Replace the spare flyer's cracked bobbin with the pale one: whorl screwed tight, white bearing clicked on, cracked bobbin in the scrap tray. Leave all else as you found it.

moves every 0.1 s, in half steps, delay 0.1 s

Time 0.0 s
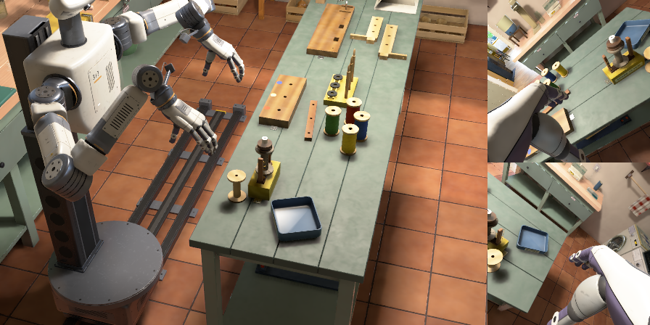C539 R462770608500600500596500471096t515488623i521606624m504606625r487607622l472604602e386769572 L478787721500600500404500529096t515512623i521394624m504394625r487393622l472396602e457763809

hold
R500496500 L500496500
R500484500e500484500 L500484500e500484500
R500466500e500468500 L500468500e500468500
R500452500e502454501 L500452500e501456498
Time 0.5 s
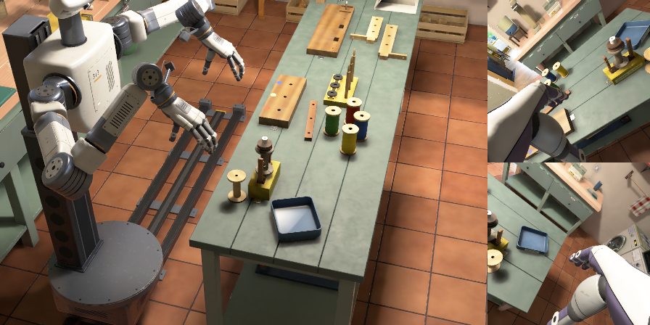C539 R463767608500600500596500471096t515488623i521606624m504606625r487607622l472604602e386766572 L478784721500600500404500529096t515512623i521394624m504394625r487393622l472396602e457760809

R500446500e502450501 L500446500e501450498
R500446500e502450501 L500446500e501448498
R500450500e502452501 L500450500e500450500
R500454500e500454500 L500454500e500452500
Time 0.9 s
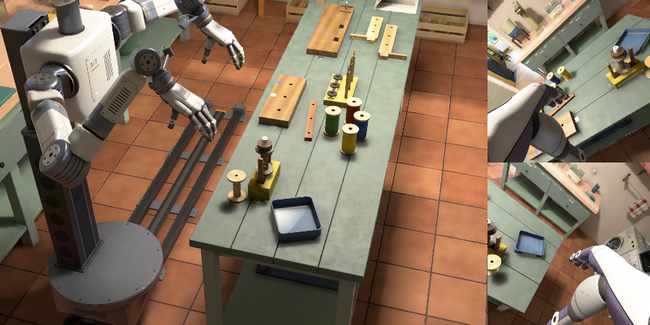C539 R462756608500600500596500471096t515488623i521606624m504606625r487607622l472604602e387755572 L478773721500600500404500529096t515512623i521394624m504394625r487393622l472396602e457750808

R500452500e500452500 L500452500e500452500
R500452500e498452499 L500452500e500452500
R500458500e496454499 L500458500e499454502
R500474500e494466498 L500474500e499466502
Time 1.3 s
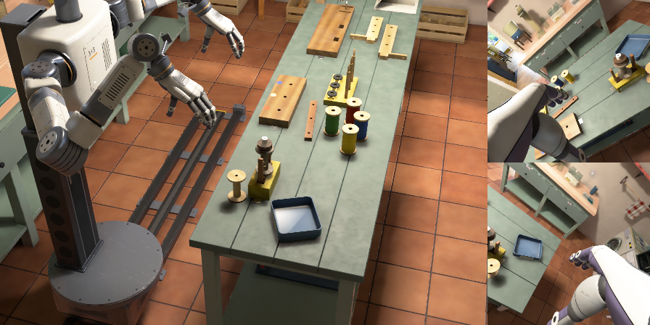C539 R462746608500600500596500471096t515488623i521606624m504606625r487607622l472604602e386746572 L478763721500600500404500529096t515512623i521394624m504394625r487393622l472396602e457740808

L500490500
L500498500
hold
hold
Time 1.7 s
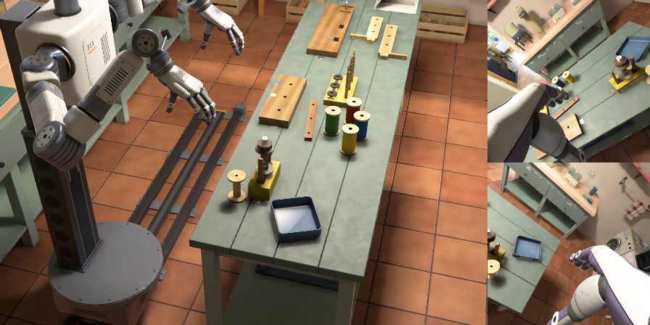C539 R462745608500600500596500471096t515488623i521606624m504606625r487607622l472604602e386744572 L478762721500600500404500529096t515512623i521394624m504394625r487393622l472396602e457738809

hold
hold
B500496498
B500487493
B500475486
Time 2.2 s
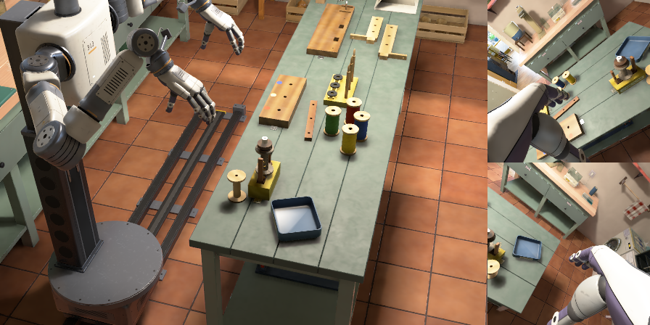C539 R462745608500600500596500470096t515488623i521606624m504606625r487607622l472604602e384744569 L478762720500600500404500530096t515512623i521394624m504394625r487393622l472396602e457738806

B500463480
B501453474
B503445470
B504439467
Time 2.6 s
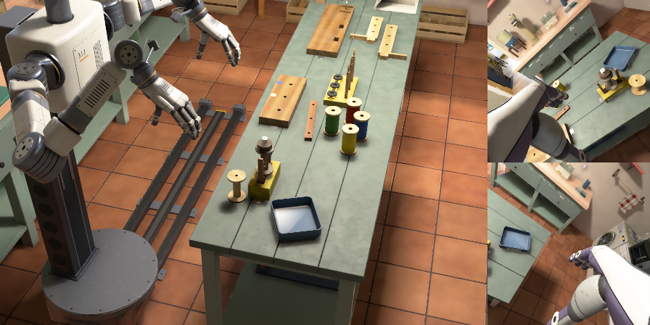C539 R452745589500600500594500465096t515488623i521606624m504606625r487607622l472604602e373744556 L475762700499600500406500535096t515512623i521394624m504394625r487393622l472396602e458738788

B505436465
B507435464
B509436465
B510441467
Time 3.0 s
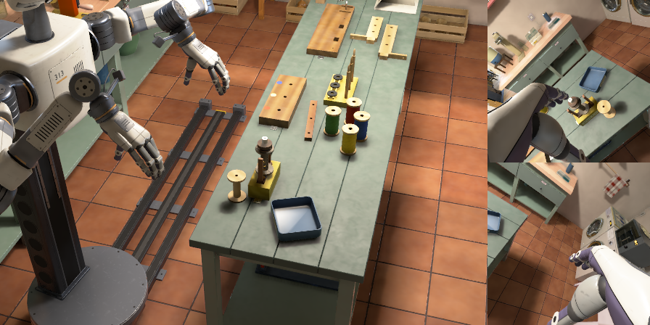C539 R430745547500600500589500455096t515488623i521606624m504606625r487607622l472604602e345744521 L465762656500600500411500545096t515512623i521394624m504394625r487393622l472396602e459738741

B510447470
B510455475
B509464480
B506475486
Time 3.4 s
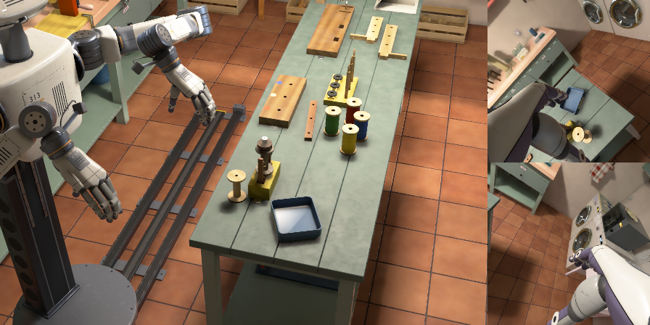C539 R413745518500600500585500447096t515488623i521606624m504606625r487607622l472604602e328744502 L457762623500600500415500553096t515512623i521394624m504394625r487393622l472396602e459738711

B503487492
hold
hold
hold
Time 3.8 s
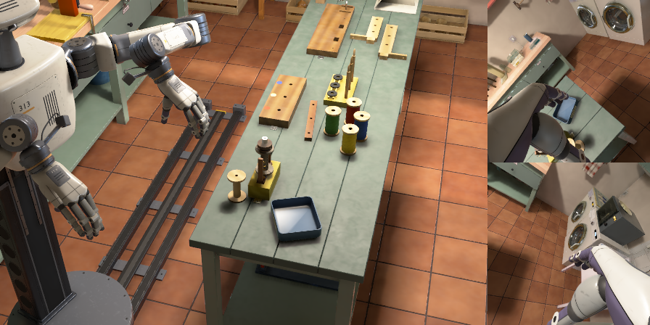C539 R408745511500600500584500446096t515488623i521606624m504606625r487607622l472604602e325744498 L455762615500600501416500555096t515512623i521394624m504394625r487393622l472396602e459738706

hold
hold
hold
hold
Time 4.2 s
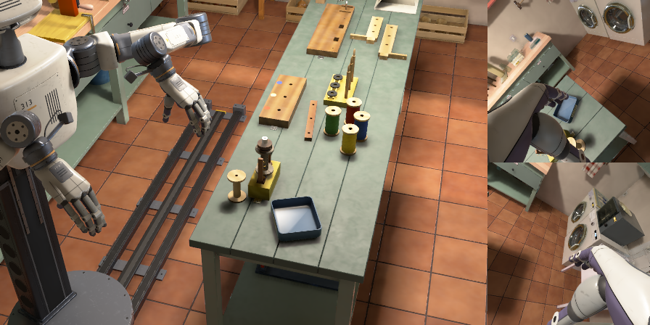C539 R409745513500600500584500446096t515488623i521606624m504606625r487607622l472604602e325744499 L455762617500600500416500555096t515512623i521394624m504394625r487393622l472396602e459738707

hold
hold
hold
hold
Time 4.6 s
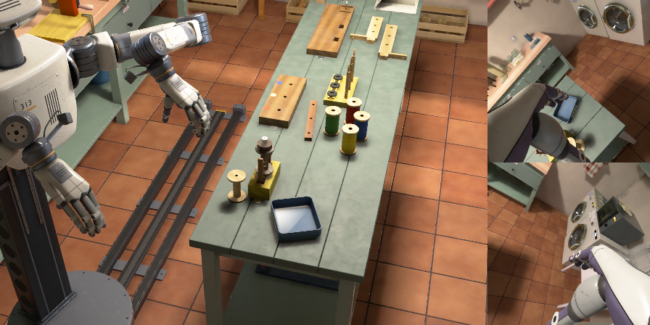C539 R409745513500600500584500446096t515488623i521606624m504606625r487607622l472604602e325744499 L455762617500600500416500555096t515512623i521394624m504394625r487393622l472396602e459738707

Lr500502500
Li501500500m501500500r500520501l501508504
Li502500500m502500500r501552487l503537506
Lr502563458l507561486
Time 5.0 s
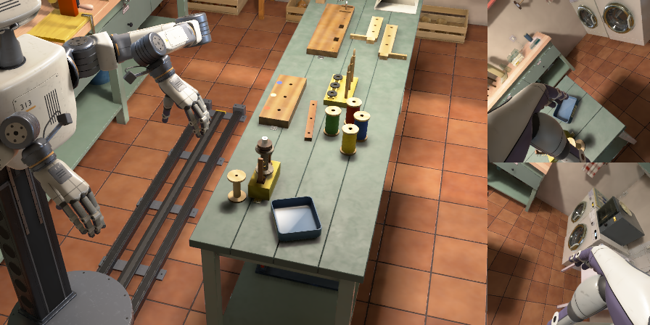C539 R409745512500600500584500446096t515488623i521606624m504606625r487607622l472604602e325744499 L455762616500600500416500555096t515512623i522395624m504394625r487405623l472400605e459738707

Li502500500r502543447l506554461
Lr502515460l505528455
Lr501501486l501505473
Lr500500498l500500491
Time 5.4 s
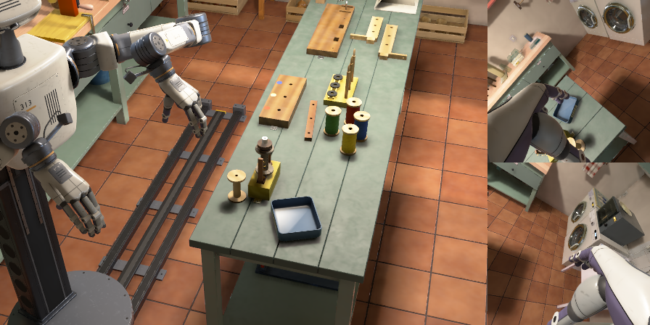C539 R409745512500600500584500446096t515488623i521606624m504606625r487607622l472604602e325744499 L455762616500600500416500555096t515512623i524395624m506394625r490460570l479462568e459738707

L502502501500502500500t500495501i500507501m500506500r500500497l500499495
L511506509500510500500t500488501i500515501m500512500
L523512517500518500500t500488501i500514501m500512500
L533518526500528500500t500487500i500511500m500512500
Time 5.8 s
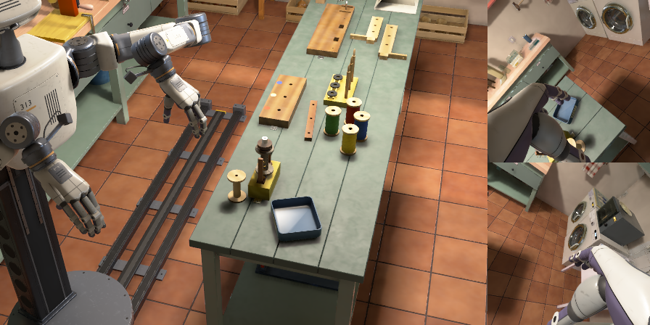C539 R409745512500600500584500446096t515488623i521606624m504606625r487607622l472604602e325744499 L456763617500600500418500557091t515507624i524402626m506400625r490460567l479461561e458739708

L541522532500536500500t500489500i500504500m500511500
L545524536498540499500t500494500i500504500m500505500
L547524537498542499500t500495500i500504500m500505500
L547524537500542500500t500488500i500506500m500505500r500500499l500500498
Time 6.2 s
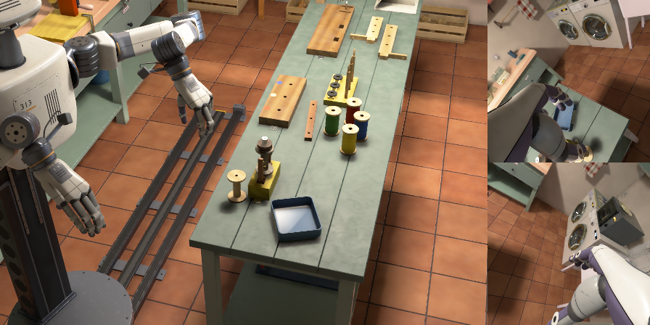C539 R409745513500600500584500446096t515488623i521606624m504606625r487607622l472604602e325744499 L464767623500600500433500574065t515493624i524412626m506413625r490460566l479461560e452743721

L547524535500542500500t500498500i500502500m501502500l500500499
L547524535500542500500
L547526535500542500500m500499500
L545526536500542500500r500500501
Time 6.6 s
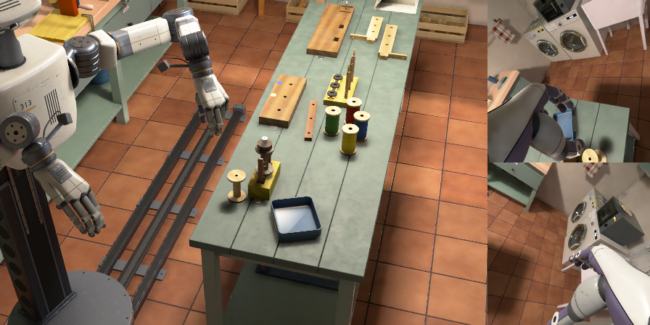C539 R409745512500600500584500446096t515488623i521606624m504606625r487607622l472604602e325744499 L475772631499600500461499592058t515489624i524416626m507416625r490460566l478461559e446746731

L545526536498540499500
L548524536498540499500
L547526535501542498500
L545526533501542498500
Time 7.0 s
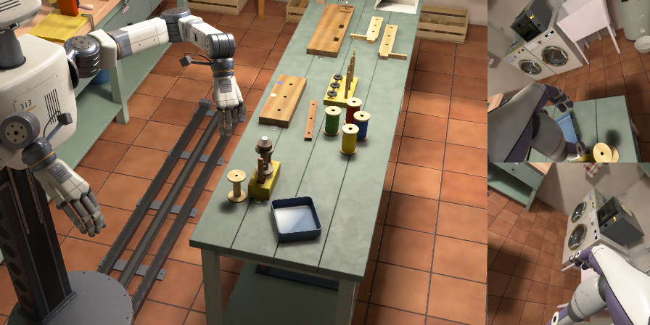C539 R409745513500600500584500446096t515488623i521606624m504606625r487607622l472604602e325744499 L484777639499600500489500599059t515490624i524416626m506416625r490460566l478461559e445747731

L547524535500542500500
L547524537500542500500
L545526536501542498500e523502470
L547526535501542498500e524502465
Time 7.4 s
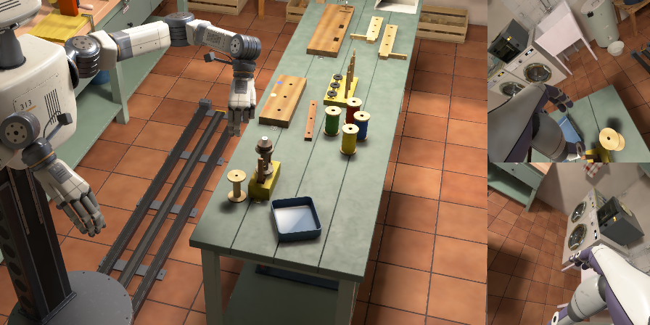C539 R409745512500600500584500446096t515488623i521606624m504606625r487607622l472604602e325744499 L493783646499600500518500598059t515490624i524416626m506416625r490460566l478461559e448749727

L547524535501542498500
L547524535500542500500
L547524535500542500500
L545526533501540498500
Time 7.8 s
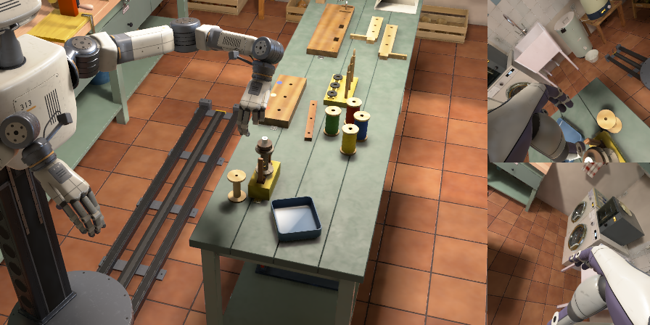C539 R409745512500600500584500446096t515488623i521606624m504606625r487607622l472604602e325744499 L502787652500600500543500590059t515490624i524416626m506416625r490460566l478461559e452750721

L542524533501538498500
L535520527501532498500
L527514520501524498500
L515506510501514498500
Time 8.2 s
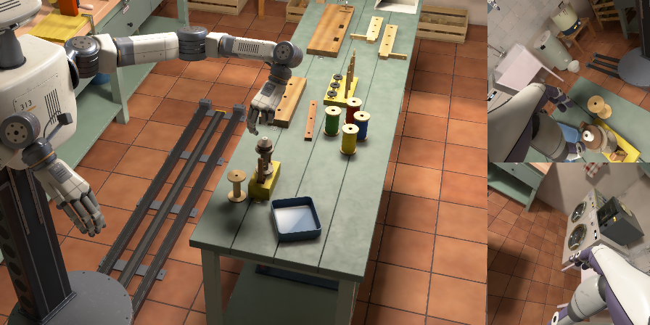C539 R409745512500600500584500446096t515488623i521606624m504606625r487607622l472604602e325744499 L510792659500600500565501576059t515490624i524416626m506416625r490460566l478461559e458752709

L505502504
hold
hold
hold
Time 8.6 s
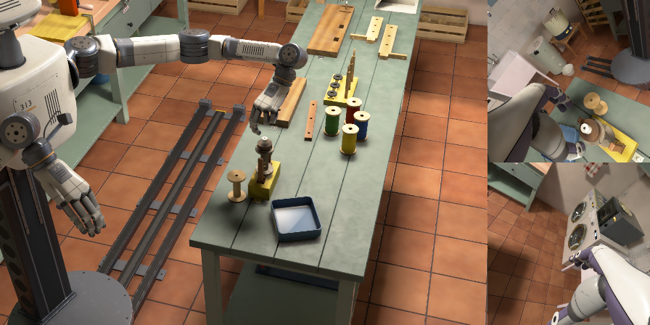C539 R409745512500600500584500446096t515488623i521606624m504606625r487607622l472604602e325744499 L512793660500600500570500572059t515490624i524416626m506416625r490460566l478461559e459751706

L500508500500508500500t500495500i500504500m500505500
L500518500500518500500
L500528500500526500500t500498500i500501500m500501500
L500532500502532501500t500488499i499506499m500505499r500500498l501500499
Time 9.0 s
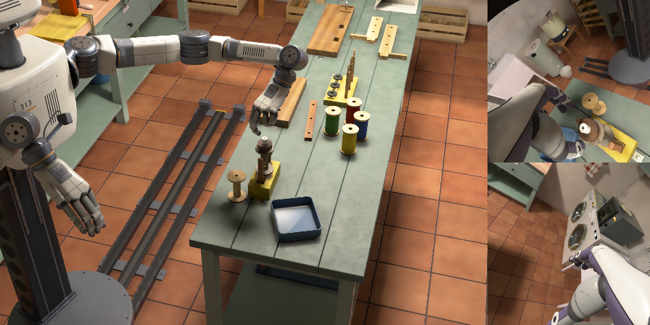C539 R409745513500600500584500446096t515488623i521606624m504606625r487607622l472604602e325744499 L512795660500600500575500566052t515487624i524419626m506420625r490460566l478461559e460752703

L498534499500536500500t500499500i500501500m500501500r500499500l501500500
L498534499500534500500t500490499i500506499m500506499r500499499l500500499
L500538500500528500500t500505500i500498500m500499500r500500501l500500501
L500540500500522500500
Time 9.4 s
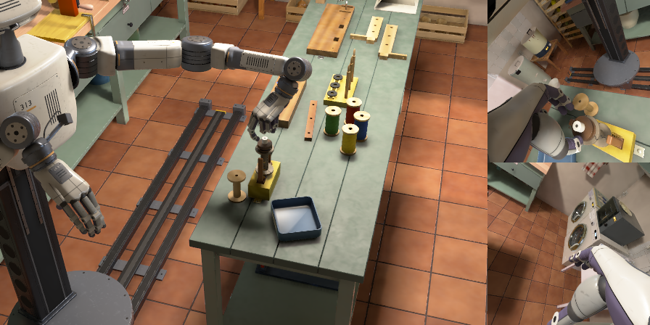C539 R409745512500600500584500446096t515488623i521606624m504606625r487607622l472604602e325744499 L512801660500600500587500549044t515481624i524422625m506422625r490460566l479461559e461754698

L500542500500516500500
L500538500500512500500
L500524500
hold
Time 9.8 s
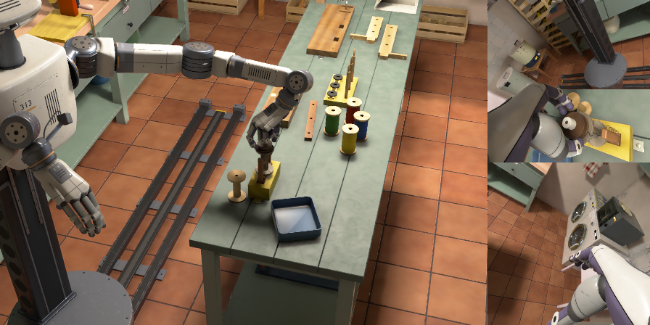C539 R409745512500600500584500446096t515488623i521606624m504606625r487607622l472604602e325744499 L512809660500600500593500537049t515485624i523421625m506421625r490460566l479461560e462757693

hold
hold
Lt500494500i500505500m500504500
hold
Lm500504500
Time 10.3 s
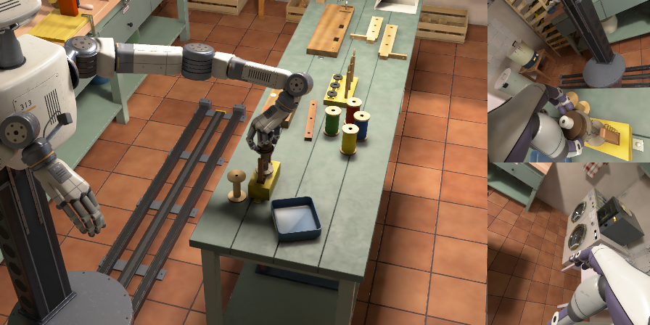C539 R409745512500600500584500446096t515488623i521606624m504606625r487607622l472604602e325744499 L512811660500600500593500537048t515485624i523421625m506422625r490460566l479461560e462757692

Lt500501500i500504500m500504500
Li500504500m500504500
L500500500500498500500t500495500i500501500m500501500
L500500500500496500500t501480496i500506499m500506498r500500497l500500498
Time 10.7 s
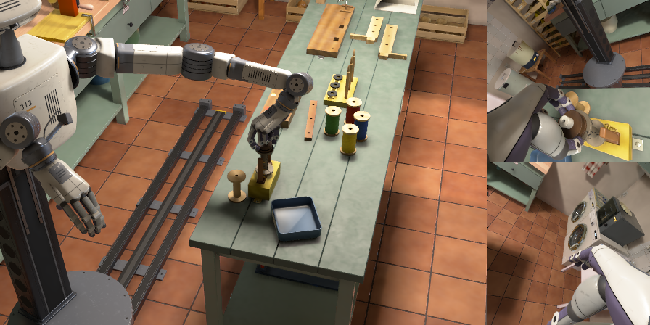C539 R409745512500600500584500446096t515488623i521606624m504606625r487607622l472604602e325744499 L512811660500600500593500537042t515484624i523427625m506427625r490460566l479461560e462757692

L500500500500494500500t503468491i499511497m500511496
L500500500500490500500t503466489i498515496m500515495r500500497l501500497
L500500500500482500500t503467489i498517496m500517494r500500497
L500500500500464500500m499518494r500500497l501499498e496498536
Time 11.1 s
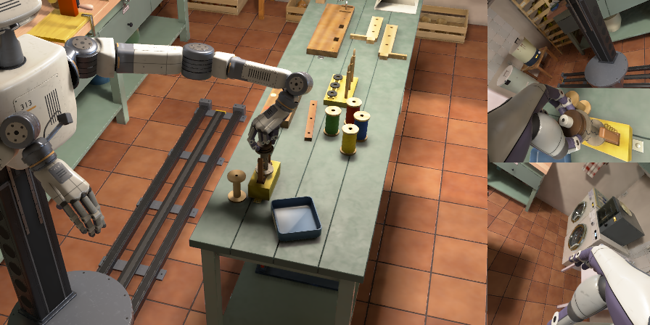C539 R409745513500600500584500446096t515488623i521606624m504606625r487607622l472604602e325744499 L512811660500600500591500541038t515479624i524427625m506426625r490460564l479461557e462757694

L500500500500444500500t505467489r500500497l501500498
L500500500500418500500t508467489r500500497l500500498
L500500500500398500500
L500500500500388500500t512467489r500499497l500500498
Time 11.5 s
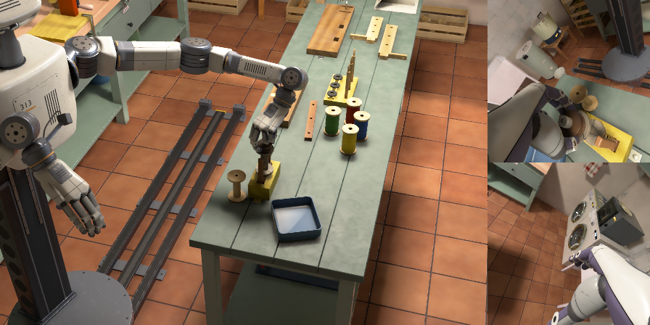C539 R409745512500600500584500446096t515488623i521606624m504606625r487607622l472604602e325744499 L512811660500600501564500577036t510479624i525428625m505426625r491460560l479460554e456758711

L500500500498388499500e441486613
L500498500498388499500
L500500500498392499500t503466489i497517496m501515495r499499499l500499498
L500500500498404499500
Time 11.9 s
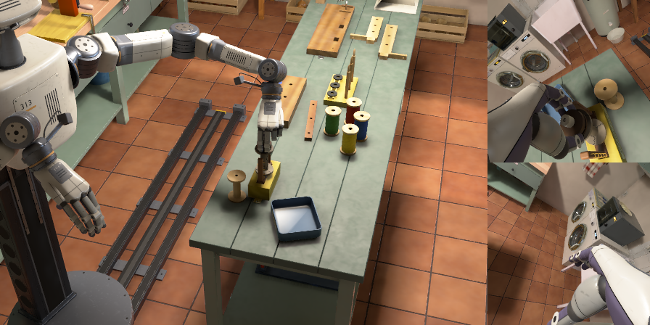C539 R409745513500600500584500446096t515488623i521606624m504606625r487607622l472604602e325744499 L512810660499600501490499600037t518479624i525427625m505428625r491459558l479460553e445755731

L498500499498414499500
L498500499500418500500r500499499l500499499
L498500499500420500500
L500500500500422500500
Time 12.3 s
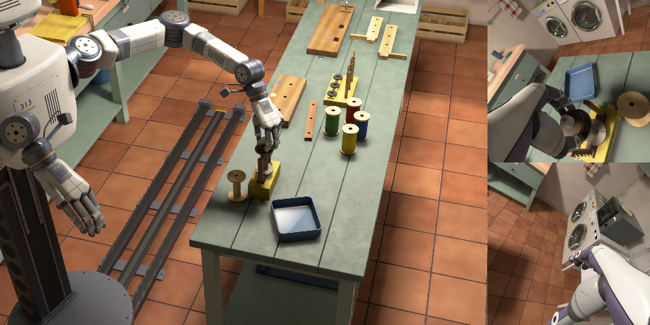C539 R409745513500600500584500446096t515488623i521606624m504606625r487607622l472604602e325744499 L512810660499600500440500580037t517479624i525427625m505428625r490458557l478459551e440752736

L501500498500420500500
L501500498501412498500
L501500498501404498500
L501500498502398501500
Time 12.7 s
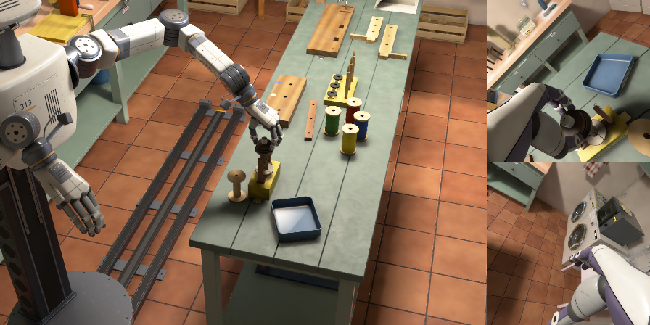C539 R409745513500600500584500446096t515488623i521606624m504606625r487607622l472604602e325744499 L512810660500600500404500527037t517479624i525427625m505428625r490458556l478459551e442753734

L503500500502392501500t502467489r500499499e547528435
L503500500502388501500
L503500500503386500500
L500500500503386500500e549530402
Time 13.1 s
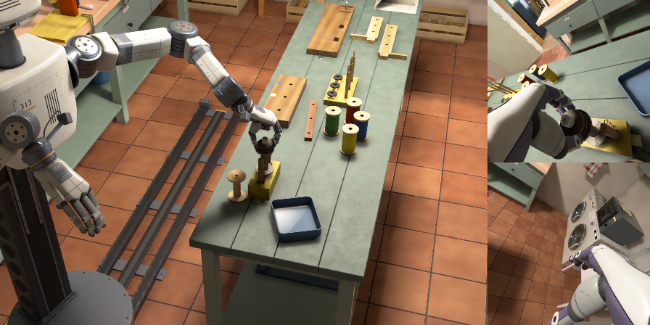C539 R409745513500600500584500446096t515488623i521606624m504606625r487607622l472604602e325744499 L512810660500600499411499454037t516479624i525427625m505427625r490457556l478459551e451759720

L500500500502386501500
L500500500503396503500e536502415
L497502500502404504500e536464423
L499500502503414503500e532438435
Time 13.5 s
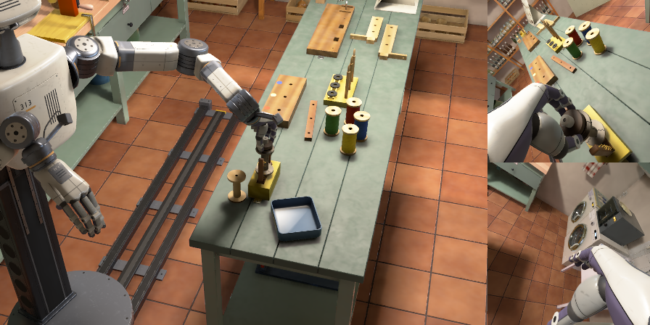C539 R409745512500600500584500446096t515488623i521606624m504606625r487607622l472604602e325744499 L512810660500600499467499406037t516479624i525427625m505427625r490457556l478459551e459759703

L500500503502420501500e524438444
L502498501500434500500t503468490m501515495e517458452
L502498501500462500500t502472492i497515496m501513496
Lt502475493i497514497m501512496
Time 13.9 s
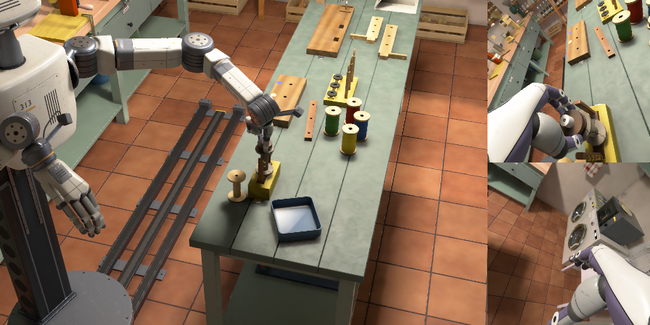C539 R409745512500600500584500446096t515488623i521606624m504606625r487607622l472604602e325744499 L512810660500600500514500401037t516479624i525427625m505427625r490457556l478459551e462751696

Lt502476494i497513497m501511497
hold
hold
L500500500500504500500t502479495i498511498m501509497e502490501
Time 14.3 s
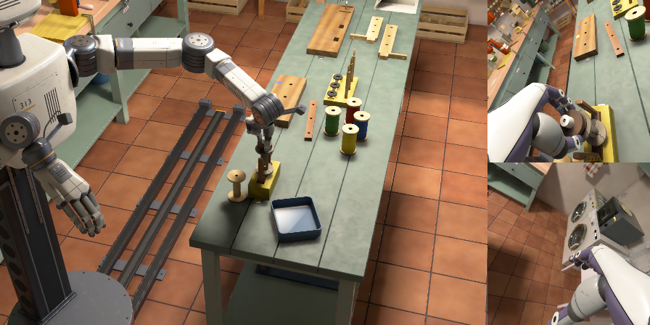C539 R409745513500600500584500446096t515488623i521606624m504606625r487607622l472604602e325743499 L512810660500600500519500402038t515480624i524427625m506427625r490457556l478459551e462751694

L500500500500512500500t501491498i499504499m500504499e502482504
L500500500500538500500t500501500i500499500m500499500
L500500500500568500500t499503500i500497500m500497500e492478540
L499500502500592500500t499505500i500496500m500495500
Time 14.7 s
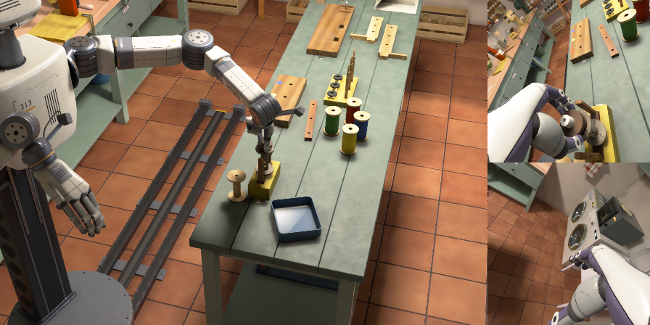C539 R409745512500600500584500446096t515488623i521606624m504606625r487607622l472604602e325743499 L512810660500600500502500400040t516481624i525425625m505426625r490457556l478459551e461747699

L499500502500606500500t499507500i500494500m500494500r500501504l500500503
L499500502500610500500t500505500i499496500m501496500r500501503l500501503
L500498500500610500500t500502500i499499500m501499500r500502507l501502506
L500500500500612500500t500499500r500501504l500501503
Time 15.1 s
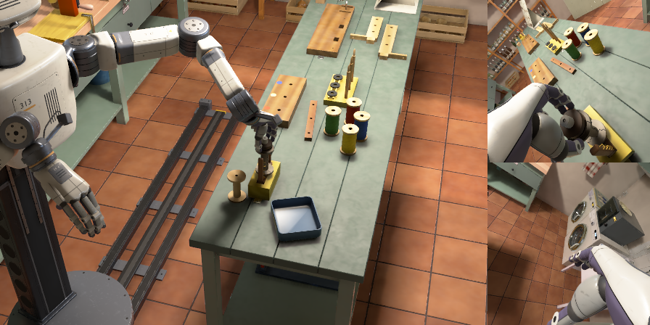C539 R409745512500600500584500446096t515488623i521606624m504606625r487607622l472604602e325743499 L512810660500600500442500419052t515487624i524420625m506420625r490458558l478459553e458745710

L499500502500612500500
L499500502500612500500r500500502l500500502
L499500502499610502500
L500500500497600500500r500500502
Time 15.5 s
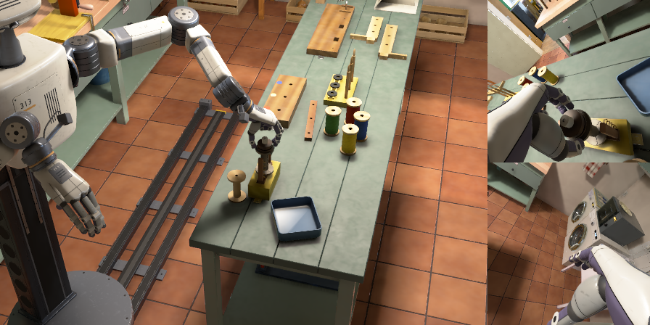C539 R409745513500600500584500446096t515488623i521606624m504606625r487607622l472604602e325743499 L512810660500600501400500494051t515486624i524421625m506420625r490459563l478460557e445744731

L502500501497592500500r500500502l500500502
L502502501497584500500
L503500503498578499500l501500501
L504500501500572500500r500501501
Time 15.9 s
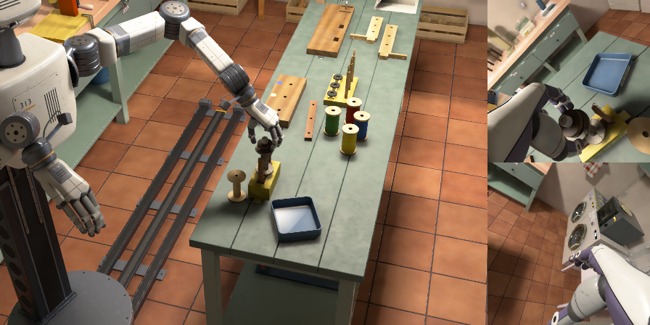C539 R409745512500600500584500446096t515488623i521606624m504606625r487607622l472604602e325743499 L511811660499600500417499556050t515486624i524421625m506421625r490459565l478460559e440744737

L503500503500570500500
L503500500500572500500
L501500498500574500500e522502477
L498500499499580502500l500501501
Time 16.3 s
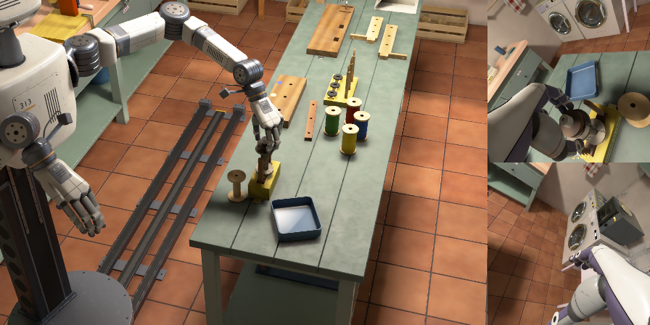C539 R409745513500600500584500446096t515488623i521606624m504606625r487607622l472604602e325743499 L512810660500600501454499589050t515486624i524421625m506421625r490460566l479460559e443745734

L500498500497592500500e540506450
L501500498498602499500
L500500497500608500500
L500500497500612500500e561506391
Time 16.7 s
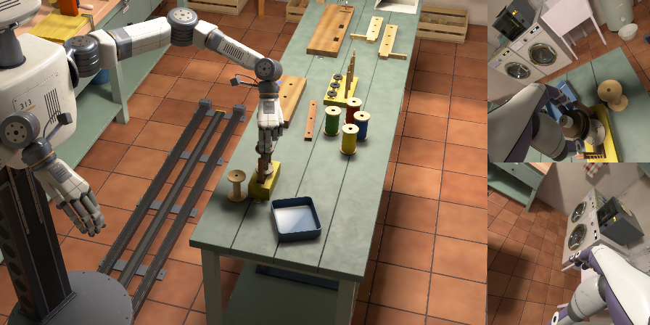C539 R409745513500600500584500446096t515488623i521606624m504606625r487607622l472604602e325744499 L512810660500600500508500600050t515486624i524421625m506421625r490460566l479461560e450746725

L498500499500614500500
L500498500501610498500
L498502499503596500500
L500502500503574500500
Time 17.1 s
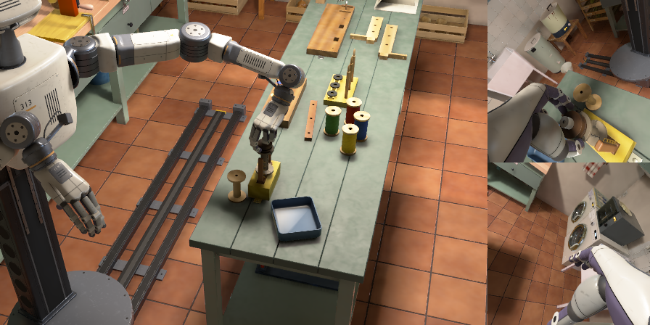C539 R409745512500600500584500446096t515488623i521606624m504606625r487607622l472604602e325744499 L512810660500600499576500565050t515486624i524421625m506421625r490460566l479461560e460748703

L499502502504540501500
hold
L500500503
L500500503500500500500
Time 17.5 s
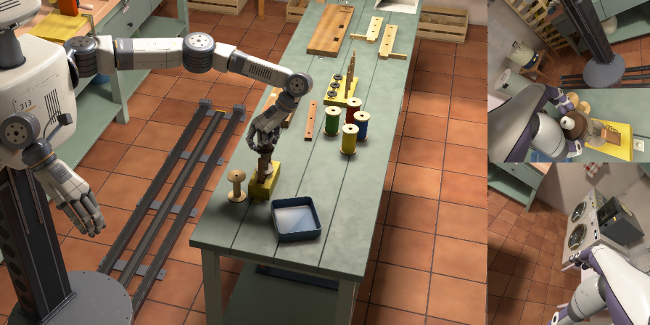C539 R409745512500600500584500446096t515488623i521606624m504606625r487607622l472604602e325744499 L512810660500600500593500536050t515486624i524421625m506421625r490460566l479461560e463749692

hold
Lt500498500i500502500m500503500
Lt500495500i500505500m500505500
L500500500500498500500m500505500
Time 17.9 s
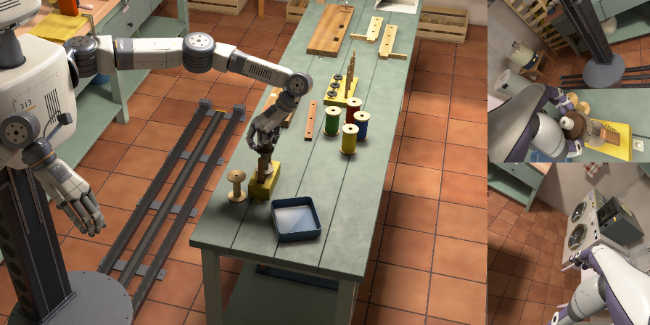C539 R409745512500600500584500446096t515488623i521606624m504606625r487607622l472604602e325744499 L512810660500600500593500536048t515485624i524422625m506422625r490460566l479461560e463749692

Lt499500500i500505500m500505500
L500500500500496500500t500502500i500505500m500505500
L500500500500492500500i500505500m500505500
L500500500500486500500i500505500m500499500
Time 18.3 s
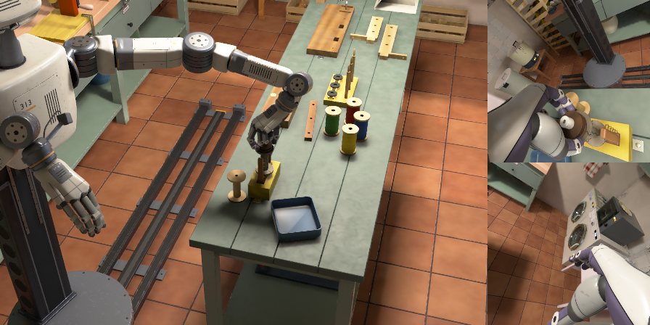C539 R409745512500600500584500446096t515488623i521606624m504606625r487607622l472604602e325744499 L512810660500600500592500538042t515485624i524428626m506428626r490460566l479461560e463749693

L502500501500470500500i500505500
L502500501500450500500t500491499i500503499m500504499l500499499e490494552
L502500501500426500500t501481497i499506498m500510497r500500497l500500498
L500500500500404500500t501483498m500509498l501500497
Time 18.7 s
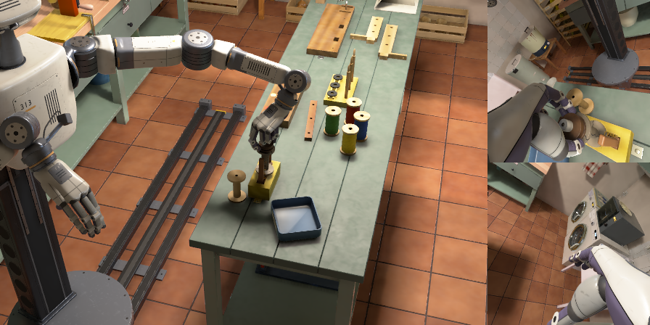C539 R409745512500600500584500446096t515488623i521606624m504606625r487607622l472604602e325744499 L512810660500600500583500556041t515485624i524431626m506427625r490460566l479461560e461749699

L500498500498392499500t502486498r500500497l501500497e451488619
L500498503498388499500t502484497i499507498m499510497r500500497
L500500503498390499500t502481496i499509498m499511496r500500497l501500497
L500500500498392499500t502478496i499510498m499513496r500500497
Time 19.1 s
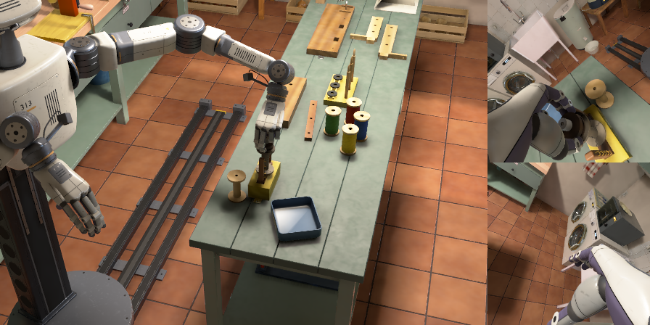C539 R409745512500600500584500446096t515488623i521606624m504606625r487607622l472604602e325744499 L512810660499600501517499599038t515482624i524431625m506428625r490460562l479461556e450746725

L500500500498402499500t502475494i499512497m500514495r500500497l500500498
L502500501498414499500t502474494i498512497m500515495r500500497l500500498e467486545
L502500501501424498500
L500502500500428500500t502479495i498509497m499512496r499499498l500499498
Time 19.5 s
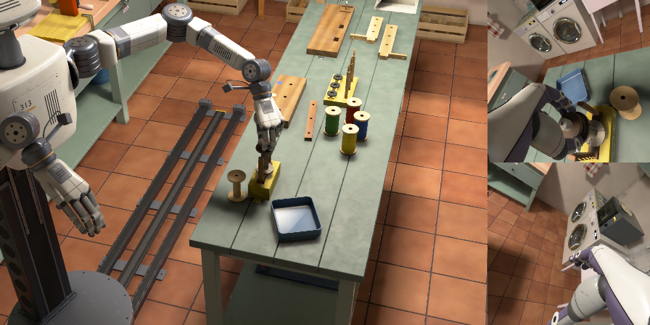C539 R409745512500600500584500446096t515488623i521606624m504606625r487607622l472604602e325744499 L512810660500600500459500591037t515482624i524431625m506428625r491461559l479461554e443745734

L500502500500428500500t501482497i499508498m499511497
L500502500500426500500t502481496i499509498
L502502501500424500500t502477495i499511498m500513496r500498499l500499499
L502500501500418500500t501477495
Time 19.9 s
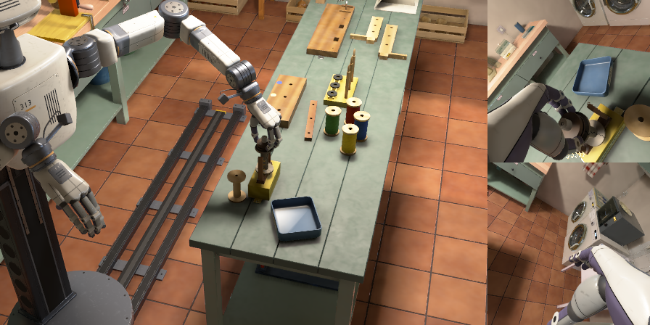C539 R409745512500600500584500446096t515488623i521606624m504606625r487607622l472604602e325744499 L512810660499600500416499554037t516482624i524431625m506428625r490460557l479460552e441744736

L503500503500412500500i498511497l500499499
L503502500500402500500t501474493i498512496m500514495r500498499
L501502498500394500500l500499500
L501500498500388500500
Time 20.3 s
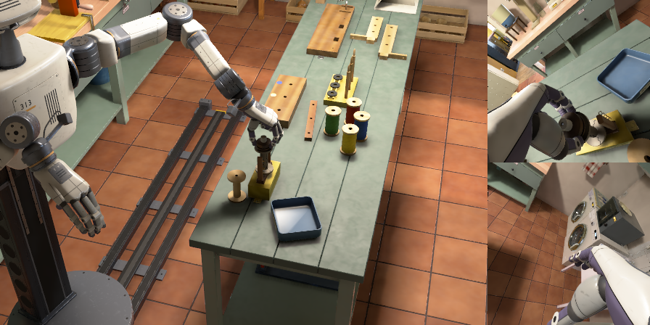C539 R409745512500600500584500446096t515488623i521606624m504606625r487607622l472604602e325744499 L512810660500600500400500493037t515482624i524432625m506429625r490457556l478459551e448744728

L500500500500386500500e554502415
L500500500502386501500e552492408
L500500500502386501500
L498500499502386501500
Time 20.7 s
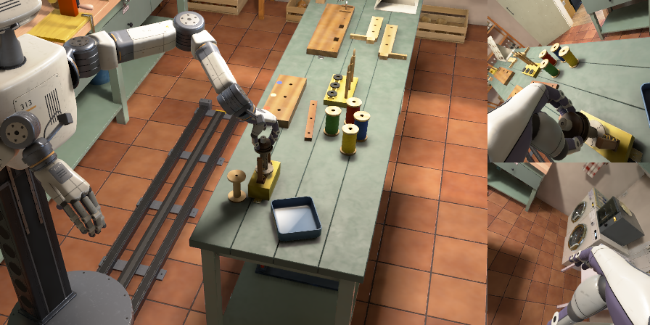C539 R409745512500600500584500446096t515488623i521606624m504606625r487607622l472604602e325744499 L512810660500600500435500424037t515482624i524431625m506428625r490457556l478458551e458744711

L498498499500390500500e529514417
L500500497499400502500
L500500497499416502500e516498438
L498500499502448501500
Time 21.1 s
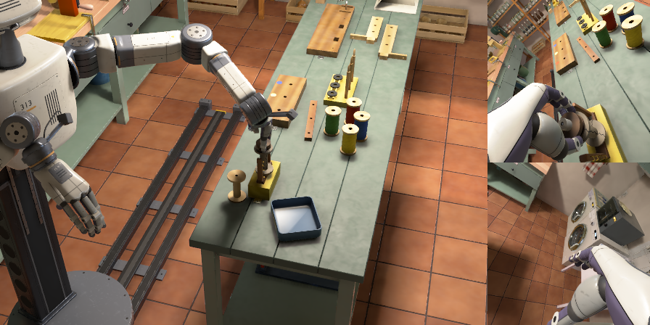C539 R409745512500600500584500446096t515488623i521606624m504606625r487607622l472604602e325744499 L512810660500600500503500400037t515482624i524431625m506428625r490457556l478458551e462747696

L500500497500478500500
Lt501480496i499509498m499512496
hold
Lt501481496
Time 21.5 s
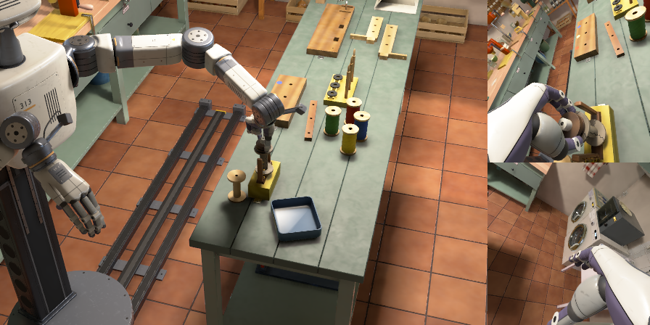C539 R409745512500600500584500446096t515488623i521606624m504606625r487607622l472604602e325743499 L512810660500600500520500402037t515482624i524431625m506428625r490457556l478458551e463746694

L500502500500502500500t501489498i499505499m500507498
L500500500500506500500t500498500i500501500m500501500
L498500499500520500500t500502500i500498500m500498500
L498500499500546500500t500503500i500496500m500496500
L500500500500574500500t499506500i500492500m500493500r500501501l500501501e490482549
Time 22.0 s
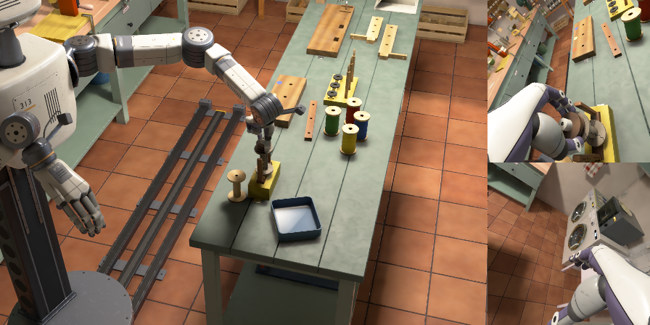C539 R409745512500600500584500446096t515488623i521606624m504606625r487607622l472604602e325743499 L512810660500600500510500400041t515484624i524429625m506426626r490457556l478458551e462745697

L500500500500596500500t500504500i499492500r500501502l500500503
L500500500500608500500t500501500i499494500r500502506l500501504
L499500502500612500500i500498500r500501504l501503504e466486586
L499500502500610500500t500498500r500502506l501502505
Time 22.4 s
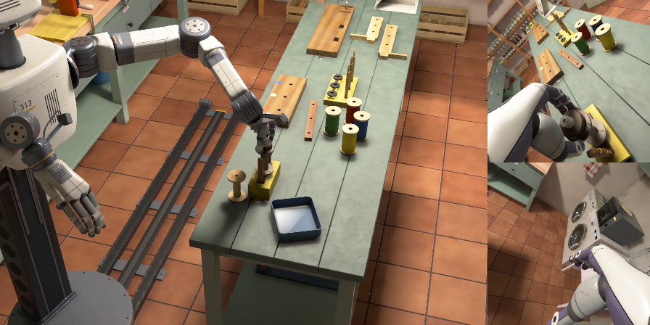C539 R409745512500600500584500446096t515488623i521606624m504606625r487607622l472604602e325744499 L512810660500600500453500412052t515488624i523421625m506420626r490458558l478459553e459743707

L499500502500610500500r500501505l500500503
L500500500500612500500l500500503
L500500500498612499500e443498580
L499500502497608500500r500500501
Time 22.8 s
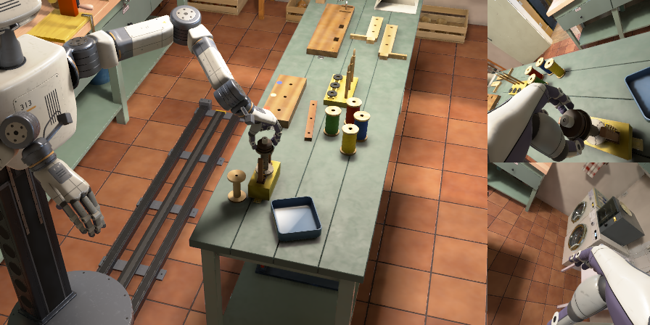C539 R409745512500600500584500446096t515488623i521606624m504606625r487607622l472604602e325744499 L512810660499600501404500471051t515486624i524420625m506420626r490460565l478460558e450742725

L500498503497596500500
L503500503497586500500
L504502501500580500500
L502500501500576500500
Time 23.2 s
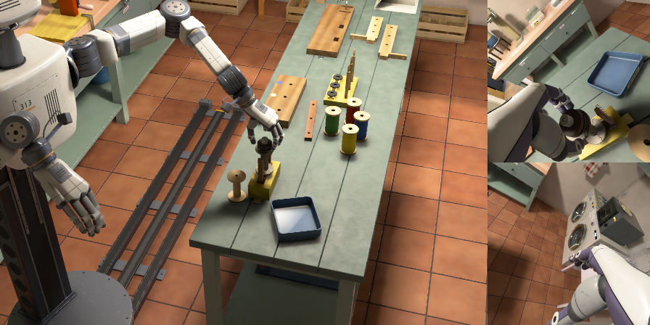C539 R409745513500600500584500446096t515488623i521606624m504606625r487607622l472604602e325744499 L511810660499600500408499539051t515486624i524420625m506420626r490460566l478461559e442743735

L502500501500574500500
L502500501498572499500
L503500500498572499500
L500500500500574500500
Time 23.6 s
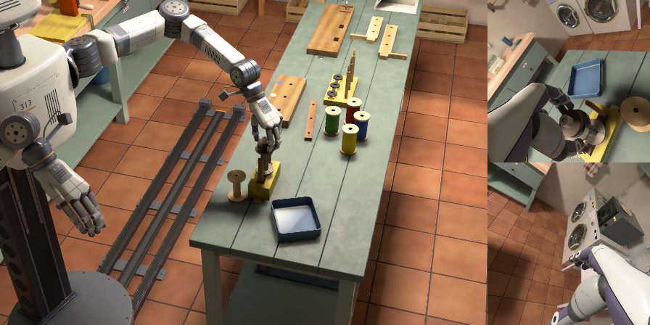C539 R409745512500600500584500446096t515488623i521606624m504606625r487607622l472604602e325744499 L512810660500600501445500584051t515486624i524420625m506420626r490460566l478461559e442744735

L501500498500584500500
Re501500498 L500500497500598500500e544524443
L500500497499608502500
L498500499499612502500
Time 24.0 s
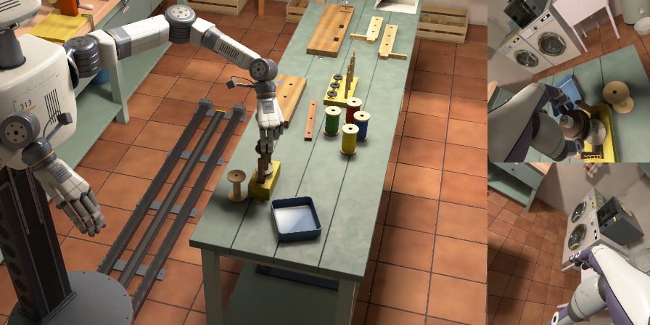C539 R409745513500600500584500446096t515488623i521606624m504606625r487607622l472604602e325744499 L512810660500600500504499600050t515486624i524421625m506420626r490460566l478461559e450747724

L500500500500614500500
L500500500501614498500e553504379
L498500499503606500500
L500498500503590500500
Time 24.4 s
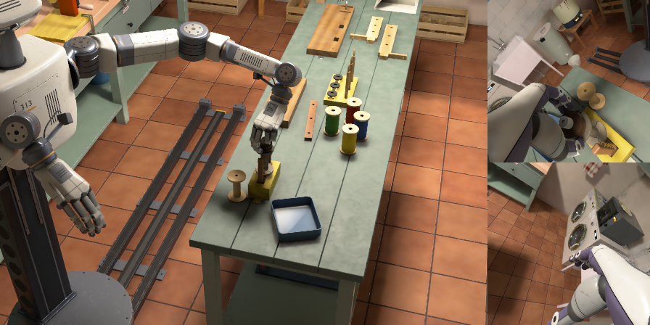C539 R409745513500600500584500446096t515488623i521606624m504606625r487607622l472604602e325743499 L512810660500600499574501568050t515486624i524421625m506420626r490460566l478461559e460749702

L499500502503564500500
L502500501503532500500
hold
hold
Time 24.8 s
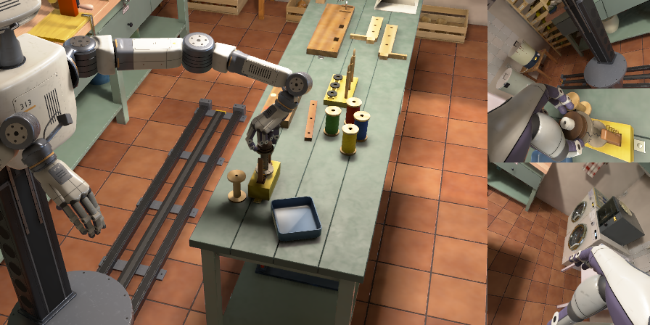C539 R409745512500600500584500446096t515488623i521606624m504606625r487607622l472604602e325743499 L511810660500600499593501536051t515486624i524421625m506420626r490460566l478461559e463750693

hold
Lt500495500i500505500m500505500
L500500500500498500500
L500500500500496500500t500495500i500505500m500505500
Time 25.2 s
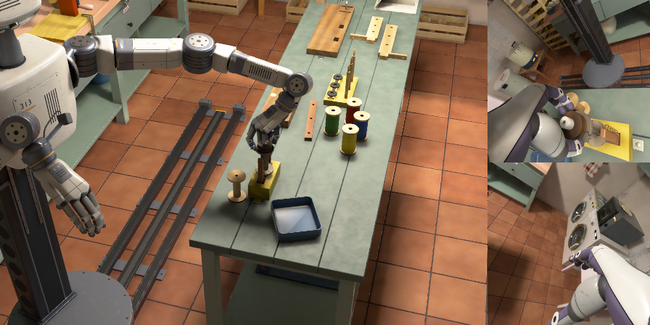C539 R409745512500600500584500446096t515488623i521606624m504606625r487607622l472604602e325743499 L512810660500600500593500536046t515484624i524423625m506423626r490460566l478461559e463750692

L500500500500494500500t500501500i500505500m500505500
L500500500500490500500i500502500m500505500
L500500500500482500500i500499500m501506500e499494517
L500500503500464500500t501494499i500502499m500502499
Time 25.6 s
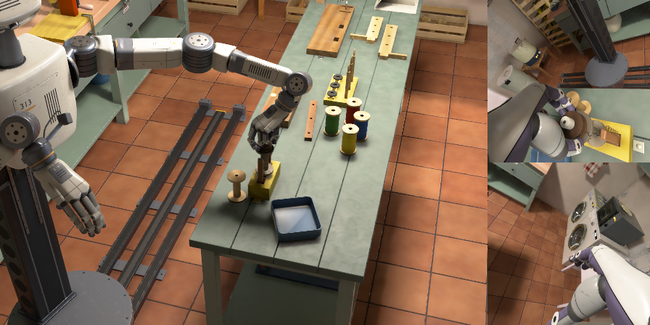C539 R409745512500600500584500446096t515488623i521606624m504606625r487607622l472604602e325743499 L512810660500600500590500543042t515485624i524427625m506428626r490460566l478461559e462750694

L500498503500444500500t501483498i499507499m500506498r500500498l501500499
L500500503500420500500t502473494i498513498m499510496r500500497l501500497
L500500503498400499500t502472493i498513497m500513495e459490613
L499500502498390499500t503472493i499514497m500515495r500500497
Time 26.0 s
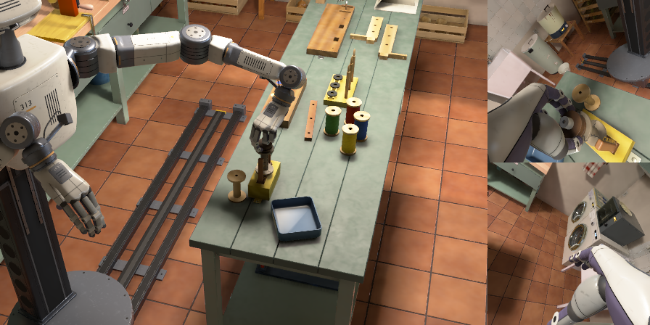C539 R409745513500600500584500446096t515488623i521606624m504606625r487607622l472604602e325744499 L512810660500600501557499582038t515481624i523428625m506427626r490460563l479461557e457749711

L500500500498388499500t503473493m500516495r500500497l501499498
L500500500498390499500l501499498
L500500500498396499500i498513497r500500497l500499498
L500500500498406499500
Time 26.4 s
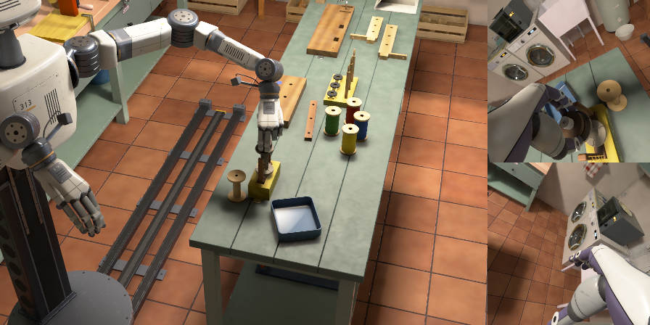C539 R409745512500600500584500446096t515488623i521606624m504606625r487607622l472604602e325744499 L512810660500600501483499599037t514481624i525429625m507428626r491460560l479460554e446746730

L502500501500420500500r500499497l500500498
L502500501500426500500e478486526
L500500500500428500500t503477495i498510498m499513496l500499498
L499500502500428500500t503480496i498509498m499511496r499499498
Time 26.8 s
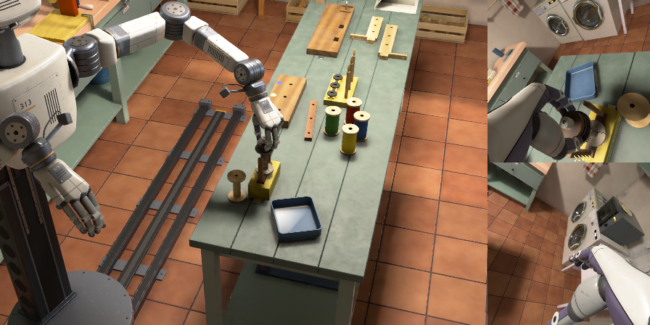C539 R409745512500600500584500446096t515488623i521606624m504606625r487607622l472604602e325743499 L512810660499600500440499580037t514481624i524429625m507428626r491459558l479460553e442745735

L500500500500426500500
L500500500500422500500r499499499l500499499
L501500498500414500500r500498499
L501500498501408498500
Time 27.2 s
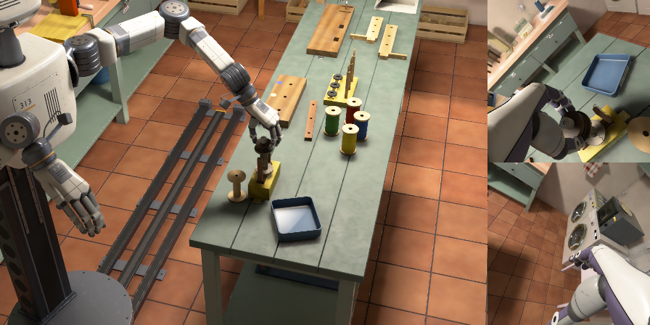C539 R409745513500600500584500446096t515488623i521606624m504606625r487607622l472604602e325743499 L512810660499600500405499531038t515482624i523429625m506428625r490458556l478458551e442744735

L501500498501400498500t502477495i499510498m500511497
L501500498500392500500t502474493i499512497m500513496
L501500498500388500500t503471492i499513497m500514495e556504419
L501500498502386501500e555498410
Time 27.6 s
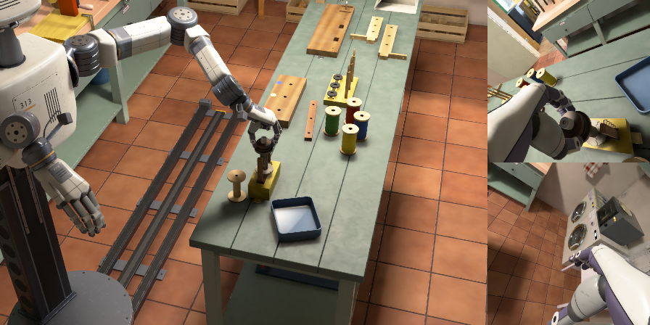C539 R409745513500600500584500446096t515488623i521606624m504606625r487607622l472604602e325743499 L512810660500600499409500459037t515481624i524429625m506428625r490457556l478458551e451746723

L500500497502386501500t503472493
L500500497500386503500m499515495e543500406
L498500499500386503500
L498500499500390503500
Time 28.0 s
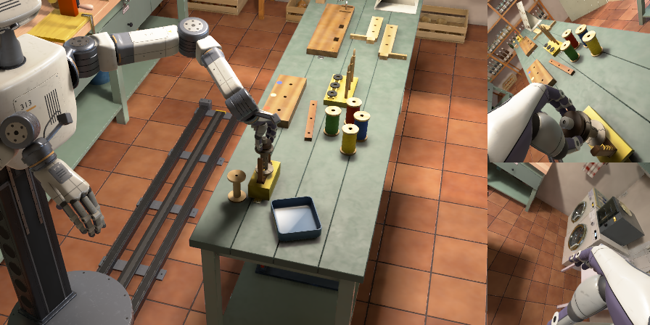C539 R409745512500600500584500446096t515488623i521606624m504606625r487607622l472604602e325744499 L512810660501600499465500406037t514481624i524429625m506428626r490457556l478458551e460746705

L497500497500402503500e521508426
Re499502502 L500500497502424501500e514490444
L498500499500456500500
L498500499500484500500t503480496i498509498m500511497
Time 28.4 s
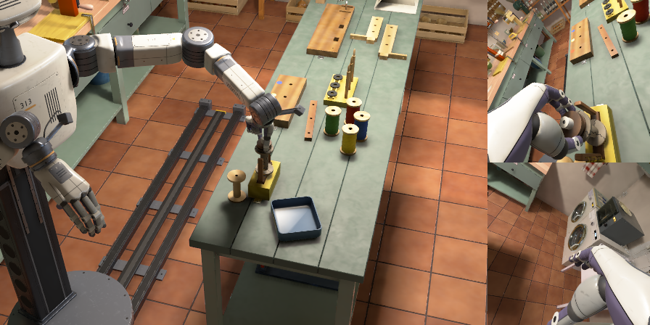C539 R409745513500600500584500446096t515488623i521606624m504606625r487607622l472604602e325743499 L512810660500600500517500401037t515481624i524429625m506428626r490457556l478458551e462746695

Lt503478495i498511498m500512496
Lt503480496i499509498m500511497
Lt502480496
hold
L500500500500502500500t501487498i499506499m500507498
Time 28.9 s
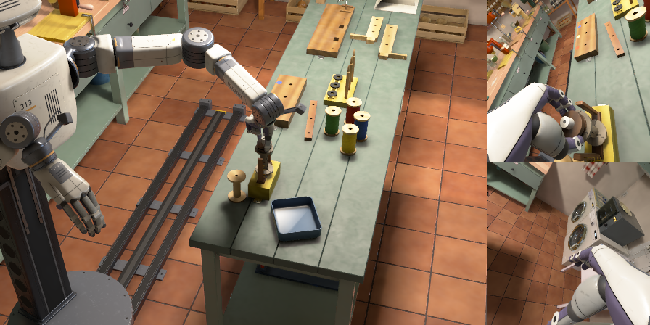C539 R409745513500600500584500446096t515488623i521606624m504606625r487607622l472604602e325744499 L512810660500600500520500402038t516481624i524429625m506428626r490457556l478458551e463746694

L500500500500506500500t500497500i500501500m500502500
L500500500500516500500t500501500i500498500m500498500
L500500500500544500500t500503500i500496500m500496500
L500500500500572500500t499506500i500493500m500493500r500501501l500500501e491482545
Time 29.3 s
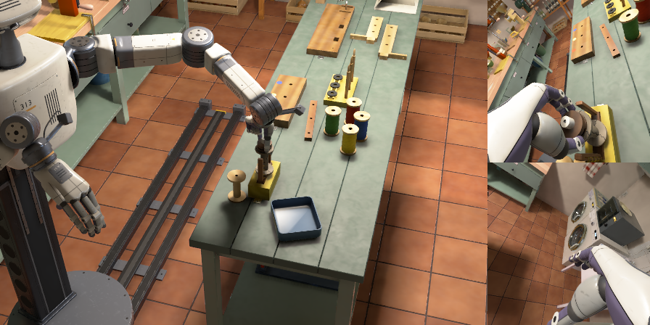C539 R409745512500600500584500446096t515488623i521606624m504606625r487607622l472604602e325744499 L512810660500600500511500401041t517483625i524427626m506426626r490457556l478458551e462746695

L500500500500594500500i499493500m500494500r500502504l501502503
L500500500500606500500t499502500i499496500l501503504
L499500502500610500500t499499500m500499499r500502506l500501503e467488585
L499500502500610500500i500501500r500500504l500501502
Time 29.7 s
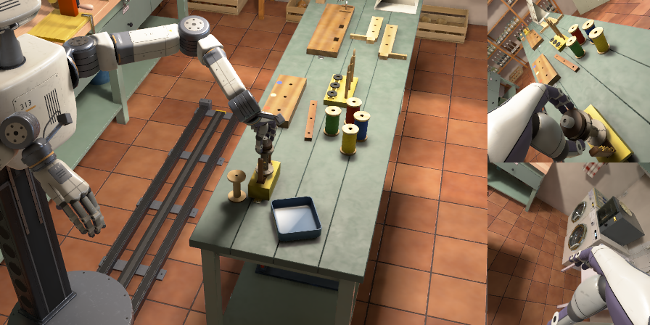C539 R409745512500600500584500446096t515488623i521606624m504606625r487607622l472604602e325744499 L512810660500600500438500421052t516487625i523420626m506420626r490459560l479460555e457742711

L499500502500612500500r500500503l500500502
L500500500500612500500r500500502
L500500500498612499500r500501503l500500502e445500580
L499500502497608500500r500500502
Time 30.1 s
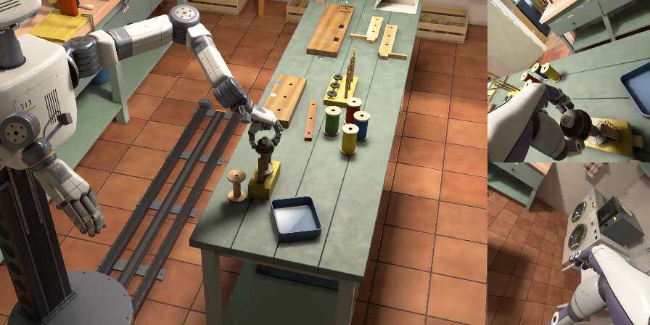C539 R409745512500600500584500446096t515488623i521606624m504606625r487607622l472604602e325744499 L512810660500600501401500488051t515486625i524421626m506420625r490460564l478461557e448742728

L500500503497598500500r500500502l500500502
L502500501500588500500
L504500501500580500500l501500502
L504500501499574502500
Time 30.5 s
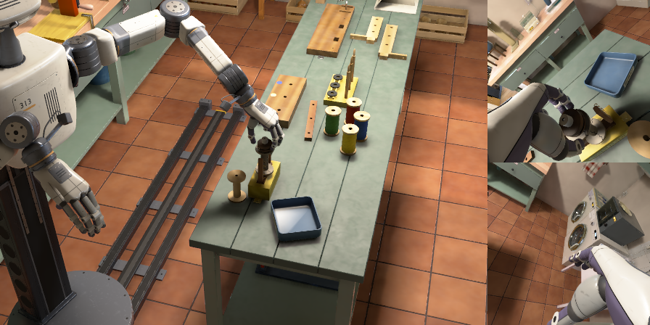C539 R409745512500600500584500446096t515488623i521606624m504606625r487607622l472604602e325743499 L511810660500600501414499551051t515486625i524421626m506420625r490460566l478461559e441743736

L502500501497572500500
L502500501498572499500
L502500501500574500500
L500500500500576500500
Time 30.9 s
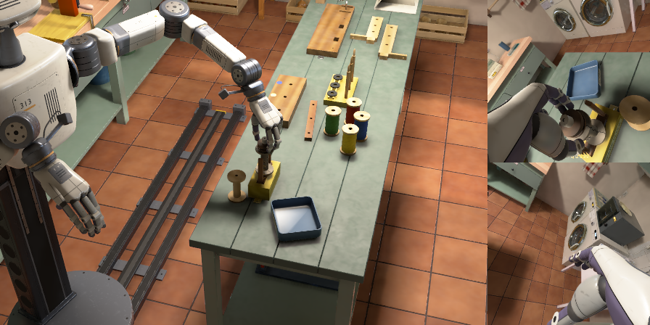C539 R409745513500600500584500446096t515488623i521606624m504606625r487607622l472604602e325743499 L512810660500600501449499586051t515486625i524421626m506420625r490460566l479461560e442743735

L501500498500582500500e528522464
L501500498500596500500
L498500499500606500500
L498498499498612499500
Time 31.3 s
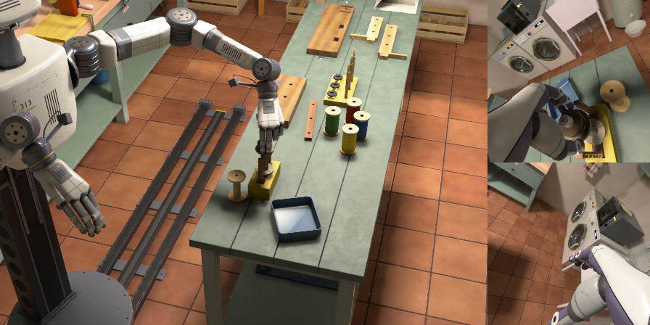C539 R409745513500600500584500446096t515488623i521606624m504606625r487607622l472604602e325744499 L512810660500600500512500599051t515486625i524421626m506420625r490460566l479461560e450748725

L498502499500614500500e559510390
L500502500502614501500
L501498498502606501500e545498376
L500500500503592500500
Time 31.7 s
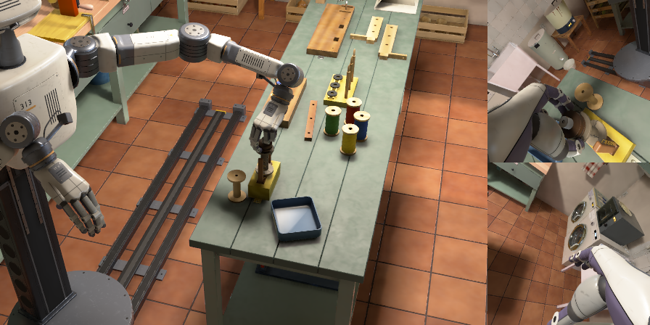C539 R409745512500600500584500446096t515488623i521606624m504606625r487607622l472604602e325744499 L512810660500600499572501569051t515486625i524421626m506420625r490460566l479461560e458749708

L500498500503568500500
L500498503503536500500
hold
L500500503
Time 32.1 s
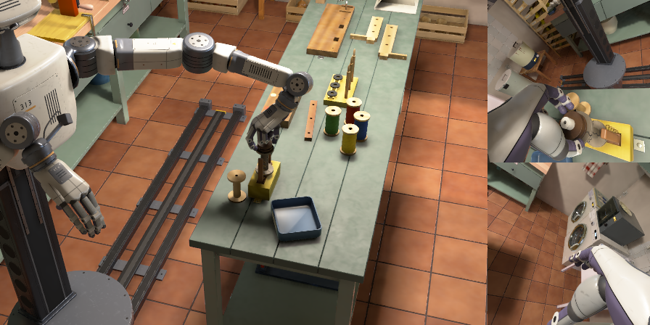C539 R409745512500600500584500446096t515488623i521606624m504606625r487607622l472604602e325744499 L512810660500600499593501536051t515486625i524421626m506420625r490460566l479461560e463749692

hold
Lt500495500i500505500m500505500
hold
Lt500495500i500506500m500505500
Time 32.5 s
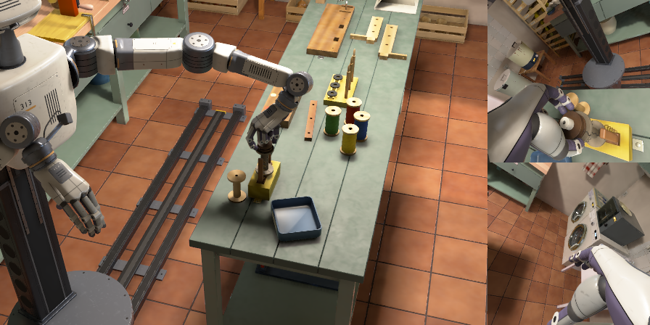C539 R409745512500600500584500446096t515488623i521606624m504606625r487607622l472604602e325744499 L512810660500600500593500536044t515483625i524424626m506424625r490460566l479461560e463749692

L500500500500498500500t500500499i500506500m500505500
Lt500501500i500506500m500505500
L500500500500496500500t500495499i500502499m500502499
L502500501500494500500t501479496i499506498m500506498r500500498l500500498
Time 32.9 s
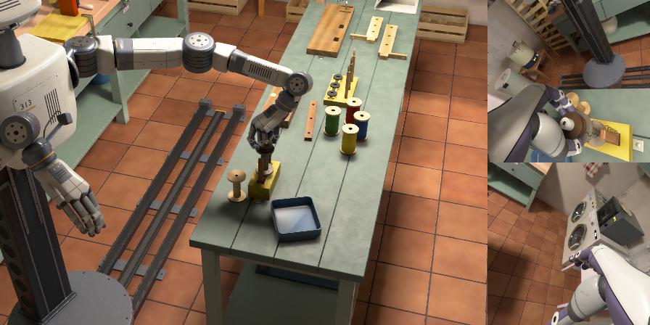C539 R409745512500600500584500446096t515488623i521606624m504606625r487607622l472604602e325744499 L512810660500600500593500537041t515484625i524429626m506427625r490460566l479461560e463749693

L502500501500490500500t503467491i498512497m500511496r500500497
L500500500500484500500t504465489i498516496m500515495l500500497
L498500499500468500500i498518495m500517494r500500497
L500500500500448500500r500500497l501499498e486494556
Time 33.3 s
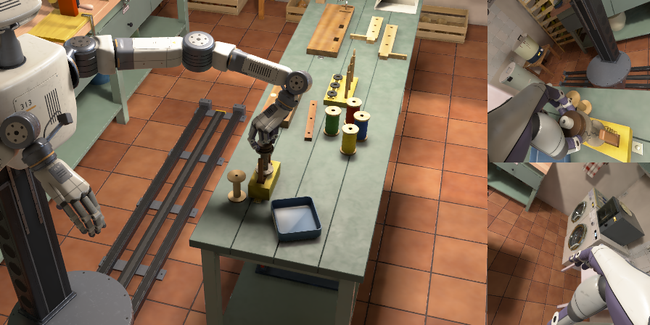C539 R409745512500600500584500446096t515488623i521606624m504606625r487607622l472604602e325744499 L512810660500600500587500549037t515480624i524428625m506426625r490460563l479461557e462750696

L500500500500422500500l501499498
L500500500500400500500t504467489r500500497l501499498
L500500500498390499500e447488621
L500500500498388499500r499500497l500500498
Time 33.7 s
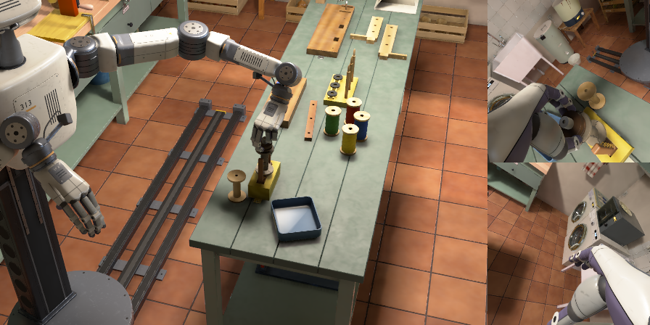C539 R409745513500600500584500446096t515488623i521606624m504606625r487607622l472604602e325744499 L512810660500600501541499591037t514480624i525429625m506427625r491460560l479459554e455748716

L499500502498390499500
L500500503498394499500r500499498l500500498
L502500501498406499500
L502500501500416500500
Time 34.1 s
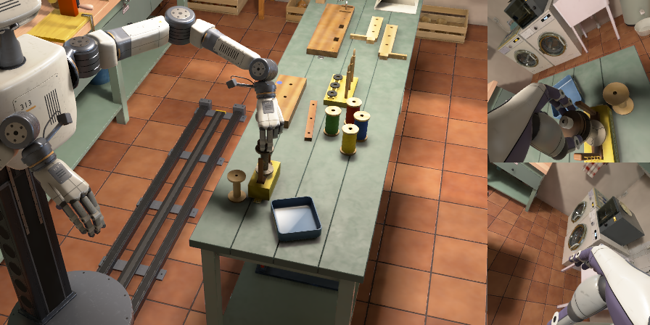C539 R409745512500600500584500446096t515488623i521606624m504606625r487607622l472604602e325744499 L512810660499600500469500595037t515480624i525429625m506427625r490459557l479459552e444746733

L502500501501422498500t505467489m499517494r499499499l500499499
L500500500500426500500
L500500500500428500500
L500500500500426500500r500498499e502494501
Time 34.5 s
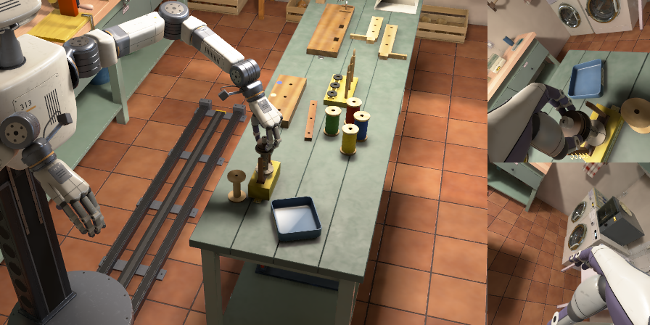C539 R409745512500600500584500446096t515488623i521606624m504606625r487607622l472604602e325744499 L512810660499600500425499567037t516480624i525429625m506427625r490458556l478458551e441745737

L502500501500422500500
L502500501500416500500
L502500501500410500500
L503500500500400500500
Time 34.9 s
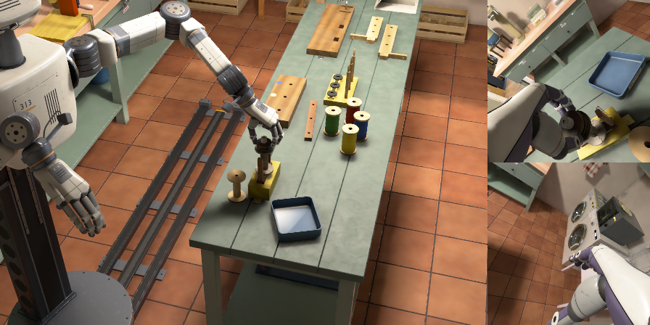C539 R409745512500600500584500446096t515488623i521606624m504606625r487607622l472604602e325744499 L512810660499600500403499523037t516480624i525429625m506427625r490457556l478458551e442744735

L501500498500392500500
L501500498500386500500
L501500498502388501500e554500412
L500500500502388501500
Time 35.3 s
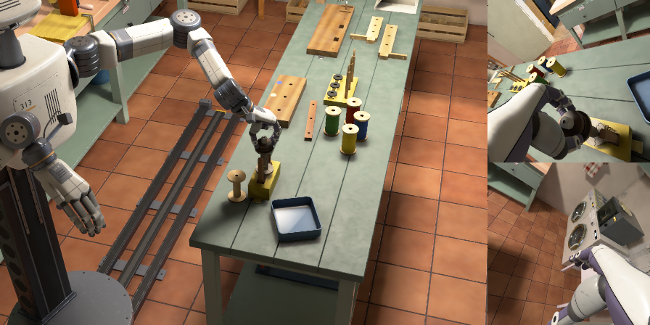C539 R409745512500600500584500446096t515488623i521606624m504606625r487607622l472604602e325744499 L512810660500600499414500450037t516480624i524429625m506427625r490457556l478458551e451746723

L500500500502386501500e542504407
L500500500500386500500
L501500498500390500500e527512415
L498500499500404503500e520502430
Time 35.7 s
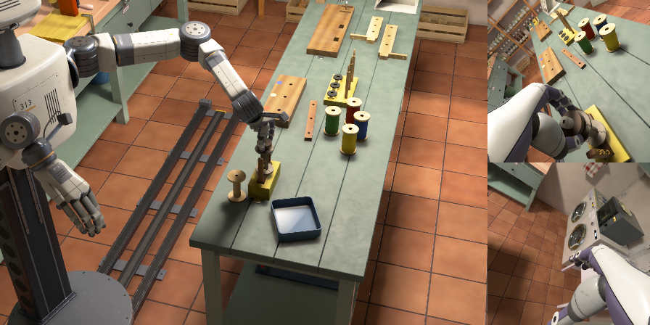C539 R409745512500600500584500446096t515488623i521606624m504606625r487607622l472604602e325743499 L512810660501600500484500401037t516480624i524429625m506427625r490457556l478458551e461748701

L498500499500424503500e515488442
L498500499500458500500
L500500497500484500500
hold
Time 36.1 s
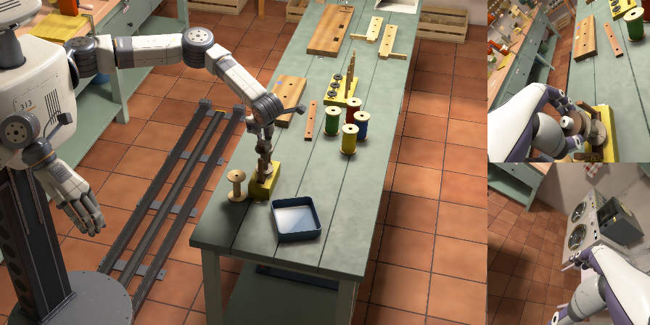C539 R409745512500600500584500446096t515488623i521606624m504606625r487607622l472604602e325744499 L512810660500600500520500402037t516480624i525428625m505427625r490457556l478458551e463746694

hold
Lt502467489i497518495
Lt502468490m500516495
L500500500500502500500t501484497i499508498m500508498
L500500500500506500500t500501500i501500500m500499500
L500500500500528500500t500502500i500498500m500498500
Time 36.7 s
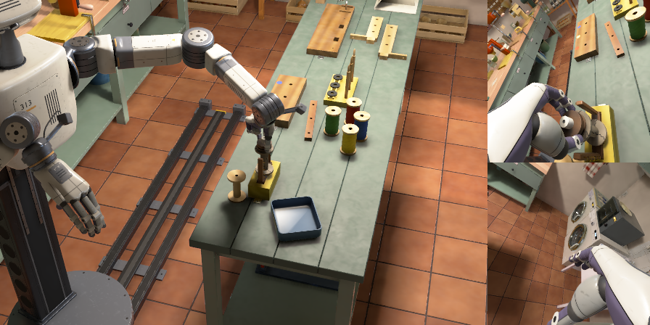C539 R409745512500600500584500446096t515488623i521606624m504606625r487607622l472604602e325744499 L512810660500600500519500402038t516480624i524428625m505427625r490457556l478458551e463746694

L500500500500556500500t500504500i500496500m500496500
L500500500500582500500t499507500i499493500m500493500r500502502l500501501e487480555
L499500502500602500500t499505500i499494500m501494500r500501504l501503503
L499500502500610500500t499502500i499497500m501498500r500502507l501502505
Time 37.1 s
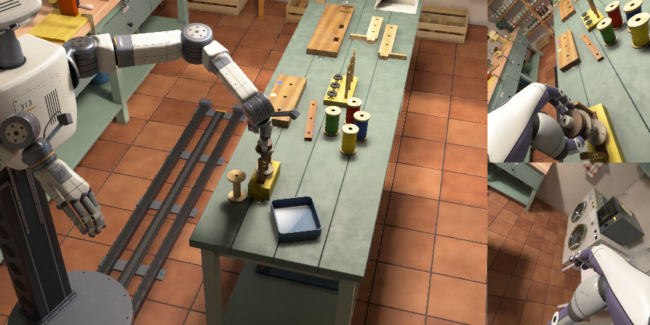C539 R409745512500600500584500446096t515488623i521606624m504606625r487607622l472604602e325744499 L512810660500600500476500403049t516486624i524422625m505421625r490458557l478459552e460743704

L499500502500612500500l500501503
L500500500500610500500t499499500r500500504l500500502e457490587
L500500500498610499500r500500502l500500502
L500500500498610499500r500500502
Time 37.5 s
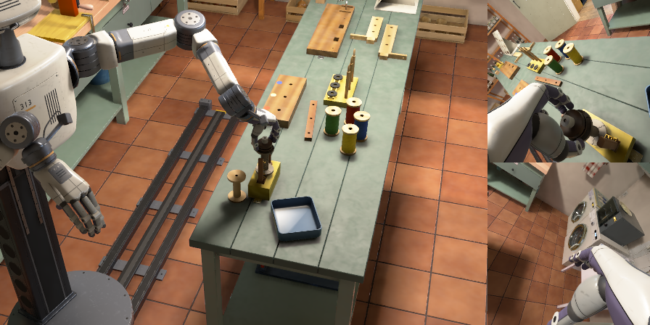C539 R409745513500600500584500446096t515488623i521606624m504606625r487607622l472604602e325744499 L512810660500600501414500449051t515487624i524420625m506420625r490459563l478461556e452742722

L499500502500612500500t500499500
L499500502500604500500r500500502l500500502
L502500501497592500500r500501501
L503500503497584500500r500501501
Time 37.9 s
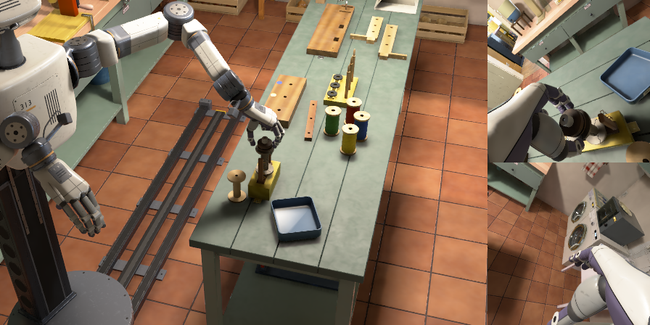C539 R409745513500600500584500446096t515488623i521606624m504606625r487607622l472604602e325744499 L511810660500600501403500523051t515486624i524420625m506420625r490459565l478461558e442743735

L504500501499578502500l501500501
Re501500498 L503500503500574500500e496494505
L502500501500572500500
L502500501500572500500
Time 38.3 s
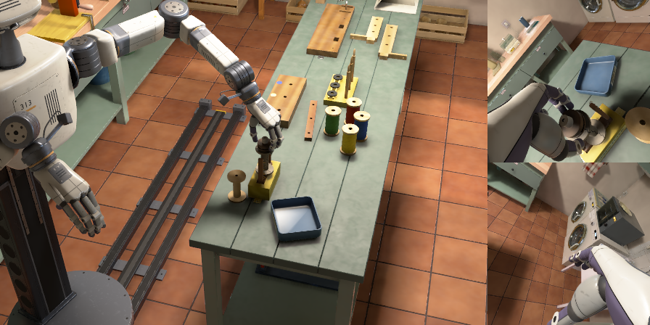C539 R409745512500600500584500446096t515488623i521606624m504606625r487607622l472604602e325744499 L512810660500600501428499570050t515486624i524420625m506420625r490460566l479461559e441743736

L503500500500574500500
L501498498497576500500e522518471
L501500498497588500500
L498500499500602500500
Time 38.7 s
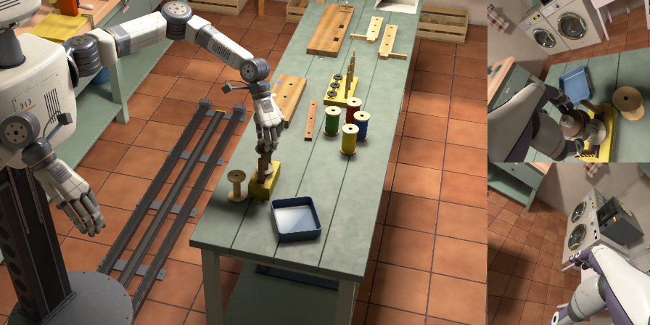C539 R409745512500600500584500446096t515488623i521606624m504606625r487607622l472604602e326744499 L512810660500600500473500596050t515486624i524420625m506420625r490460566l479461559e446746731

L500498497500610500500
L498500499500612500500
L498502499500614500500
L500502500500612500500e548504378
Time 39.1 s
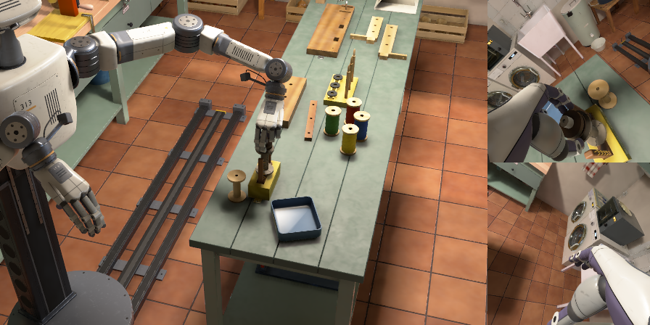C539 R409745513500600500584500446096t515488623i521606624m504606625r487607622l472604602e326744499 L512810660500600500538500592050t515486624i524420625m506420625r490460566l479461559e454748718

L500500500503600500500
L500498500503586500500
L499498502503554500500
L500500503503524500500
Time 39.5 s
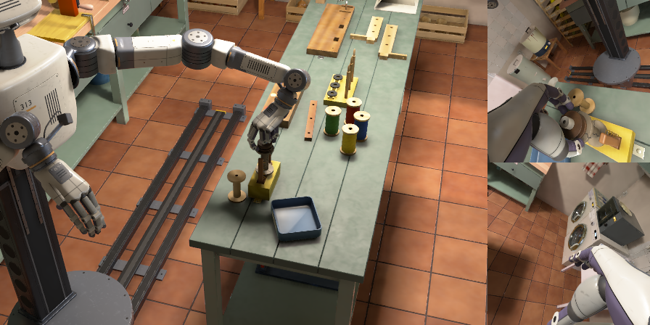C539 R409745512500600500584500446096t515488623i521606624m504606625r487607622l472604602e326744499 L512810660500600499589501546050t515486624i524420625m506420625r490460566l479461559e462749696

hold
hold
hold
Lt500495500i500505500m500505500
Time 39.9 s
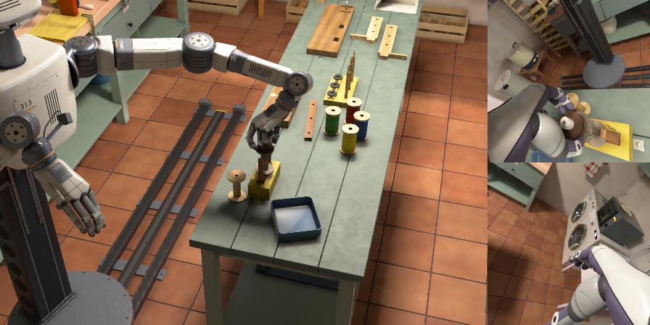C539 R409745513500600500584500446096t515488623i521606624m504606625r487607622l472604602e326744499 L512810660500600499593500536050t515486624i524420625m506420625r490460566l479461559e463749692

hold
L500500500500498500500t500495500i500505500m500505500
Lt500501500i500505500m500505500
L500500500500496500500i500505500m500505500
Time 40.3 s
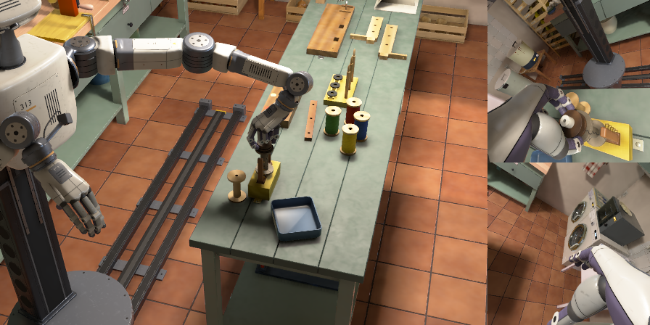C539 R409745512500600500584500446096t515488623i521606624m504606625r487607622l472604602e326744499 L512810660500600499593500537042t515483624i524426625m506426625r490460566l479461559e463749693

L500500500500494500500t500494499i500502499m500502499
L500500500500490500500t502479496i499506499m500506498r500499498l500500498
L500500500500482500500t503466491i499511497m499511496r500500497
L500500500500464500500t503465490i498515497m499515495l501500497
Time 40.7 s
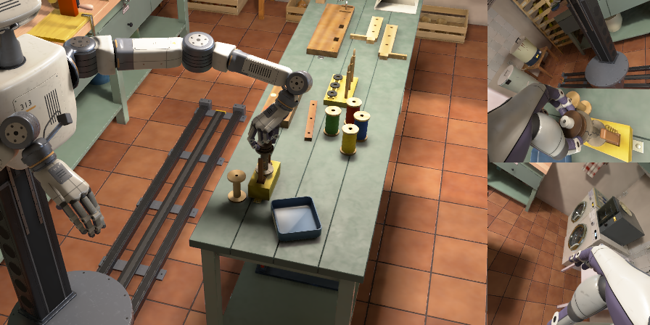C539 R409745512500600500584500446096t515488623i521606624m504606625r487607622l472604602e326744499 L512810660500600500590500543039t515480624i524427625m506427625r490460564l479461558e462750695

L500500500500444500500i498518496m499517495r500500497e485490561
L500500500500420500500t503467489r500500497l501499497
L500500500500400500500r500500497
L499500502500390500500t504466489r500500497l500500498
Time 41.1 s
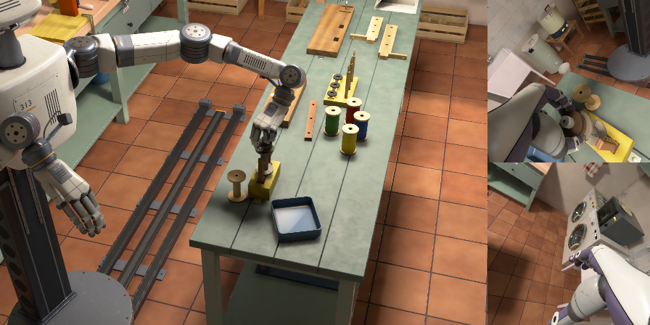C539 R409745512500600500584500446096t515488623i521606624m504606625r487607622l472604602e326744499 L512810660500600501564500577037t515480624i524428625m505428625r490460561l479460555e460748705

L499500502498388499500r500500497l500500498
L500500500498390499500e442484595
L502500501498396499500
L502500501500406500500r499499498l500499498
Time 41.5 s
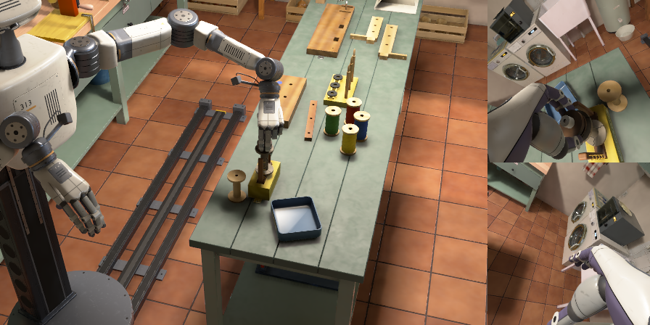C539 R409745513500600500584500446096t515488623i521606624m504606625r487607622l472604602e326744499 L512810660499600500483500599037t515480624i524427625m505427625r491460558l479460553e446746730

L499500502501416498500
L499500502501422498500
L500500500501426498500r500498499l500499499
L500500500500428500500
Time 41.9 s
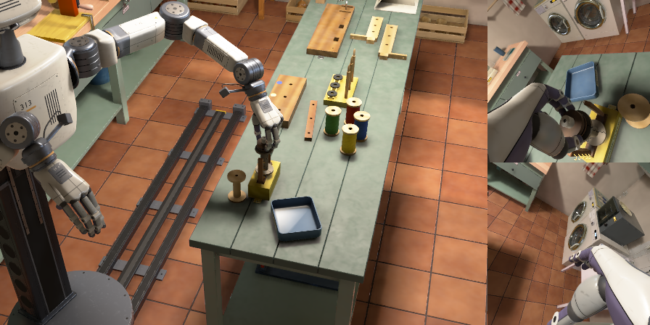C539 R409745512500600500584500446096t515488623i521606624m504606625r487607622l472604602e326744499 L512810660499600501433499574037t515480624i524427625m505428625r490459557l478459551e441744736

L500500500500426500500
L500500500500422500500
L503500500500414500500
L503500500500408500500
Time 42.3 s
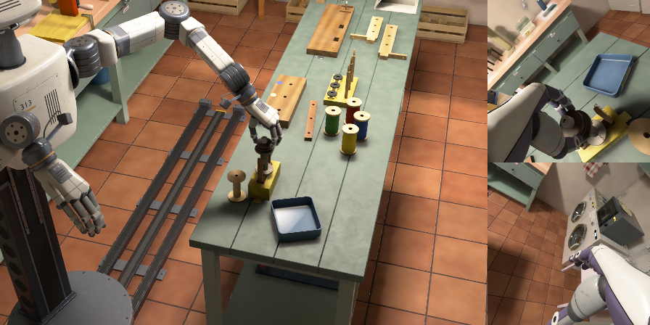C539 R409745512500600500584500446096t515488623i521606624m504606625r487607622l472604602e326744499 L512810660500600500407500537037t515480624i524427625m505428625r490458556l478458551e441744736

L503500500500398500500
L500500500500390500500
L500500500500388500500e555500420
L501500498502386501500
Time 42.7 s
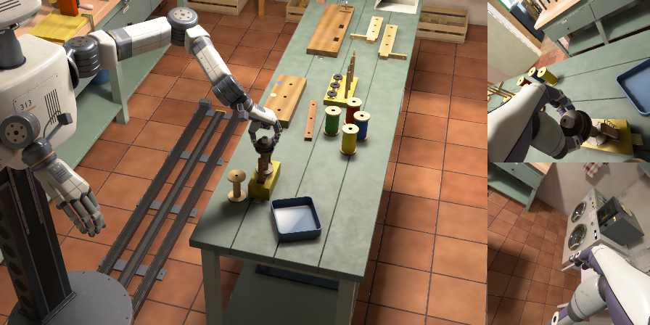C539 R409745512500600500584500446096t515488623i521606624m504606625r487607622l472604602e326744499 L512810660500600499410500457037t515480624i524427625m505428625r490458556l478458551e451746723

L501500498502386501500e550498404
L500500500502388501500
L500500500499388502500
L500500500499392502500e526514420
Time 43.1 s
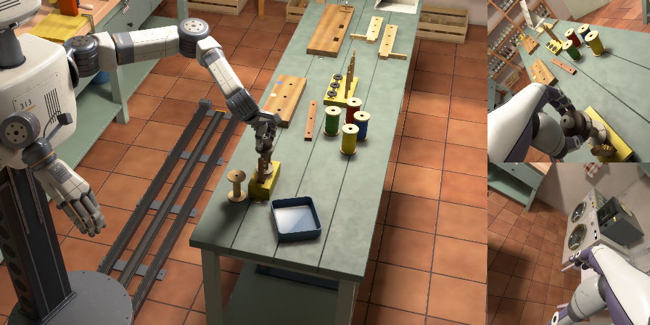C539 R409745512500600500584500446096t515488623i521606624m504606625r487607622l472604602e325744499 L512809660500600500467500406037t515480624i524427625m505428625r490458556l478458551e460747705

L498500499500404503500e521498426
L500500500502428501500e513488448
L500500500500460500500
hold
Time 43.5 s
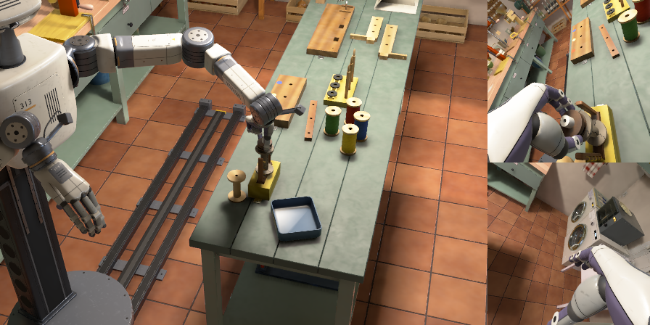C539 R409745512500600500584500446096t515488623i521606624m504606625r487607622l472604602e325744499 L512810660500600500517500402037t515480624i524427625m505428625r490458556l478458551e462746695

hold
hold
L500500500500504500500t502469491i498516496m500514495
L500500500500512500500t501486497i499507499m500507498
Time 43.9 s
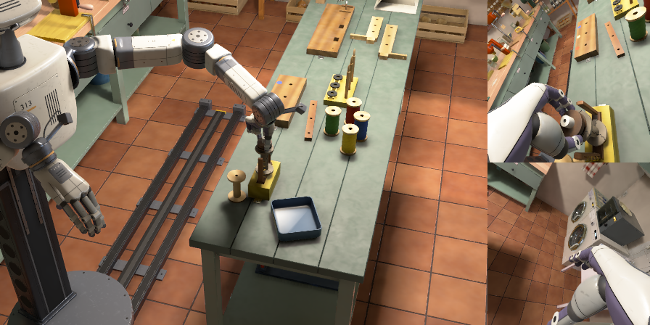C539 R409745512500600500584500446096t515488623i521606624m504606625r487607622l472604602e326744499 L512809660500600500519500402037t515480624i524427625m505428625r490458556l478458551e463746694

L500500500500540500500t500501500i500499500m500499500
L500500500500568500500t500503500i500497500m500497500e491480545
L500500500498592499500t499504500i500496500m500495500
L499500502500606500500t499507500i500493500m500493500r500502502l500501501
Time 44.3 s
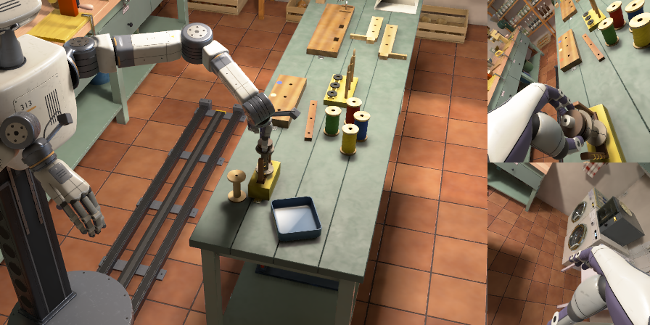C539 R409745512500600500584500446096t515488623i521606624m504606625r487607622l472604602e326744499 L512810660500600500477500403044t516483624i523424626m505424625r490458556l478458551e461743702

L499500502500610500500t499504500i500495500m501495500r500502506l500502505
L500500500500610500500i500498500m501498500l500501504e460488590
L500500500500610500500t500499500i500501500l501502504
L500500500500612500500r500500502l501501504
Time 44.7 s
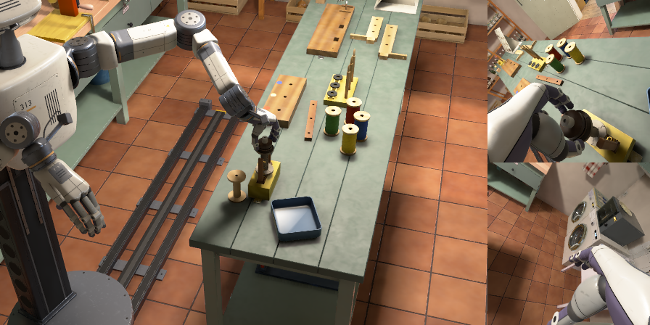C539 R409745512500600500584500446096t515488623i521606624m504606625r487607622l472604602e326744499 L512810660500600500421500439052t515487624i524419626m506420625r490460561l478460555e456742715

L499500502500612500500r500500502l501501504
L499500502497610500500r500500502
L502500501497600500500r500500502
L502500501497588500500r500500502
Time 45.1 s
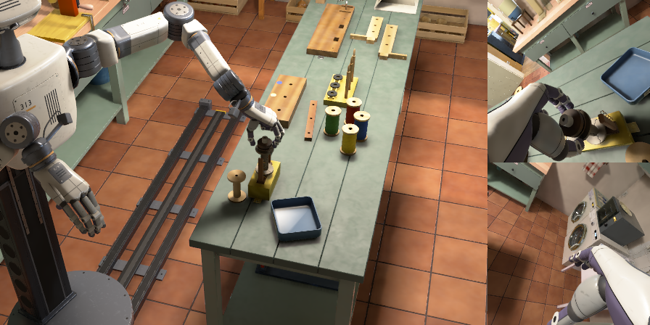C539 R409745513500600500584500446096t515488623i521606624m504606625r487607622l472604602e326744499 L511810660499600501401499513051t515486625i524420626m506420625r490460564l479461559e445743731

L502500501500580500500r500500502l500500501
Re501500498 L502500501500576500500e491494511
L504500501497574500500
L503500503497572500500
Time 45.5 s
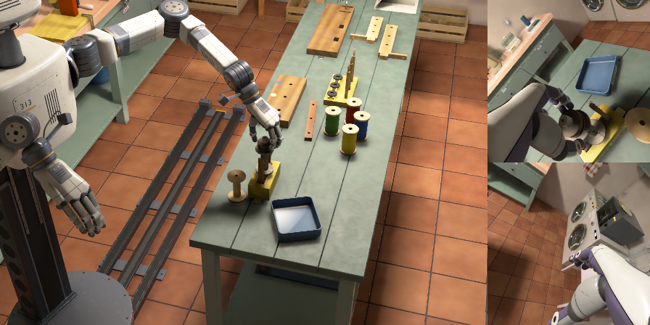C539 R409745512500600500584500446096t515488623i521606624m504606625r487607622l472604602e326744499 L511810660499600501423499564051t515486625i524420626m506420625r490460566l479461560e441743736

L502500501500574500500
L500500500500574500500
L500498497498578499500
L500500497500590500500
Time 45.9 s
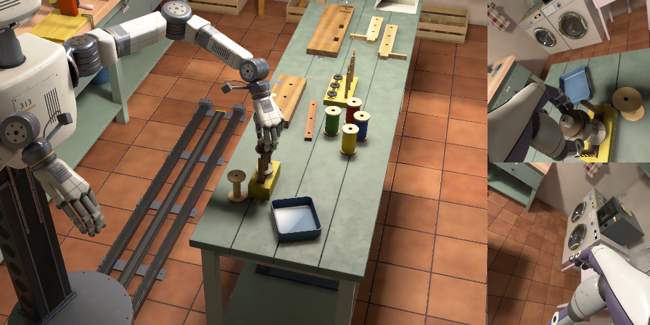C539 R409745512500600500584500446096t515488623i521606624m504606625r487607622l472604602e326744499 L512810660500600500472500596051t515486625i524420626m506420625r490460566l479461560e445744732

L501500498500602500500
L501500498500608500500
L500500500500610500500e557510399
Re496494499 L498500499500612500500
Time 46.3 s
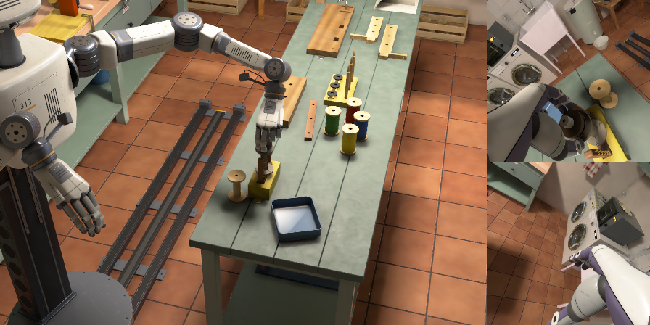C539 R409745513500600500584500446096t515488623i521606624m504606625r487607622l472604602e326744499 L512810660500600500544500590051t515486625i524420626m506420625r490460566l479461560e455747716

L500498500500610500500
L498500499502598501500
L500500500503576500500
L500500500503544500500
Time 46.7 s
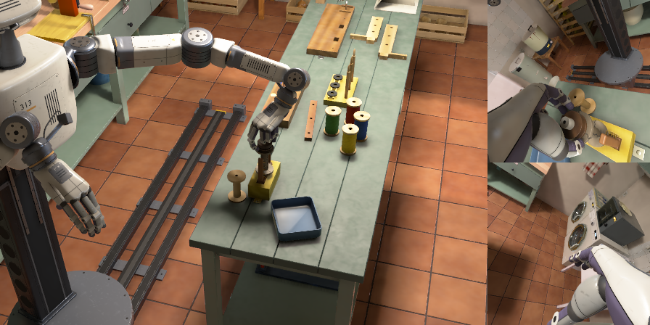C539 R409745512500600500584500446096t515488623i521606624m504606625r487607622l472604602e325744499 L512810660500600499590501543051t515486625i524420626m506420625r490460566l479461560e462749695

L500500503
hold
hold
Lt500499500i500501500m500501500
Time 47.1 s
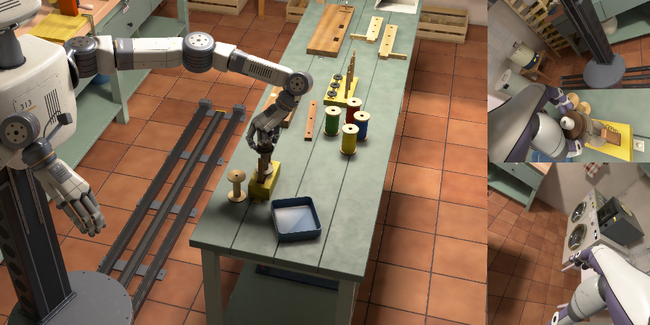C539 R409745513500600500584500446096t515488623i521606624m504606625r487607622l472604602e325744499 L512810660500600499593501536051t515486625i524420626m506420625r490460566l479461560e463749692

Lt500495500i500505500m500505500
L500500500501498498500m500505500
Lt500495500i500505500m500505500
L502500501500494500500t500501500i500506500m500505500
L500500500500490500500i500506500m500502500
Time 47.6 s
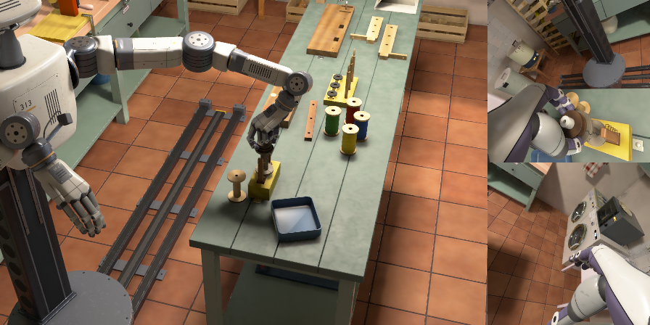C539 R409745512500600500584500446096t515488623i521606624m504606625r487607622l472604602e325744499 L512810660500600500593500537042t515482625i524425626m506425626r490460566l479461560e463749693

L500500500500482500500t501493499i500503499m500503499
L500500500500466500500t502478495i499507498m500507497r500500497l500499498e494494535
L502500501500444500500t503467491i499511497m500513496l501500497
L502498501500418500500t502474494i499511498m500511497r500500497l501500497
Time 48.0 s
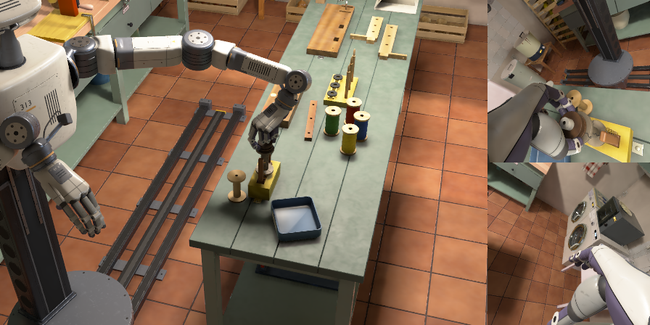C539 R409745512500600500584500446096t515488623i521606624m504606625r487607622l472604602e325744499 L512810660500600500587500549039t515482624i524428625m506427625r490460566l479461559e462749697

L499498502498400499500t502473493i498514497m500513496r500500497l501499497e458488614
L499498502498390499500t503471492i498515496m499515495r500500497l501500497
L499498502498388499500t504467490i497517496m499517495r500500497l500500498
L500498500498390499500t504466489i497517495m499517494r500500497l500500498
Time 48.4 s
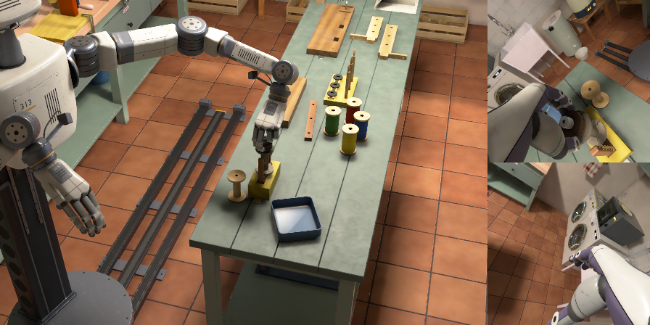C539 R409745513500600500584500446096t515488623i521606624m504606625r487607622l472604602e325743499 L512810660500600501530499595038t514480624i525428625m506427625r490460561l479461555e452746722

L500498500498396499500l500500498
L500498500498406499500r500499497l500499498
L500500500498418499500
L500500500498426499500
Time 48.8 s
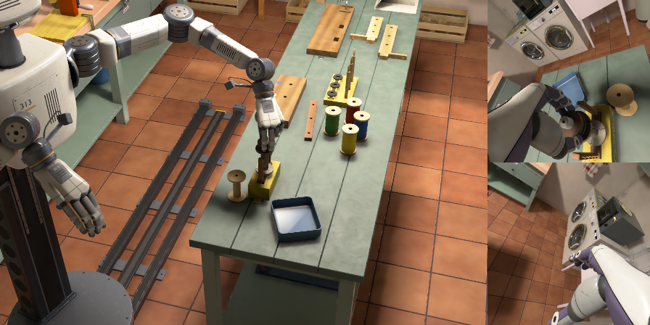C539 R409745512500600500584500446096t515488623i521606624m504606625r487607622l472604602e325743499 L512810660500600501461499592037t515480624i524428625m505427625r490459558l479460553e443744734

L500500500500428500500t504467489r499499499l500499499
L500500500500428500500
L501500498500426500500
L500498500500422500500r500498499l500499499
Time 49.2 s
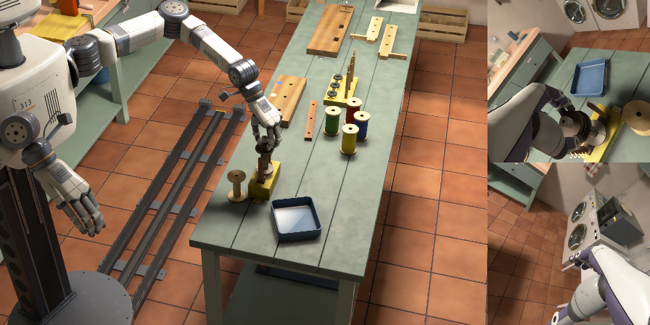C539 R409745512500600500584500446096t515488623i521606624m504606625r487607622l472604602e325743499 L512810660500600500426499567037t515479624i524428625m505427625r490459557l478459552e441744737

L502498501500414500500
L503498500500408500500
L503498500500400500500e543496450
L501500498500392500500
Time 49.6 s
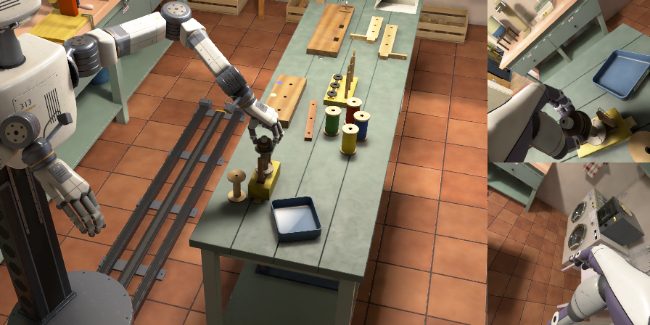C539 R409745513500600500584500446096t515488623i521606624m504606625r487607622l472604602e325743499 L512809660499600500401499514037t515480624i524428625m505427625r490457556l478458551e444744733

L501498498501388498500e556496419
L501498498500386500500
L500498500502386501500e552496405
L500500500502386501500
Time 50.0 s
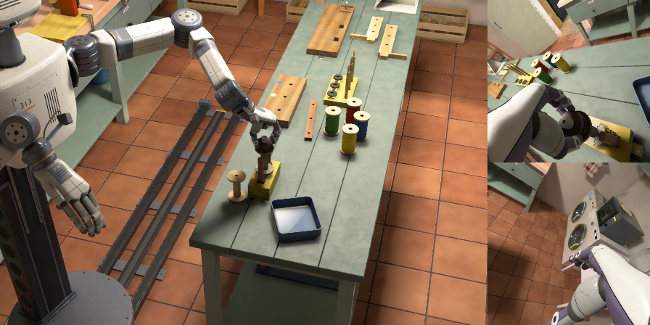C539 R409745512500600500584500446096t515488623i521606624m504606625r487607622l472604602e325743499 L512809660500600499418500442037t515480624i524428625m505427625r490457556l478458551e454744719

L500498500502386501500e536504408
L500500500500390503500
L500500500500404500500e521508429
L498500499500424500500t502467489e513496448
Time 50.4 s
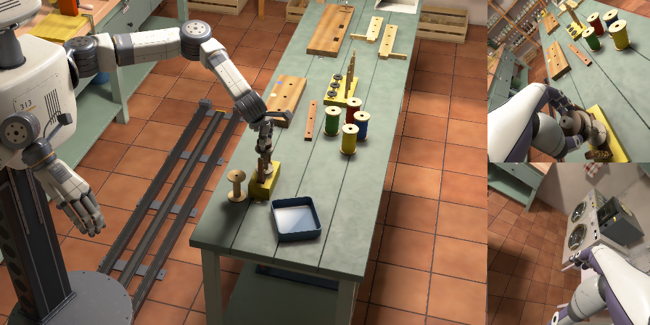C539 R409745512500600500584500446096t515488623i521606624m504606625r487607622l472604602e325743499 L512809660500600500493500400037t516480624i524428625m505427625r490457556l478458551e462746698

L498496499500456500500
L500492500e504488485
Le501490498
hold
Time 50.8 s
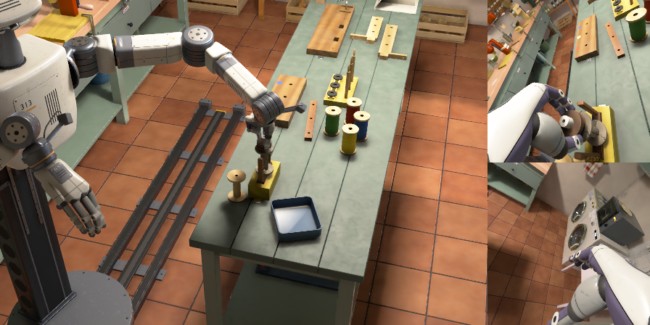C539 R409745512500600500584500446096t515488623i521606624m504606625r487607622l472604602e325743499 L512809660500600500520500402037t515479624i524428625m505427625r490457556l478458551e463744694

hold
hold
L501482498e498482499
L501464498499500502500e498466499
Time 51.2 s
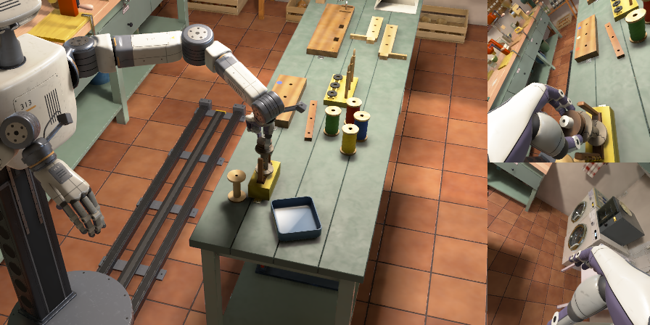C539 R409745512500600500584500446096t515488623i521606624m504606625r487607622l472604602e325743499 L512808660500600500520500402037t515480624i524428625m505427625r490457556l478458551e463743694

L501452498e497460500
L497454500499502502500t501467489i498518495m501517494e496462505
L493460502499510502500e494458510
L488472508500520500500e489462525
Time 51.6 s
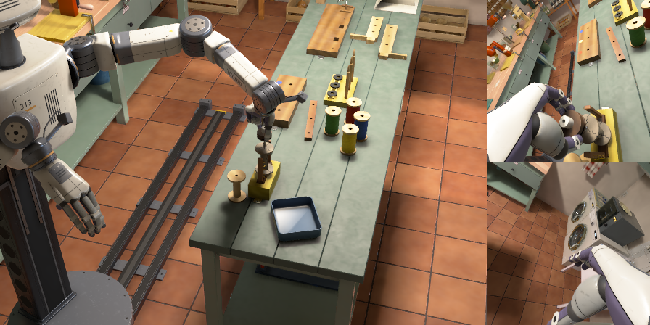C539 R409745512500600500584500446096t515488623i521606624m504606625r487607622l472604602e325743499 L512799660499600499519499402037t515480624i524428625m506427625r490457556l478458551e462736694

L473488516500528500500e487476544
L459506523500534500500e483486557
L454528526500536500500e481502563
L454546526500536500500e482514558
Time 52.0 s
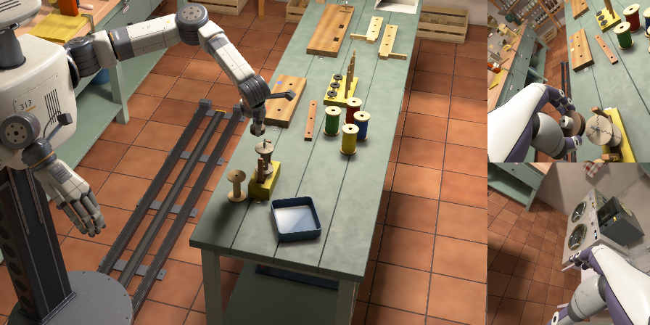C539 R409745512500600500584500446096t515488623i521606624m504606625r487607622l472604602e325744499 L505799664499600499495499400037t514480624i524428625m506427625r490457556l478458551e459731705

L456562523499534502500e484522550
L462574520500534500500e484528547
L468586520500536500500
L472594518502536501500
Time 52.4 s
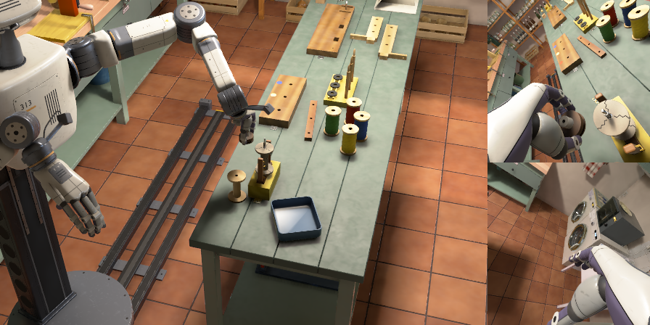C539 R409745512500600500584500446096t515488623i521606624m504606625r487607622l472604602e325744499 L497811668499600499473499404037t514480624i524428625m506427625r490457556l478458551e456735712

L478596513500534500500t504467489
L482598509500532500500
Re501500498 L486600507500532500500e498544506
L493598505500530500500
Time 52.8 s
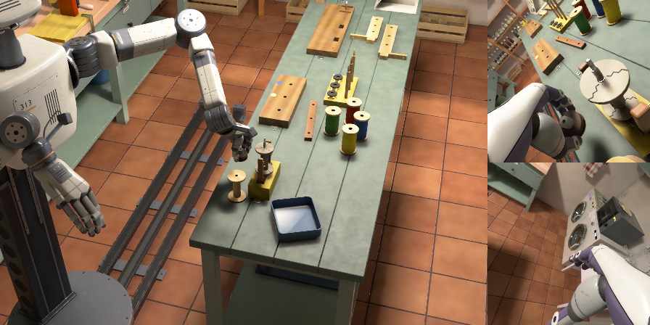C539 R409745512500600500584500446096t515488623i521606624m504606625r487607622l472604602e325744499 L493834671498600500448499415037t514480624i524428625m506427625r490457556l478458551e455744716

L497580503500522500500
L499558502500516500500
L498538499e498524499
L500526500e497524500
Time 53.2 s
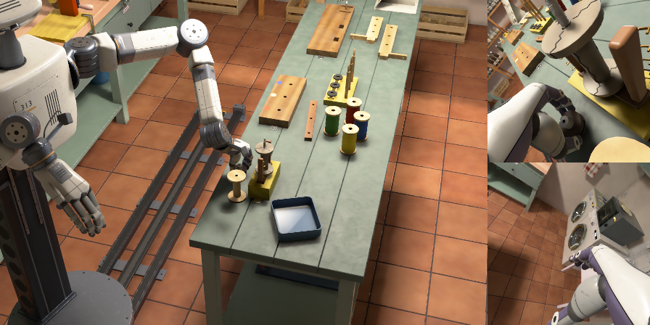C539 R409745512500600500584500446096t515488623i521606624m504606625r487607622l472604602e325743499 L492847671498600500438499422037t514480624i524428625m506427625r490457556l478458551e455751715

L500514500
L500506500498500499500
hold
Lt505466489
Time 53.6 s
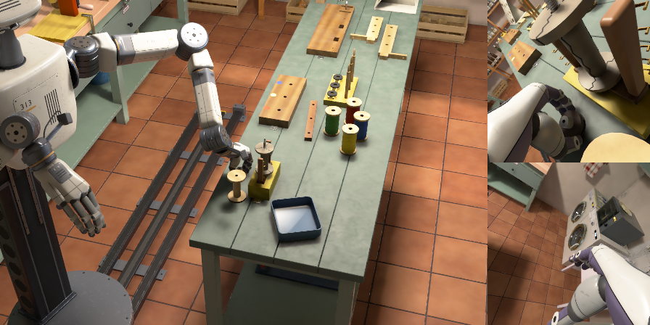C539 R409745512500600500584500446096t515488623i521606624m504606625r487607622l472604602e325743499 L492849671499600500438499422037t514480624i524428625m506427625r490457556l478458551e455752715

hold
Lt502482496i498509498m500509497
Lt499500500i500501500m500500501
Lt499502500i500498500m500498500
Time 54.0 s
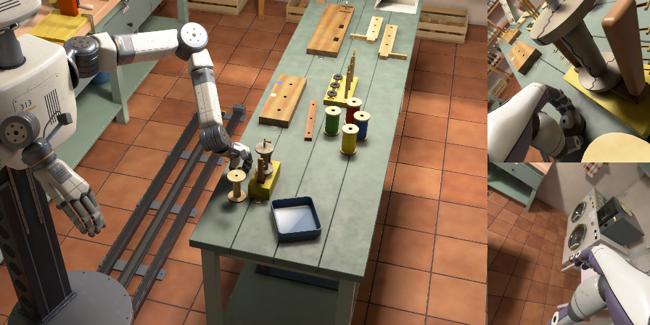C539 R409745512500600500584500446096t515488623i521606624m504606625r487607622l472604602e325743499 L492849671499600500438499422038t515480624i524428625m506427625r490457556l478458551e455752715

Lt499504500i500496500m500496500
Lt500510499i500489500m500490499r500501502l500501501
Lt500516500i500483500m500483500r500503504l501503503
Lt500511500i500488500m500489500r500501505l500501504
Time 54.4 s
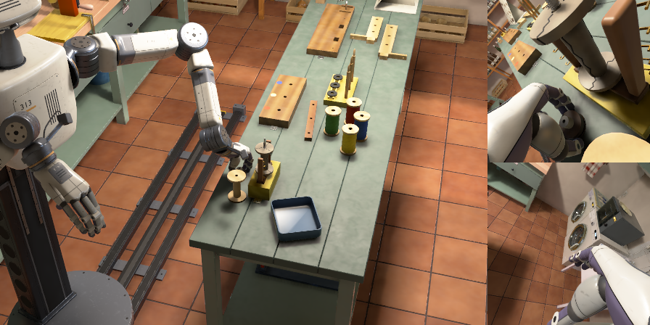C539 R409745512500600500584500446096t515488623i521606624m504606625r487607622l472604602e325743499 L492849671499600500438499422059t515491624i524417625m506416625r490458558l478459552e455753715

Lt500505500i499495500m500495500r500501503l500501503
L500486500t500499500r500499504l501501505
L500464500
L500442500500504500500r500499503l501500504
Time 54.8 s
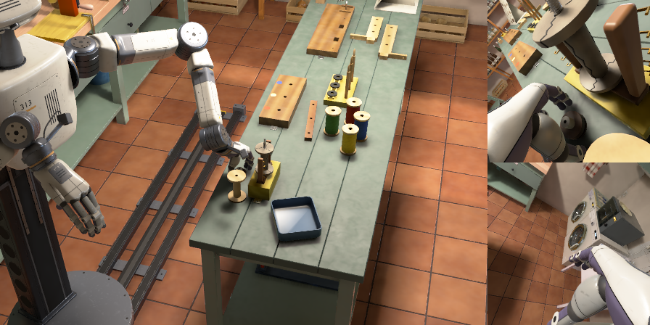C539 R409745512500600500584500446096t515488623i521606624m504606625r487607622l472604602e325743499 L492846671499600500438499422069t514495624i523412625m506411625r490458563l479461557e455751716

L500430500500510500500r500500502l500500502
L500424500500518500500
L503418497500528500500r500501501e477466543
L505418497500536500500
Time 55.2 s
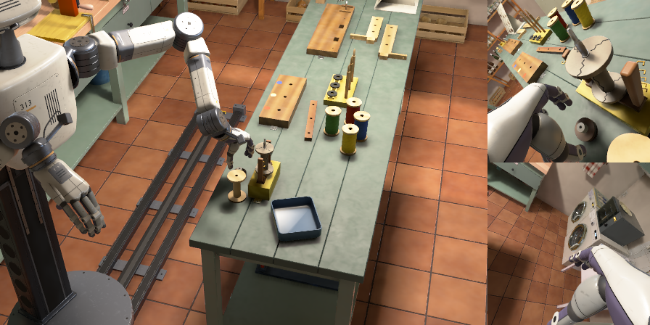C539 R409745512500600500584500446096t515488623i521606624m504606625r487607622l472604602e325743499 L492831671499600500429499430068t514495624i523412625m506411625r490458565l479461559e451746724

L510420495500538500500r500501501
L512424495500538500500
L515428492500538500500
L519434490500538500500
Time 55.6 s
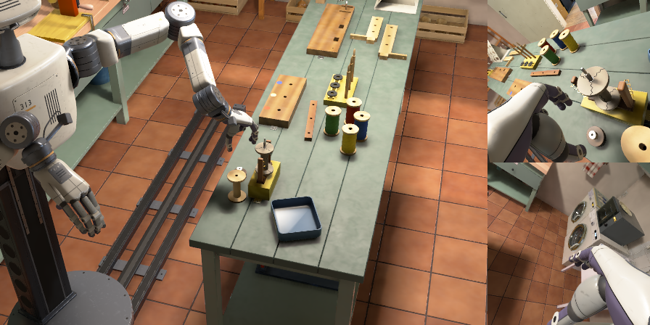C539 R409745512500600500584500446096t515488623i521606624m504606625r487607622l472604602e325743499 L494817670499600500414499449068t514495624i523412625m506411625r490459566l479461559e446743730

L522440487501538498500
L526444485501538498500
L529450485500538500500
L533458483498538499500
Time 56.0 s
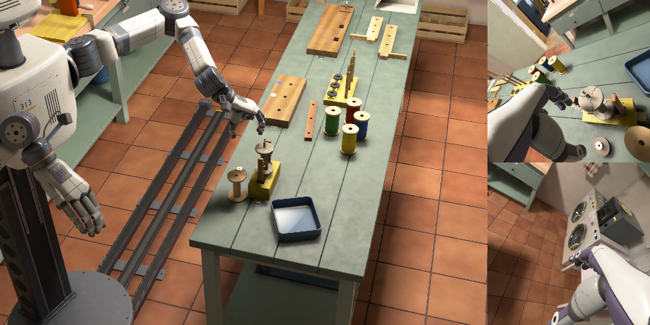C539 R409745512500600500584500446096t515488623i521606624m504606625r487607622l472604602e325743499 L499804667499600501404500474068t514495624i523412625m506411625r490459566l479461559e442741735

L535466480498538499500
L537478479500538500500
L537488479500538500500
L534500482500538500500
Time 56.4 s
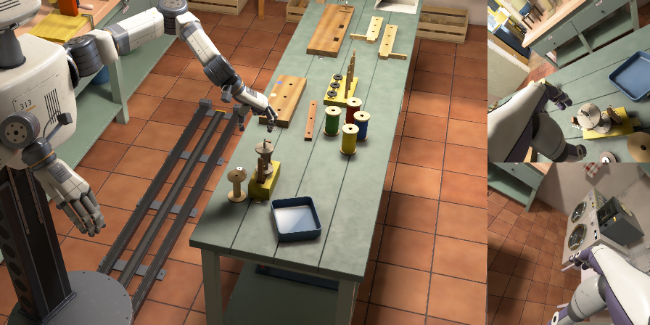C539 R409745512500600500584500446096t515488623i521606624m504606625r487607622l472604602e325743499 L507798663500600501400500504068t514495624i523412625m506411625r490459566l479461559e441740736

L529512485498538499500e502494494
L520522488498534499500
L512524495498524499500
L504536498500516500500
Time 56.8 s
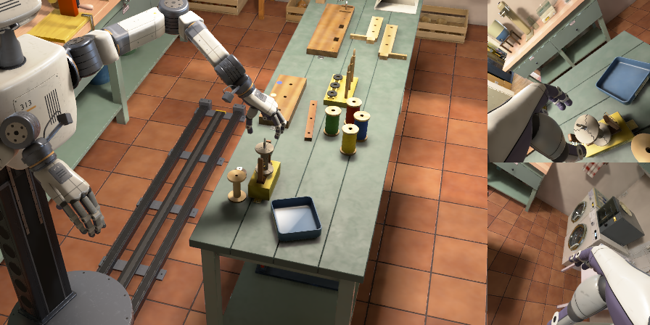C539 R409745512500600500584500446096t515488623i521606624m504606625r487607622l472604602e325743499 L512801660500600500404500527068t514495624i523412625m506411625r490459566l479461559e442740735

L500548500
L500558500
L500556500
L500542500
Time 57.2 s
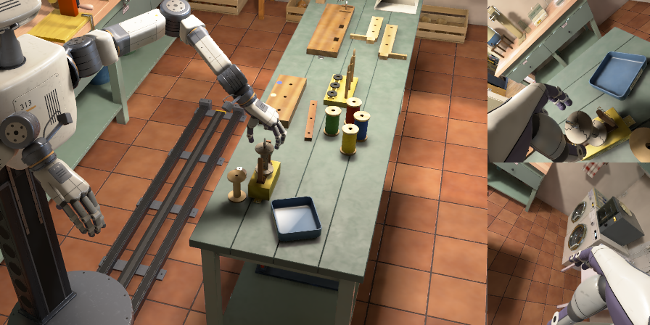C539 R409745512500600500584500446096t515488623i521606624m504606625r487607622l472604602e325743499 L512812660500600500405500530068t514495624i523412625m506411625r490459566l479461559e443742734

hold
L500504500
hold
hold
Lt501495500i500505500m500505500
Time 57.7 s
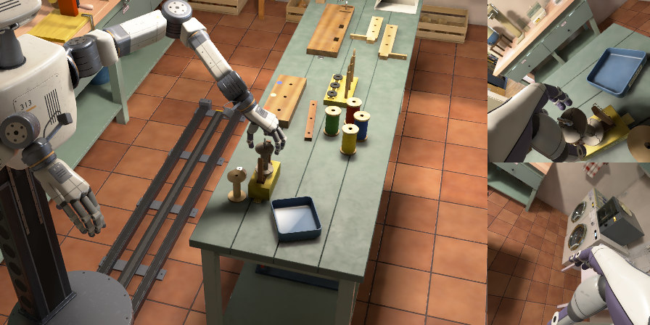C539 R409745512500600500584500446096t515488623i521606624m504606625r487607622l472604602e325743499 L512814660500600500405500530068t514495624i523412625m506411625r490459566l479461559e443742733

hold
Lt500495500m500505500
Lt500495500i500505500m500505500
Li500505500m500505500
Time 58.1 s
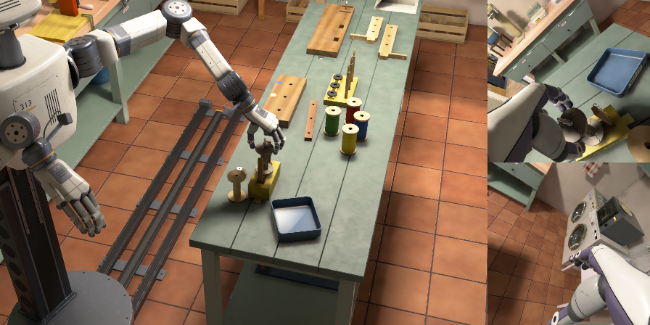C539 R409745512500600500584500446096t515488623i521606624m504606625r487607622l472604602e325743499 L512814660500600500405500530058t515490624i523416625m506416625r490459566l479461559e443742733

Lt500496500i500505500m500505500
Lt500501500i500505500m500500501
Lt500493500i500502500m500502500
Lt501485498i500505499m500506498r500500497l501499498
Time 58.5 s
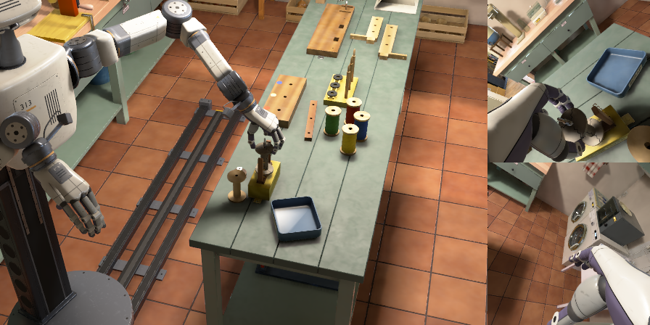C539 R409745512500600500584500446096t515488623i521606624m504606625r487607622l472604602e325743499 L512814660500600500405500530054t515489624i523421626m506419626r490459566l479461559e443742734

Lt501477497i499508499m500510498
L499496502t501480497i499509499m500509498r500500497l501500497
L500474500t501479497i499512499m500512498r500500497l500500497
L500448500
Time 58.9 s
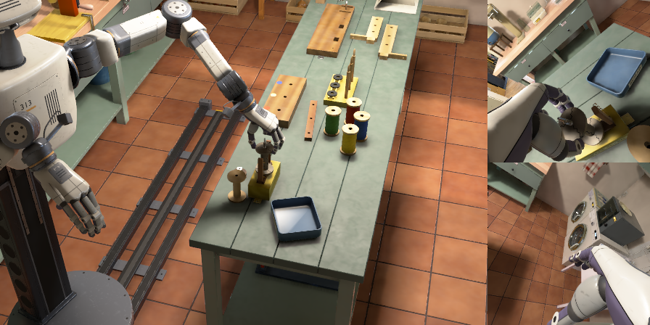C539 R409745512500600500584500446096t515488623i521606624m504606625r487607622l472604602e325743499 L512813660500600500404500530051t515486624i524421625m506420625r490459562l479461556e443742734

L500424500r500500497l500500498
L500412500r500500497l501499498
L500406500
L498408499i499510498r500499497l500499498
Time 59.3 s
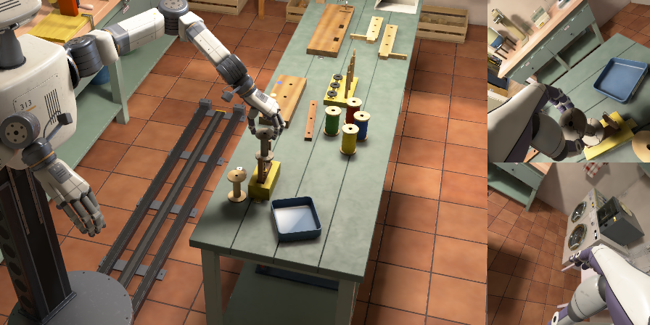C539 R409745512500600500584500446096t515488623i521606624m504606625r487607622l472604602e325743499 L512798660500600500405500530050t515486625i524422626m506421626r490460559l479460554e441740736

L498414499
L501422496e501476496
L509444484t502478496m500510497r499499499l500499499e512478486
L516470466e525482471
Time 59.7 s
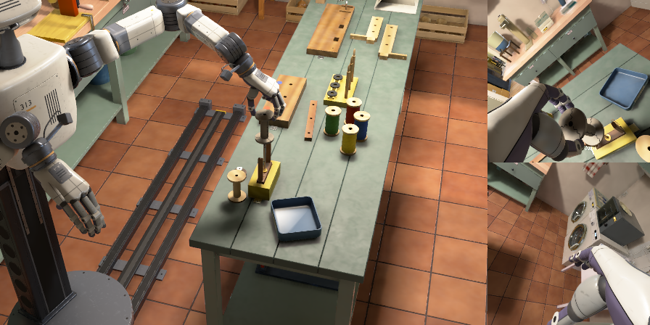C539 R409745513500600500584500446096t515488623i521606624m504606625r487607622l472604602e325743499 L512780659500600500405500530050t515486625i524422625m507421626r490459557l479459552e442736735

L528502442e539484451
L539520420e551476428
L545538407r500499499l500500499e553484419
L543548406e554492409
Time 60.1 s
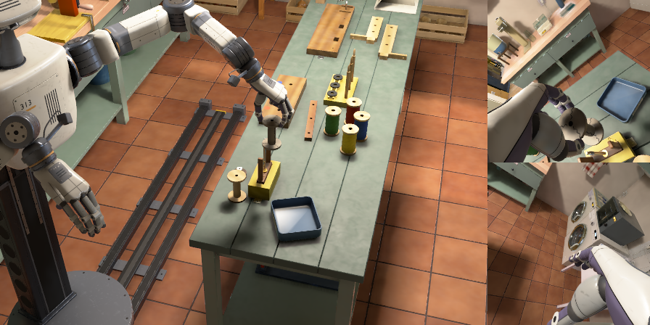C539 R409745513500600500584500446096t515488623i521606624m504606625r487607622l472604602e325743499 L519783644500600500405500530050t515486624i524421625m507421625r490458556l478458551e451732722

L540560410
L540564416
L538574422
L534582429
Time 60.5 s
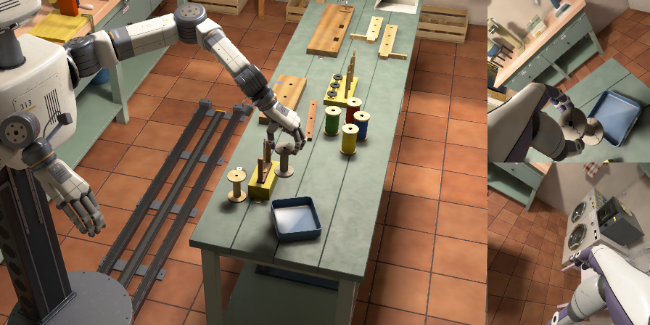C539 R409745512500600500584500446096t515488623i521606624m504606625r487607622l472604602e325743499 L526794629499600500405499530050t515486624i524421625m507420625r490457556l478458551e458733708

L528594442498498499500
L522596456e517538433
L514584475
L506560490
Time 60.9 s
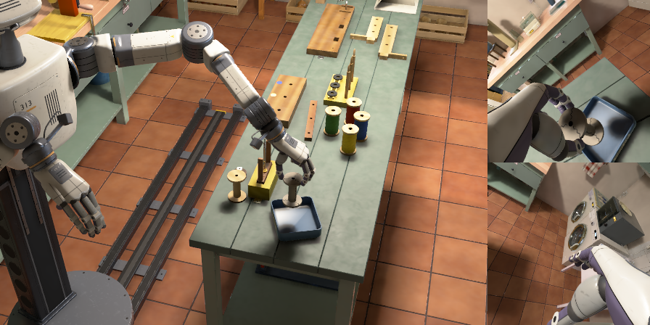C539 R409745512500600500584500446096t515488623i521606624m504606625r487607622l472604602e325744499 L532814617500600500404500529050t515486624i524421625m507420625r490457556l478458551e463742690

L500534500
L499512502501500498500
hold
hold
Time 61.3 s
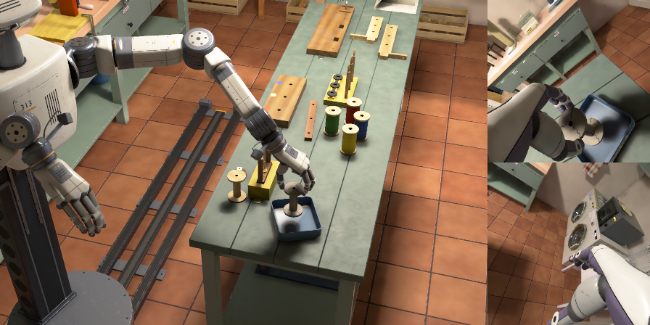C539 R409745513500600500584500446096t515488623i521606624m504606625r487607622l472604602e325744499 L532819617500600501404500529050t515486624i524421625m507421625r490457556l478458551e463744689

Lt503479496
L500508500
L500522500
L500534500
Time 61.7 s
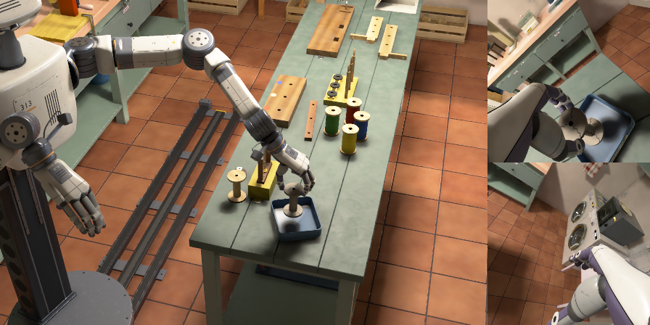C539 R409745512500600500584500446096t515488623i521606624m504606625r487607622l472604602e325744499 L532821617500600501404500529050t516486624i524421625m507421625r490457556l478458551e463745689

L500540500
L500536500
L500528500
L502516501
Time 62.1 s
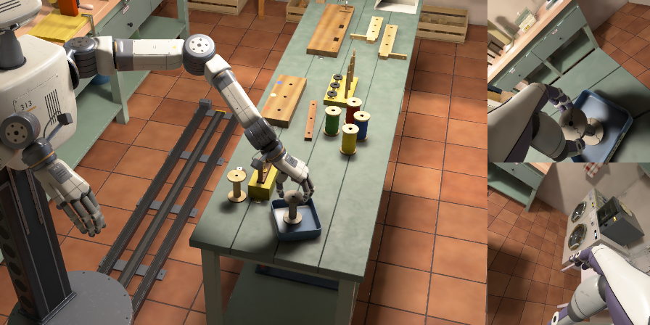C539 R409745512500600500584500446096t515488623i521606624m504606625r487607622l472604602e325744499 L532828617500600501404500529050t516486624i524421625m507421625r490457556l478458551e463749687

L500508500
hold
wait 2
Lt500489499i499505500m500505500
Lt499500500i500501500m500501500
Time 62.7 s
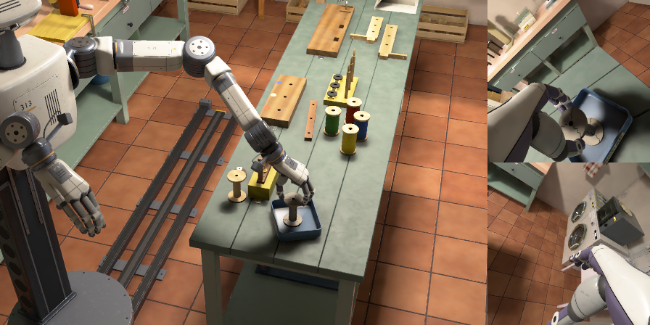C539 R409745512500600500584500446096t515488623i521606624m504606625r487607622l472604602e325744499 L532829617500600501404500529050t516486624i524421625m507421625r490457556l478458551e463750687

Lt500502500i500498500m500498500
Lt500504500i500496500m500496500
Lt500509500i500490500m500490500r500501502l500501501
L500496500r500503503l501503503
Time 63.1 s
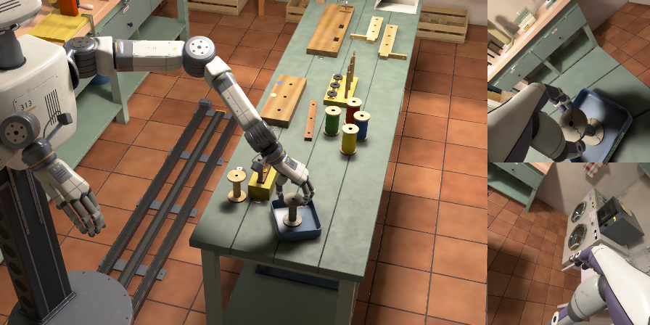C539 R409745512500600500584500446096t515488623i521606624m504606625r487607622l472604602e325744499 L532829617500600501404500529057t516490624i524418625m507417625r490457556l478458551e463750687

L500476500500498500500t499505500m500495500r500502506l501502505
L499450502500492500500r500501504e499472510
L493426505500480500500r500500503e500456513
L484412510500468500500t500499500r500500502l500499503e497450516
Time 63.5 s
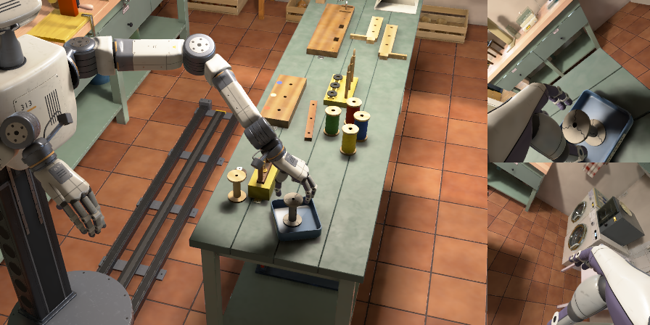C539 R409745512500600500584500446096t515488623i521606624m504606625r487607622l472604602e325743499 L532824617500600501404500527071t515497624i524411625m507411626r490460561l478461555e463747688

L472414518500460500500r500500502e496454520
L460422526500460500500r500500502l500500502e494456526
L449434535500460500500r500500502l500500501
L441448542502460501500r500500502
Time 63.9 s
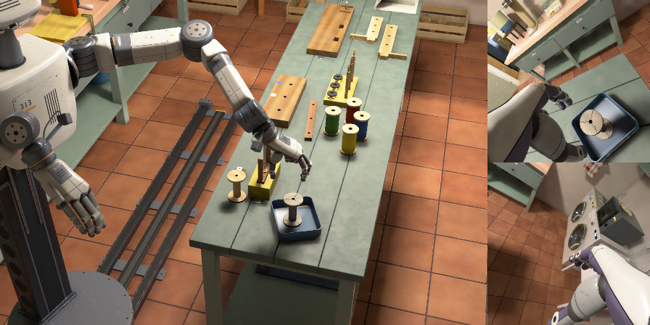C539 R409745512500600500584500446096t515488623i521606624m504606625r487607622l472604602e325743499 L527807620501600500400501502070t515496624i524410625m507411626r490460563l478460558e463738692

L436460545500458503500r500500502l501500501
L430474548500458503500
L427490548502460501500
L426502550502460501500l500501501e491494529
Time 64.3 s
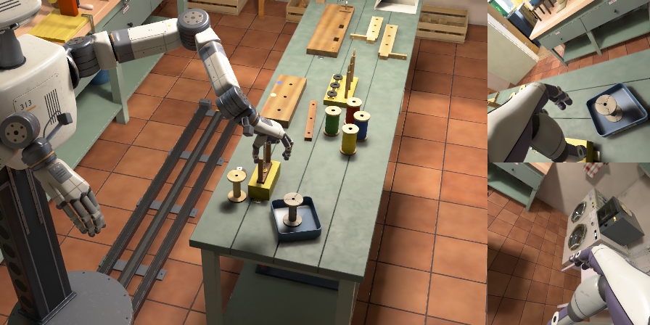C539 R409745512500600500584500446096t515488623i521606624m504606625r487607622l472604602e325743499 L512798630500600500405500470070t515496624i524410625m507411626r490460566l479460559e460733701

L427518548502460501500e493502523
L431532547500460503500e496510517
L438550542500460503500e499518507
L446562536502460501500
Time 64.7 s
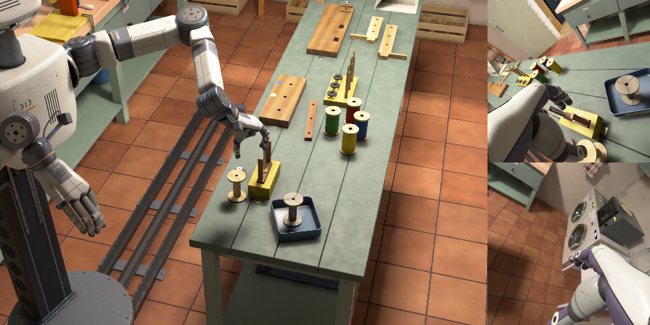C539 R409745512500600500584500446096t515488623i521606624m504606625r487607622l472604602e325743499 L498802640501600500417500445070t515496624i524410625m507411626r490460566l478461560e459735705

L457574529502460501500
L469580521500462500500
L482572511499468502500
L492554506502478501500
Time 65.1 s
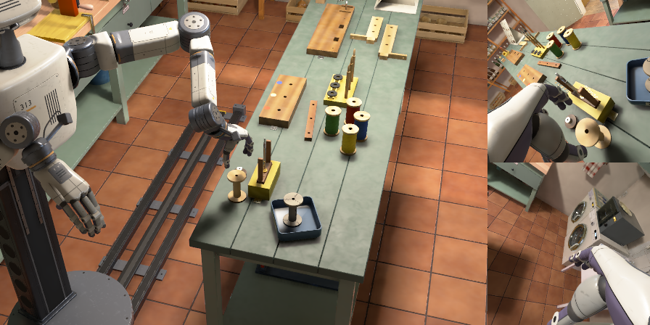C539 R409745512500600500584500446096t515488623i521606624m504606625r487607622l472604602e325743499 L490817646501600500435501424070t515496624i524410625m507411626r490460566l478461560e460742702

L499528502502488501500
L500510500
hold
L500500500
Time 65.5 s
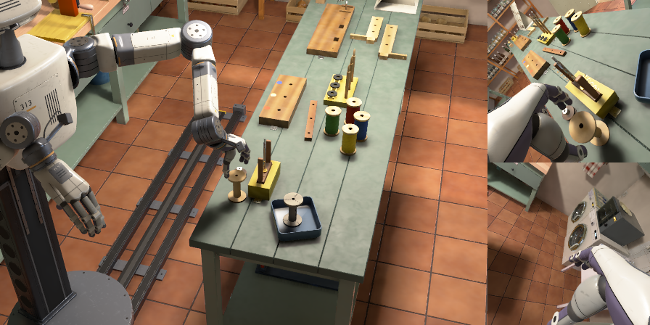C539 R409745512500600500584500446096t515488623i521606624m504606625r487607622l472604602e325743499 L489822646500600501441501419070t515496624i524410625m507411626r490460566l478461560e461744701

L500500500
L500510500t500497500i499502500m500501500e503496497
L503524500t500491500i499505500m500505499r500500499l501499498
L506534500t500496500i500502500m500502500r500500501l501500500
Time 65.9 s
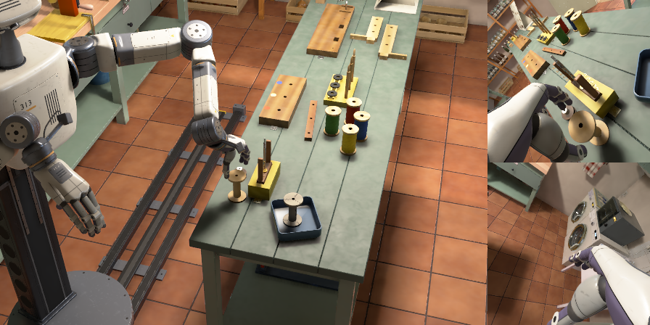C539 R409745513500600500584500446096t515488623i521606624m504606625r487607622l472604602e325743499 L489823646500600501441501419068t515495624i524411625m507411626r490460566l478461560e461744700

L503536500t500489500i500506500m500506499r500500498l500500498
L500528500t500503500i501500500m499500500r500500501l500500501
Li500499500
Li500498500m500498501
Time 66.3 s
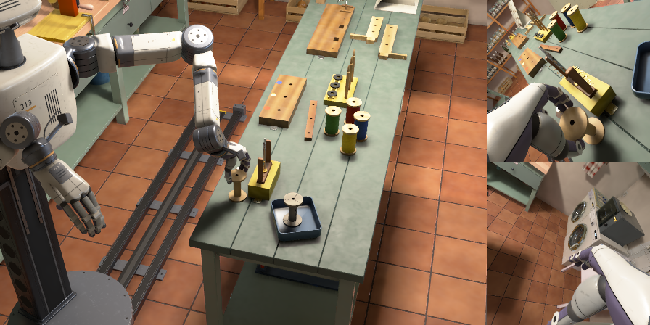C539 R409745512500600500584500446096t515488623i521606624m504606625r487607622l472604602e325743499 L490830646500600501441500419058t515488625i524415625m506415625r490460565l479461559e462746699

L500500500
hold
Lt500495500i500505500m500505500
hold
Li500505500m500505500
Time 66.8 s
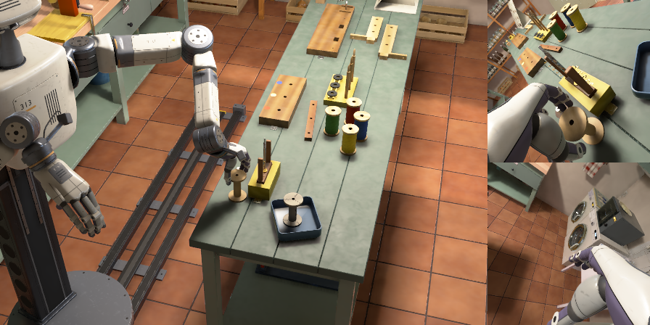C539 R409745512500600500584500446096t515488623i521606624m504606625r487607622l472604602e325743499 L490830646500600501441500419057t515489625i524417625m506417626r490460566l479461560e462747698

Lt500496500i500505500m500505500
Lt500496500i500505500m500505500
Lt500501500i500501500m500501500
Lt500491499i500503500m500503499r500500499l500500499
Lt501482498i499507499m500507498r500500497l500500497
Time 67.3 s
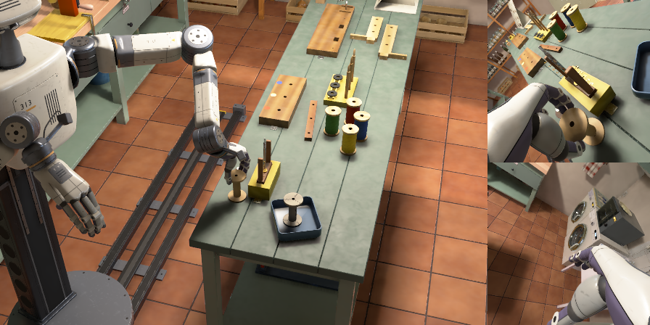C539 R409745512500600500584500446096t515488623i521606624m504606625r487607622l472604602e325743499 L490830646500600501441501419054t515489625i524420626m506420626r490460566l479461560e462747698

L500496500t501475496i499511499m500511497l501500497
L500476500498502499500r500500497
L500450500498508499500t502476496i499513498m500513497r500500497l501499497
L502422501500520497500e491460529
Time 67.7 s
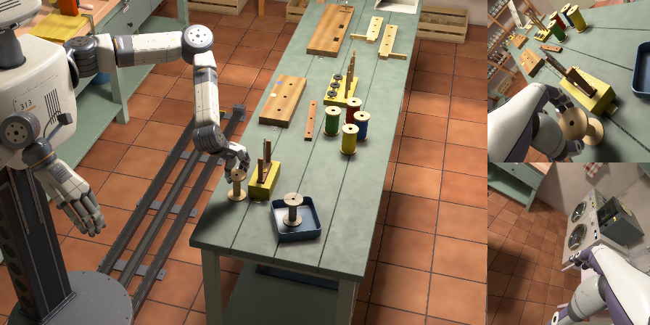C539 R409745512500600500584500446096t515488623i521606624m504606625r487607622l472604602e325743499 L490828646500600500441500420050t515486624i524420626m506421625r490460563l479461557e461746699

L502404501503530497500r500500497
L503400503503536497500r500500497l500500498
L506404505501538496500
L509408508501538496500r500499497l500500498
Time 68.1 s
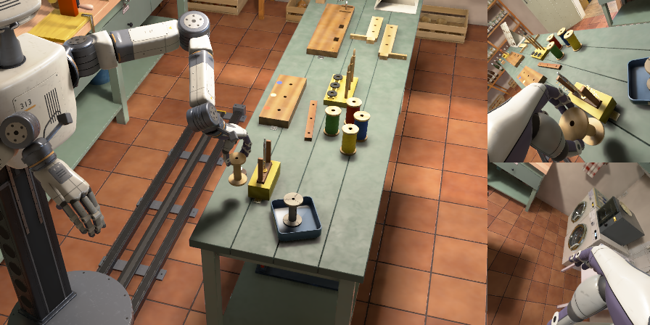C539 R409745512500600500584500446096t515488623i521606624m504606625r487607622l472604602e325743499 L490810646502600501427502432050t515486624i524421625m506422625r490460560l479460554e459738707

L511410512502538494500e472470555
L515418513502538494500e470472551
L517422514501538496500r499499499l500499499
L520430517501536496500
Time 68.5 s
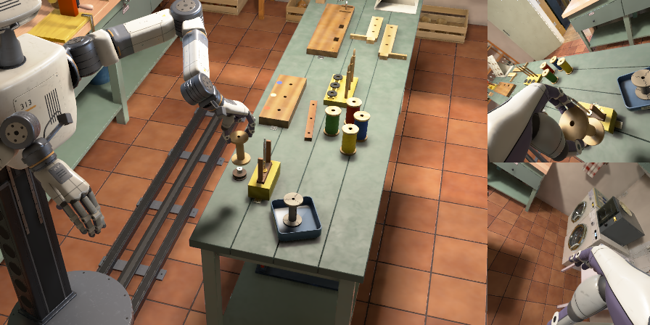C539 R409745512500600500584500446096t515488623i521606624m504606625r487607622l472604602e325743499 L493792648506600501411506454050t515486624i524421625m506422625r490459557l479460552e453732718

L523436519501536496500
L527446523502538494500t503476495r500499499l500499499
L530454526502538494500
L532468527501538496500
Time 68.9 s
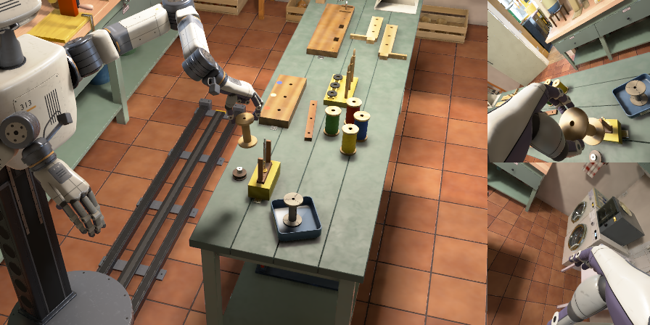C539 R409745512500600500584500446096t515488623i521606624m504606625r487607622l472604602e325743499 L499778653510600500402510483050t515486624i524421625m506422625r490458556l478458551e445733731

L534480528501538496500
L534496528501538496500
L532506527501538496500
L525518524501536496500
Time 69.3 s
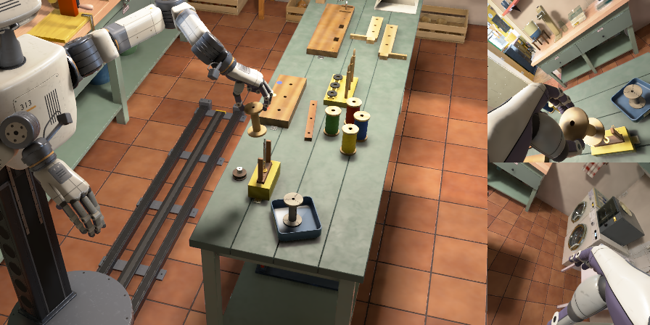C539 R409745512500600500584500446096t515488623i521606624m504606625r487607622l472604602e325743499 L505775658512599498401512510050t516486624i524421625m506422625r490458556l478458551e438737738

L515526516501530496500
L508530506501522496500
L502526501500512497500
L500516500
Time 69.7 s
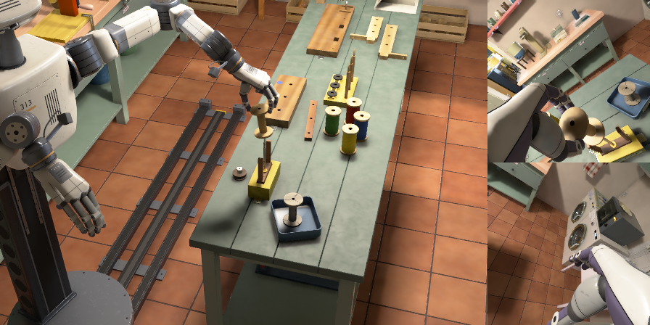C539 R409745513500600500584500446096t515488623i521606624m504606625r487607622l472604602e325743499 L508779661514599496405515528050t516486624i524421625m506422625r490458556l478458551e435740741

hold
L500500500500500500500
hold
hold
L503510503
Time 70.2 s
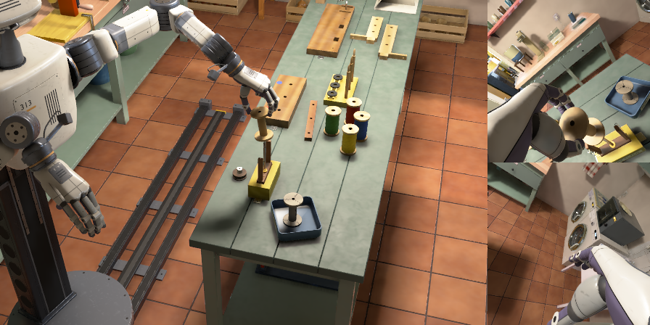C539 R409745512500600500584500446096t515488623i521606624m504606625r487607622l472604602e325743499 L508781661514599495406515529050t516486624i524421625m506422625r490458556l478458551e435740742

L503522505499500502500
L502528504
L500526503
L499520502
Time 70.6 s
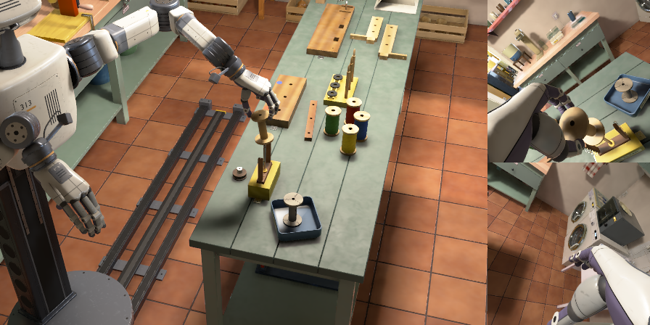C539 R409745512500600500584500446096t515488623i521606624m504606625r487607622l472604602e325743499 L509785662514599495406515529050t516486624i524421625m506422625r490458556l478458551e434741742

L500514500
hold
hold
hold
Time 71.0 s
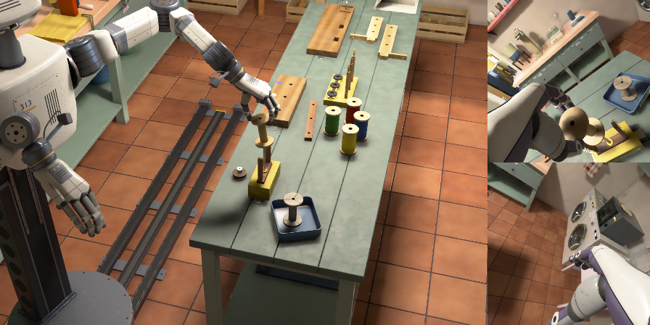C539 R409745512500600500584500446096t515488623i521606624m504606625r487607622l472604602e325743499 L509788662514599495406515529050t516486624i524421625m506422625r490458556l478458551e434741742

L504508498502500507500
L508514496505500512500
L511518496505500515500
L511516496505500512500
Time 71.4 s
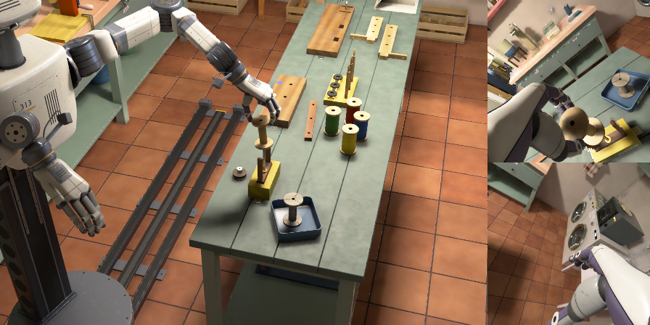C539 R409745513500600500584500446096t515488623i521606624m504606625r487607622l472604602e325743499 L510790661508600497405509530050t516486624i524421625m506422625r490458556l478458551e436741741

L507514498
L503510500500500503500
L500506500
hold
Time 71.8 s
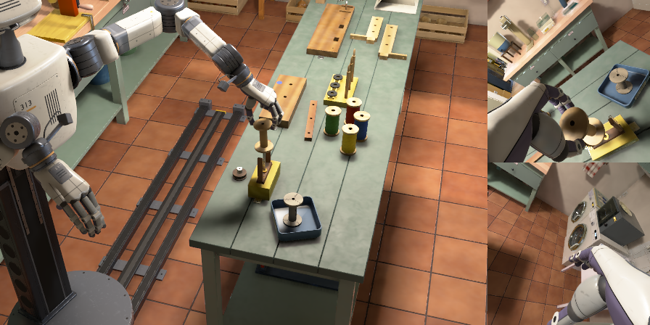C539 R409745512500600500584500446096t515488623i521606624m504606625r487607622l472604602e325743499 L511792661503600498405504530050t516486624i524421625m506422625r490458556l478458551e439740738

hold
hold
L504518498502500504500e506492492
L508540496504500508500e516492485
L508562496e516494482
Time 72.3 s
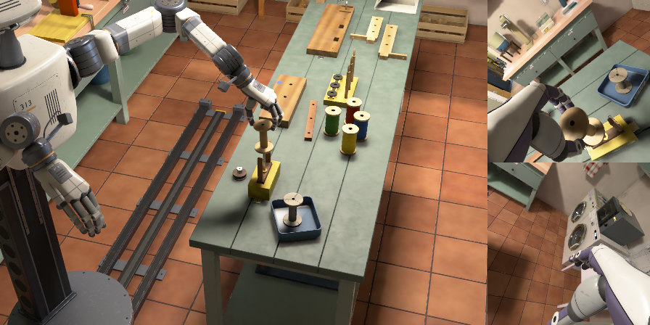C539 R409745513500600500584500446096t515488623i521606624m504606625r487607622l472604602e325743499 L511795661502600499405502530050t516486624i524421625m506422625r490458556l478458551e440739737

L506572500e513508488
L503570500e510508488
L499564502i498513498m500511498r500499500e511510491
L500546500500500500500
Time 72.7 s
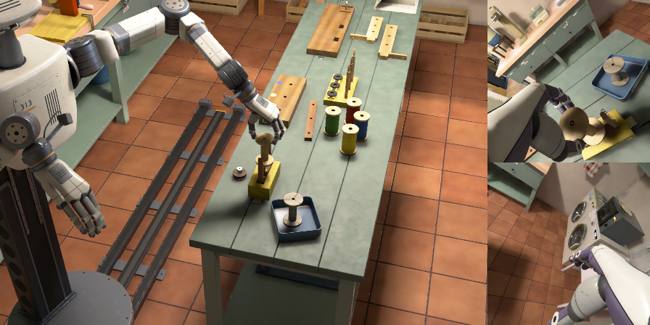C539 R409745512500600500584500446096t515488623i521606624m504606625r487607622l472604602e325743499 L512807660499600500405499530050t516486624i524421625m506422625r490458556l478458551e442740735

L500532500
L500516500
hold
hold
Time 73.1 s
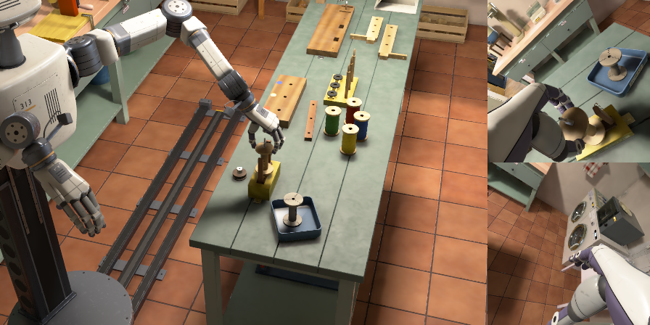C539 R409745512500600500584500446096t515488623i521606624m504606625r487607622l472604602e325743499 L512815661499600500405499530050t516486624i524421625m506422626r490457556l478458551e444741733

Lt501482498i498510499m500509498
Lt500494500i499503500m500503500
Lt500501500i500499500m500499500
Lt500503500i500497500m500497500
Lt500504500i500495500m500495500
L500496500t500506500i500493500m500492500r500502503l500502504
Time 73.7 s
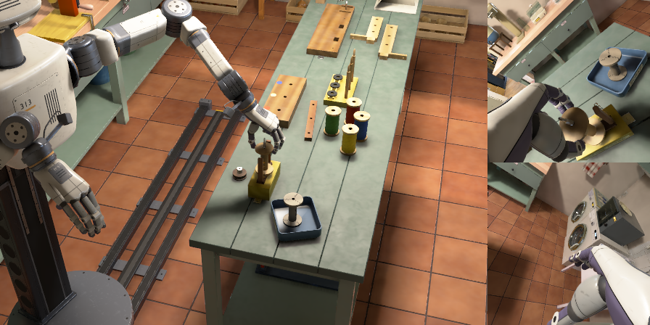C539 R409745512500600500584500446096t515488623i521606624m504606625r487607622l472604602e325743499 L512815661499600500405499530055t516489624i524419625m506419626r490457556l478458551e443741733

L500474500t500503500i500496500m500495500r500502506l500501503
L500448500r500501504l501502506
L500432500r500500502l500500503
L500432500500498500500r500500502l500500503
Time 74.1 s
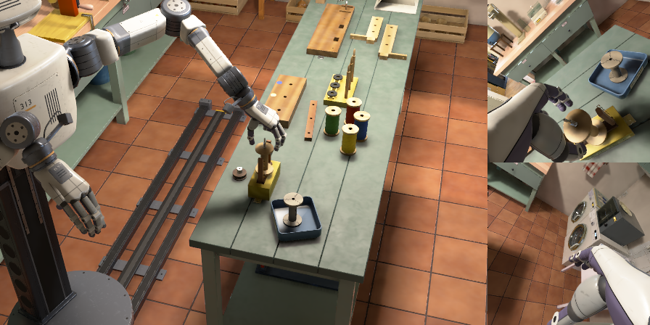C539 R409745512500600500584500446096t515488623i521606624m504606625r487607622l472604602e325743499 L512808661500600500404500530064t516493624i524414625m506414626r490459561l478460556e442740735

L496448502500488500500l500500502
L490468505500476500500r500500502
L481484510500466500500r500500502
L471494515500462500500t499499500r500500502l501500501
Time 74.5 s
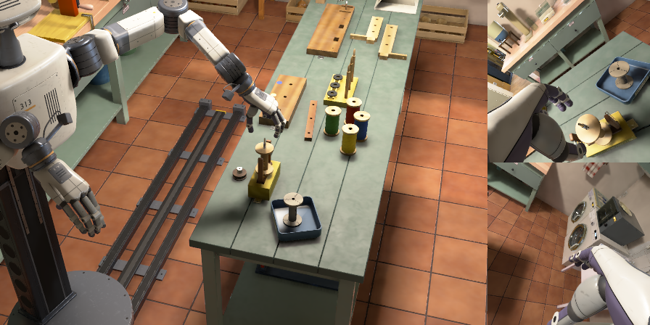C539 R409745512500600500584500446096t515488623i521606624m504606625r487607622l472604602e325743499 L511799661500600500402500522064t516493624i524414625m506414626r490459563l478460558e441739736

L463506519500460500500r500500502
L462518520502458501500
L462530520502458501500r500501501l500501501
Re501500498 L463540519500460500500r500501501e505498494
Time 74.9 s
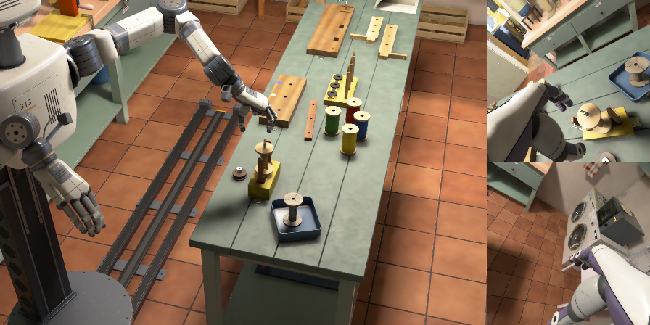C539 R409745513500600500584500446096t515488623i521606624m504606625r487607622l472604602e325743499 L504800665500600500401500490063t515492624i524414625m506414626r490459565l479460559e441740737

L466548518500460500500
L470554517500458500500
L473562514502458501500
L477566512502458501500
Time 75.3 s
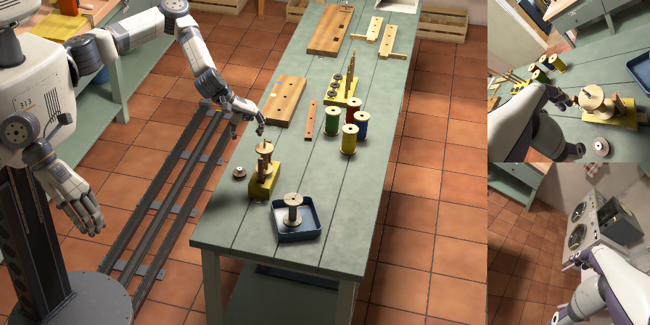C539 R409745512500600500584500446096t515488623i521606624m504606625r487607622l472604602e325743499 L497809669500600500406500465063t515492624i524414625m506414626r490460566l478461560e442740735

L481572510500458500500
Re501500498 L484576510500460500500e532508459
L488576508500460500500
L492574504500460500500
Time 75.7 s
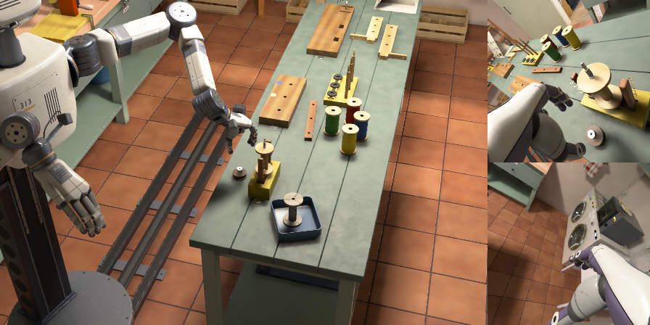C539 R409745512500600500584500446096t515488623i521606624m504606625r487607622l472604602e325743499 L493823671500600500420500439063t515492624i524414625m506414626r490460566l478461560e448742728

L496566502500468500500
L497550500500476500500
L500526500
hold
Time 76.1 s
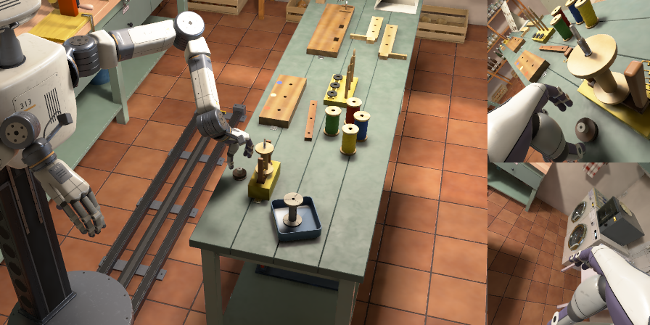C539 R409745512500600500584500446096t515488623i521606624m504606625r487607622l472604602e325743499 L492836671500600500437500423063t515492624i524414625m506414626r490460566l478461560e453746720

L500500500500500500500
hold
hold
L500516500t500495500i500505500m500505500
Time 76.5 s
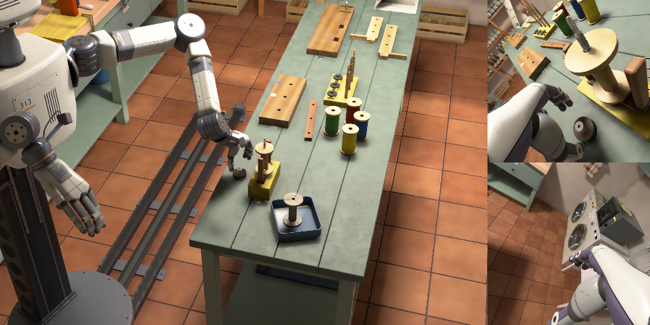C539 R409745513500600500584500446096t515488623i521606624m504606625r487607622l472604602e325743499 L492838672500600500438500422063t515492624i524414625m506414626r490460566l478461560e454747719

L498530499
L498540499
L500538500t501494500i500502500m500503499
L500536500t500501500m500501499
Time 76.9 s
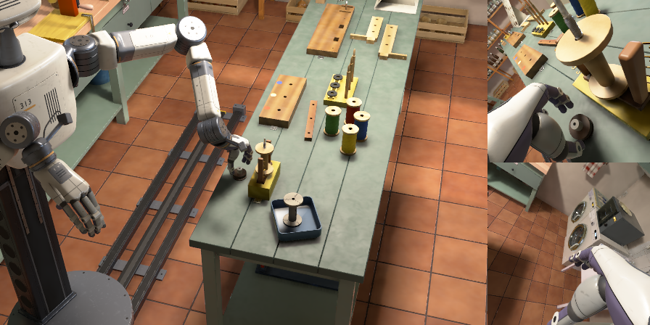C539 R409745512500600500584500446096t515488623i521606624m504606625r487607622l472604602e325743499 L492843671500600500438500422055t515488624i524418625m506418626r490460566l478461560e454749717

L500530500t500501500
L500518500t500502500
hold
hold
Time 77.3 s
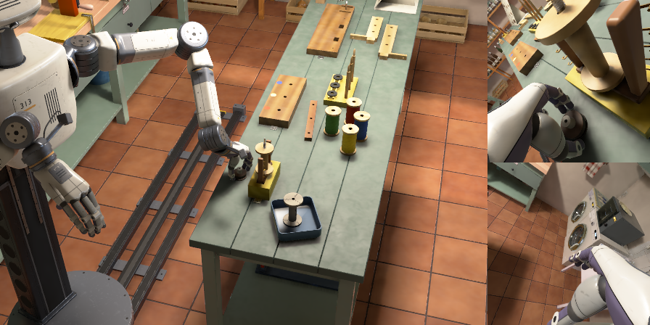C539 R409745512500600500584500446096t515488623i521606624m504606625r487607622l472604602e325743499 L492849671500600500438500422053t515487624i524419626m506419625r490460566l478461560e455752715

L500500500
hold
Lt500495500i500505500m500505500
hold
Lt500495500i500505500
Lt500496500i500505500m500504500
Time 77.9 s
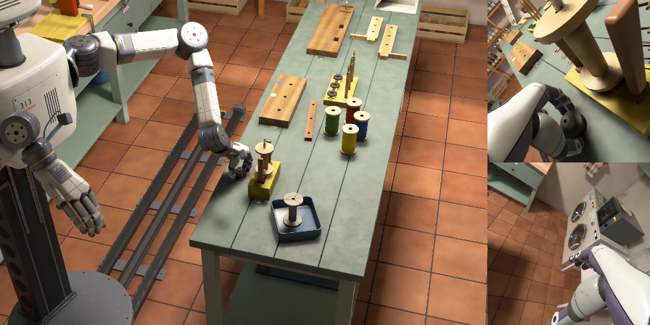C539 R409745512500600500584500446096t515488623i521606624m504606625r487607622l472604602e325743499 L492849671500600500438500422045t515483624i524423626m506423625r490460566l478461560e455752715

Lt500496500i500505500m500504501
Lt499500500i500501500m500504501
Li500501500m501500500
Lt501486498i499507499m500505498r500500499l501500499
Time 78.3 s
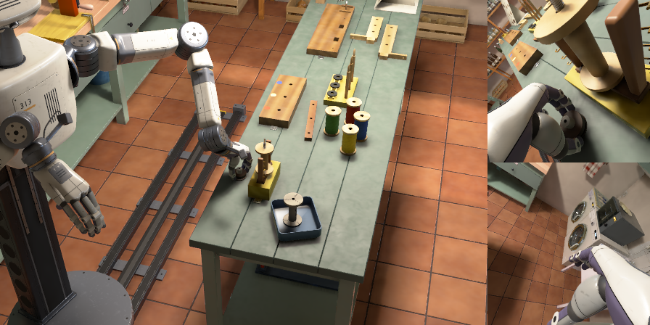C539 R409745512500600500584500446096t515488623i521606624m504606625r487607622l472604602e325743499 L492849671500600500438500422042t515483625i524426626m506427626r490460566l478461560e455752715

Lt503473494i499513497m500510496r500500497l501500497
Lm499511496
L500492500t503475494i498515497m499512497r500500497l501500497
L500476500500498500500m499512497r500500497l501500497
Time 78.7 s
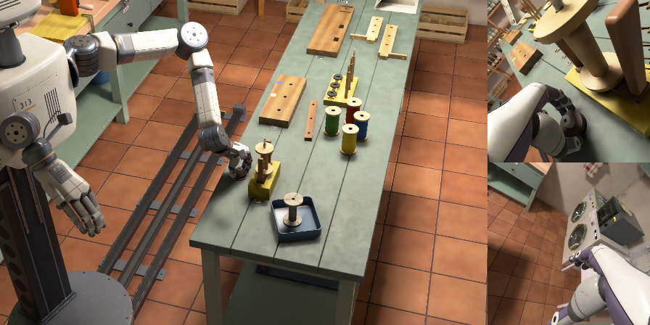C539 R409745512500600500584500446096t515488623i521606624m504606625r487607622l472604602e325743499 L492848671500600500438500422038t515480624i524427625m506428625r490460563l479461557e455752715

L500450500500490500500
L501426498500482500500r500500497l500500498
L505408497500474500500t502474493r500500497l500500498
L510400495500470500500t502473492i499515496l500500498
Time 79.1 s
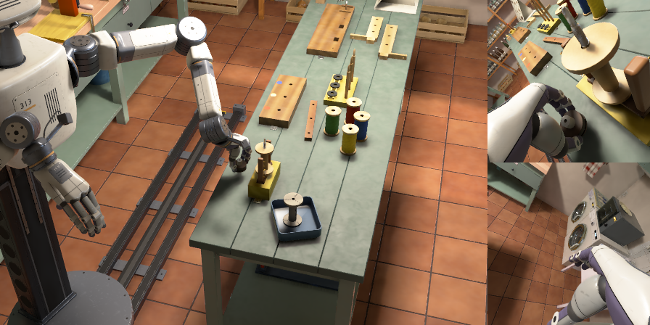C539 R409745513500600500584500446096t515488623i521606624m504606625r487607622l472604602e325743499 L492837671500600500445500417038t515481625i524427626m506428625r490460560l479461554e454749717

L514398493500468500500t503469491i499516496m500513496r500499498l500499498
L519398490500466500500t503467489i498518495m500515495
L526402485502466501500t503465488i497519494m500516494
L530408483502466501500r499499499l500499499e516470466
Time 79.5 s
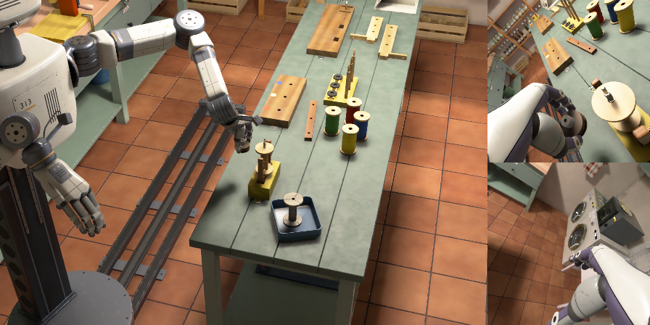C539 R409745513500600500584500446096t515488623i521606624m504606625r487607622l472604602e325743499 L495816670501600500466500406037t515480624i524427626m506428625r491460557l479460552e454744718

L535418480500464500500i498519495e517468462
L541426477500464500500e519472453
L543438474500464500500t504466489r500498499l500499499e521466442
L546456474500464500500t504469491i497518496m500514495e521458429
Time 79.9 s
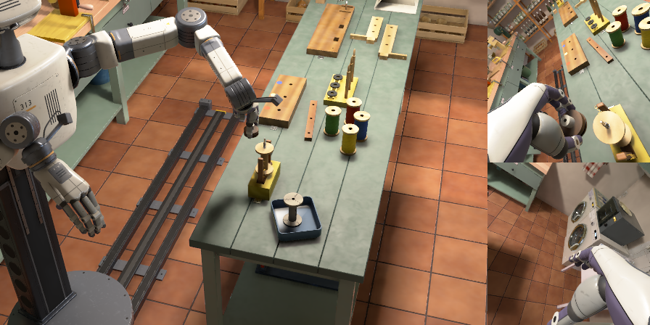C539 R409745512500600500584500446096t515488623i521606624m504606625r487607622l472604602e325744499 L503800665500600500490500400037t515480624i525427625m506428625r490459557l478459551e458738710

L545474475500464500500t504466489i497519495m500516494e517466431
L538496480500468500500
L524516487500474500500
L512528495501484498500
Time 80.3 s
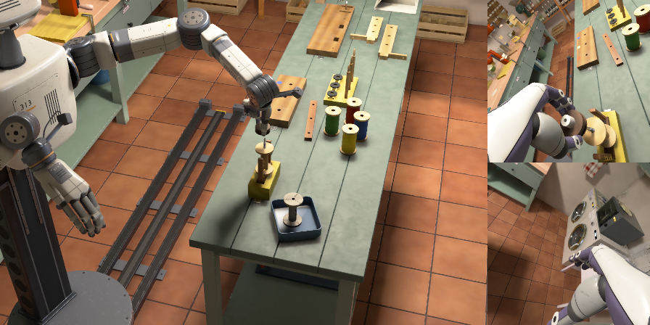C539 R409745512500600500584500446096t515488623i521606624m504606625r487607622l472604602e325744499 L511796661500600500514500401037t515480624i524427626m506428625r490457556l478458551e461732697

L506524500
L502512501500498500500t502473492i498516496m500512496
Lt502476494i498515497m500511497
hold
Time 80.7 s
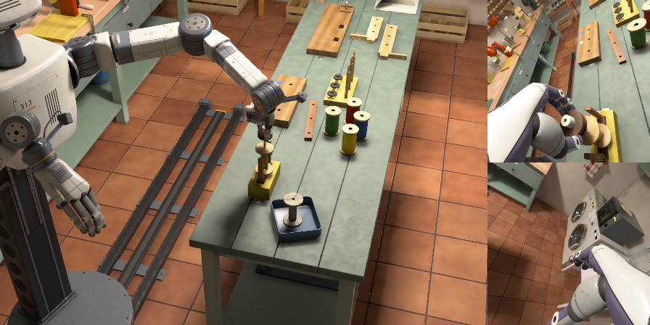C539 R409745512500600500584500446096t515488623i521606624m504606625r487607622l472604602e325744499 L512800660500600500520500402038t515480624i524427626m506428625r490457556l478458551e462735693

Lm500511496
hold
L498502499
L497506497
L498514499
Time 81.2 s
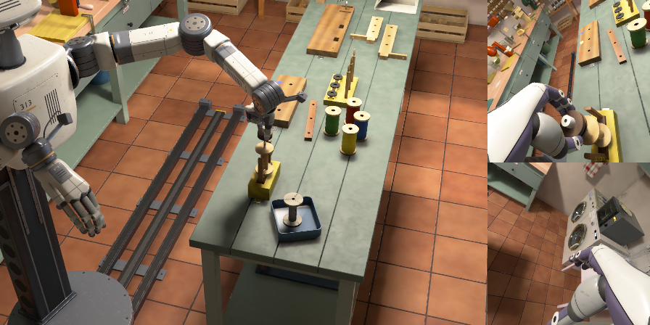C539 R409745512500600500584500446096t515488623i521606624m504606625r487607622l472604602e325744499 L512800660500600500520500402038t515481625i524428626m506428625r490457556l478458551e462735693

L500522500
L500526500
L500526500
L500520500
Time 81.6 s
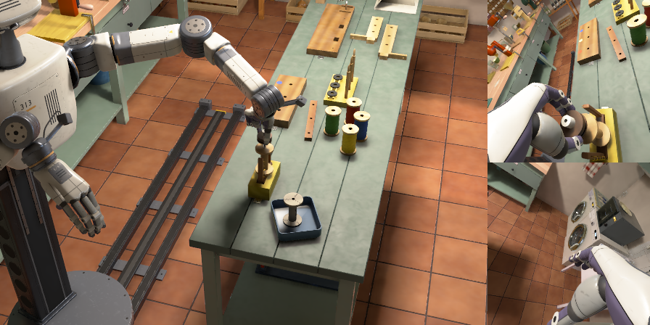C539 R409745512500600500584500446096t515488623i521606624m504606625r487607622l472604602e325744499 L512804660500600500520500402038t515481625i524428626m506428625r490457556l478458551e463737693

L499512502
Lt503473492
Lt503469491i498516496m499513496
Lt504466489i498518495m499514495
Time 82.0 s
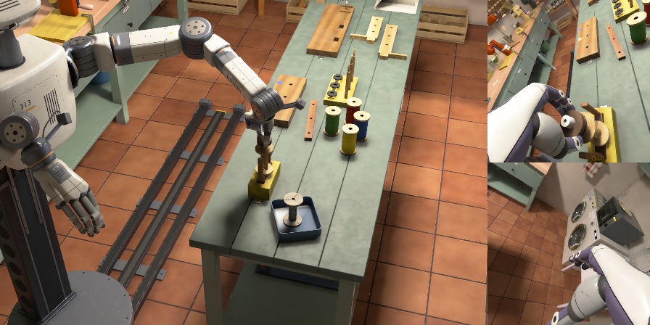C539 R408745512500600500584500446096t515488623i521606624m504606625r487607622l472604602e325744499 L511806660500600500520500402038t515480624i524427626m506428625r490457556l478458551e463738693

L502508501t504465489i498519495m500515495
Lm500515495
L500504500
L500496500
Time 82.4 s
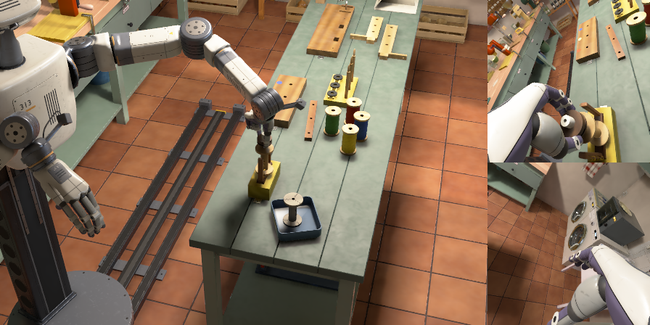C539 R408745512500600500584500446096t515488623i521606624m504606625r487607622l472604602e325744499 L512806660500600500520500402037t515480624i524428626m506429625r490457556l478458551e463738693

L502494501
Lt504468490i498517495m500513495
Lt503475493i498514496m500510497
hold
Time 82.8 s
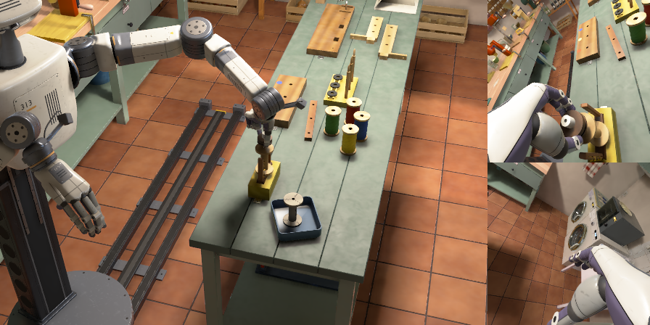C539 R409745512500600500584500446096t515488623i521606624m504606625r487607622l472604602e325744499 L512805660500600500520500402037t515480624i524428626m506429625r490457556l478458551e463737693

L498498499i498514497
hold
L500500500
hold
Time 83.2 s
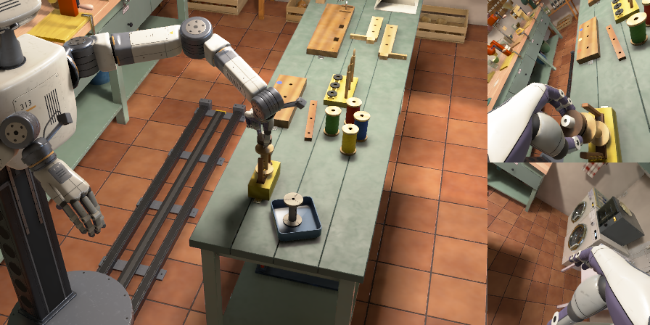C539 R409745512500600500584500446096t515488623i521606624m504606625r487607622l472604602e325744499 L512805660500600500520500402038t515480624i524427626m506428625r490457556l478458551e463737693

hold
L500502500
L500508500
L500512500
L500510500
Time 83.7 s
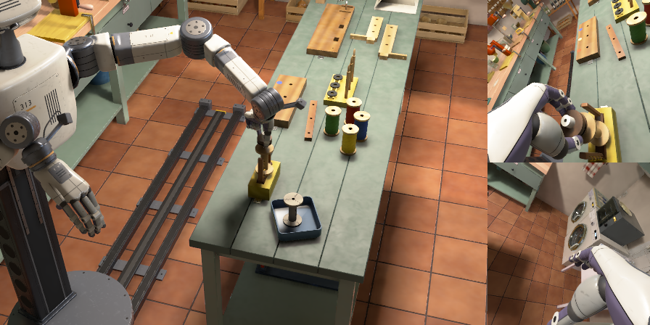C539 R409745512500600500584500446096t515488623i521606624m504606625r487607622l472604602e325744499 L512806660500600500520500402038t515480624i524427626m506428625r490457556l478458551e463738693

hold
L500500500
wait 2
L500504500
L500510500
L500514500
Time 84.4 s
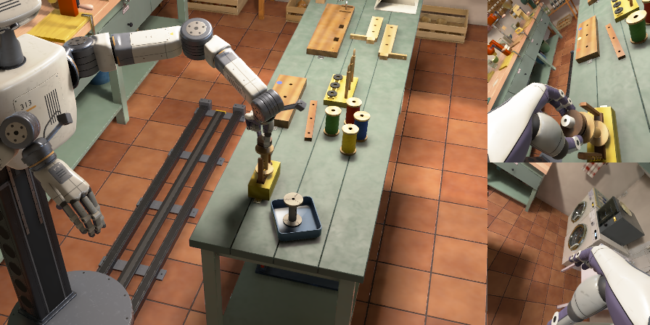C539 R409745512500600500584500446096t515488623i521606624m504606625r487607622l472604602e325744499 L512807660500600500520500402038t515480624i524427626m506428625r490457556l478458551e463739693

L500514500
hold
hold
L500500500
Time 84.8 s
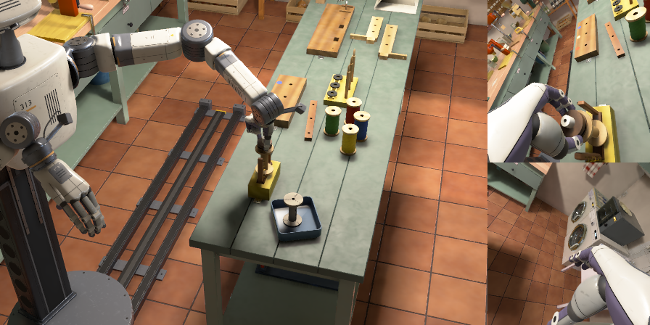C539 R409745512500600500584500446096t515488623i521606624m504606625r487607622l472604602e325744499 L512809660500600500520500402038t515480624i524427626m506428625r490457556l478458551e463739692

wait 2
L500500500500524500500t502477494i498514497m500510497e496488515
L500500500500554500500t502478495i498513497m500509497
L499500502500582500500t501479495i498512497
L499500502500602500500t501480496m500508498e480482570
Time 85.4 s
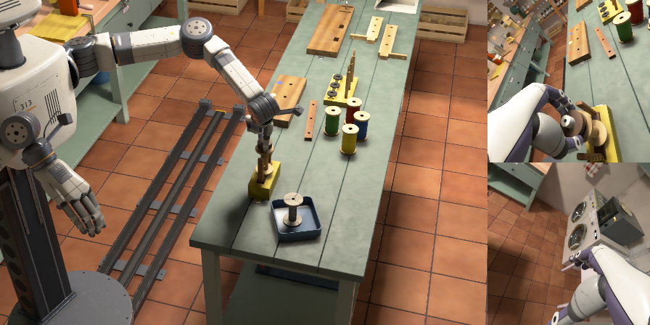C539 R409745512500600500584500446096t515488623i521606624m504606625r487607622l472604602e325744499 L512809660500600500495500400038t516480624i524427626m506428625r490457556l478458551e461737698

L500500500500612500500
L500502500500614500500t501478495i499513497m500509497e465492591
L500502500500616500500t501476494i498514497m500510497
L497500500500614500500t502474493i498515497m500511497e451504595
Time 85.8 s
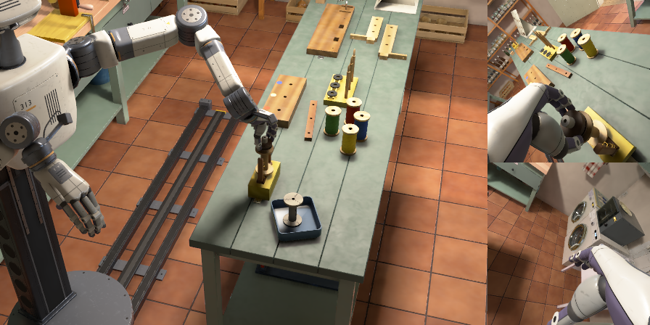C539 R409745512500600500584500446096t515488623i521606624m504606625r487607622l472604602e325744499 L512809660500600501426500433038t516481624i524427625m506428625r490457556l478458551e455735716

L497500500500614500500
L500502500499614502500
L500502500497604500500m500511496
L500502500497592500500
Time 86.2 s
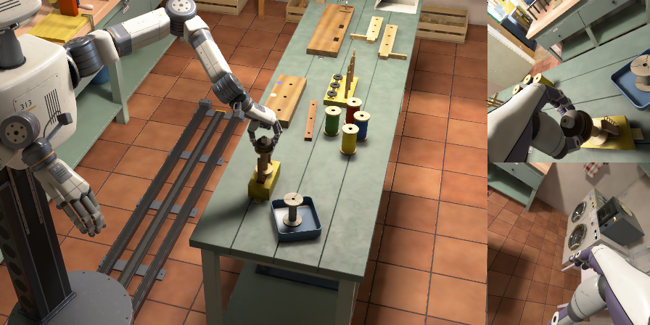C539 R409745513500600500584500446096t515488623i521606624m504606625r487607622l472604602e325744499 L512809660500600501400500497038t515480624i524427626m506428625r490457556l478458551e447737729

L500502500499584502500
L500502500499576502500e486500514
L500502500500572500500
L500502503500570500500
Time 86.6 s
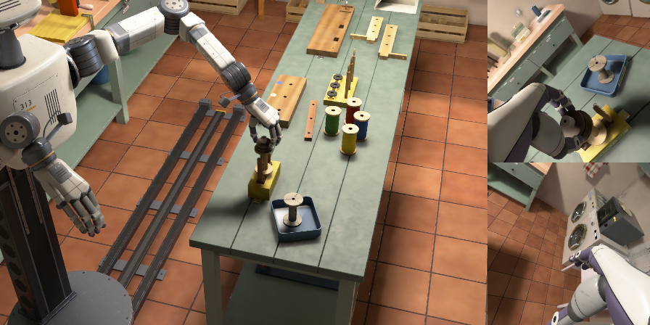C539 R409745513500600500584500446096t515488623i521606624m504606625r487607622l472604602e325744499 L511809660500600500416500554038t515480624i524427626m506428625r490457556l478458551e441740736

L500502503502570501500t501478495i499513497m500509498e508514494
L502502501502572501500t501482496i499511497m500507498
L502502501500574500500t501478495i499513497m500509498
L502502501500584500500t501476494i498514497m500510497
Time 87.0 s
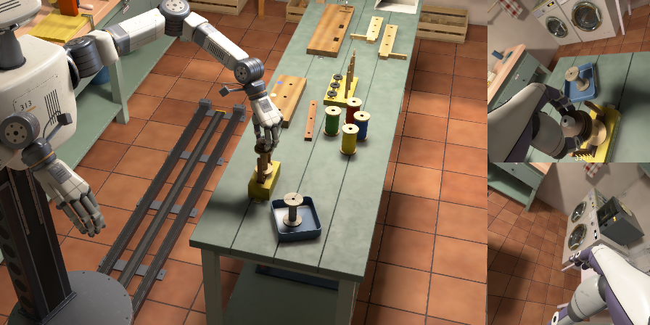C539 R409745512500600500584500446096t515488623i521606624m504606625r487607622l472604602e325744499 L512809660500600500458500591038t516480624i524427625m506428625r490457556l478458551e444742733

L499502502500596500500t501475494i498515497m500511497
L500502500500606500500
Re501500498 L500502500500612500500e556532406
L500502500503614500500
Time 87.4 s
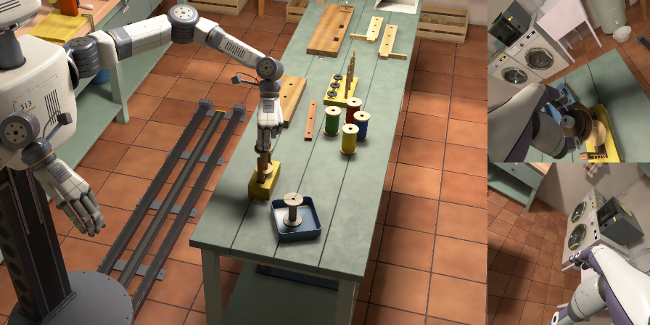C539 R409745512500600500584500446096t515488623i521606624m504606625r487607622l472604602e325744499 L512809660500600500524500597038t515480624i524427626m506428625r490457556l478458551e453745719

L500502500503616500500
L500502500503608500500e543504379
L499502502502590501500
L500500503502560501500
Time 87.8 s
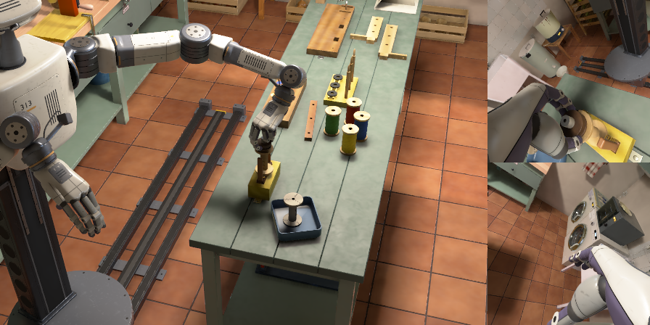C539 R409745512500600500584500446096t515488623i521606624m504606625r487607622l472604602e325744499 L512810660500600499580500560038t515480624i524427626m506428625r490457556l478458551e461748702

L500500503503530500500
hold
Lt503482496i498511498m500508498
hold
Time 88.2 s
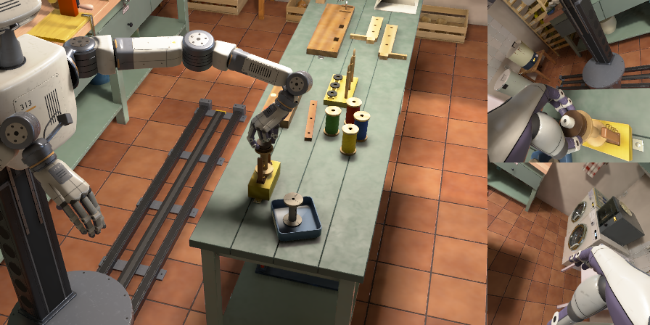C539 R409745512500600500584500446096t515488623i521606624m504606625r487607622l472604602e325744499 L512809660500600500593500536038t514480624i524427626m506428625r490457556l478458551e463748693

L502500501500498500500t502487498i499508499m500505499
L502502501500494500500t500496500i500502500m500502500
L502502501500484500500t500501500i500499500m500499500
L500502500500458500500t500503500i500497500m500497500
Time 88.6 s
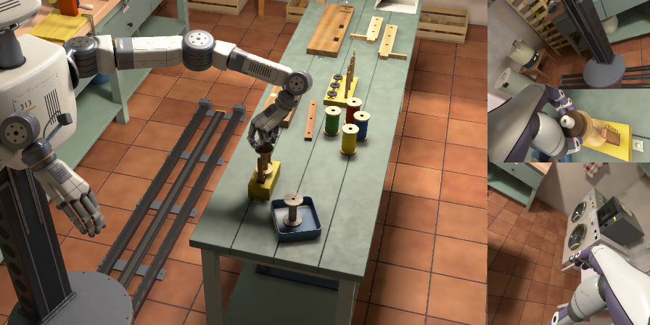C539 R409745512500600500584500446096t515488623i521606624m504606625r487607622l472604602e325744499 L512809660500600500592500540040t513482625i524426626m506427626r490457556l478458551e462748694

L500502500500430500500t501505500i500494500m500495500e482492574
L500500503500408500500t501505500i500494500m500494500r500501502l500501501
L500498503498394499500t501503500i500496500r500502506l501502505
L500498500498388499500t501500500m500498500r500501505l500502504e443488620
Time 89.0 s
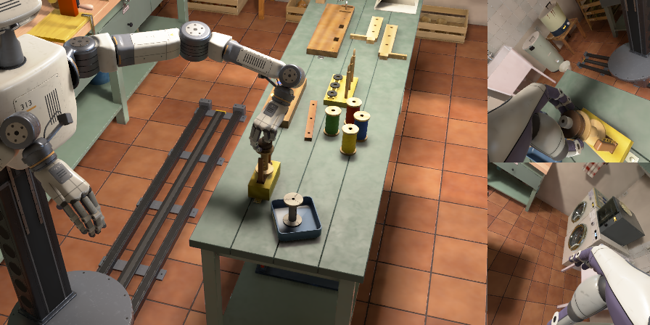C539 R409745513500600500584500446096t515488623i521606624m504606625r487607622l472604602e325744499 L512810661500600501554499584051t514487625i524420626m506421626r490458558l478460552e457747712

L498496499497388500500i500500499r500501503l501501506
L497496497497392500500r500502503
L500498497497398497500r500502504l501500504
L500498497497408497500r500501503l500500502
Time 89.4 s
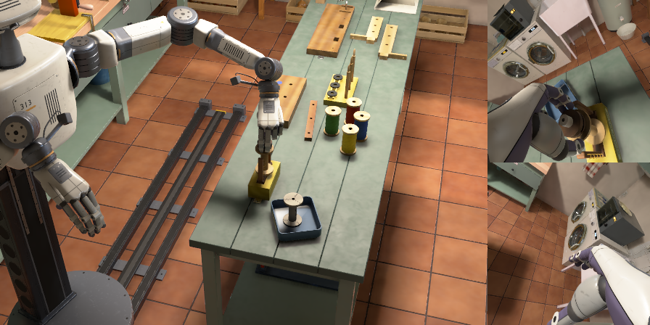C539 R409745512500600500584500446096t515488623i521606624m504606625r487607622l472604602e325744499 L512810661499600501481499598051t515486625i524420625m506420626r490461563l479461558e446745731

L498498499498420499500r500500502
Re501500498 L498500499500426500500r500499501l500500501e479488524
L500500497500428500500r500499501
L501500498498428499500
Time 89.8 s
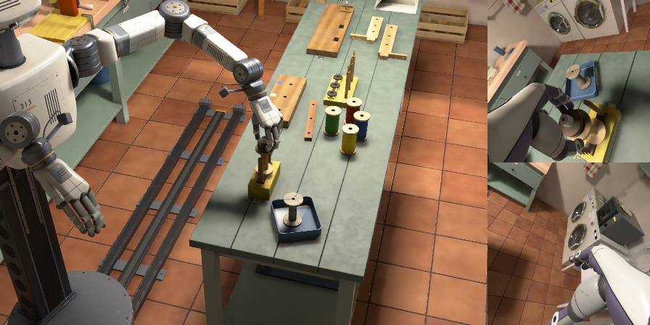C539 R409745512500600500584500446096t515488623i521606624m504606625r487607622l472604602e325744499 L512810661500600501434499575051t515486625i524420625m506420626r490460565l479461560e441743736

L500500500498428499500
L500500500500422500500
L503498500500414500500
L504498498498404499500
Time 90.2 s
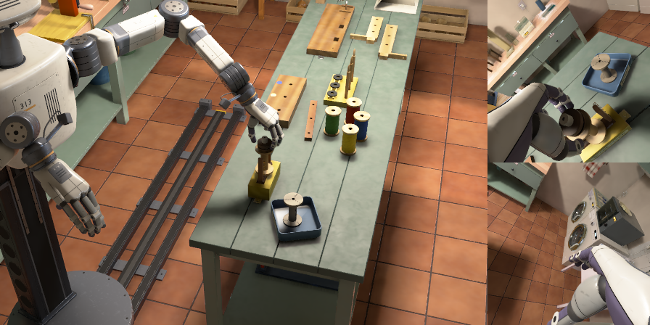C539 R409745513500600500584500446096t515488623i521606624m504606625r487607622l472604602e325744499 L511810661499600500407499537051t515486625i524420625m506420626r490460566l479461560e441743736

L503500500500396500500
Re501500498 L501500498500390500500e554492428
L501500498502388501500
L503500500503386500500
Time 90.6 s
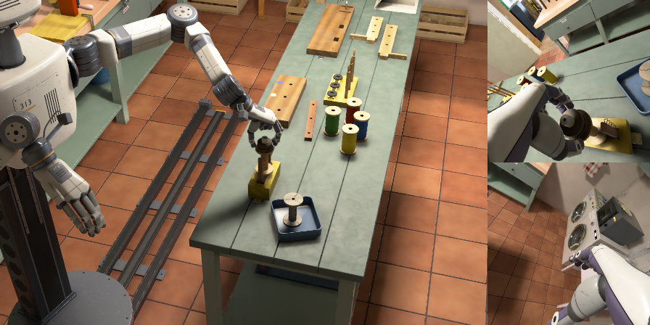C539 R409745513500600500584500446096t515488623i521606624m504606625r487607622l472604602e325744499 L512809660500600499410500457051t515486625i524420625m506420626r490460566l479461560e451742722

L500502500502388501500e546504408
L500502500502386501500
L500500500502386501500
L498500499500392503500e526512420
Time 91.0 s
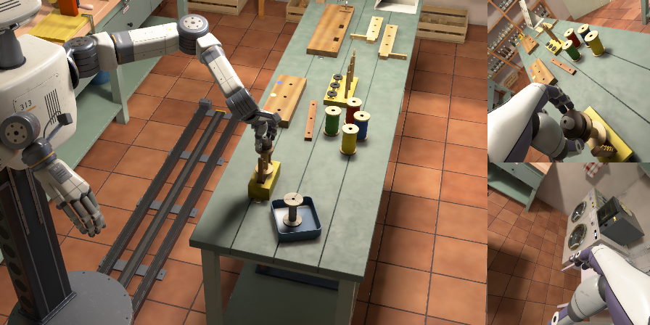C539 R409745512500600500584500446096t515488623i521606624m504606625r487607622l472604602e326744499 L512810661501600500468500405051t515486625i524420625m506420626r490460566l479461560e460744705

L498500499500406503500
L498500499502426501500e511504449
L497502500502460501500
L500498500500486500500
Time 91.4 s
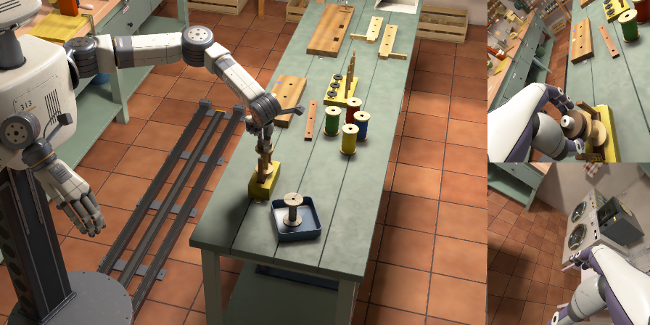C539 R409745512500600500584500446096t515488623i521606624m504606625r487607622l472604602e326745499 L512810660500600501519501402051t515486625i524420625m506420626r490460566l479461560e463745694

hold
L500500500
Lt500497500i500502501m500503500
Lt500495500i500505501m500506500
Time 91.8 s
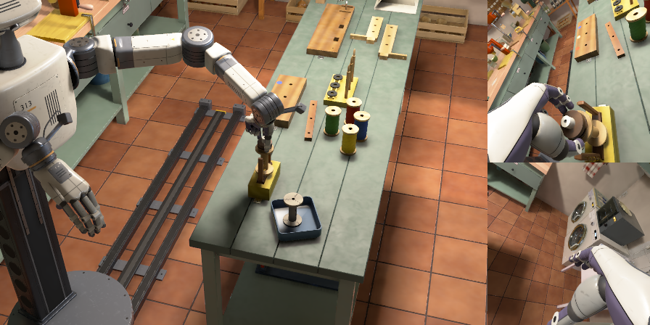C539 R409745513500600500584500446096t515488623i521606624m504606625r487607622l472604602e326744499 L512810660500600500520500402051t515486625i524420625m506420626r490460566l479461560e463745694

L500500500500502500500t500495500i500505500
L500500500500504500500t500495500i500506500m500506500
L500500500500504500500t500501500i500506500m500506500
L500500500500508500500t500499500i500501500m500502500
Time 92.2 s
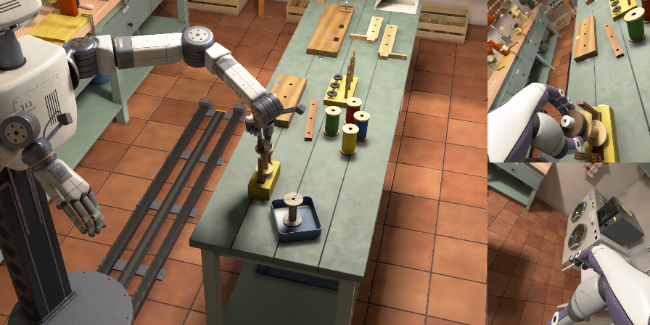C539 R409745512500600500584500446096t515488623i521606624m504606625r487607622l472604602e326744499 L512810660500600500518500402041t515482625i524426626m506426626r490460566l479461560e463745694

L500500500500514500500t501489498i499504499m500505498r500500499l500500499
L500502500500530500500t501478495i499508498m500508497r500500497l500500497
L500500500500548500500t501473493i498512497m499511495l501500497
L499500502500574500500t501475494m499512496r500500497e487482549
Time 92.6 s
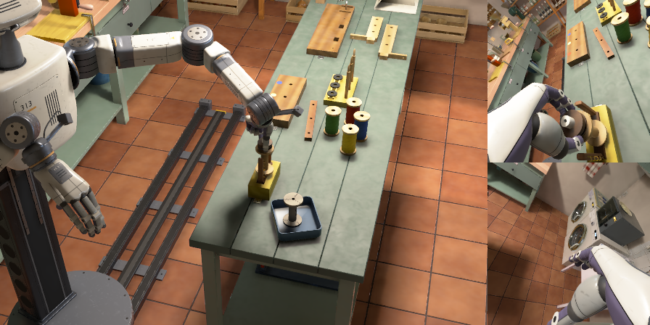C539 R409745512500600500584500446096t515488623i521606624m504606625r487607622l472604602e326744499 L512810660500600500497500400038t516480624i524427625m506427626r490460563l479461557e462744698

L500500503500596500500t501475494i498513497m500513496r500500497l501499498
L499500502500608500500i499513497l501500498
L499500502500610500500r500500497l500500498e464488585
L500500500500612500500r500500497l500500498
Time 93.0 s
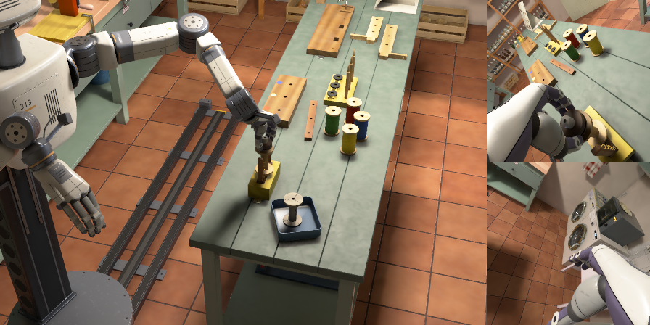C539 R409745512500600500584500446096t515488623i521606624m504606625r487607622l472604602e325744499 L512810660500600500440500420038t516480624i524427625m506427625r490460561l479460555e458742709

L500500500500612500500
L500500500500612500500r500499498l500499498
L498500499499612502500
L498500499499604502500
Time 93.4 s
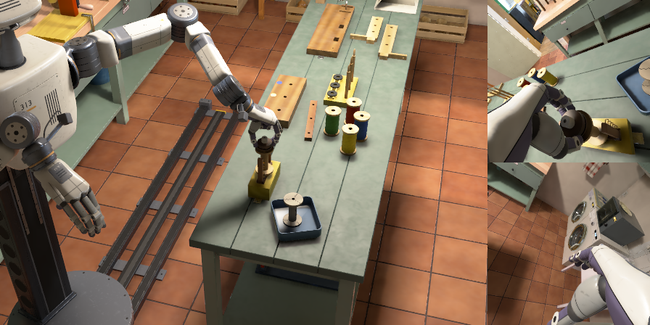C539 R409745513500600500584500446096t515488623i521606624m504606625r487607622l472604602e326744499 L512810660500600501401500487038t515480624i524427625m506427625r491460558l479460553e449742726

L500500500498594499500r499499499l500499498e462502541
L500502500497584500500
L500502500499578502500
L502500501500572500500r500499499
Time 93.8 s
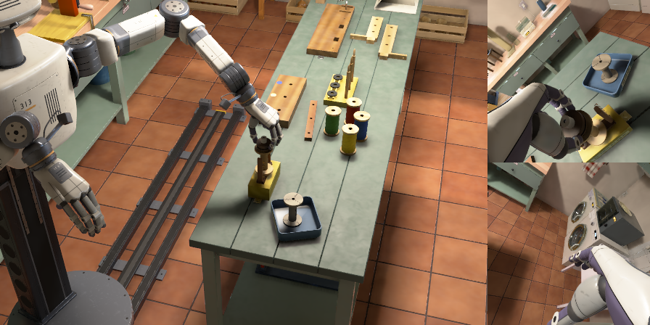C539 R409745513500600500584500446096t515488623i521606624m504606625r487607622l472604602e325744499 L512810660500600500417499555038t515480624i524428625m506427625r490458557l478458551e441743736

L502500501500570500500
L502500501500572500500
L500500500500574500500
L500500500500576500500
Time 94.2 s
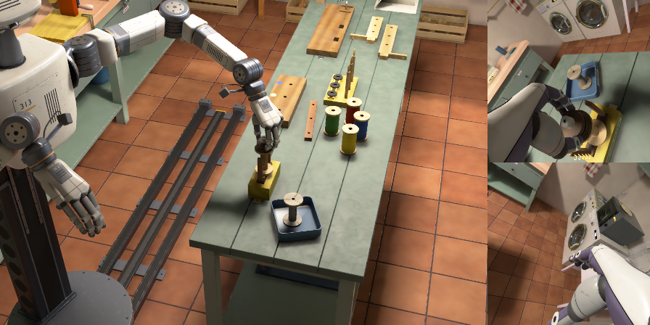C539 R409745512500600500584500446096t515488623i521606624m504606625r487607622l472604602e325744499 L512810660500600500453500588038t515480624i524428625m506427625r490458556l478458551e442743735

L500500500500588500500e535520456
L500500500500602500500
L500502500500612500500
L500500500502614501500
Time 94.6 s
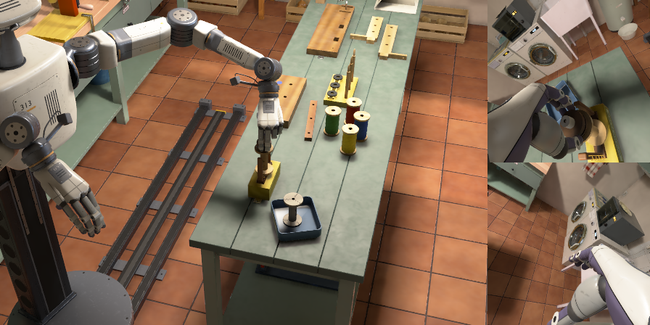C539 R409745512500600500584500446096t515488623i521606624m504606625r487607622l472604602e326744499 L512810660500600500519500598038t515480624i524428625m506427625r490458556l478458551e451747723

L500502500502614501500
L500502500502612501500e552504374
L500500500503602500500
L502500501503584500500
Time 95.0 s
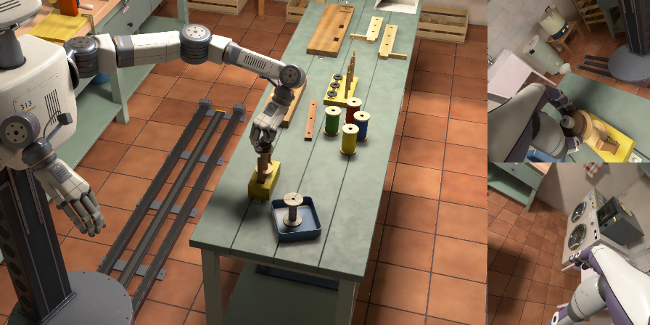C539 R409745512500600500584500446096t515488623i521606624m504606625r487607622l472604602e326744499 L512810660500600499577501564038t515480624i524428625m506427625r490458556l478458551e459749706

L499500502502554501500
L499500502502524501500
hold
L500500503501500498500
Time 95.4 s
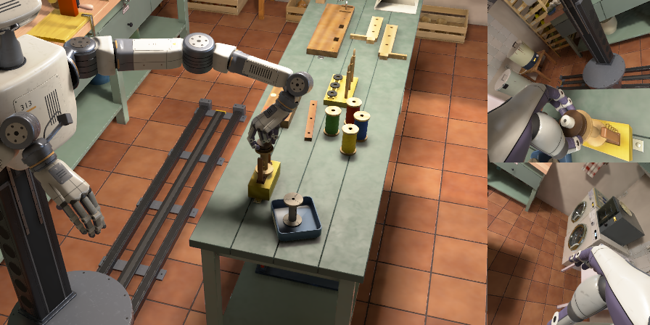C539 R409745512500600500584500446096t515488623i521606624m504606625r487607622l472604602e326744499 L512810660499600500593501536038t515480624i524428625m506427625r490458556l478458551e463750692

hold
hold
L500500500
L500500500500498500500t501484497i499507499m500508498
L500500500500496500500t500497500i500501500m500501500
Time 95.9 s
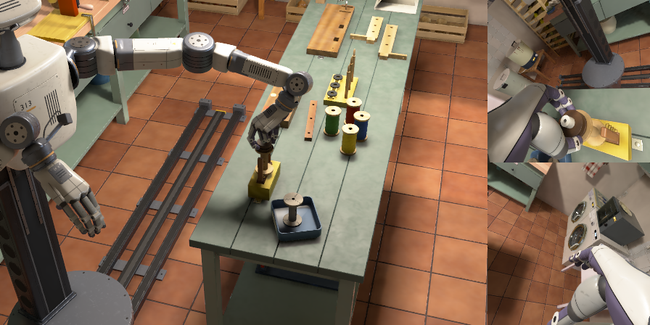C539 R409745512500600500584500446096t515488623i521606624m504606625r487607622l472604602e326744499 L512810660500600500593500536038t515480624i524428625m506427625r490458556l478458551e463749693

L499500502500482500500t500502500i500498500m500498500e497492519
L500500503500452500500t500504500i500496500m500496500
L502500501500424500500t501505500i500494500m500494500r500501501l500501501
L502500501498404499500r500503503
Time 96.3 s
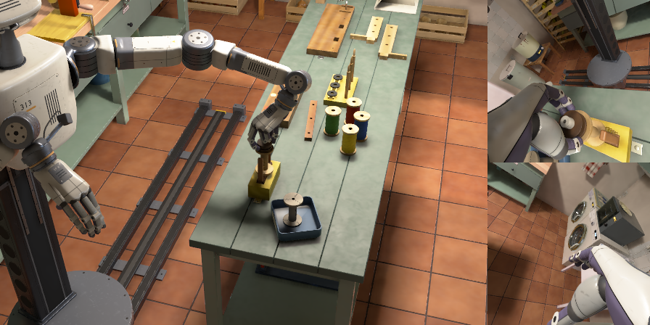C539 R409745512500600500584500446096t515488623i521606624m504606625r487607622l472604602e325744499 L512810660500600501583499556044t514484625i524424625m507424626r490458556l478458551e461749702

L499500502498394499500t501502500r500501506l500502505e454490619
L499498502498386499500i499499500r500501505
L498498499497388500500t500499500
L500496497496394499500r500500502l501501503
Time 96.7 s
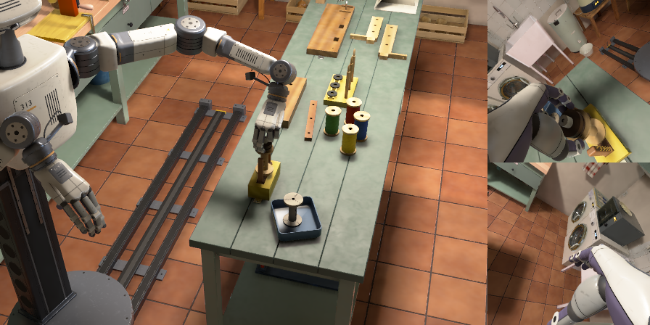C539 R409745513500600500584500446096t515488623i521606624m504606625r487607622l472604602e326744499 L512810661500600502532498595051t515486625i524421625m507420626r490460561l478461555e453747719

L500498497498402499500r500500502e452482569
L500498500498412499500m500501500r500500502l501501502
L500500500498422499500r500500502l500500502
L498500499498426499500r500500502
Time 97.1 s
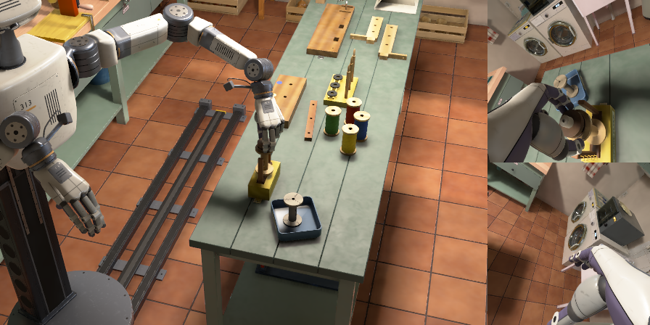C539 R409745513500600500584500446096t515488623i521606624m504606625r487607622l472604602e325744499 L512810661500600501464499593050t515486625i523421625m507420626r490460564l479462558e444744733

L500500497500428500500
L500500497500428500500
L501500498500428500500
L503498500498422499500
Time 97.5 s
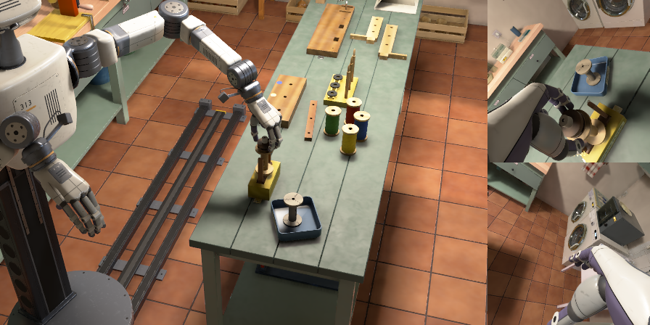C539 R409745512500600500584500446096t515488623i521606624m504606625r487607622l472604602e325744499 L512810660499600501423499564050t515486625i523421625m507421626r490460566l478461559e441744737

L503498500498416499500
L501500498500408500500
L501500498500398500500
L503500500501390498500
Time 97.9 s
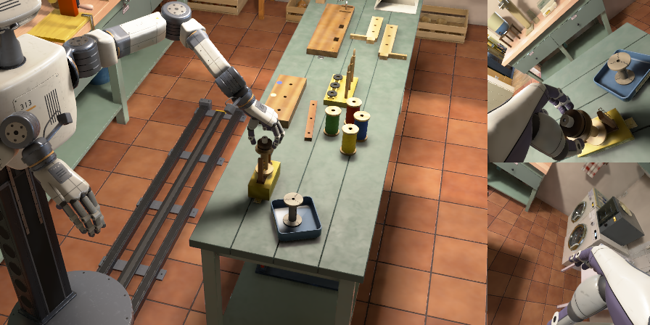C539 R409745513500600500584500446096t515488623i521606624m504606625r487607622l472604602e325744499 L512810660499600500400499502050t515486625i523421625m507421626r490460566l478461559e446744730

L502502501503386500500
L501502498502386501500e555502408
L500502500502388501500e549498405
L500500500502388501500
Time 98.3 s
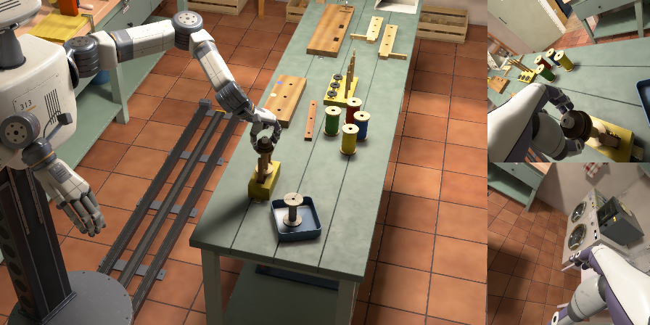C539 R409745512500600500584500446096t515488623i521606624m504606625r487607622l472604602e325744499 L512810660500600499421500438050t515486625i523421625m507421626r490460566l478461559e454745718

L500500500500386503500e533510412
L498500499500392503500
L498500499502408501500e519506432
L498502499500430500500e512496452
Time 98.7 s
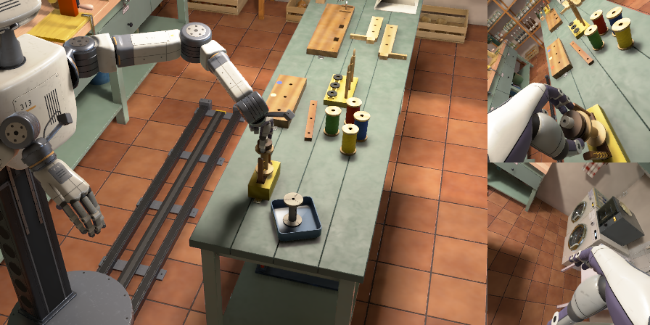C539 R409745512500600500584500446096t515488623i521606624m504606625r487607622l472604602e325744499 L512810660500600500496500400050t515486625i523421625m507421626r490460566l478461559e462747697

L500500500500462500500
hold
hold
hold
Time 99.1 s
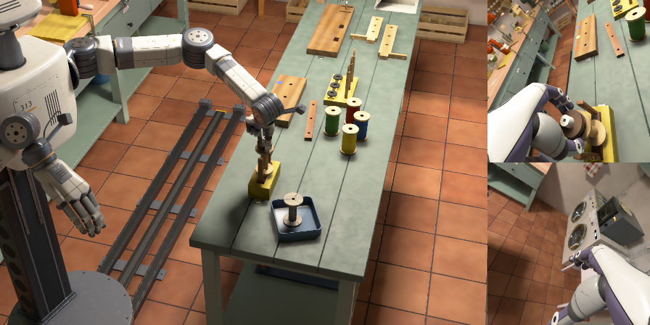C539 R409745512500600500584500446096t515488623i521606624m504606625r487607622l472604602e326744499 L512810660500600500520500402050t515486625i523421625m507421626r490460566l478461559e463746694

Lt500496500i500504500m500504500
L500502500500502500500t500495500i500505500m500506500e500490500
L500500500500504500500t500495500i500505500e501486498
L500500500500506500500t500499500i500505500m500506500e502484501
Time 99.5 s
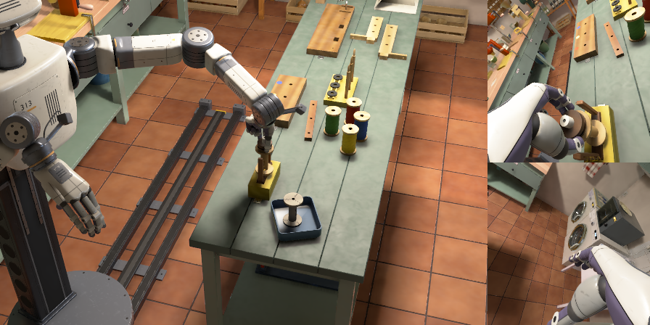C539 R409745512500600500584500446096t515488623i521606624m504606625r487607622l472604602e326744499 L512810660500600500519500402043t515483625i523424625m506425626r490460566l478461559e463746694

L499500502500510500500t500501500i500505500m500501500
L500500500500518500500t500495499i500502500m500503499
L500500500500536500500t501484497i500505499m500506498r500499498l501499498
L500500500500556500500t502475494i499509498m499510496r500500497
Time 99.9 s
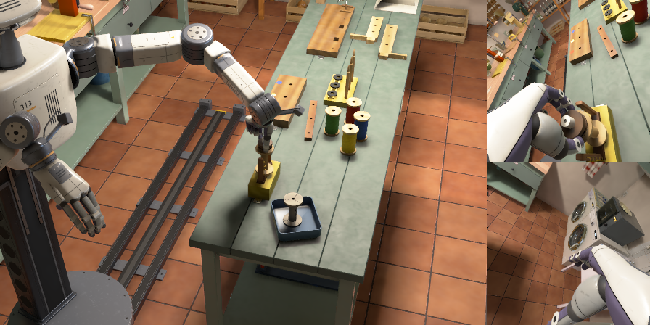C539 R409745512500600500584500446096t515488623i521606624m504606625r487607622l472604602e326744499 L512810660500600500509500400040t515482625i524427626m506427626r490460566l478461559e462744695

L500500500500580500500t501475494i499512497m499511496l501499497
L499500502500600500500t501475494i499513497m500512496r500500497e479480568
L499500502500610500500r500500497l500500498
L499500502500610500500r500500497l500500498
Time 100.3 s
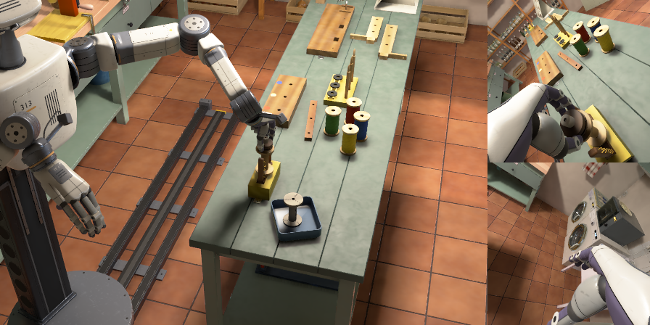C539 R409745512500600500584500446096t515488623i521606624m504606625r487607622l472604602e326744499 L512810660500600500443500418037t516480624i524427625m506428625r490460562l479460556e458740709

L500500500500612500500i498513497r500500497l500500498
L498498499500612500500
L498500499500612500500r500499497l500499498
L500500500500610500500
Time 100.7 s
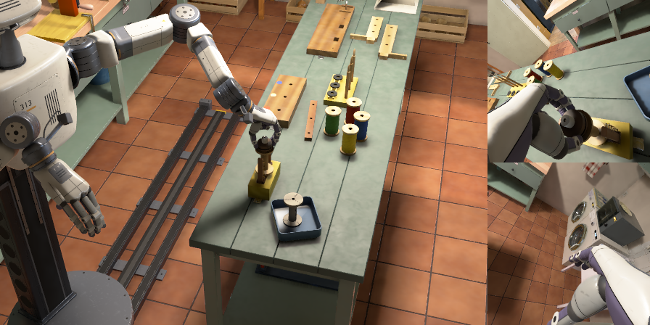C539 R409745513500600500584500446096t515488623i521606624m504606625r487607622l472604602e326744499 L512810660500600501404500473038t515480624i524427625m507428625r490460559l479460554e451741723

L500500500500600500500
L500500500499590502500r499499499l500499498
L500500500499584502500
L500500500499576502500
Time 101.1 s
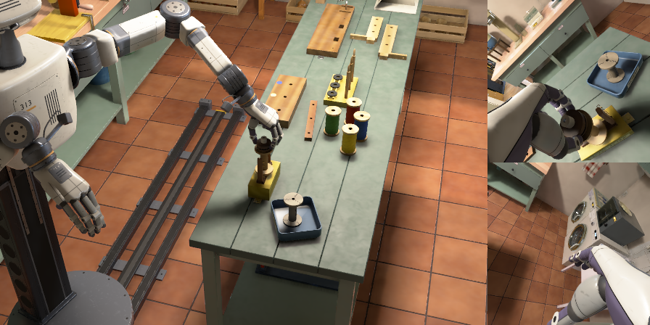C539 R409745513500600500584500446096t515488623i521606624m504606625r487607622l472604602e326744499 L512810660500600501409499541038t515480624i524427625m507428625r490459557l478459552e442743735

L500500500500572500500r500499499
L502500501500570500500e505498494
L502500501500572500500
L500500500500572500500
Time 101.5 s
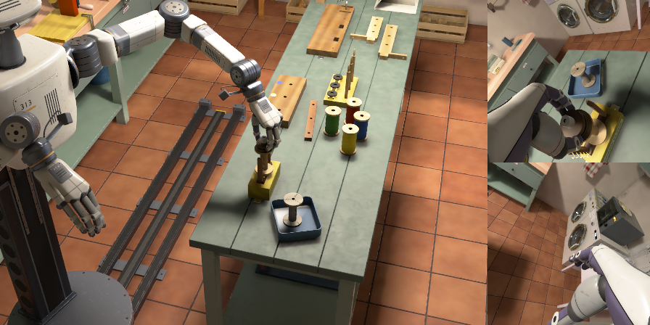C539 R409745512500600500584500446096t515488623i521606624m504606625r487607622l472604602e325744499 L512810661500600501445499584037t515480624i524427625m507428625r490458556l478459551e442743735

L498500499500576500500
L498500499500588500500
L500500500500600500500
L500500500500608500500
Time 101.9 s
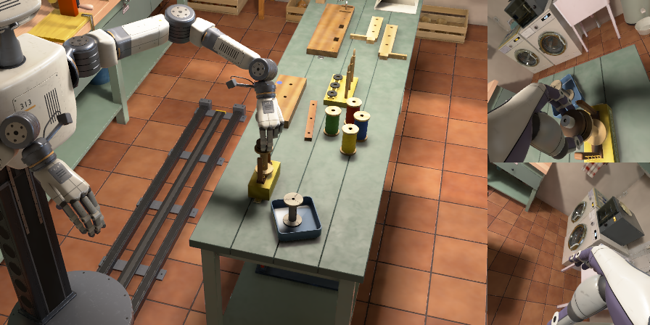C539 R409745512500600500584500446096t515488623i521606624m504606625r487607622l472604602e325744499 L512810660500600501493499600037t515480624i524427625m507428625r490458556l478459551e446745730

L500500500500612500500
L500500500500614500500e556506385
L500500500502612501500
L500500500503600500500
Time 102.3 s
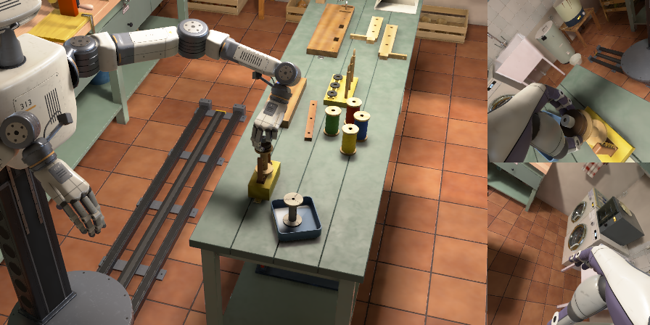C539 R409745512500600500584500446096t515488623i521606624m504606625r487607622l472604602e325744499 L512810660500600499572500569037t515480624i524427625m507428625r490458556l478459551e460748705

L500500500503582500500
L499500502503550500500
hold
hold
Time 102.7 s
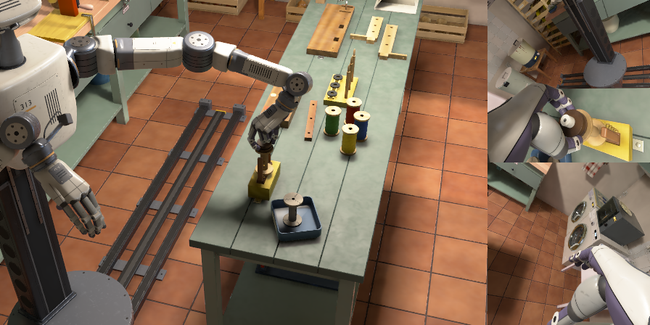C539 R409745512500600500584500446096t515488623i521606624m504606625r487607622l472604602e325744499 L512810660500600500593500536037t515480624i524427625m507428625r490458556l478459551e463749693

hold
hold
hold
L500500503500498500500t501486498i499507499m500506499
L500500503500488500500t500499500i500501500m500501500
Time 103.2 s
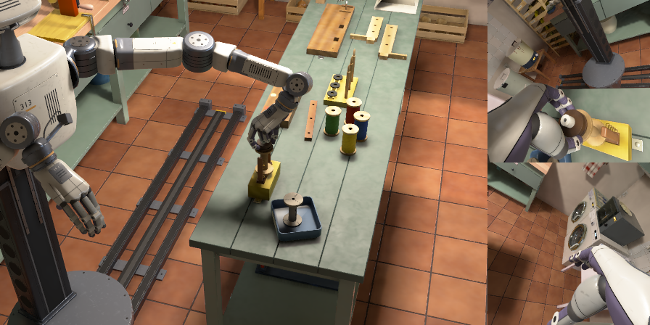C539 R409745512500600500584500446096t515488623i521606624m504606625r487607622l472604602e325744499 L512810660500600500593500537038t515480624i524427625m507428625r490458556l478459551e463749693

L500500503500462500500t500502500i500498500m500498500
L502500501500432500500t501504500i500496500m500496500e480494573
L500500503500408500500t501505500i500494500m500494500r500501502l500501501
L499500502497394500500m500494500r500501504l500501503
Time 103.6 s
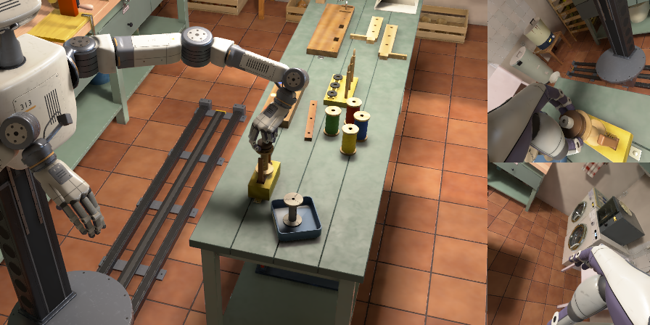C539 R409745512500600500584500446096t515488623i521606624m504606625r487607622l472604602e325744499 L512810660500600501576499565044t515484624i524424625m507424626r490458556l478459551e461748700

L500498500497388500500t500502500i500498500m500497500l501502506e447488618
L498498499498388499500r500501506
L498498499498392499500r500501505l500501502
L498498499497398497500t500499500r500501505l500500502
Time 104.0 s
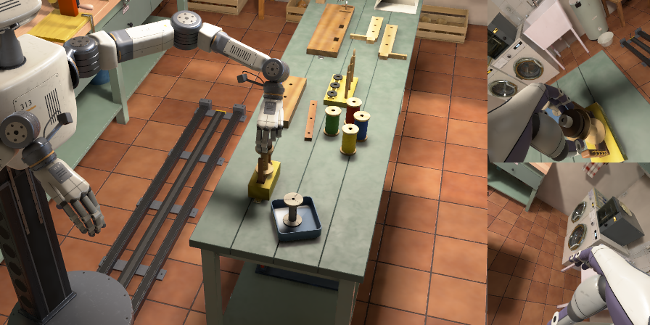C539 R409745513500600500584500446096t515488623i521606624m504606625r487607622l472604602e325744499 L512810661500600502510498600051t515486624i524421625m507420626r490459562l479461556e452746722

L498498499497410497500r500500502
L500500497498420499500r500500502
L500500497499426502500l501500502e481490526
L500500497497428500500
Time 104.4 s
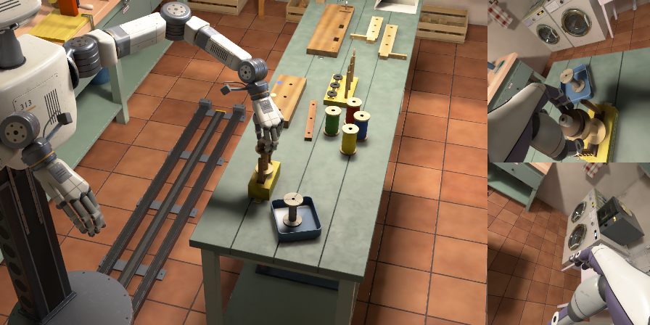C539 R409745513500600500584500446096t515488623i521606624m504606625r487607622l472604602e325744499 L512810660500600501445499583050t515486625i524421625m507420626r490460566l478461558e442744735

L500500500498426499500
L500500500500426500500l500500501
L500498500500424500500
L503500500500418500500
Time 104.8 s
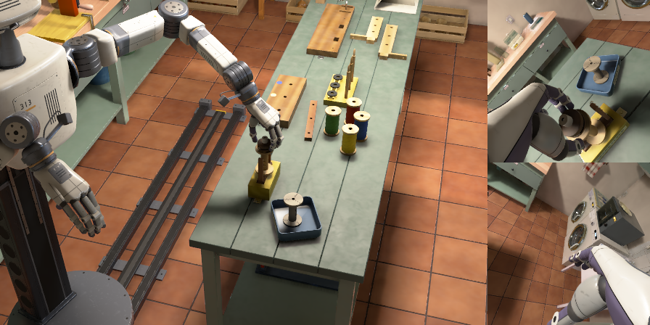C539 R409745513500600500584500446096t515488623i521606624m504606625r487607622l472604602e325744499 L511810660499600500411499545050t515486625i524421625m507420626r490460566l479461560e441744736

L503500500500410500500
L504500498500400500500
L501500498501392498500
L501500498501390498500e556498422
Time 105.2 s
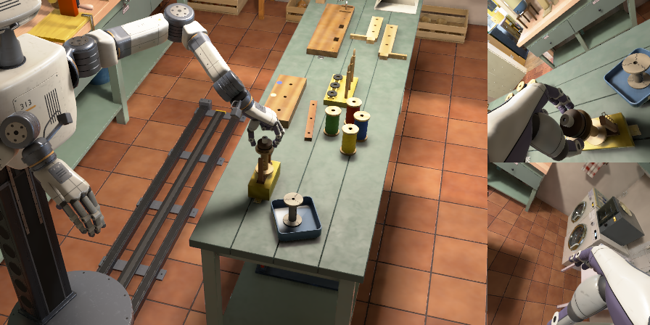C539 R409745513500600500584500446096t515488623i521606624m504606625r487607622l472604602e325744499 L512810660500600499401500489050t515486625i524421625m507420626r490460566l479461560e445744731

L501500498502386501500
L501500498502386501500e552496405
L500502500502388501500
L500500500502386501500
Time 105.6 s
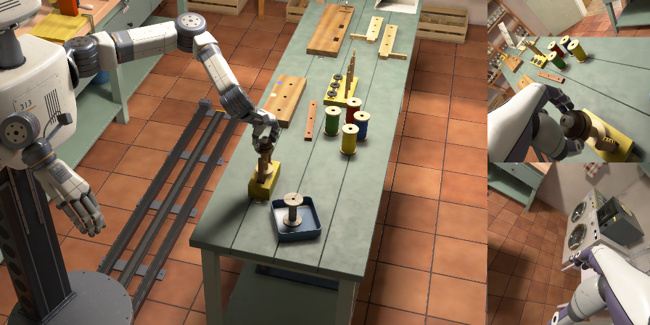C539 R409745512500600500584500446096t515488623i521606624m504606625r487607622l472604602e325744499 L512810660501600500438500421050t515486625i524421625m507420626r490460566l479461560e456744714

L497502500500390503500e527512418
Re497496500 L498502499500402503500
L500500500502422501500e513496445
L500500500500454500500
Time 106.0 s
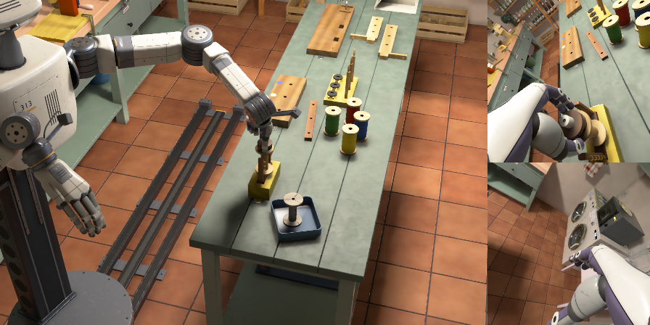C539 R409745512500600500584500446096t515488623i521606624m504606625r487607622l472604602e325743499 L512810660500600500512500401050t515486625i524421625m507420626r490460566l479461560e462746695

hold
hold
hold
L500500500
Lt500495500i500505500m500506500
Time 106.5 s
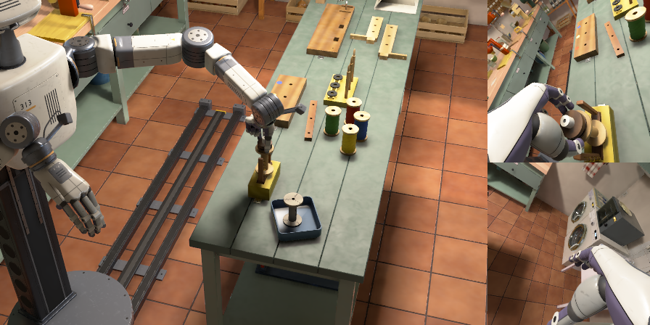C539 R409745513500600500584500446096t515488623i521606624m504606625r487607622l472604602e325744499 L512810660500600500519500402050t515486625i524421625m507420626r490460566l479461560e463746694

hold
L500500500500502500500t500495500i500505500m500506500
L500500500500504500500t500501500i500505500m500506500
L500500500500508500500t500501500i500505500m500501500
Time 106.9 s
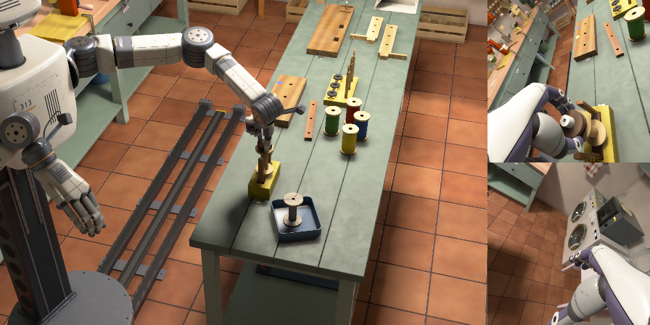C539 R409745512500600500584500446096t515488623i521606624m504606625r487607622l472604602e325744499 L512810660500600500519500402042t515482625i524425626m507426626r490460566l479461560e463746694

L500500500500512500500t500494499i500502500m499503499
L500500500500526500500t501483497i499505499m499506498r500500497l500500498
L500500500500546500500t501474494i499509497m499510496l501500497
L500500500500568500500t501474494i499511497m500511496r500500497
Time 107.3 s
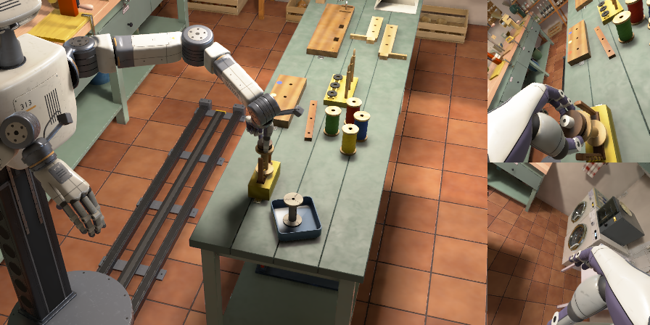C539 R409745512500600500584500446096t515488623i521606624m504606625r487607622l472604602e325744499 L512810660500600500500500400039t516481624i524427625m506427625r490460564l479461558e462745698

Re498500499 L500500500500592500500i499513497m500513496r500500497l501499497e481480563
L499500502500606500500r500500497
L499500502500612500500r500500497l500500498
L499500502500612500500r500500497l500500498
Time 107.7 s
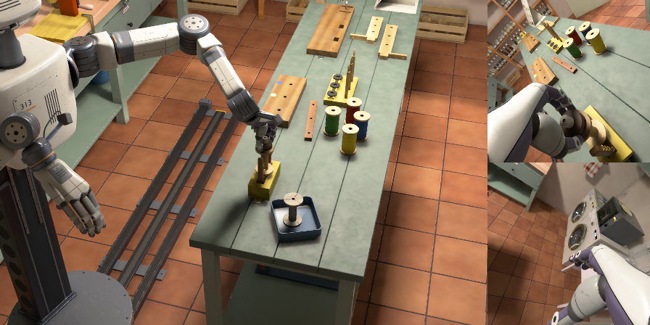C539 R409745512500600500584500446096t515488623i521606624m504606625r487607622l472604602e325744499 L512810660500600500435500424038t515480624i524428625m506427625r490460561l479460555e457742712

L500500500500612500500e452496588
L500500500500610500500t501475493r500499497l500499498
L500500500500612500500
L499500502498606499500
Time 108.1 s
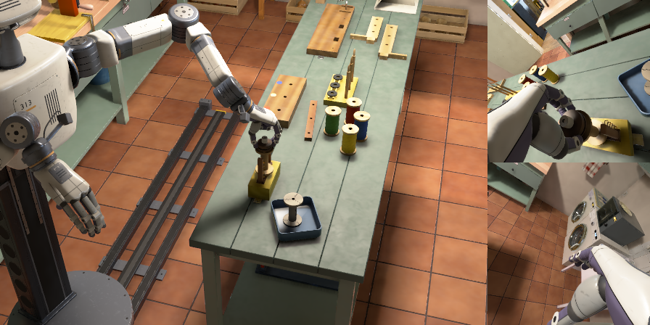C539 R409745513500600500584500446096t515488623i521606624m504606625r487607622l472604602e325744499 L512810660499600501400500492038t515480624i524428625m506427625r490459558l479459553e447742729

L500500500497596500500r499499499l500499498
L500500500499586502500
L500500500499580502500
L502500501500574500500r500499499
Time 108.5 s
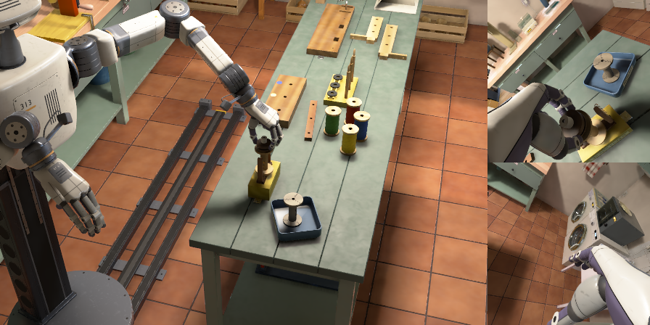C539 R409745513500600500584500446096t515488623i521606624m504606625r487607622l472604602e325744499 L512810660499600501415499553038t515480624i524428625m506427625r490458557l478458551e441743736

L502500501500570500500e503496497
L502500501500570500500
L500500500500572500500
L500500500500574500500
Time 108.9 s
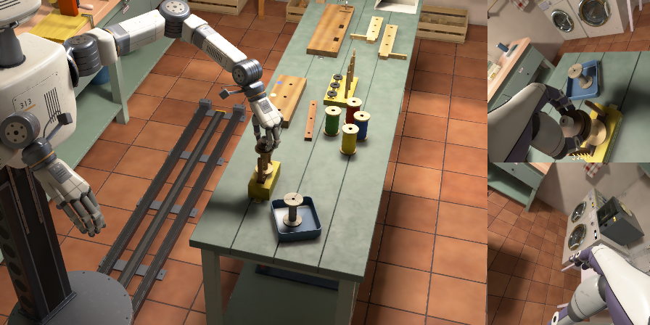C539 R409745512500600500584500446096t515488623i521606624m504606625r487607622l472604602e325743499 L512810660500600501451499587038t515480624i524428625m506427625r490458556l478458551e442743735

L500500500500582500500e528522464
L500500500500598500500
L500500500500608500500
L500500500500614500500
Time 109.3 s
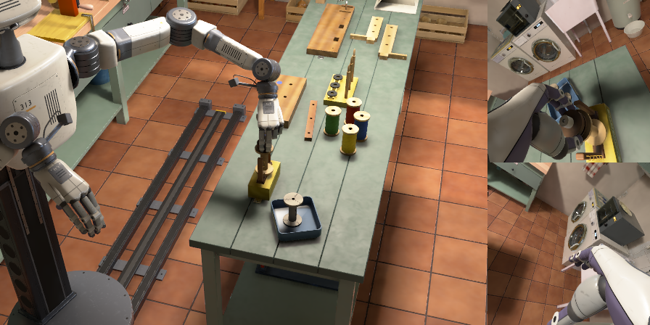C539 R409745512500600500584500446096t515488623i521606624m504606625r487607622l472604602e325744499 L512810660500600500504500600038t515480624i524427625m506427625r490458556l478458551e447747729

L500500500500614500500
L500500500502614501500e554504375
L500500500503604500500
L500498500503590500500
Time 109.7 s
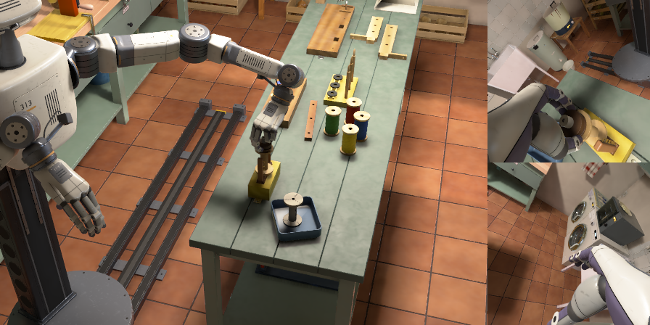C539 R409745513500600500584500446096t515488623i521606624m504606625r487607622l472604602e325744499 L512810660500600499574501568038t515480624i524428625m506427625r490458556l478458551e459750707

L499498502503564500500
L499498502503532500500
hold
hold
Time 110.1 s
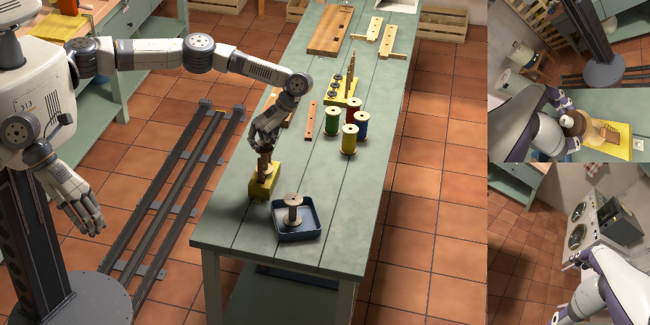C539 R409745512500600500584500446096t515488623i521606624m504606625r487607622l472604602e325744499 L512810660500600500593500536038t515480624i524428625m506427625r490458556l478458551e463750693

hold
L500500500
Lt500481496i498510498m500510497r500499500
L500500500500496500500t500494499i499503499m500503499r500499500
L500500500500488500500t500501500i500499500m500499500r500501500e497492510
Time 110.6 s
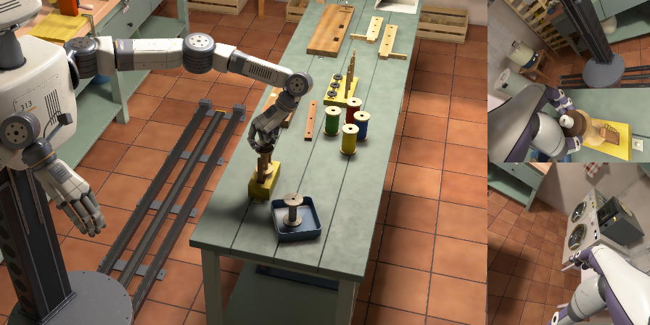C539 R409745512500600500584500446096t515488623i521606624m504606625r487607622l472604602e325744499 L512810660500600500593500537039t515481624i524427625m506427625r490457556l478458551e463750693

L499500502500462500500t501503500i501497500m500497500r500501500
L500500503500434500500t501504500i500495500m500495500
L500500503500408500500t501505500i500494500m500494500r500501504l500501503
L502500501500394500500t500503500m500496500e457490616
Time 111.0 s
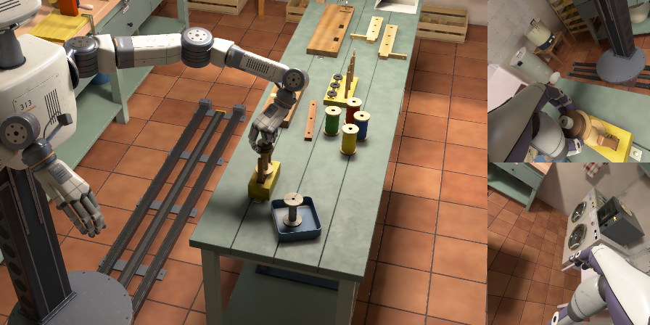C539 R409745512500600500584500446096t515488623i521606624m504606625r487607622l472604602e325744499 L512811660500600501577500564046t515484624i524423625m506423626r490458556l478458551e461749700

L500498500498388499500t500501500m500499500r500501507l501502506
L498498499498388499500i499500500l500501503
L498498499498392499500r500500504
L500498500497398497500r500500502l500500502
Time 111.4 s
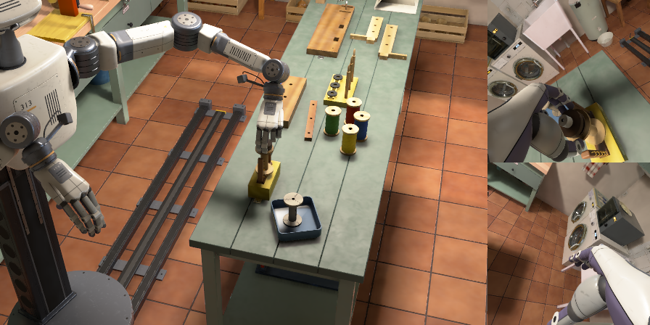C539 R409745513500600500584500446096t515488623i521606624m504606625r487607622l472604602e325744499 L512811660499600502501498600051t515486624i524421625m506421626r490460564l478460556e449747727

L500498500497408497500r500500502e458482559
L500498500498418499500
L500498497498426499500l501500502
L498500499500428500500
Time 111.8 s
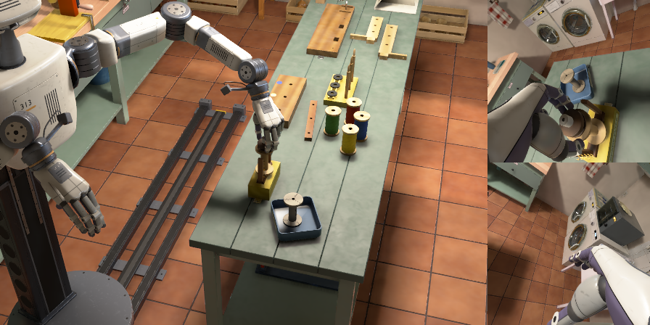C539 R409745513500600500584500446096t515488623i521606624m504606625r487607622l472604602e325744499 L512810661500600501445499583051t515486624i523421625m506421626r490460566l478461558e442744735

L500500500500428500500
L500500500500428500500
L501500498498422499500
L503500500498416499500
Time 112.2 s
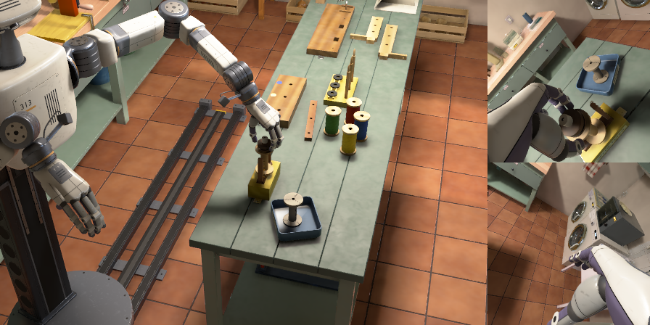C539 R409745513500600500584500446096t515488623i521606624m504606625r487607622l472604602e325744499 L512810660500600500411499545051t515486624i523421625m506421626r490460566l479461559e441744736

L503500500500412500500
L503500500500402500500
L503500497500392500500
L501500498500388500500
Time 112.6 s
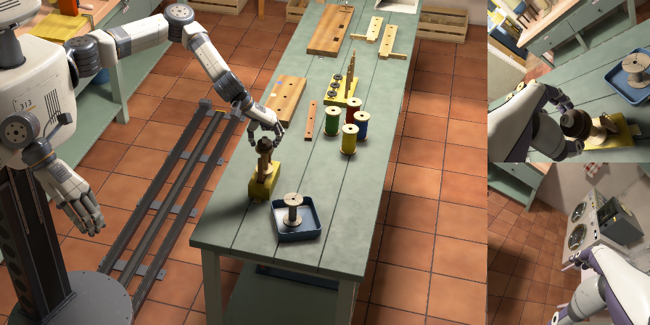C539 R409745513500600500584500446096t515488623i521606624m504606625r487607622l472604602e325744499 L512810660500600499402500479051t515486624i523421625m506421626r490460566l479461559e448745728

L501500498500388500500
L500502500502388501500e551500406
L500500500502388501500
L500498500502386501500
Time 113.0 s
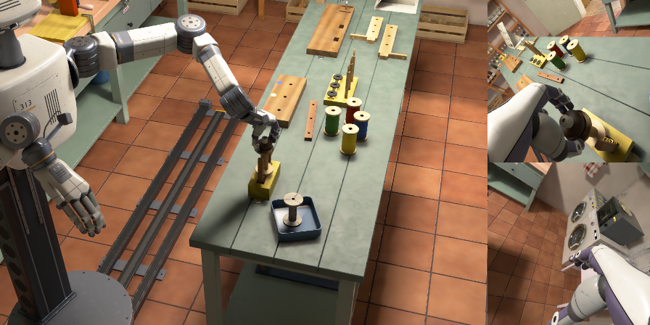C539 R409745512500600500584500446096t515488623i521606624m504606625r487607622l472604602e325743499 L512810660501600499446500416051t515486624i523421625m506421626r490460566l479461559e458746710

L498502499500390503500e530516412
L498502499500402503500
L500500500502420501500e514498444
L499500502502454501500
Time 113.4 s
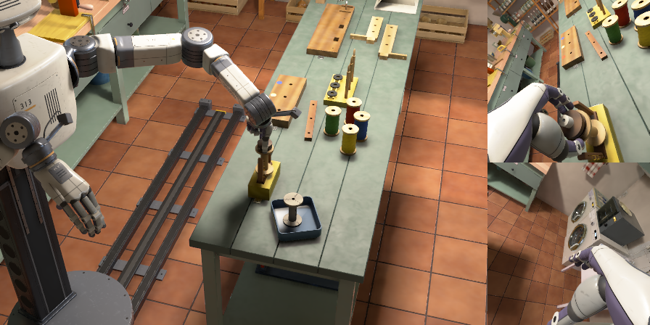C539 R409745512500600500584500446096t515488623i521606624m504606625r487607622l472604602e325743499 L512810660500600500506500400051t515486624i523421625m506421626r490460566l479461559e461748698

hold
L500498500500498500500
hold
hold
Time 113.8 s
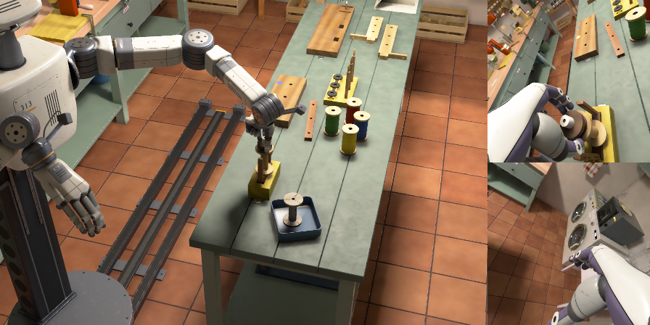C539 R409745513500600500584500446096t515488623i521606624m504606625r487607622l472604602e325744499 L512810660500600501520501402051t515486624i523421625m506421626r490460566l479461559e463747694

Lt500495500i500505500m500505500e499492502
L500502500500502500500
L500500500500504500500t500495500i500505500m500505500e500484500
L499500502500506500500t500496500i500504500m500505500e499484504
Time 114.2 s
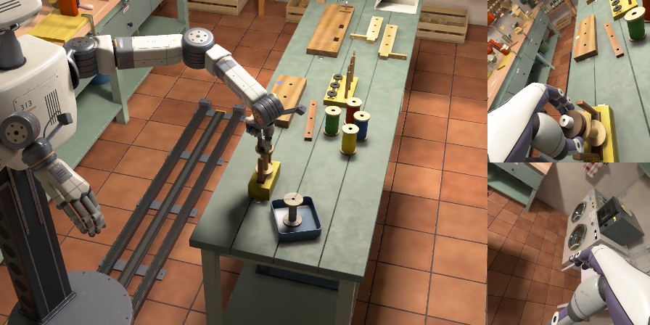C539 R409745512500600500584500446096t515488623i521606624m504606625r487607622l472604602e325744499 L512810660500600501518501402042t515483624i523425625m506425626r490460566l479461559e463746694

L500500500500510500500t500501500i500504500m500505500e498488506
L500500500500516500500t500499500i500501500m500501500e498492512
L500500500500534500500t500490498i500504499m500504498r500500499l500500499
L500502500500556500500t501479496i499508498m500507497r500500497l500500497
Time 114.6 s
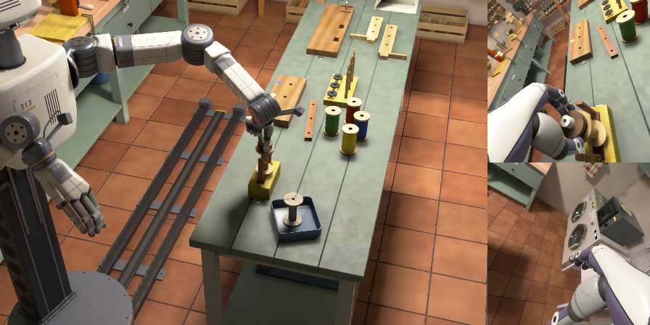C539 R409745512500600500584500446096t515488623i521606624m504606625r487607622l472604602e325744499 L512810660500600500509500400041t515483624i524427625m506428626r490460566l479461559e462744695

L500500500500582500500t501474494i499511498m500510497
L500500500500600500500m500510497r500500497
L499500502500608500500i499513497m500511496r500500497l501499498
L499500502500612500500i499514497m500512496l501499498
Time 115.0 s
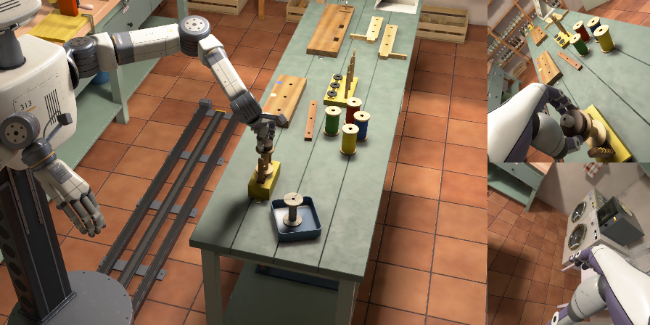C539 R409745512500600500584500446096t515488623i521606624m504606625r487607622l472604602e325744499 L512810660500600500452500413038t515480624i524426625m506428625r490460562l479461556e460742705

L500500500500612500500r500500497l501499498
L500500500500612500500t502476494r500500497l500500498
L500500500500612500500e444496581
L498500499500612500500r500499497l500500498
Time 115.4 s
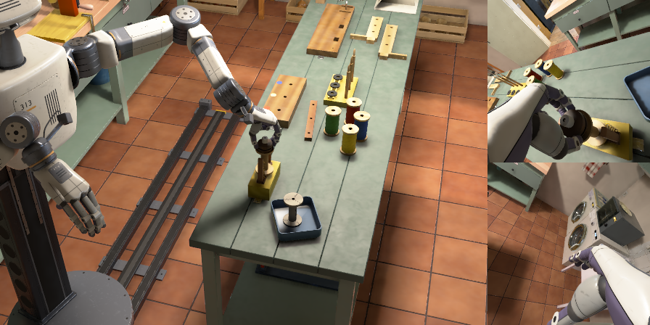C539 R409745513500600500584500446096t515488623i521606624m504606625r487607622l472604602e325744499 L512811660500600501402500483037t515480624i524427625m506428625r490460559l479460553e448742727

L498500499500602500500
L499500502499590502500
L502502501499582502500t503476494i498513497r499499499l500499499
L500502500499576502500
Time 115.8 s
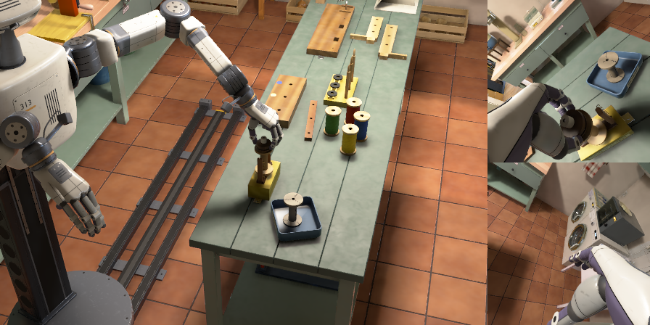C539 R409745513500600500584500446096t515488623i521606624m504606625r487607622l472604602e325744499 L512811660500600500412499547037t515480624i524427625m506428625r490459557l479459552e441743736

L500500500500572500500
L500500500500572500500m500511497r500498499
L502500501500572500500
L500500500500572500500
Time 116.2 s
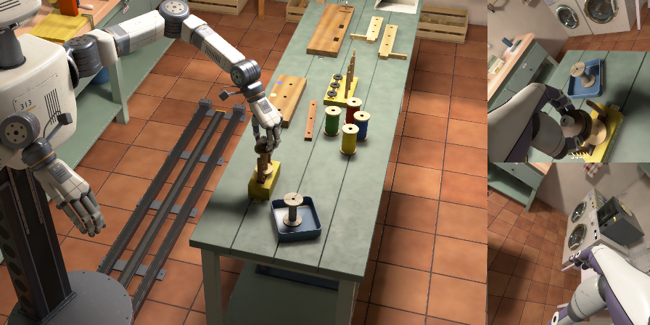C539 R409745512500600500584500446096t515488623i521606624m504606625r487607622l472604602e325744499 L512811660500600500445500584038t516480624i524427625m506429625r490457556l478459551e442743735

L500500500500576500500
L500500500500586500500
L500500500500600500500
L500500500500610500500
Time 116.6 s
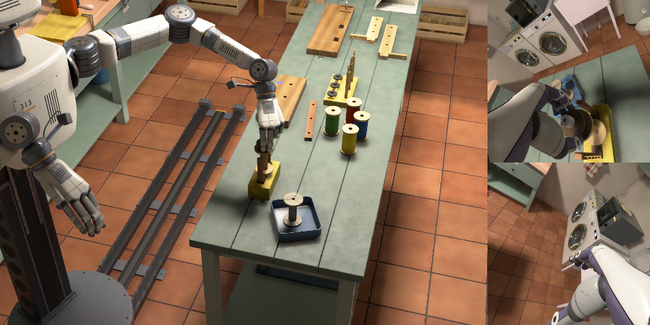C539 R409745512500600500584500446096t515488623i521606624m504606625r487607622l472604602e325744499 L512811660500600500493500600037t516480624i524427625m506429625r490457556l478459551e446745730

L500500500500612500500
L500502500501612498500e557510386
L500502500503610500500
L499500502503600500500
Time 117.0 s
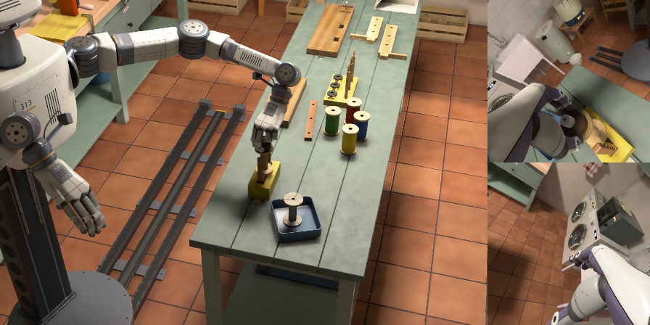C539 R409745512500600500584500446096t515488623i521606624m504606625r487607622l472604602e325744499 L512811660500600499565500576037t516480624i524427625m506429625r490457556l478459551e457748711

L499500502502584501500
L500500503502552501500
hold
hold
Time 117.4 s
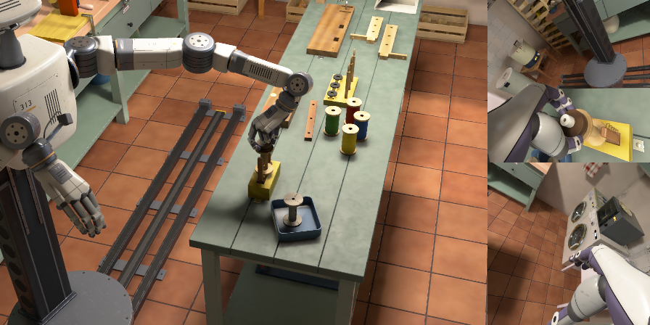C539 R409745512500600500584500446096t515488623i521606624m504606625r487607622l472604602e325744499 L512810660499600500593501536037t516480624i524427625m506429625r490457556l478459551e463750692

L499500502501500498500
hold
hold
hold
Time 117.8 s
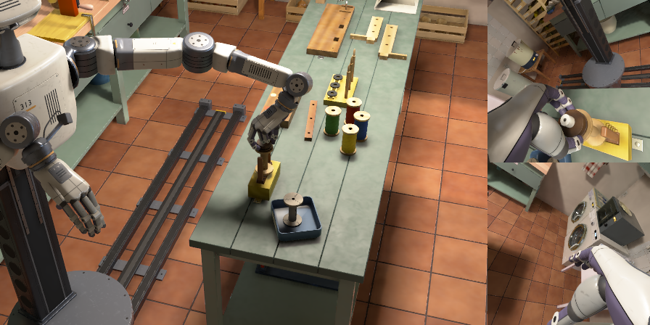C539 R409745512500600500584500446096t515488623i521606624m504606625r487607622l472604602e325744499 L512810660500600500593500536037t516480624i524427625m506429625r490457556l478459551e463749693

L502500501500496500500t500486498i499507499m500506499
L502500501500488500500t500499500i500501500m500501500
L500502503500462500500t500502500i500498500m500498500e495494537
L499502502500432500500t501504500i500496500m500496500
L500500503500408500500t501505500i500494500m500493500r500501502l500501502
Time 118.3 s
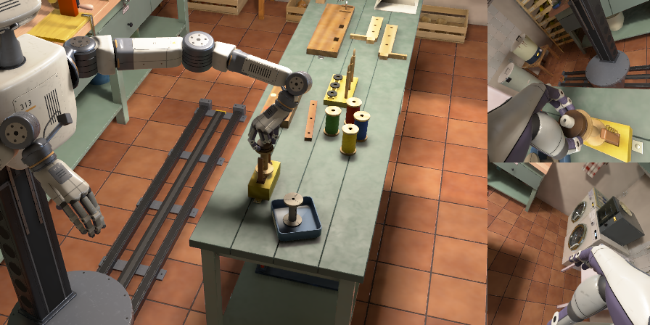C539 R409745512500600500584500446096t515488623i521606624m504606625r487607622l472604602e325744499 L512811660500600500589500546041t515482625i524426625m506427626r490457556l478459551e462749695

L502498501498394499500i500496500m500493499r500502504
L500498500498388499500t500502500m500496500r500504505l500502505e446486619
L498498499497388500500m500499500r500502506l500501503
L498498499497392500500t500499500m500501500r500500504
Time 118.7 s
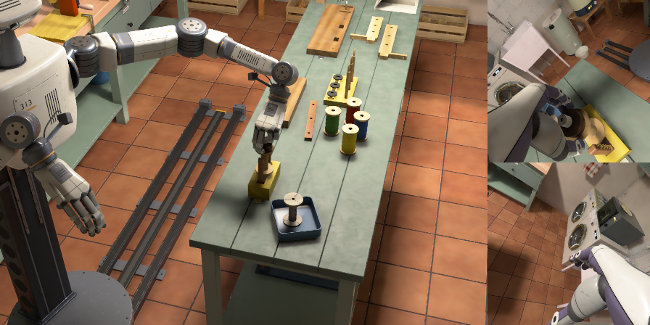C539 R409745513500600500584500446096t515488623i521606624m504606625r487607622l472604602e325744499 L512811661500600502538498592051t516487625i524421625m506420625r490459559l478460554e454748717

L498498499498398499500r500499503l501500502
L500498497497408497500r500500502
L500498497497420497500r500500502
L500500500498426499500r500500502l500500502
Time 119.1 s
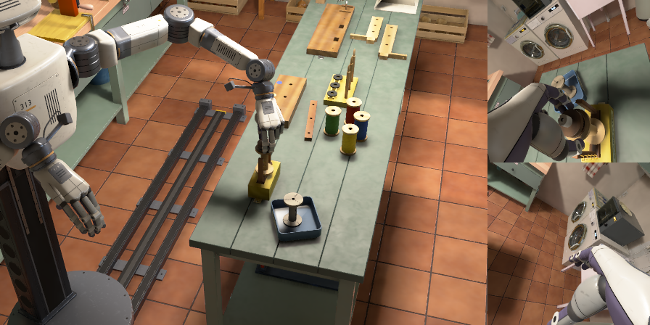C539 R409745512500600500584500446096t515488623i521606624m504606625r487607622l472604602e325744499 L512811661500600501468499595050t516486624i524421625m506420625r490459564l479461557e444745733

L500498497500428500500e486490517
L500500497500428500500l500500502
L500498497500426500500
L500500500500422500500
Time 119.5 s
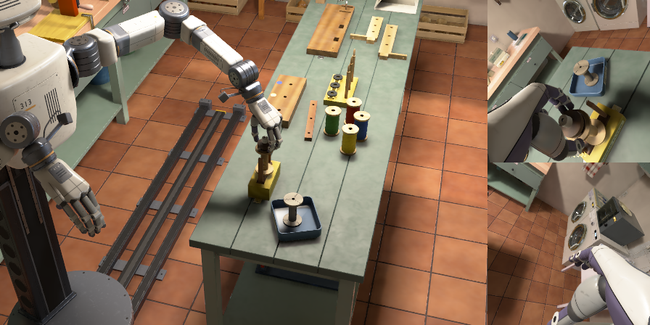C539 R409745512500600500584500446096t515488623i521606624m504606625r487607622l472604602e325743499 L512811660499600501422499562050t516486624i524421625m506421625r490459566l478461559e441744736

L503498500498416499500
L503500500498406499500
L503500500500396500500e544498448
L503500500500390500500
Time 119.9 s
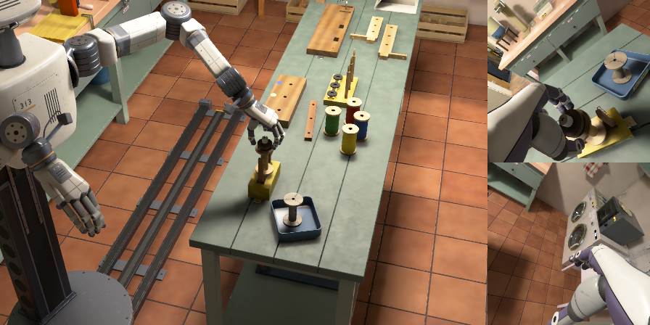C539 R409745513500600500584500446096t515488623i521606624m504606625r487607622l472604602e325743499 L512811660500600499400500506050t516486624i524421625m506421625r490459566l479461559e446744731

L503498500501388498500
L500502500502388501500e555500410
L501502498502388501500
L501500498502386501500
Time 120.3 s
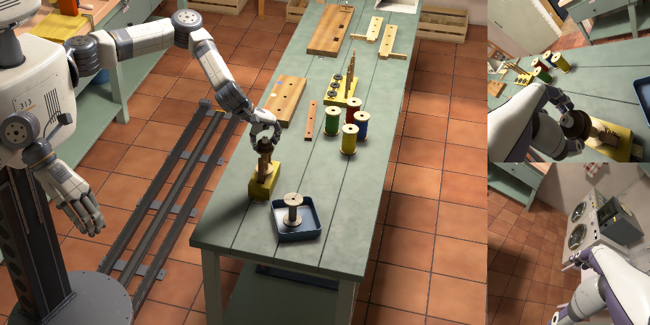C539 R409745512500600500584500446096t515488623i521606624m504606625r487607622l472604602e325743499 L512811660500600499425500434050t516486624i524421625m506421625r490459566l479461560e456744714

L498500499500386503500e535514409
L498500499500390503500
L500500500502404501500e519508432
L499502502502424501500e513496445
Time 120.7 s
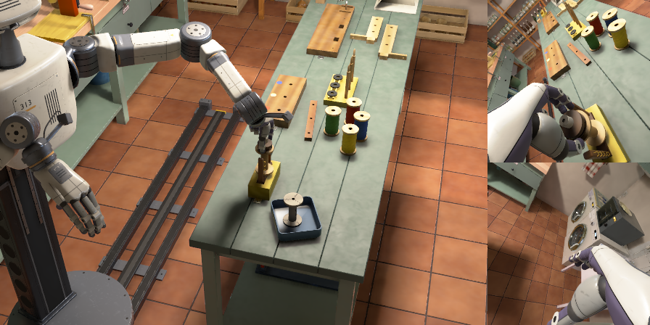C539 R409745512500600500584500446096t515488623i521606624m504606625r487607622l472604602e325743499 L512810660501600499484500401050t516486624i524421625m506421625r490459566l479461560e461747701

L500498500500456500500
hold
hold
hold
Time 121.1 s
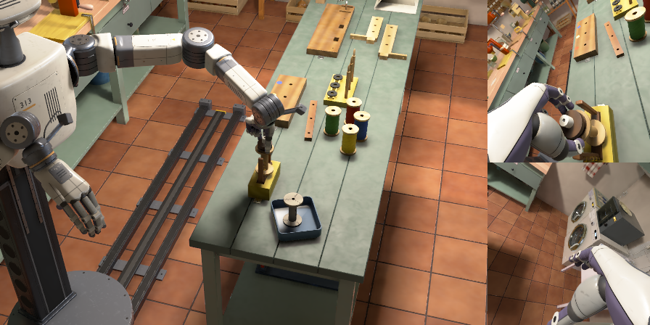C539 R409745512500600500584500446096t515488623i521606624m504606625r487607622l472604602e325743499 L512810660500600500520500402050t516486624i524421625m506421625r490459566l479461560e463746694

Lt499499500i500501500m500501500
Lt499495500i500505500m500505500
L500500500500502500500
L500500500500504500500t500495500i500505500m500505500
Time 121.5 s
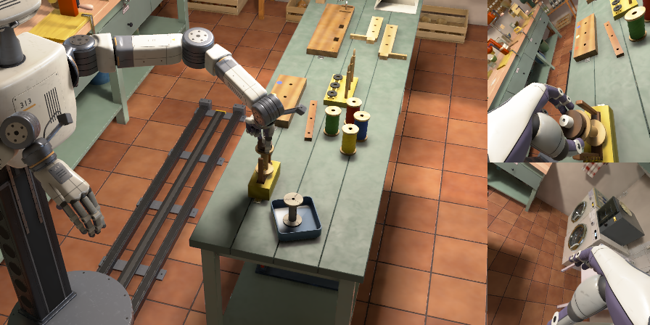C539 R409745512500600500584500446096t515488623i521606624m504606625r487607622l472604602e325743499 L512811660500600500519500402048t515485625i524422625m506422625r490459566l479461560e463746694

L500500500500506500500t500499500i500505500m500505500
L500500500500510500500t500501500i500502500m500501500
L500502500500516500500t501487498i499505499m500505499r500500499l500500499
L500502500500536500500t502473494i498510498m500510497r500500497l500500497
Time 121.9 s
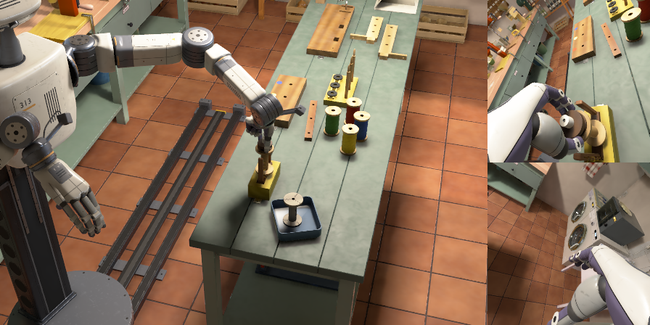C539 R409745512500600500584500446096t515488623i521606624m504606625r487607622l472604602e325743499 L512810660500600500515500401042t515483625i524427625m506426625r490459566l479461560e462746695

L500500500500556500500t503464489i498516496m499515495l501500497
L499500502500578500500t502466489r500500497
L499500502500592500500t502466489i498518496m499517494r500500497l501499498e481482565
L499500502500600500500l501500498
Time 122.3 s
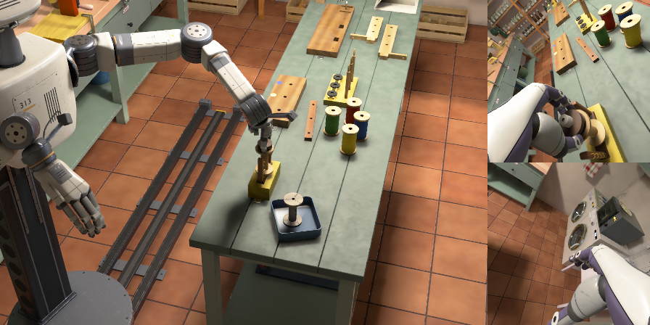C539 R409745512500600500584500446096t515488623i521606624m504606625r487607622l472604602e325743499 L512811660500600500470500404037t516479624i524427625m506427625r490459563l479461556e460744705

L499500502500602500500r500500497l500500498
L499500502500604500500r500500497l500500498
L500500500500604500500e457494584
L500500500500602500500i499518495r500499497l500499498
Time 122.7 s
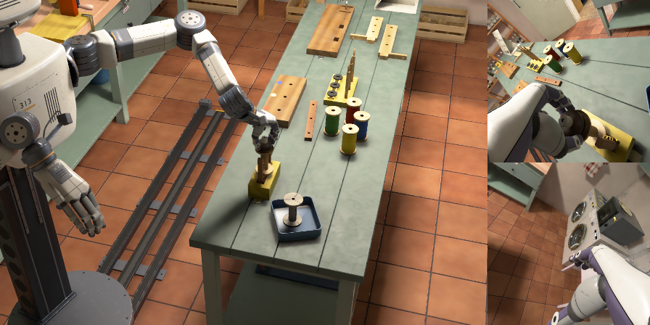C539 R409745512500600500584500446096t515488623i521606624m504606625r487607622l472604602e325743499 L512811660500600500415500448037t516480625i523427625m505427625r490460559l479460554e452742721

L500500500500602500500
L499500502499600502500
L499500502499600502500t501466488r499499499l500499499
L502500501497590500500
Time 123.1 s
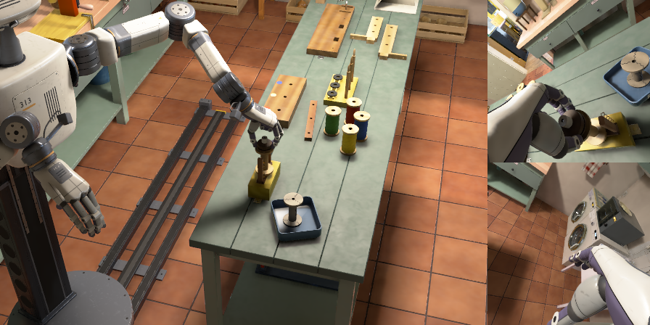C539 R409745513500600500584500446096t515488623i521606624m504606625r487607622l472604602e324743499 L512811660499600501401499517037t515480625i524428625m505427625r490459557l479459552e443742734

L502500501497578500500
L502500501499572502500r500499499
L502500501500570500500
L502500501500570500500
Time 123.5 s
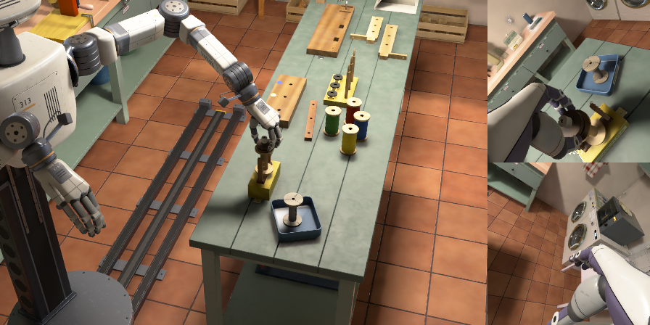C539 R409745512500600500584500446096t515488623i521606624m504606625r487607622l472604602e324743498 L512811660500600501426499567037t514479624i524428625m505427625r490458556l478458551e441743736

L502500501500572500500e516500485
L502500501500574500500
L500500500500572500500
L500500497499560502500
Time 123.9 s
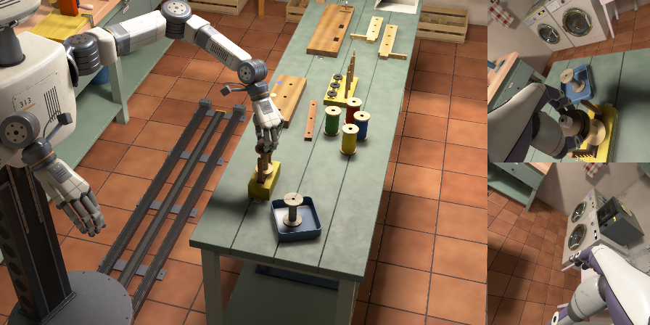C539 R409745512500600500584500446096t515488623i521606624m504606625r487607622l472604602e324743499 L512811660500600501466500594037t517479624i524427625m505427625r490457556l478458551e445744732

L498500499499546502500
L497500497500526500500
Lt497466488i498519495m502513495
hold
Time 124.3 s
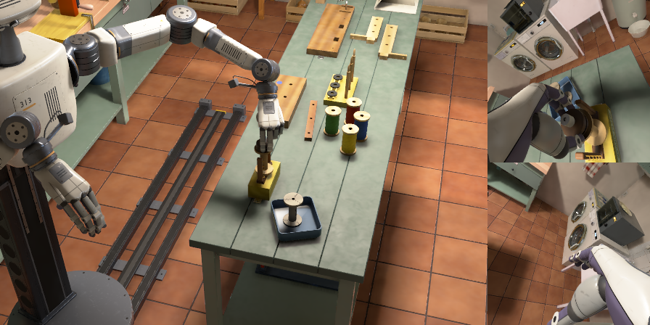C539 R409745513500600500584500446096t515488623i521606624m504606625r487607622l472604602e324743499 L512811660500600500491500600036t519480624i524427625m504430624r490457556l478458551e447745729

Lt495466488m501512496
Lt496467489i498518495
L497500497500504500500t497484496i499509498m500506498
Lt501500500i500499500m501500500
Lt500502500i500498500m500498500
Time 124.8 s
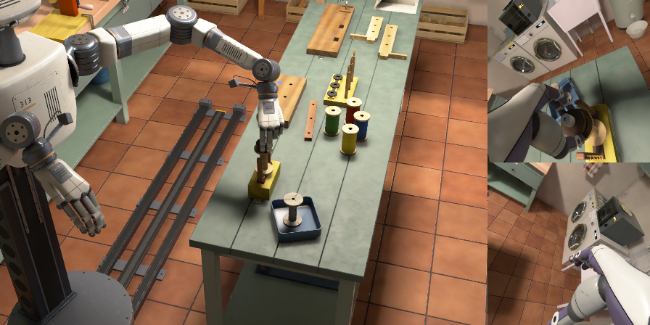C539 R409745513500600500584500446096t515488623i521606624m504606625r487607622l472604602e324743498 L512811660500600499492500600038t519481624i523426625m505430624r490457556l478458551e447745728

L497500500t500504500i500495500m500495500
L499486502t499506500i500493500m500492500r500501502l500501501
L500466500t498505499i500496500m501492500r500501504l501503503e498484506
L501450498t497502500i500499500m501495501r500503505l501502505
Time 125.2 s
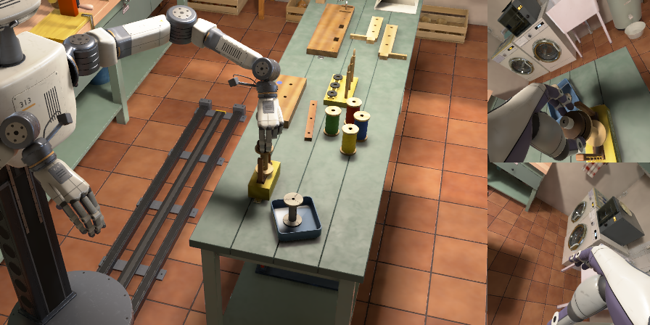C539 R409745512500600500584500446096t515488623i521606624m504606625r487607622l472604602e324743498 L512808660500600500493500600051t518487624i523420625m506422625r490458558l478460552e447744729

L501446493t498499500m501499501r500501506
L501458480t498498500l500500502
L504476461r500499503l500500502
L505496457r500500502
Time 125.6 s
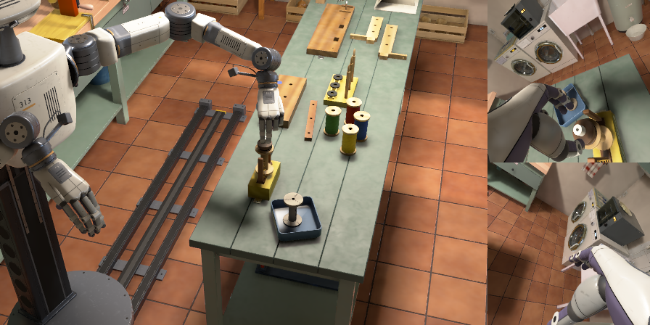C539 R409745513500600500584500446096t515488623i521606624m504606625r487607622l472604602e324743499 L512799656500600500493500600050t515486624i523421625m507421626r490459564l478461557e448741727

L504514464r500500502l500500502
L503520479l500500502
L502520491r500500501
L501518498
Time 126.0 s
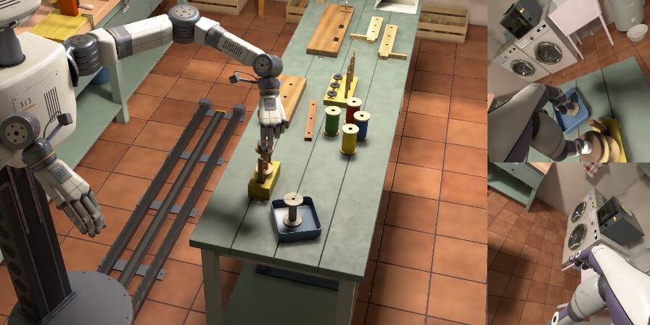C539 R409745512500600500584500446096t515488623i521606624m504606625r487607622l472604602e324743499 L513802651500600500493500600050t515486624i523421625m507421626r490460566l478461559e450742724

L502520501
L502528501
L504534501t500499501
L506540502
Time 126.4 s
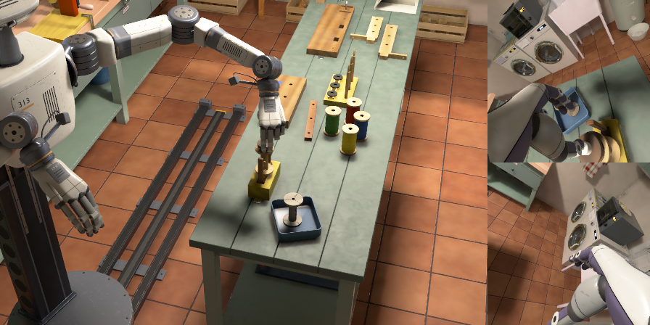C539 R408745512500600500584500446096t515488623i521606624m504606625r487607622l472604602e324743499 L513802650501600500493500600051t515487624i523421625m507421626r490460566l478461559e451742723

L505546504499500502500
L503550505t499496501
hold
Lt500494501
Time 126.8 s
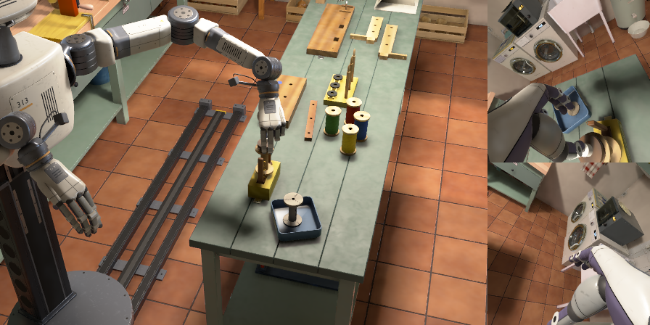C539 R407745512501600500584499446096t515488623i521606624m504606625r487607622l472604602e324743499 L513803650501600502492498600053t515489624i523421625m507421626r490460566l478461559e452743722

hold
Lt500493501
L504544508t500501501i500492500m500491500
L504526508t499510501i500485500m500485500
Re501500498 L503502505t499513501e494494510
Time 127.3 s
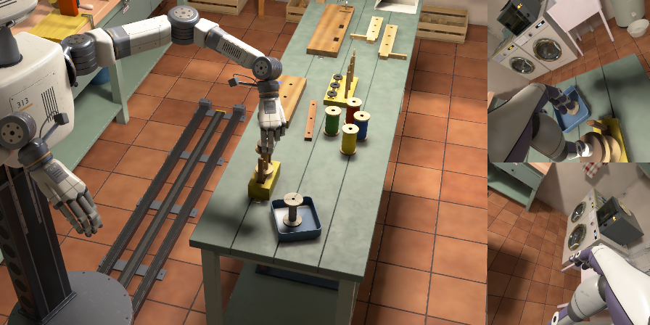C539 R407745512501600500584500446096t515488623i521606624m504606625r487607622l472604602e324743498 L513803650501600503492497600055t515489624i523419625m507419626r490460566l478461559e452742722

L502476504t499514500
L499452507494498500500t499514499
L492440509496492499500t500505499
L489444517498484499500t501499499
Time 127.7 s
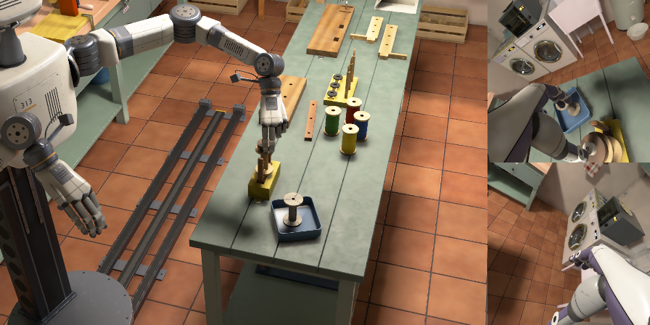C539 R409745513500600500584500446096t515488623i521606624m504606625r487607622l472604602e325743499 L513797651500600501492499600083t514504625i523406625m507406626r490460566l478461559e450740725

L488458527498476499500
L490470536497470500500
L488476545499466502500t500499500
L487474546500464500500
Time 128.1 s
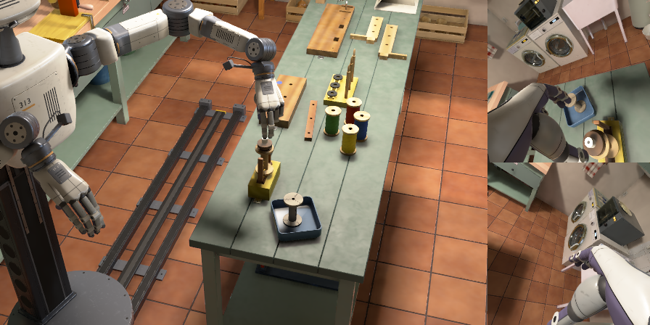C539 R409745512500600500584500446096t515488623i521606624m504606625r487607622l472604602e324743499 L511788656500600500474500597080t515501624i523406625m507406626r490460566l478461559e443739733

L484472544500464500500
L485472540500466500500
L488480532500472500500
L493486523500480500500
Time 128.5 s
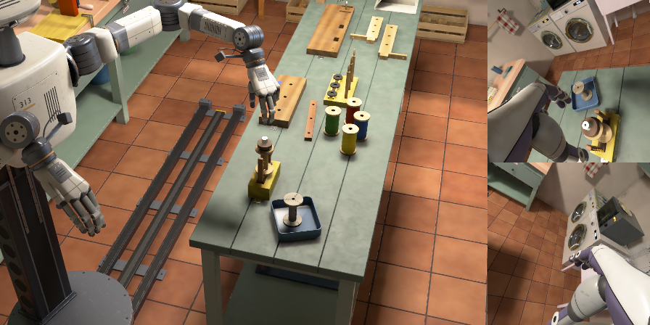C539 R409745512500600500584500446096t515488623i521606624m504606625r487607622l472604602e324743499 L508783665500600500451500587080t515501624i523406625m507406626r490460566l478461559e436740741

L497494513500490500500
hold
hold
hold
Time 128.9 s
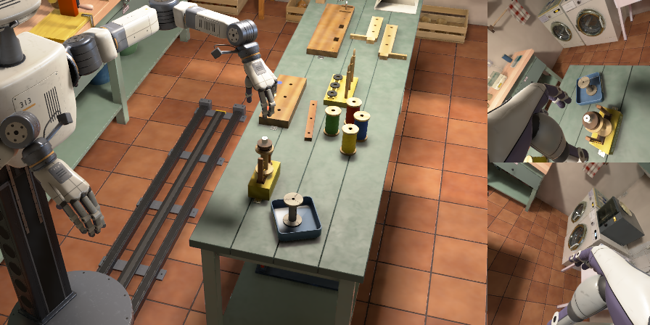C539 R409745513500600500584500446096t515488623i521606624m504606625r487607622l472604602e324743499 L507781668500600500445500584080t515501624i523406625m507406626r490460566l478461559e434740743

hold
hold
hold
hold
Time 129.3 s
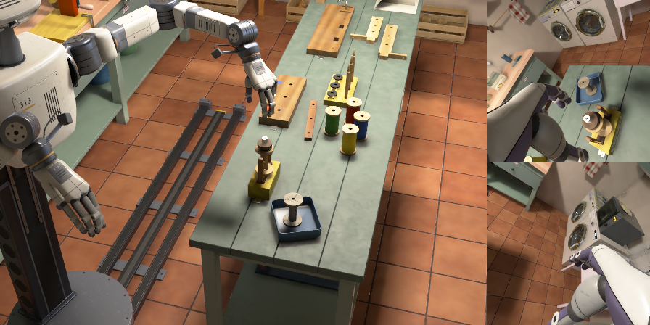C539 R409745512500600500584500446096t515488623i521606624m504606625r487607622l472604602e324743499 L507782667500600500446500584080t515501624i523406625m507406626r490460566l478461559e434740742

hold
hold
hold
hold
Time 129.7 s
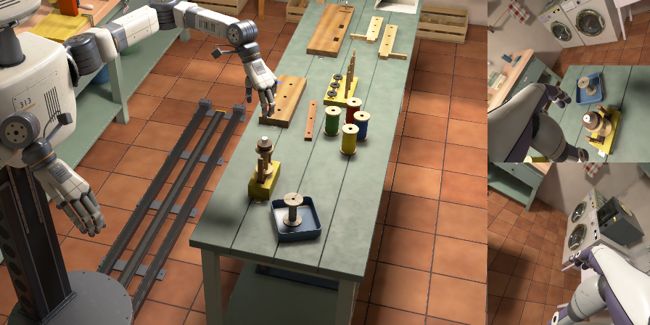C539 R409745512500600500584500446096t515488623i521606624m504606625r487607622l472604602e324743499 L507782668500600500446500584080t515501624i523406625m507406626r490460566l478461559e434740742

done
